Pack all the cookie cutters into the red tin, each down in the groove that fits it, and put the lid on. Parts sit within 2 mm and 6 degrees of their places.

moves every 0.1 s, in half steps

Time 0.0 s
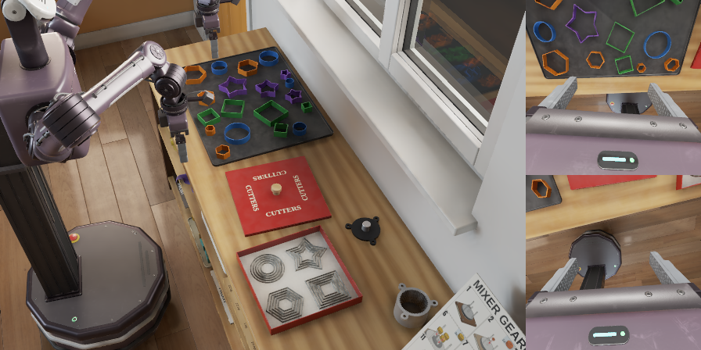C546 R443776546500600500522500403110e400698483 L457775662500600500522500403110e381700672

R497498499 L497498499
R497494499 L497494499
R498482501e505482504 L497482499e505484497
R498464501e505464504 L497466499e505466497
R497452499e503456505 L497452499e505458497
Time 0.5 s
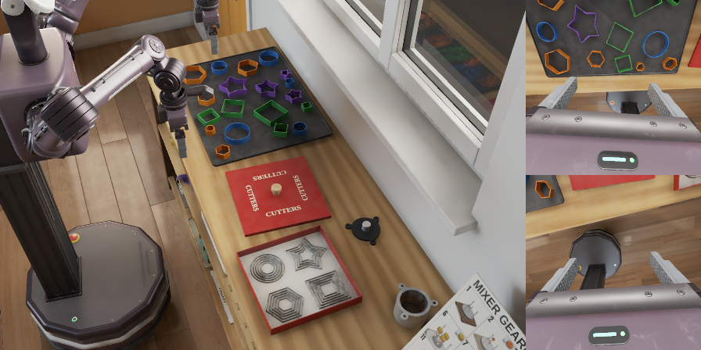C546 R443770546500600500522500403110e400694483 L457770661500600500522500403110e381696671

R497446499e500454504 L496446500e505458493
R497452499e503456505 L498452501e506460494
R497458499e505458504 L498458501e507460496
R497460499e505458504 L497458499e505460497
R498460501e505458504 L497460499e505460497
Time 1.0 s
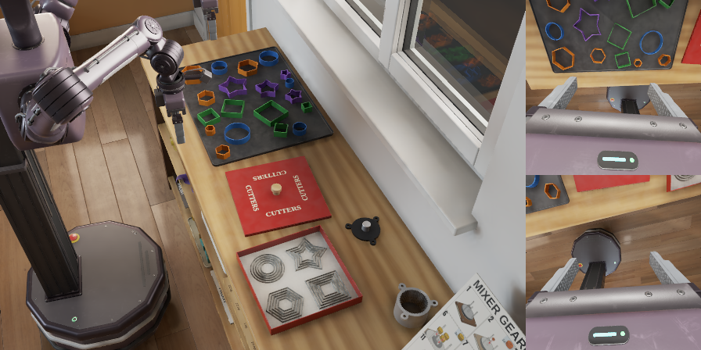C546 R443758546500600500522500403110e400682483 L457757662500600500522500403110e381684671

R496468500e506462503 L497470499e505464502
Re508478502 L497486499e507482501
hold
R500500500
L498496501
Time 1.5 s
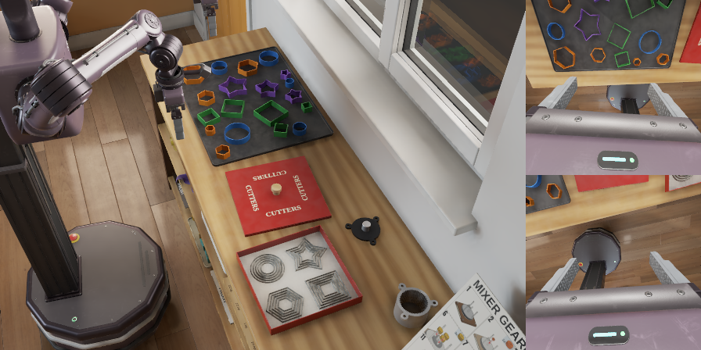C546 R443755546500600500522500403110e401677483 L457755661500600500522500403110e382679672

hold
hold
L496500500
L496506502497500499500
L497514506496502500500
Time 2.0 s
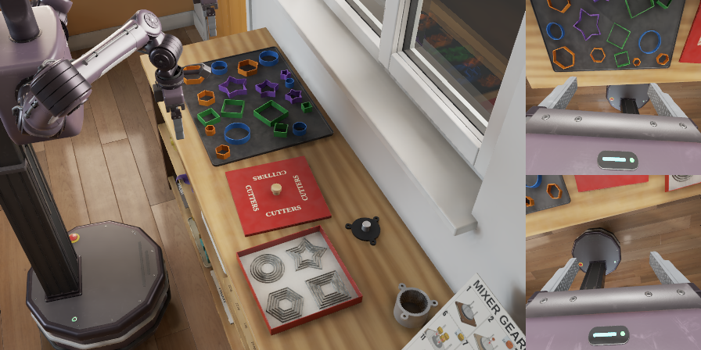C546 R443755546500600500522500403110e401677483 L457755662500600499522499403110e381680672

R498498501 L496522509493504499500
L495530512490504499500
L492538514487504501500e501536536
L489544517484506500500e501544543
L489552522483506498500e494546547
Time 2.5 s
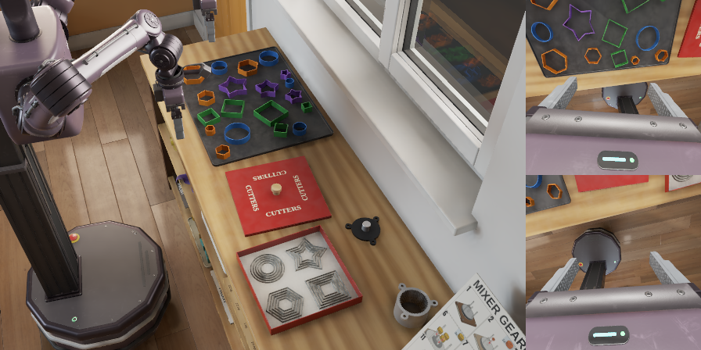C546 R443755546500600500522500403110e401677483 L456766666500599487518487402110e380687681

L486558524482504496500e488550548
L482564526481502495500e482556551
L478566530481502495500e474562553
L474570535480500493500e467566552
L468574541482496492500e459570550
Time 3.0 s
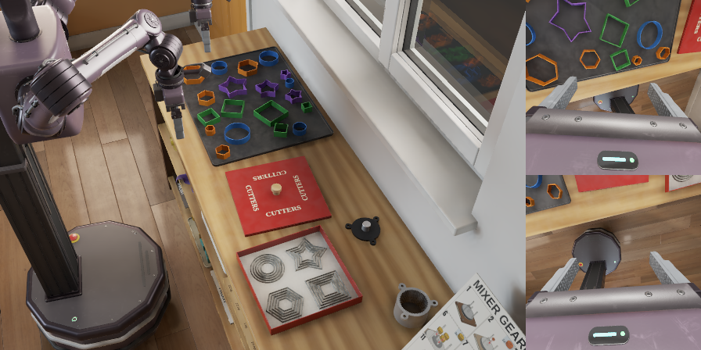C546 R443755546500600500522500403110e401677483 L450785674505595469515469406110e373703696

L462574544484494491500e448570547
L455574548484492488500e437570544
L448574554486490487500e427568538
L440574561491488489500e426558527
L433570565496486489500e418552520
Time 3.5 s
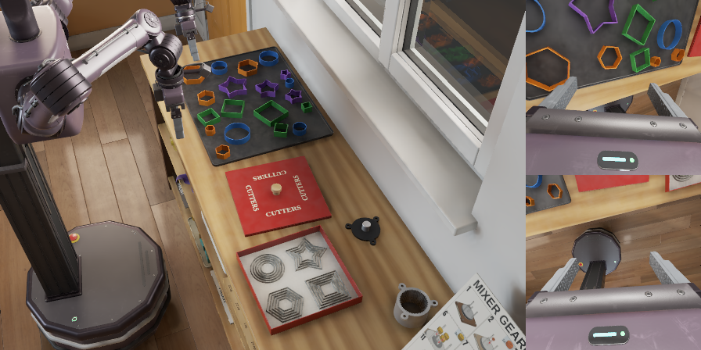C546 R442755546500600500522500403110e401677483 L437806690518590459519456412110e354721707

L426566568498482488500e410548511
L415562574501480490500e407540506
L407556579507480492500
L399548581511480494500
L391538581513480495500
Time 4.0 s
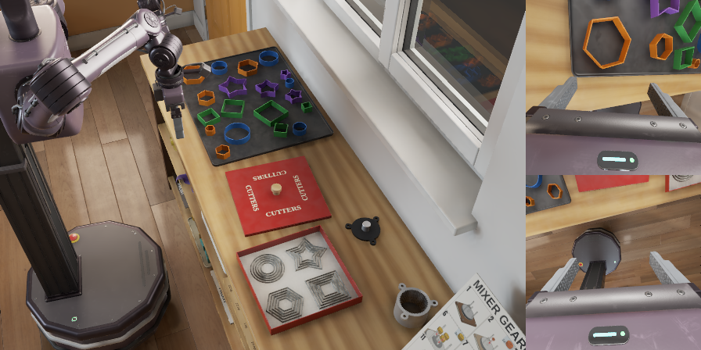C546 R442755546500600500522500403110e401677483 L411822712532589468532458415110e327731708

L385530582517480498500e407500476
L382522579520482498500e413488470
L380512576522482502500e422480466
L381502570521484505500e429480466
L385494566522484506500e437478464
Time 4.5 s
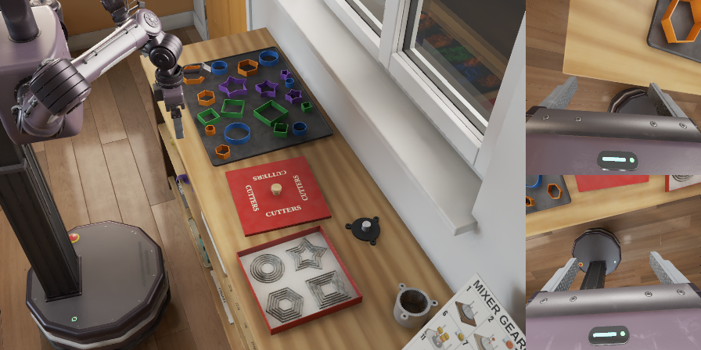C546 R442755546500600500522500403110e401677483 L379826733535593491547475415110e303728699

L391488558522486506500e443472463
L397482553520488507500e453468464
L406480545518490508500e465470469
L418478538517492506500e470472471
L431478532515494506500
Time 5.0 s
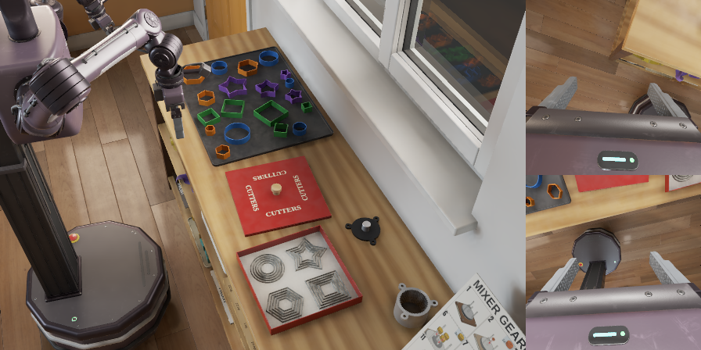C546 R443755546500600500522500403110e401677483 L353821746529595511556493417110e290720689

L444480522513496507500
L459482516510496506500
L472488511
L487494505503498501500
L496496500
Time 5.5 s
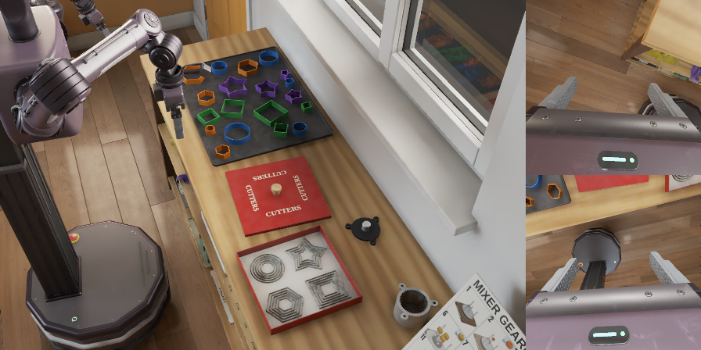C546 R443755546500600500522500403110e401677483 L345818750525595518558500419110e287717685

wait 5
L498498496
hold
L498496496
hold
hold
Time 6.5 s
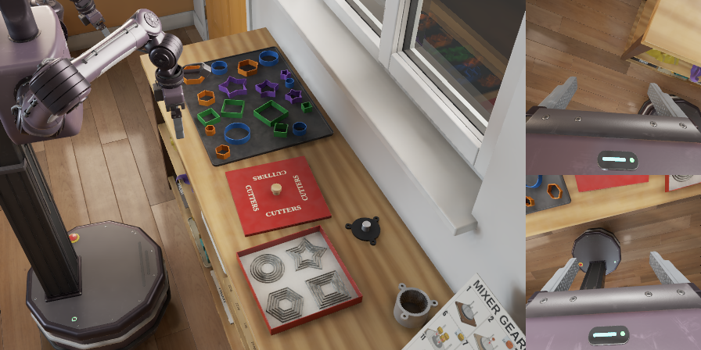C546 R443755546500600500522500403110e401677483 L345818750525595518558500419110e286716685

hold
B502499495
B506498484
B510497471
B514496460
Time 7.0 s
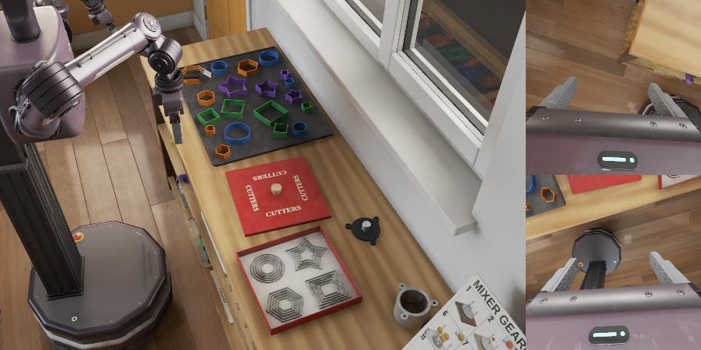C546 R443755539500600500516500401110e399677480 L358818749526595516553500415110e294716687

B517495450
L501498497 B521493441
B523492434
B525492429
B525491425
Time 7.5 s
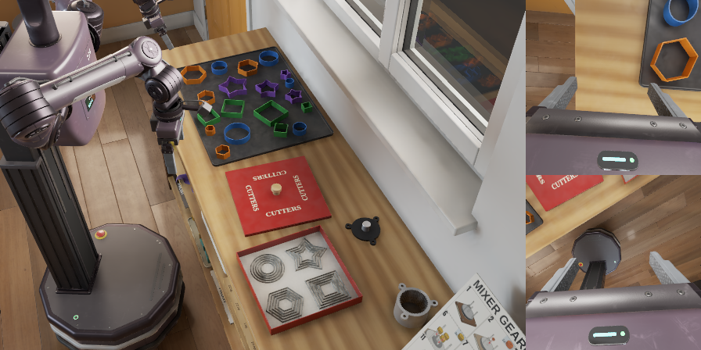C546 R445755512500600500492500400110e388677466 L413818736529595509531500405110e332716692

B526491424
B526491425
B525491428
B523491432
B521493439
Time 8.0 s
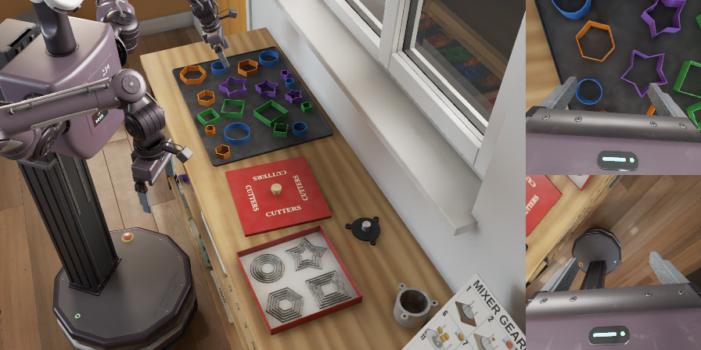C546 R437755482500600500465500406110e369677453 L468818706531595501504500400110e379716685

B518494447
B515495457
B511497467
B507498479
B503499491
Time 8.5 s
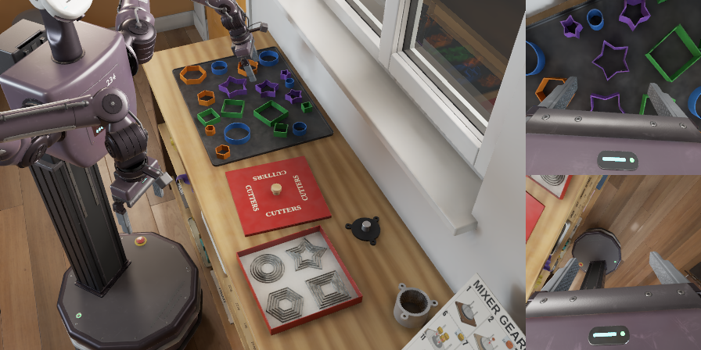C546 R431755469500600500453500412110e358677449 L491818687531595497491500400110e403716676

hold
hold
L511502512500500500460 B500500499
L528506526500500500460
L545510539500500500460
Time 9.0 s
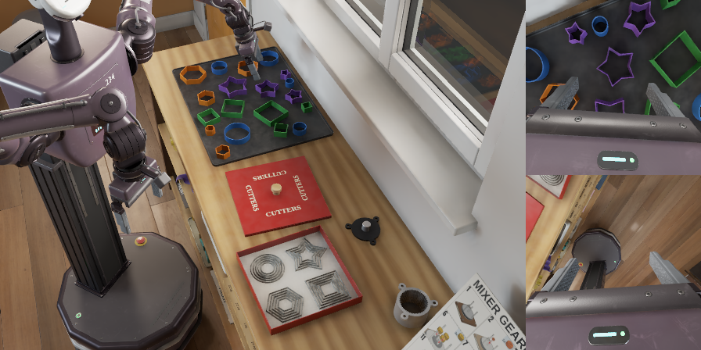C546 R431755469500600500453500412110e358677449 L495819691531595497491500400099e408717676

L554512552500500500460
L561516560502502499460
L563522564502500499462
L552530553
L540534540
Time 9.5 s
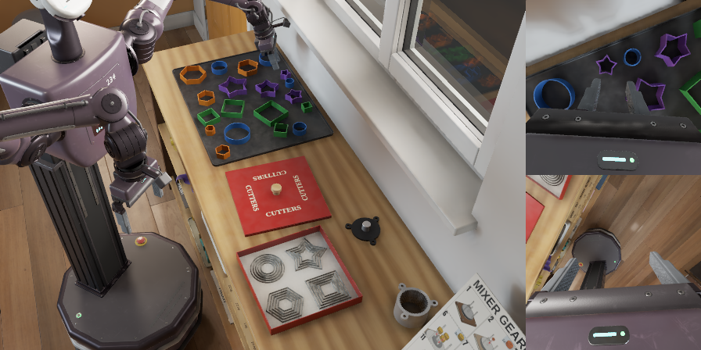C546 R431755469500600500453500412110e358677449 L511826706530595497490500400039e429724675

L522532524
L509524511501502497500
L499512503
hold
hold
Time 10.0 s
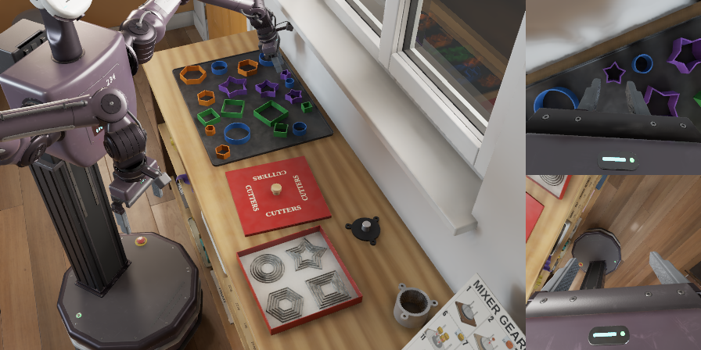C546 R431755469500600500453500412110e358677449 L513831709531595497489500401039e435727673

hold
L499514498500498500500
L498530496
L496530497
L496520500500500500483
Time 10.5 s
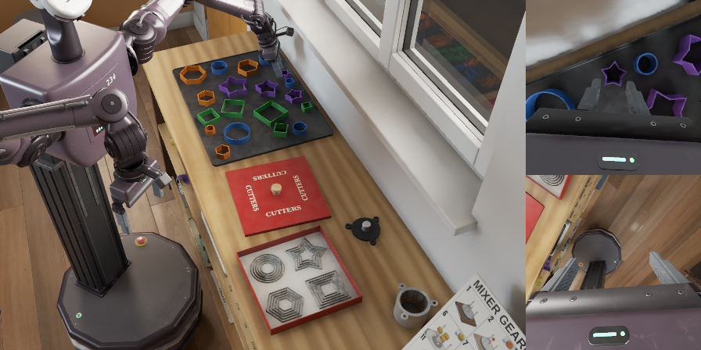C546 R431755469500600500453500412110e358677449 L514837708531595497490500400039e438728673

L497510499
L497504499
L497500499
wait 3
L497496499500500500497
hold
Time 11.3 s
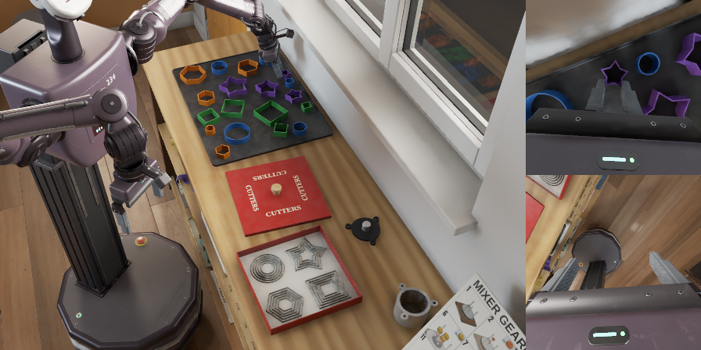C546 R431755469500600500453500412110e358677449 L514838708531595497490500401024e439729672

hold
L497498499
L497488499
L497466499
L498444492500502500500
L498430476500506500500
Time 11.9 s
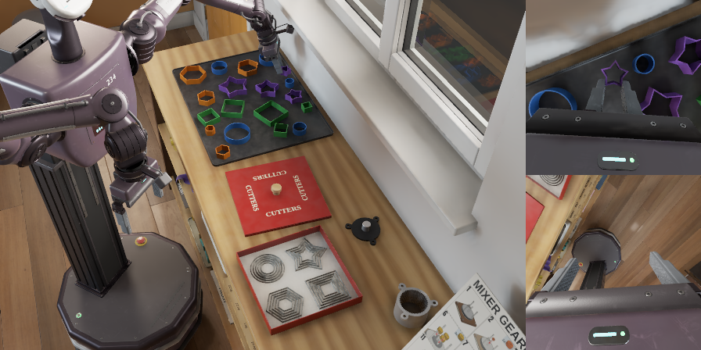C546 R431755469500600500453500412110e358677449 L514831708531595497490500401024e435727673

L500434447500508500500
L502452417500510500500e464486509
L503474398500512500500e472496507
L506490391500512500500
L505498390500512500500
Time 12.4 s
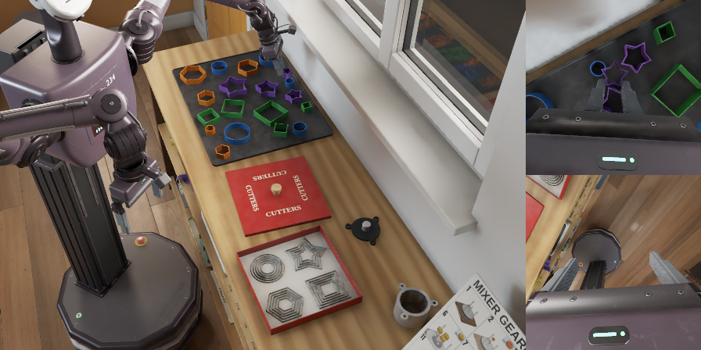C546 R431755469500600500453500412110e358677449 L515821686530595494480500402024e426723676

L504500391500512500500
L504498391497512499500
L503496389497512499500
L503498389500510500500
L504498391500512500500
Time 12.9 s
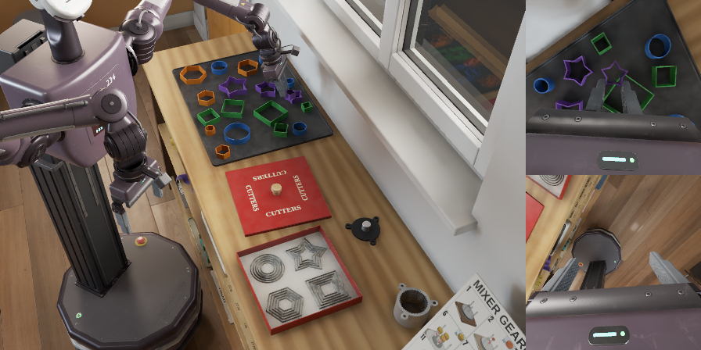C546 R431755469500600500453500412110e358677449 L516821655530595491470500405024e429724675

L504498391498512501500
L504500391498512501500
L504498391500512500500
L501498390500512500500
L503498389499512498500
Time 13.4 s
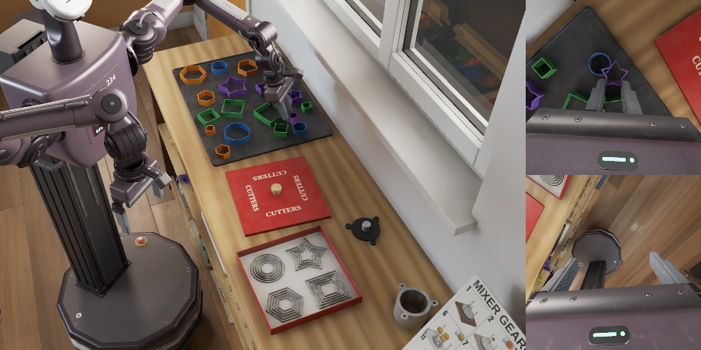C546 R431755469500600500453500412110e358677449 L518821625528595487459500409024e440727672

L504498391500512500500
L504498391500510500500
L502498392500510500500
L502498392500512500500e570518452
L504496391499512498500
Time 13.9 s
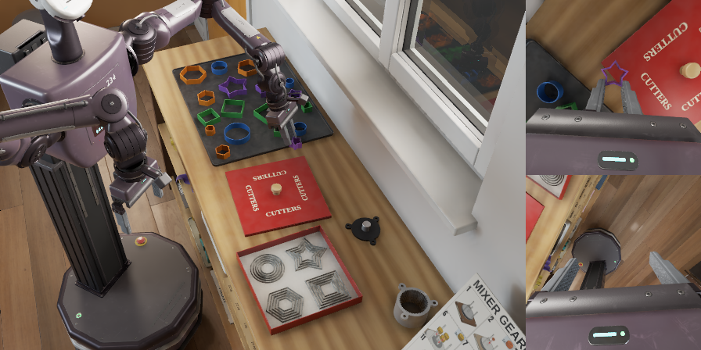C546 R431755469500600500453500412110e358677449 L519821595526595484449500414024e457733662

L505496390499512498500
L502500392500512500500
L504498391500512500500
L504496391500510500500
L502496392500510500500e552512416
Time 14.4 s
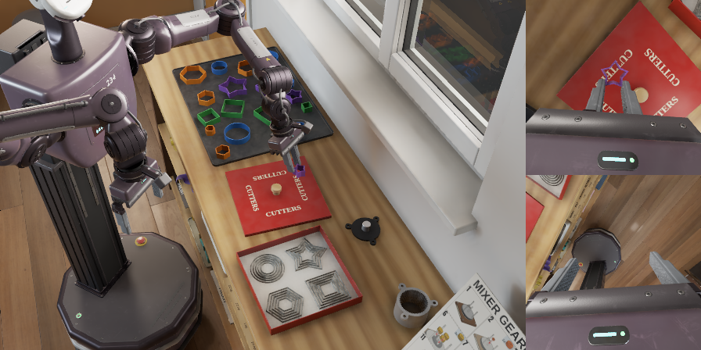C546 R431755469500600500453500412110e358677449 L521821565525595481440500420024e474738643

L502496392499512498500e546506410
L502498392499512498500
L504498391500512500500
L504498391500512500500
L504498392499512498500
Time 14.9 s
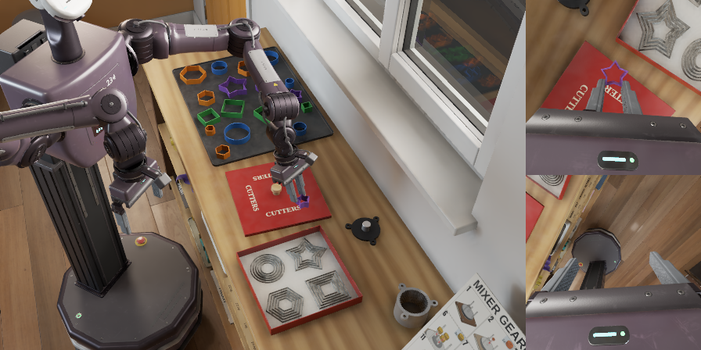C546 R431755469500600500453500412110e358677449 L523821534522595479431500427024e484740618

L503500393499510498500
L501502394500510500500e505500390
L502512405500510500500e497500396
L502524421499510498500
L500532447499508498500
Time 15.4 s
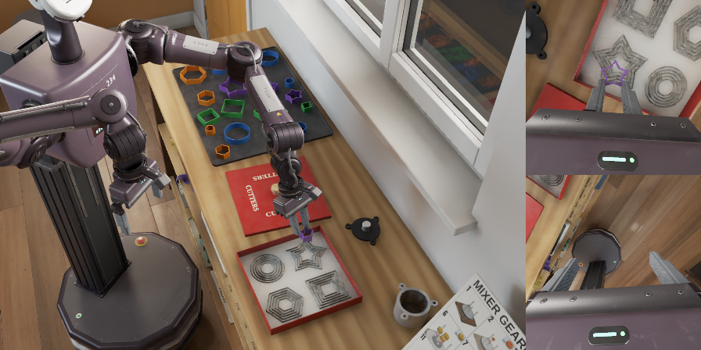C546 R431755468500600500453500412110e358677449 L524824507520595477425500434024e485741591

L500532475500506500500
L499522494
L498510501
L499500503
hold
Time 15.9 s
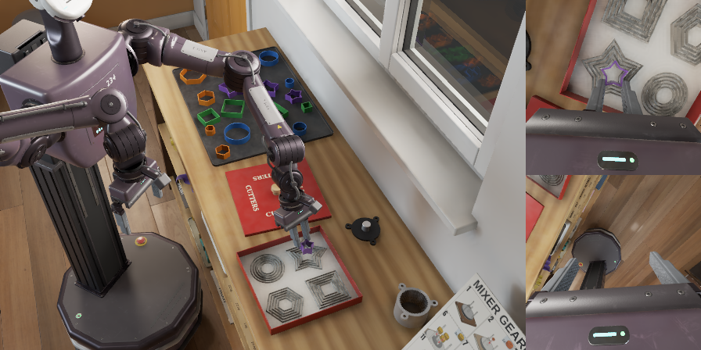C546 R431755468500600500453500412110e358677449 L524830503520595476423500436024e483744586

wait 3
L498498505
L499498507
hold
hold
L498498501
L498500501
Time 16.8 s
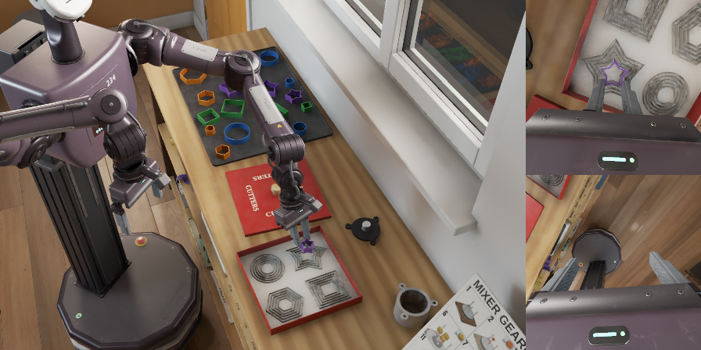C546 R431755468500600500453500412110e358677449 L524830504520595476423500436024e483744587

L498512501499502498500
L499526503
L500532504
L499528503
L499520503
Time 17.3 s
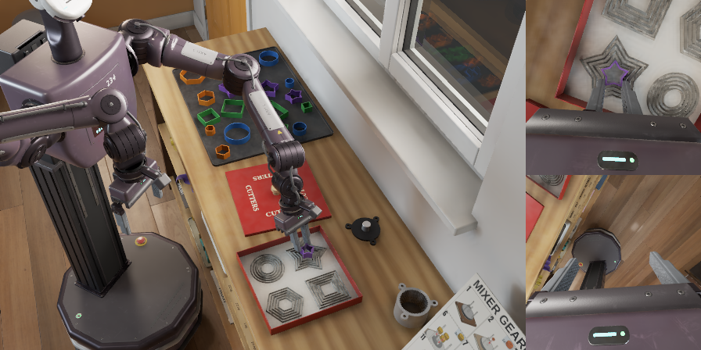C546 R431755468500600500453500412110e358677449 L525836504520595476422500437024e482747586

L498512501497500499508
hold
L499500503500500500500
hold
hold
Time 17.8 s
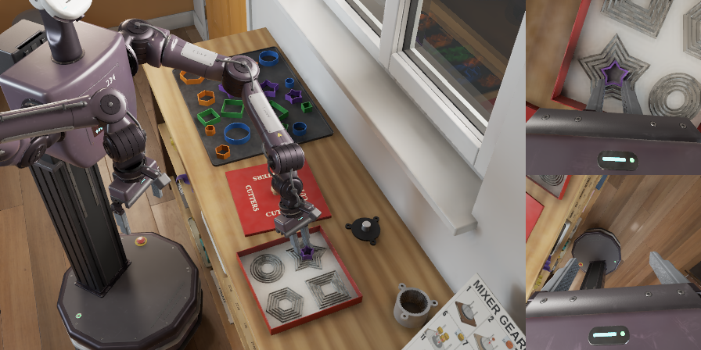C546 R431755468500600500453500412110e358677449 L525838504520595475422500437024e482748586

hold
hold
hold
hold
hold
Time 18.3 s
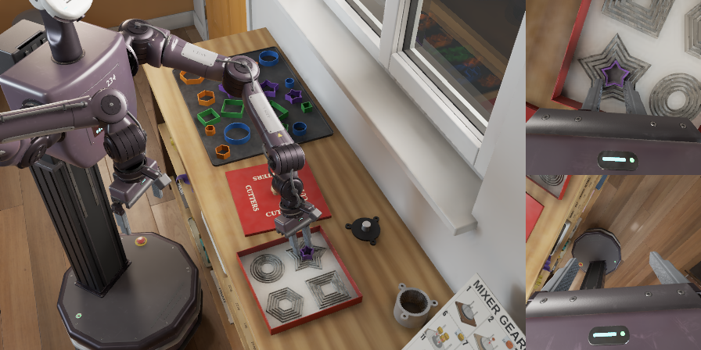C546 R431755468500600500453500412110e358677449 L525838504520595476422500437032e482748586

L496476502
L497456506500498500514
L499442523500494500500
L498440547500490500500e514470550
L499450576499488498500e513474577
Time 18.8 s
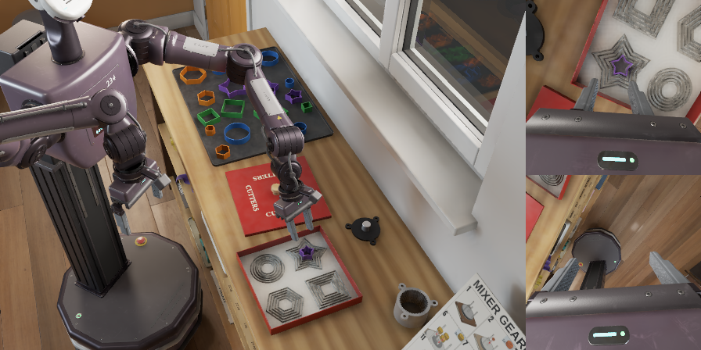C546 R431755468500600500453500412110e358677449 L524825511522595476426500433046e485743594

L498472599499488498500e507484595
L498488608500488500500
L498496608500488500500
L497500607500486500500
L497502607500486500500
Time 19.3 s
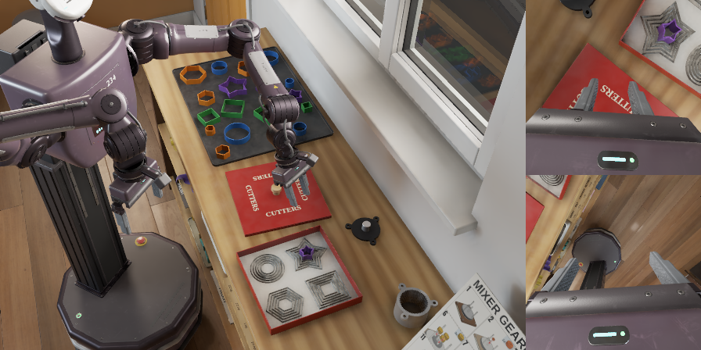C546 R431755469500600500453500412110e358677449 L524823540525594479435501424046e483740621

L497500607500488500500
L497498607500488500500
L498498608499486498500
L498498608499486498500e458482576
L496500608500488500500
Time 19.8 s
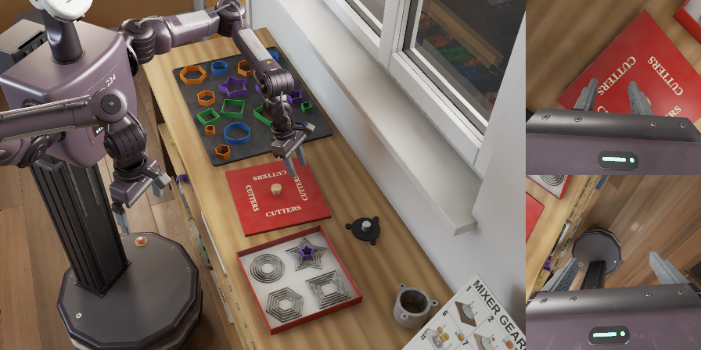C546 R431755469500600500453500412110e358677449 L524823570529594482445501417046e473738645

L496498605500488500500
L497500607500486500500
L497500607500486500500
L497498607499488498500
L497498607499488498500
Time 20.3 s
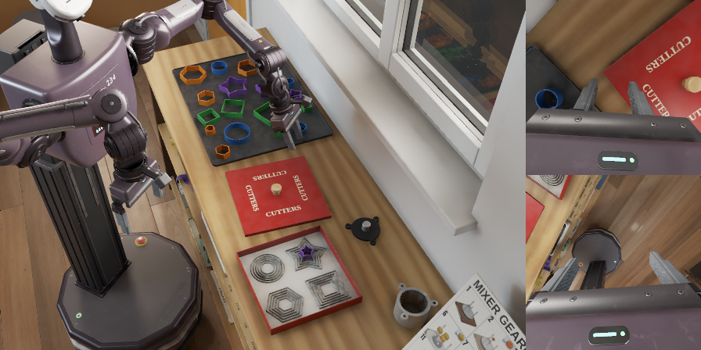C546 R431755469500600500453500412110e358677449 L523823600531594485456500410046e457733662

L497498607500486500500
L496498605500486500500
L496498605501488497500
L497498607501488497500
L497498607500486500500
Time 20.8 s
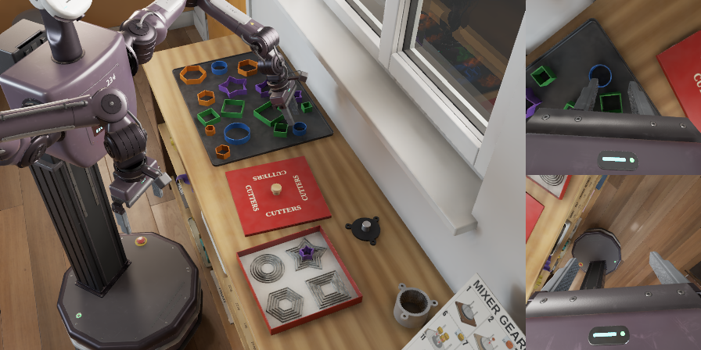C546 R431755469500600500453500412110e358677449 L523823629534593489467501406046e442727671

L497498607500486500500e461492517
L496498608499486498500
L496496605499486498500
L495498606502488499500
L497498607501488497500
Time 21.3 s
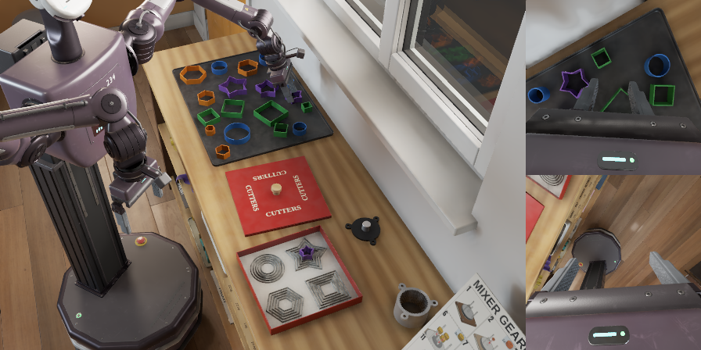C546 R431755469500600500453500412110e358677449 L523823659536593493479500402046e432724674

L496498608499486498500
L497498607500486500500
L496500605500486500500
L496506600499488498500e504508500
L496514587501488497500
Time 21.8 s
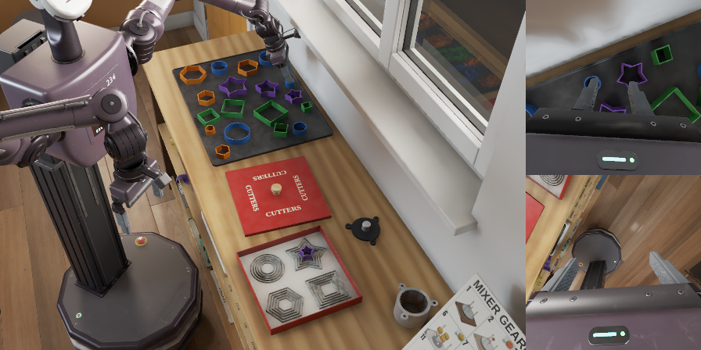C546 R431755469500600500453500412110e358677449 L522825688537593496492499400046e430724675

L498522567502490499500
L498528542502494499500
L499526519500496500500
L497514506500496500500
hold
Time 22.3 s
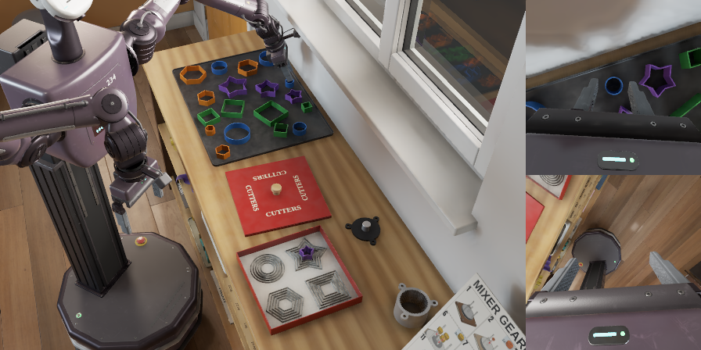C546 R431755469500600500453500412110e358677449 L522831696537593498497500400046e435726674

hold
hold
hold
hold
L498498496
L497498495
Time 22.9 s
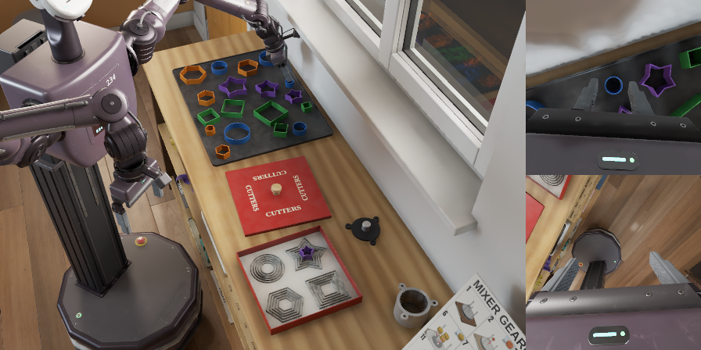C546 R431755469500600500453500412110e358677449 L522831696538593499497500400046e435726674

hold
hold
hold
L496514497
L495530498
L497530499
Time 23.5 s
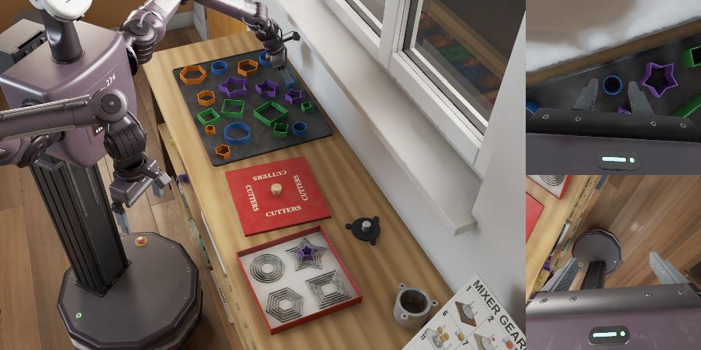C546 R431755469500600500453500412110e358677449 L521834695537593499497500400046e436727673

L497522499500500500483
L497510499
L497502499
hold
hold
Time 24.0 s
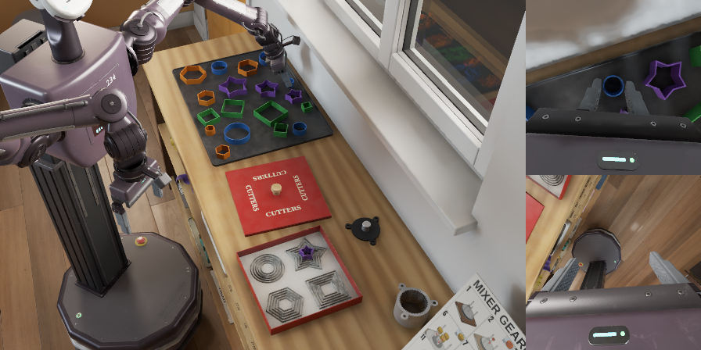C546 R431755469500600500453500412110e358677449 L522838695537593499497500400032e438728672

hold
hold
L497498499500500500497
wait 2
L499476498
L498454496
L496436484502502499500
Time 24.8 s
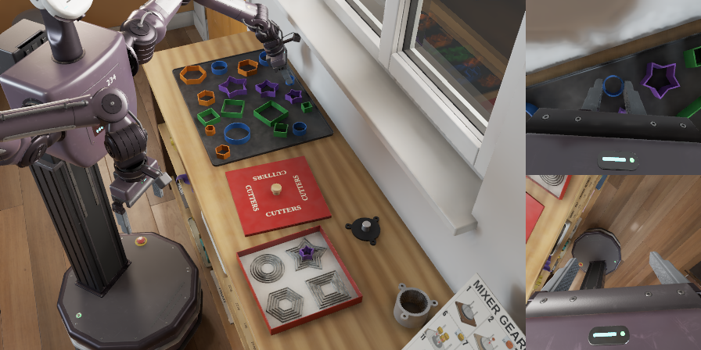C546 R431755469500600500453500412110e358677449 L522833695537593499497500400032e435726673

L493428463
L490442432500502500500
L489466406500504500500e470496508
L488486392
L487496390497504499500
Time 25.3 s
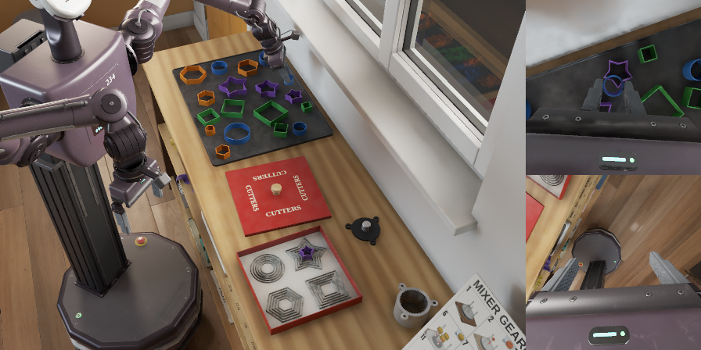C546 R431755469500600500453500412110e358677449 L520821675538593498494501400032e426723676

L486500391498504501500
L485498390500504500500
L485498390500504500500
L485498390500504500500
L486498389
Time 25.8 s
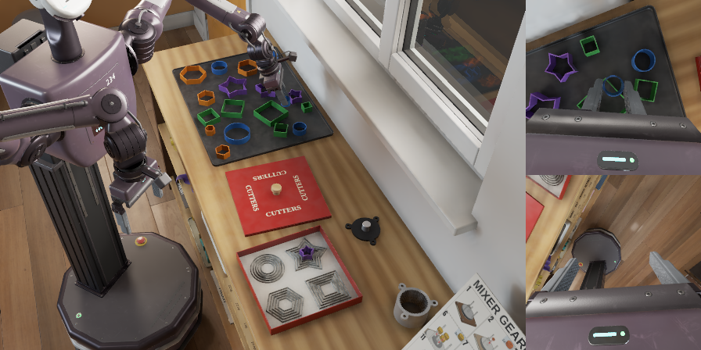C546 R431755469500600500453500412110e358677449 L516821645538593497491500400032e429724675

L486498391498504501500
L486498391498504501500
L486498391500504500500
L486498389499504498500
L485498390500504500500
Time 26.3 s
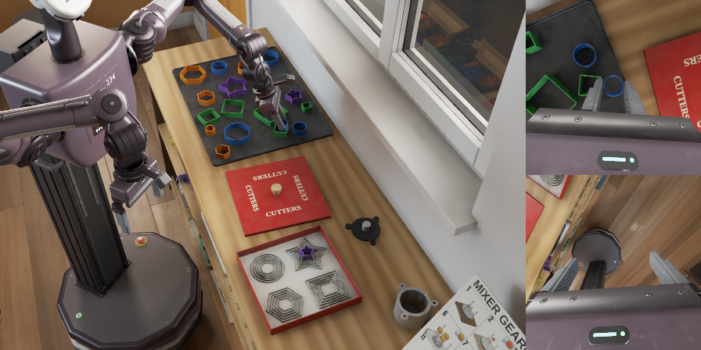C546 R431755469500600500453500412110e358677449 L513821615537593495487500401032e442728671

L486498391500504500500
L487498390
L486498389500504500500
L485498390500504500500e581522432
L486498391500504500500
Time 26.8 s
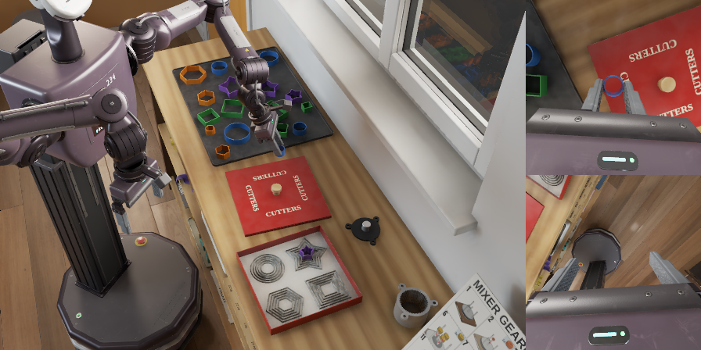C546 R431755469500600500453500412110e358677449 L510821585537593494484500401032e462735657

L487496393
L486498391500504500500
L485498390
L486498391500502500500
L486498391500504500500e542512394
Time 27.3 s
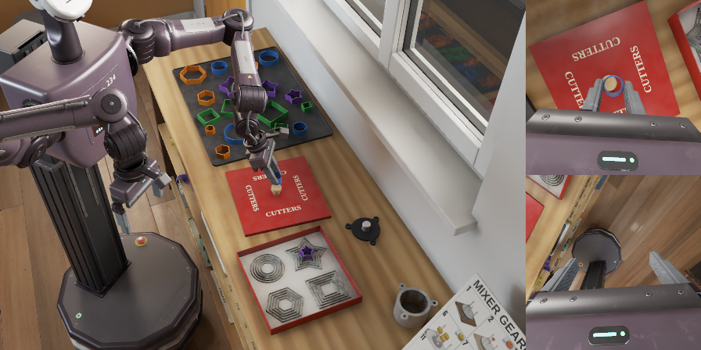C546 R431755469500600500453500412110e358677449 L507821555537593493481500402032e480740631

L486498391e533506390
L486498391499504498500e523506389
L484498392e514510394
L486498391500504500500e505508390
L486498391500504500500e497504392
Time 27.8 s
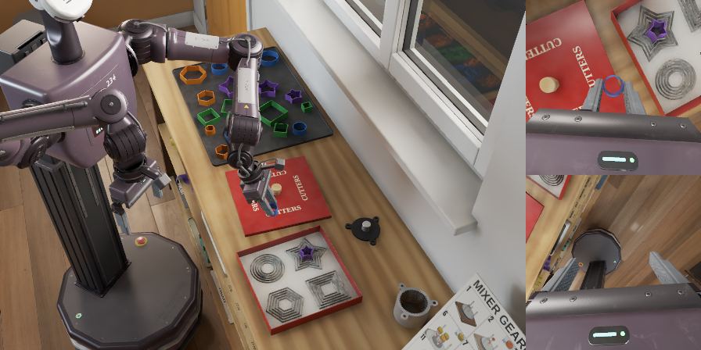C546 R431755468500600500453500412110e358677449 L503821524537593492478500402032e485742601

L487498393500504500500e489504397
L485502394e481504399
L485508399497504499500e473504401
L488518413
L493528433500504500500
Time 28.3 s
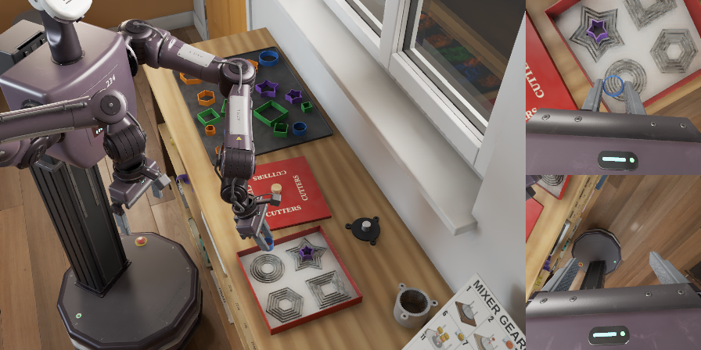C546 R431755468500600500453500412110e358677449 L500823496536593491475500403032e480743574

L495532462
L497528486
L499516498
hold
hold
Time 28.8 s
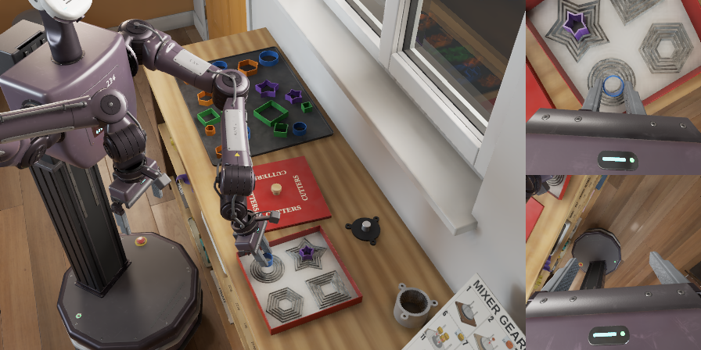C546 R431755468500600500453500412110e358677449 L499829490536593491474500403032e476746568

hold
hold
hold
L501500506
hold
L501498506
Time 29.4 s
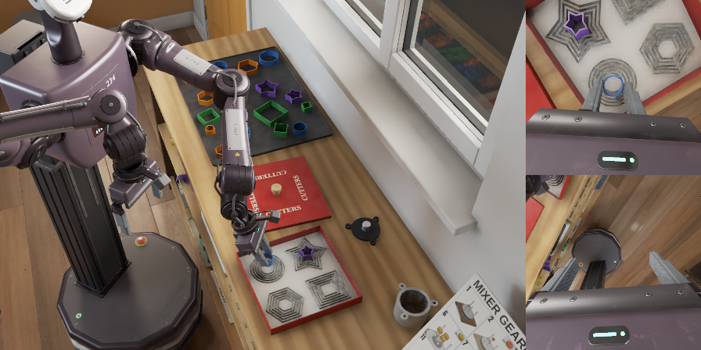C546 R431755468500600500453500412110e358677449 L500830490536593491474500403032e476746569

hold
L499498503
hold
L498504501
L498518501497500499500
L496528502
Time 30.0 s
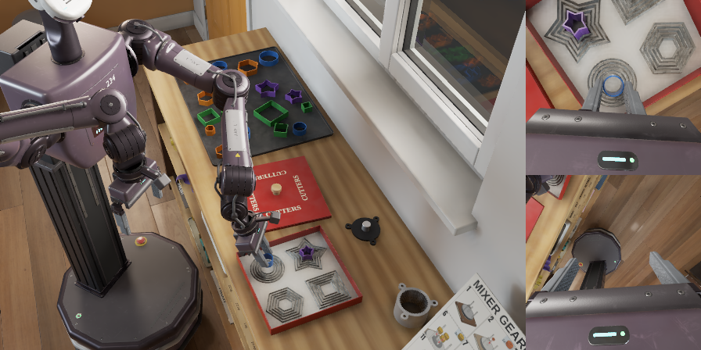C546 R431755468500600500453500412110e358677449 L500831490536593490474500403032e476747569

L497528504
L499524503
L499516503
L499508503500500500507
hold
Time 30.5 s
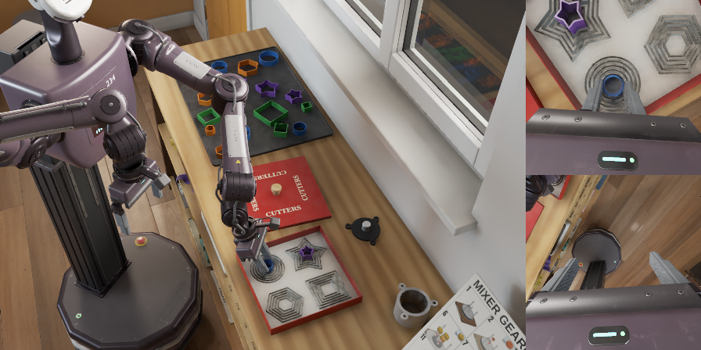C546 R431755468500600500453500412110e358677449 L500837490537592490474500403032e475750569

L499504503
hold
hold
hold
hold
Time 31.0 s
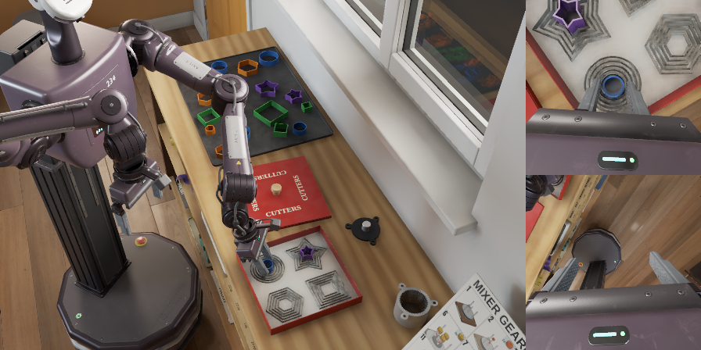C546 R431755468500600500453500412110e358677449 L500838490536593490474500403039e475750569

hold
hold
hold
L499478503
L499456507500500500522e508476502
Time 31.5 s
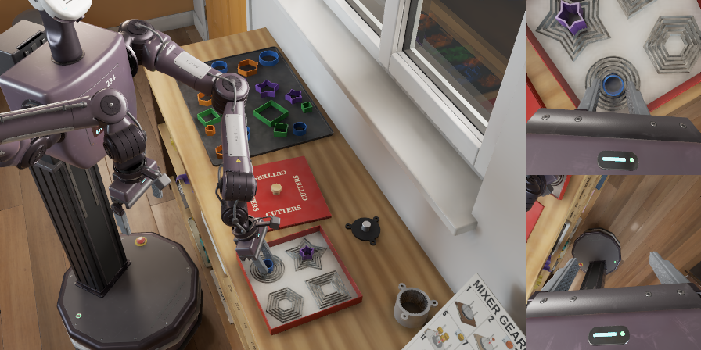C546 R431755468500600500453500412110e358677449 L500835490536593490474500403039e475750569

L503442526501500502500
L507440549500500504500
L515456576501500506500
L520476599503500505500
L521490605501502506500e525490596
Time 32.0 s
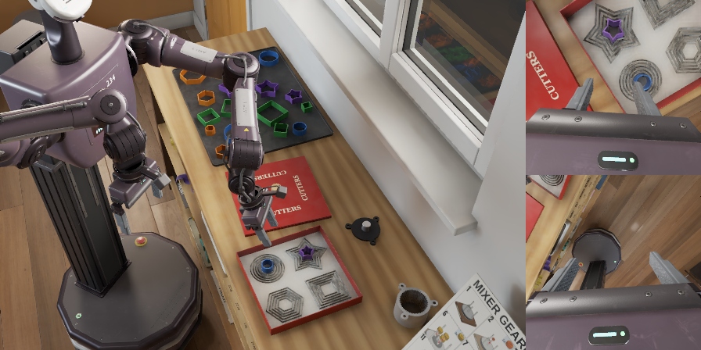C546 R431755468500600500453500412110e358677449 L503823509533594491474500404061e483744584

L520496606501502506500
L521498607503500505500
L520500606503500505500
L520500606501500506500
L520500606501500506500e489490591
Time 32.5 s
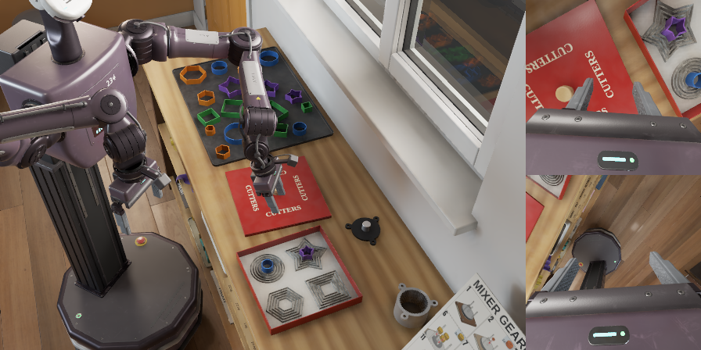C546 R431755468500600500453500412110e358677449 L509823538527596492473499404061e485742613

L520500606503500505500e484484591
L520500606503500505500
L520500606501500506500
L520500606501502506500
L520498606503502505500
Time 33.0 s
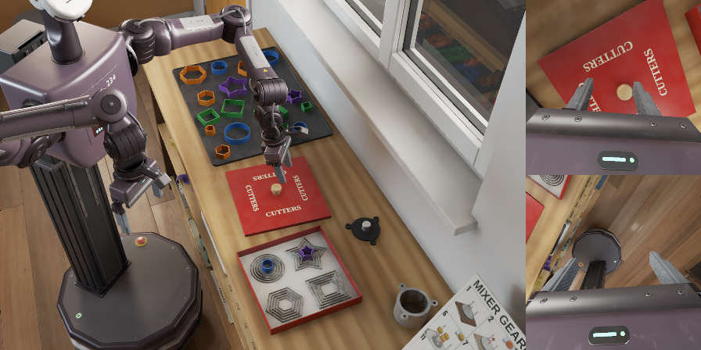C546 R431755469500600500453500412110e358677449 L515824567522597493472499404061e477739637

L521498605502500504500
L521500605502500504500
L519500604503500505500
L519498604501500506500
L520498606501500506500
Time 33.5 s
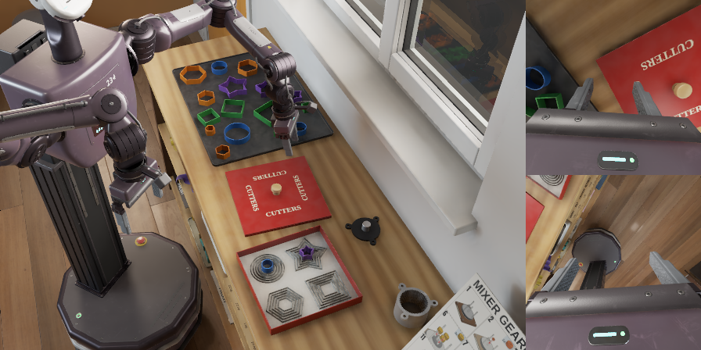C546 R431755469500600500453500412110e358677449 L521824596517598494472499404061e465735654

L519498604503500505500
L519498604503500505500
L520502603503500505500
L518506599502500504500
L515516585502500504500
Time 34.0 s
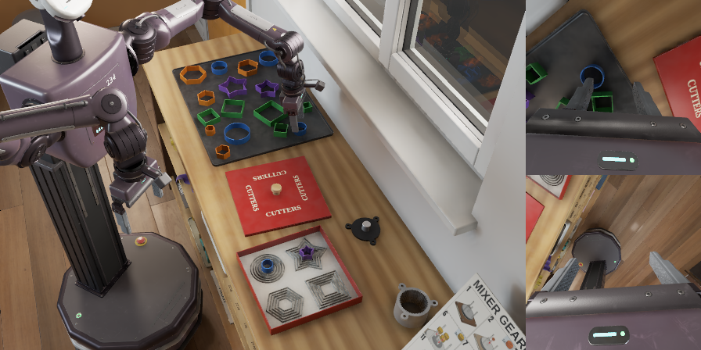C546 R431755469500600500453500412110e358677449 L526825624512599496471500404061e457733662

L512524567502502504500
L504528541
L501526518501500502500
L498514505
hold
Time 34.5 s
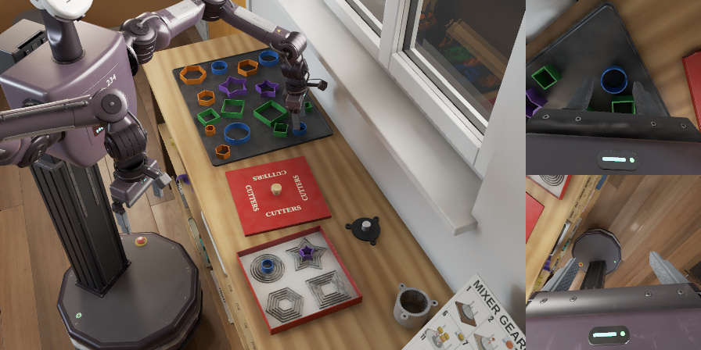C546 R431755469500600500453500412110e358677449 L528831632510599497471500404061e458734661

hold
hold
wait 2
L497498495
hold
hold
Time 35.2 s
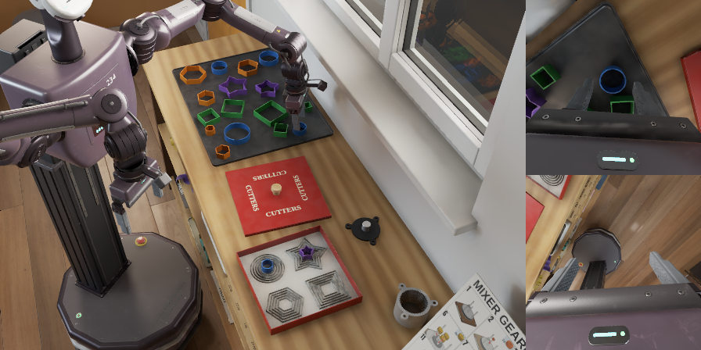C546 R431755469500600500453500412110e358677449 L528831631510599497471500404061e458734661

hold
L497514499
L498528501e513502491
L498530501
L497520499500500500483
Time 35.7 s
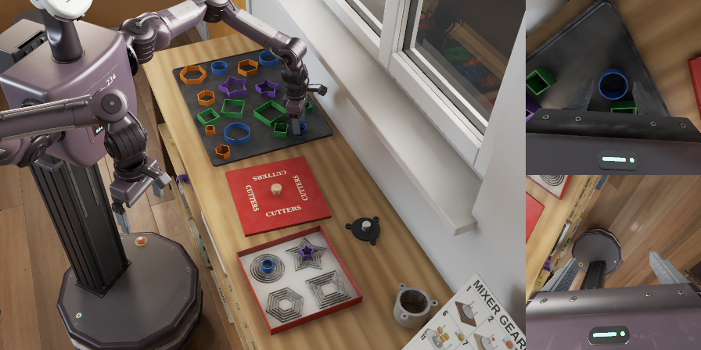C546 R431755469500600500453500412110e358677449 L528837632510599497471500404061e459734660

L495512498
L497504499
hold
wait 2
L498498501502500499496
hold
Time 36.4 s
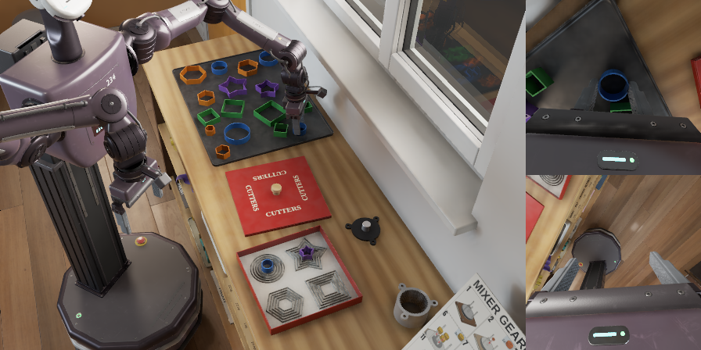C546 R431755469500600500453500412110e358677449 L528838631510599497471500404046e460735659

hold
L497478499
L496454497
L495434482
L490428465
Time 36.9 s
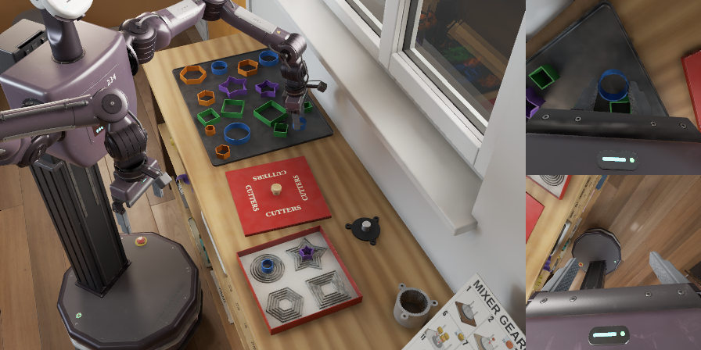C546 R431755469500600500453500412110e358677449 L528830630510599497471500404046e458733661

L484444434500500500500
L479466409
L478484394
L477494392
L475498393e543504458
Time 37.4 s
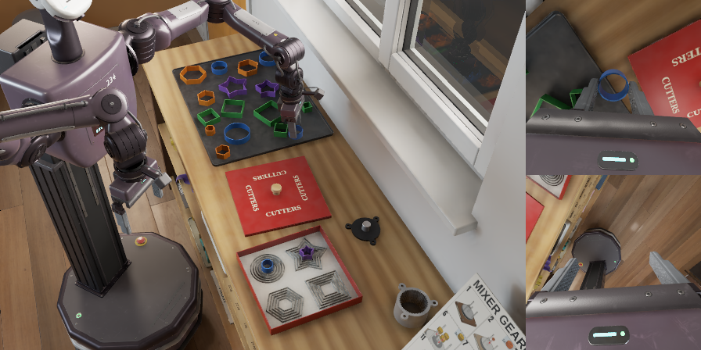C546 R431755469500600500453500412110e358677449 L523821606510599497471501404046e463734656

L476498394
L478496394
L475500393498500501500
L475500393
L475498393
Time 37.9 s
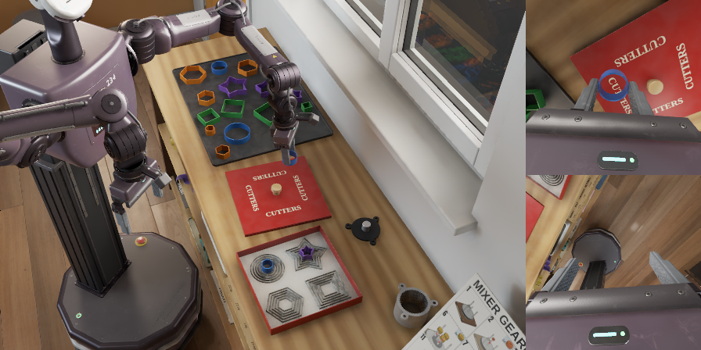C546 R431755469500600500453500412110e358677449 L517822577510599497471500404046e475736641

L475498393e543492417
L475498393e539492410
L478496394e533490406
L476500394e527488400
L477498396e520494400
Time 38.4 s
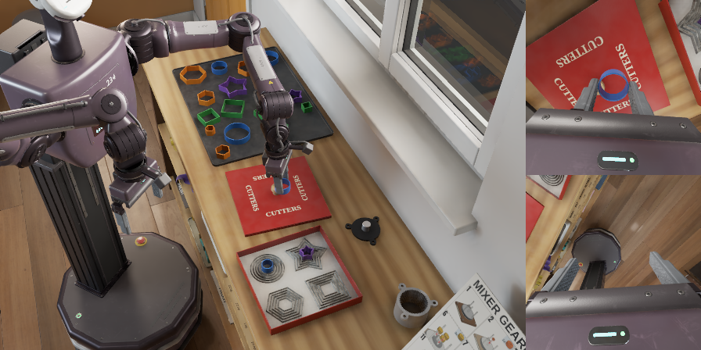C546 R431755469500600500453500412110e358677449 L511822547510599497471500404046e485734617

L475498397e512504397
L476496394e504506400
L478498394e497506395
L476498394e488508392
L477498396e480504390
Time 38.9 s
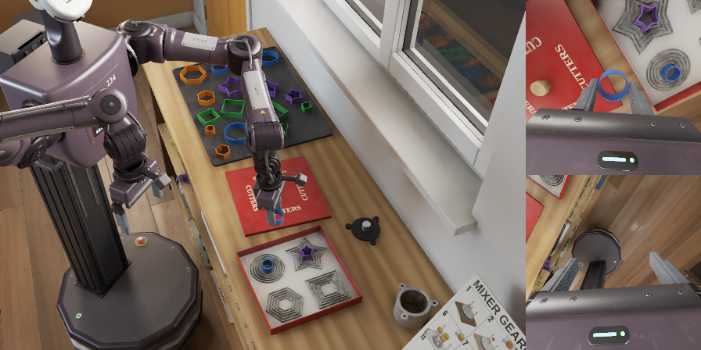C546 R431755468500600500453500412110e358677449 L505821517510599497471500404046e485735590

L477502396
L479506400
L480518415
L485530435
L491534464
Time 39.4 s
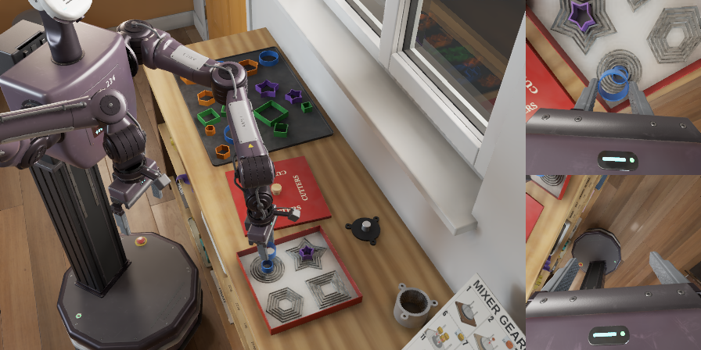C546 R431755468500600500453500412110e358677449 L500826492510599497471500404046e475738563

L495528487499500498500
L497516499
hold
L500498504
hold
hold
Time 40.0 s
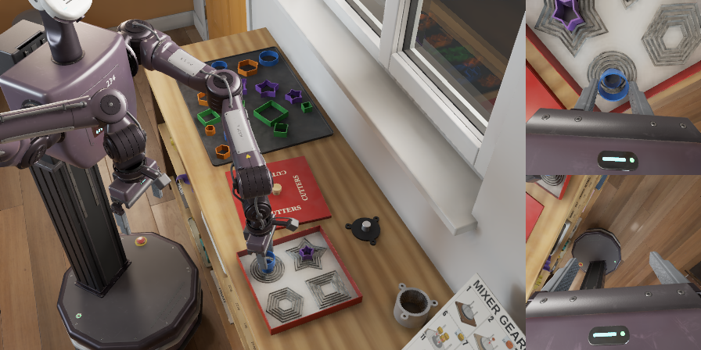C546 R431755468500600500453500412110e358677449 L499830490510599497471500404046e473740560

hold
L498498505
L499498507
hold
hold
hold
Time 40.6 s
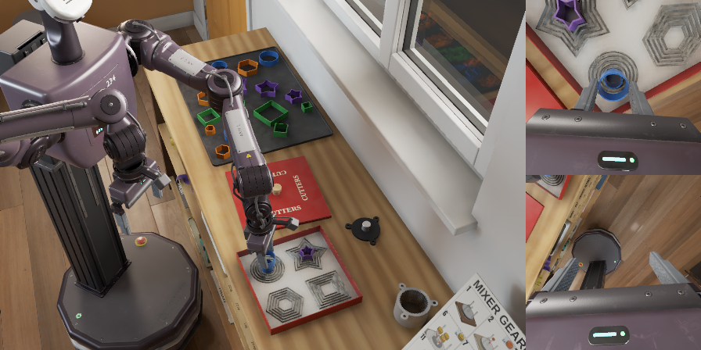C546 R431755468500600500453500412110e358677449 L500830490510599497471500404046e473740561

L499514503
L500528504
L499530503
L499526503
L499520503
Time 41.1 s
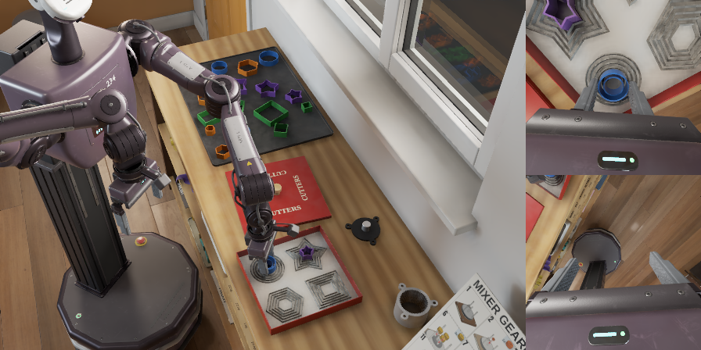C546 R431755468500600500453500412110e358677449 L500837490510599497471500404046e471744559

L497512504498500501510
L497504504500500500507
L498500505500500500500
hold
hold
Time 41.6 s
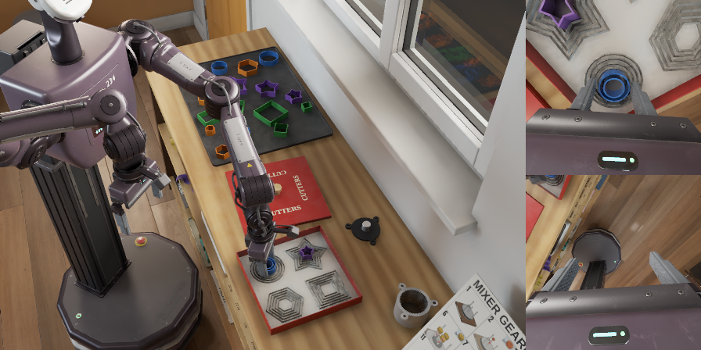C546 R431755468500600500453500412110e358677449 L500838490510599497471500404053e471745559

hold
hold
L499498503
hold
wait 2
L497476504
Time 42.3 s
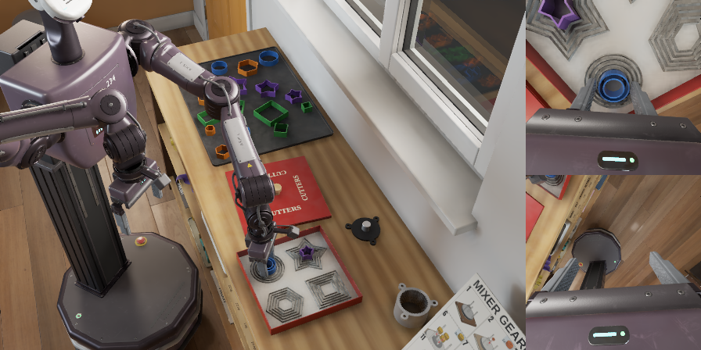C546 R431755468500600500453500412110e358677449 L500838490510599497471500404053e471745559

L496454509500500500521
L493440529e530466534
L489440554501500502500e540466560
L485456584e546478584
L482478604
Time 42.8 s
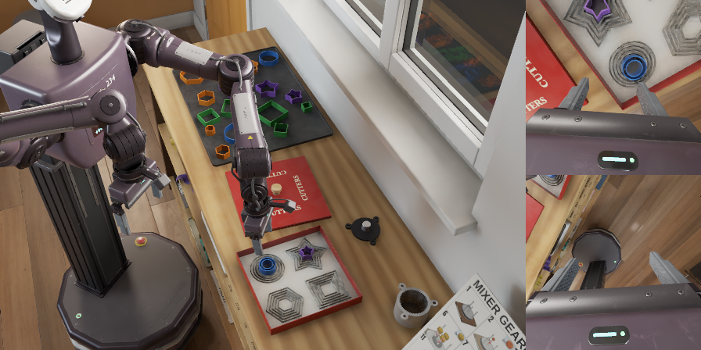C546 R431755468500600500453500412110e358677449 L497825504510599497471500404074e480737574

L480492612
L479496610499500503500e524484601
L477500611502500504500e515480597
L476500609e507490599
L477500611e499496601
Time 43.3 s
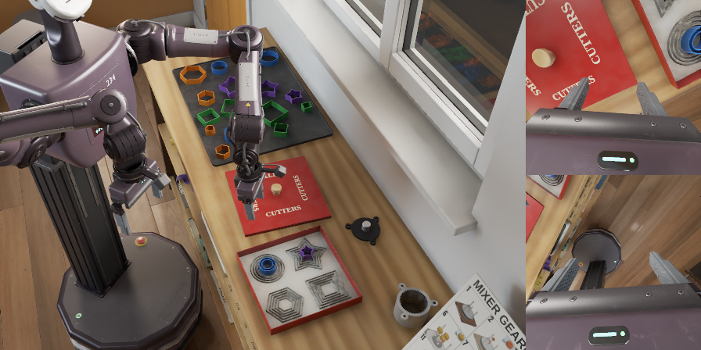C546 R431755468500600500453500412110e358677449 L491824534509600497471500404074e486735603

L479498610501500502500e491494603
L479500610
L478500608502500504500
L478500608
L478500608
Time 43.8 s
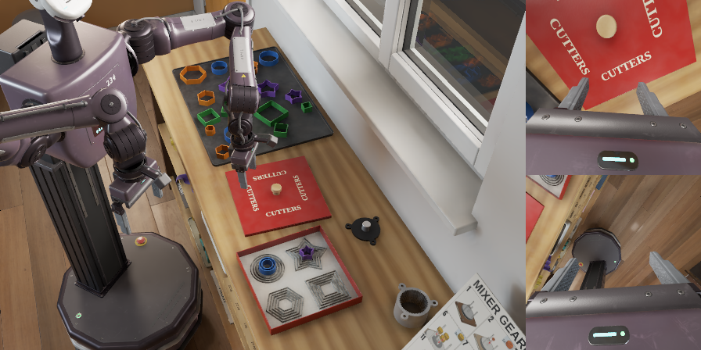C546 R431755469500600500453500412110e358677449 L486824564507600498471500404074e480734633

L478500608
L479498610501500502500
L479498610
L478500608501500502500
L478500608
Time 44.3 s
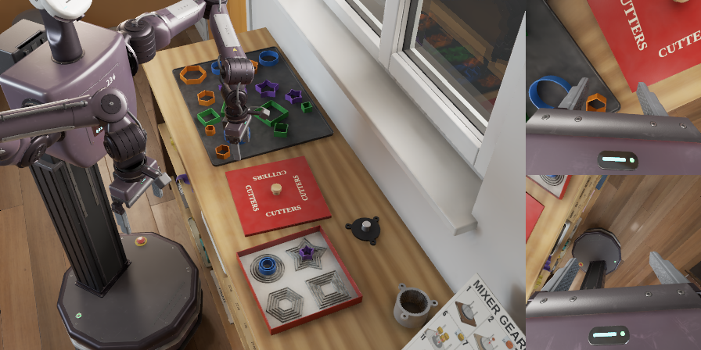C546 R431755469500600500453500412110e358677449 L480824594506600498471499404074e459732660

L478500608501500502500
L478498608
L478498608
L478498608501500502500e394488536
L478500608e401492523
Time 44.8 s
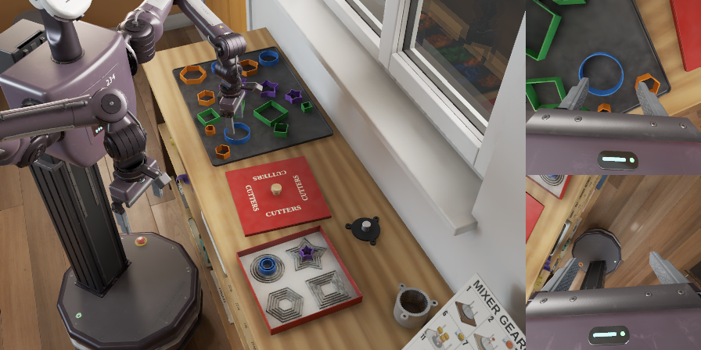C546 R431755469500600500453500412110e358677449 L474824624504600498471499404074e428728675

L479500607
L478498608503500501500
L478498608
L478498608501500502500e435486497
L479498607e447488495
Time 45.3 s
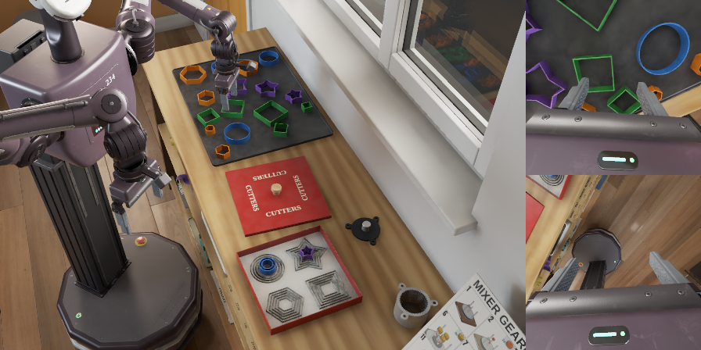C546 R431755469500600500453500412110e358677449 L468824654503600498471499404074e405723677

L477498607e459488493
L477498607e467488493
L478498606503500501500e479490495
L478498608e489490497
L478500608501500502500
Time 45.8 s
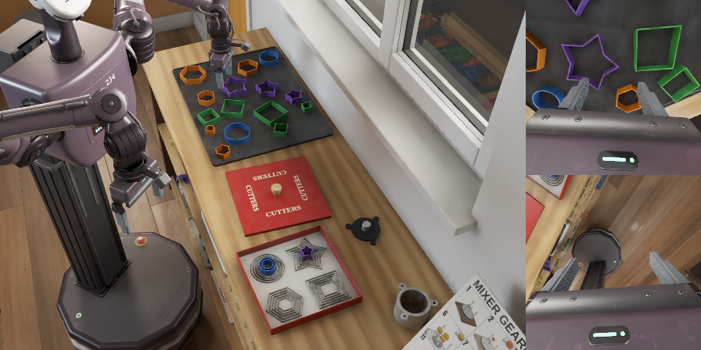C546 R431755469500600500453500412110e358677449 L463824684502600499471500404074e397720675

L477500607
L478498606
L477500607503500501500
L477504604
L481514590
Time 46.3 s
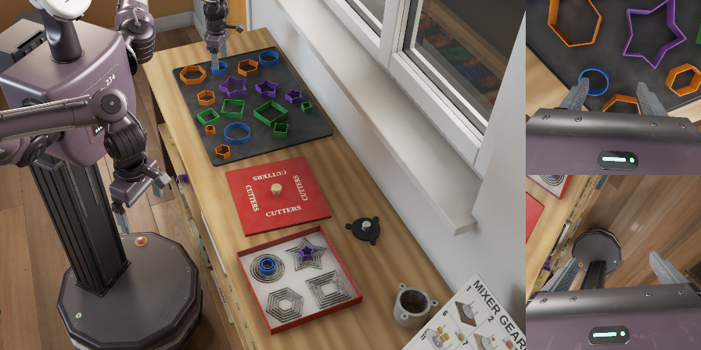C546 R431755469500600500453500412110e358677449 L457825713501600499470500404074e402718676

L485524572501498502500
L490528544
L493526520
L497516506
hold
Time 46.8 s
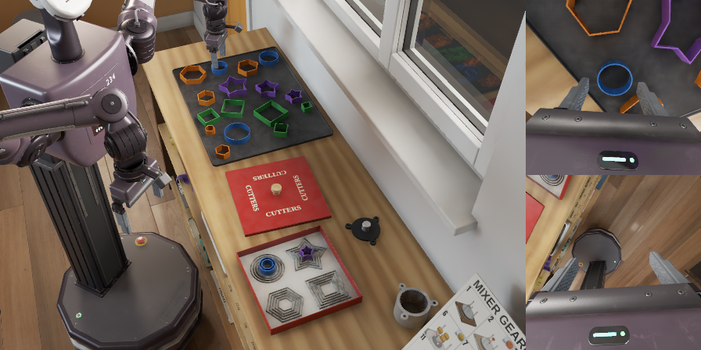C546 R431755469500600500453500412110e358677449 L455832722500600499471500404074e409722677

hold
hold
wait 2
L496498497
L494498494
hold
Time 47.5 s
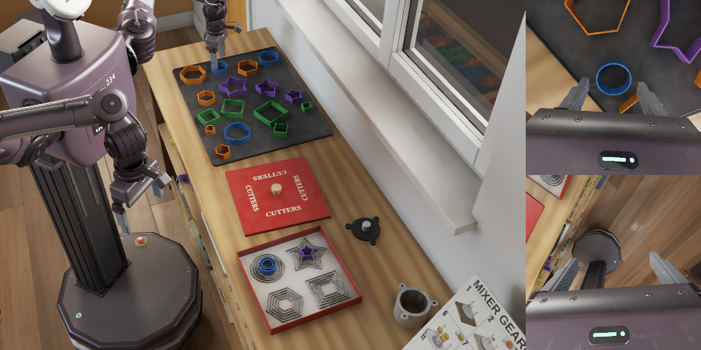C546 R431755469500600500453500412110e358677449 L455832721500600500471500404074e408722677

hold
hold
L499516498
L499532498e508526502
L499530498e510522501
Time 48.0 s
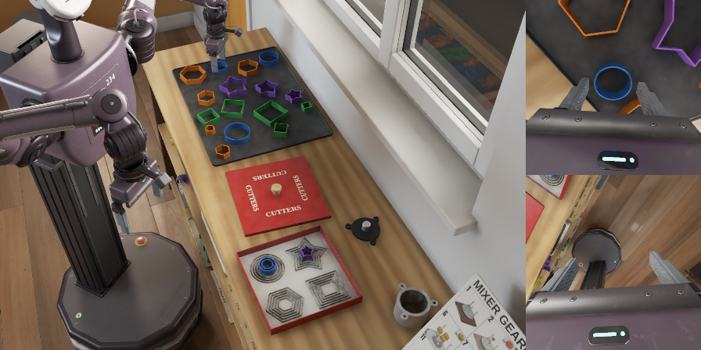C546 R431755469500600500453500412110e358677449 L455836721500600500471500404074e409725677

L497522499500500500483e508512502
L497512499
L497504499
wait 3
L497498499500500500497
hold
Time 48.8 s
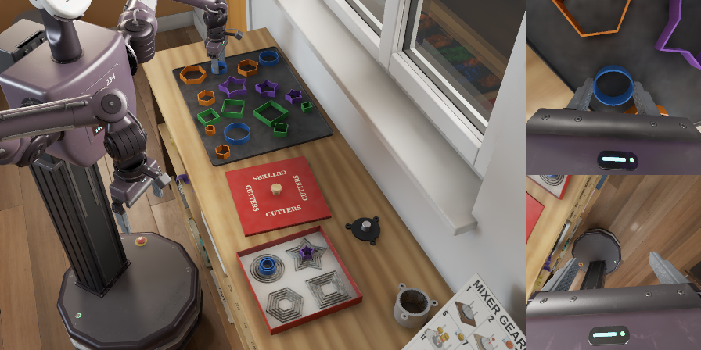C546 R431755469500600500453500412110e358677449 L455839721500600500471500404060e410727677

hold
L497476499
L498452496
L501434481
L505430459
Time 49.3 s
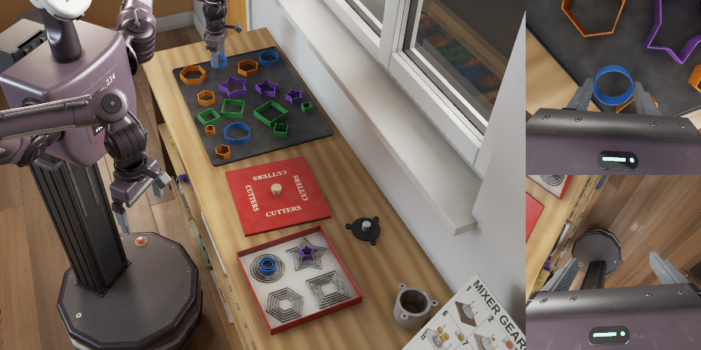C546 R431755469500600500453500412110e358677449 L456828718500600500471500404060e407722677

L510446428
L516468404
L519486394
L519496389e476508497
L519500389
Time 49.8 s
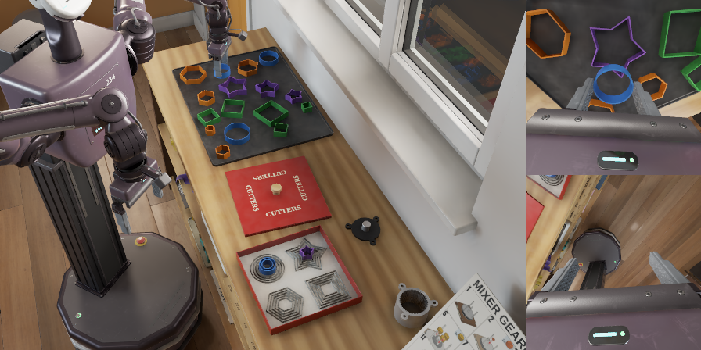C546 R431755469500600500453500412110e358677449 L461822691500600500471500404060e397718675

L520500391
L519498389
L519498389
L519500389e529518507
L519500389e534518508
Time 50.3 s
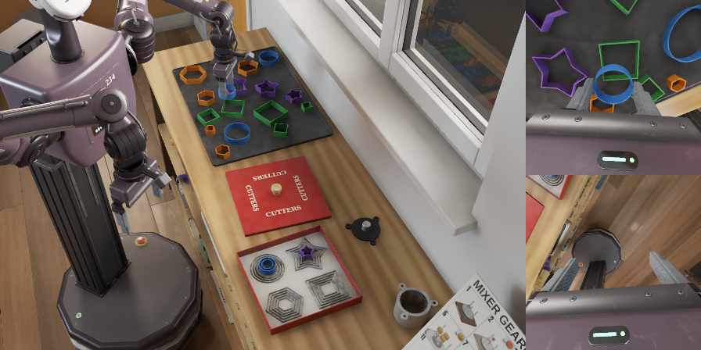C546 R431755469500600500453500412110e358677449 L467822661500600500471500404060e401721676

L517498390e551516506
L518498392e562518505
L520498391e576518501
L519498389e589520496
L519498389e594522489
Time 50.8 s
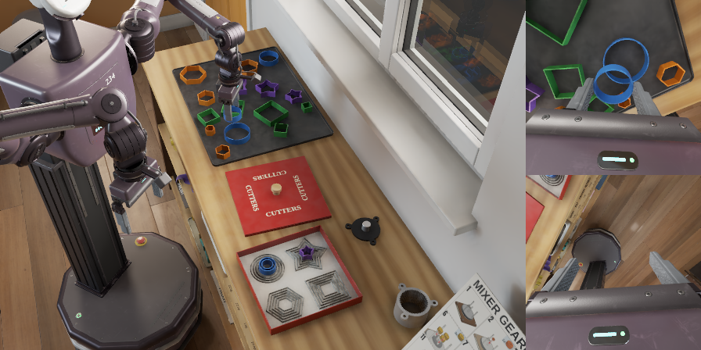C546 R431755469500600500453500412110e358677449 L472822631500600500471500404060e419725677

L520498391
L517500390
L519498389
L517498390
L519498389
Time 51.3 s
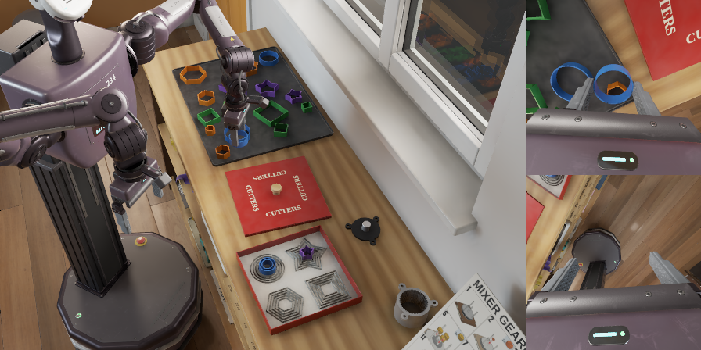C546 R431755469500600500453500412110e358677449 L478822600500600500471500404060e449731667

L519498389e607510420
L517498390
L520498391
L517500390e576506398
L517498390e569486389
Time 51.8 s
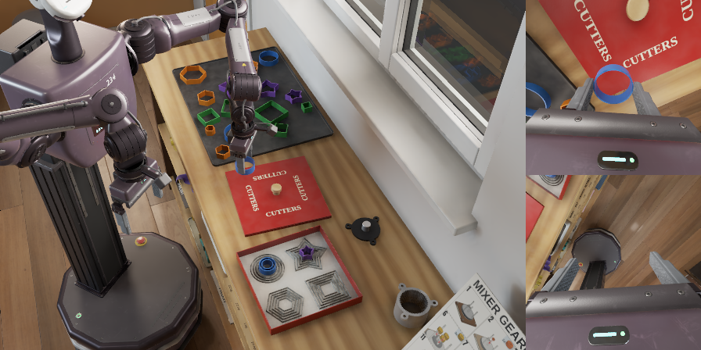C546 R431755469500600500453500412110e358677449 L484822570500600500471500404060e474734643

L518496392e558476386
L520496391e546484385
L520498391
L518498392
L518498392
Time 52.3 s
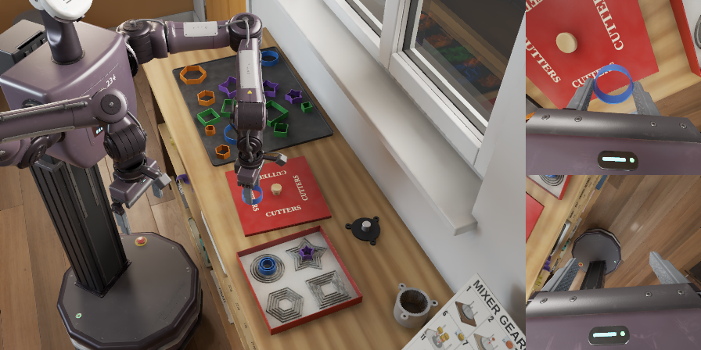C546 R431755468500600500453500412110e358677449 L490822540500600500471500404060e486731613

L518500392e504500391
L518498392e497484383
L518496392e486488384
L520498391e476498383
L519504394
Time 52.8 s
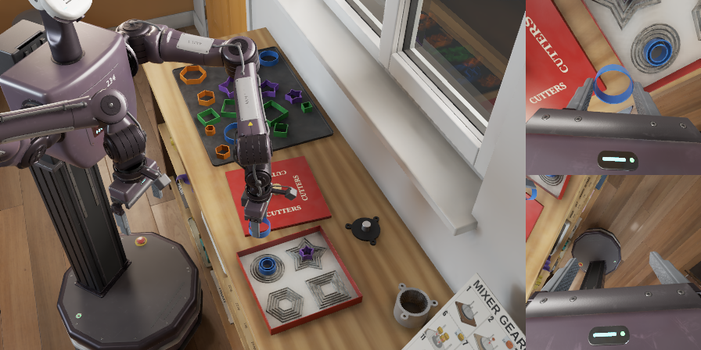C546 R431755468500600500453500412110e358677449 L495822509500600500471500404060e483729581

L521504397
L516520413
L512532431
L507534459
L503528485
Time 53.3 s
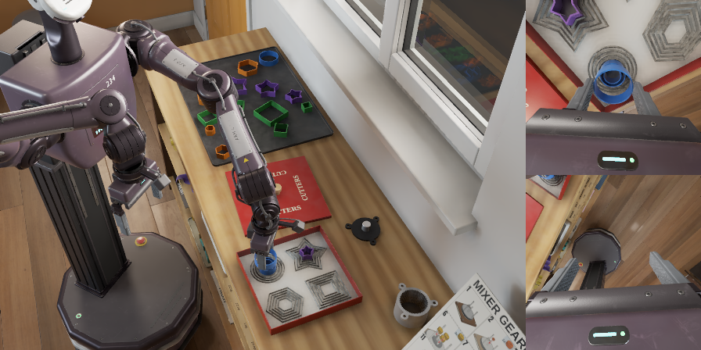C546 R431755468500600500453500412110e358677449 L499829490500600500471500404060e469736555

L503516501499500498500
hold
hold
hold
hold
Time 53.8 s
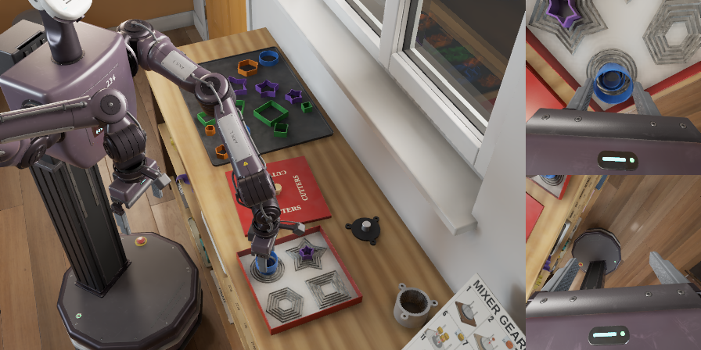C546 R431755468500600500453500412110e358677449 L499831490500600500471500404060e467737553

hold
L498500508
L499500510
L499498510
hold
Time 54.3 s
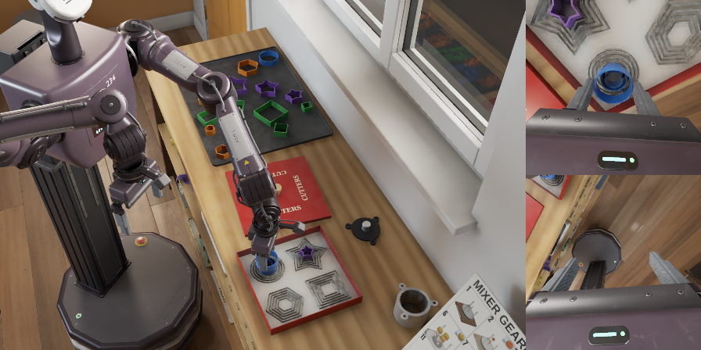C546 R431755468500600500453500412110e358677449 L499831491500600500471500404060e468737554

hold
hold
L499508503
L501518502
L499526503
L499526503
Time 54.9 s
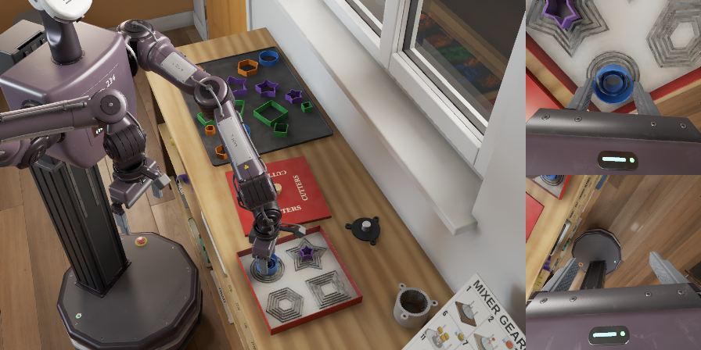C546 R431755468500600500453500412110e358677449 L500834490500600500471500404060e466740552

L497520504
L498510505500500500508
L498504505
L497504504
hold
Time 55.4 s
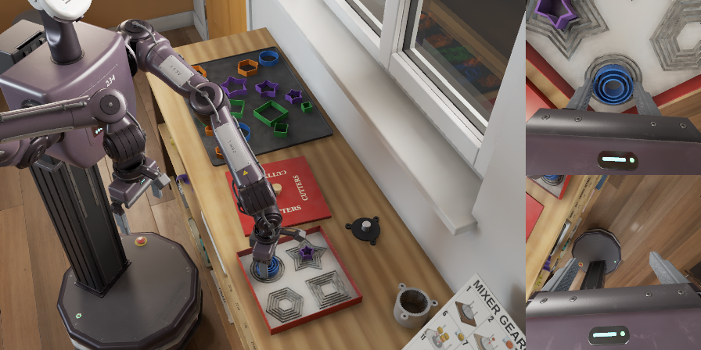C546 R431755468500600500453500412110e358677449 L500838490500600500471500404067e464743550

hold
hold
hold
hold
hold
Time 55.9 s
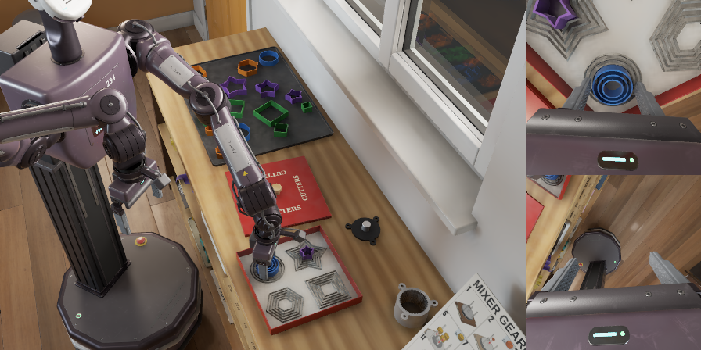C546 R431755468500600500453500412110e358677449 L500838490500600500471500404068e464743550

L498478505
L499456510500502500485
L500442530499502498500
L502440554498502496500e566452578
L508454580497504495500e565456601
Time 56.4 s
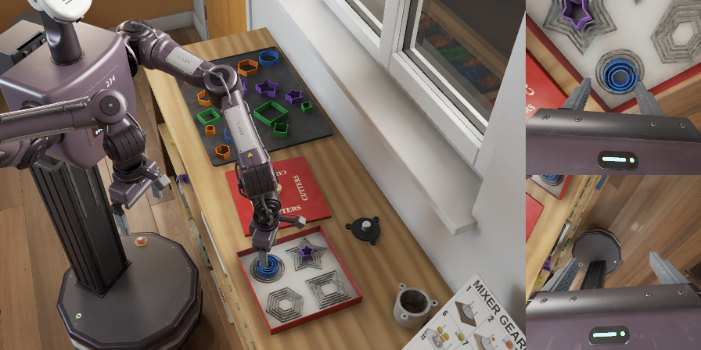C546 R431755468500600500453500412110e358677449 L501827495502600499470500405068e475734562

L510474600497506495500e558472609
Re505500502 L508488605498506496500e543484611
L509496607498506496500e532492608
L509500607497506495500e522492609
L509500607497504495500e512490608
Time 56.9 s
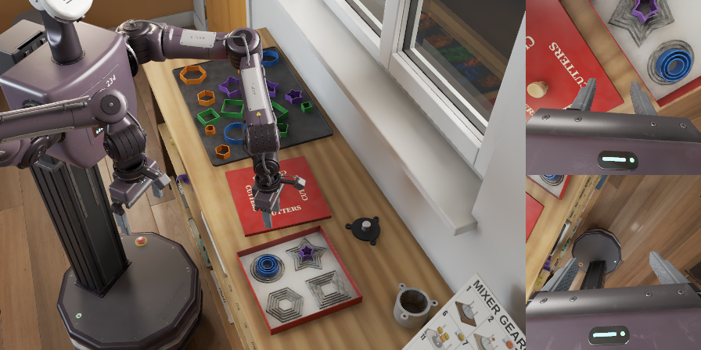C546 R431755468500600500453500412110e358677449 L504824524507600496465499406053e486729594

L511498606498504496500
L511500606498504496500
L511500606497506495500
L509500607499506494500e479496598
L511498606499504494500e469492597
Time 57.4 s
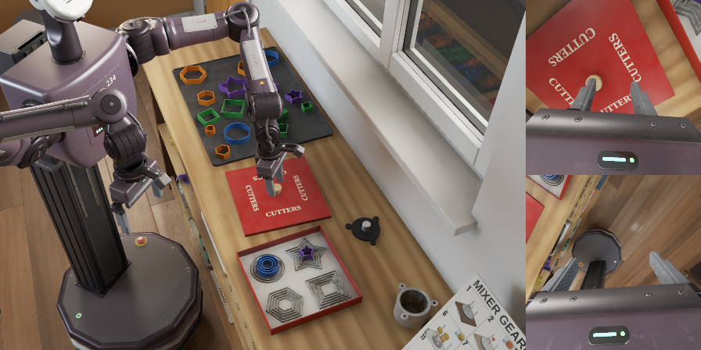C546 R431755469500600500453500412110e358677449 L507824553512599493460499408053e483727624

L511498606498504496500e463494594
L511498606498506496500
L511498603497506495500
L511500606499504494500
L511498606499504494500
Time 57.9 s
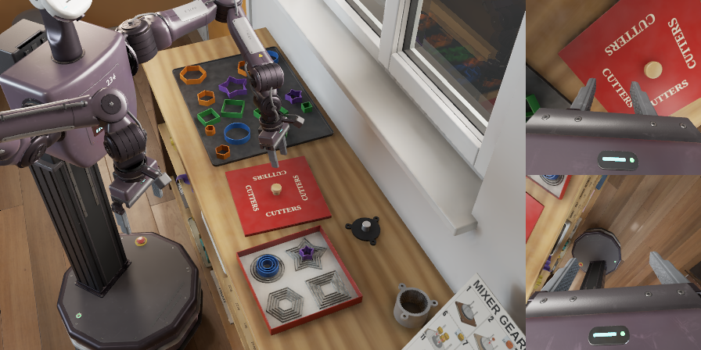C546 R431755469500600500453500412110e358677449 L510824582516598490456498410053e469728651

L510498604497504495500
L510498604497504495500
L510498604497504495500
L510498604499506494500
L511498603499506494500
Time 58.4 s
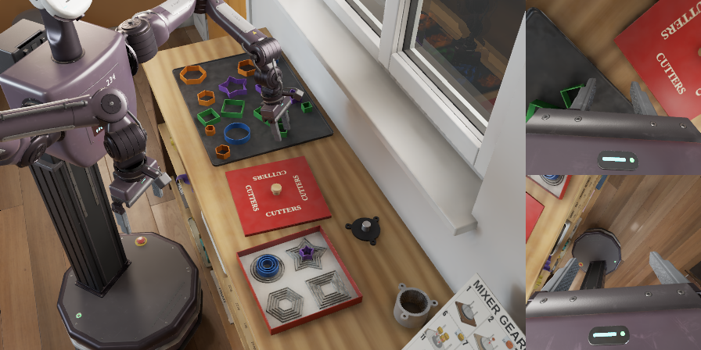C546 R431755469500600500453500412110e358677449 L513824611521597487452498412053e448731668

L511498603497504495500e438514528
L510498604497504495500e445514524
L510498604499504494500e452512517
L510498604499504494500e461510512
L511496603497506495500
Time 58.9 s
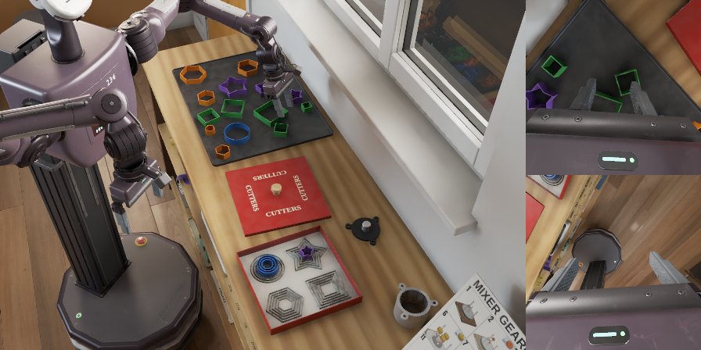C546 R431755469500600500453500412110e358677449 L517823640525595483448499414053e432734674

L510498604499506494500
L510498604499504494500
L510500602499504494500
L509504598499504494500
L508514585498504496500
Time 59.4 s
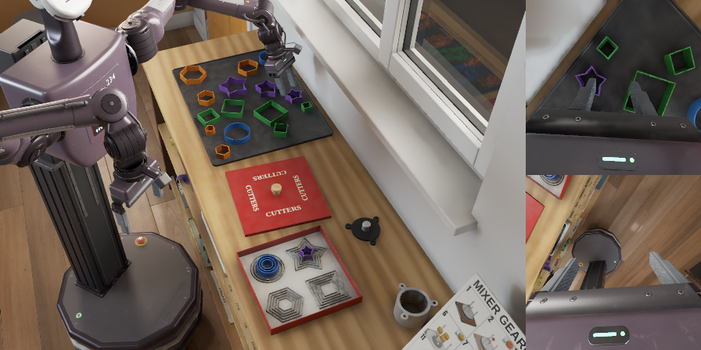C546 R431755469500600500453500412110e358677449 L520824669529594480444500417053e430733675

L507524567498504496500
L504528541500502496500
L499524519e511506496
L497512504e509508500
L497502499
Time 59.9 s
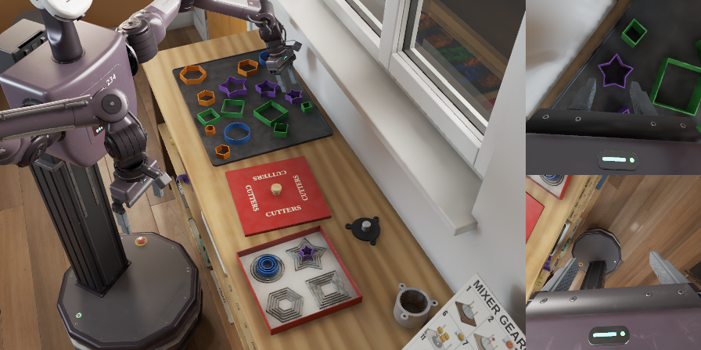C546 R431755469500600500453500412110e358677449 L521831679531593478442500418053e434734674

L497498499
hold
hold
hold
L498498496
L496496493
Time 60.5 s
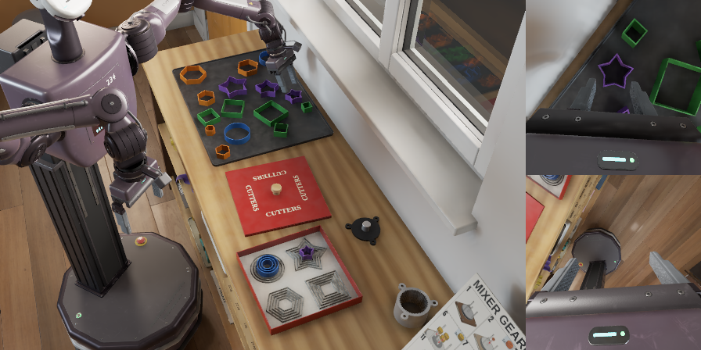C546 R431755469500600500453500412110e358677449 L521831679531593479443500418053e434734674

hold
hold
hold
L497514499
L497530499
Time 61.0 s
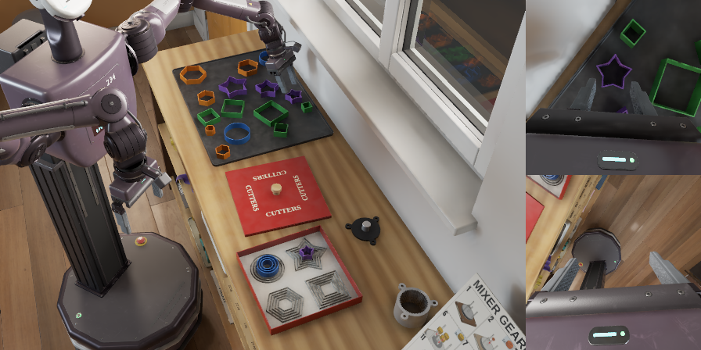C546 R431755469500600500453500412110e358677449 L521832678531593478443500418053e434734674

L496530500500502500500
L497522499500502500483
L497512499
hold
L497498499
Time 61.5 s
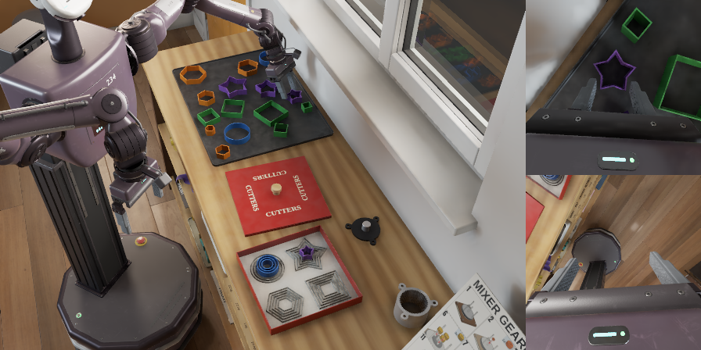C546 R431755469500600500453500412110e358677449 L521838678530593478442500419044e437734673

hold
hold
hold
L497498499499500498497
hold
hold
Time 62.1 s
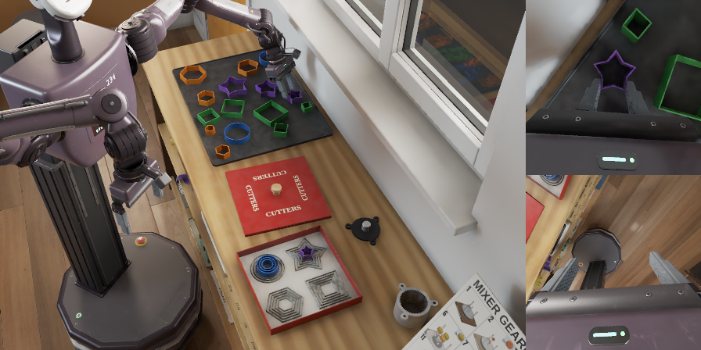C546 R431755469500600500453500412110e358677449 L521838678531592478442500419038e437734673

L497476499
L497452495
L498434480
L498428460500502500500
L499444428501504502500
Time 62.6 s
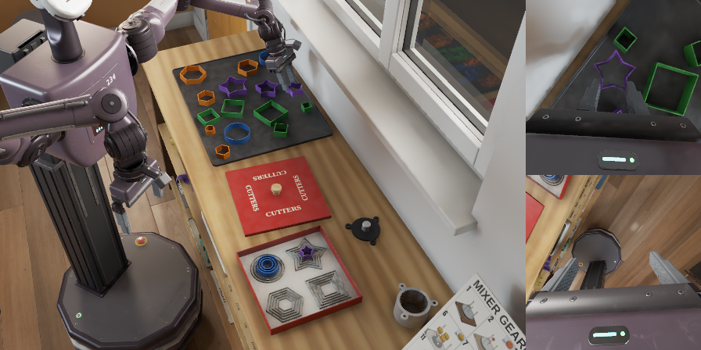C546 R431755469500600500453500412110e358677449 L521825674531592478442500419038e430733675

L500468402501506502500
L501486390500506500500
L500494388
L499498386499504498500
L497498387500506500500
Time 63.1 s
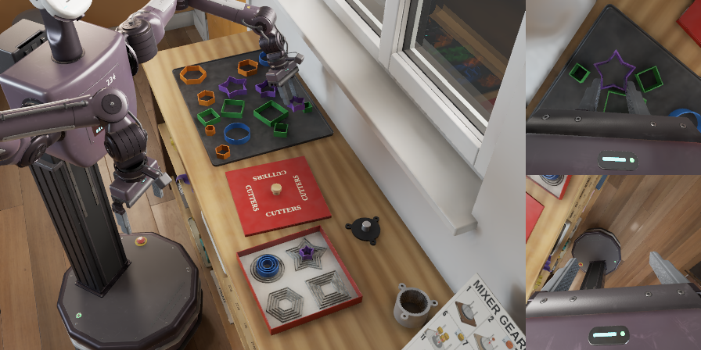C546 R431755469500600500453500412110e358677449 L522821645530593477438500421038e431733675

L500498388498506501500
L500498388498506501500
L500498388
L499496386499504498500
L497498387499506498500
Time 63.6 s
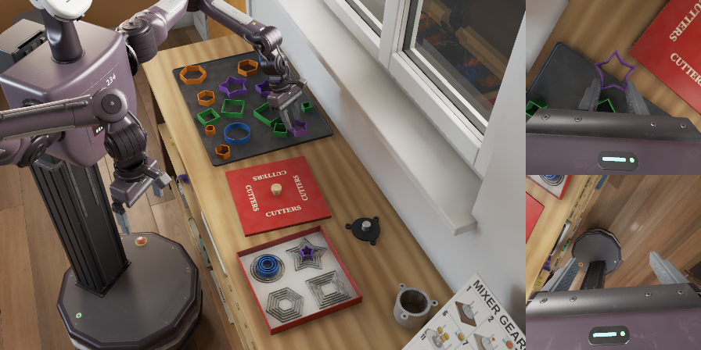C546 R431755469500600500453500412110e358677449 L522821614528593475434500424038e444731670

L498498389500506500500
L500496388500504500500
L500496388500504500500e574492448
Re504498500 L500498388500506500500e574488439
L500498388e573490430
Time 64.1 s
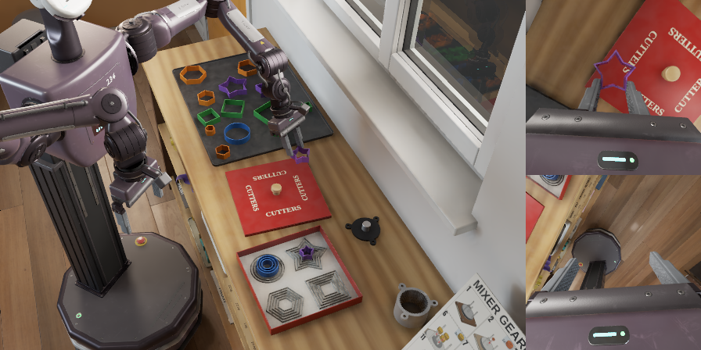C546 R431755469500600500453500412110e358677449 L523821583527593474431500428038e463729657

L499498391499504498500
L498496389499506498500
L498496389500506500500
L500498388500504500500e555500406
L500498388500504500500e546498401
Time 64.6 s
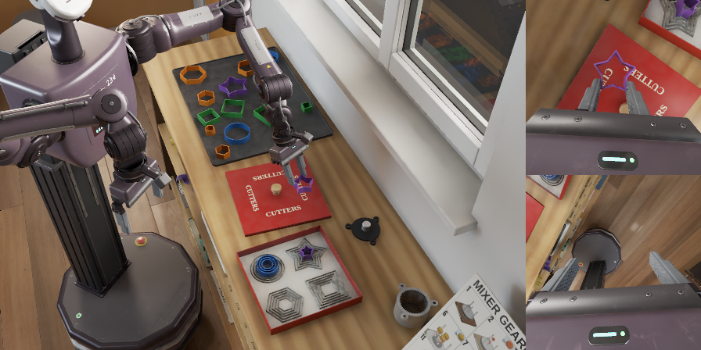C546 R431755469500600500453500412110e358677449 L523821552526593473428500431038e479729635

L500496388500506500500e540500398
L500496388e532506397
L498498389499504498500e523506396
L497502392499506498500e514508396
L499506395e504516392
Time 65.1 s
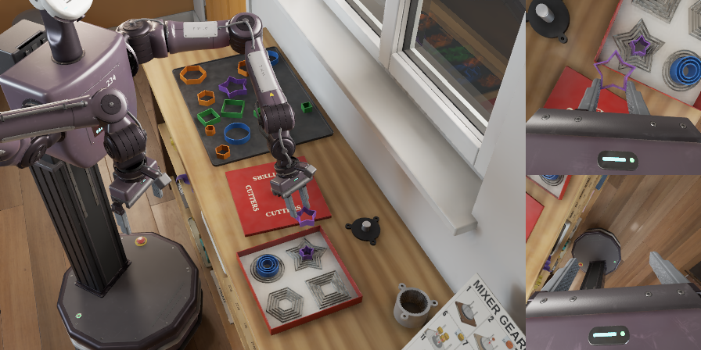C546 R431755469500600500453500412110e358677449 L524821521525593472425500434038e486730608

L500516409500504500500e498518405
L499528428
L500532459499502498500
L498530483499502498500
L499516498
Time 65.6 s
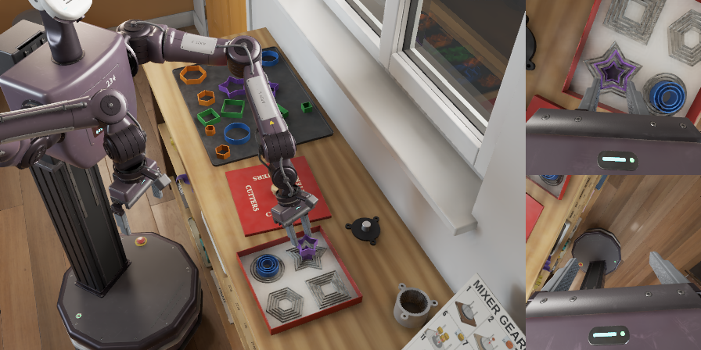C546 R431755468500600500453500412110e358677449 L524829504524593471423500436038e485735590

L499504503
hold
hold
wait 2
L500498504
L501498506
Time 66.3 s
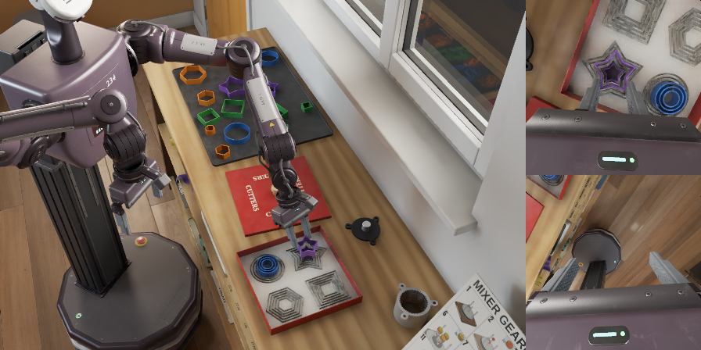C546 R431755468500600500453500412110e358677449 L524830504524593471423500436038e485735590

hold
hold
hold
L499512503498502501500
L499526503499504503500
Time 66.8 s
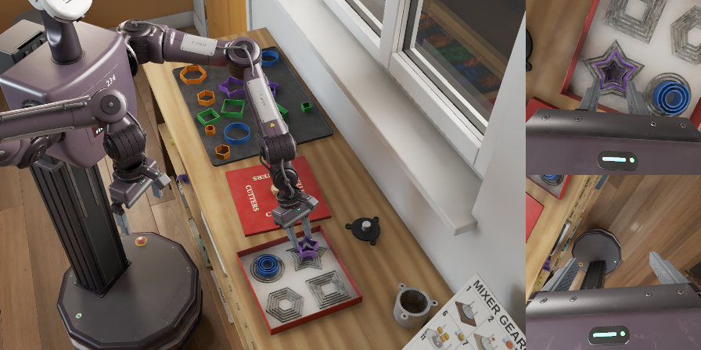C546 R431755468500600500453500412110e358677449 L524832505523593471422500437038e485736590

L497532504
L496528502
L498520501
L498510501499500498507
hold
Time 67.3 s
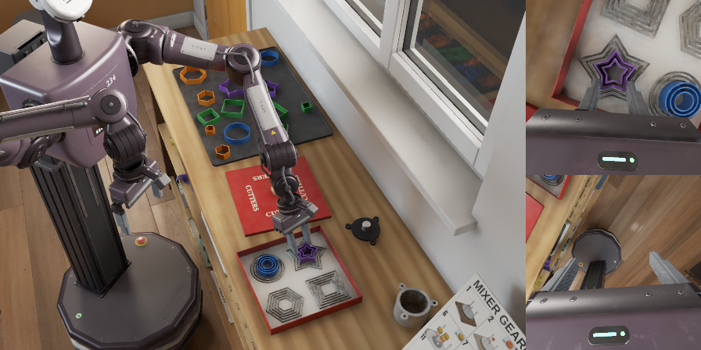C546 R431755468500600500453500412110e358677449 L524837505523593470422500438038e484740589

L499500503
hold
hold
hold
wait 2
L496478502
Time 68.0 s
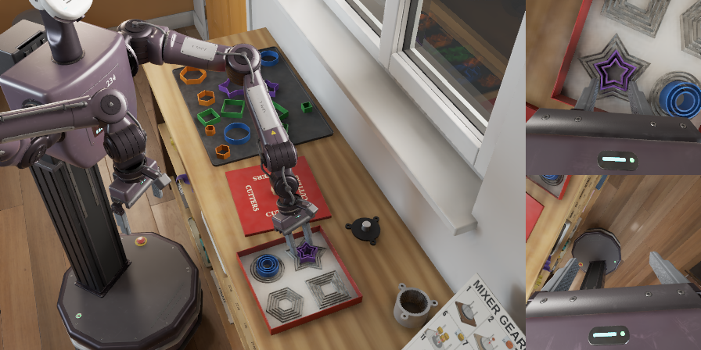C546 R431755468500600500453500412110e358677449 L524838505523593470422500438045e484740589

L497456506501500502521e504472503
L497440527
L492438555503500501500
L487456585504498503500
L485476602
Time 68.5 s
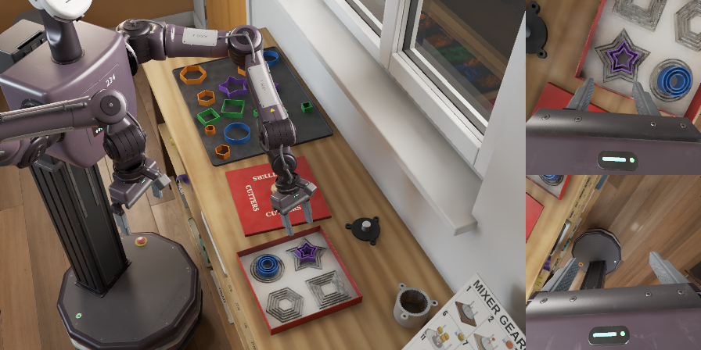C546 R431755468500600500453500412110e358677449 L522824516522593472422500437066e486731602

L484492612504500503500
L484496612505500504500e489486588
L484500612505500504500e482486583
L483500610504500503500
L481500611504500503500
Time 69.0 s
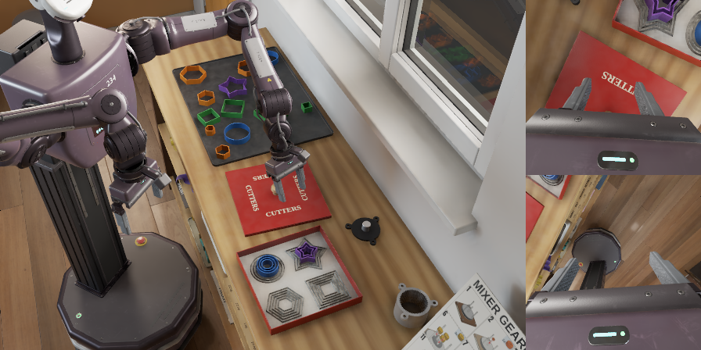C546 R431755469500600500453500412110e358677449 L518824546520595475422500437066e482728628

L483498610505500504500
L484500612
L484500612504500503500
L483500610504500503500
L483500610505500504500
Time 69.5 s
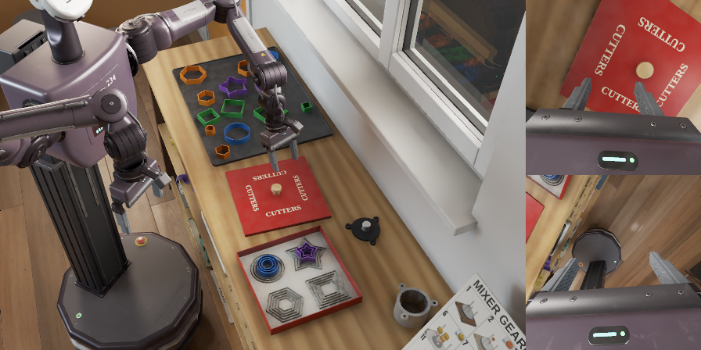C546 R431755469500600500453500412110e358677449 L514824577517596478422500437066e468729652

L483500610505500504500
L483498610504498503500
L482498608504498503500
L482498608504500503500
L483500610504500503500
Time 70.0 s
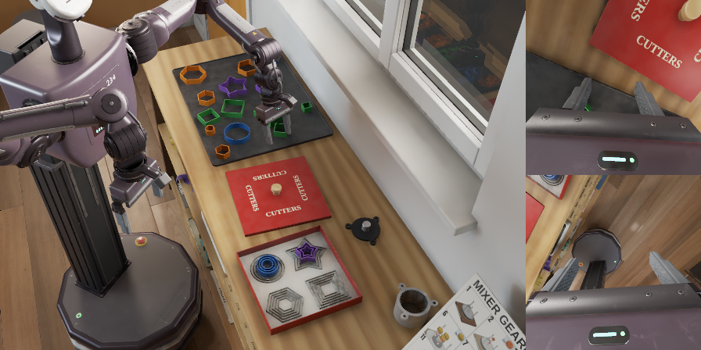C546 R431755469500600500453500412110e358677449 L510824607514597481423499437066e448731668

L483500610504500503500e439512527
L483498610505500502500e443512525
L483498610505500502500e449510519
L480500609505500504500e453508514
L482498608504498503500
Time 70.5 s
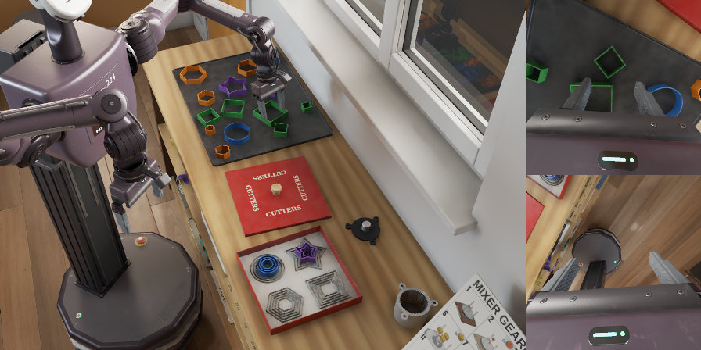C546 R431755469500600500453500412110e358677449 L505824638512598485423499437066e431734674

L485498609504498503500
L483498610505500504500
L483498610505500502500
L483500610505500502500e490500503
L482500608504500503500e496498500
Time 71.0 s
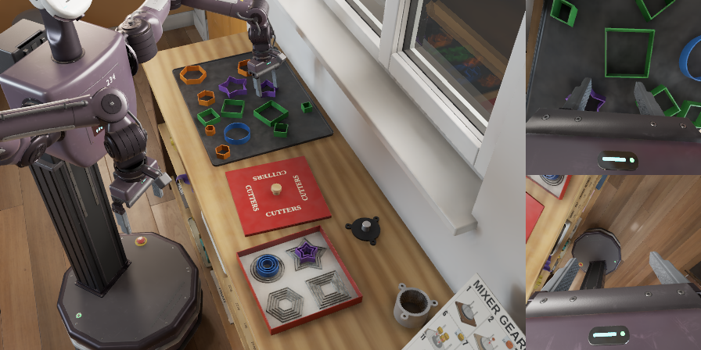C546 R431755469500600500453500412110e358677449 L501824668509599488423500436066e424733676

L485504604504500503500e509496500
L485516593504500503500
L488524573505498502500
L490528544
L495526521503500501500
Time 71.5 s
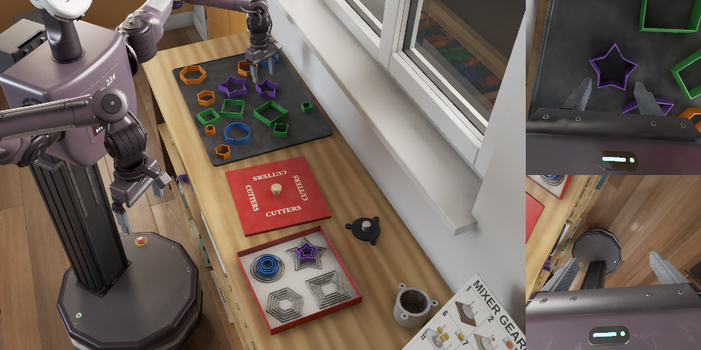C546 R431755469500600500453500412110e358677449 L498829691507599491423500436066e427732676

L497514506
hold
L497498499
hold
L497502499
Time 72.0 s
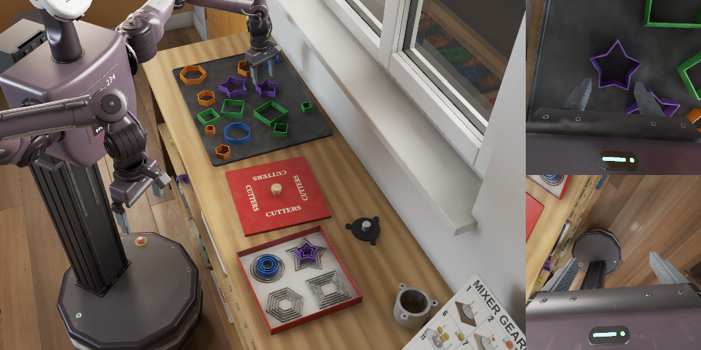C546 R431755469500600500453500412110e358677449 L498831692507599492423500436066e428732675

L496514497
L498528496
L498528496
L497520499500500500483
L497510499
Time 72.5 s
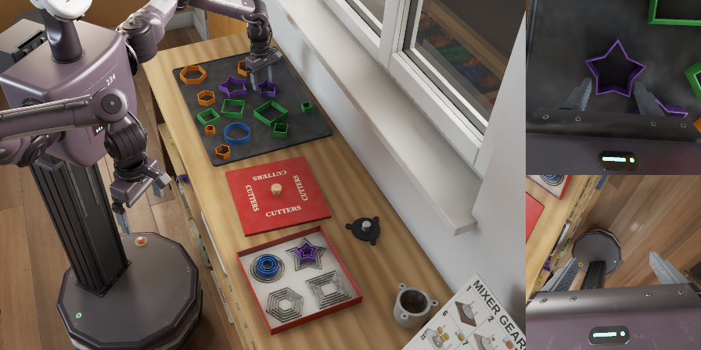C546 R431755469500600500453500412110e358677449 L497838691506599492423499436066e431733675

L497504499
hold
hold
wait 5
L495498496
hold
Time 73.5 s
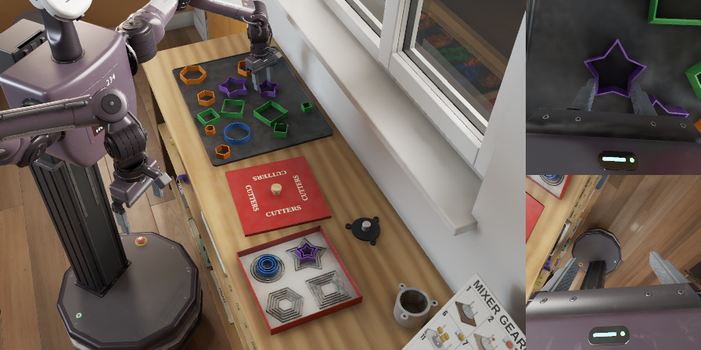C546 R431755469500600500453500412110e358677449 L497838691506599492423500436052e431733675

hold
hold
L497478499
L499456498
L499438487
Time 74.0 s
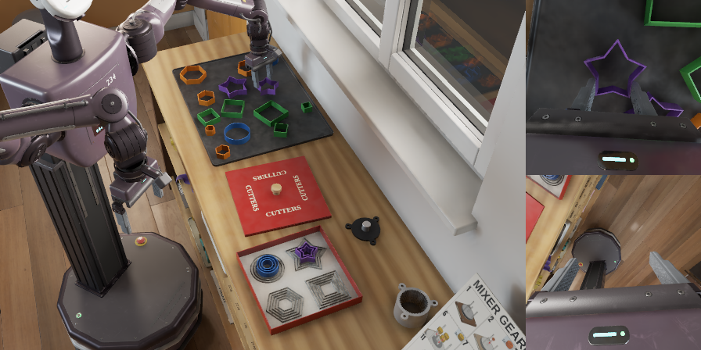C546 R431755469500600500453500412110e358677449 L497834691507599492423500436052e429732675

L502430467
L506442437
L510464410
L513484395
L513494392
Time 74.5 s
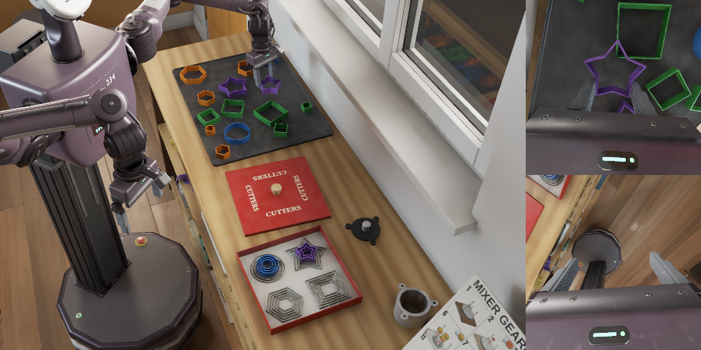C546 R431755469500600500453500412110e358677449 L500822672506599492423500436052e425731676

L514498394
L513498395
L512498393
L512498393
L512498393
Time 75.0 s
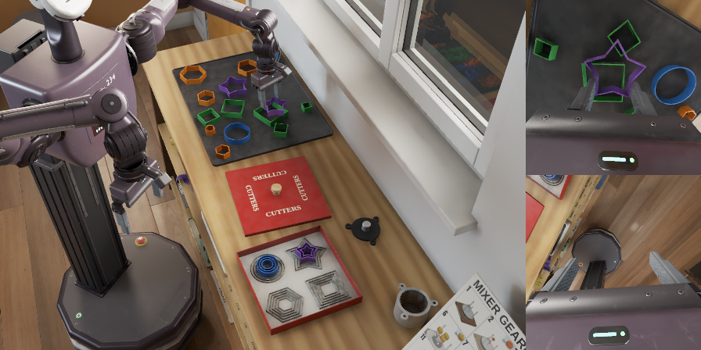C546 R431755469500600500453500412110e358677449 L504822643506599492423500436052e434731674

L512498393
L513498395
L513498395
L512498393
L513498395
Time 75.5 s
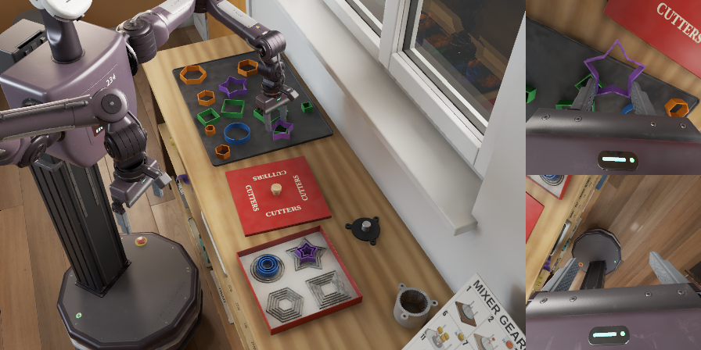C546 R431755469500600500453500412110e358677449 L508822613506599492423500436052e451731666

L513498395
Re504500500 L512496393e572492440
L512496393e570488432
L513496395e566488425
L511500396e562494418
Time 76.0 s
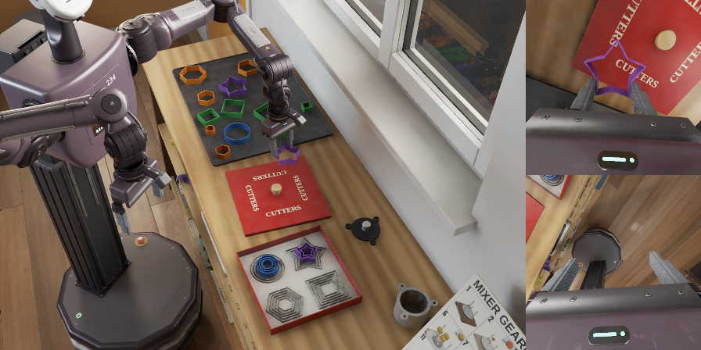C546 R431755469500600500453500412110e358677449 L512822584506599492423500436052e470729649

L513498395e556500416
L513498395e550500413
L512496393
L512496393
L513498395
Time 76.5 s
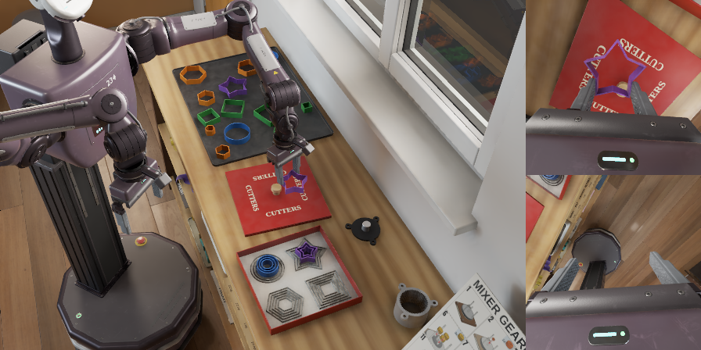C546 R431755469500600500453500412110e358677449 L517822555506599492423500436052e483729624

L513498395
L512498397
L512498397e507500389
L513498395
L513500395
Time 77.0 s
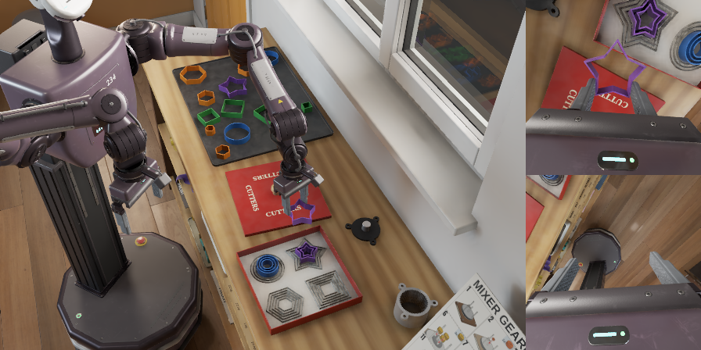C546 R431755469500600500453500412110e358677449 L521822525506599492423500436052e486730595

L510508403
L511520416
L508530436
L504532466
L502526487
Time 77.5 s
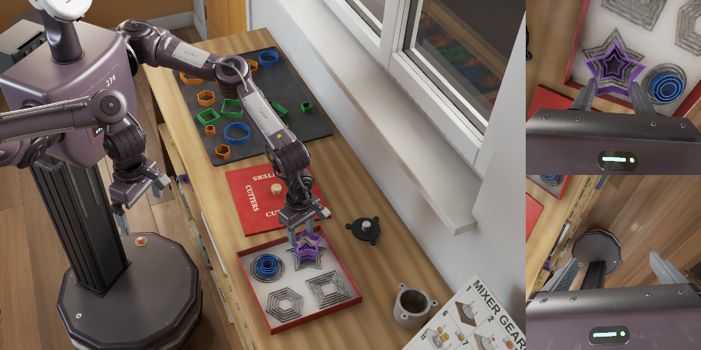C546 R431755468500600500453500412110e358677449 L523828505506600492423500436052e478736569

L502514499
hold
hold
hold
L497498504
hold
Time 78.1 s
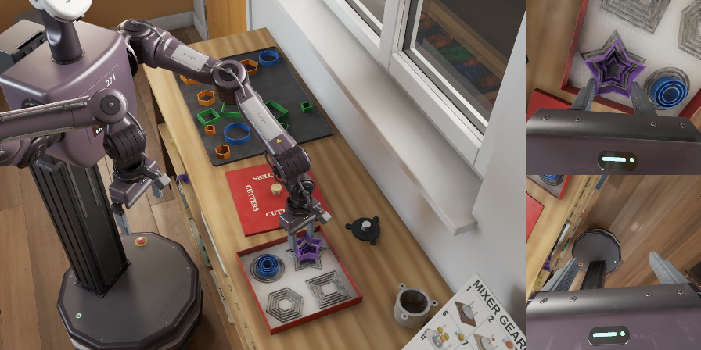C546 R431755468500600500453500412110e358677449 L524830504506599492423500436052e477738567

L497500506
L498500508
hold
hold
hold
L496510505499502498500
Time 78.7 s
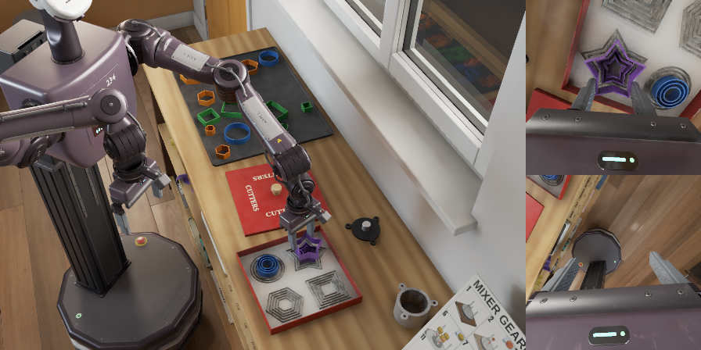C546 R431755468500600500453500412110e358677449 L524830505506599492423500436052e477738568

L497524506
L498530505
L497528504
L497520504
L497510504500500500507
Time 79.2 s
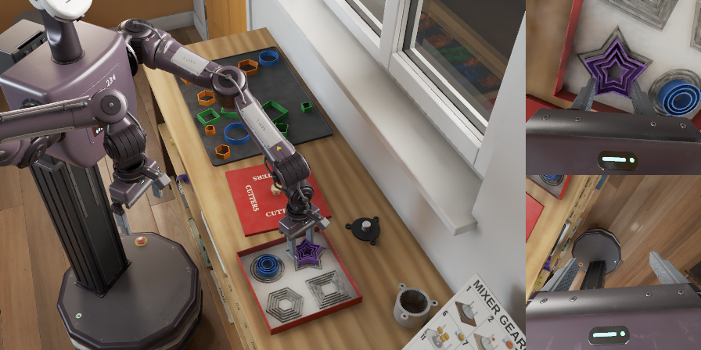C546 R431755468500600500453500412110e358677449 L524838505507599492422500437052e476742566

L497504504
hold
hold
hold
hold
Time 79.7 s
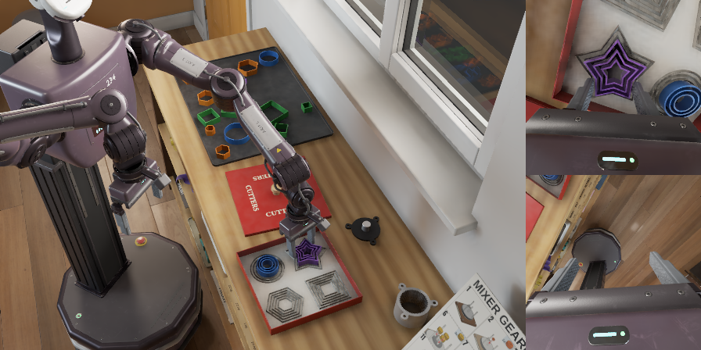C546 R431755468500600500453500412110e358677449 L524838505507599492422500437059e475743565

L496476505
L496454509500500500521
L490440528500498500500
L482438554500496500500e542456580
L475454583500496500500e541462603
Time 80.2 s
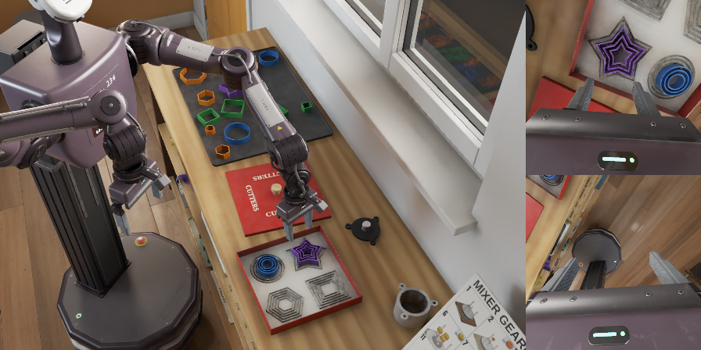C546 R431755468500600500453500412110e358677449 L522826512508599492423501436063e482735578

L468476600500496500500
L467490605498496501500
L466498608499496503500
L466500608501496502500
L465500606501496502500
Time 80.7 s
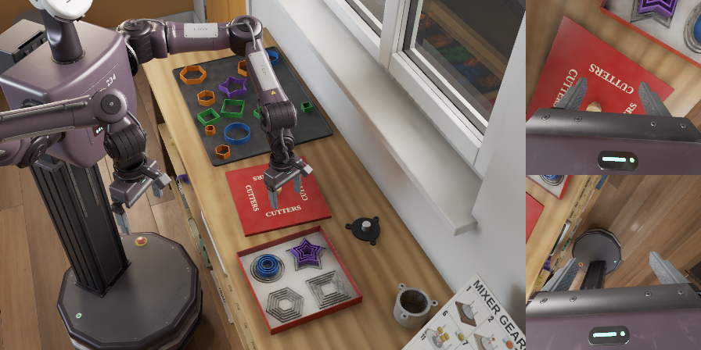C546 R431755469500600500453500412110e358677449 L513824541508599492426500432080e486732611

L465498606501496502500
L465498606500496500500e474492597
L465500606500494500500
L465500606
L468500607501496502500
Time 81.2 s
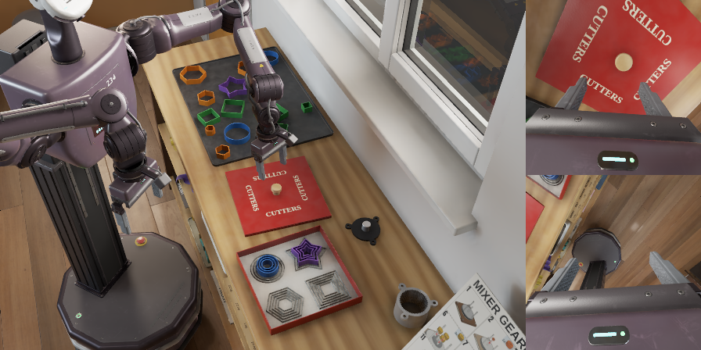C546 R431755469500600500453500412110e358677449 L504824571508599492429500429080e477731639

L467500605501496502500
L467498605502496499500
L465498606502496499500
L464500604500496500500
L467500605500494500500
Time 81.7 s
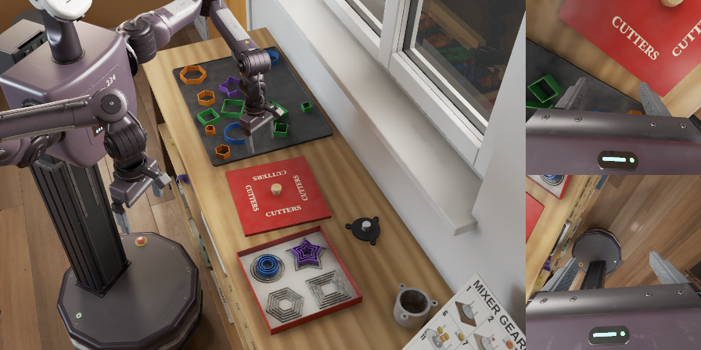C546 R431755469500600500453500412110e358677449 L495824600508599492432500426080e456731663

L469498604500494500500
L467498605500496500500
L465498606501496502500e400502539
L467498605501496502500e404504528
L468498603500496500500e406504520
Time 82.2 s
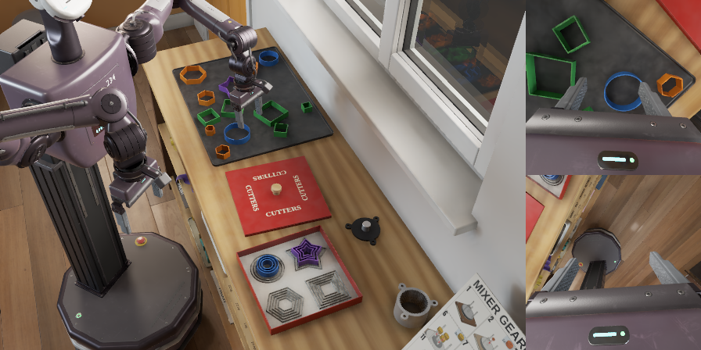C546 R431755469500600500453500412110e358677449 L486824629508599492435499424080e427731676

L466500603502494499500
L464500604502494499500
L467498605500496500500
L467498605500496500500
L466498603502496499500e449490494
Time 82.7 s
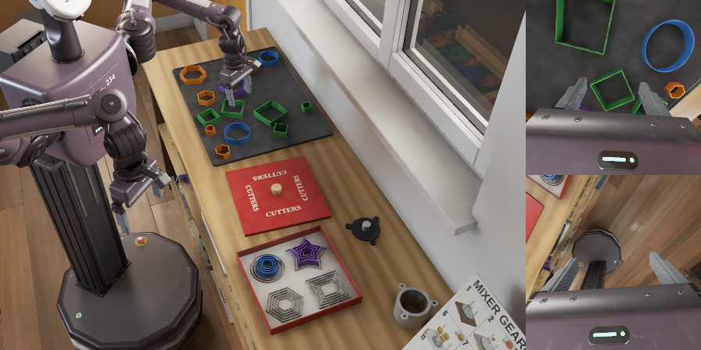C546 R431755469500600500453500412110e358677449 L477824658508599493439499421080e405728677

L466498603502494499500e453494494
L467498605e465492494
L469500604500496500500e479494495
L468504600500496500500
L470516587500496500500
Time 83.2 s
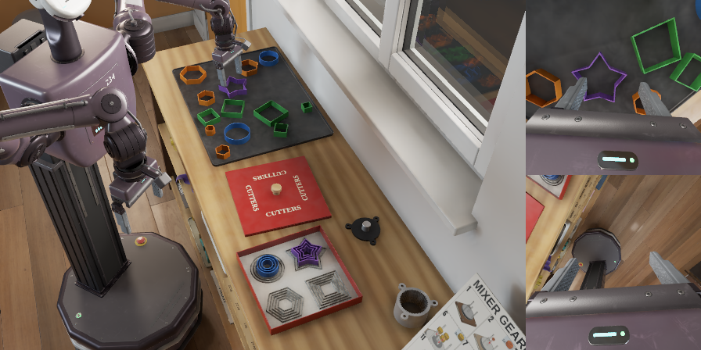C546 R431755469500600500453500412110e358677449 L468825686509599493442499418080e396726676

L475526571503496501500
L485528543
L492526518500498500500
L496516505
hold
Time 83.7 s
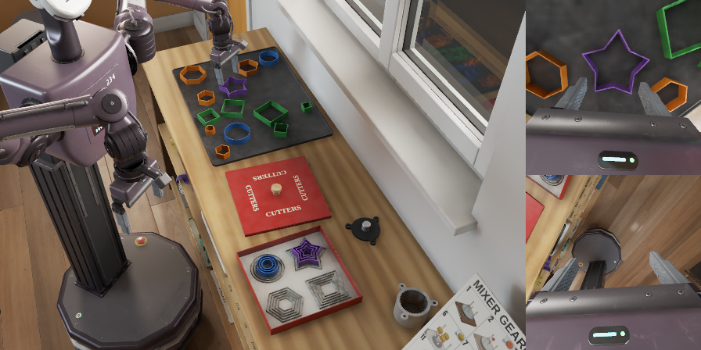C546 R431755469500600500453500412110e358677449 L466831695509599493444499417080e398727676

hold
hold
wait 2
L498498496
L497498495
hold
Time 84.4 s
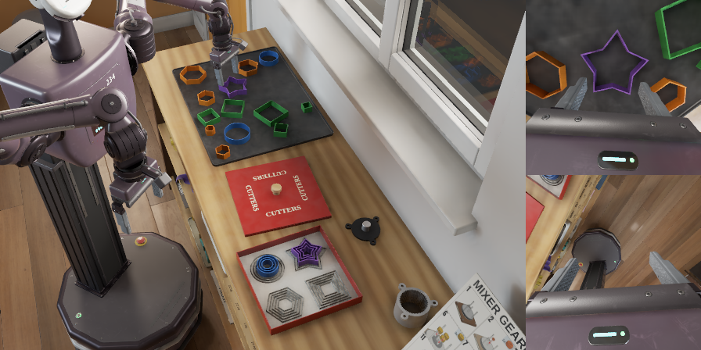C546 R431755469500600500453500412110e358677449 L465831694509599494444499417080e398727676

hold
L497502499
L497516499
L497528499
L500528500502500499500
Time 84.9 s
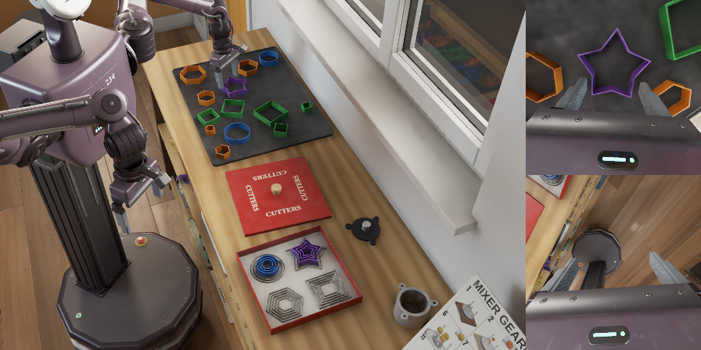C546 R431755469500600500453500412110e358677449 L465836694509599494444500417080e399728676

L500522500502498499483
L497512499
hold
hold
hold
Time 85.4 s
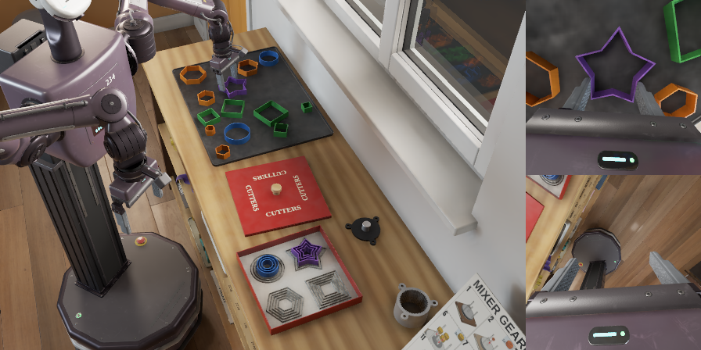C546 R431755469500600500453500412110e358677449 L465838694509599494444500417066e400730677

hold
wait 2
L497478499e491498500
L498454496e483488498
L502434483500502500500e480478497
L508428461500504500500e482476496
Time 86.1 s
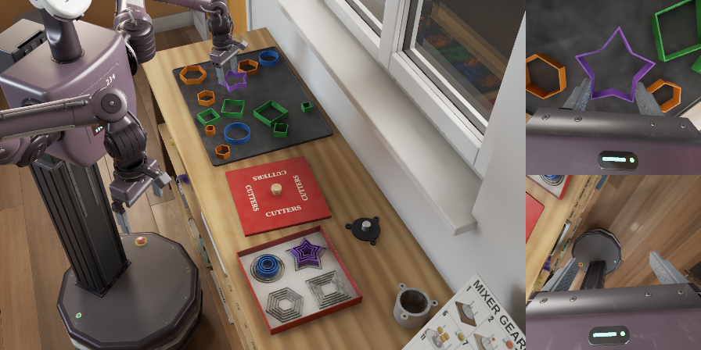C546 R431755469500600500453500412110e358677449 L466828692509599494444500417066e397727676

L519444430500504500500e492488498
L527468405500504500500e503504501
L531486396500504500500
L531496394498504501500
L531498394497506499500
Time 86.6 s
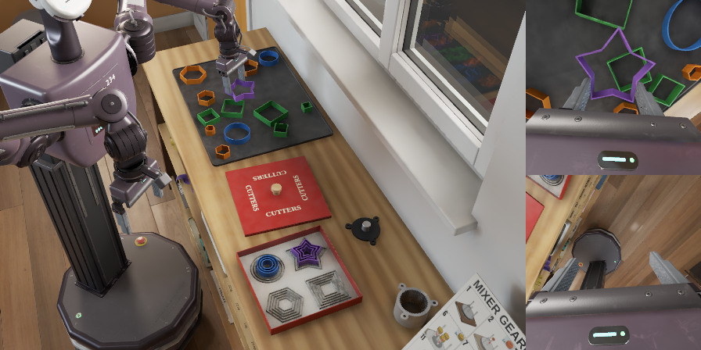C546 R431755469500600500453500412110e358677449 L474822665508599494440500420066e399727676

L530498392499506498500
L530498392500504500500e560516506
L530498392500504500500e570518502
L530500392500504500500e580512499
L530500392498504501500e588508495
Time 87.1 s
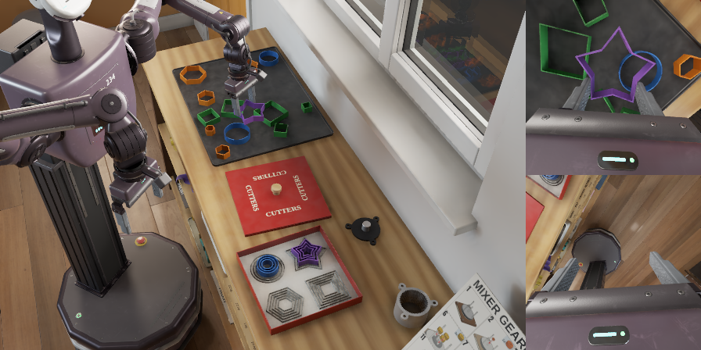C546 R431755469500600500453500412110e358677449 L483822636508599494437500422066e416730677

L530498392497506499500
L531496394499506498500
L531498394500504500500
L530498392500504500500
L530498392500504500500
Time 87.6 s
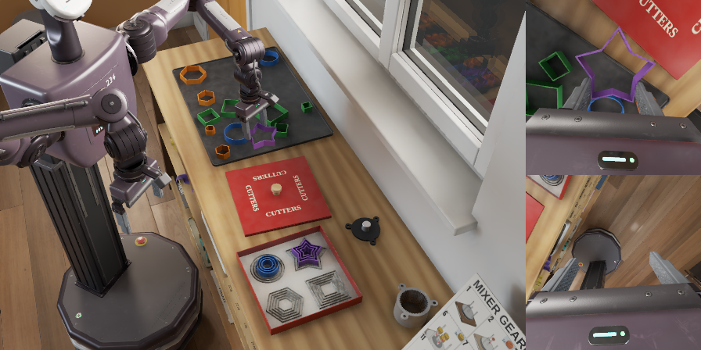C546 R431755469500600500453500412110e358677449 L492822606508599493434500425066e444731670

L531498394499504498500
L531498394499506498500
L528496393e592496419
L528496393500504500500e584494412
L532496393500506500500e574498407
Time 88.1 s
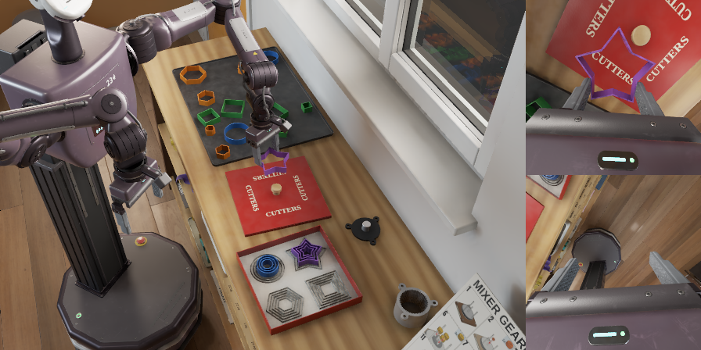C546 R431755469500600500453500412110e358677449 L501822577508599493430500428066e469730650

L531498394e565500402
L530498392499504498500e556500398
L528498393499506498500
L529498395
L529498395500504500500
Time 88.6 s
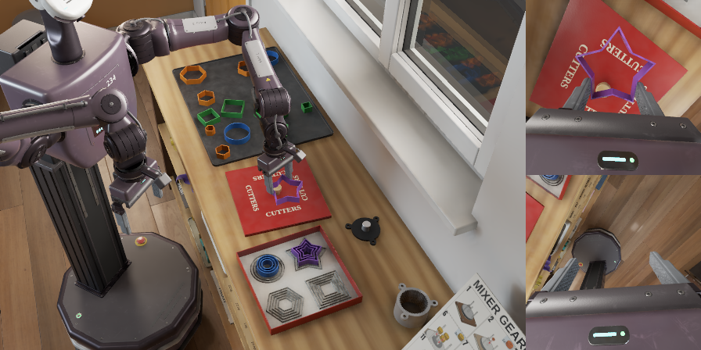C546 R431755469500600500453500412110e358677449 L510822547507599493428500431066e484731623

L531498394500506500500
L531498394497506499500
L531498394499504498500e500502384
L530500397499504498500e491500377
L531504398499504498500
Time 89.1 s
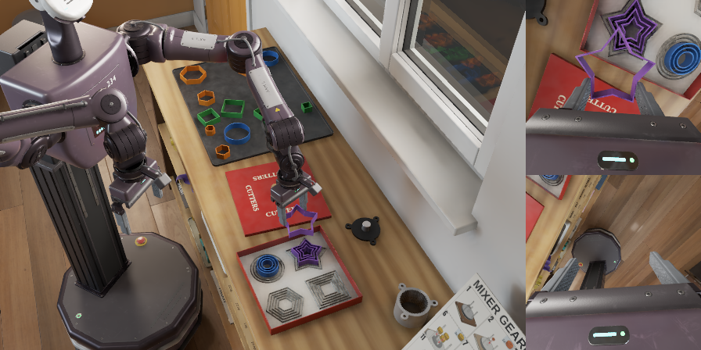C546 R431755468500600500453500412110e358677449 L519822518507599492424500434066e486732591

L525518413499504498500
L520532432
L513534461499502498500
L504528486
L503516501
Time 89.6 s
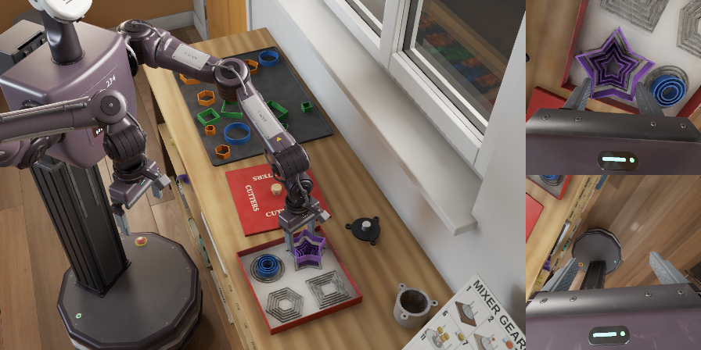C546 R431755468500600500453500412110e358677449 L523830504507599492423500436066e478737569

hold
hold
L497498504
hold
hold
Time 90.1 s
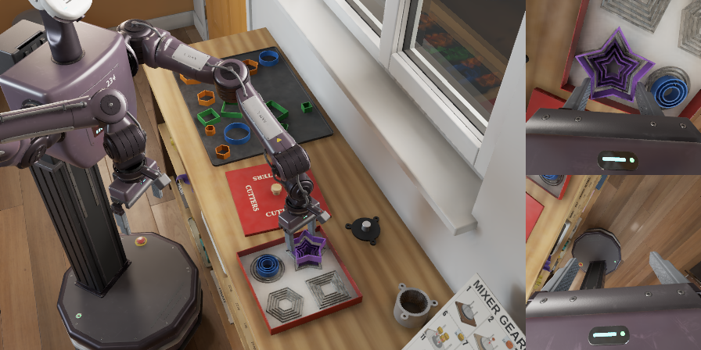C546 R431755468500600500453500412110e358677449 L523830504507599492423500436066e478738568

L497498506
L499498510
hold
hold
hold
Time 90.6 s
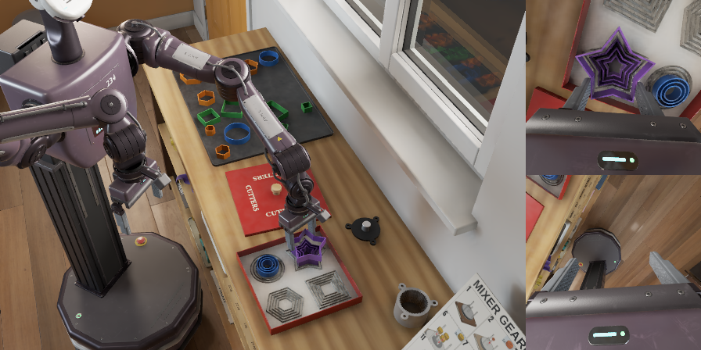C546 R431755468500600500453500412110e358677449 L524830505507599492423500436066e478738569

L496512502501502502500
L497528504
L496532505
L497528504
L497518504
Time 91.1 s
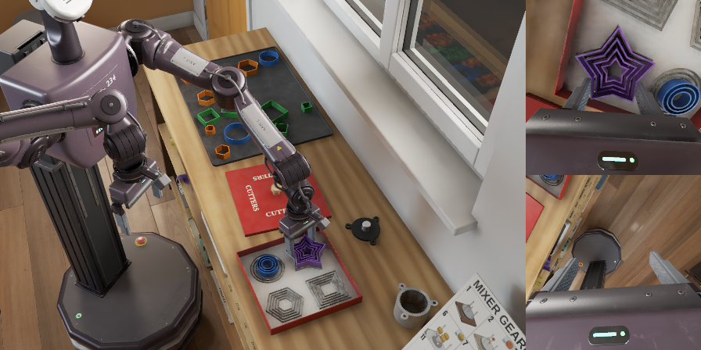C546 R431755468500600500453500412110e358677449 L524837505506600492423500437066e476742566

L496510505500500500507
L496504505
L497502504
hold
hold
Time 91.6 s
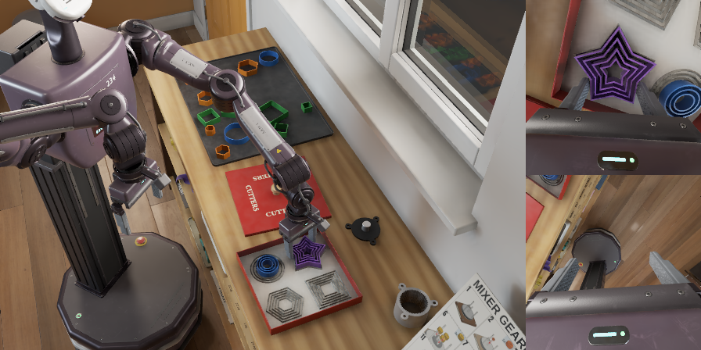C546 R431755468500600500453500412110e358677449 L524839505506600493423500437073e475743565

hold
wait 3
L496496505
hold
hold
hold
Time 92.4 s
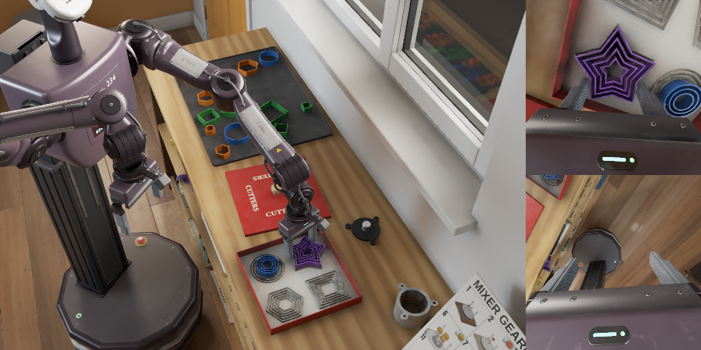C546 R431755468500600500453500412110e358677449 L523838505506600492423500437073e475743565

L497478506
L496456509499498498515
L495440528499492498500
L494438551499488498500e538460573
L493452579499484498500e535466597
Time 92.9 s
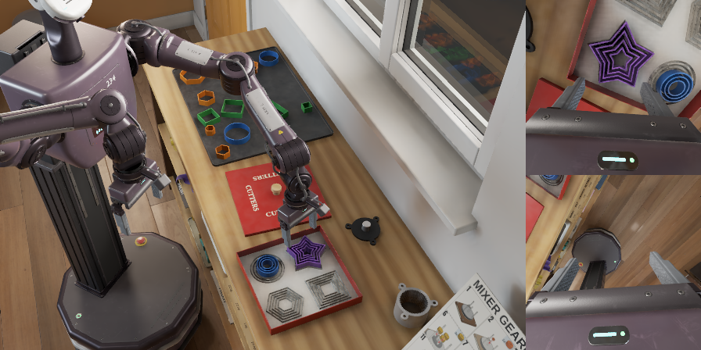C546 R431755468500600500453500412110e358677449 L523827511508599492426501433088e482735578

L489472600499482498500
L489488609499482498500
L490496611499484498500
L488500610499484498500
L487500608501482497500
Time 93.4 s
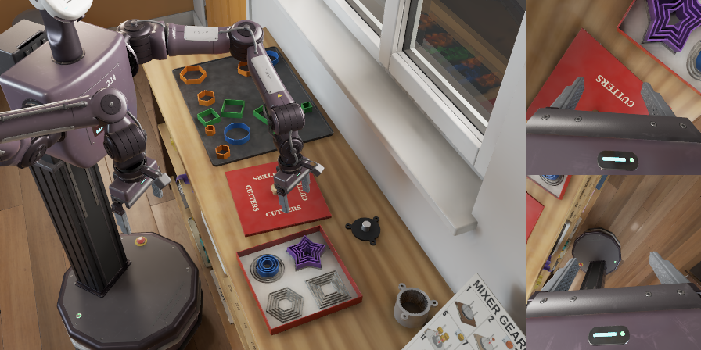C546 R431755469500600500453500412110e358677449 L521823539512599493438502421088e486733610

L488498607501482497500e483494594
L489498609499482498500e475492596
L489498609499482498500e470496590
L489500609501482497500e464494588
L489500609501482497500
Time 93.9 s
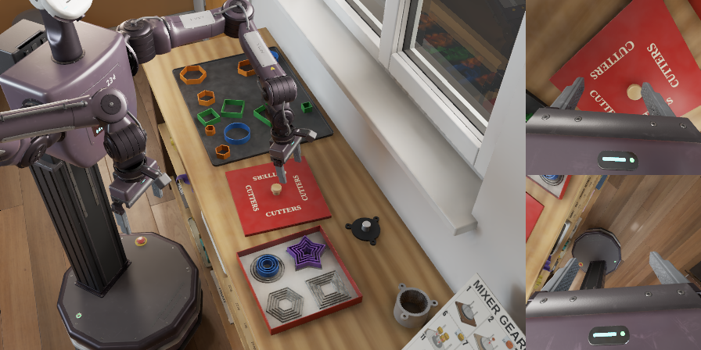C546 R431755469500600500453500412110e358677449 L518823569516599495453503412088e478731637

L489498609501482497500
L489498609499482498500
L488500607499484498500
L488500607500482496500
L489498609500482496500
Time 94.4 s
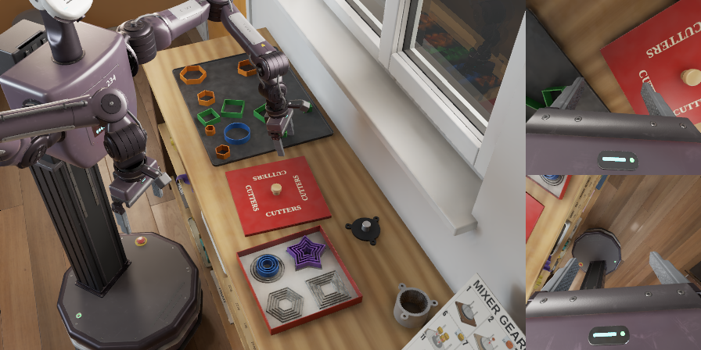C546 R431755469500600500453500412110e358677449 L515823599519598497469503405088e461732658

L489498609501482497500
L488498607501482497500
L488498607501482497500
L488498607501482497500
L488498607498482496500
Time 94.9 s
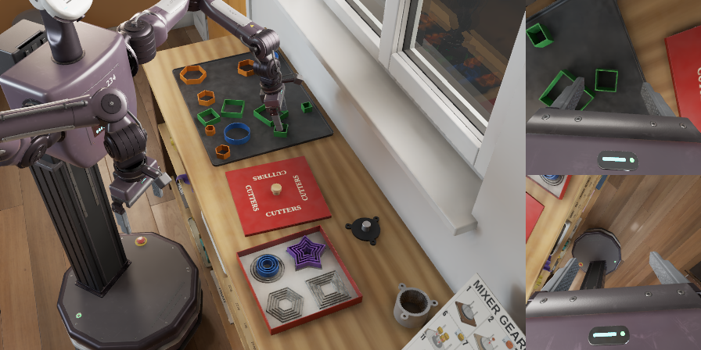C546 R431755469500600500453500412110e358677449 L513823629522598501486504401088e442730671

L488498607498482496500
L489498609501482497500e444500519
L488498607501482497500e449502512
L488498607501482497500e457500510
L488498607501484497500e462498510
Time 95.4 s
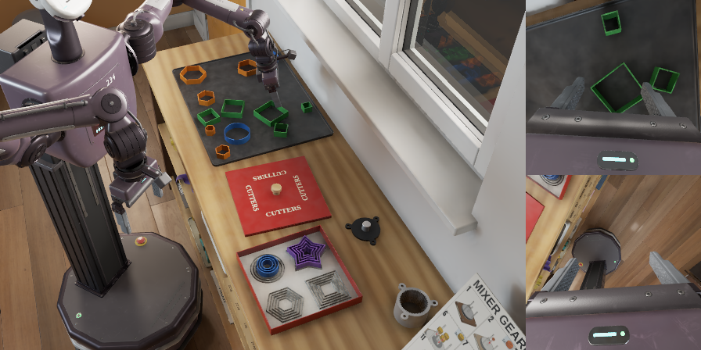C546 R431755469500600500453500412110e358677449 L510823659524597504503503400088e426730676

L488498607500484496500
L488496607500482496500
L489496609501480497500
L489498609501482497500
L488498607500482496500
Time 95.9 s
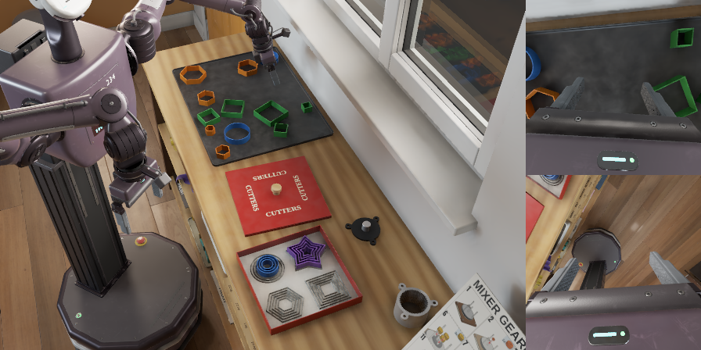C546 R431755469500600500453500412110e358677449 L507823689526596508520502402088e420729677

L488498607500482496500e504506500
L487498608501482497500e514508497
L488496607501482497500
L488500607501482497500
L488506603500482496500
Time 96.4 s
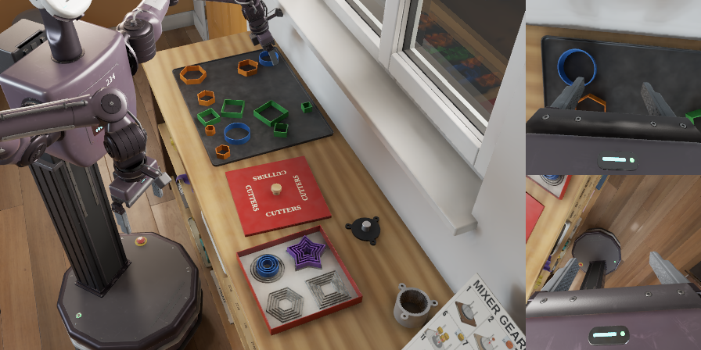C546 R431755469500600500453500412110e358677449 L504824719527596512536501407088e425730676

L489516588501484497500
L491524571501486497500
L495524544501490497500
L495522521502494499500
L497514506
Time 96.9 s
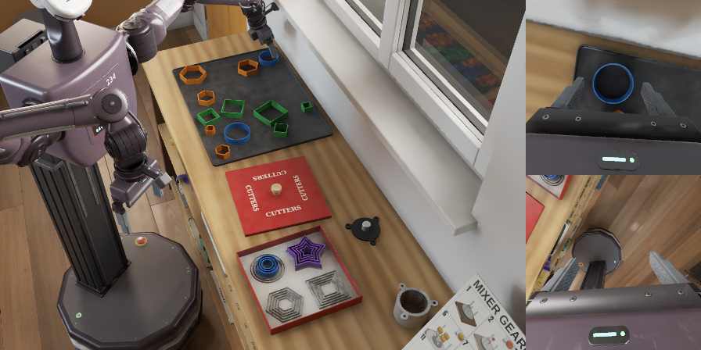C546 R431755469500600500453500412110e358677449 L503830736527595514546500411088e437733673

hold
hold
hold
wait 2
L496496493
L495496491
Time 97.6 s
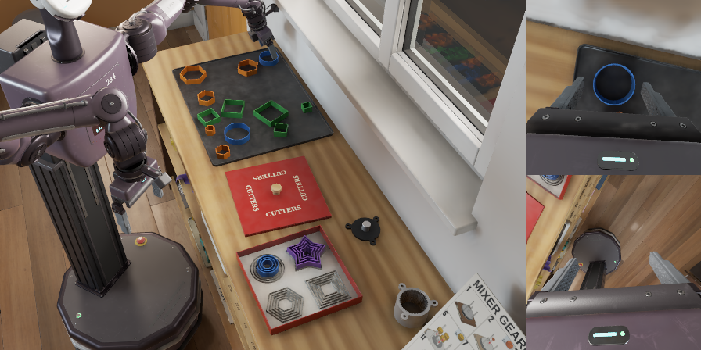C546 R431755469500600500453500412110e358677449 L503831736527595515547500412088e437733673

hold
hold
hold
L499514498
L499528498499498498500
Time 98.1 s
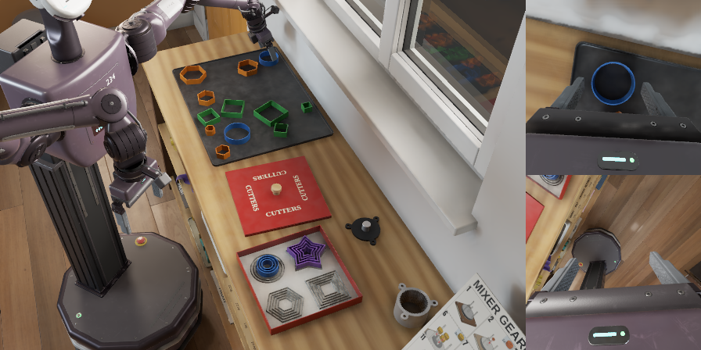C546 R431755469500600500453500412110e358677449 L503833735527595515547500412088e437734673

L499528498e520498491
L496520497500500500483e518494490
L494512497e515498494
L496502497e507498496
hold
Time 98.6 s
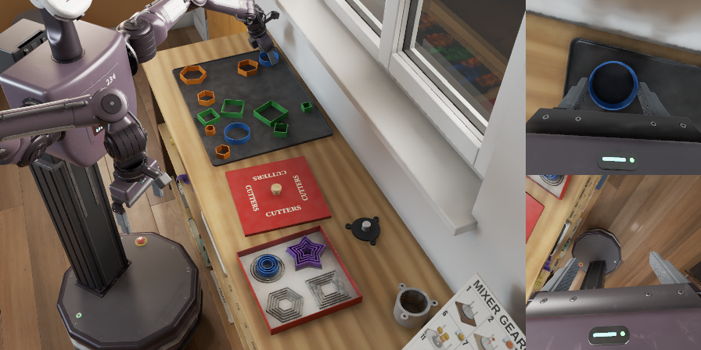C546 R431755469500600500453500412110e358677449 L502838735527595514547500412075e441733671

hold
hold
L497496499500500500495
hold
hold
L496476497
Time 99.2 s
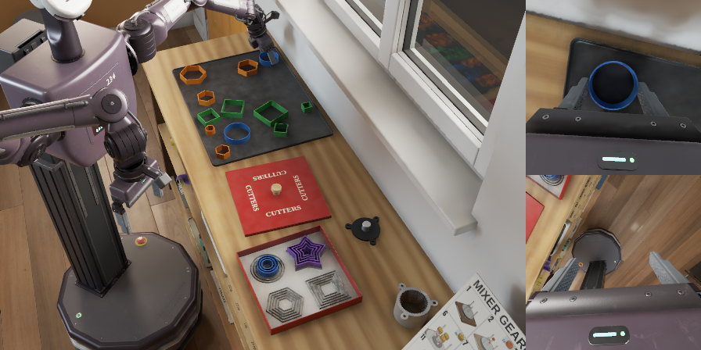C546 R431755469500600500453500412110e358677449 L503838735527595514547500412074e441733671

L497454495
L496436480500502500500
L496428459500506500500e445462517
L497440429499510498500
L500464402499510498500
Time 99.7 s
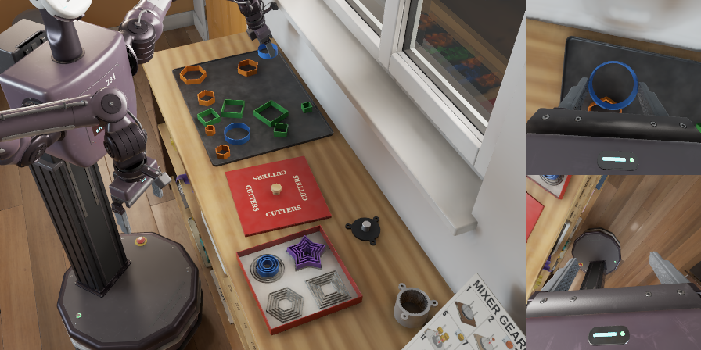C546 R431755469500600500453500412110e358677449 L502822724528595514543500410074e427725676

L503482389499510498500
L499494386498510501500
L497500387498510501500
L497500387499510498500
L497498387499510498500
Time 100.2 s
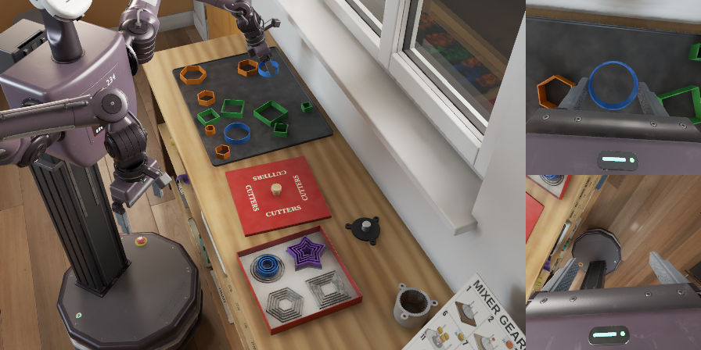C546 R431755469500600500453500412110e358677449 L502821693530595511534500406074e416721677

L495498388498508501500
L495498388498508501500e498506501
L496498390500510500500
L496498390500510500500
L497500387500510500500
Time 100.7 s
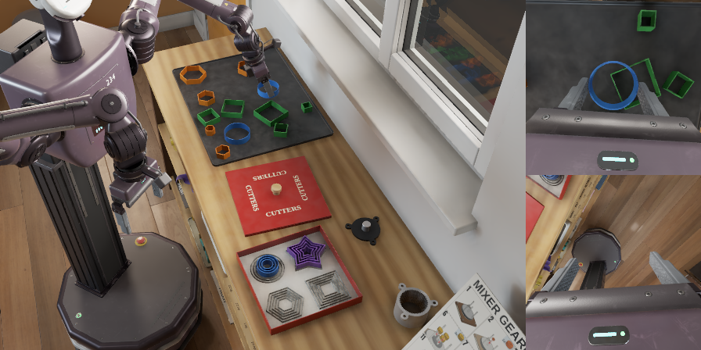C546 R431755469500600500453500412110e358677449 L502821662530595508526500403074e416722677

L495500388500510500500
L496498390498510501500
L496498390498510501500e549516493
L495498388500510500500e556520490
L495498388500510500500e567524486
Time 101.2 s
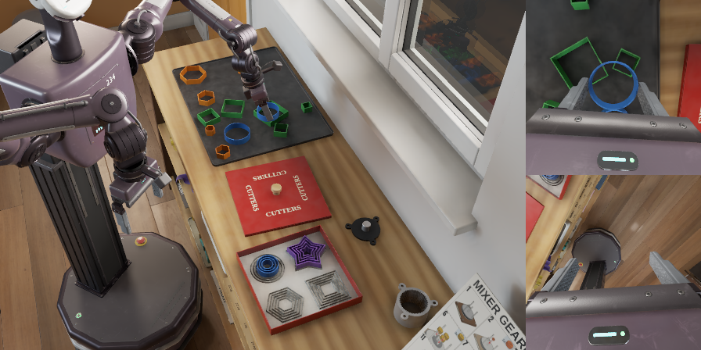C546 R431755469500600500453500412110e358677449 L501821632530595505517500401074e428725675

L496498390500510500500
L496498390500510500500
L495498388500508500500
L496498390500508500500
L495498388499510498500
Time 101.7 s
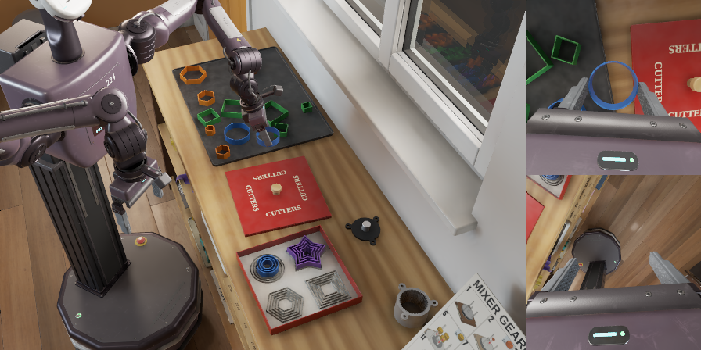C546 R431755469500600500453500412110e358677449 L501821601531595503508500400074e451731666

L495498388499510498500
L495498388500510500500e589518421
L496498390500510500500e582512409
L498498389500510500500e574512407
L496498390500510500500e561524400
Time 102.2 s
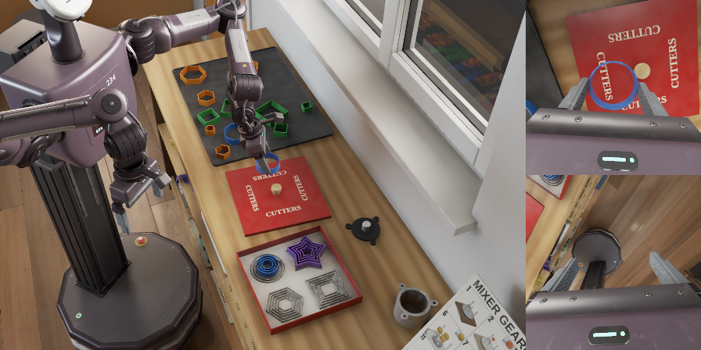C546 R431755469500600500453500412110e358677449 L501821571531595500498500400074e473736644

L496498390500510500500e545554404
L496500390498510501500e532560405
L497502392497510499500e527536400
L499500391497510499500e525510397
L496498390500510500500e521500393
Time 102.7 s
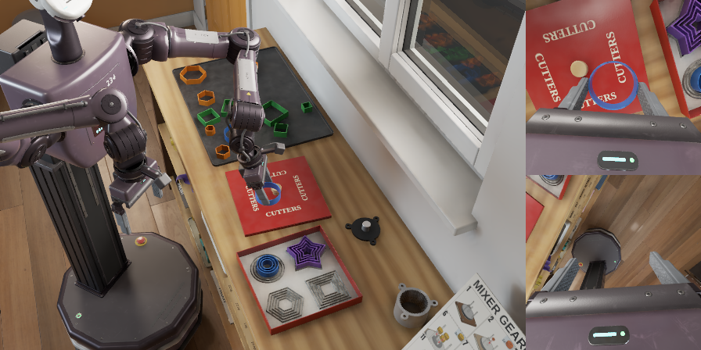C546 R431755469500600500453500412110e358677449 L501822540530595496489500401074e483745617

L494494389500508500500e513496392
L492496390499508498500e506484391
L494496389499510498500e500466388
L496496390499510498500e491462388
L497500392499510498500
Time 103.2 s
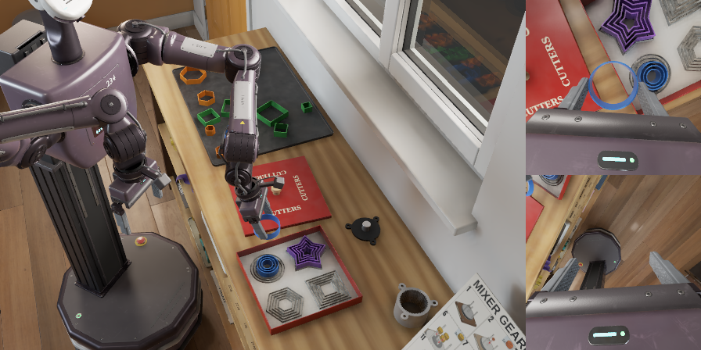C546 R431755468500600500453500412110e358677449 L500821509531595494481500402074e484739587

L496506397500510500500
L496520413498508501500
L497530433497506499500
L499532462499506498500
L498530485500504500500
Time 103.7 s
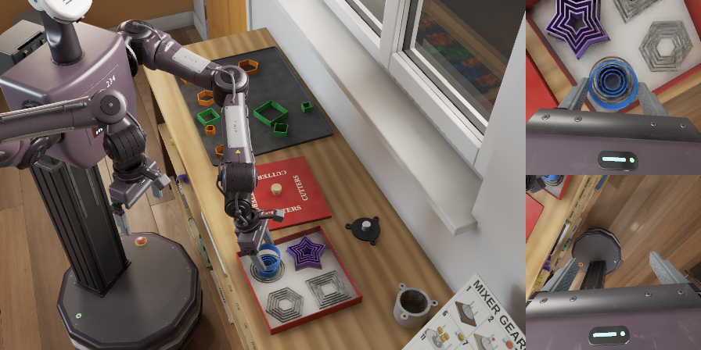C546 R431755468500600500453500412110e358677449 L499828490530595492474500403074e476742567

L499518498
hold
hold
hold
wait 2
L500498504
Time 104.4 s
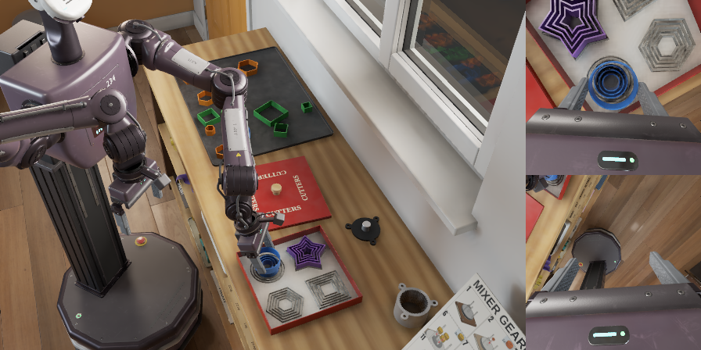C546 R431755468500600500453500412110e358677449 L499830490530595492474500403074e476743566

L502500508
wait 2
L499498503
hold
L499500503
L499510503
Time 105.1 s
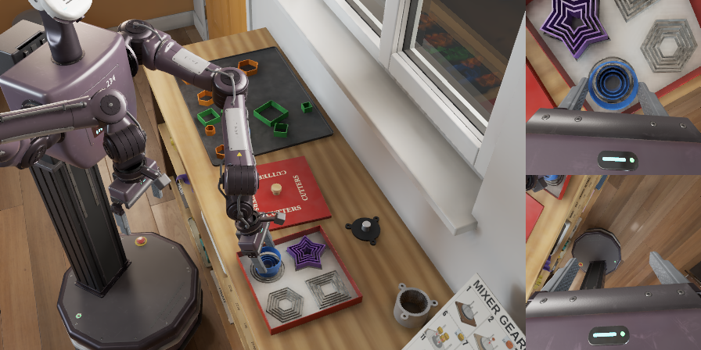C546 R431755468500600500453500412110e358677449 L500830490530595492474500403074e476743567

L500524504
L500528504
L499526503
L498520501
L497512504498500501510
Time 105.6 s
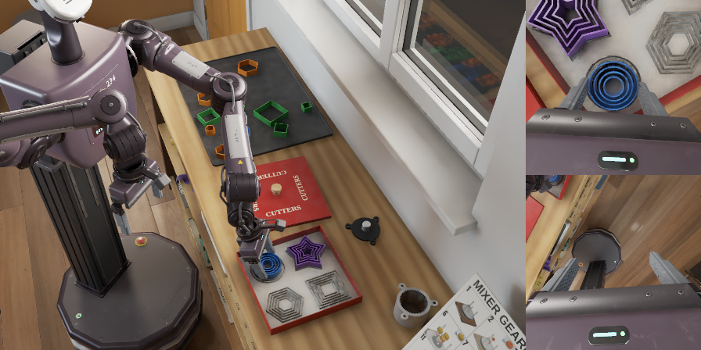C546 R431755468500600500453500412110e358677449 L500837490530595492474500403074e475747566

L497504504498500501507
L499502503
hold
hold
hold
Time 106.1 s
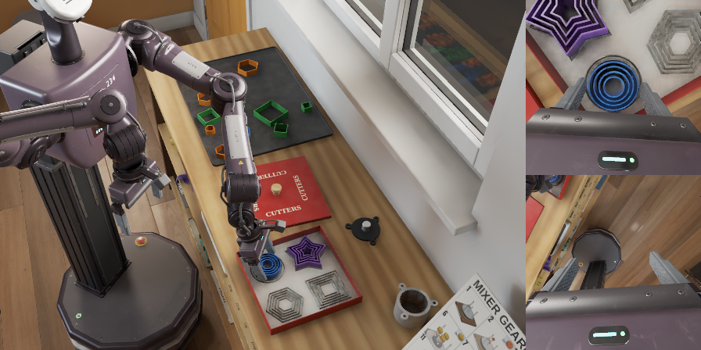C546 R431755468500600500453500412110e358677449 L500838490529595492474500403081e475748566

hold
hold
L499476503
L498454508500500500521
L495440528501500502500
L490440556502500504500
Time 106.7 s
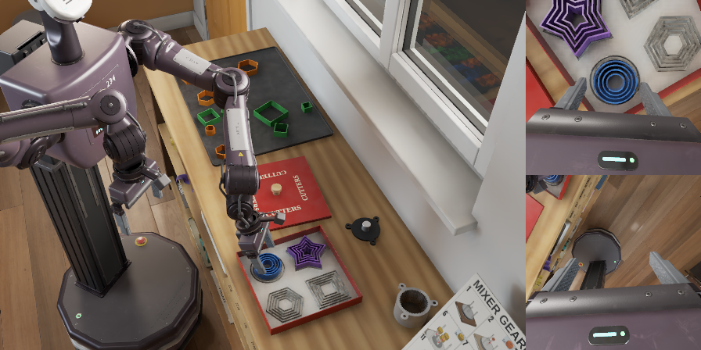C546 R431755468500600500453500412110e358677449 L499830493529595492474500403081e477744570

L485456584501500506500
L480478605502502508500
L481492611502502508500e527480595
L480498612502500508500e520472594
L478500613504500507500e512482596
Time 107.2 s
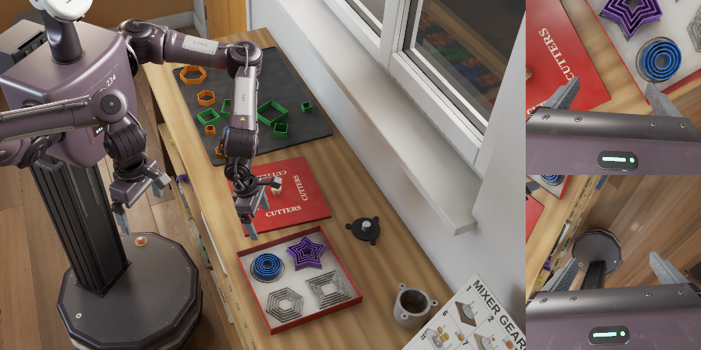C546 R431755468500600500453500412110e358677449 L495823519523597493473499404102e485739595

L478502613504500507500e506478597
L480502612502500508500e498476599
L480500612502500508500e489482600
L478500613502500508500
L480500612504502507500
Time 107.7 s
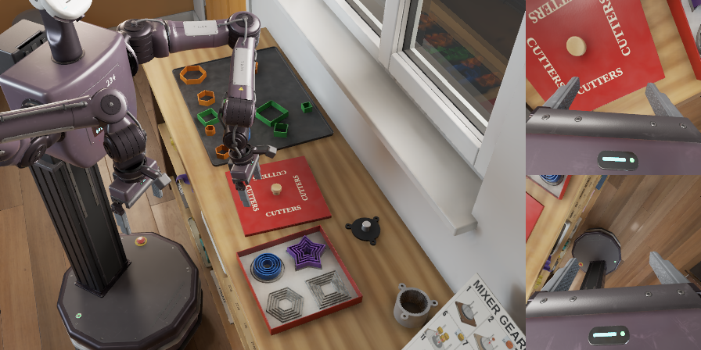C546 R431755469500600500453500412110e358677449 L489824550517598495473499404102e483734623

L479500610504502507500
L479500610503500505500
L479500610501500506500
L479500610502500508500
L479500610504500507500
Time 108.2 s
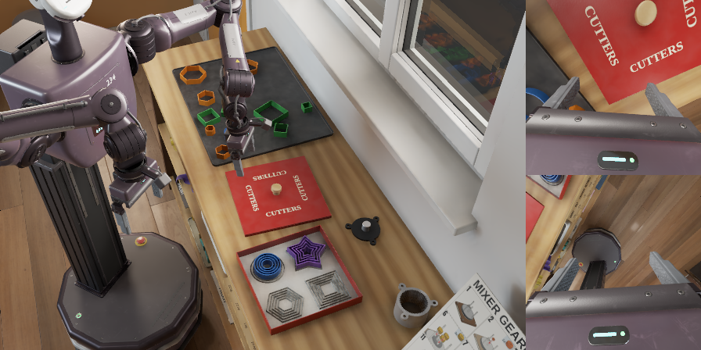C546 R431755469500600500453500412110e358677449 L484824580511599496472499404102e467733652

L479500610504500507500
L480498609503500505500
L480498609501500506500
L478502608502500508500
L478506606504502507500
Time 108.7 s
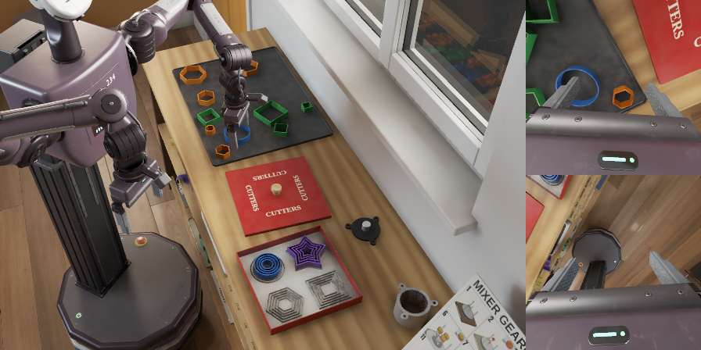C546 R431755469500600500453500412110e358677449 L478824610504600498472499404102e441729671

L482514592503502505500
L486524574502500504500e450494516
L491530546502500504500e481502506
L495528521
L497516506
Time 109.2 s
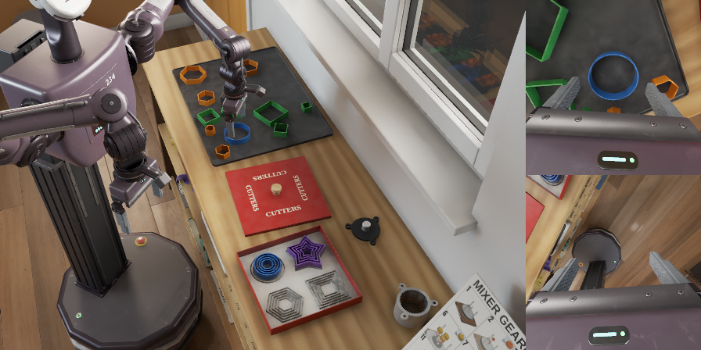C546 R431755469500600500453500412110e358677449 L475831627500600499471499404102e430728675

hold
hold
L497498499
hold
hold
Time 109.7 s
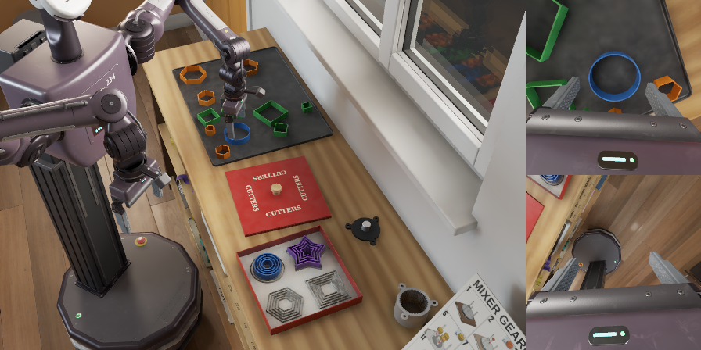C546 R431755469500600500453500412110e358677449 L475832627500600500471500404102e430728675

L498498496
L497498495
hold
hold
L497516499
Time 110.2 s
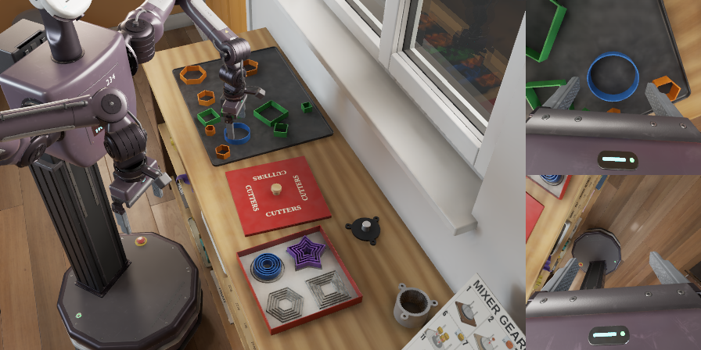C546 R431755469500600500453500412110e358677449 L475832627501600500471500404102e430728675

L497530499
L497530499
L497522499500500500483
L497512499
L497504499
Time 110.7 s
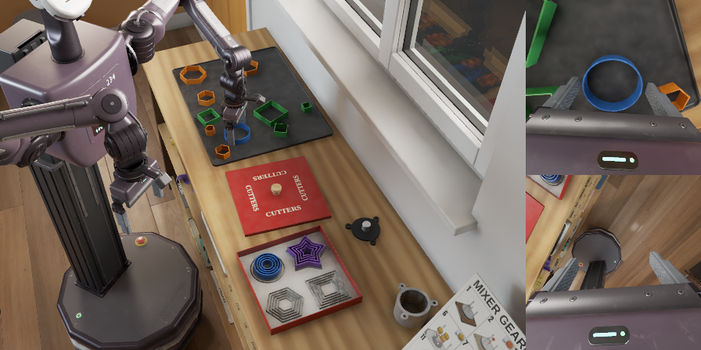C546 R431755469500600500453500412110e358677449 L475839627500600499471500404102e434728674

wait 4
L498498501500500500497
hold
hold
hold
L497478499
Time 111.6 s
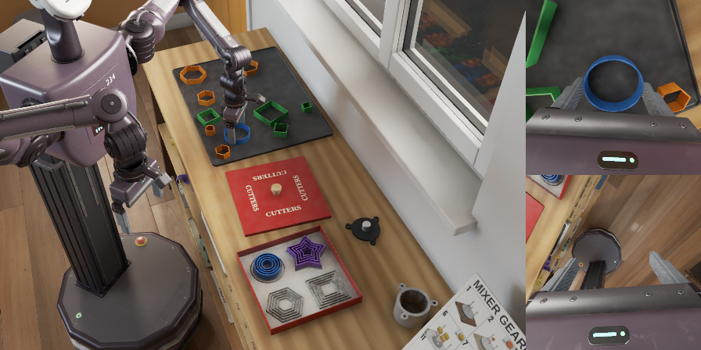C546 R431755469500600500453500412110e358677449 L475839627500600499471500404088e434728674

L498456496
L500440484
L503432469
L509444438
L515464412
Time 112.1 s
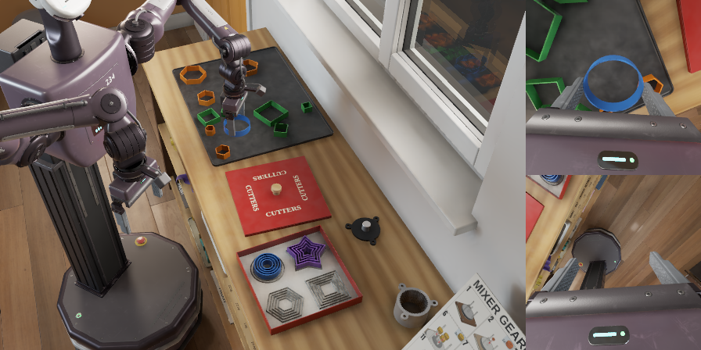C546 R431755469500600500453500412110e358677449 L476824620501600499471499404088e434728674

L516482397
L517494395
L515498396
L514500396
L515498396e592506415
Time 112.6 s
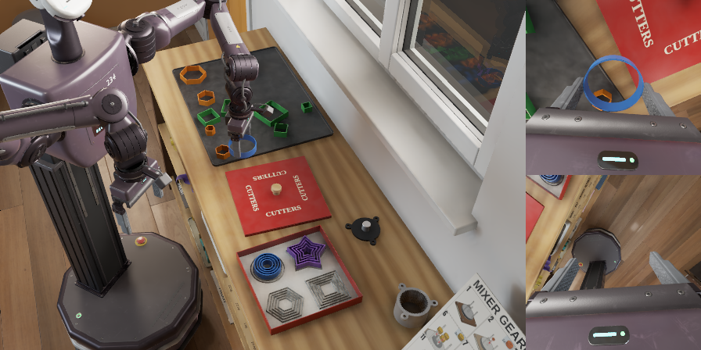C546 R431755469500600500453500412110e358677449 L481822591500600500471500404088e461732658

L515498396e582504409
L518498396e572504403
L515500396e565492398
L515498396e556486394
L516496397e546482392
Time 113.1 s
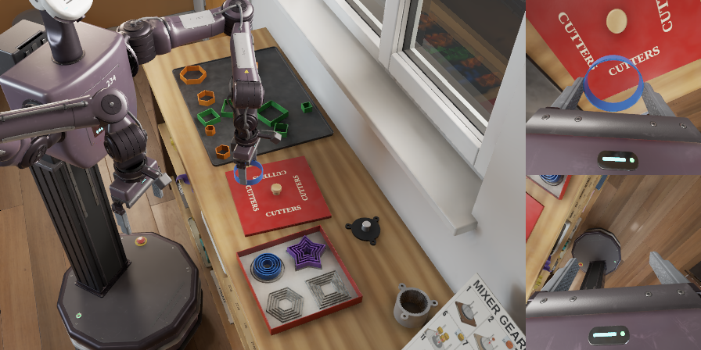C546 R431755469500600500453500412110e358678449 L486822562500600500471500404088e480731632

L516498397e537488393
L516498397e526498394
L516498397e517506395
L516498397e510504394
L515500398e501504394
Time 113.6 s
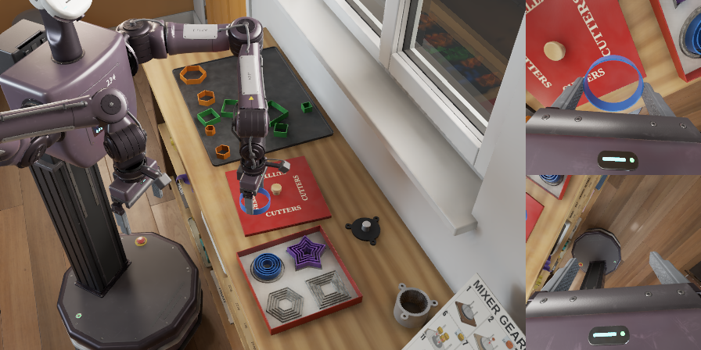C546 R431755468500600500453500412110e358677449 L492822533500600500471500404088e486730603

L517498399
L516498397
L516498397
L517502399
L517508403
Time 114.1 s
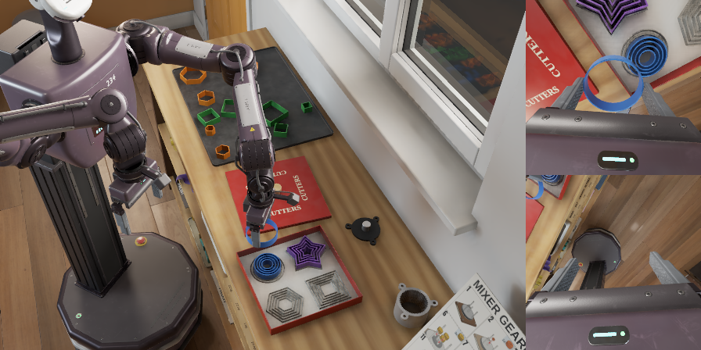C546 R431755468500600500453500412110e358677449 L497822504500600500471500404088e480732573

L514520422
L511530441
L508532466
L504526486
L501514502
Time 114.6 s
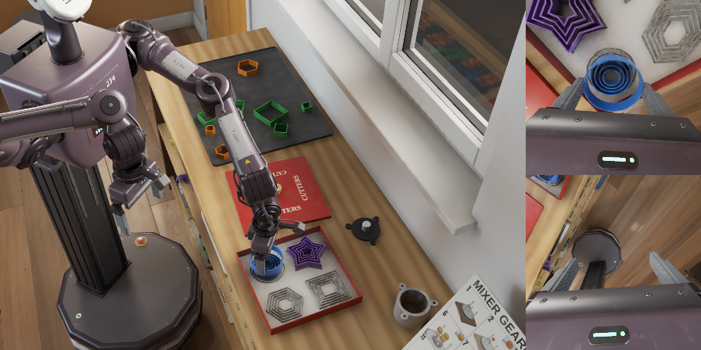C546 R431755468500600500453500412110e358677449 L499830489500600500471500404088e467738553

hold
hold
hold
hold
hold
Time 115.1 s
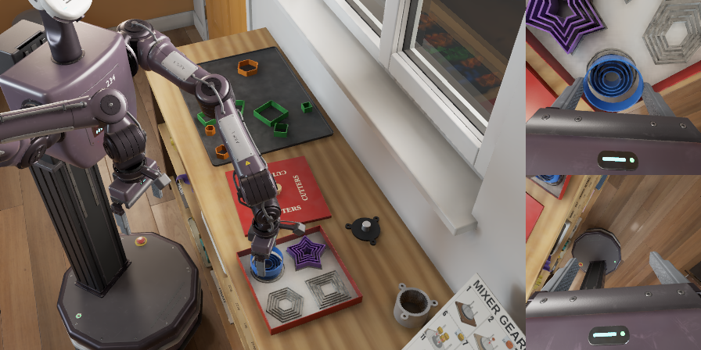C546 R431755468500600500453500412110e358677449 L499831490500600500471500404088e467739553

L499498507
L499498510
hold
hold
hold
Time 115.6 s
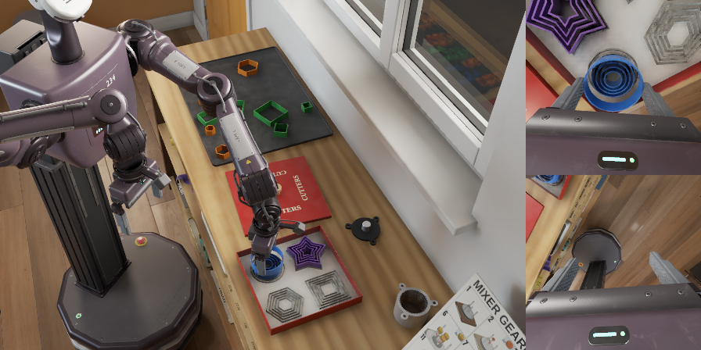C546 R431755468500600500453500412110e358677449 L499831490500600500471500404088e468738554

L498512505
L499526507
L498530505
L497526504
L497518504
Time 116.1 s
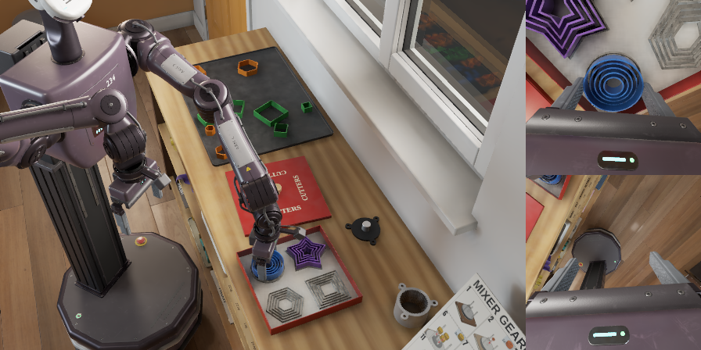C546 R431755468500600500453500412110e358677449 L500837490500600500471500404088e465742552

L496512505500500500508
hold
L498500505
hold
hold
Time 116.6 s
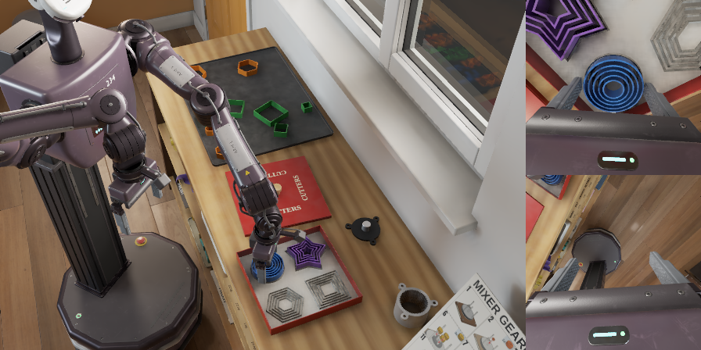C546 R431755468500600500453500412110e358677449 L500839490500600500471500404096e464744551

hold
hold
hold
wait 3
L495498507
hold
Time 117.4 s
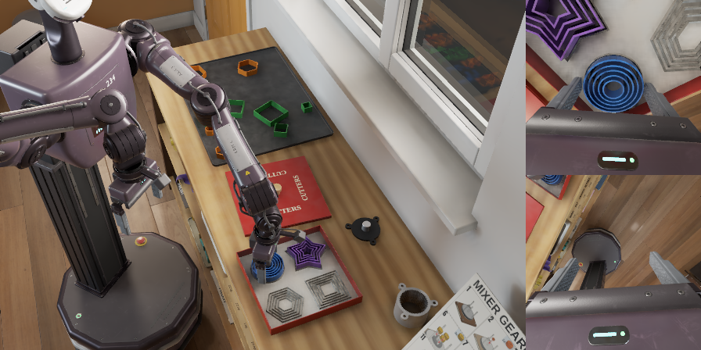C546 R431755468500600500453500412110e358677449 L500839490500600500471500404096e464744551

hold
hold
L497476504
L496456509500502500460
L491442525499506498460e548454546
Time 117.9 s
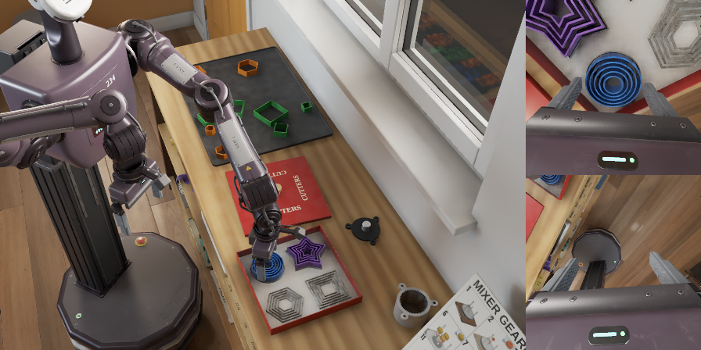C546 R431755468500600500453500412110e358677449 L500834491500600500470500405096e467741554

L483440548499510498460e562454575
L477452574499514498460e562470596
L469470593498516501470
L464486600498516501500
L464496600499516498500
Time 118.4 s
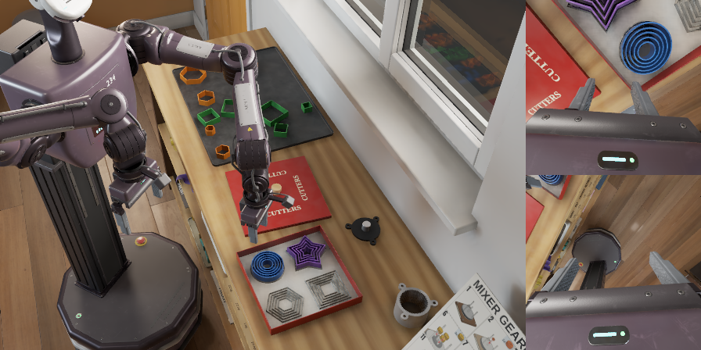C546 R431755468500600500453500412110e358677449 L493824511502600498458499409056e483733582

L464500600499516498500
L463500603500516500500
L463500603500516500500
L465500602500516500500
L465500602500516500500
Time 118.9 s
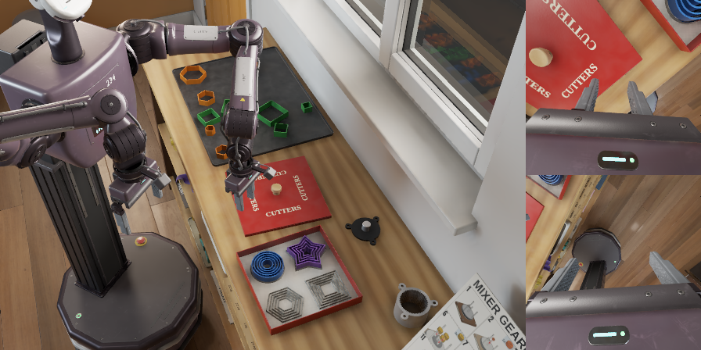C546 R431755468500600500453500412110e358677449 L484824538503600497445499416044e486732610

L465500602499516498500
L464498600499514498500
L464498600500514500500
L466500599500516500500
L466500599499516498500
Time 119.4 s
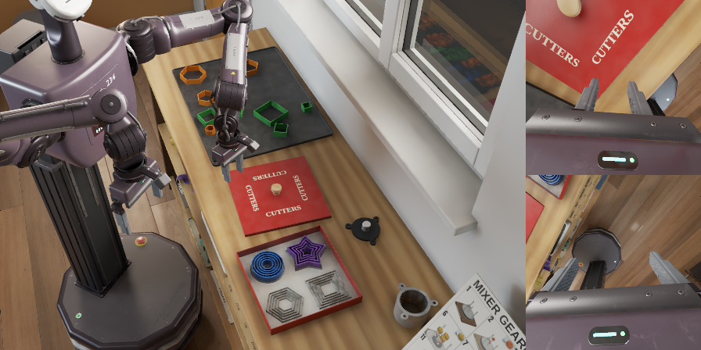C546 R431755469500600500453500412110e358677449 L474824566504600495433499425044e477732638

L466500599499516498500
L465500602500514500500
L471500601500514500500
L480498600499516498500
L489498604499516498500
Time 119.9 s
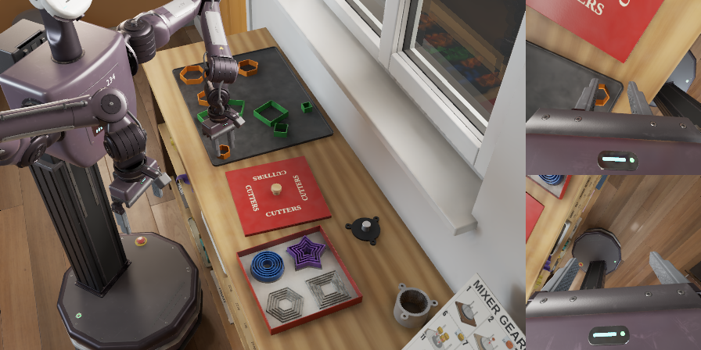C546 R431755469500600500453500412110e358677449 L466824593504600493423499436044e451731666

L496500605499514498500e362496565
L492500605499516498500
L483500601499516498500
L467502598501516497500
L455506589501516497500e377482502
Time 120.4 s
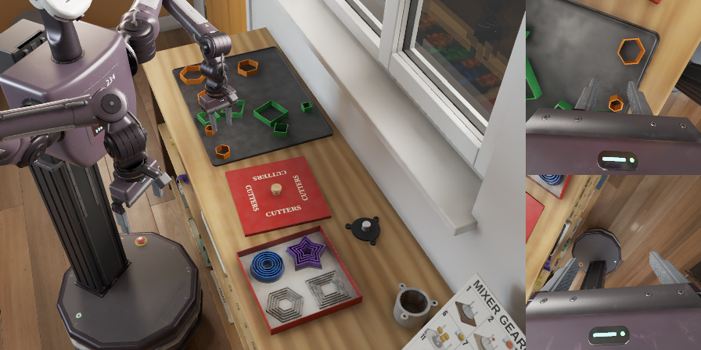C546 R431755469500600500453500412110e358677449 L462824621504600491415499448044e412728677

L447516566499514498500e402484492
L447526541499510498500e428484490
L461528521502508499500e462490494
L482524508502506499500
L494516501
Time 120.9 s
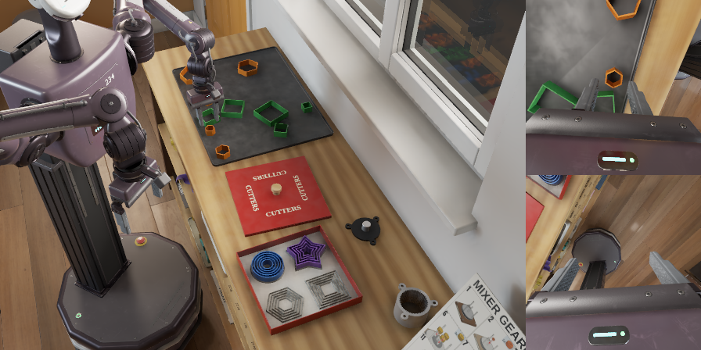C546 R431755469500600500453500412110e358677449 L452830632505599491410500456044e396725676

hold
hold
hold
hold
hold
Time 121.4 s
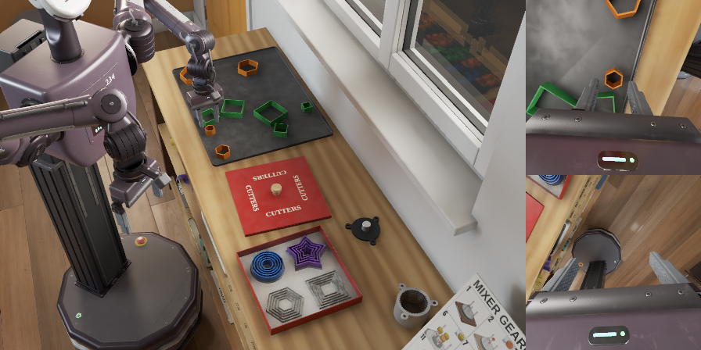C546 R431755469500600500453500412110e358677449 L452831632505599491410500456044e396725676

L498500496
L499500494
hold
hold
hold
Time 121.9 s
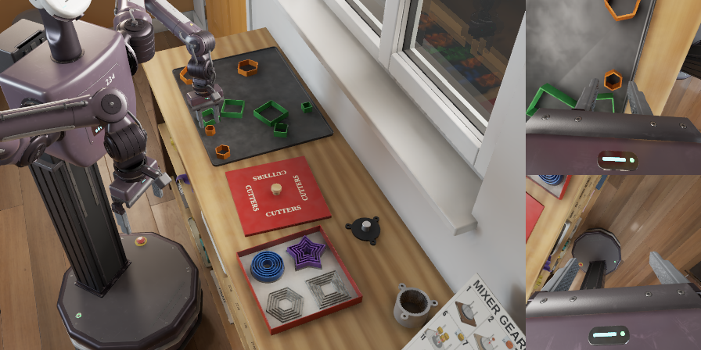C546 R431755469500600500453500412110e358677449 L452831631505599491410500456044e397725676

L497516499
L496530502
L498530501
L500522500500498500483
L497512499
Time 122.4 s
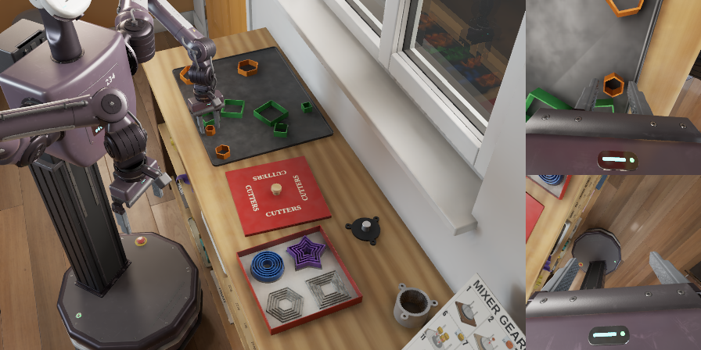C546 R431755469500600500453500412110e358677449 L452838631504599491410500456044e400726677

L497504499e497510499
L497500499499500498500e493506499
hold
hold
hold
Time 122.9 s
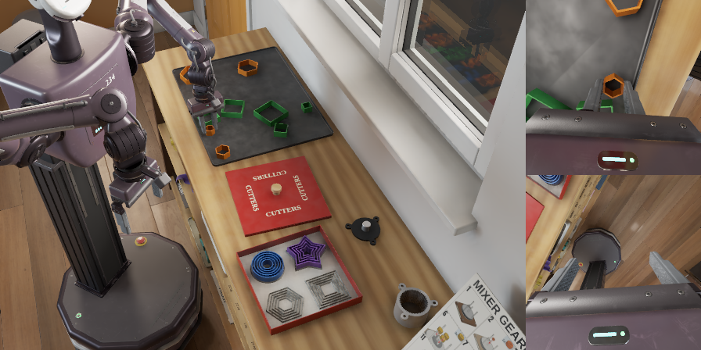C546 R431755469500600500453500412110e358677449 L451838631505599490410500456030e399727676

L500500500500500500497
L498500501500500500497
L498498501500500500497
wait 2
L497478499
L501454497
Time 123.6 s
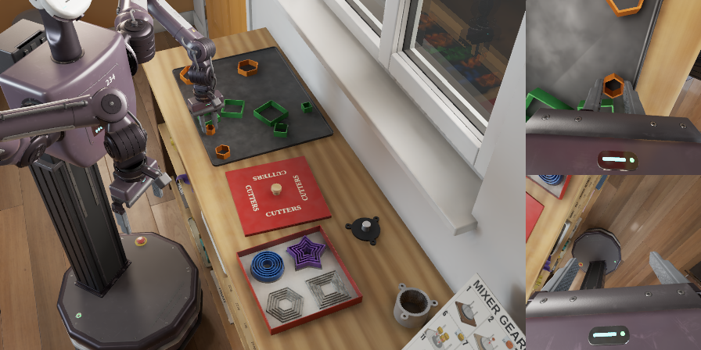C546 R431755469500600500453500412110e358677449 L452837631505599490410500456030e399726676

L513436491500498500500e492492498
L531430478500494500500e513504502
L552446458500492500500e567516509
L567468435500492500500e613522511
L556486414500492500500e631522501
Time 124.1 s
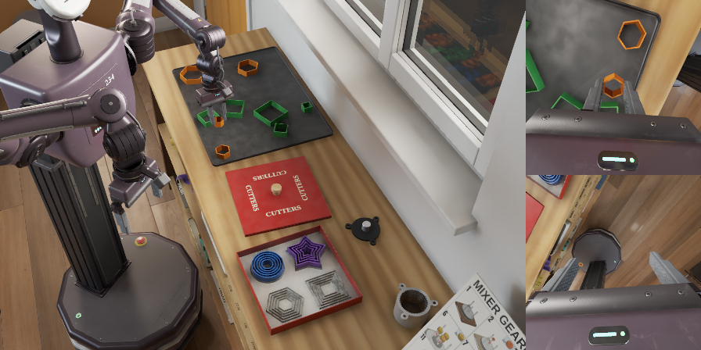C546 R431755469500600500453500412110e358677449 L462822622505599491413500451030e410728677

L535496398500490500500e638518485
L512498390500490500500
L501496390500492500500
L498498389500492500500
L503500389499490498500
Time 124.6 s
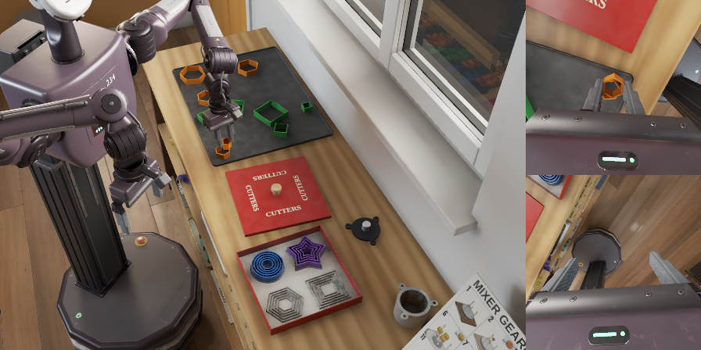C546 R431755469500600500453500412110e358677449 L468822593506599492417500444030e448731668

L515498391499490498500
L526498394500492500500e611498395
L533498395498492501500e590496391
L535498394498490501500e574496390
L533498395500490500500
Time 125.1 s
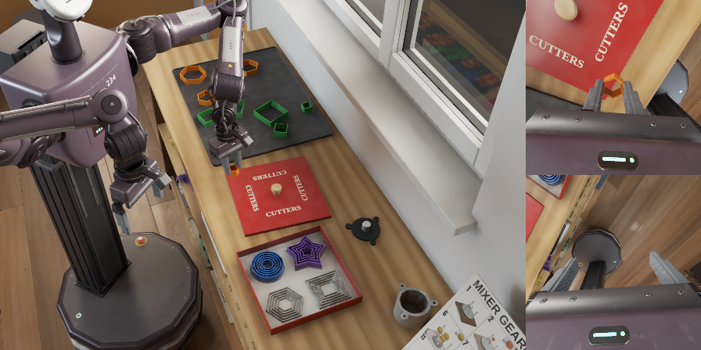C546 R431755469500600500453500412110e358677449 L476822564506599492422500437030e477731639

L533496395499492498500
L532498397499492498500
L534498397500492500500
L536498396500492500500
L534498397497492499500
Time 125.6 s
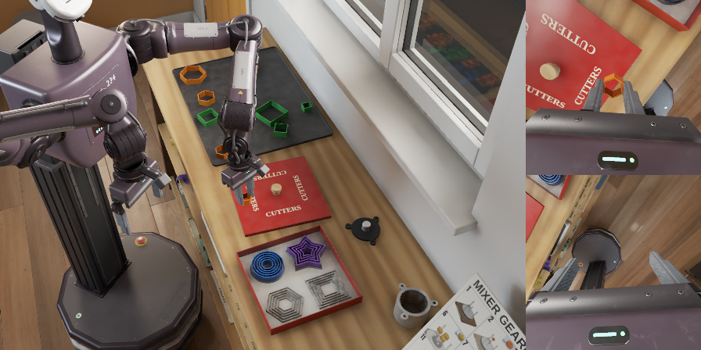C546 R431755468500600500453500412110e358677449 L486822535507600493428500431030e486732610

L534498397497492499500e501500399
L534498397499492498500e494496389
L534498397499490498500
L535498398499490498500
L535498405499492498500
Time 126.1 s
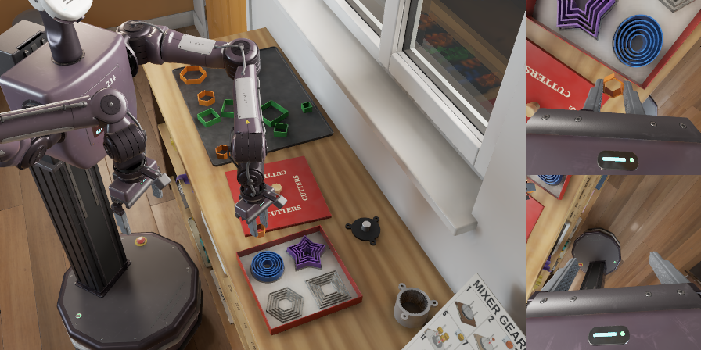C546 R431755468500600500453500412110e358677449 L496822506508599493434500425030e483733581

L530498413499494498500
L524498432500494500500
L520498453
L512498477497498499500
hold
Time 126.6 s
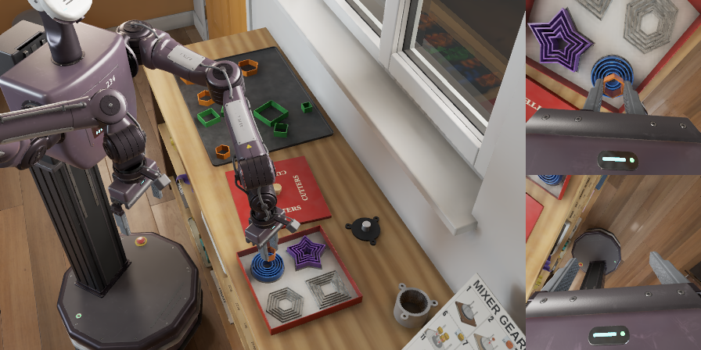C546 R431755468500600500453500412110e358677449 L502822488508600494437500422030e474734561

L500498504499498498500
hold
hold
hold
hold
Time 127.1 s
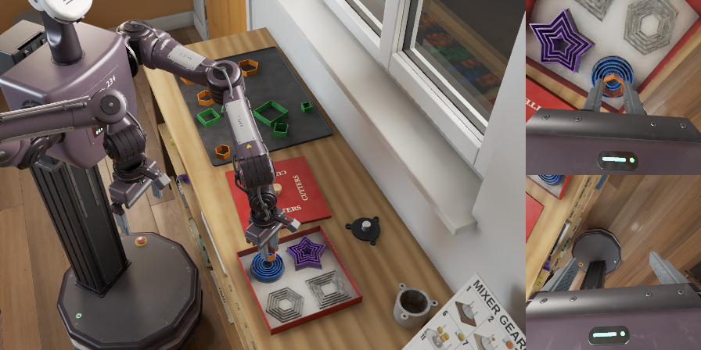C546 R431755468500600500453500412110e358677449 L502822488508599494438500422030e474734561

L498498505
L499498507
hold
hold
hold
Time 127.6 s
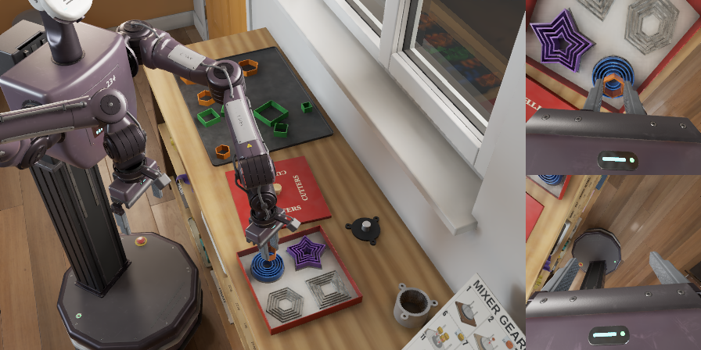C546 R431755468500600500453500412110e358677449 L502822489509599494438500422030e474734562

B503497501
B512489501
B523478500
B532470499
B536466500
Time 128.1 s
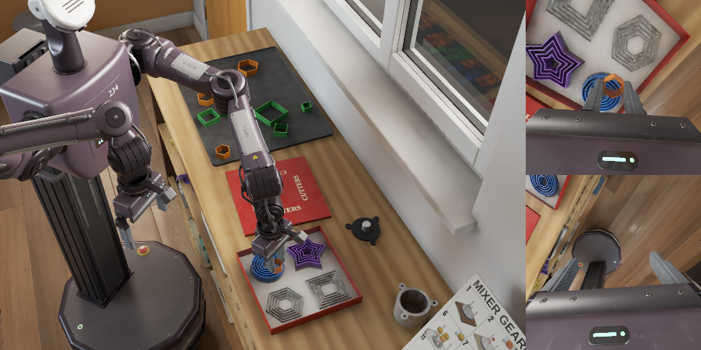C546 R436755455500600500453500412110e362677438 L507822475508599493438500421030e478734550

B535467500
B528473500
B518483500
hold
hold
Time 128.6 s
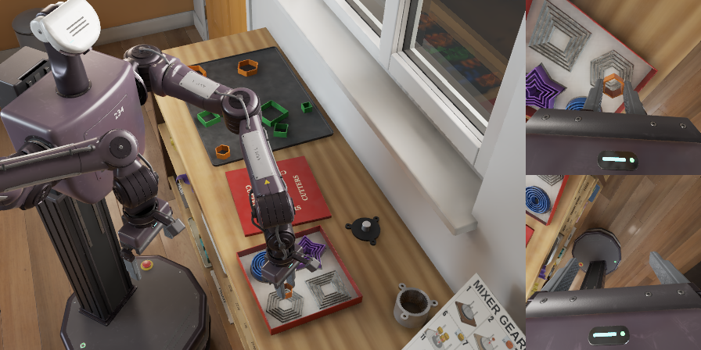C546 R440755440500600500453500412110e367677421 L512822460509599494438500421030e485734534

L497496511
hold
hold
hold
hold
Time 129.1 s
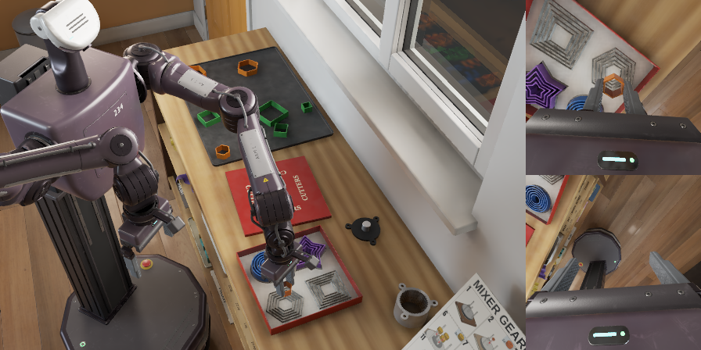C546 R440755440500600501453500412110e367677421 L511822461508599494438500422030e484734534

hold
hold
hold
L499518503
L498538501
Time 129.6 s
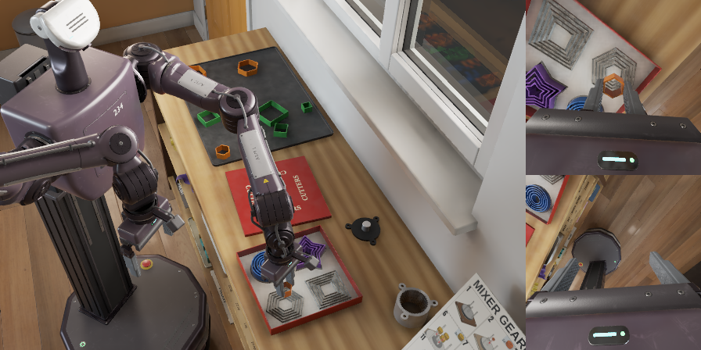C546 R440755441500600500453500412110e367677421 L511824462509599494438500421030e484735534

L496540502
L497530504
L497516504
hold
hold
hold
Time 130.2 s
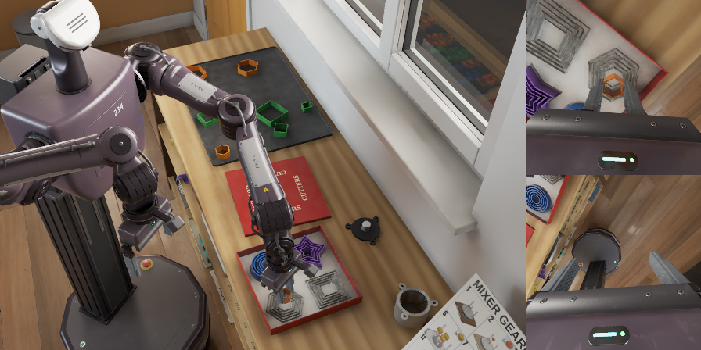C546 R440755441500600500453500412110e367677421 L511830461509599494438500421030e482739533

L498512505500502500500
L498526505
L497530504
L497526504498500501500
L497518504
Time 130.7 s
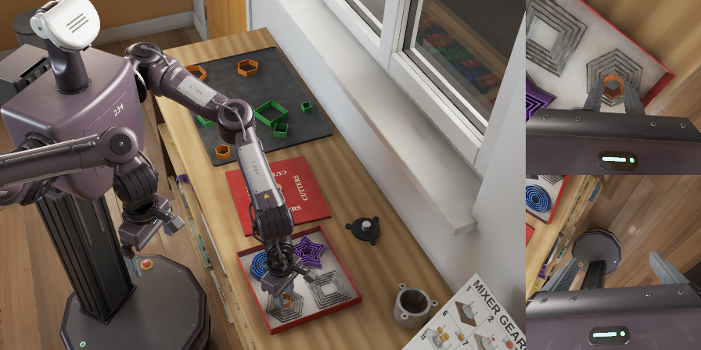C546 R440755441500600500453500412110e367677421 L511836462508599493437500422030e481742532

L499512503500500500507
hold
L497500504
hold
hold
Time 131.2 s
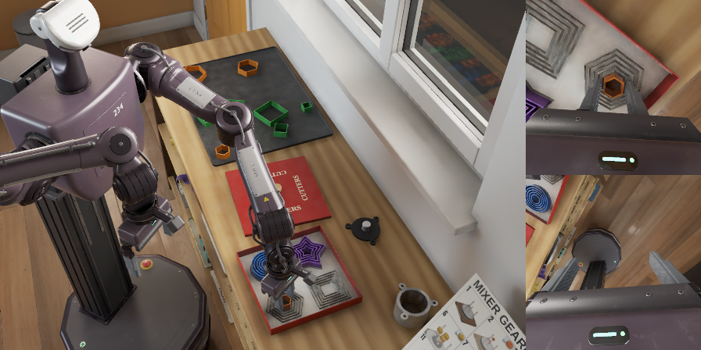C546 R440755441500600500453500412110e367677421 L511838461508599494437500422037e480743531

hold
hold
hold
L497476504
L498454508500498500521
L491440530
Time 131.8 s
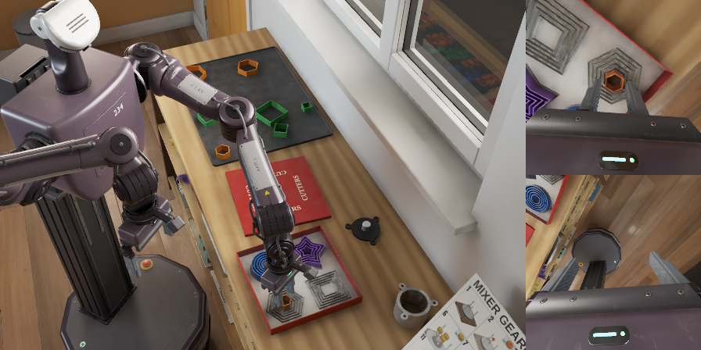C546 R440755441500600500453500412110e367677421 L511832463508599494438500422037e482741533

L481440556501496502500e543466570
L473456583499494503500e548472588
L465476602501492502500
L464490609501492502500
L462498610502494504500
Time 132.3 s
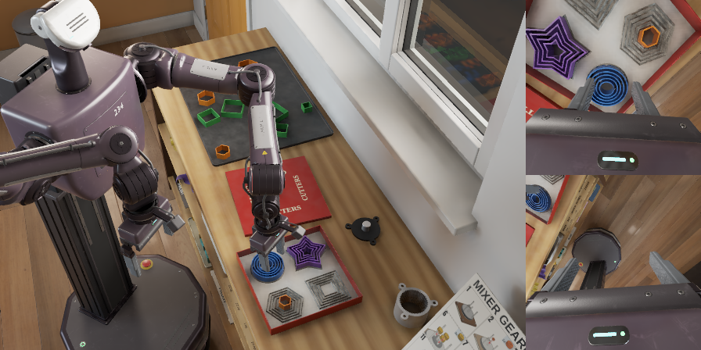C546 R440755441500600500453500412110e367677421 L503824487507600494443500418058e494735559

L462502610502494504500e514490595
L463500607502492504500e507476592
L463500607502492504500e499488594
L462500608502494504500e492496598
L462500610501494502500
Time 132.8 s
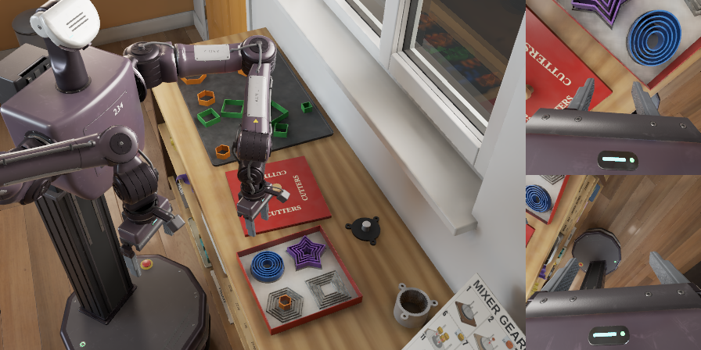C546 R440755441500600500453500412110e367677421 L493824517505600496448499414058e495732586

L464500609501492502500
L463500607502492504500
L463500607502494504500
L465500606503494501500
L465500606503494501500
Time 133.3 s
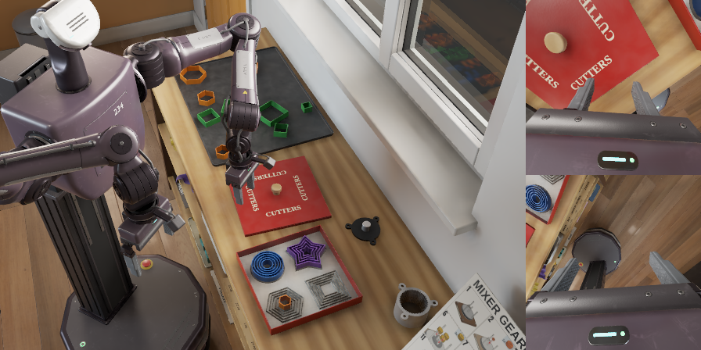C546 R440755441500600500453500412110e367677421 L483824546504600497454499411058e484733615

L463500607502492504500
L463500607502492504500
L470500608501494502500
L480498609501494502500
L486498611503492501500
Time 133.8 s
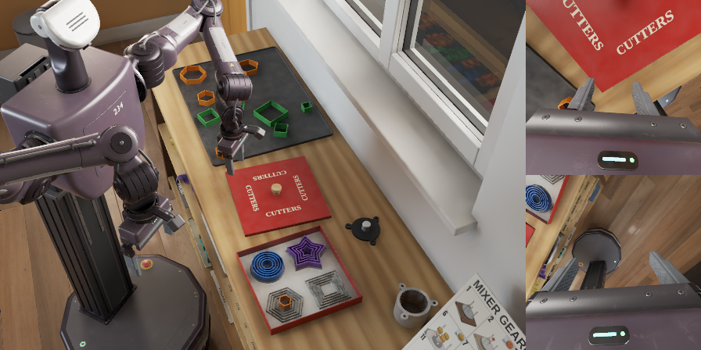C546 R440755441500600500453500412110e367677421 L476824576502600498460499408058e455731641

L486500611503492501500
L475502608501492502500e368490539
L462504601501492502500e376490523
L452514579503494501500e397484509
L449524556503496501500e428484501
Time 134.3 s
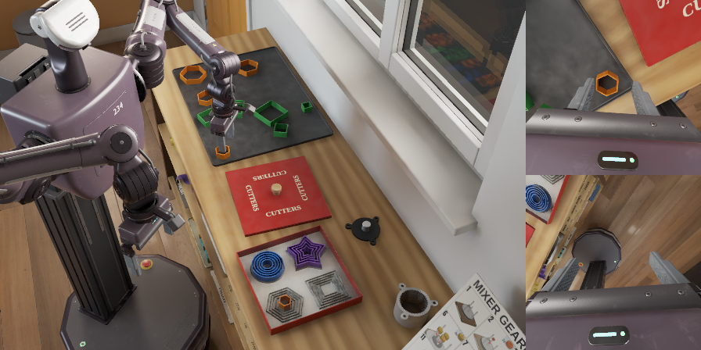C546 R440755441500600500453500412110e368677421 L467827602501600499466500406058e421727650

L466530533501496502500e465490499
L486528517e493496499
L495518507e503506501
hold
hold
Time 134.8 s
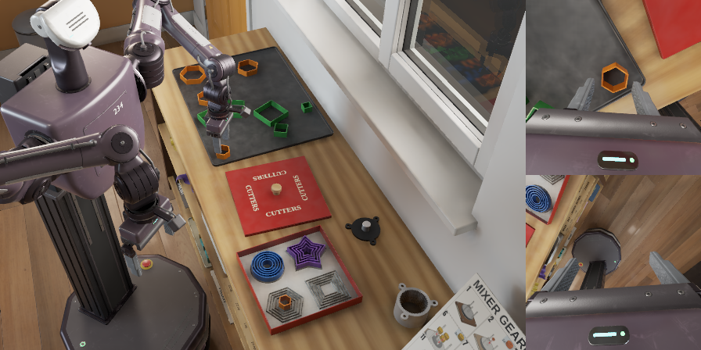C546 R440755441500600500453500412110e368677421 L464832605500600499467499405058e416726650

hold
hold
hold
L499498498
L499498494
hold
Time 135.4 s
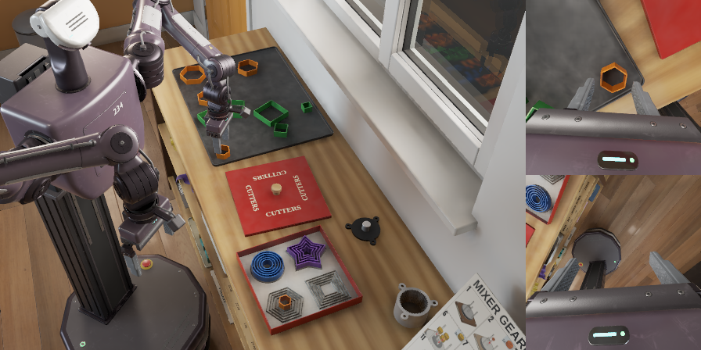C546 R440755441500600500453500412110e368677421 L464831604500600499467499405058e416726650

hold
L497516499
L498532501
L498532501
L498522501502500499483
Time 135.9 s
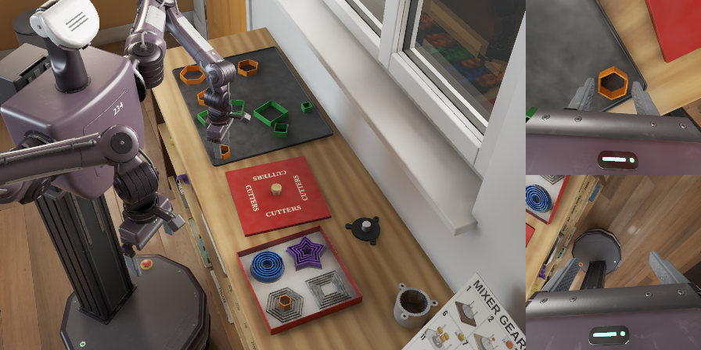C546 R440755441500600500453500412110e368677421 L464837604500600500467500405058e420727650

L498512501
L497504499500500500500
hold
hold
hold
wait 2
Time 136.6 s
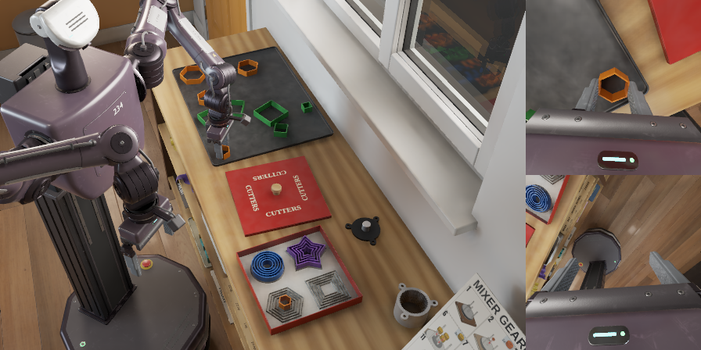C546 R440755441500600500453500412110e368677421 L464839605500600500467500405043e421727650

L497478499
L499456498
L510438492500502500500e484500500
L525432479500504500500e509508500
L542446456500506500500
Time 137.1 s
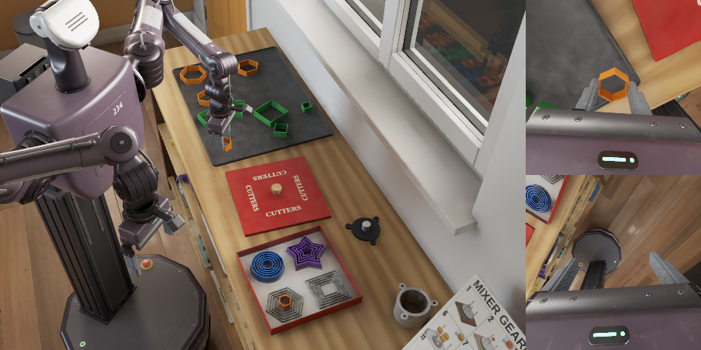C546 R440755441500600500453500412110e368677421 L466826602500600500466500406043e419727650

L553466430500506500500e610506492
L544482407500506500500
L527494396500506500500
L512498393500506500500
L503498393500506500500
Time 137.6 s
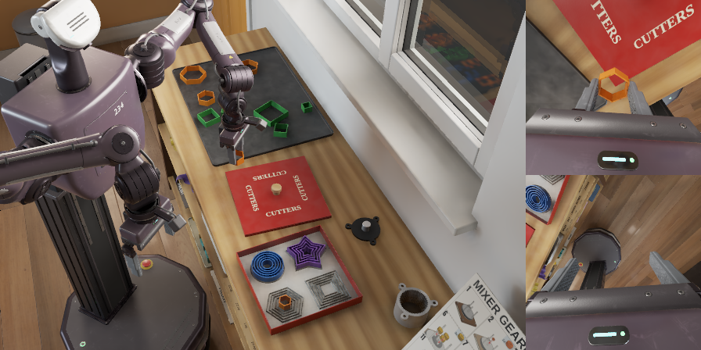C546 R441755441500600500453500412110e368677421 L477822578500600500461500408043e452730643

L505498394500506500500
L514498396500508500500
L523500396499508498500e601506405
L530500397499506498500e589500396
L531498398500506500500e577488391
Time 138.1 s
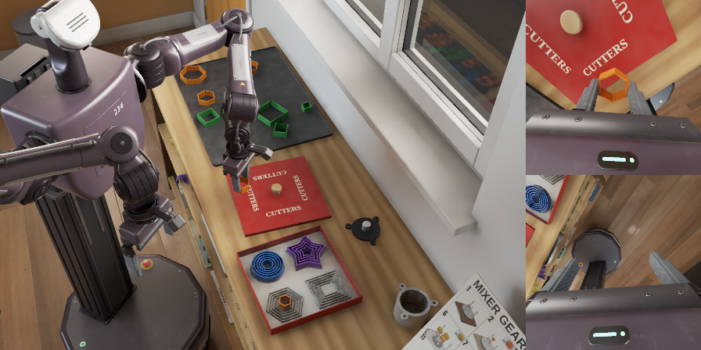C546 R440755441500600500453500412110e367677421 L482822549501600500455500411043e481733619

L530498397498508501500e564480392
L531496398497508499500e551478394
L532498400500506500500e539478394
L532498397500506500500e530486390
L531498398500506500500e521494397
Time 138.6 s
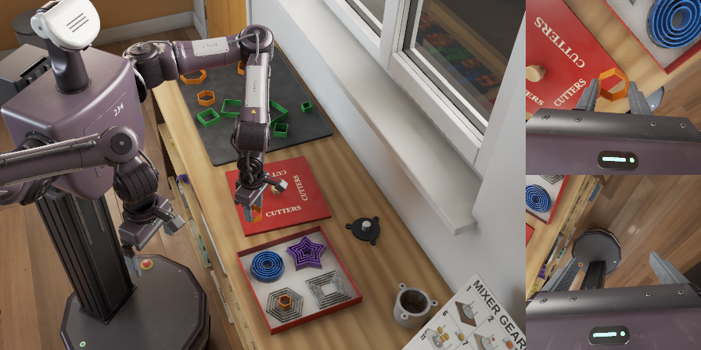C546 R440755441500600500453500412110e367677421 L491822521500600501449500414043e494728589

L531498398499506498500
L532498400499506498500
L532498400497508499500
L530498401497508499500
L530498401500506500500e482500393
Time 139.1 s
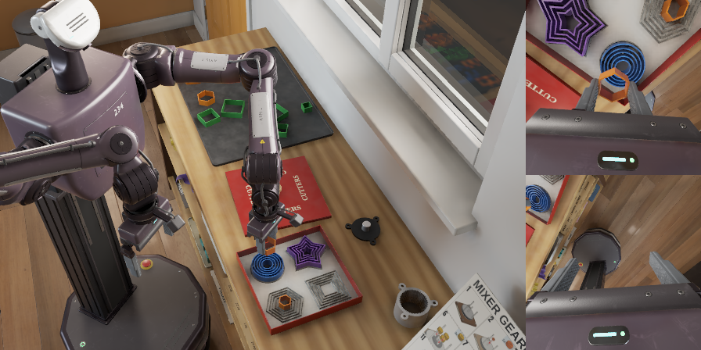C546 R440755441500600500453500412110e367677421 L500822493500600500444500417043e495729562

L532500400500506500500e467486383
L533502399499506498500e457494382
L534506404499506498500e443516381
L527520421499504498500
L520530441499504498500
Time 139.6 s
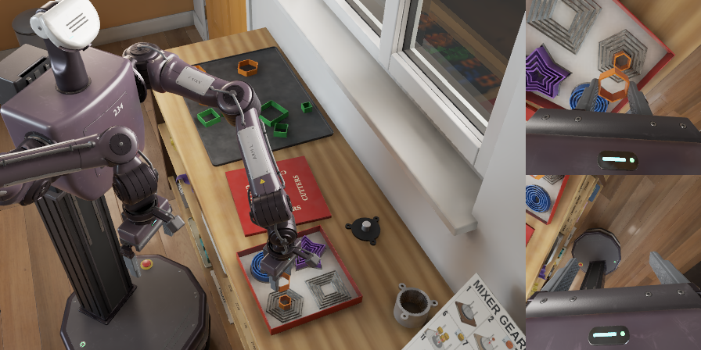C546 R440755440500600500453500412110e367677421 L509824466500600500439500420043e482730531

L512532468499504498500
L507526487
L503516501
hold
hold
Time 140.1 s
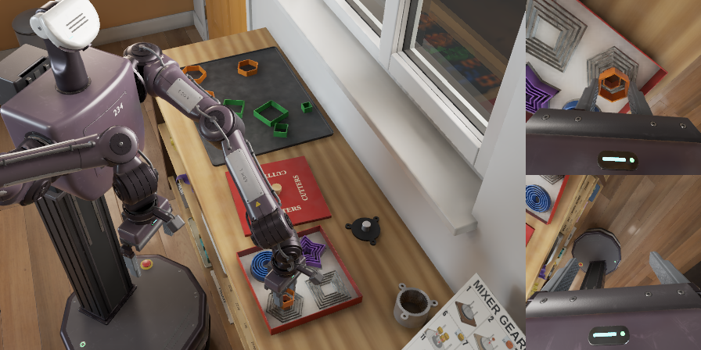C546 R440755441500600500453500412110e367677421 L511830461500600500438500422043e473737522

hold
hold
hold
L498498508
L497498511
L497498511
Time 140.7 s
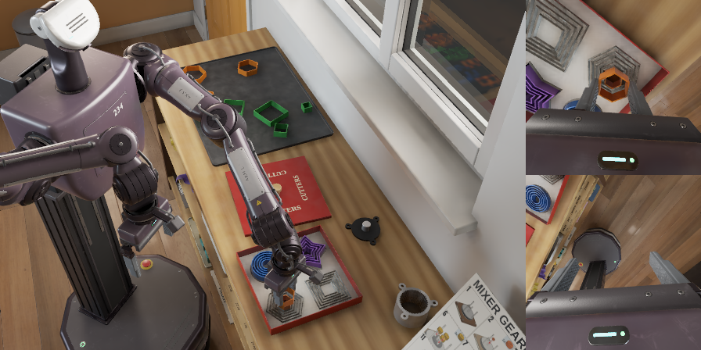C546 R440755441500600500453500412110e367677421 L511831461500600500438500422043e474737523

hold
hold
L496512505500502500500
L494526506
L496530505
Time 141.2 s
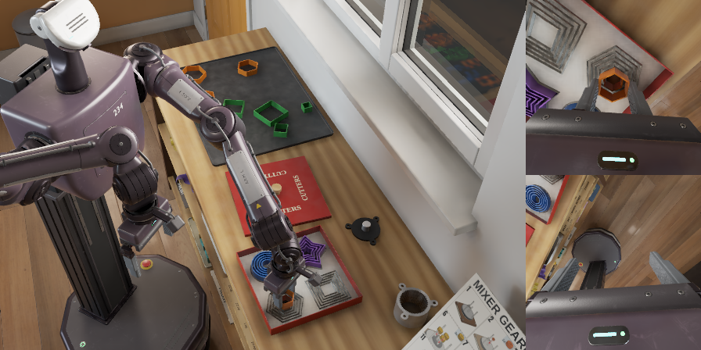C546 R440755441500600500453500412110e367677421 L511834462500600500437500422043e474739522

L498528505
L497518504497500499500
L496510505498500501508
L497504506
hold
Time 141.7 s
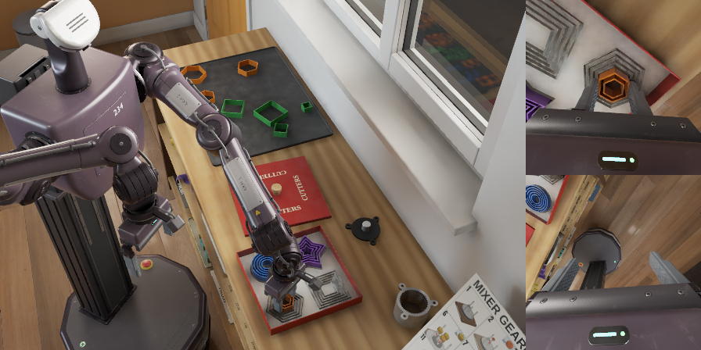C546 R440755441500600500453500412110e367677421 L511839461500600500437500422051e471743521

L497500506
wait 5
L496496505
hold
hold
hold
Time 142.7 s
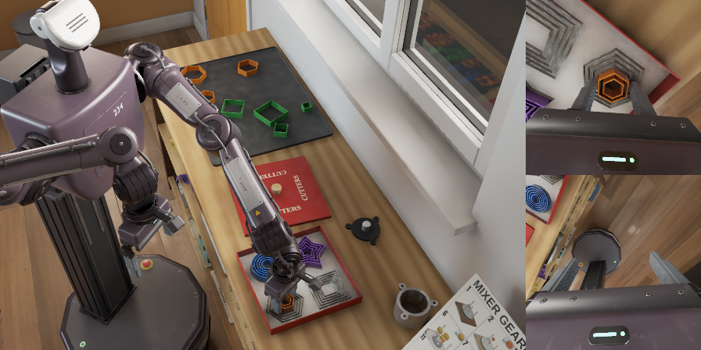C546 R440755441500600500453500412110e367677421 L511839461500600500437499422051e471743521

L495476507
L495456512500500500521
L491440533500498500500
L483438555500496500500
L479452578500496500500
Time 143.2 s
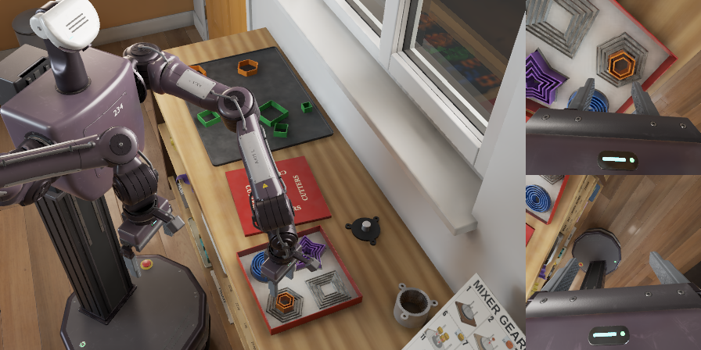C546 R440755441500600500453500412110e367677421 L508826469500600499439500421064e483733533

L472474593500496500500e555474604
Re505500502 L467488601500496500500e545482606
L464496604500494500500e535490604
L464498609501494502500
L464500609501496502500
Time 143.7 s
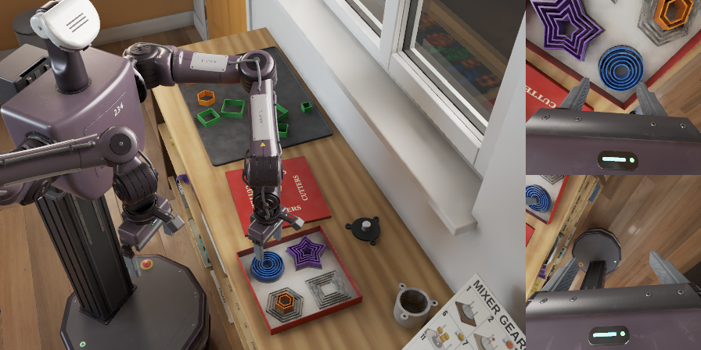C546 R440755441500600500453500412110e367677421 L500824497501600499443500418072e495728564

L466500608501496502500
L466500608501496502500
L466500608500496500500e491494599
L466500608500496500500
L466500608501494502500
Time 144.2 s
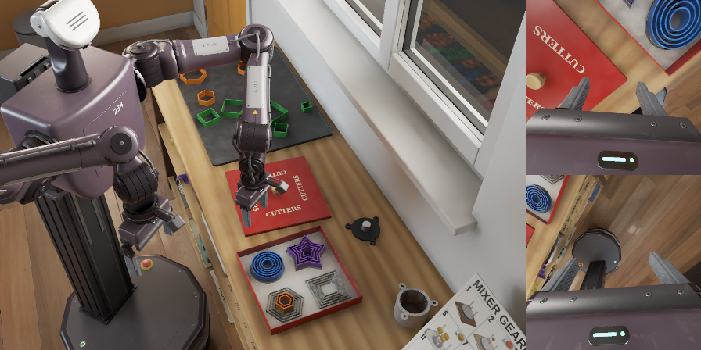C546 R440755441500600500453500412110e367677421 L491824527501600499446500416072e493728593

L466500608501494502500
L467498605500496500500
L467498605502496499500
L466500608503494501500
L466500608501494502500
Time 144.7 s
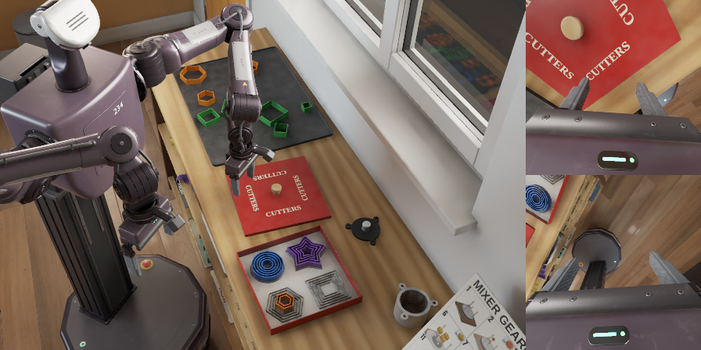C546 R440755441500600500453500412110e367677421 L482824556500600500451500413072e479729622

L467500605500496500500
L467498605500496500500
L470498608500494500500e369512577
L476500609502494499500e362510565
Re504500503 L473500609503494501500e365492545
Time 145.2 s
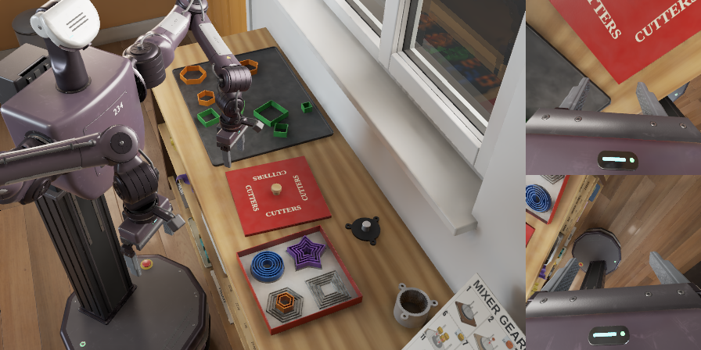C546 R440755441500600500453500412110e367677421 L474824586500600499455500411072e444732646

Re503498501 L467498605501494502500e370470529
L462498605500494500500
L460498605502496499500
L460498602502496499500
L464500604502494499500e403480483
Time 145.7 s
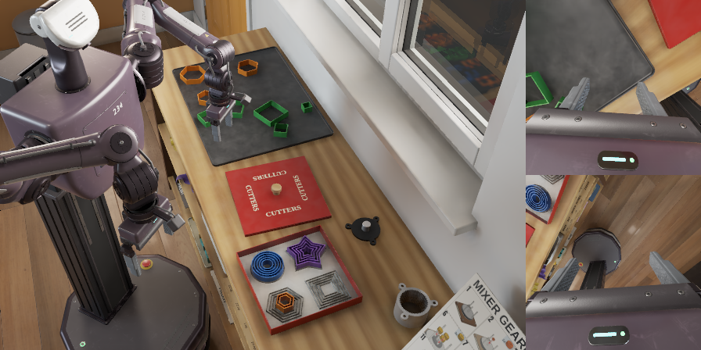C546 R440755441500600500453500412110e368677422 L464824615500600500459500409072e409724649

L465500606500494500500e415484478
L467500605500496500500e438470479
L467498605500496500500e469442481
L466500603500494500500e498424483
L467498605502494499500e514422483
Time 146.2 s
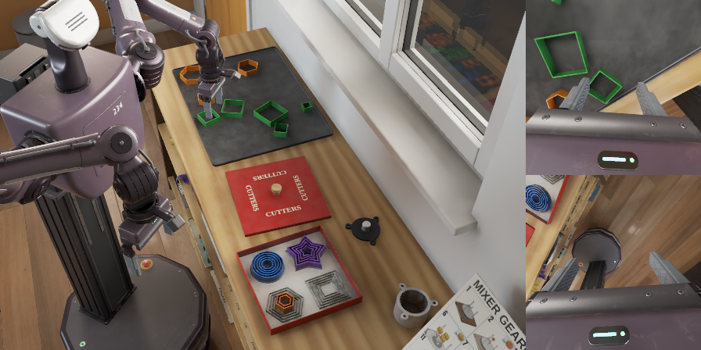C546 R440755441500600500453500412110e368677422 L455824644500600499464499407072e395712643

L465498606502496499500e529430486
L465500606500496500500e541442491
L466504603500494500500e542462497
L471512592e530492504
L475522575502496499500
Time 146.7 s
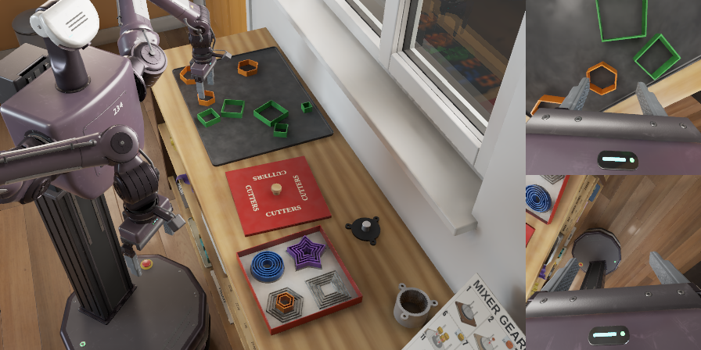C546 R440755441500600500453500412110e368677421 L447826671500600499467499405072e405700642

L483530548
L490530524
L497518506
hold
L497498499
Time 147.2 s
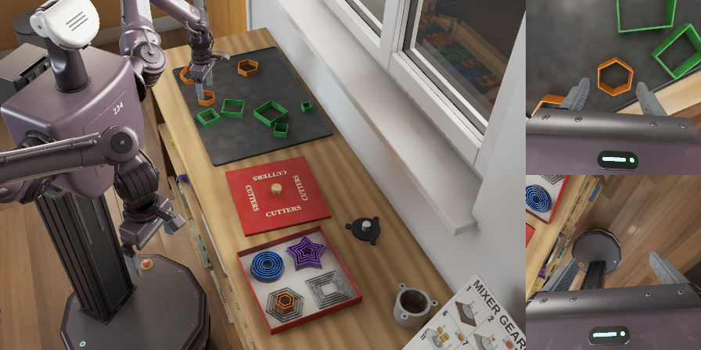C546 R440755441500600500453500412110e368677421 L445831676500600500468500405072e407704644

L497498499
L497498499500498500500
hold
L499506498
L500522496
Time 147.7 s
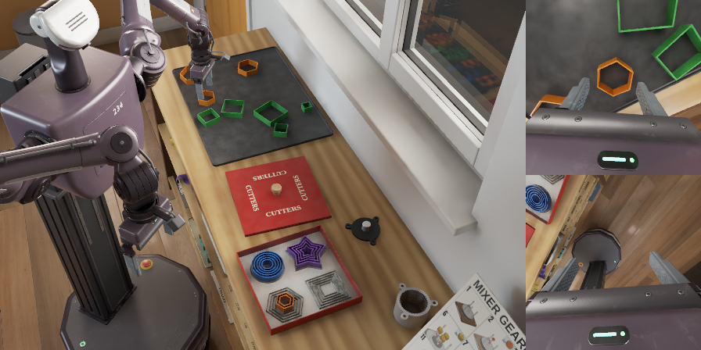C546 R440755441500600500453500412110e368677422 L445833676500600500469500405072e407705644

L500532496
L498528496
L497520499500500500483
L497510499
hold
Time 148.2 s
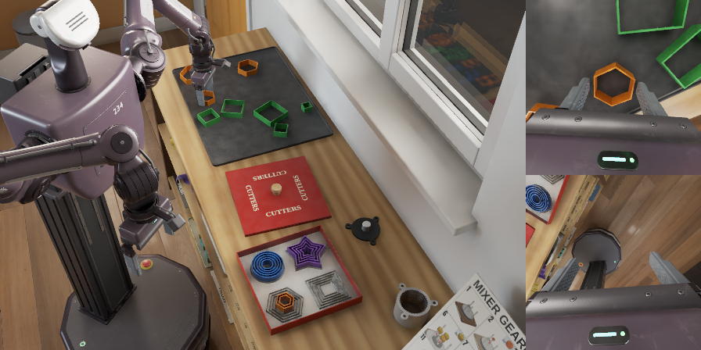C546 R440755441500600500453500412110e368677421 L445839676500600500469500405067e409709646

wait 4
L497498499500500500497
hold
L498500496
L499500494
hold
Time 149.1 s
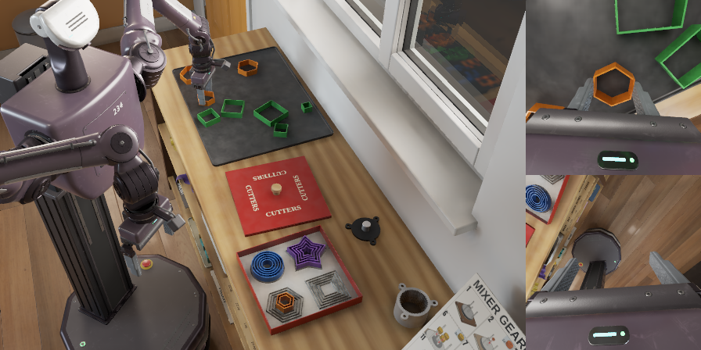C546 R440755441500600500453500412110e368677421 L445839675500600500469500405057e409709646

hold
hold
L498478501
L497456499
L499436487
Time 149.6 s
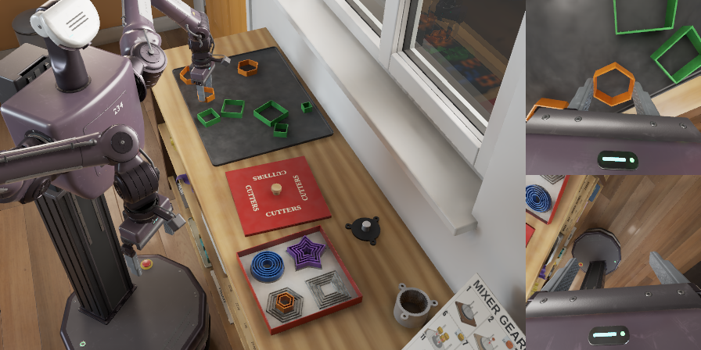C546 R440755441500600500453500412110e368677422 L445833675500600500469500405057e408706645

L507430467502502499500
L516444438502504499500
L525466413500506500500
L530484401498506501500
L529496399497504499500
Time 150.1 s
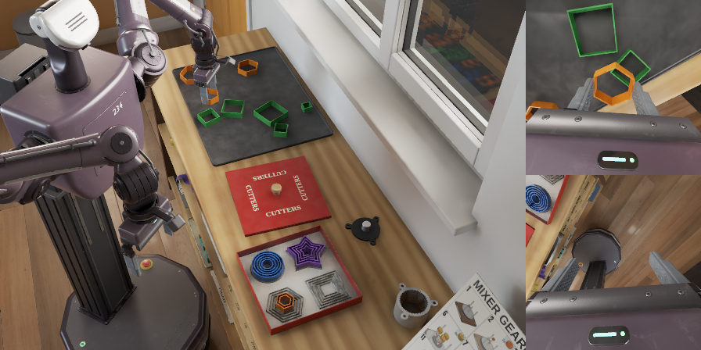C546 R440755441500600500453500412110e368677422 L452822654500600500465500406057e404696640

L530500397499504498500e503508505
L529498395500504500500e512514509
L527498396500506500500
L528500398
L528500398498504501500
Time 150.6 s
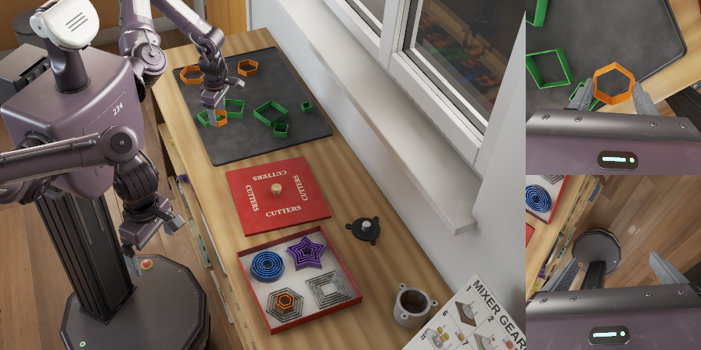C546 R440755441500600500453500412110e368677422 L460822625500600500462500408057e409699642

L531500398497506499500
L534498401499506498500
L539498401500504500500
L542500402500504500500e596562513
L542500402500506500500e604570502
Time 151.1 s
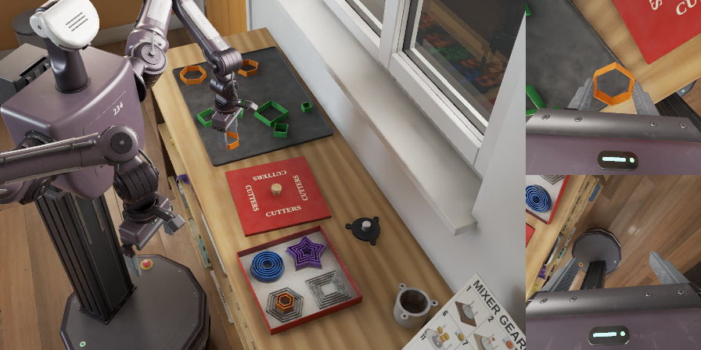C546 R440755441500600500453500412110e368677422 L471822598500600500457500410057e429711647

L534498401500506500500
L525498397500504500500
L516498393499504498500
L512498393499504498500
L515498396500504500500
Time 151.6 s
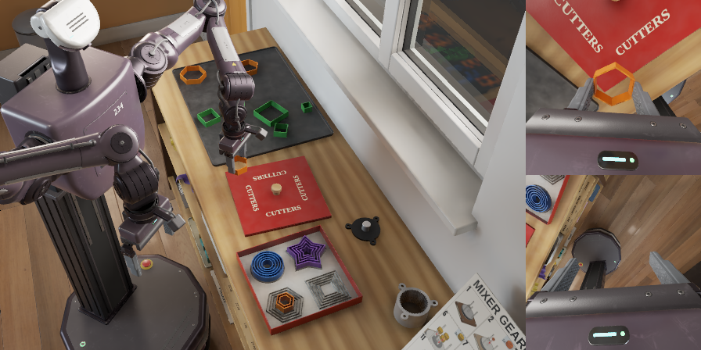C546 R440755441500600500453500412110e367677422 L478822570501600500453500412057e458730640

L524500395500506500500e601566419
L529500395500506500500e596544408
L530498397500504500500e586518404
L528498398500504500500e577498400
L525498397500506500500e567486399
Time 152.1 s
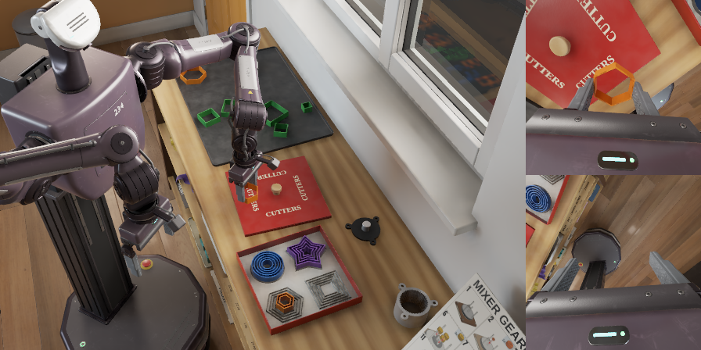C546 R440755441500600500453500412110e367677422 L486822541500600500449500414057e483740615

L525498397500506500500e557476393
L528498398500504500500e547466394
L530498397499504498500e537456388
L531498398499506498500e524454391
L529498399e516468393
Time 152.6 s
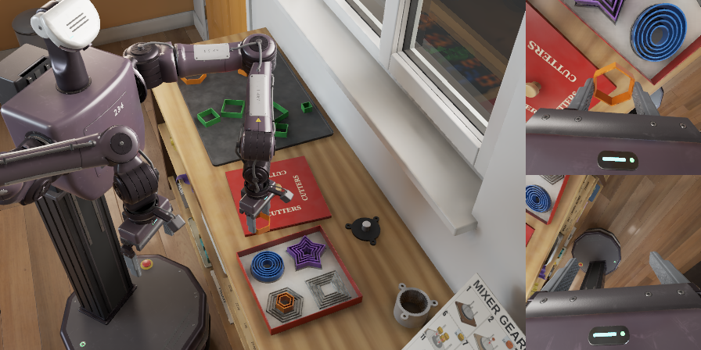C546 R440755441500600500453500412110e367677421 L495822513500600501445501416057e495730585

L529498399498504501500e504474392
Re504502500 L529498399498506501500e496484393
L529498399499506498500e489498397
L529498399499504498500e481508396
L529498399499504498500e470508391
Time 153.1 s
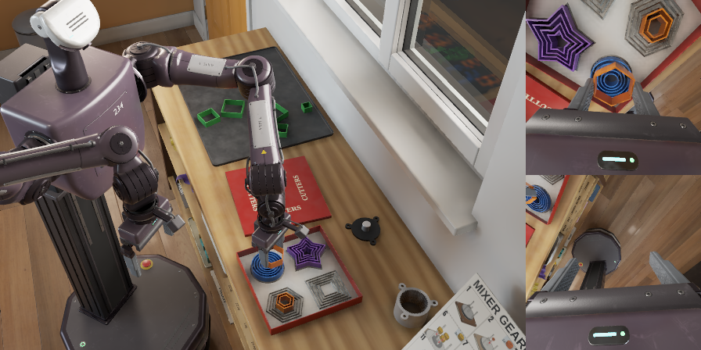C546 R440755441500600500453500412110e367677421 L504822484500600500442500419057e493727556

L529504399500506500500
L529510404
L524518420497504499500
L518532442
L511532466499502498500e441532430
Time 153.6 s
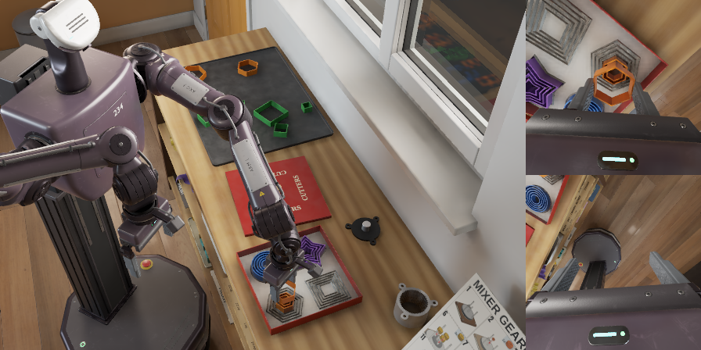C546 R440755440500600500453500412110e367677421 L510828462499600500438500421057e478734526

L504526486
L504512500
hold
L498500505
hold
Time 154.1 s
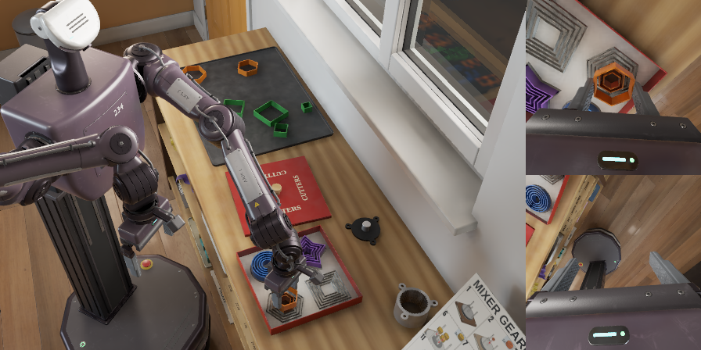C546 R440755441500600500453500412110e367677421 L511830460500600500438500422057e473737521

L497502506
L495514512
L494526515499502498500
L498530513
L499526507
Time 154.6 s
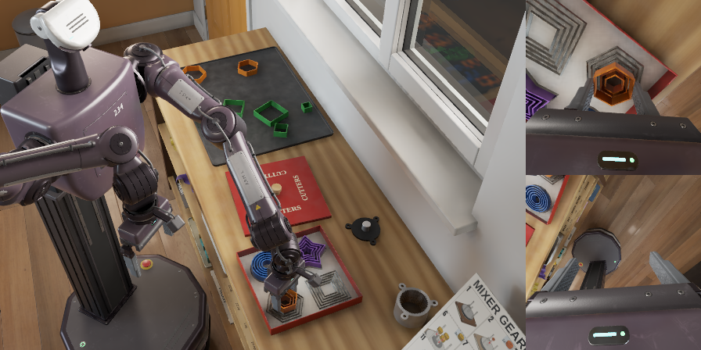C546 R440755441500600500453500412110e367677421 L511836462501600500437500422057e474739523

L496520505
L497510504500500500508
L498504505
L496502505
hold
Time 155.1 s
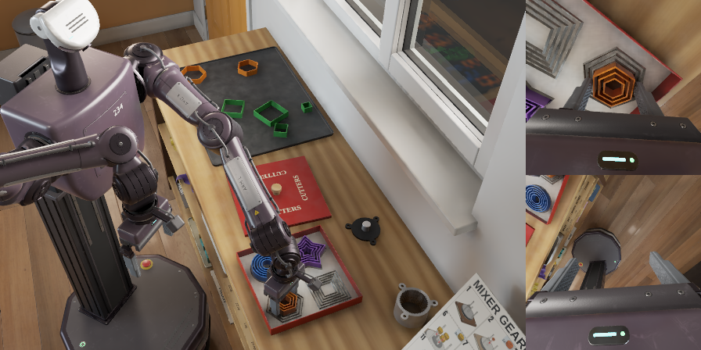C546 R440755441500600500453500412110e367677421 L511839462500600500437500422065e472742521

hold
hold
hold
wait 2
L499498510
L498498513
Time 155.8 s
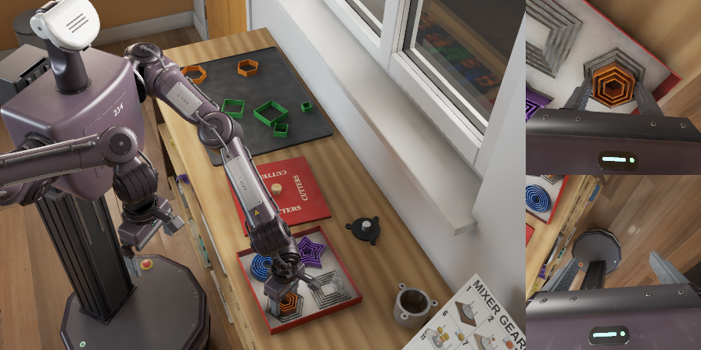C546 R440755441500600500453500412110e367677421 L511839462501600500437500422065e473742522

hold
hold
hold
L496476505
L497454511500498500479
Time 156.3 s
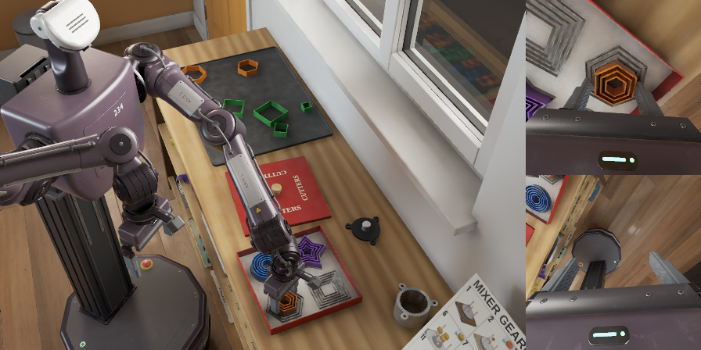C546 R440755441500600500453500412110e367677421 L511837462501600500437500422065e474740523

L501438531499492498500
L505436554498488496500
L511450581499486494500e560450592
L510472602499484494500
L511488611500484496500
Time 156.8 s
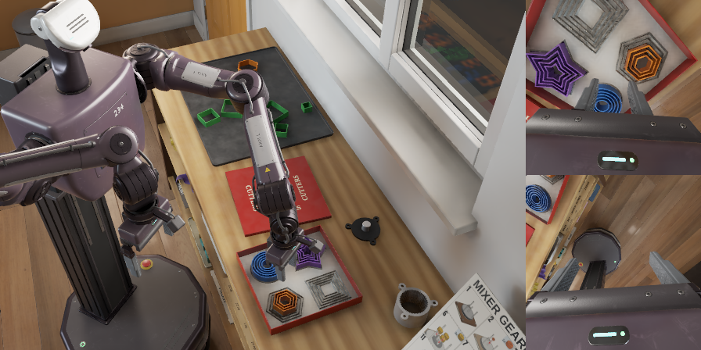C546 R440755441500600500453500412110e367678422 L513824479505600499447502416044e490727546

L511496611500486496500
L512500612500486496500
L512498612500484496500e513488602
L512498612499484494500
L513500610499486494500
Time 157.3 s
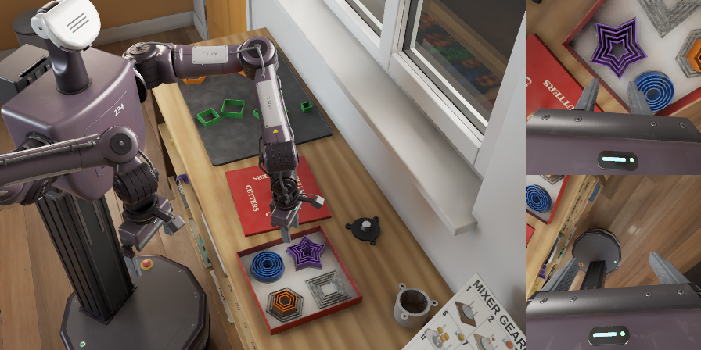C546 R440755441500600500453500412110e367677421 L517823509511599499460504409044e495725576

L513500610500486496500
L514498611500484496500e483498594
L514498611499484494500e476498593
L513500610499484494500e470498587
L511500611499484494500
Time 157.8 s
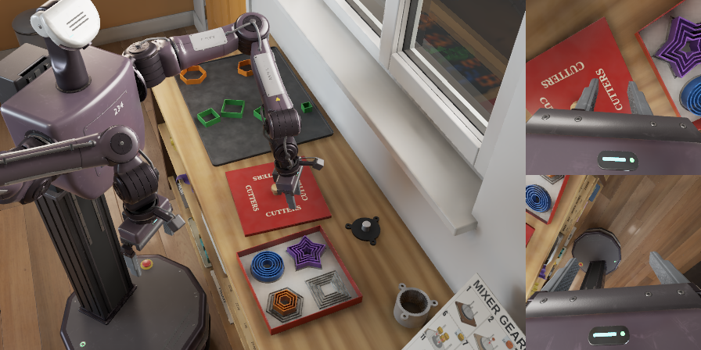C546 R440755441500600500453500412110e367677421 L521824540516599500474504404044e489724604

L513498610501484493500
L514498611502486495500
L514498611500486496500
L513498610499484494500
L513498610501484493500
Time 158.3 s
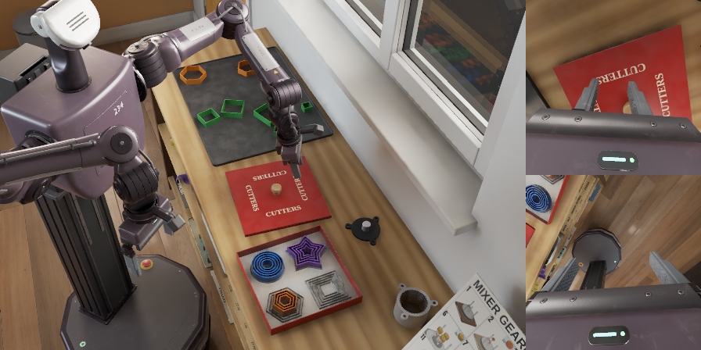C546 R440755441500600500453500412110e367677421 L524824570521598502488505401044e474727628

L511498611501484493500
L513498610499484494500
L512498608499484494500
L512498608499484494500e437518535
L513498610501484493500e442522527
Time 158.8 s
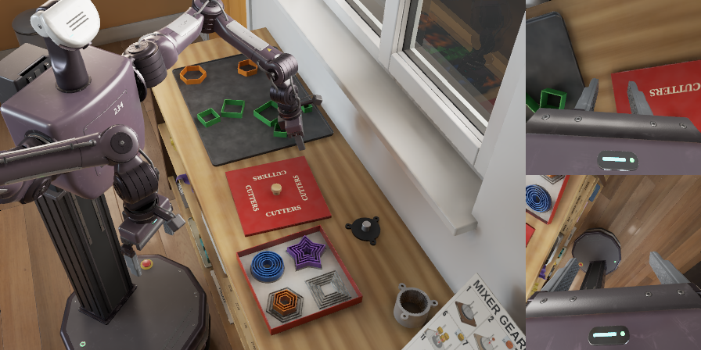C546 R440755441500600500453500412110e367677421 L528824601527596505504504400044e455732641

L513496610501486493500e448520522
L513496610499486494500e453512519
L513498610499484494500e460508515
L510498609501484493500e470512508
L512496608501484493500
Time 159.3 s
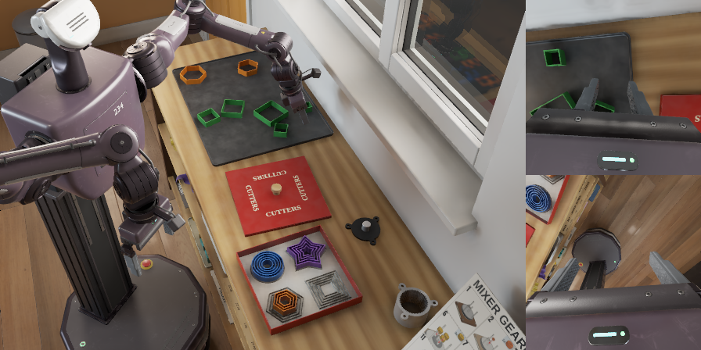C546 R440755441500600500453500412110e367677421 L532823632531595508518502402044e442737646

L512500608499484494500
L511504606499484494500
L510512593501486493500
L507522574502488495500
L505528545501492497500e518506495
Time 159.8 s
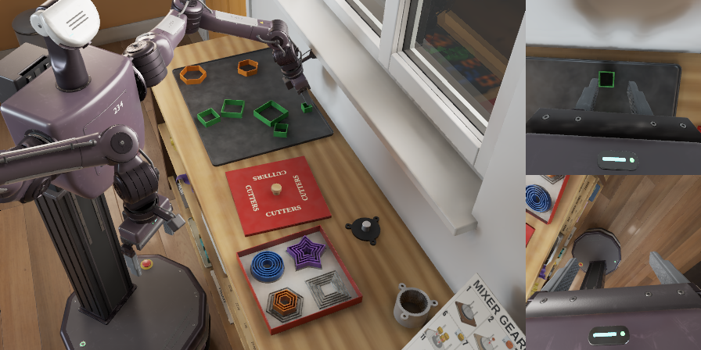C546 R440755441500600500453500412110e368677421 L535827658535593512532500405044e441736647

L502526520501494497500e516504496
L498514505e508500498
hold
hold
hold
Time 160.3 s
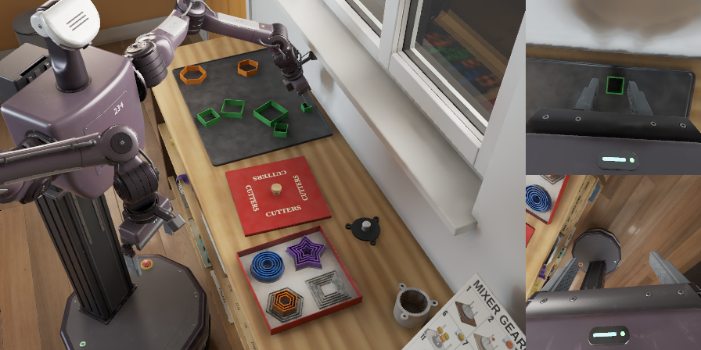C546 R440755441500600500453500412110e367677421 L536831661536593513534500406044e442737646

hold
hold
L498498496
L499498494
L499498494
hold
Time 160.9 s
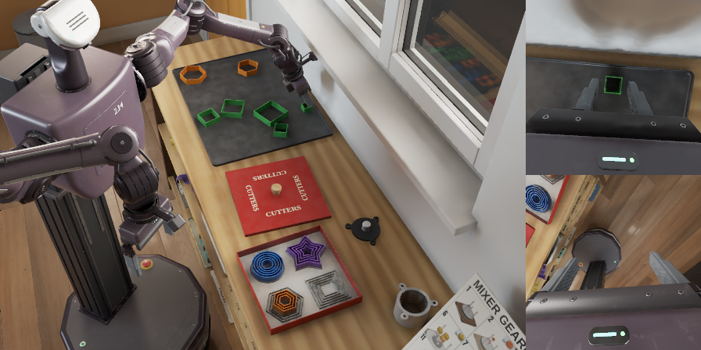C546 R440755441500600500453500412110e367677421 L536831660535593513534500406044e442737646

hold
L497500499
L497512499
L496524497500502500500
L498526496
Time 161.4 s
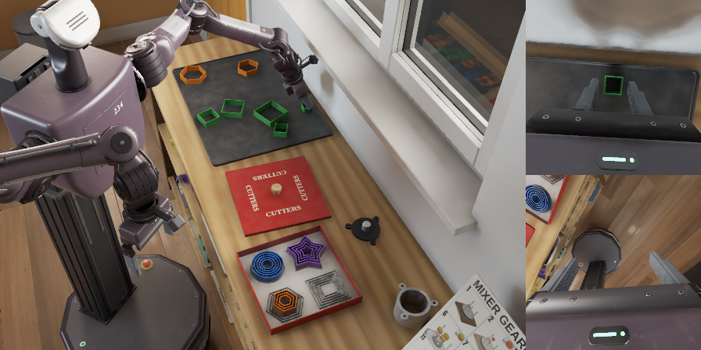C546 R440755441500600500453500412110e367677421 L536835660535593513533500406044e444736646

L499522498500500500483e524488494
L497512499e518488495
Le510490497
hold
L497498499
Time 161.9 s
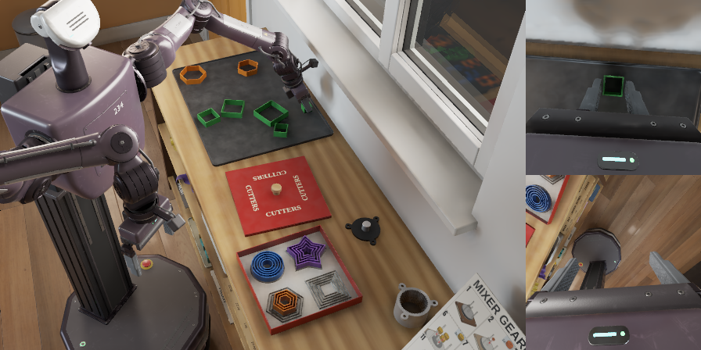C546 R440755441500600500453500412110e367677421 L536838660535593513534500406030e447734645

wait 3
L498498501499500498497
hold
L497498499500500500500
hold
L497494499
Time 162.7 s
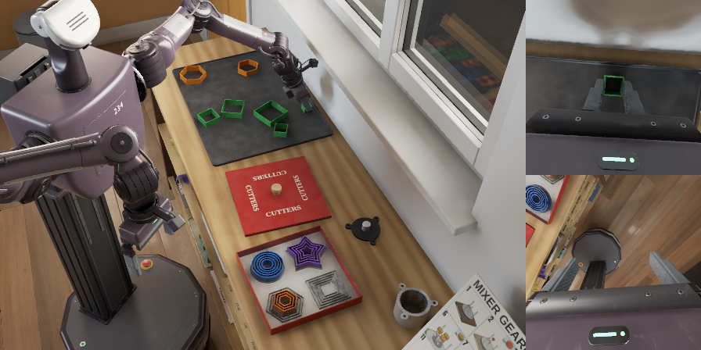C546 R440755441500600500453500412110e367677421 L536838660536593513534500406029e447734645

L497478499
L498456496500502500500
L498436480500508500500
L500428459500516500500
L500444429500522500500
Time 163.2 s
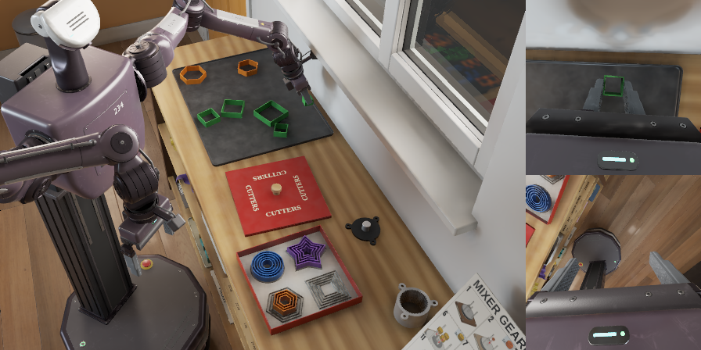C546 R440755441500600500453500412110e367677421 L536825656536593510527500404029e441734647

L500466402500524500500e494506501
L503484389500526500500
L503494386500526500500
L501500385500526500500
L501498385500526500500
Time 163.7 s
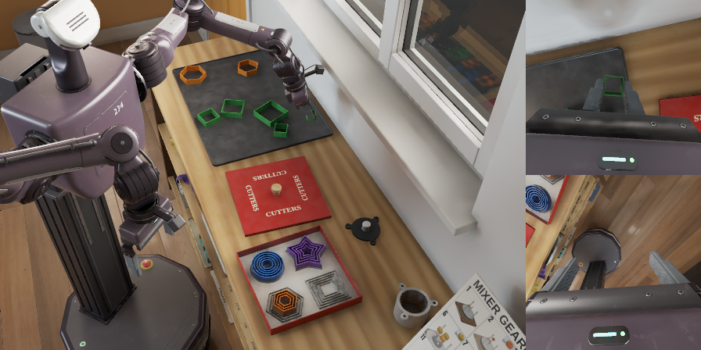C546 R440755441500600500453500412110e368677421 L537821626538593502504500400029e443734646

L499498386500524500500
L502498387500524500500
L502498387498526501500
L499498386498526501500
L499498386499526498500
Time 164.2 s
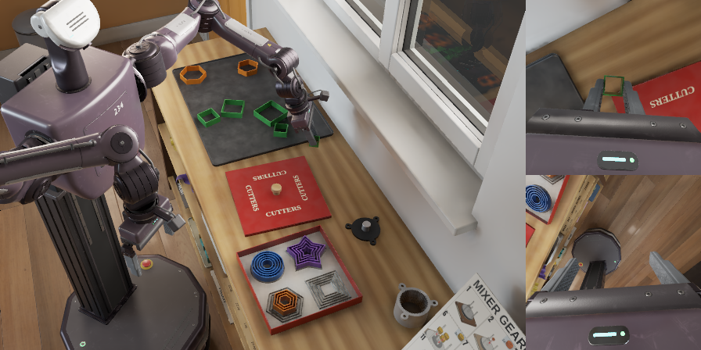C546 R440755441500600500453500412110e367677421 L538821595536593492480500402029e455732641

L501496385499526498500
L499496386500524500500
L500498388500524500500e569488451
L502498387500526500500e568488444
L502496387500526500500e564490437
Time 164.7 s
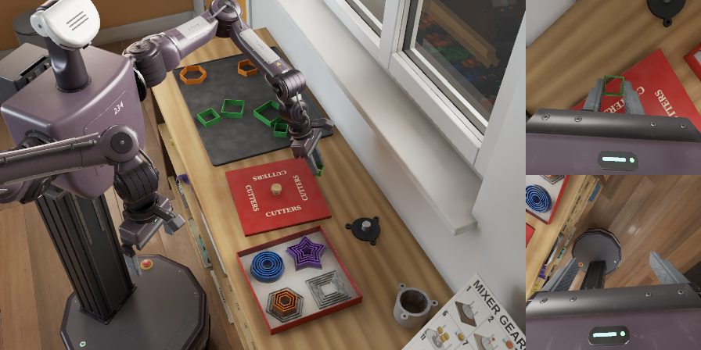C546 R440755441500600500453500412110e367677421 L539821564534593484457500410029e472729630

L497498387500526500500e561490432
L499496386499526498500e555492431
L500496388499524498500e551494426
L498498389498524501500e550494417
L500498388500526500500
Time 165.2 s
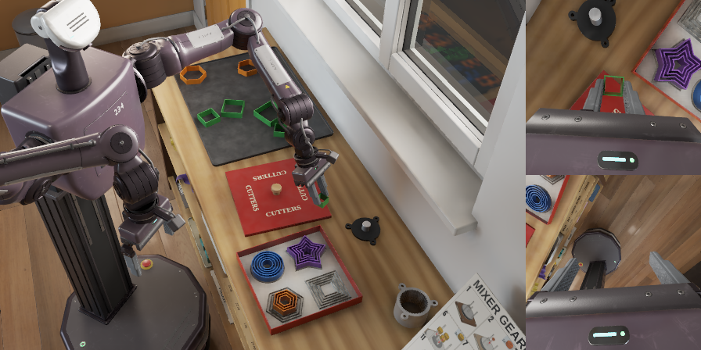C546 R440755441500600500453500412110e367677421 L539821533529593476436500423029e487727610

L499498386500526500500
L498498389500524500500
L499498391500524500500
L498496389499526498500e519502403
L498498389499526498500e513502395
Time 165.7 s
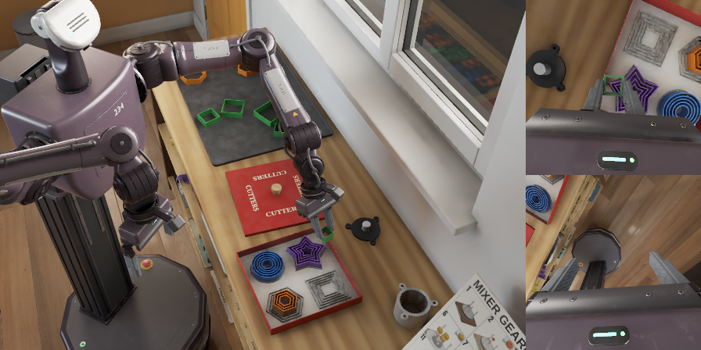C546 R440755441500600500453500412110e367677421 L540821501522593470420500441029e495728585

L501498390500526500500e507508393
L498506394498524501500e498514394
L497518408497522499500
L498528430499518498500
L498532460500514500500
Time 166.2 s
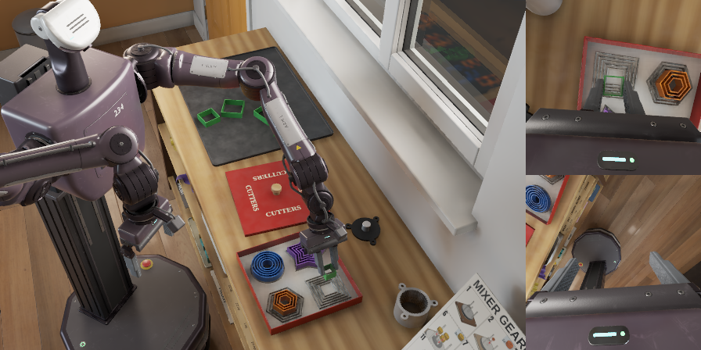C546 R440755441500600500453500412110e367677421 L540825474515593466409500460029e494732559

L498530485500508500500
L499516498499504498500
hold
hold
hold
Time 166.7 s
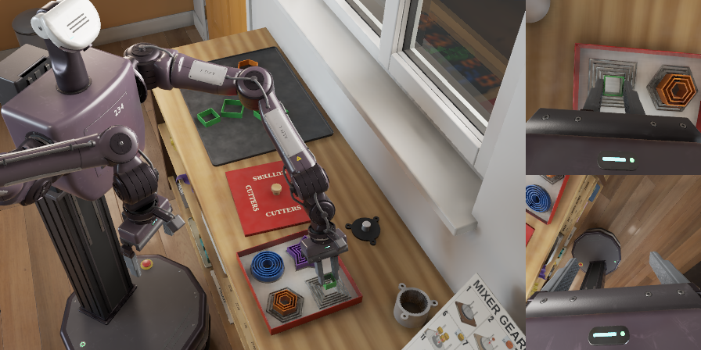C546 R440755441500600500453500412110e367677421 L540829472514593465407500464029e493735556

hold
hold
L498498505
hold
hold
hold
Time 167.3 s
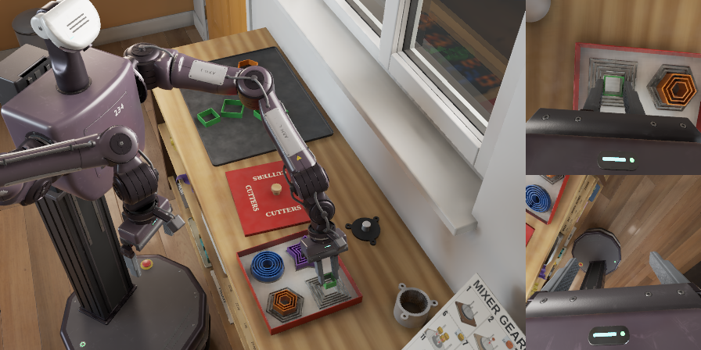C546 R440755441500600500453500412110e367678421 L540829472514593465407500463029e493735556

L500514504
L500528504
L497532504
L496526502
L496518502
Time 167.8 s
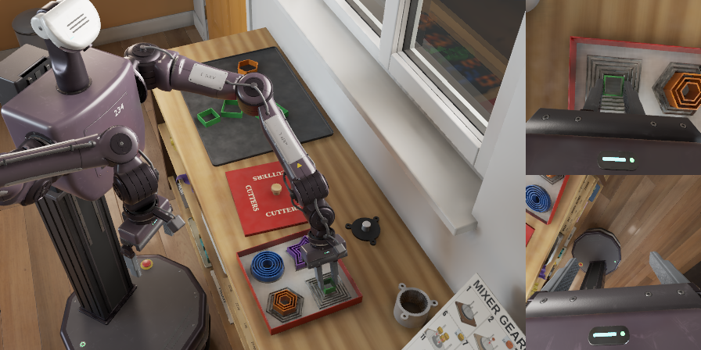C546 R440755441500600500453500412110e367677421 L540836473514593465407500464029e492739555

L499510503500500500508
L499504503
hold
hold
hold
hold
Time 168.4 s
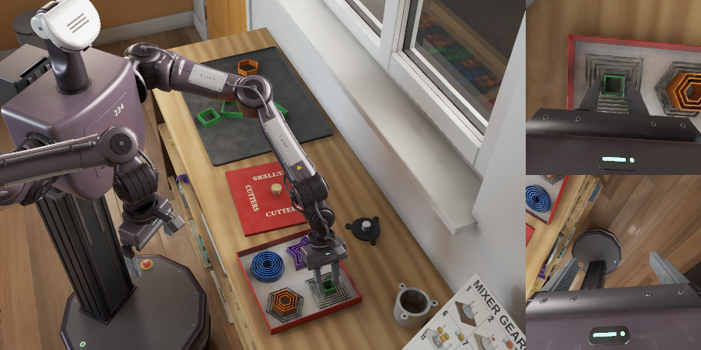C546 R440755441500600500453500412110e367678421 L540838473514593465407500464037e492740554

L497478504
L497456506500500500521
L494440526500504500500e511458533
L490438551502508499500
L485454581503510501500
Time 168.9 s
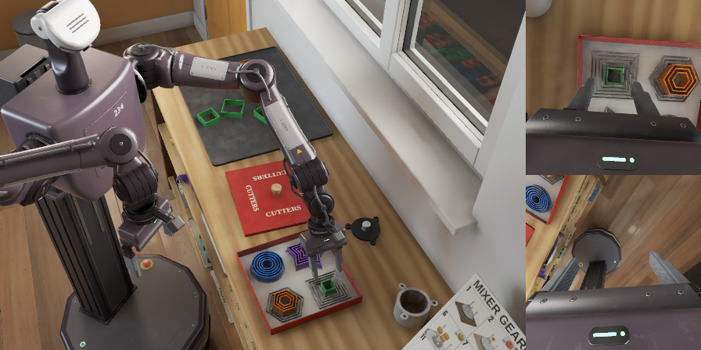C546 R440755441500600500453500412110e367677421 L539826478513593465406501466058e495731563

L482476599503510501500
L480490609503510501500
L479496610503510501500e494482592
L479500607503510501500e488482586
L479500607503510501500
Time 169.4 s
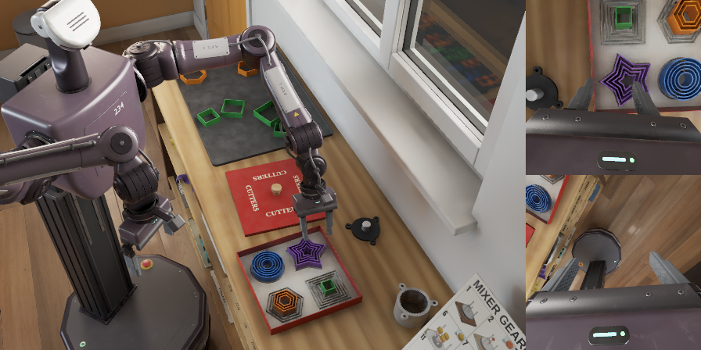C546 R440755441500600500453500412110e367677421 L534823507510594466403501475058e494725590

L478500608504510503500
L479498607503510501500
L479500607503510501500
L479500607503510501500
L479500607503510501500
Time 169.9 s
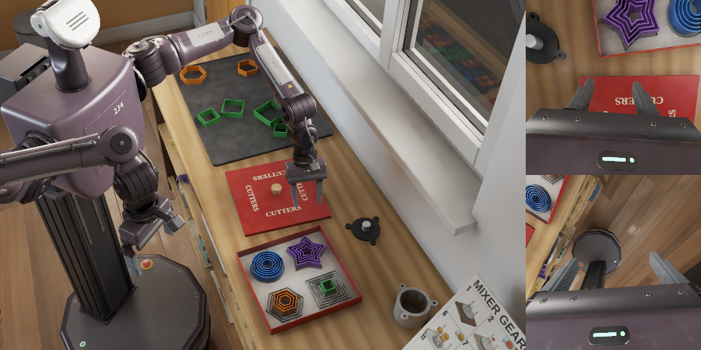C546 R440755441500600500453500412110e367677421 L528823536506594468401501485058e484725614

L479500607503510501500
L479498607503510501500
L479498607504510500500e445520562
L479500607504510500500e445524553
L479498607503510501500
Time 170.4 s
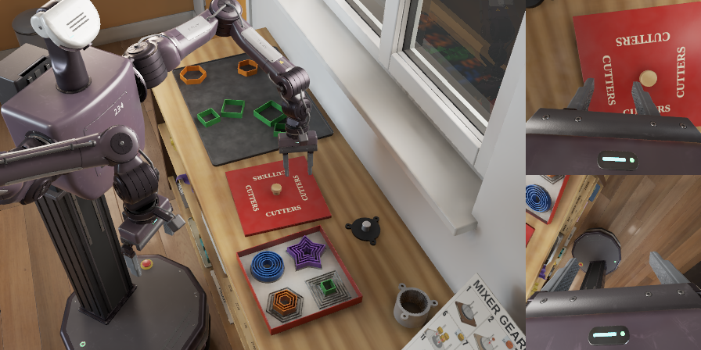C546 R440755441500600500453500412110e367677421 L523823566503595470400501494058e468729633

L478498606503510501500
L478500606504510500500
L479500607504510500500
L479498607503510501500
L478498606503510501500
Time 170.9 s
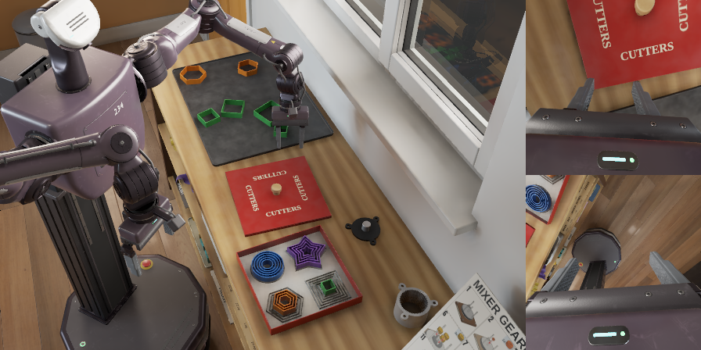C546 R440755441500600500453500412110e367677421 L518823596500596472400501504058e453733642

L480498605504510500500
L480502605504510500500e472508511
L479506603503510501500e482504508
L481516590503508501500e493494504
L487524571504508500500
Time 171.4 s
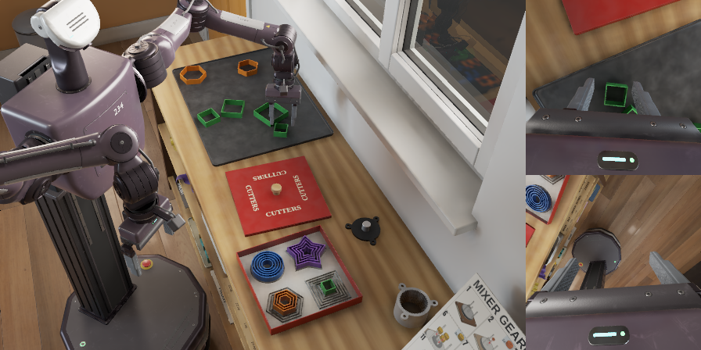C546 R440755441500600500453500412110e367677421 L513826624497597474401500513058e445734646

L491528542
L495526519502504499500
L497516506
hold
hold
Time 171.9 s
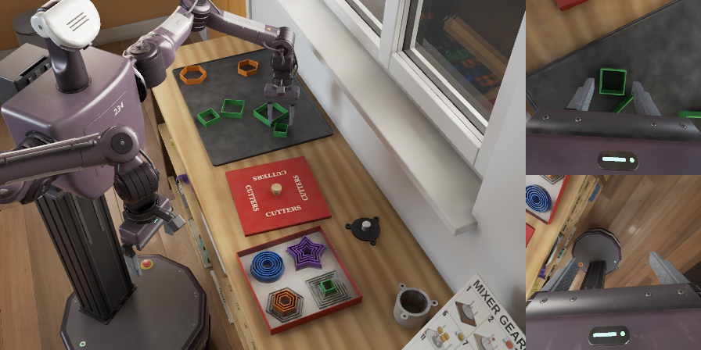C546 R440755441500600500453500412110e367677421 L512831630496597476401500516058e447733645

hold
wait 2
L497496495
hold
L498498496
hold
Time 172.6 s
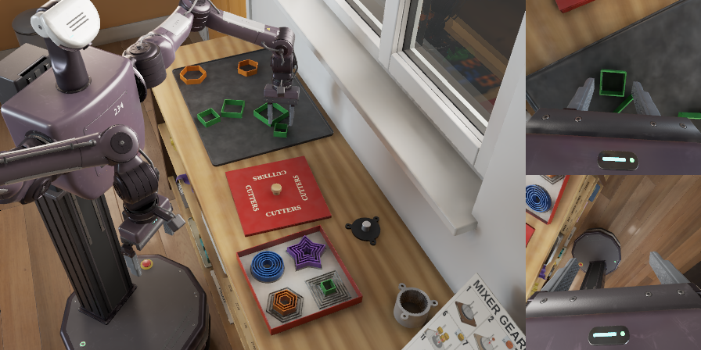C546 R440755441500600500453500412110e367677421 L512831630496597476401500516058e446733645

hold
L498514501
L499528503
L499530503
L497522499500500500483
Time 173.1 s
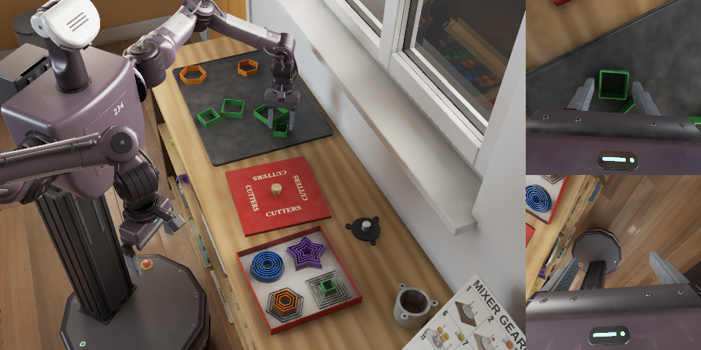C546 R440755441500600500453500412110e367677421 L512837630496597476401500516058e449733644

L497512499
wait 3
L497498499
L497498499500500500497
hold
hold
L497478499
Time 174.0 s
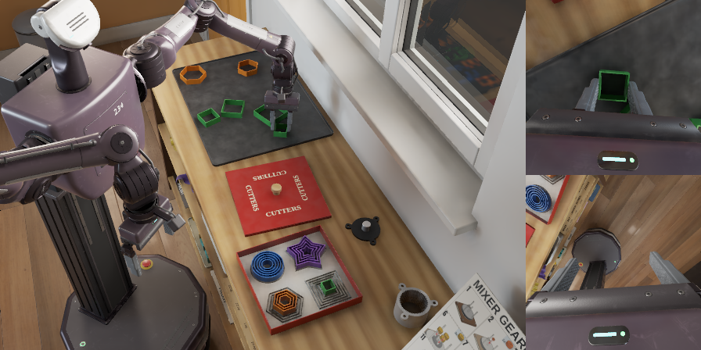C546 R440755441500600500453500412110e367677421 L512838630496597476401500516043e450733644

L498454496
L501434481500496500500
L504426461500492500500
L510442431500492500500
L514468405500490500500
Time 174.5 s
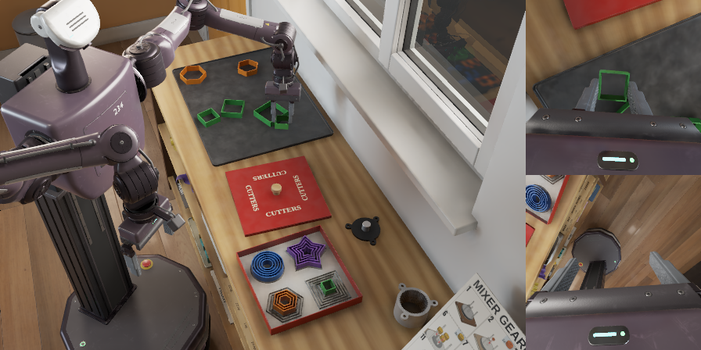C546 R440755441500600500453500412110e367677421 L513823622497597476401500512043e445732646

L520486391500490500500
L519494389500490500500
L516498388500490500500
L514498389500490500500
L515498391500490500500
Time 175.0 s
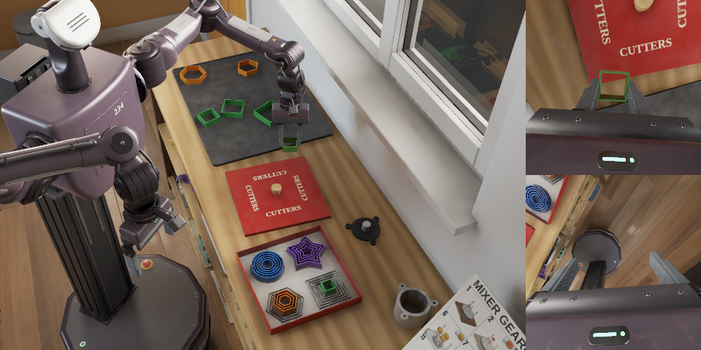C546 R440755441500600500453500412110e367677421 L519821592499597476400500502043e456731641

L517498390500490500500
Re504500500 L517498390497490499500e564488455
L517498390497490499500
L518494392499490498500
L515498391500490500500
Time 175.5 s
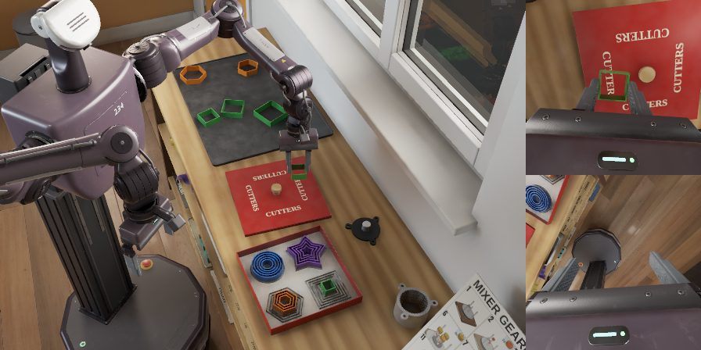C546 R440755441500600500453500412110e367677421 L524821561502597476400500492043e473729628

L517498390500490500500
L517498390500490500500
L517498390500490500500
L516498393499490498500e546494410
L516496393499490498500
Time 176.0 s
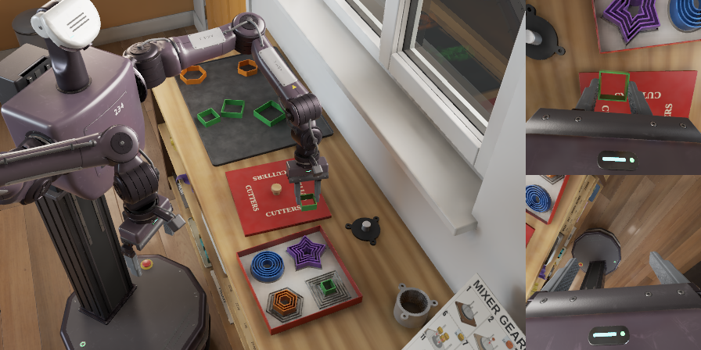C546 R440755441500600500453500412110e367677421 L529822531504597476401499483043e489728606

L517496390499490498500
L515498391500490500500
L518498392500490500500
L518498392499490498500
L518498392499490498500
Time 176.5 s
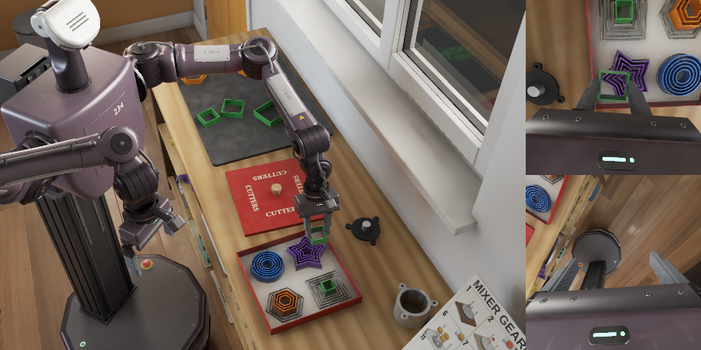C546 R440755441500600500453500412110e367677421 L535821501506597477404500473043e496730579

L516500393500490500500
L514506396500490500500
L512518411499490498500
L511530430499492498500
L508532461499494498500
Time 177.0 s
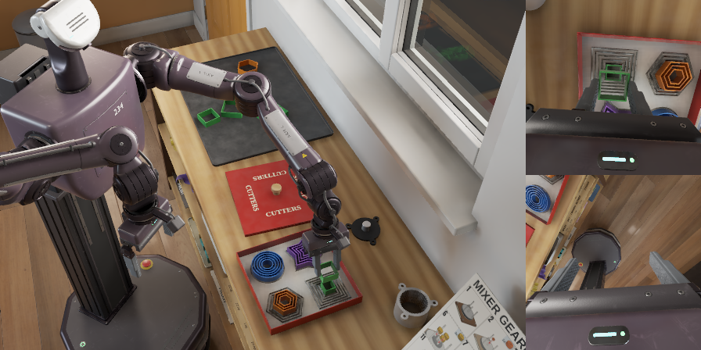C546 R440755441500600500453500412110e367677421 L539826474508597477406499465043e490736547

L504528486
L501516502
hold
hold
hold
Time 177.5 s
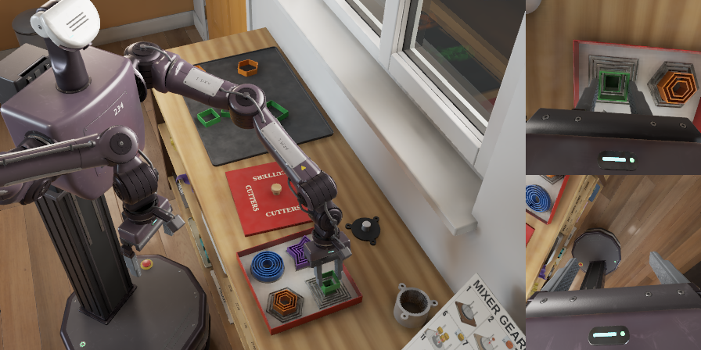C546 R440755441500600500453500412110e367677421 L540830472509597477407500464043e488739543

hold
hold
hold
L495498507
L496498509
hold
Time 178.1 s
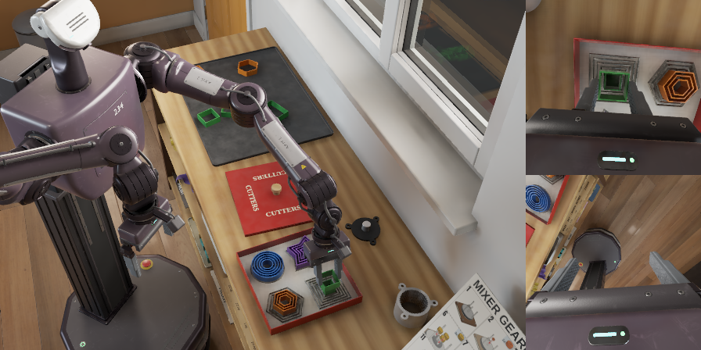C546 R440755441500600500453500412110e367677421 L540830473509597477407500463043e489739544

hold
L496500502
L496512502
L496526502499498498500
L496530502
L497526504
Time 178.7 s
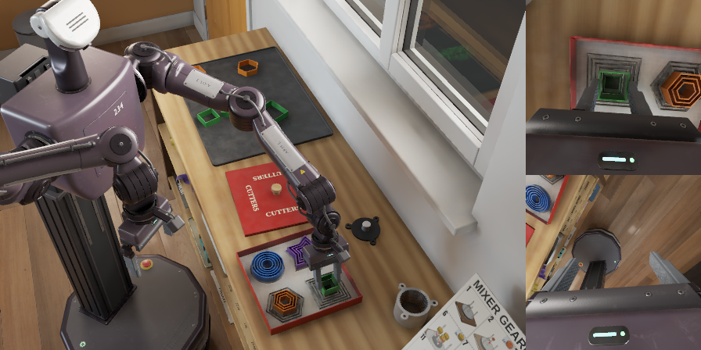C546 R440755441500600500453500412110e367677421 L540835472509597477407500463043e487742543

L497518504e493510483
L496512505500500500508
hold
L497500504500500500500
L497500504
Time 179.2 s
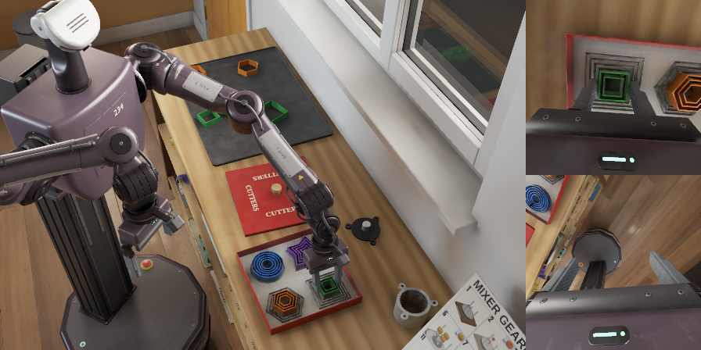C546 R440755441500600500453500412110e367677421 L540838473509597477407500463051e487743542

hold
hold
hold
L496476505
L495454507500500500514
L487440526500498500500
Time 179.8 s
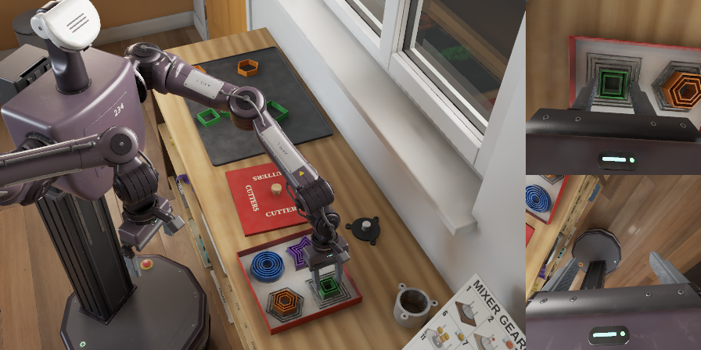C546 R440755441500600500453500412110e367677421 L540833473509597477407500463051e488740544

L474440549
L464454575500496500500
L454474594e523478615
L448490600500498500500e511484615
L448496600500496500500
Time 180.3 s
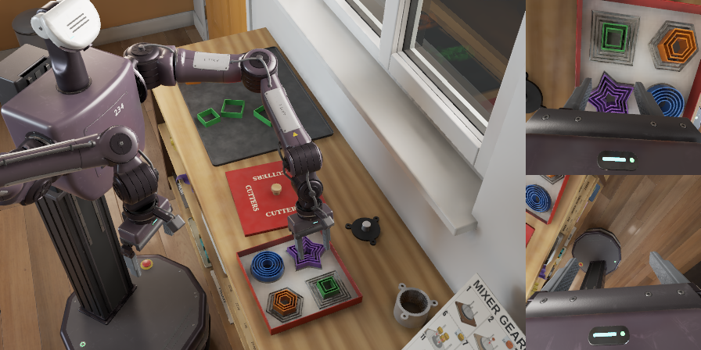C546 R440755441500600500453500412110e367678421 L530823493511597477408501460065e496732574

L448500600501496502500
L447500598
L447500598501498502500
L448500600500496500500e469496597
L448500600500496500500e461496595
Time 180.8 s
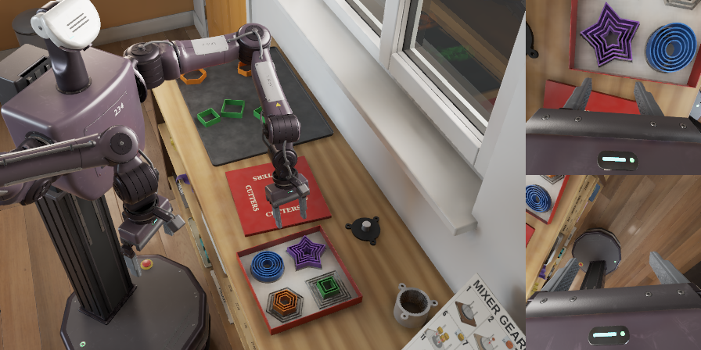C546 R440755441500600500453500412110e367678421 L515823520512597478410501457065e490731603

L449500597e455494589
L449500597501498502500e447496586
L449500597501496502500
L449498597501496502500
L449500597500496500500
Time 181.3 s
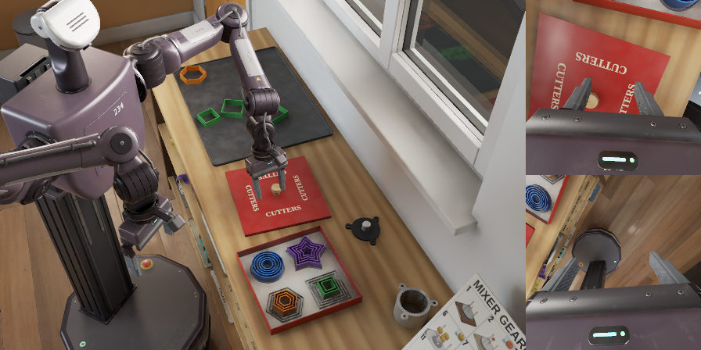C546 R440755441500600500453500412110e367677421 L502823547512597478411500454065e473731629

L449500599500496500500
L447500598
L449498597500496500500
L449498597e373498547
L449500597501496502500e373498534
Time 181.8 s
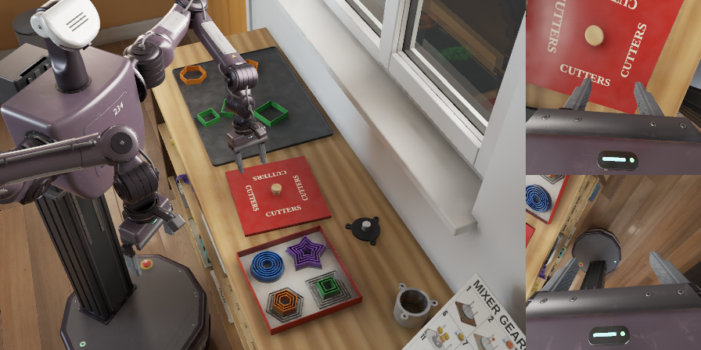C546 R440755441500600500453500412110e367677421 L488823574513597478413500451065e440731647

L449500597501496502500e372494521
L449498599500496500500
L447500598500496500500
L447500598
L449498597502496499500e401474477
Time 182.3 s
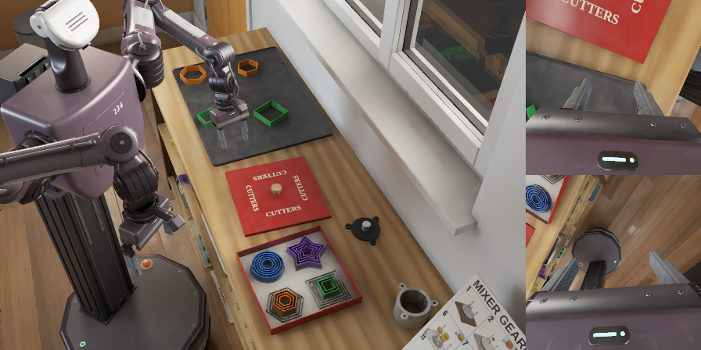C546 R440755441500600500453500412110e368677421 L474824601513597479414500448065e405725648

L449498597e419462474
L449500597500496500500e456430474
L449500599e482412476
L450500596500496500500e501414477
L450502596500496500500e516422480
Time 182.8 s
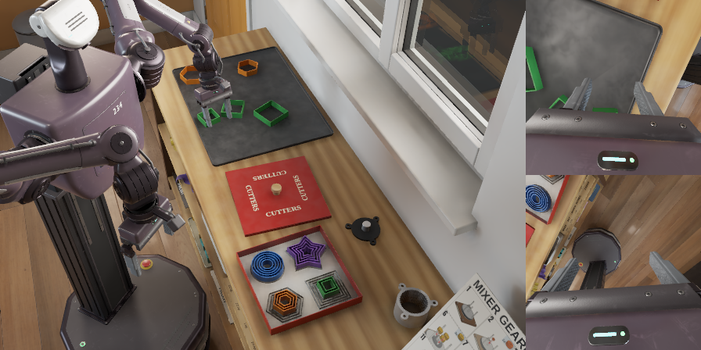C546 R440755441500600500453500412110e368677421 L460824628513597479416500445065e394707641

L449504594500496500500e530434484
L456514582e540456494
L465526565502498499500e545478503
L478530539e542494509
L489528517500498500500e535502510
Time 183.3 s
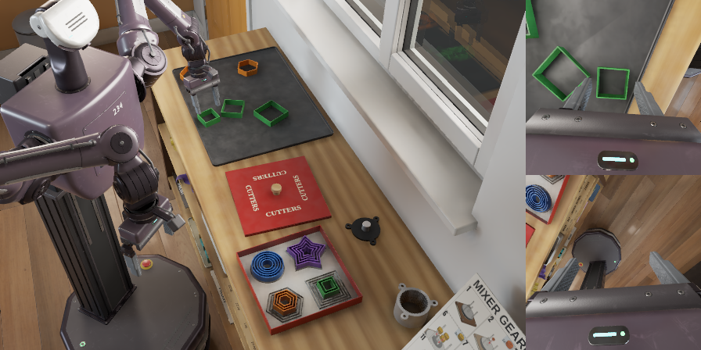C546 R440755441500600500453500412110e368677421 L450829647514597480417500444065e404697640

L494516506e522504506
hold
hold
L497498499
hold
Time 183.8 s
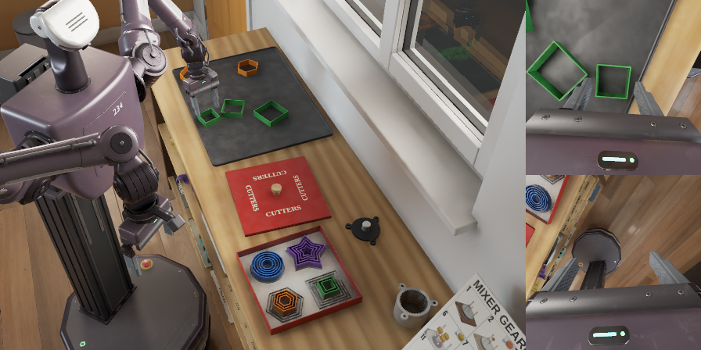C546 R440755441500600500453500412110e368678421 L449831648514597480418500443065e407697641

hold
L499500498
L500500496
hold
hold
hold
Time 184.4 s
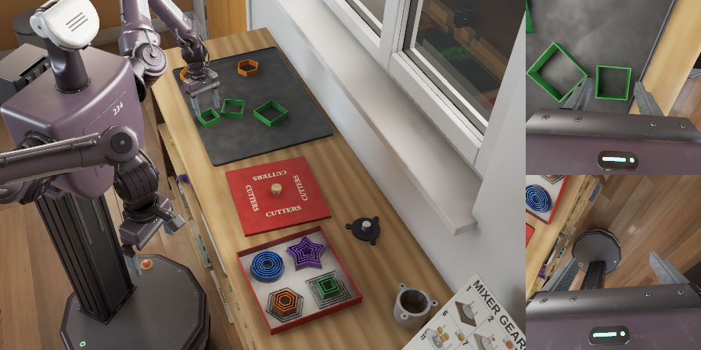C546 R440755441500600500453500412110e368677421 L450831648514597480418500443065e407697641

L498514501e520504507
L498530501e535512513
L498530501e529516511
L499522498500500500490
L497512499
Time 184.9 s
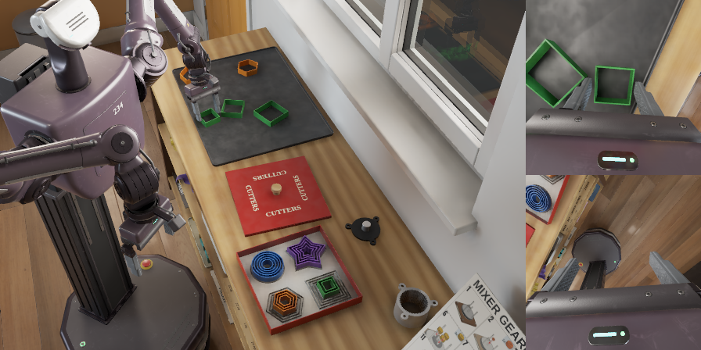C546 R441755441500600500453500412110e368677421 L450837648514597479418500443065e412700643

hold
L497500499
hold
hold
hold
L499498498500500500497
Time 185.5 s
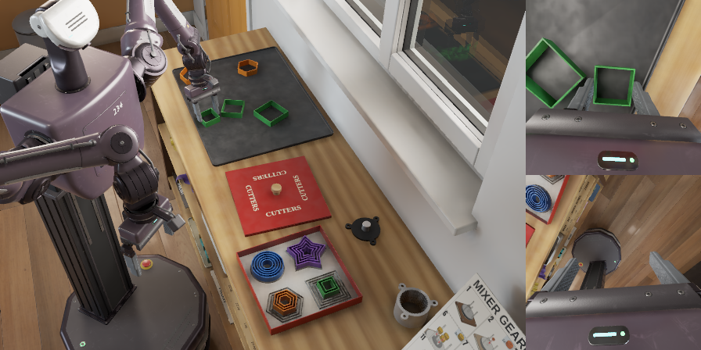C546 R440755441500600500453500412110e368677421 L450838648514597480418500443057e413701644

hold
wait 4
L496498500
hold
hold
hold
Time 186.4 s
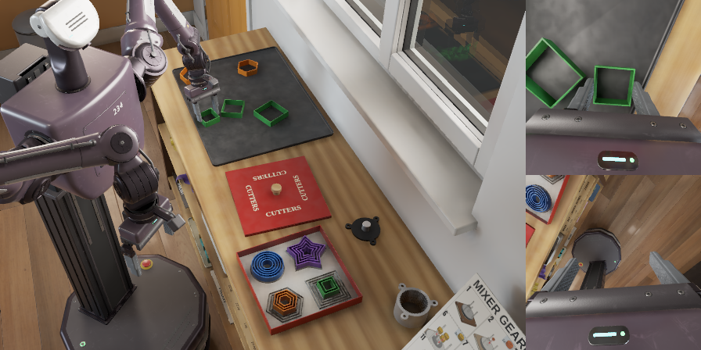C546 R440755441500600500453500412110e368677421 L449838648514597480418500443057e413701644

L497478499
L501454497
L505434484e492446473
L515428464502502499500e518432463
L530446438502504499500e532442466
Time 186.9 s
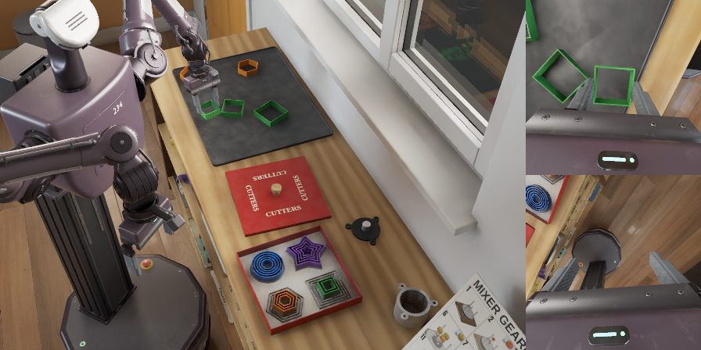C546 R440755441500600500453500412110e368677421 L451825645514597480417500444057e412689638

L543468412500504500500e523470480
L551486401497504499500
L548496400
L548498400500504500500
L548498400500504500500
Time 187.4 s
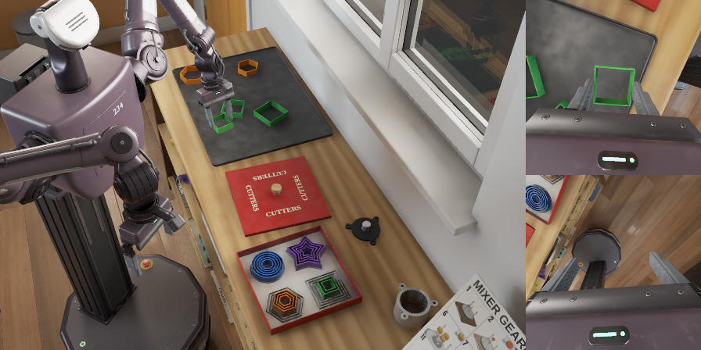C546 R440755441500600500453500412110e368677421 L465821619513597480415500447057e419687636

L548500400499504498500
L550500399499504498500
L548498400
L549498402500504500500
L549498402
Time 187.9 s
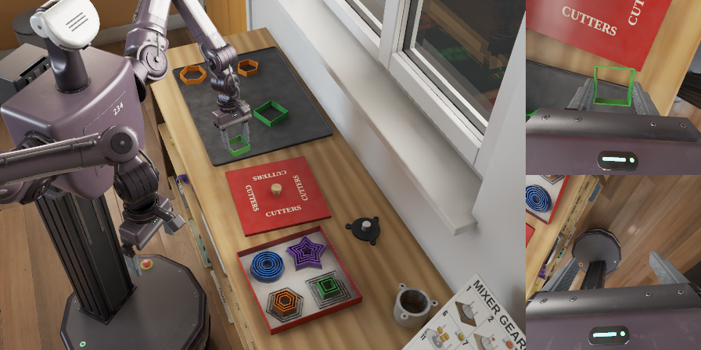C546 R440755441500600500453500412110e368677421 L479821591512597479414500450057e433699642

L550498399500504500500
L548498400
L548498400499504498500
L548498400
L549498402500504500500
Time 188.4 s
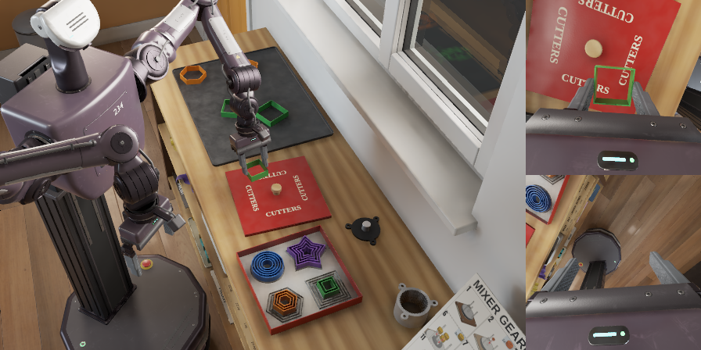C546 R440755441500600500453500412110e368677421 L493821564512597478412500452057e455725641

L548498400
L548498400500504500500e580598426
L548500400e576576414
L547498399502504499500e572556407
L545500400500504500500e568530403
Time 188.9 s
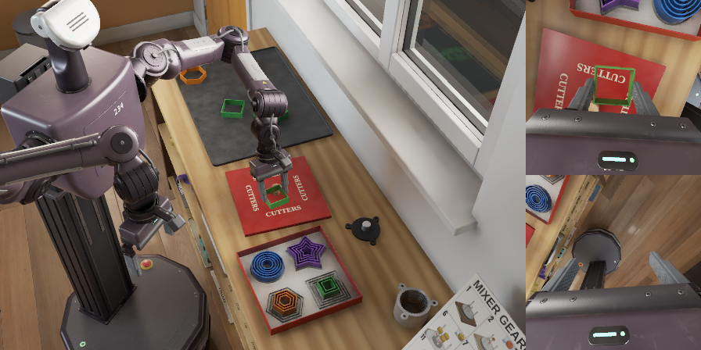C546 R440755441500600500453500412110e367677421 L507821537510597478411500455057e476749621

L545498400499504498500e563504403
L546498401499504498500e558488399
L549496402500504500500e550486397
L549498402e541486393
L549498402499504498500e531486391
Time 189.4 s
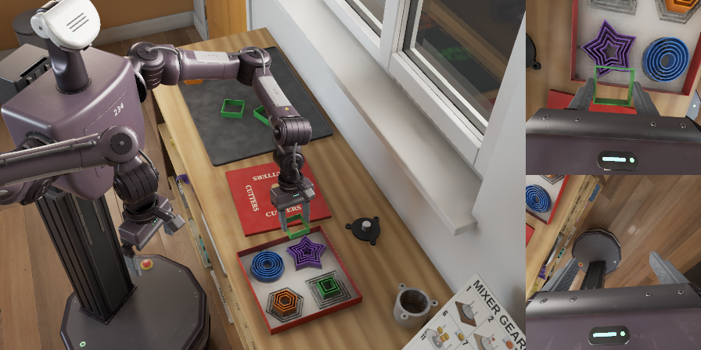C546 R440755441500600500453500412110e367678421 L521821509509597478409499458057e491747594

L549496402
L549498402499504498500
L547502403
L546506406499502498500
L538520420500502500500
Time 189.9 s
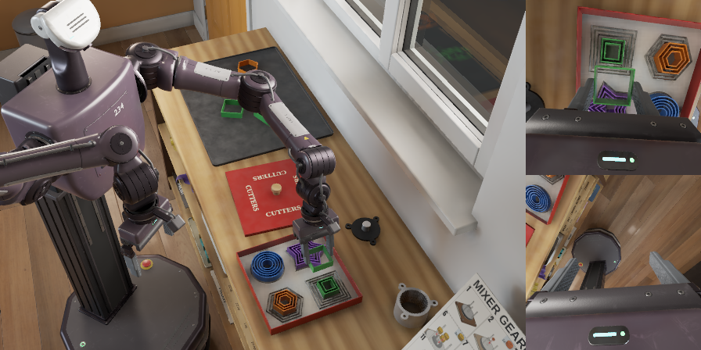C546 R440755441500600500453500412110e367677421 L535822482509597478408500462057e493744562

L531530437500502500500
L519534464499502498500
L507530487
L501520502
hold
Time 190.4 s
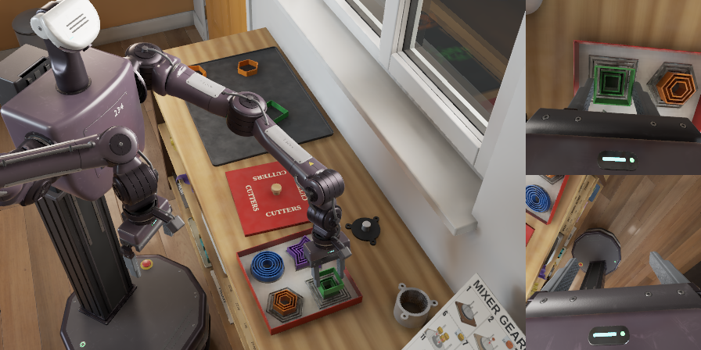C546 R440755441500600500453500412110e367677421 L540829472509597478407500463057e487745543

L496500505
hold
L496502505
L495514507500502500500
L496526509
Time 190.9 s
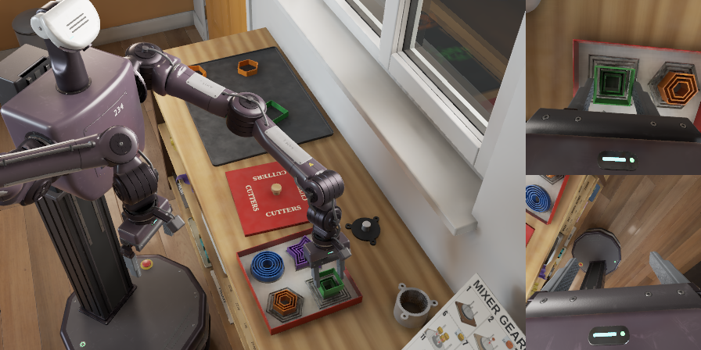C546 R440755441500600500453500412110e367677421 L540831472509597477407500463057e487746543

L497528506
L496526505
L495520503
L496510505499500498508
L496502505
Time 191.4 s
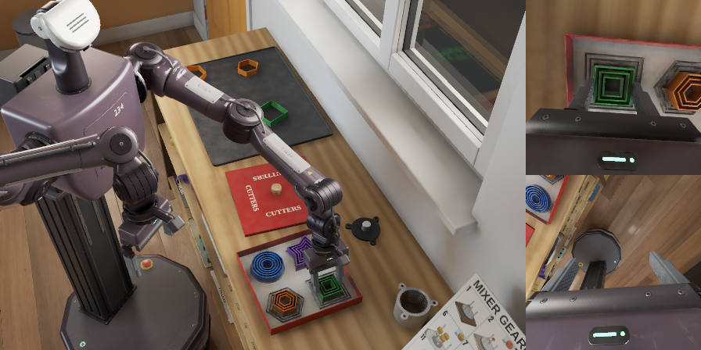C546 R440755441500600500453500412110e367677421 L540838473509597477407500464057e485749541

hold
L496502505
hold
hold
hold
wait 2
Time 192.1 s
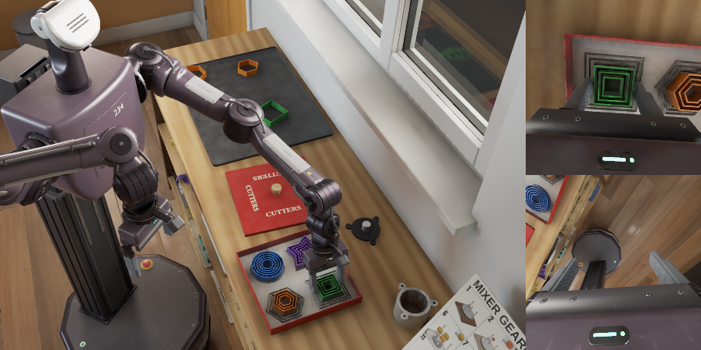C546 R440755441500600500453500412110e367677421 L540838473509597477407500464065e485749541

L497496506
L496496509
hold
hold
hold
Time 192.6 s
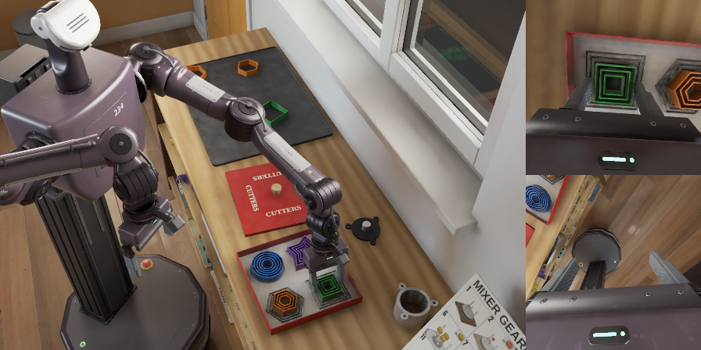C546 R440755441500600500453500412110e367677421 L540838473509597477407500464065e486749543

L495476503
L493454508500502500521
L487438530500504500500
L479438553498506501500
L471454580498506501500
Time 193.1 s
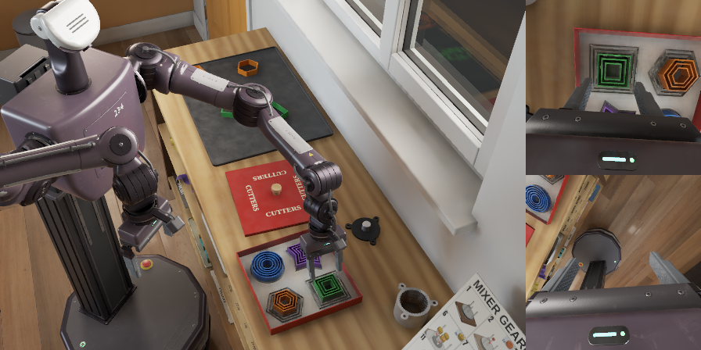C546 R440755441500600500453500412110e367678421 L537826479509597477406500466065e492746556

L463474598501508502500
L459490607501508502500
L459498607500508500500
L459502607501508502500
L460500605501508502500
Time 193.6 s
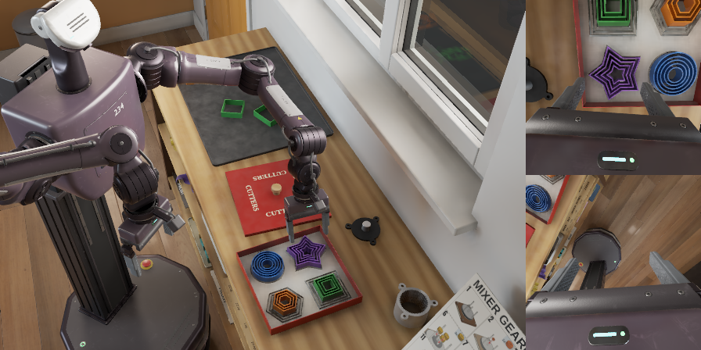C546 R440755441500600500453500412110e367677421 L527823506507597476404500473086e492748590

L460500605500508500500
L460500605500508500500
L460500605501508502500e460476593
L459500603501508502500
L459500603501508502500
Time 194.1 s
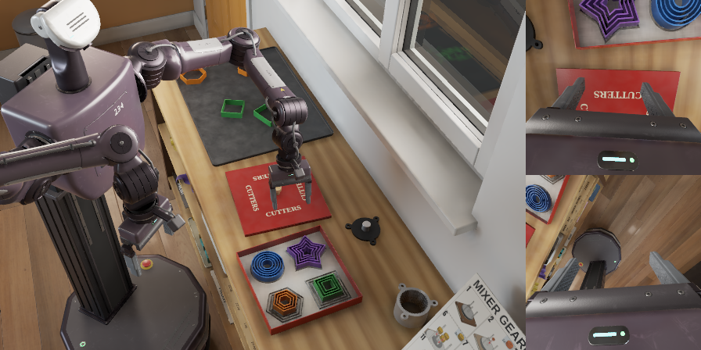C546 R440755441500600500453500412110e367677421 L516823535505597476402500480086e481743617

L461500604500508500500
L461498604500508500500
L460498605500508500500
L459498603500508500500
L460498602501508502500
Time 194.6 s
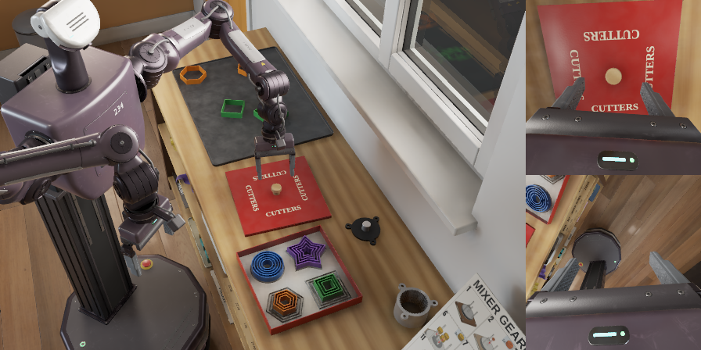C546 R440755441500600500453500412110e367677421 L506823564504597476401501488086e461732638

L460500602501508502500
L460500602500508500500
L460498602500508500500
L459498603500508500500e428462519
L460498605500506500500
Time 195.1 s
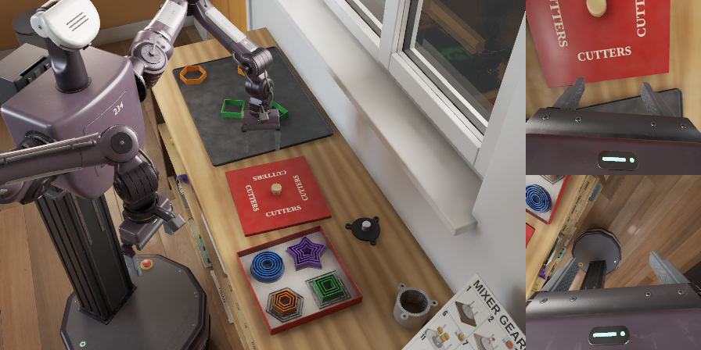C546 R440755441500600500453500412110e368677421 L495823593501597476400500496086e440719646

L461498604500506500500
L459500603500508500500
L460498602500508500500
L460498602500508500500
L460498605500508500500
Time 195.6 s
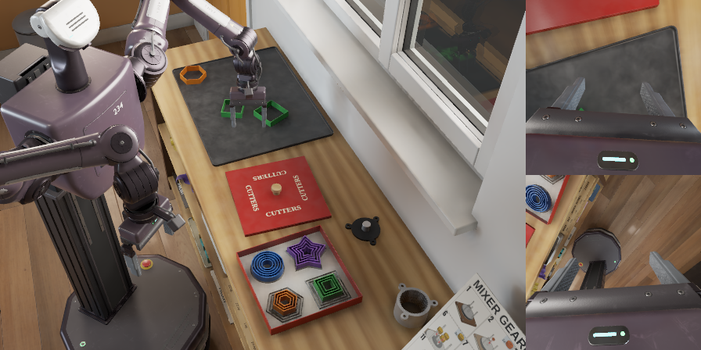C546 R440755441500600500453500412110e368677421 L484823621499597475400500503086e426709647

L459498603500508500500
L460500602502508499500e486488496
L460502602502508499500
L461504599500506500500
L466514587501506502500
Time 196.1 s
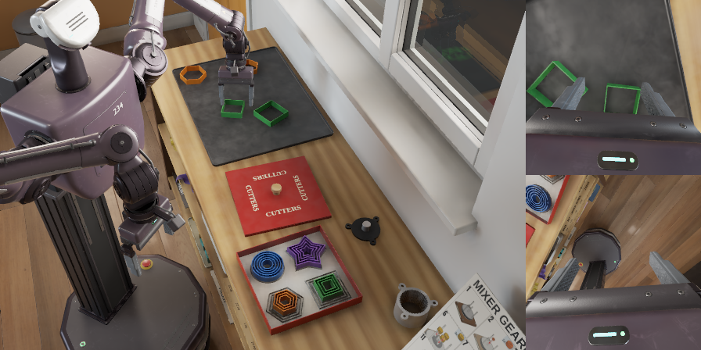C546 R440755441500600500453500412110e368677421 L474824650498597475400500510086e423704645

L472526568503506501500
L482530542502504499500
L490526519
L494516506500502500500
hold
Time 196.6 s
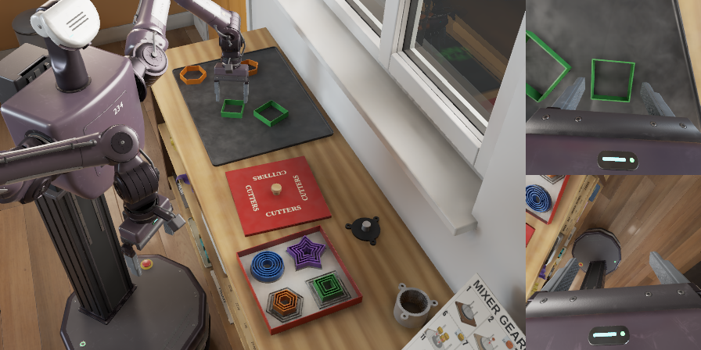C546 R440755441500600500453500412110e368677421 L470831660497597475401500514086e427708646

hold
hold
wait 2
L500498496
hold
hold
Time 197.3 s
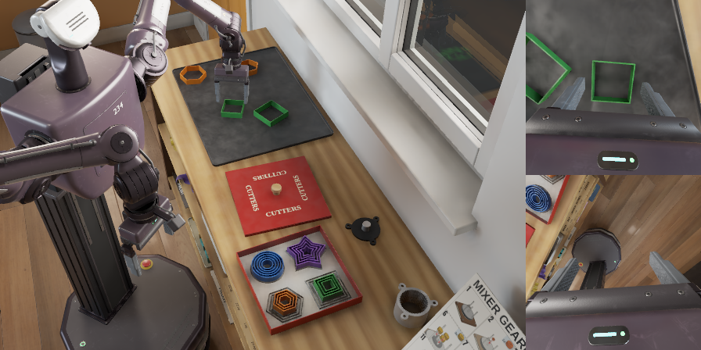C546 R440755441500600500453500412110e368677421 L470831660496597476401500514086e427708646

L499502498
L499516498
L498530501
L500530500
L500522500502500499483
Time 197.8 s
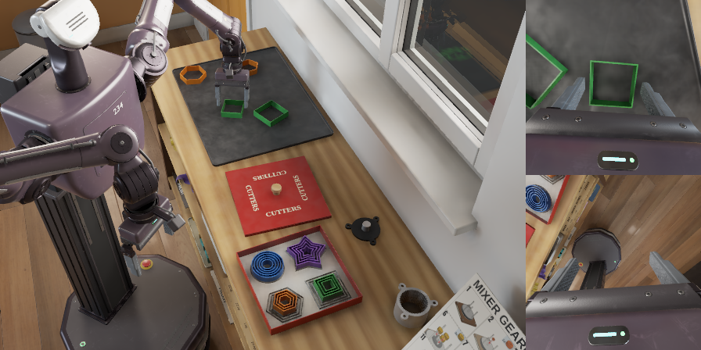C546 R440755441500600500453500412110e368677421 L470836660496597476401500514086e429711647

L497512499
L496504497
hold
hold
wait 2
L498498501500500500497
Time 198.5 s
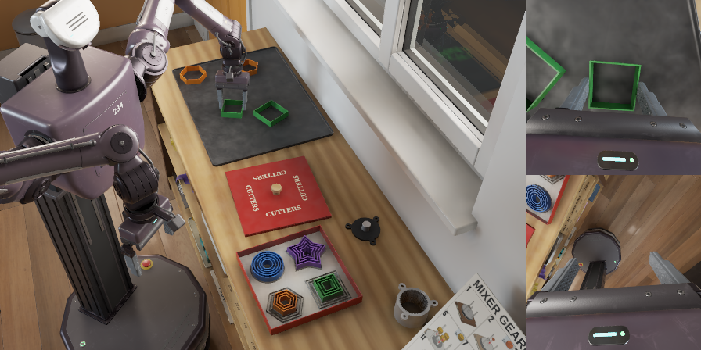C546 R440755441500600500453500412110e368677421 L470838660497597476401500514071e430712647

hold
hold
L497478499
L498456496
L501436486500496500500e468470495
L508430468500494500500
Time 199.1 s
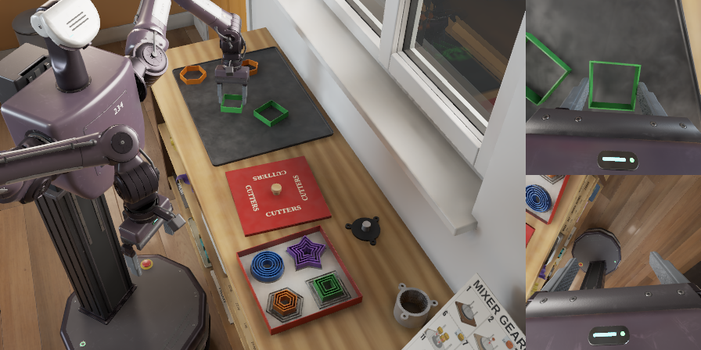C546 R440755441500600500453500412110e368677421 L470830659497597476401500513071e426707646

L520444441499494498500
L530466415498494501500
L534484401498492501500
L536494400500492500500
L535498398500492500500
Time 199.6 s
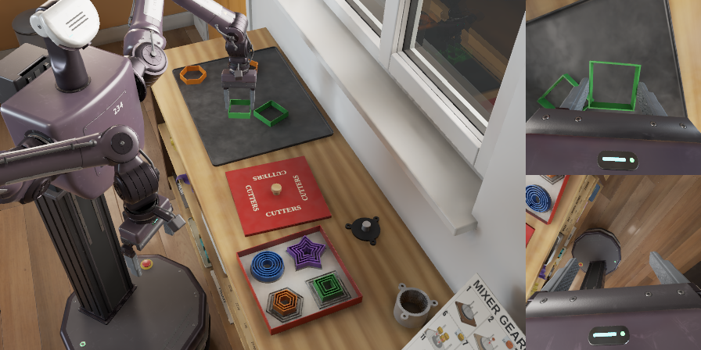C546 R440755441500600500453500412110e368677421 L479821636498597476400500506071e422704645

L535498398499494498500
L535498398499494498500
L533498399500492500500e535534506
L535498398500492500500e541540505
L536498400500492500500
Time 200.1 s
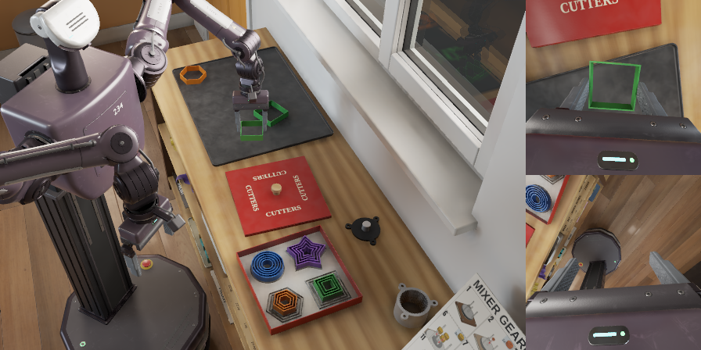C546 R440755441500600500453500412110e368678421 L489821609500597476400500499071e430712647

L533498399498492501500
L533498399497494499500
L533500399499494498500
L533498399500492500500
L536498400500492500500
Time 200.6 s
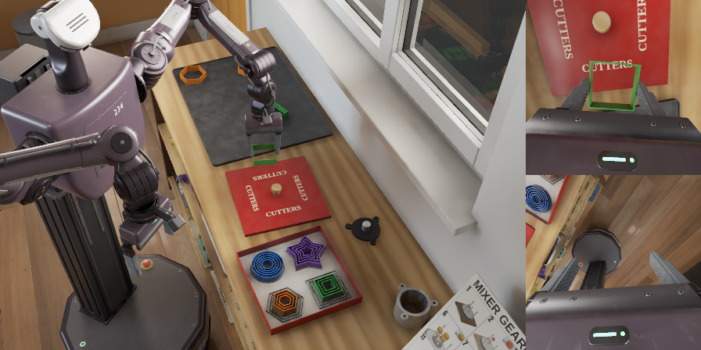C546 R440755441500600500453500412110e367678421 L499822581502597476400500492071e448724644

L536498400500492500500
L533498399499492498500
L533498399501492497500
L533498399502494499500e579544436
L535498398500494500500
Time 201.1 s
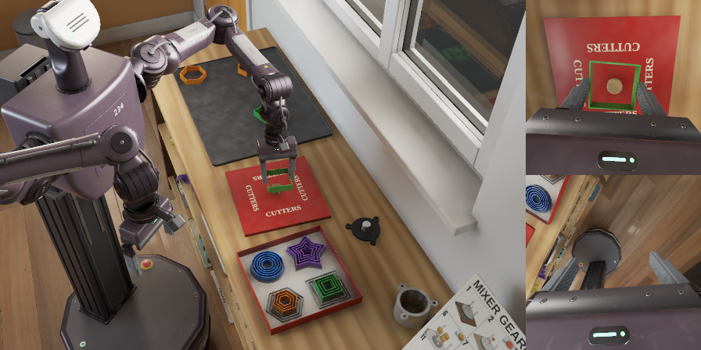C546 R440755441500600500453500412110e367677421 L510822553504597476401500484071e469737631

L536498400500492500500
L534498401500492500500
L534496401499492498500
L533498399499492498500
L534498401500494500500
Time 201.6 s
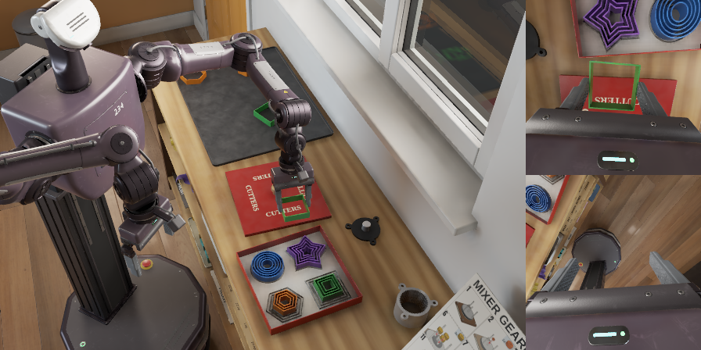C546 R440755441500600500453500412110e367677421 L520822526505597476403500477071e486746608

L534498401500494500500
L534498401499492498500e533500395
L534498401499492498500
L534496401499492498500
L533498402500492500500
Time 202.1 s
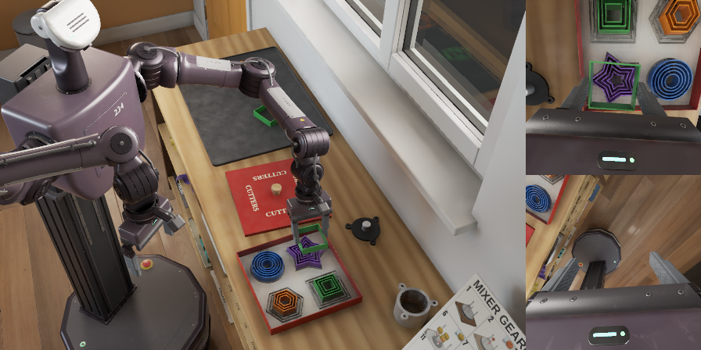C546 R440755441500600500453500412110e367677421 L530822498507597477404500471071e493747580

L534502401501492497500
L535508405501492497500
L529518420499494498500
L520530441499496498500
L512532468499496498500
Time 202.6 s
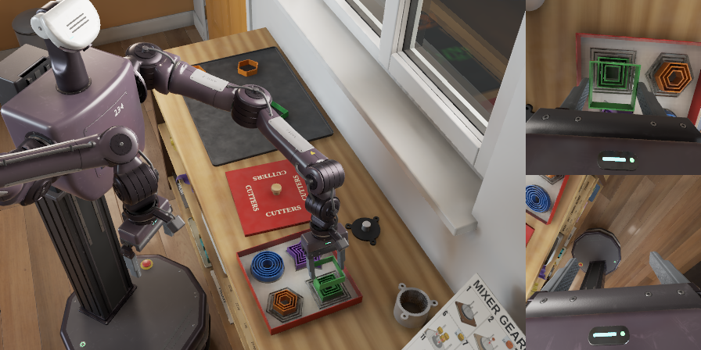C546 R440755441500600500453500412110e367677421 L539826474508597478406500465071e489745548

L506528490
L501516502
hold
hold
L497498504500498500500
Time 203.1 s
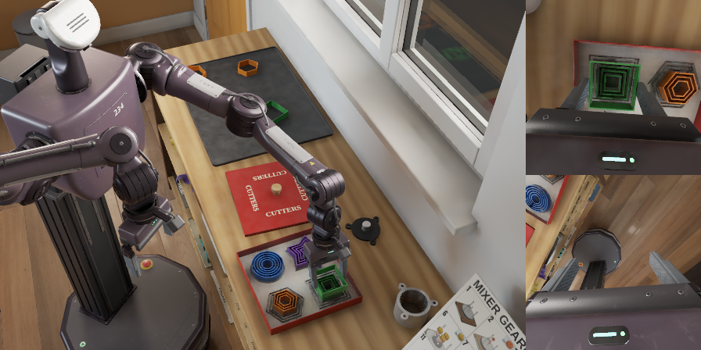C546 R440755441500600500453500412110e367677421 L540830472509597477407500464071e487746543

hold
hold
hold
hold
L495498507
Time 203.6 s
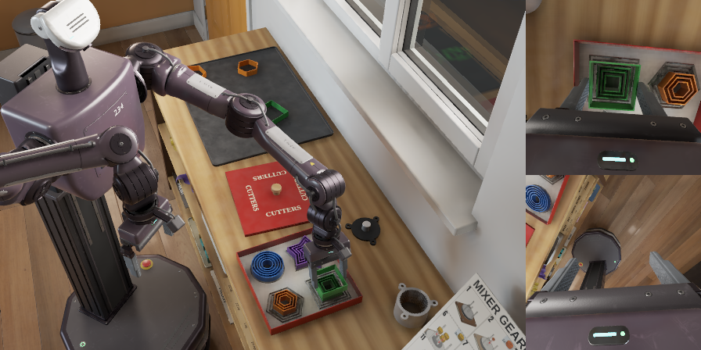C546 R440755441500600500453500412110e367677421 L540830472509597478407500463071e487746543

hold
L495498507
hold
hold
L496512502500502500500
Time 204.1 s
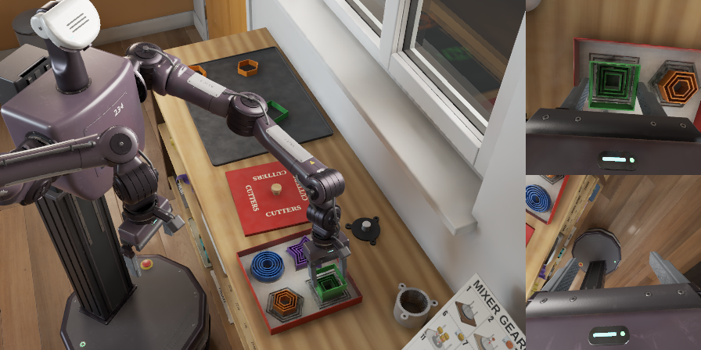C546 R440755441500600500453500412110e367677421 L540830473509597478407500463071e487747544

L498526501
L498530501
L497526504
L496518505
L496510505498500501508
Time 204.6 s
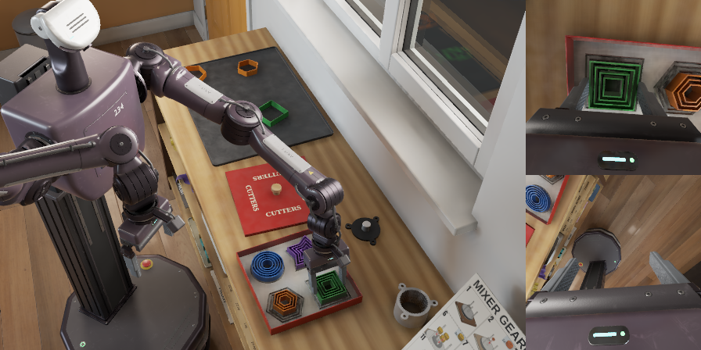C546 R440755441500600500453500412110e367677421 L540837472509597478407500464071e484749539

hold
hold
hold
hold
hold
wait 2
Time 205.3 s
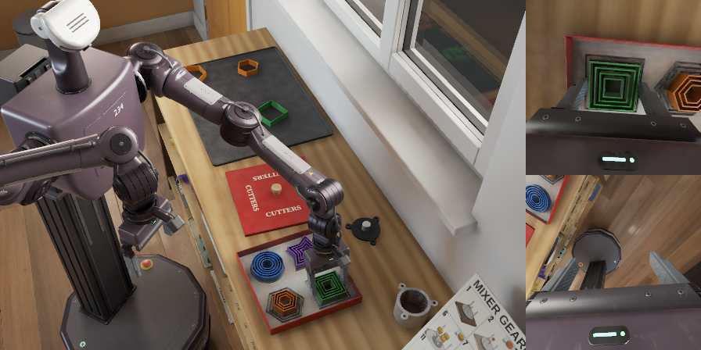C546 R440755441500600500453500412110e367677421 L540838472508597477407500464079e483749538

L494498506
hold
hold
L494496506
hold
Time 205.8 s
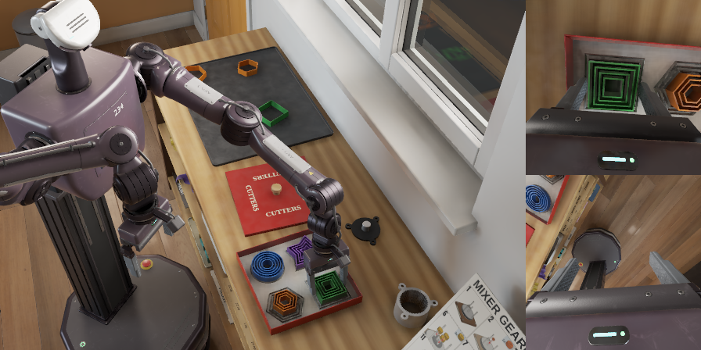C546 R440755441500600500453500412110e367677421 L540838472508597477407500464079e484749539

hold
L494476506
L494456510500500500521
L493440529500498500500
L488438552500496500500
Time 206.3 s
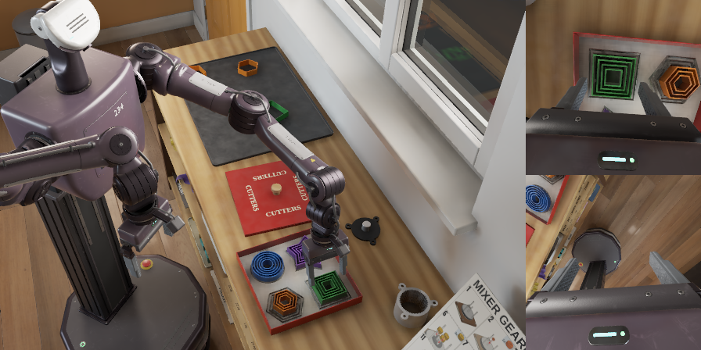C546 R440755440500600500453500412110e367677421 L539828476509597478407500463079e488748548

L483452580500494500500
L477474599500494500500
L476490609500494500500
L476498609498494501500
L475500608498494501500
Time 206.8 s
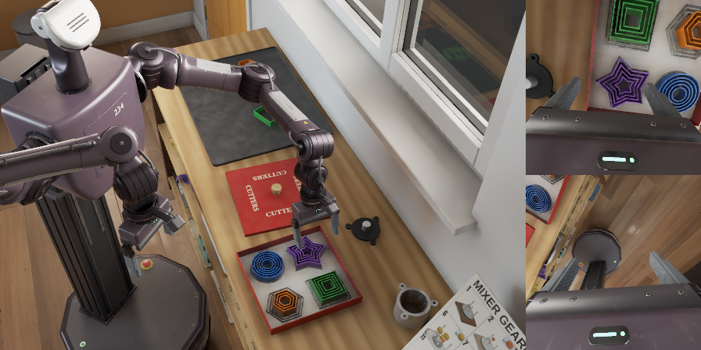C546 R440755441500600500453500412110e367677421 L534823504511597478410500457100e493750581

L477498607501494502500
L477498607501494502500
L477500607500494500500
L478500608500494500500
L477500607501494502500
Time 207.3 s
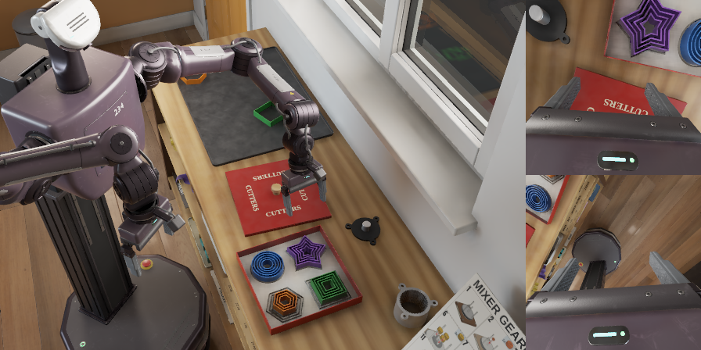C546 R440755441500600500453500412110e367677421 L528823533512597479412500452100e484748609

L477500607501494502500
L477498607500494500500
L477498607500494500500
L477498607500494500500
L478498606500494500500
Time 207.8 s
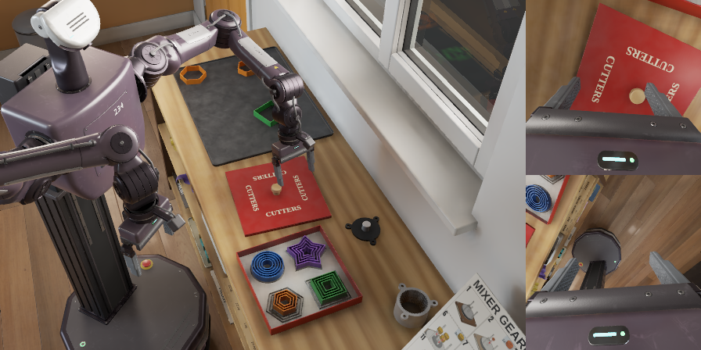C546 R440755441500600500453500412110e367677421 L522823563513597480415500447100e469739631

L478498606500494500500
L477500607500494500500
L477500607500494500500
L477498607500494500500
L477498607500494500500
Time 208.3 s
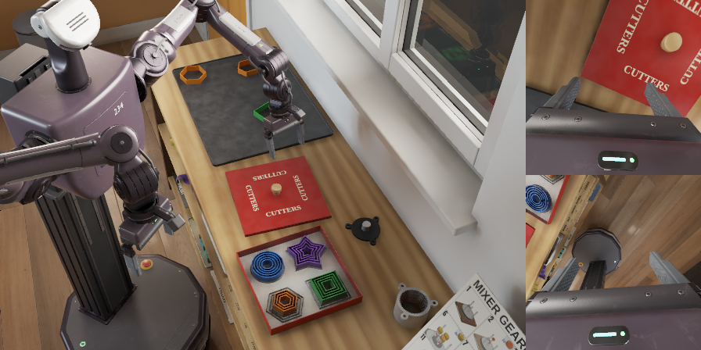C546 R440755441500600500453500412110e367677421 L516823593514597480419500442100e452724643

L476498605500494500500e448462517
L476498605500494500500
L478498606500494500500
L475500608500494500500
L477498607502492499500
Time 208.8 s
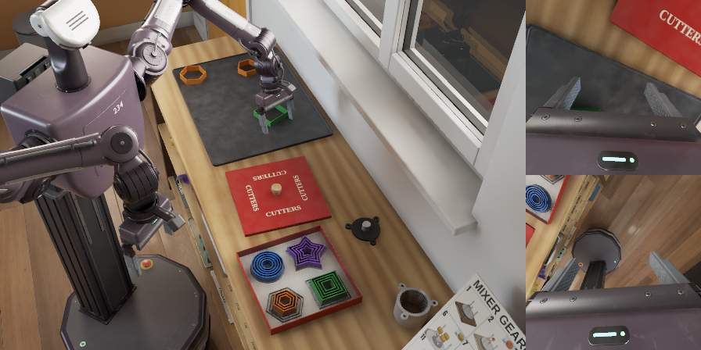C546 R440755441500600500453500412110e368677421 L510824622515597481422500437100e439713646

L477498607502492499500
L478500606500494500500
L479504603500494500500
L480514589
L481524570500496500500
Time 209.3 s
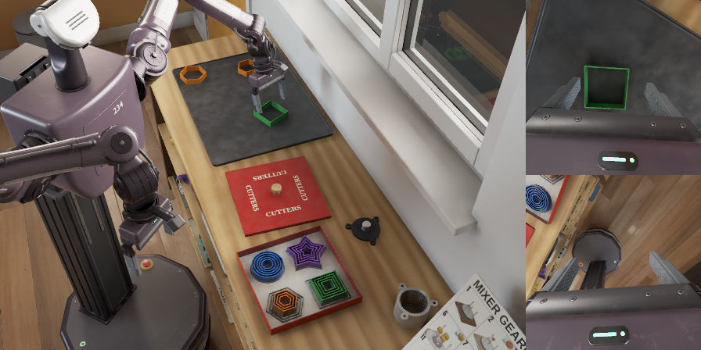C546 R440755441500600500453500412110e368677421 L504826649516597482426500433100e435710646

L488530541500496500500
L495528519
L497516506502498499500
hold
hold
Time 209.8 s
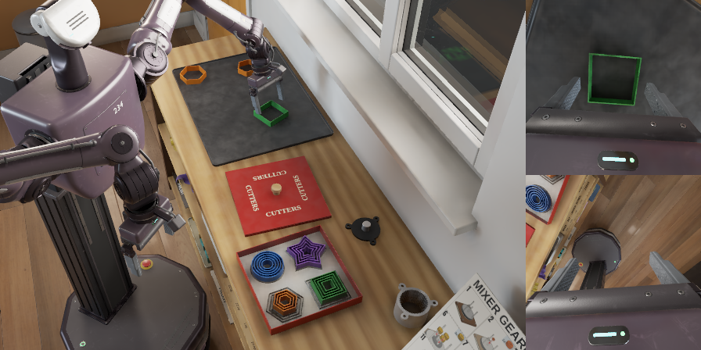C546 R440755441500600500453500412110e368677421 L503831653517597482427500432100e437712646

hold
hold
hold
L501498497
L502498495
L501500493
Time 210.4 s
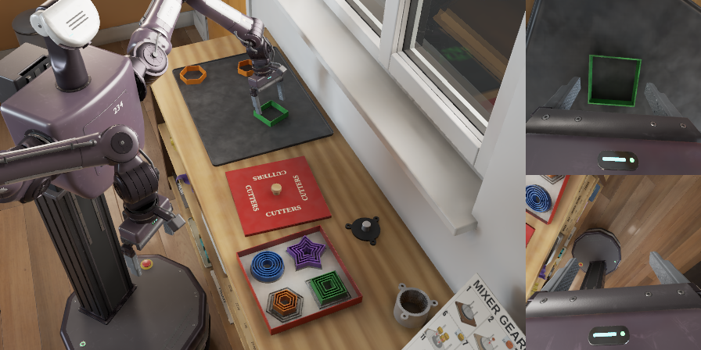C546 R440755441500600500453500412110e368677421 L504831653517597482427500432100e437712646

hold
hold
hold
L496512502
L496528502
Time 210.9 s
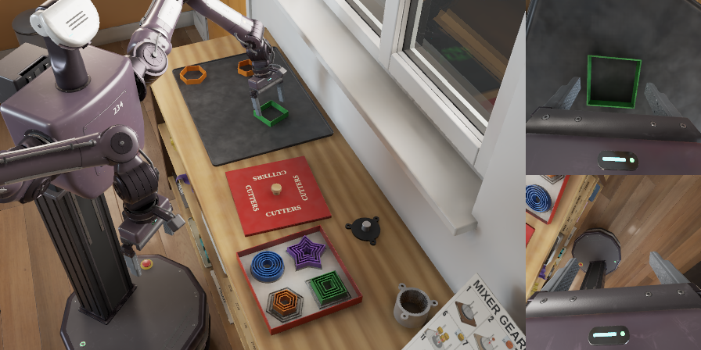C546 R440755441500600500453500412110e368677421 L504833653517597482427500432100e438713646

L498530501
L497522499500500500483
L497510499
L497504499
hold
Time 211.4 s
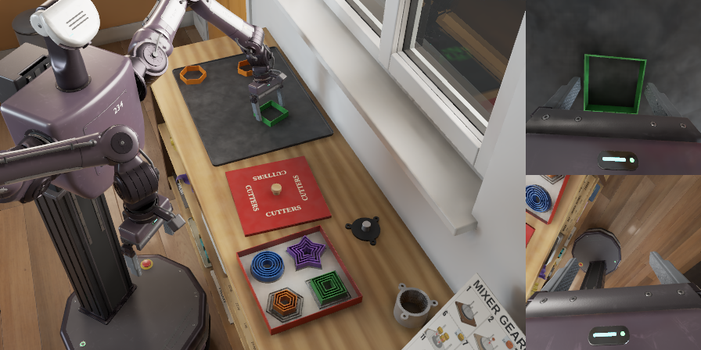C546 R440755441500600500453500412110e368677421 L504838653517597482427500432099e440716646

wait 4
L497498499500500500497
hold
hold
L497476499
L498454496
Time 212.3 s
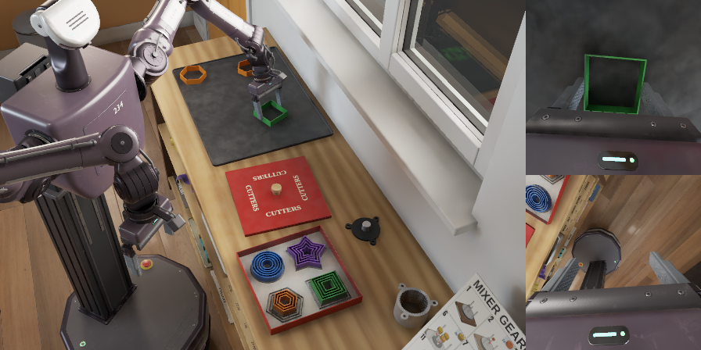C546 R440755441500600500453500412110e368677421 L504836653516597482427500432085e440715646

L501436481500502500500
L506428460500504500500
L512444431500506500500
L517468406500506500500e496502500
L519486394500506500500
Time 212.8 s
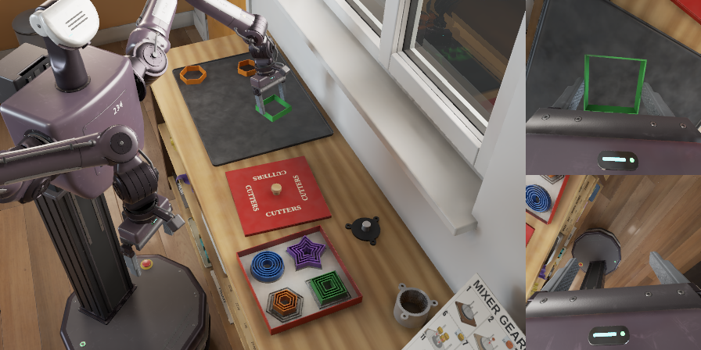C546 R440755441500600500453500412110e368677421 L507822638516597482424500435085e434709646

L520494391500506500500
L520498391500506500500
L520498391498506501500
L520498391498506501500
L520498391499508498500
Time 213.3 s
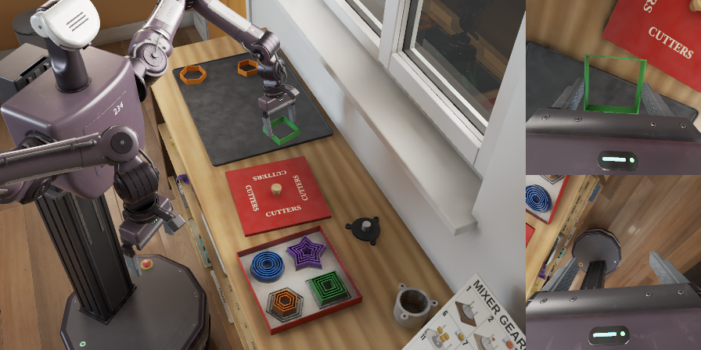C546 R440755441500600500453500412110e368677421 L513821609514597481421499439085e442716645

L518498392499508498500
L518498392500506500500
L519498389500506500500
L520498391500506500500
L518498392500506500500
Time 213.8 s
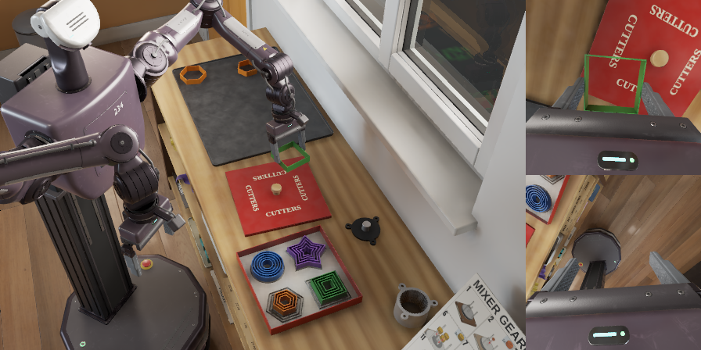C546 R440755441500600500453500412110e367677421 L519822579513597480417500444085e458729640

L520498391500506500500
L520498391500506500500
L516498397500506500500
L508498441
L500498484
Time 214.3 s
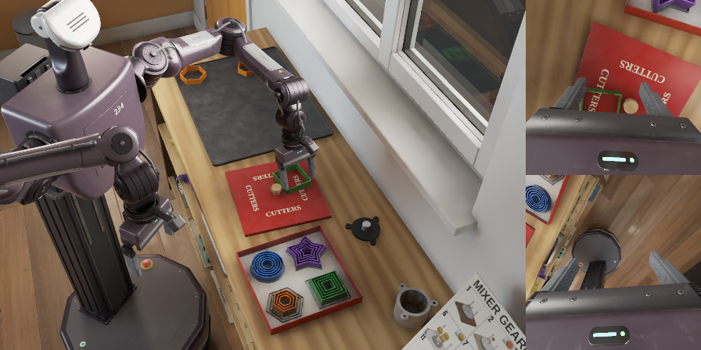C546 R441755441500600500453500412110e367677421 L524822552512597479414499448082e473743626

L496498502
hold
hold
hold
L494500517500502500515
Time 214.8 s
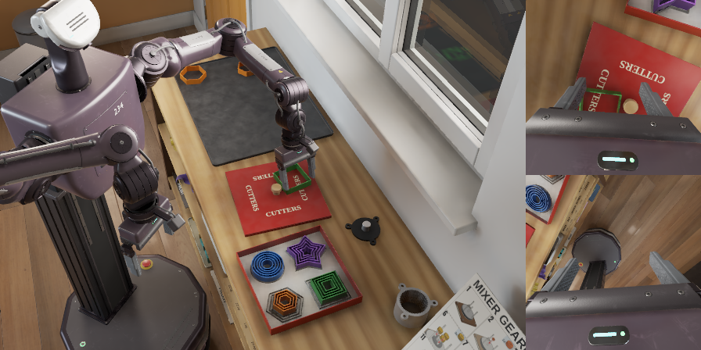C546 R440755441500600500453500412110e367677421 L524822553512597479414499448082e473743626

L487502539
L480504559499502498500
L476508573499504498500
L478514572500506500500
L481522561
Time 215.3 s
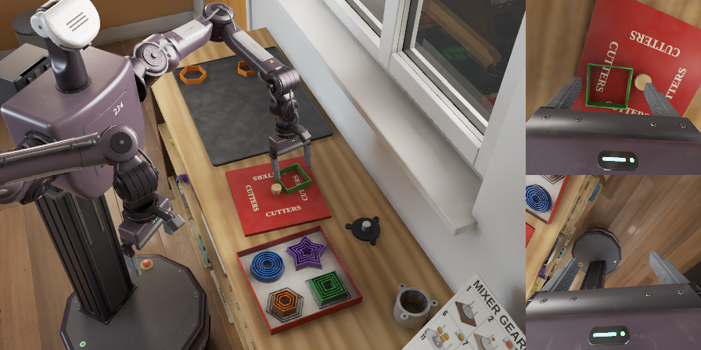C546 R440755441500600500453500412110e367677421 L519824569512597479413500451097e464735636

L487528539500502500500
L494526517
L496514505502502499500
hold
L497498499
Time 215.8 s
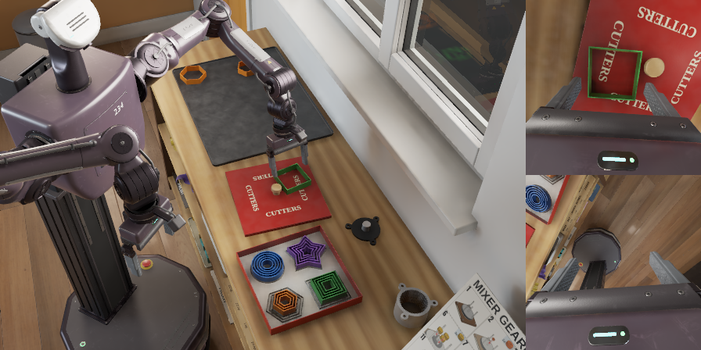C546 R440755441500600500453500412110e367677421 L518829574511597479412500453097e461733638

hold
L497500499
L497514499
L498526501
L498528501
L497522499499500498486
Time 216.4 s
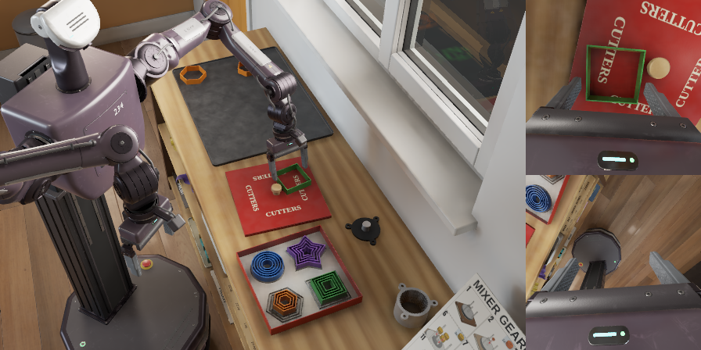C546 R440755441500600500453500412110e367677421 L518834574511597479412500453097e462735637

L497512499
hold
L497498499
hold
hold
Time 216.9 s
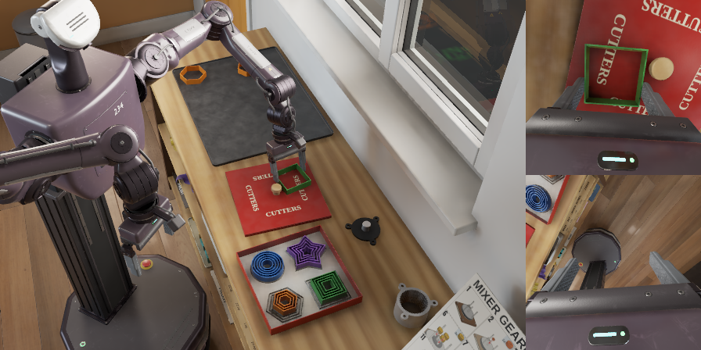C546 R440755441500600500453500412110e367677421 L518836574512597478412500453085e462735637

hold
L498498501500500500497
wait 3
L499480498
L500458496
L501438486
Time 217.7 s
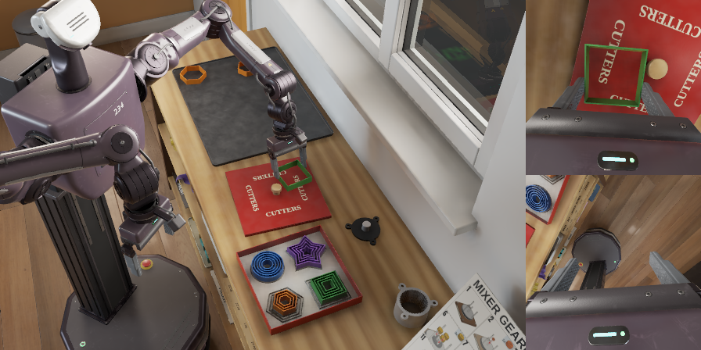C546 R440755441500600500453500412110e367677421 L518830574512597479412500453085e462734637

L501432470
L508444441500502500500
L516464413501504502500
L521482402501504502500
L519494398500504500500
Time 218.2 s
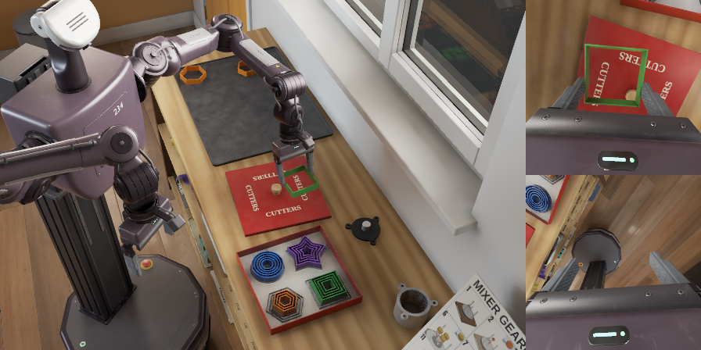C546 R441755441500600500453500412110e368677421 L522820554511597478411500455085e471741629

L516498397e558540427
L516498397500504500500e557530418
L519496398e556514414
L519498398499502498500e552498412
L519498398499504498500e545494409
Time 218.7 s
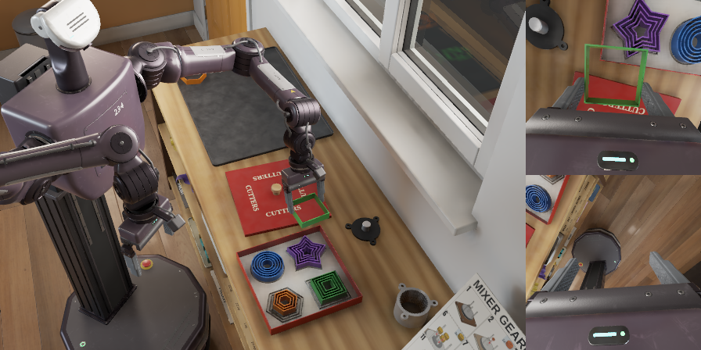C546 R440755441500600500453500412110e367677421 L528820525510597478409500458085e486747608

L519498398e541490404
L517498399500504500500e533492399
L518496401e524498395
L518498401499502498500e518494392
L518500401499504498500e508496390
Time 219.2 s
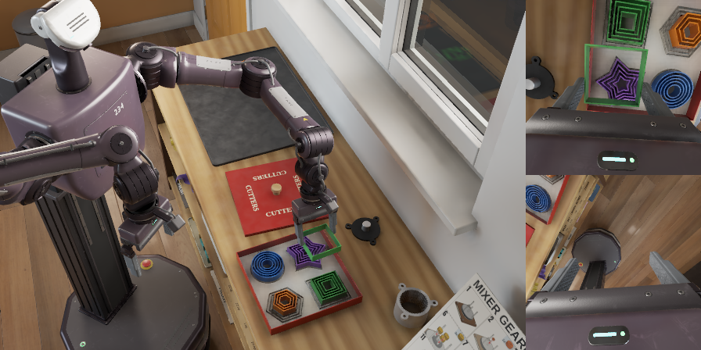C546 R440755441500600500453500412110e367677421 L534820497509597478408500460085e494745581

L518504401e500494381
L517512406500502500500e487498381
L515524423499502498500e480502394
L509538447499502498500e476512415
R497498504 L506538474499502498500
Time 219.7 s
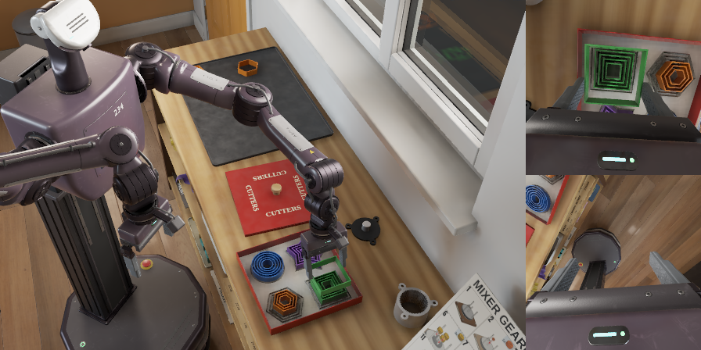C546 R440755441500600500453500412110e367677421 L538827476509597478407500463085e491745553

L501530493
L498514501
L497504504
hold
hold
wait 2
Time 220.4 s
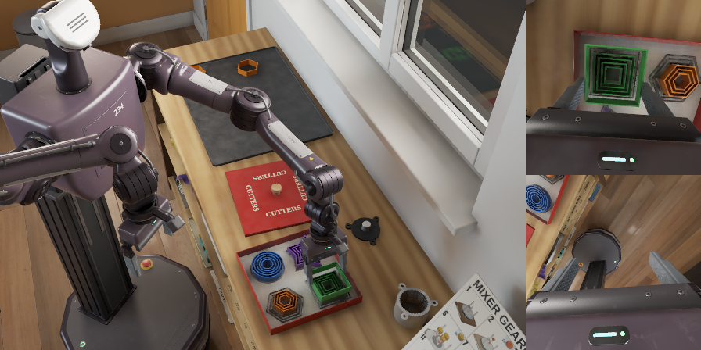C546 R440755441500600500453500412110e367677421 L539830475509597477407500463085e489747550

L497498506
hold
L497498506
hold
hold
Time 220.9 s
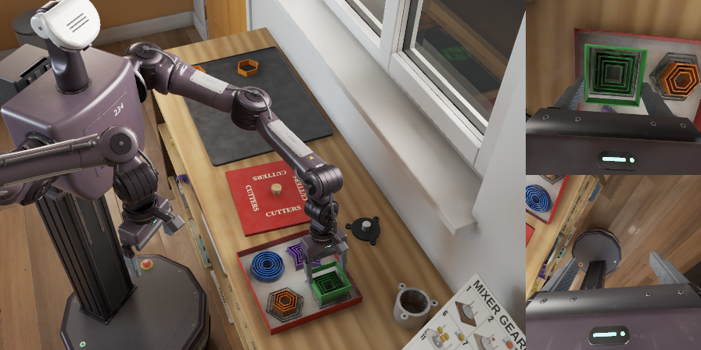C546 R440755441500600500453500412110e367677421 L539830476509597477407500463085e490747551

hold
L498512501500502500500
L498526501499502498500
L496532502
L497526504
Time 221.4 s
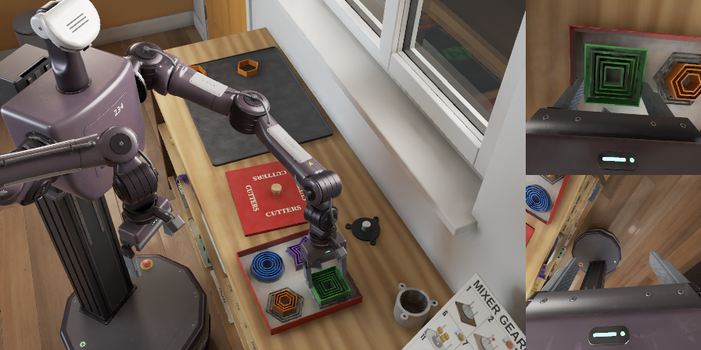C546 R440755441500600500453500412110e367677421 L539835476510597477407501464085e489749549

L496518502
L496510502500500500508
L496504502
hold
hold
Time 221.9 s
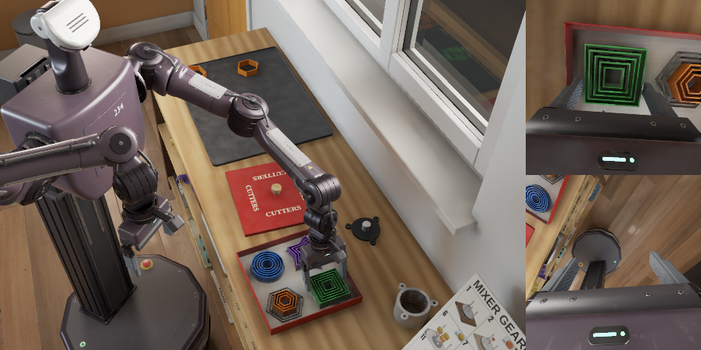C546 R440755441500600500453500412110e367677421 L538838476509597477407500464093e488751548

hold
hold
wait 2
L497476504
L498454508500496500493
L493440529499490498500
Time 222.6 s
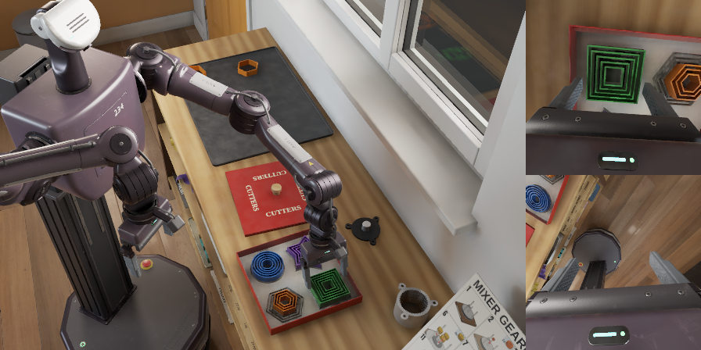C546 R440755441500600500453500412110e367677421 L539833476510597477407501463093e489749550

L485440556500486500500
L482454583500482500500
L476476602500480500500
L474492610498480501500
L474498610498480501500
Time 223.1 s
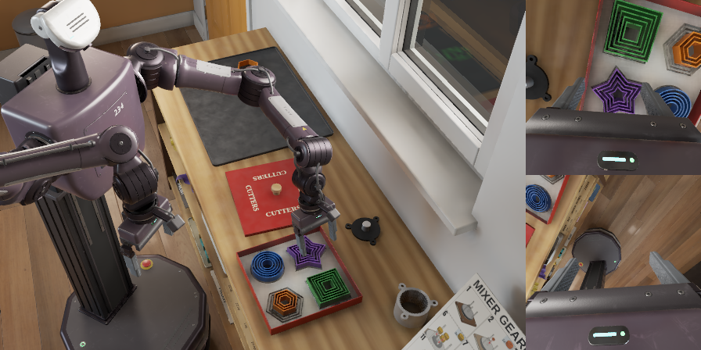C546 R440755441500600500453500412110e367677421 L534823498515597479415501448086e493750580

L472500611500480500500
L473500609500480500500e477492599
L473500609500480500500
L473500609500482500500
L476498609500480500500
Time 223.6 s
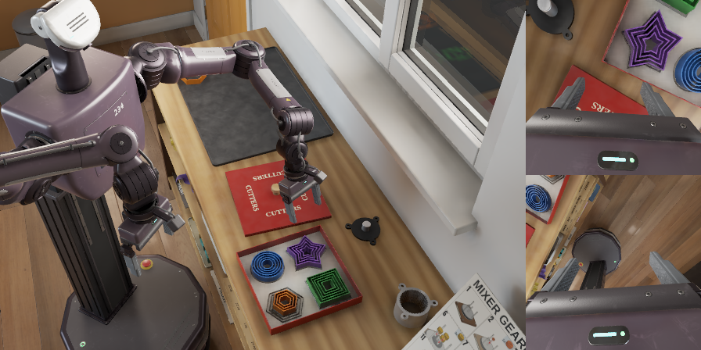C546 R440755441500600500453500412110e367677421 L527823529519596482426502432086e485748609

L476498609500480500500
L473500609500480500500
L473500609500480500500
L473498609500480500500
L473498609500480500500
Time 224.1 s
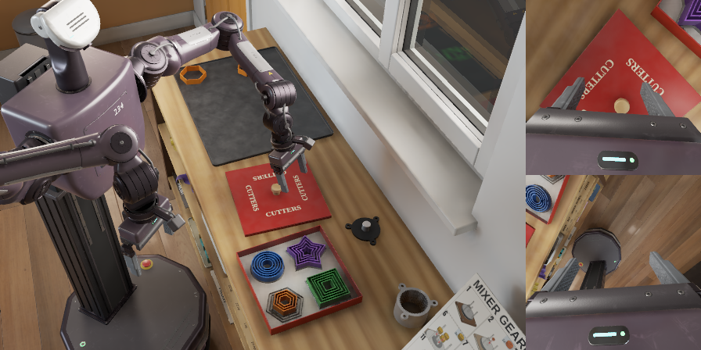C546 R440755441500600500453500412110e367677421 L520823559523596485441502419086e469738632

L475498608499480498500
L475500608499480498500
L473498609500480500500
L473498609500480500500
L473498609500480500500e433454523
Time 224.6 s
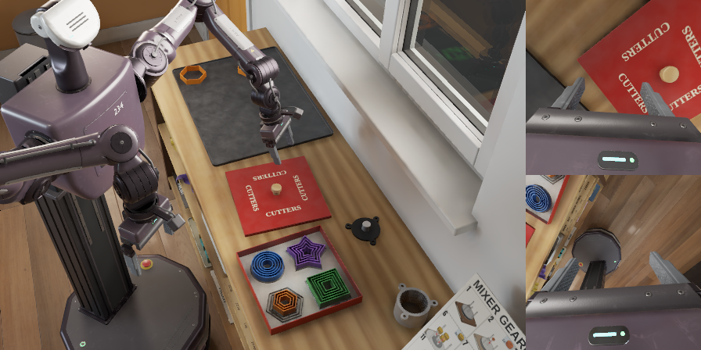C546 R440755441500600500453500412110e367677421 L513823589526596490458502409086e449722644

L473498609500480500500e435458518
L475498608499480498500
L471500610501480497500
L473498609501480497500
L473498609500480500500
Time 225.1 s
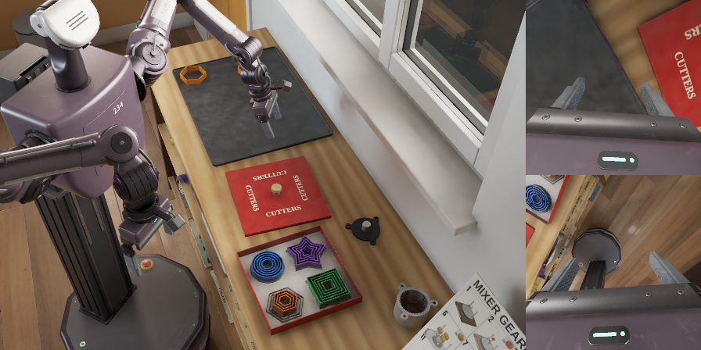C546 R440755441500600500453500412110e368677421 L506823619529596495476502403086e432710646

L473498609500480500500
L473498609500480500500
L473498609499480498500
L473498609499480498500
L473498609500480500500
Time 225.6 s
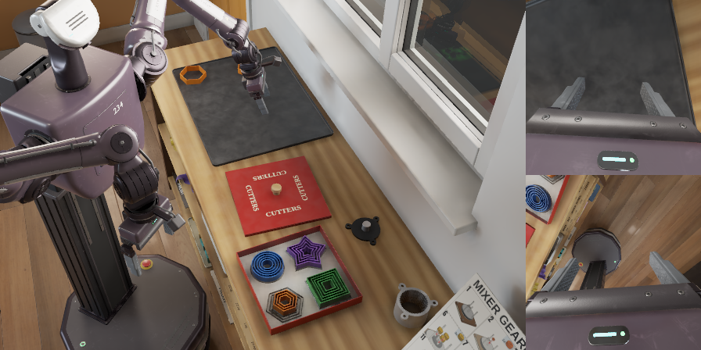C546 R440755441500600500453500412110e368677421 L499823650529596499495501400086e424705646

L473498609502480499500
L473498609502480499500
L473498609499480498500
L473498609499478498500
L472498607502478499500
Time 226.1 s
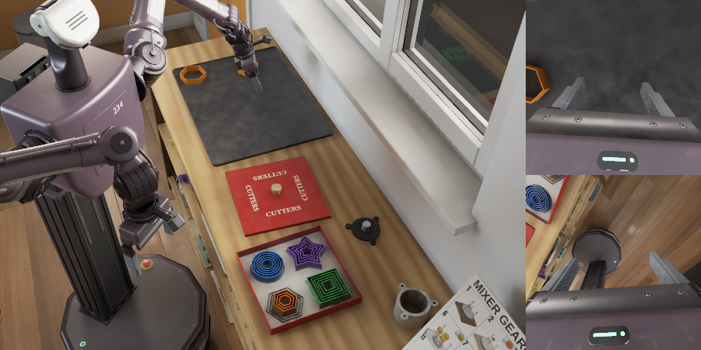C546 R440755441500600500453500412110e368677421 L492823680530595505515500401086e422706646

L472498607502480499500
L473498609499480498500
L473500609500480500500
L473504604502480499500
L477514590502482499500
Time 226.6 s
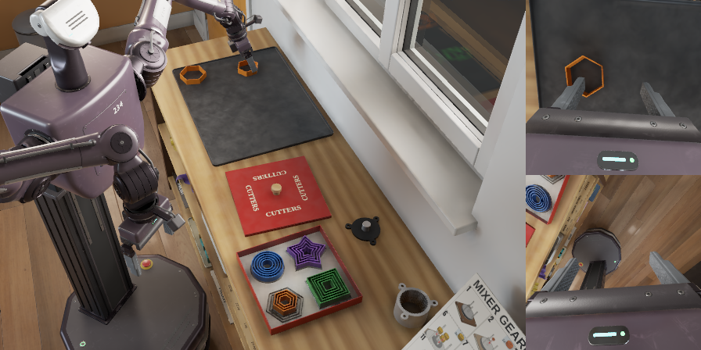C546 R440755441500600500453500412110e368677421 L485824710529595510533500406086e427715648

L481524572500484500500
L488528545502488499500
L494524522502494499500
L495514507502496499500
hold
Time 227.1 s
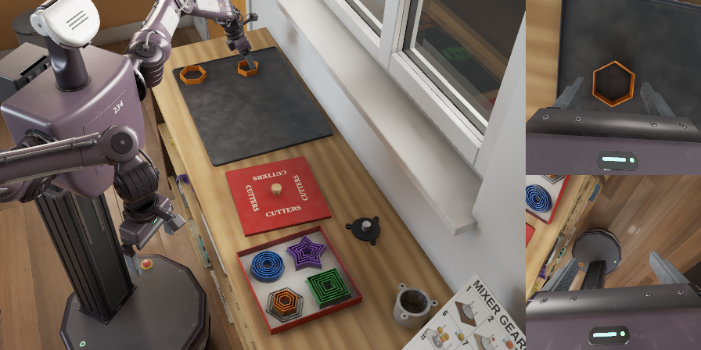C546 R440755441500600500453500412110e368677421 L483831721528595513542500409086e433727649

hold
hold
hold
hold
L498498496
L499496494
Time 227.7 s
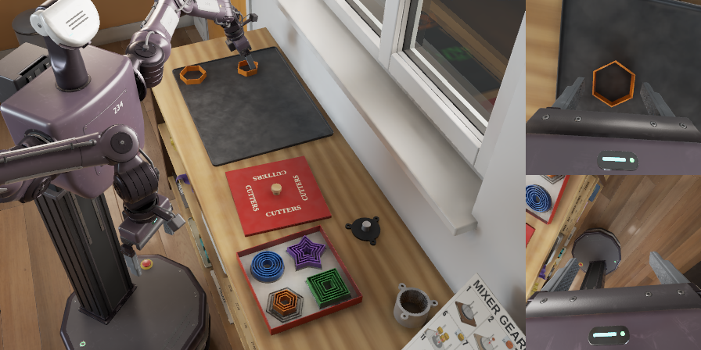C546 R440755441500600500453500412110e368677421 L483831721528595513542500409086e433726649

hold
hold
hold
L497516499
L497530499
L500528500e502538499
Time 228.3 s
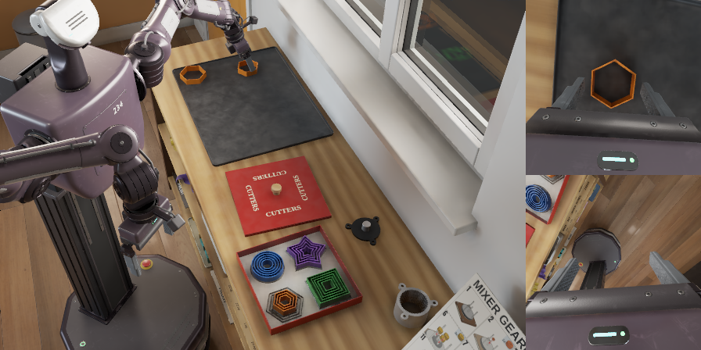C546 R440755441500600500453500412110e368677421 L483834721528595513542500409086e433729649

L497522499500500500483e496540502
L495514496e496526500
hold
hold
hold
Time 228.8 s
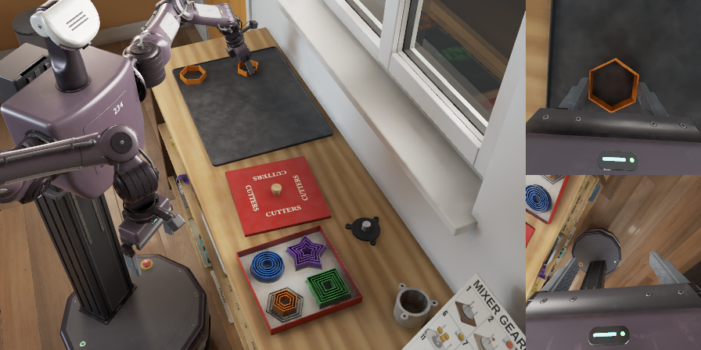C546 R440755441500600500453500412110e368677421 L482838720528595513542500409072e432734649

hold
hold
L497498499500500500497
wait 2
L497476499
L498454496
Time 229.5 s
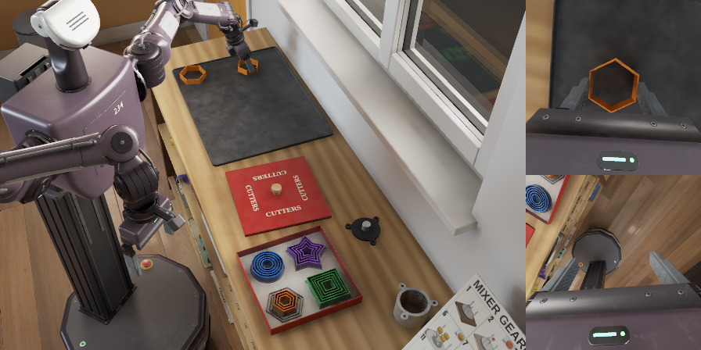C546 R440755441500600500453500412110e368677421 L483835721528595513542500409071e432733649

L498436480500504500500
L502428458499510498500
L505442426499512498500
L511466400500512500500
L514484389500514500500
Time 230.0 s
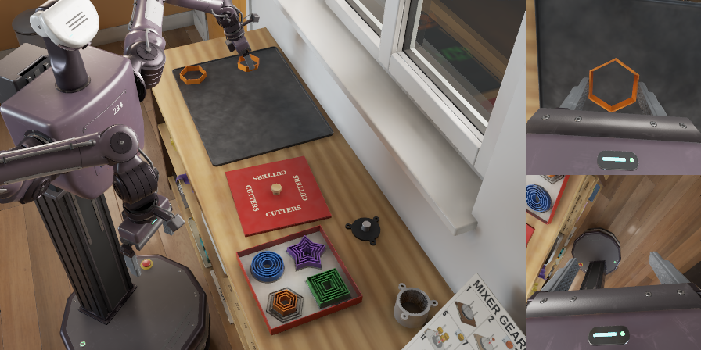C546 R440755441500600500453500412110e368677421 L485821703529595511534501406071e419716649

L513494388499514498500
L511500387497514499500
L509500388498514501500
L511500387500514500500
L511498387499512498500
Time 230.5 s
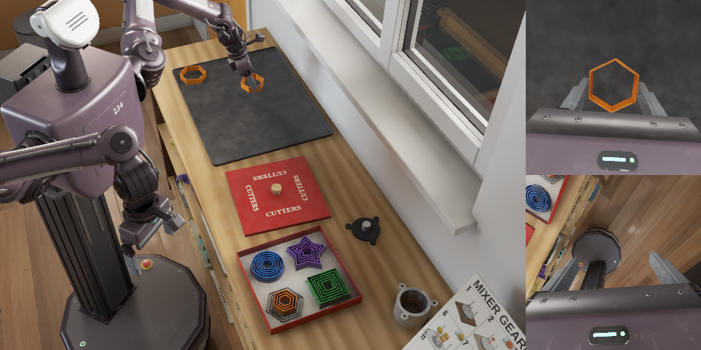C546 R440755441500600500453500412110e368677421 L488821672530595507521501402071e410710647

L510498389498512501500
L510498389498514501500
L511500387500514500500
L511500387499514498500
L509500388499514498500e516514505
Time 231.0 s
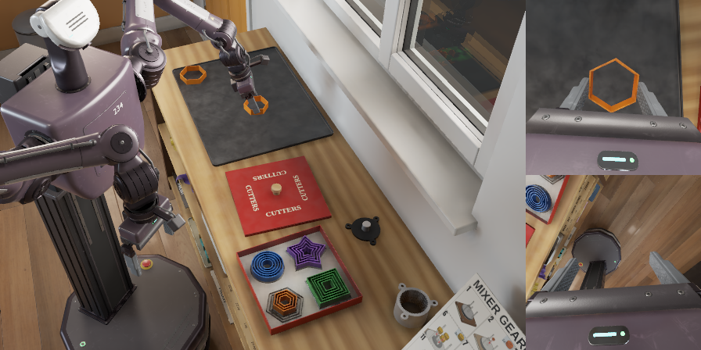C546 R440755441500600500453500412110e368677421 L492822641531595503509500400071e410709646

L510498389500514500500
L511498389498514501500
L509498388498514501500
L509498388500512500500
L510498389500512500500
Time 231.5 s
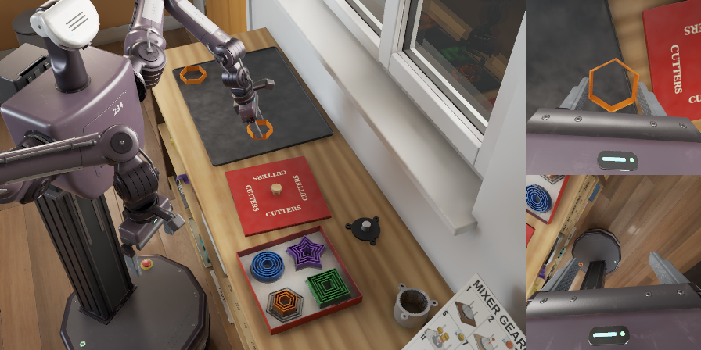C546 R440755441500600500453500412110e368677421 L495821610531595499496500400071e421713648

L510498389500514500500e570536502
L509498388500514500500
L511498387499514498500
L510500389500514500500
L509498388500512500500
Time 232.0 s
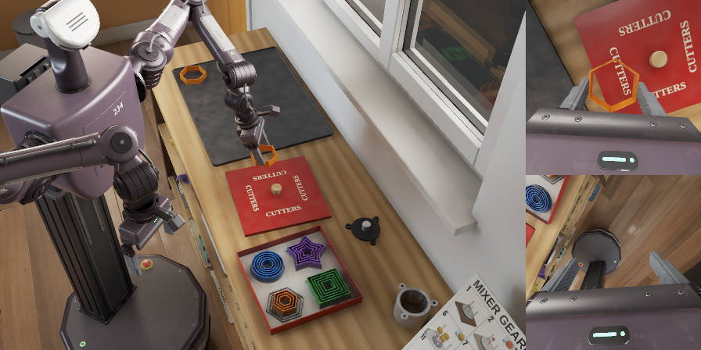C546 R440755441500600500453500412110e368677421 L498821580531595495483500401071e444724646

L511498387500512500500
L510498389500514500500
L510498389500514500500
L509498388500512500500e597540419
L509498388500512500500
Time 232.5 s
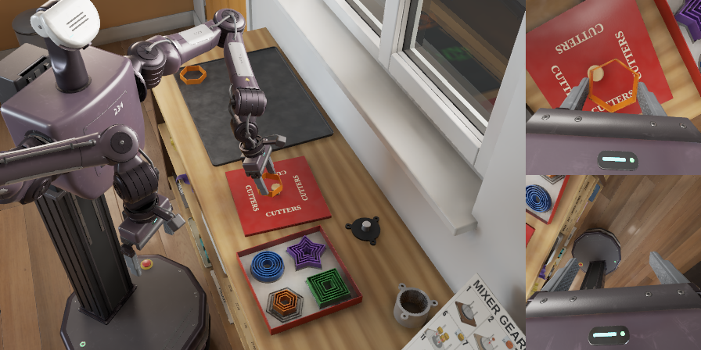C546 R440755441500600500453500412110e367677421 L502821549529595491471500404071e472737629

L509498388499514498500
L509498388499514498500
L509496388500514500500
L509498388500514500500e551504394
L508500390500514500500e543488396
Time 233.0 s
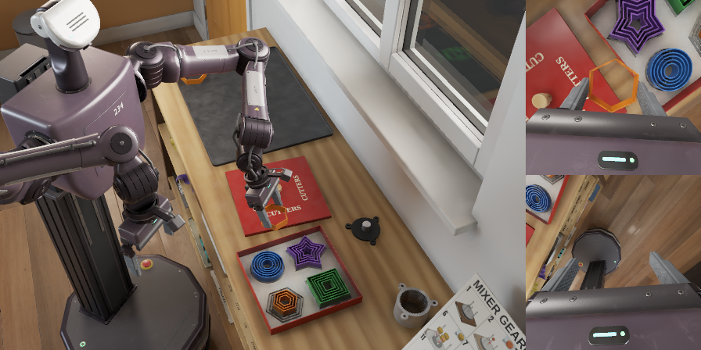C546 R440755441500600500453500412110e367677421 L505822518528595488459500409071e489743601

L510496389499514498500e531492394
L510498389498512501500
L510498389498512501500
L508498390499514498500
L508498390499514498500
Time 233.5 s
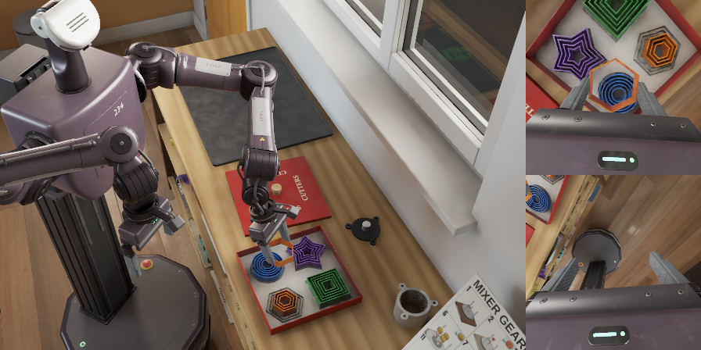C546 R440755441500600500453500412110e367677421 L508822487526595484448500415071e494743573

L509500392500514500500
L509506397500512500500e483496402
L508518411497512499500e477500410
L507528430497510499500
L503532460499508498500
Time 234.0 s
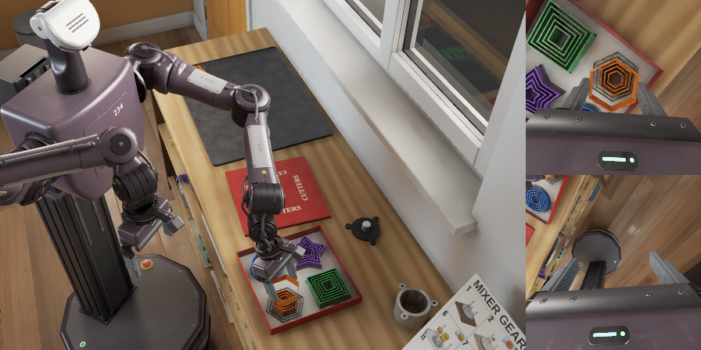C546 R440755441500600500453500412110e367677421 L511826462524595481439500421071e490744549

L501530486
L502518499
hold
hold
hold
hold
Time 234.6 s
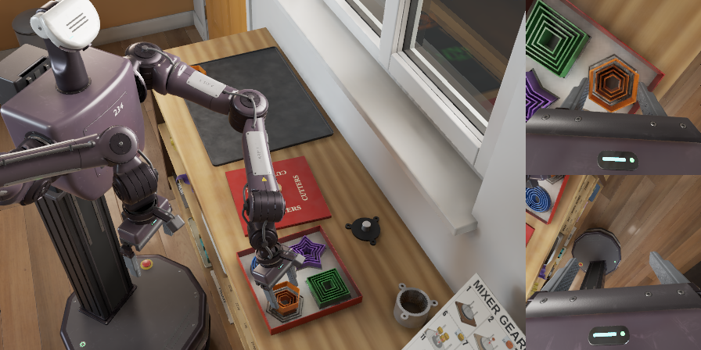C546 R440755441500600500453500412110e367677421 L511830461525595481438500422071e488746546

hold
L500498504
L499498507
hold
hold
hold
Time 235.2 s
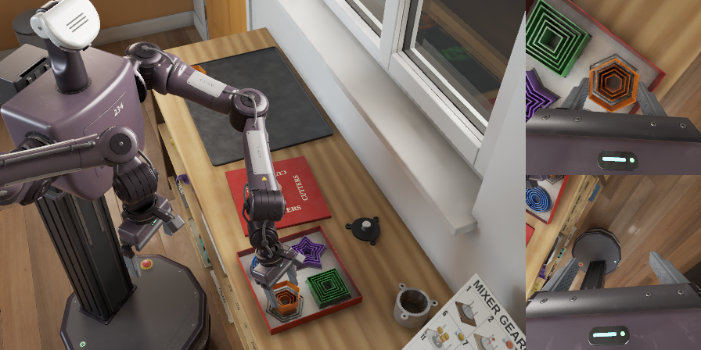C546 R440755441500600500453500412110e367677421 L511830462525595481438500422071e488746547

L500514500
L500528500
L499532503
L501526502498500501500
L499520503
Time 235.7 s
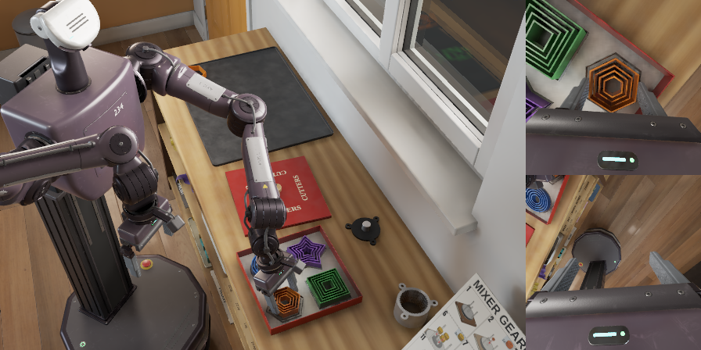C546 R440755441500600500453500412110e367677421 L511837461524595481438500422071e487749546

L499510503500500500508
L499504503
L499502503
hold
hold
hold
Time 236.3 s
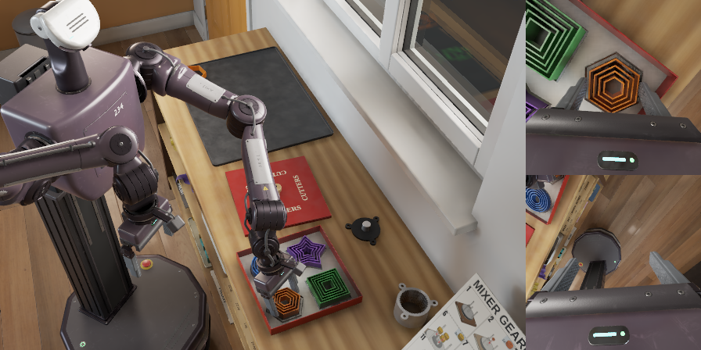C546 R440755441500600500453500412110e367677421 L511838461524595481438500422079e487750545

L497476504
L498454508500500500521
L492440527500502500500
L483438553501504502500e525470550
L476454580502502504500e527478574
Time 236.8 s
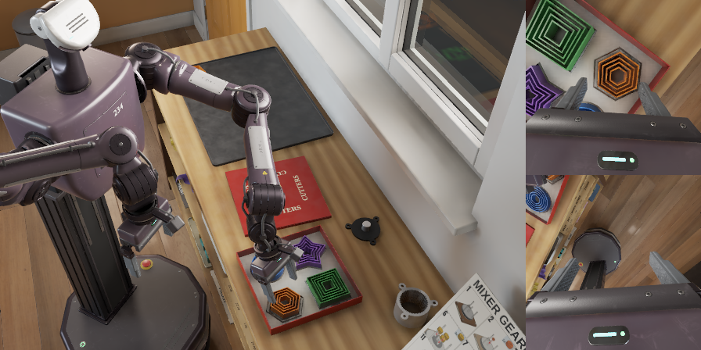C546 R440755441500600500453500412110e367677421 L509827467524595481437500423079e491745553

L468476600502502504500e522490586
L464492609504504503500
L465498611504504503500
L465502611504502503500
L464502609505502504500
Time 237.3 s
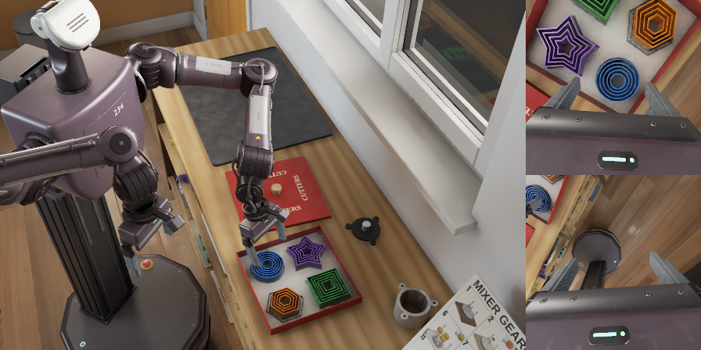C546 R440755441500600500453500412110e367677421 L501824495521596483435501424100e494744579

L462500610503504505500
L464500609502504504500e480488596
L464500609504502503500
L463500607504502503500
L465500606504504503500
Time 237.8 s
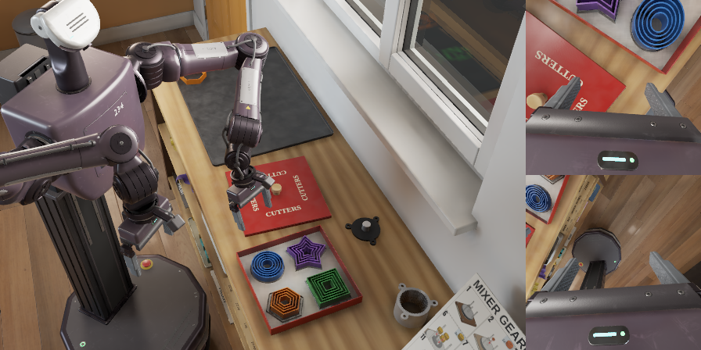C546 R440755441500600500453500412110e367677421 L491824525518597484433501426100e487741607

L465500606504504503500
L465500606504504503500
L465500606504504503500
L465500606502502504500
L466500608503502505500
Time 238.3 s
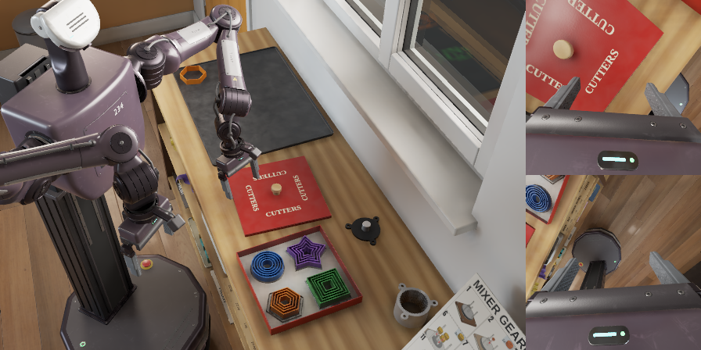C546 R440755441500600500453500412110e367677421 L481824554515598486430501429100e466734634

L470500608
L476500609504504503500
L481498611504504503500e379456542
L483498610504502503500
L477500607503502501500
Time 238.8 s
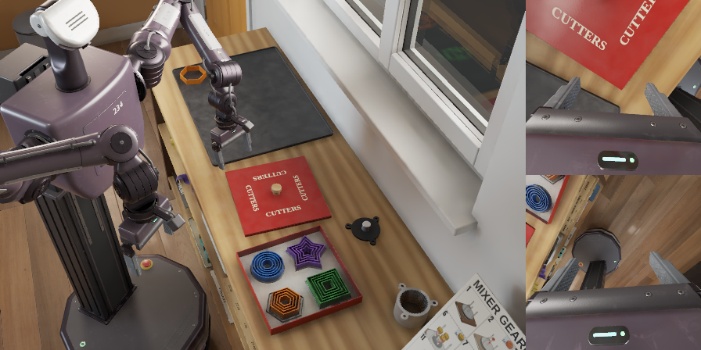C546 R440755441500600500453500412110e368677421 L475824584512599489428501430100e433721648

L463500607504504503500
L453498601504504503500
L447498598504504503500e399458483
L448498600
L456498602504502503500
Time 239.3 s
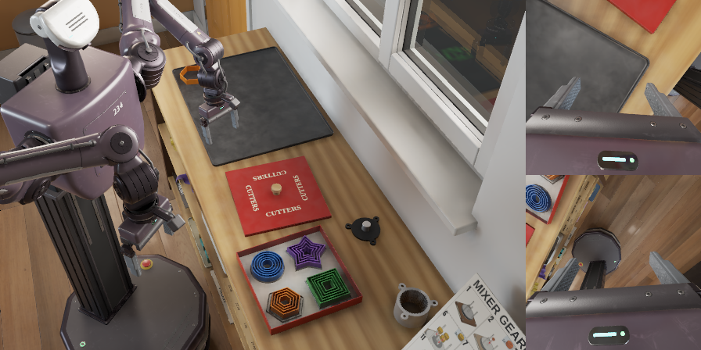C546 R440755441500600500453500412110e368677421 L463824612509599491426501433100e404709645

L460500605504504503500
L464500604504504503500e488452479
L464500604504502503500e521436479
L465500606504502503500e542436481
L465498606504504503500e549450485
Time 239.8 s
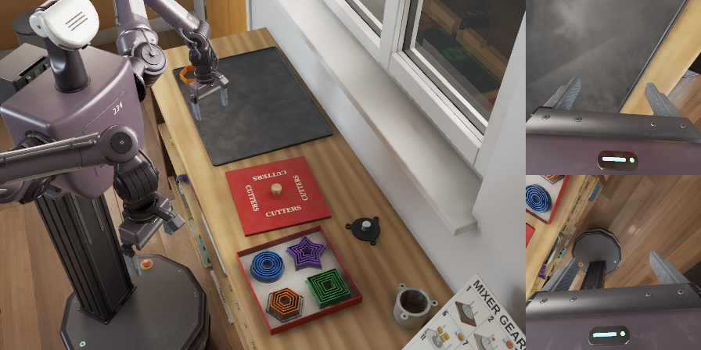C546 R440755441500600500453500412110e368677421 L453824641506600494424501435100e404695639

L463498607504504503500e537474493
L463500607
L463498607503502501500
L464498604504504503500
L466500603504504503500
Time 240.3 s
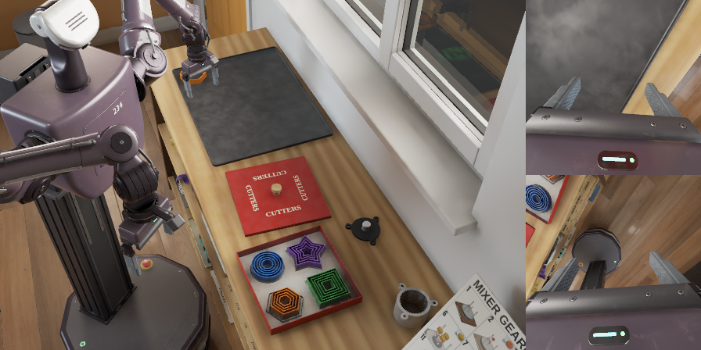C546 R440755441500600500453500412110e368677421 L444824671504600496422500438100e410693639

L465500606504504503500
L465498606504502503500
L464500604504502503500
L465504602504504503500e514550522
L469514588
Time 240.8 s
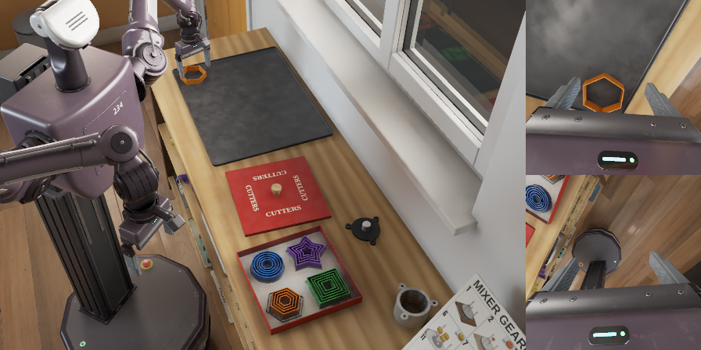C546 R440755441500600500453500412110e368677421 L434825700501600498420500440100e416703645

L473524572503502501500
L484530545504502503500
L493528520
L497516506
hold
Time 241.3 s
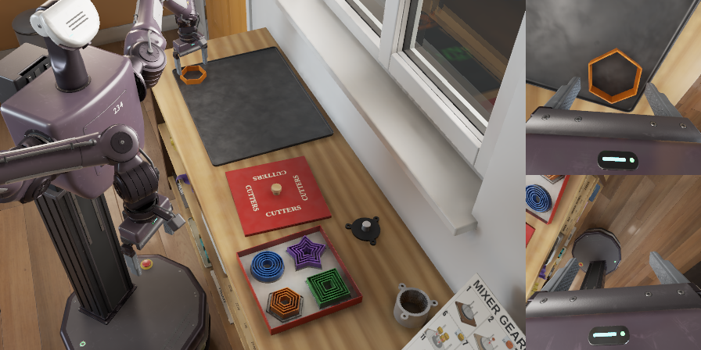C546 R440755441500600500453500412110e368677421 L431832711500600499419499441100e419714648

hold
hold
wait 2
L496498497
L494498494
hold
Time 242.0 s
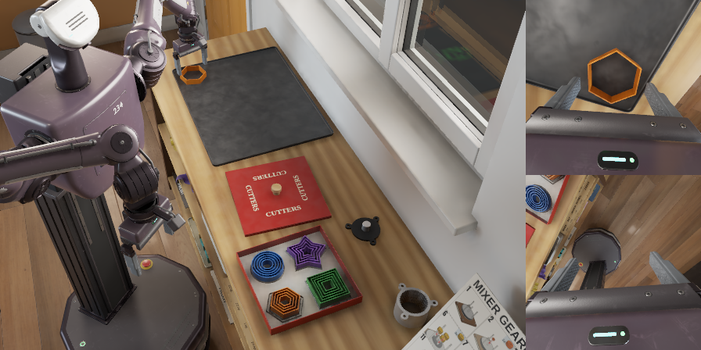C546 R440755441500600500453500412110e368677421 L431832711500600500419499441100e418714648

hold
hold
L500516500
L500530500
L500530500
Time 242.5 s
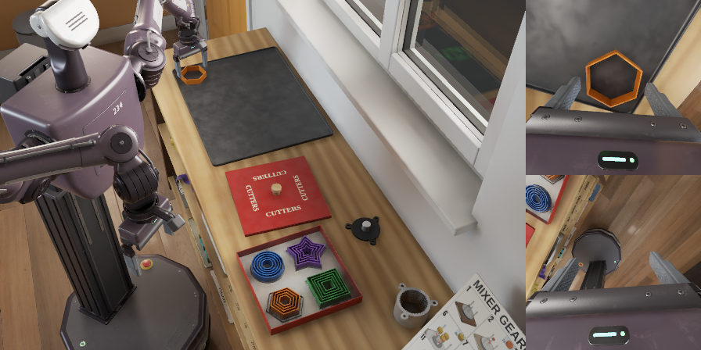C546 R440755441500600500453500412110e368677421 L431835711500600499419500441100e419717649

L497522499502500499483
L497512499
L497504499
L497500499
hold
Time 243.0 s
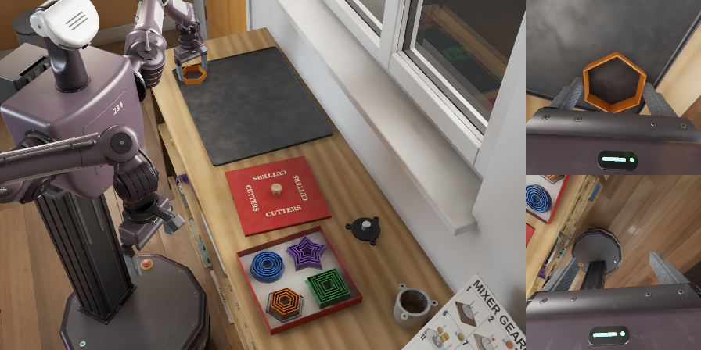C546 R440755441500600500453500412110e368677421 L431839711500600500419500441086e419720649

hold
hold
L497498499500500500497
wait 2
L497478499
L498456496
L500436484
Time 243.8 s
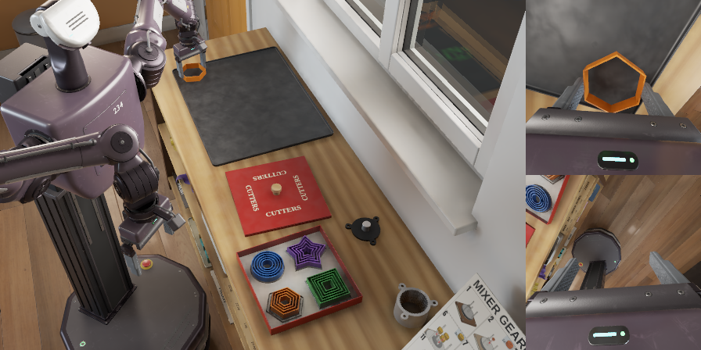C546 R440755441500600500453500412110e368677421 L431834711500600500419500441085e418715648

L507430464
L517444436500498500500
L528466409497496499500
L532484400497496499500
L532494397500496500500
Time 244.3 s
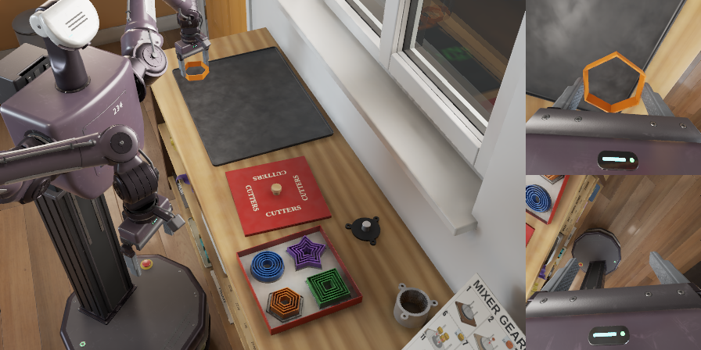C546 R440755441500600500453500412110e368677421 L437822692500600500420500440085e413697642

L531500396
L531500396499498498500
L530498397499496498500
L529498395
L529500395498498501500
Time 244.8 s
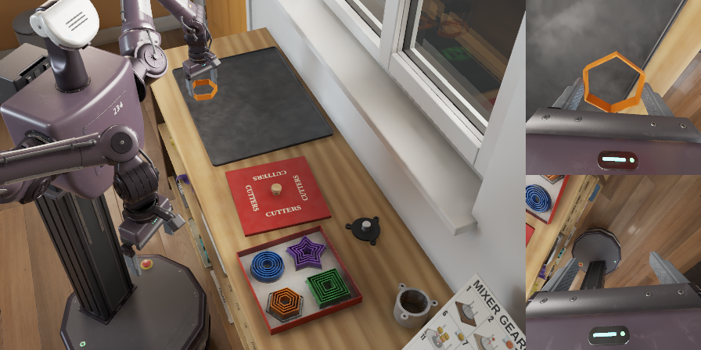C546 R440755441500600500453500412110e368677421 L446822663500600501422501437085e410690638

L531500396498496501500
L531500398e499504503
L530498397499498498500
L531498396499496498500
L531500396
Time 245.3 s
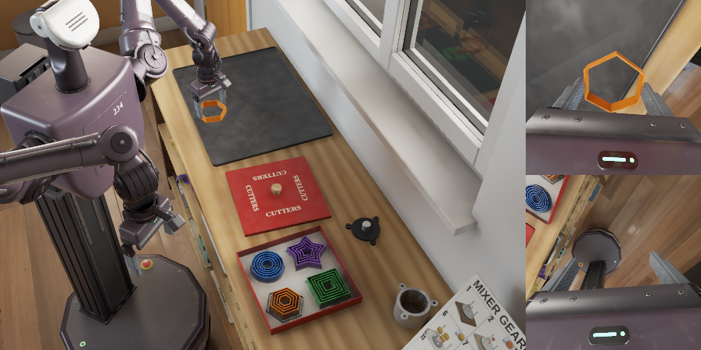C546 R440755441500600500453500412110e368677421 L455822635500600500424500435085e411691638

L531500396500498500500
L532498397500498500500
L543498403498496501500
L552500407
L552500405500496500500e582570521
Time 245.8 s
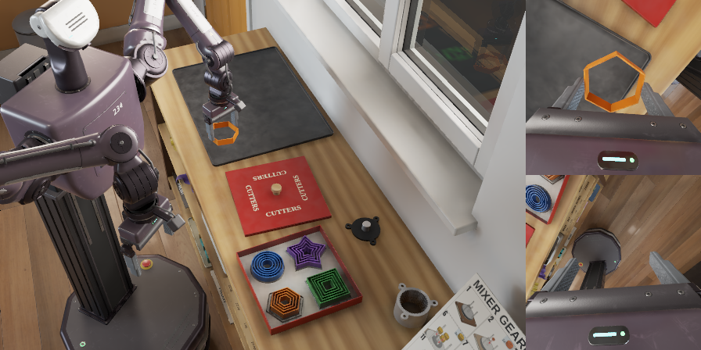C546 R440755441500600500453500412110e368677421 L467822608500600500426500433085e427701644

L547500403
L538498399499498498500
L527498396499496498500
L514498394500496500500
L507500393500496500500
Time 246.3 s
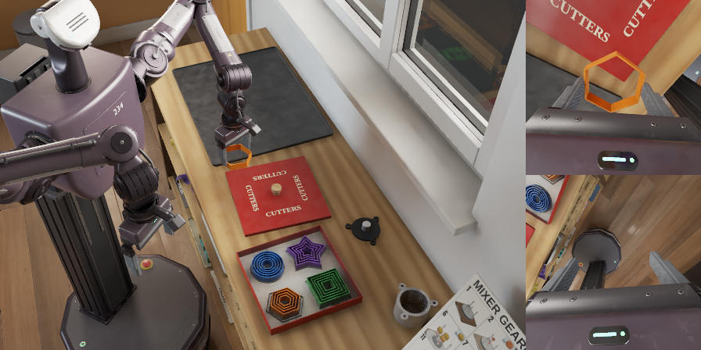C546 R440755441500600500453500412110e368677421 L476822580500600500428500431085e452723643

L510500394
L515498396500498500500e596582426
L517498411500498500500e583544427
L519498430500498500500e566512434
L515500441500498500500e554502440
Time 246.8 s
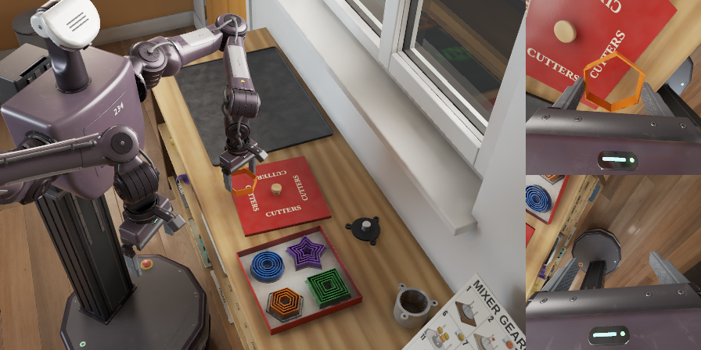C546 R440755441500600500453500412110e367677421 L481822554500600500430500429085e475740625

L519498430500498500500e556502428
L526498410500496500500e563496408
L530500397e563482394
L531498394500498500500e554468390
L530498397499498498500e542458390
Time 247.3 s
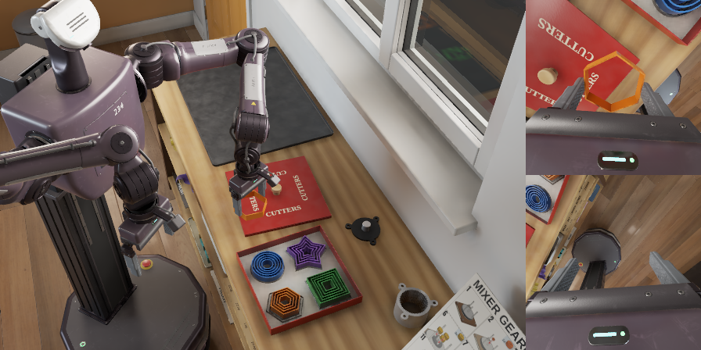C546 R440755441500600500453500412110e367677421 L489822530500600501432500427085e491736600

L528498398497496499500e532454389
Re504500500 L529498399e519458389
L531496398500498500500e510464389
L532498397499496498500e499476386
L532498397
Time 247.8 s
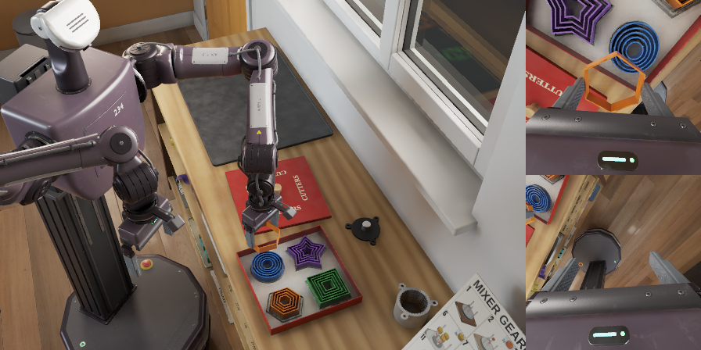C546 R440755441500600500453500412110e367677421 L498822501500600500434500425085e495726570

L531498398499498498500
L529498399500498500500
L531500398498496501500
L532506400e450512384
L528516414499496498500e438520384
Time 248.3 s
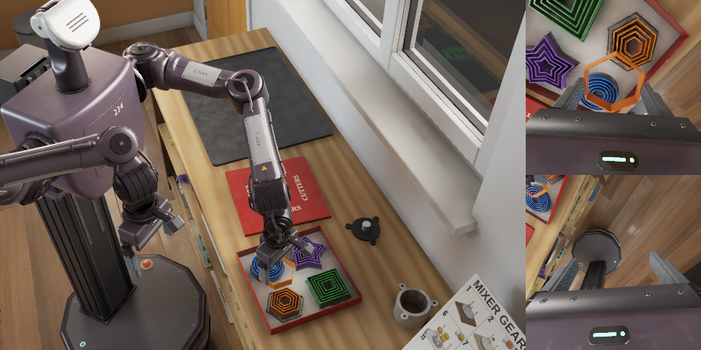C546 R440755441500600500453500412110e367677421 L507823473499600500436500423085e487728540

Re505500502 L525526429e427538392
L516532455e435544419
L506530478e457540451
L504518495e475524475
hold
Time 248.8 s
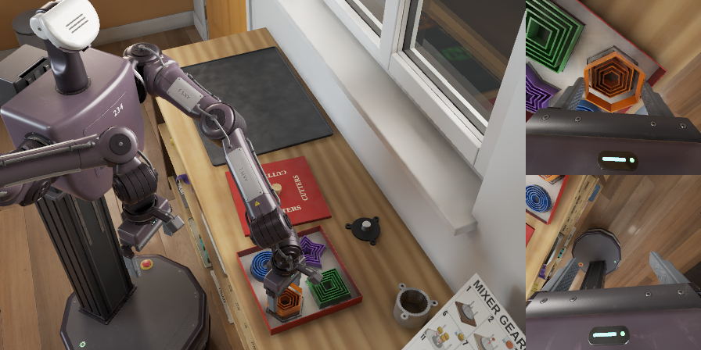C546 R440755441500600500453500412110e367677421 L511830461500600500437500422085e474736522

L498500505499498498500
hold
hold
L498498505
hold
L497500506
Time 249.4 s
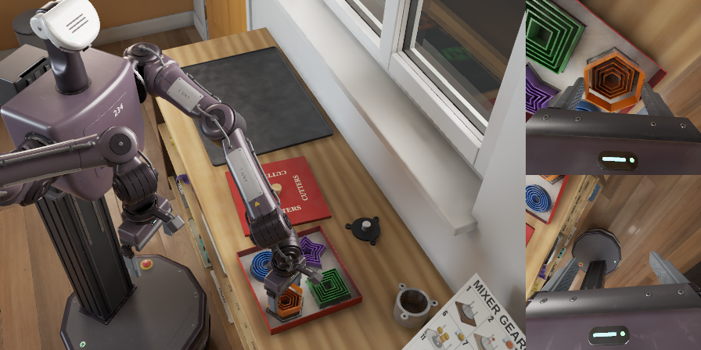C546 R440755441500600500453500412110e367677421 L511831461501600500438500422085e474736522

L499510510
L500520512499500503500
L499526510
L497524506500500500500
L497518506
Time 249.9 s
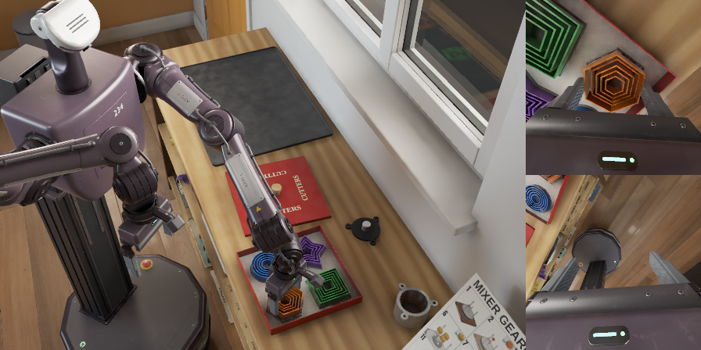C546 R440755441500600500453500412110e367677421 L511836462499600500438500422085e472741521

L497510504499500498508
L497504506
L497500506500500500500
hold
hold
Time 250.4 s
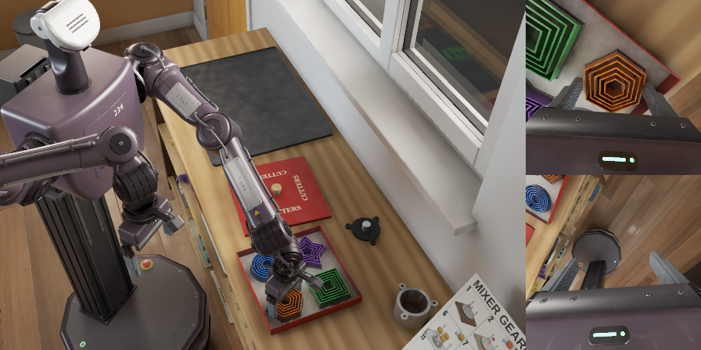C546 R440755441500600500453500412110e367677421 L511838462500600500438500422093e471742521

hold
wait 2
L497498506
L497498511
L498496513
hold
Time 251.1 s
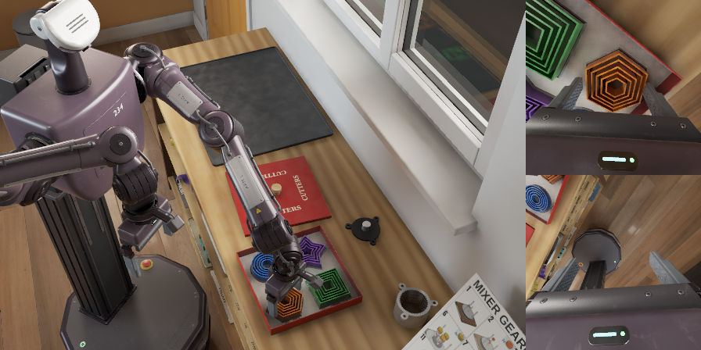C546 R440755441500600500453500412110e367677421 L511838462500600500438500422093e473741522

hold
hold
L496478505
L496458509500500500460
L498442529500506500460
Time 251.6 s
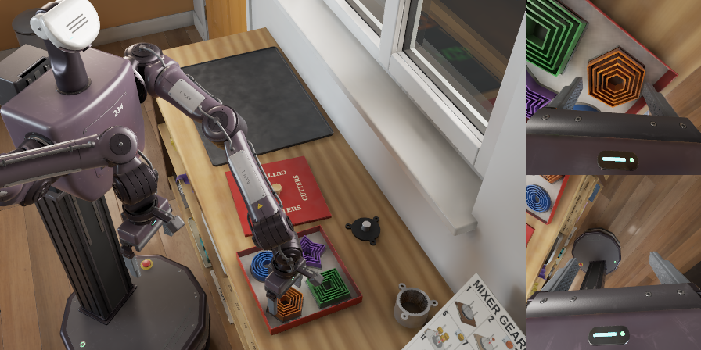C546 R440755441500600500453500412110e367677421 L511833463500600500438500422093e476738524

L496442550500512500460
L497454577500516500461e562450587
L493474600500518500500e557460603
L491490608499520503500e547470606
L491498608499520503500
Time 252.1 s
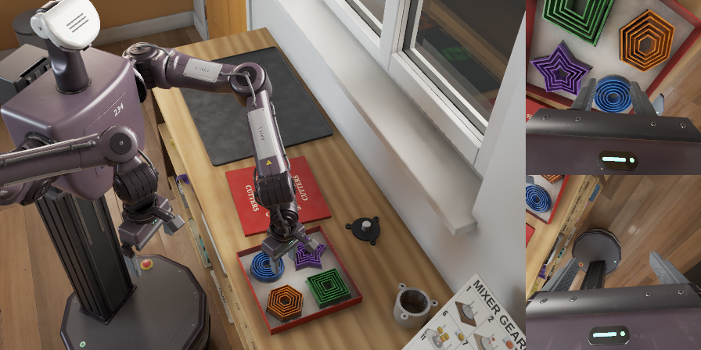C546 R440755441500600500453500412110e367677421 L510824484500600499427500432052e492725550

L494500609501520502500
L494498609502520499500
L493498607500518500500
L493500607500518500500e499482590
L494500609501518502500e493484586
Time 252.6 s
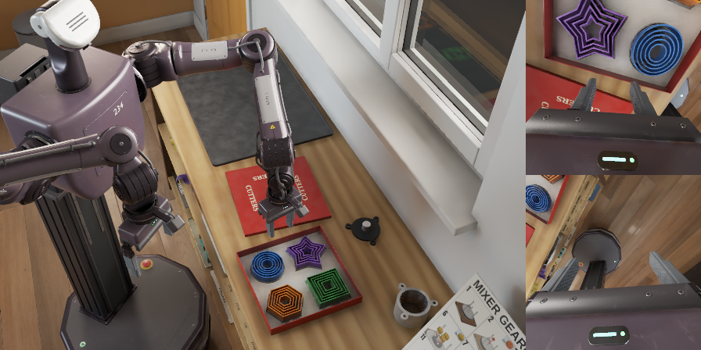C546 R440755441500600500453500412110e367677421 L509824513500600499415500447052e495721579

L495498606501520502500
L495498606500520500500
L496500608502518499500
L493502607502518499500e467514594
L494502601500518500500e461520590
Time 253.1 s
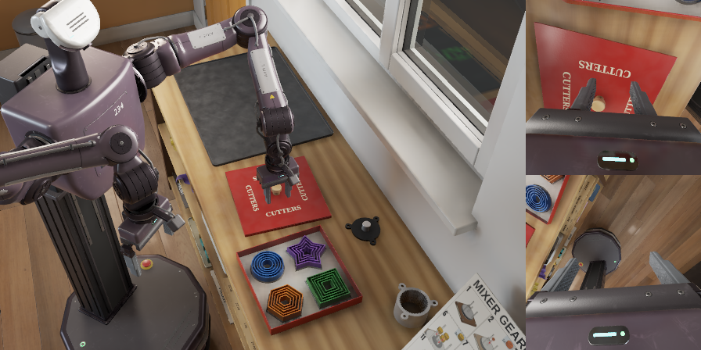C546 R440755441500600500453500412110e367677421 L508824542500600500407500463052e488721606

L495508590500516500500e460520577
L495514574500514500500e466524555
L498520549502510499500e478522535
L498520526502506499500
L499512510
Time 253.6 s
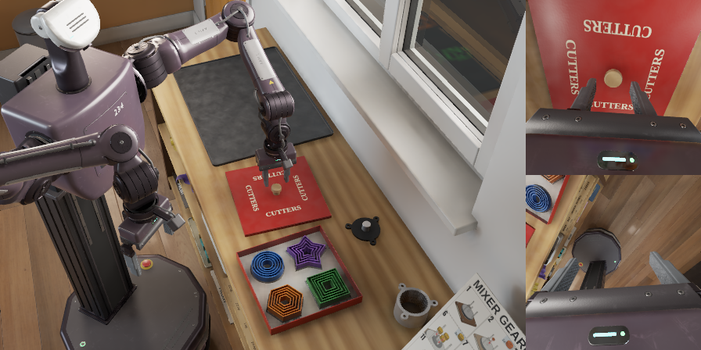C546 R440755441500600500453500412110e367678421 L507828560500600500403500474052e480726620

hold
L497498499500500500500
hold
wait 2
L499498498
L499500494
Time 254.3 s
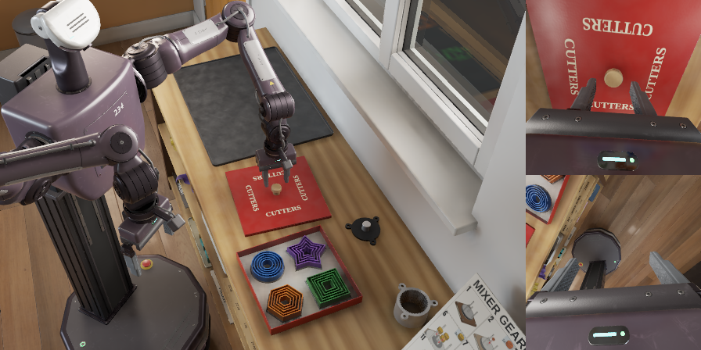C546 R440755441500600500453500412110e367678421 L507829560500600500403500474052e480726620

hold
hold
hold
L498518501
L498536501
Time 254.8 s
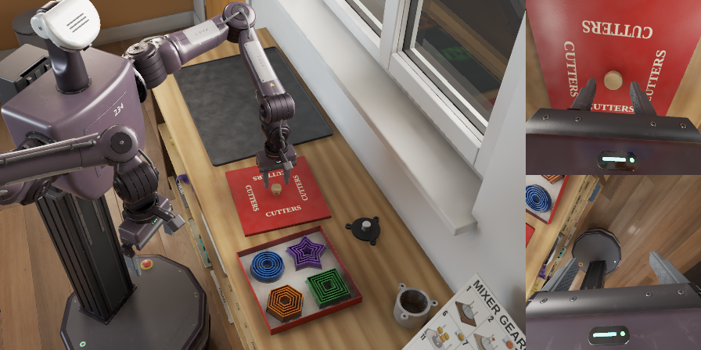C546 R440755441500600500453500412110e367678421 L507831559500600500403500474052e481727619

L498536501
L500524500500500500474e508516493
L497512499e504512498
L496504500e501506497
hold
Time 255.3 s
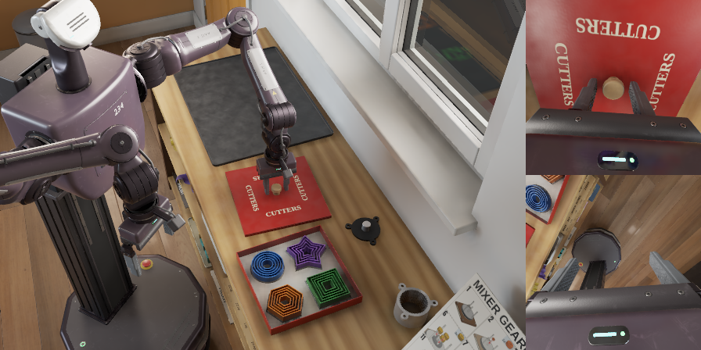C546 R440755441500600500453500412110e367677421 L507837559500600500403500474042e482730618

hold
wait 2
L500498500500500500493
L500498500500500500504
hold
hold
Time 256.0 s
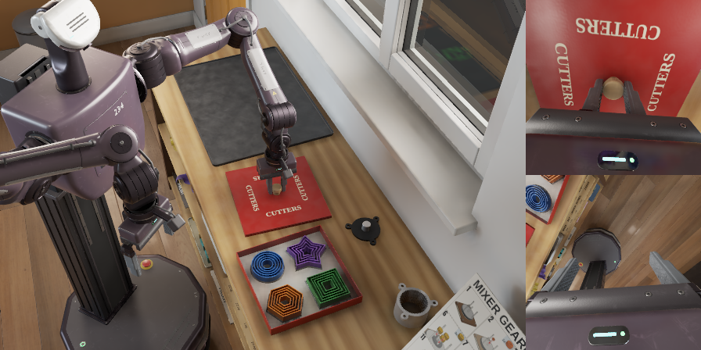C546 R440755441500600500453500412110e367677421 L507837559500600500403500474031e482730618

L497478499
L497454499
L497428499
L496416493
L504428457500498500500
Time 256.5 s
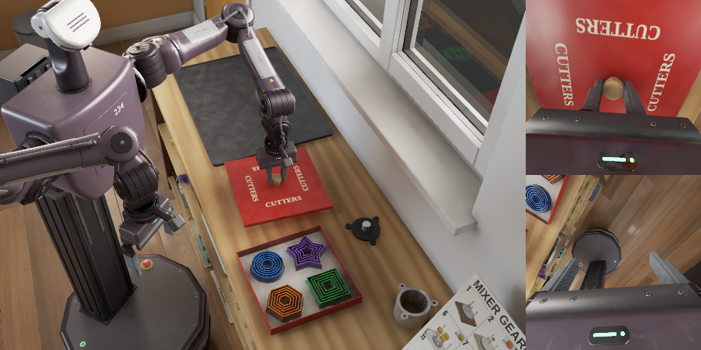C546 R440755441500600500453500412110e367677421 L507823559500600500403500474031e479727621

L511452421500496500500
L516474397e554480411
L515490391502496499500e551484399
L515496391e543492392
L514498394499496498500e532500397
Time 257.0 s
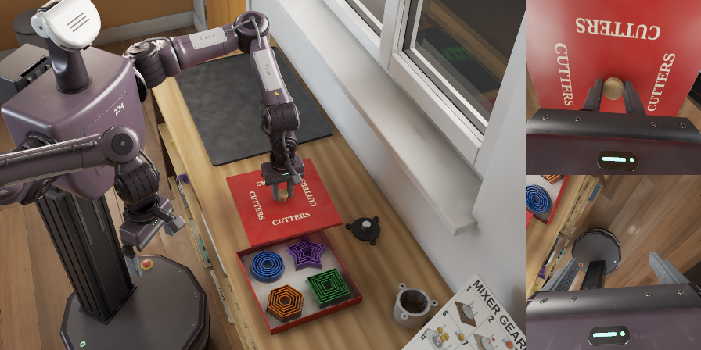C546 R440755441500600500453500412110e367678421 L512817532500600501404500471031e491723598

L514496394497496499500e524494391
L514496394498496501500e516488388
L516498393500496500500e507492384
L516500393499496498500e498504385
L515502396499496498500e489512385
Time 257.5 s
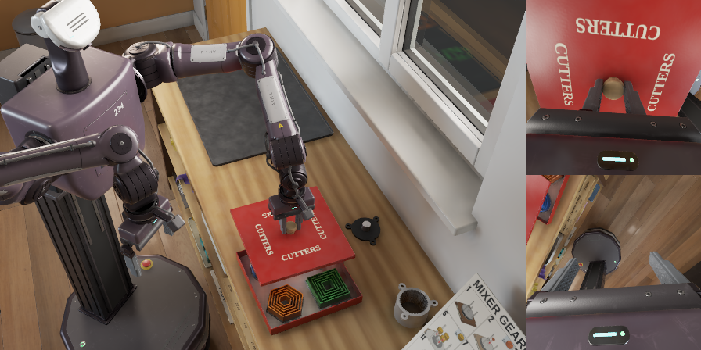C546 R440755441500600500453500412110e367677421 L516817503500600500406500467031e495721568

L513506399499496498500
L511520416499496498500
L509534438
L506536465
L502530487499498498500
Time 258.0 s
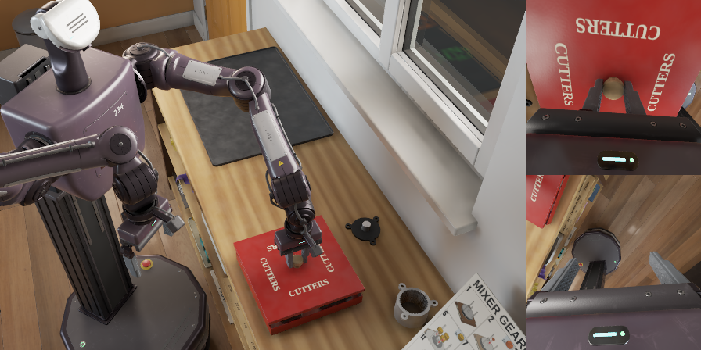C546 R440755441500600500453500412110e367677421 L519824482500600500407500464031e489728545

L501516502
hold
hold
hold
hold
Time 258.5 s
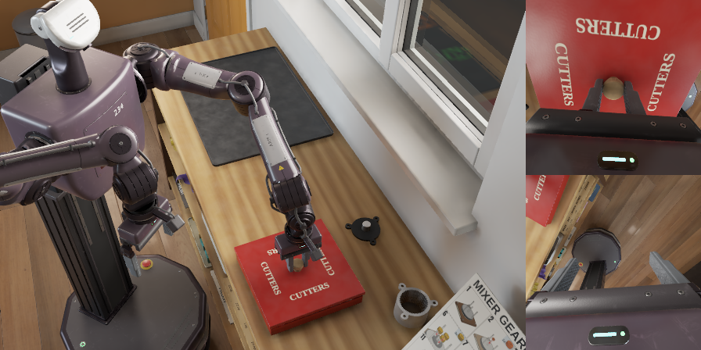C546 R440755441500600500453500412110e367677421 L520827481500600500407500463031e489730544

hold
hold
L498496505
hold
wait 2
L499504503
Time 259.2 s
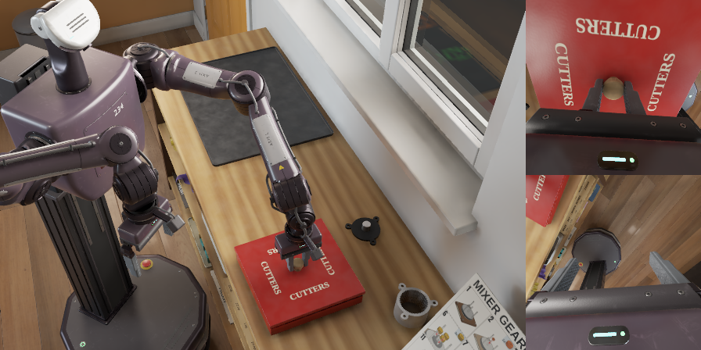C546 R440755441500600500453500412110e367677421 L520826482500600500407500463031e489730545

L499510503
L497512504
L497510504
L497510504
L499510503
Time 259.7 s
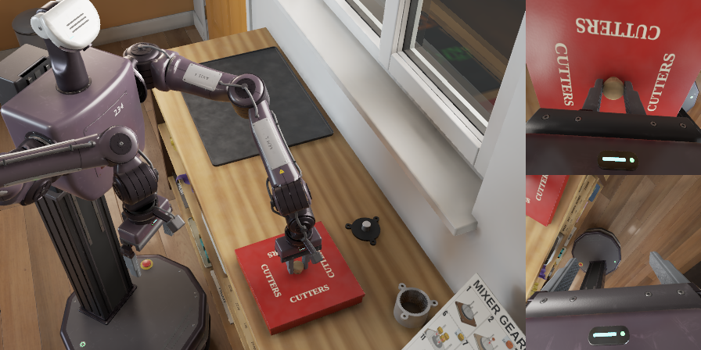C546 R440755441500600500453500412110e367677421 L520830482500600500407500463031e489732544

L498510501
L496508502
hold
hold
L499498503
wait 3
L499498503500500500515
hold
hold
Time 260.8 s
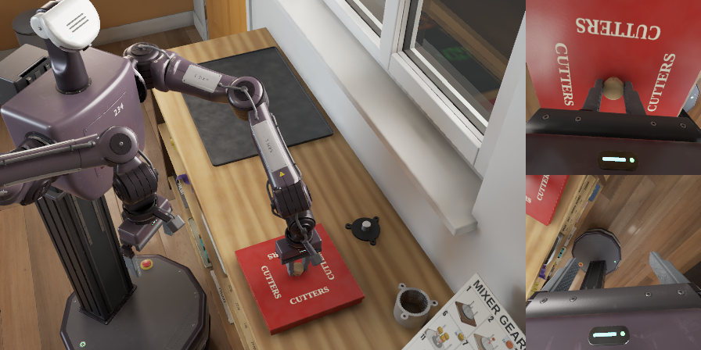C546 R440755441500600500453500412110e367677421 L520831482500600500407500463031e489733543

L497498504
hold
hold
L499492503500500500540
L497474504500500500540
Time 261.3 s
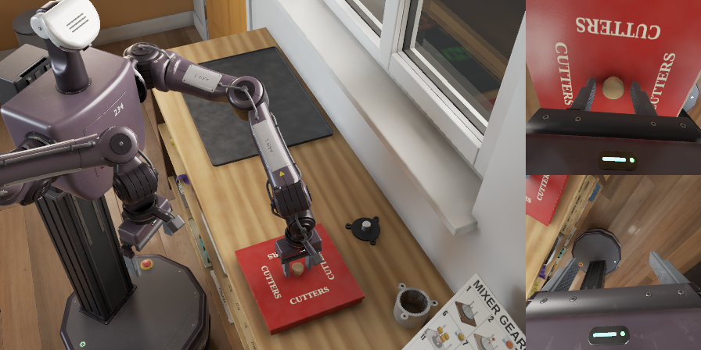C546 R440755441500600500453500412110e367677421 L520831482500600500407500463060e489733543

L497452504500500500540
L499428503498500501536
L497416504
L497416504e496446502
L497428504e491444491
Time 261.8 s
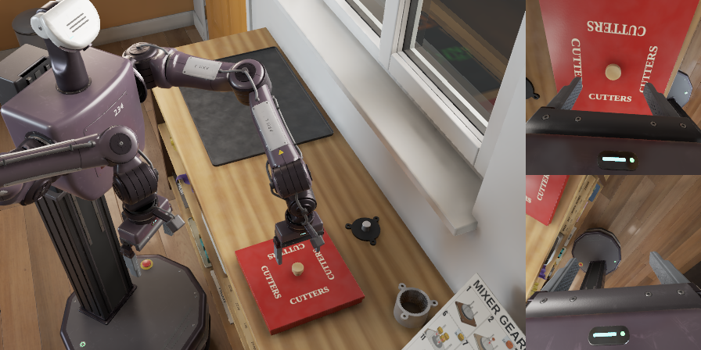C546 R440755441500600500453500412110e367677421 L520813482500600499407500463103e490721547

L499446503e490456490
L497466504e492470493
L497484504
hold
L499500503
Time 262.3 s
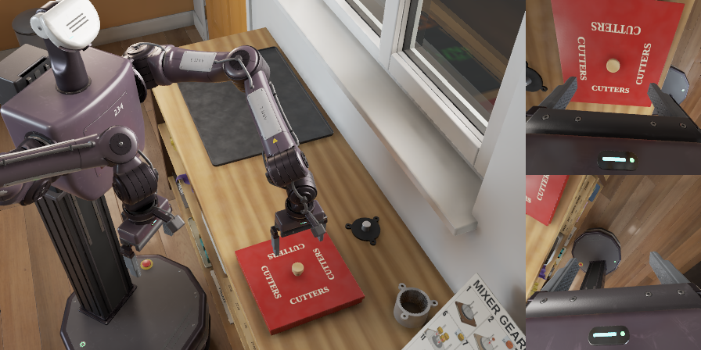C546 R440755441500600500453500412110e367677421 L520804482500600500407500463110e489714547

hold
hold
hold
hold
hold
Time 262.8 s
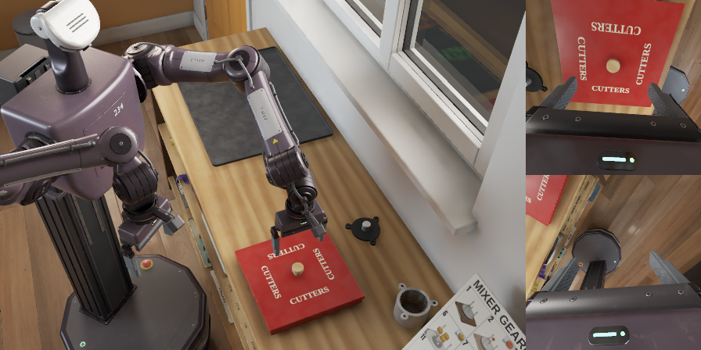C546 R440755441500600500453500412110e367677421 L520804482500600500407500463110e489714547

hold
hold
hold
hold
hold
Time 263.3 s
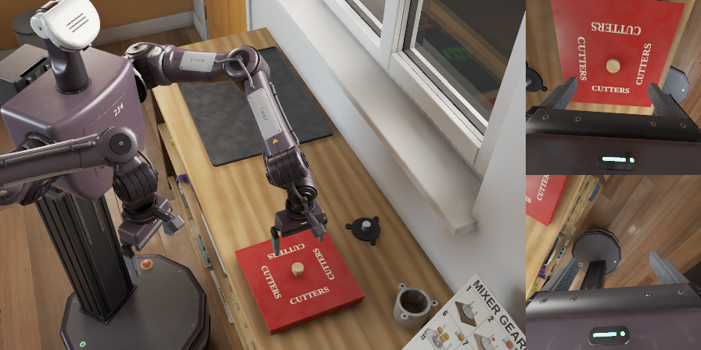C546 R440755441500600500453500412110e367677421 L520804482500600500407500463110e489714547

done
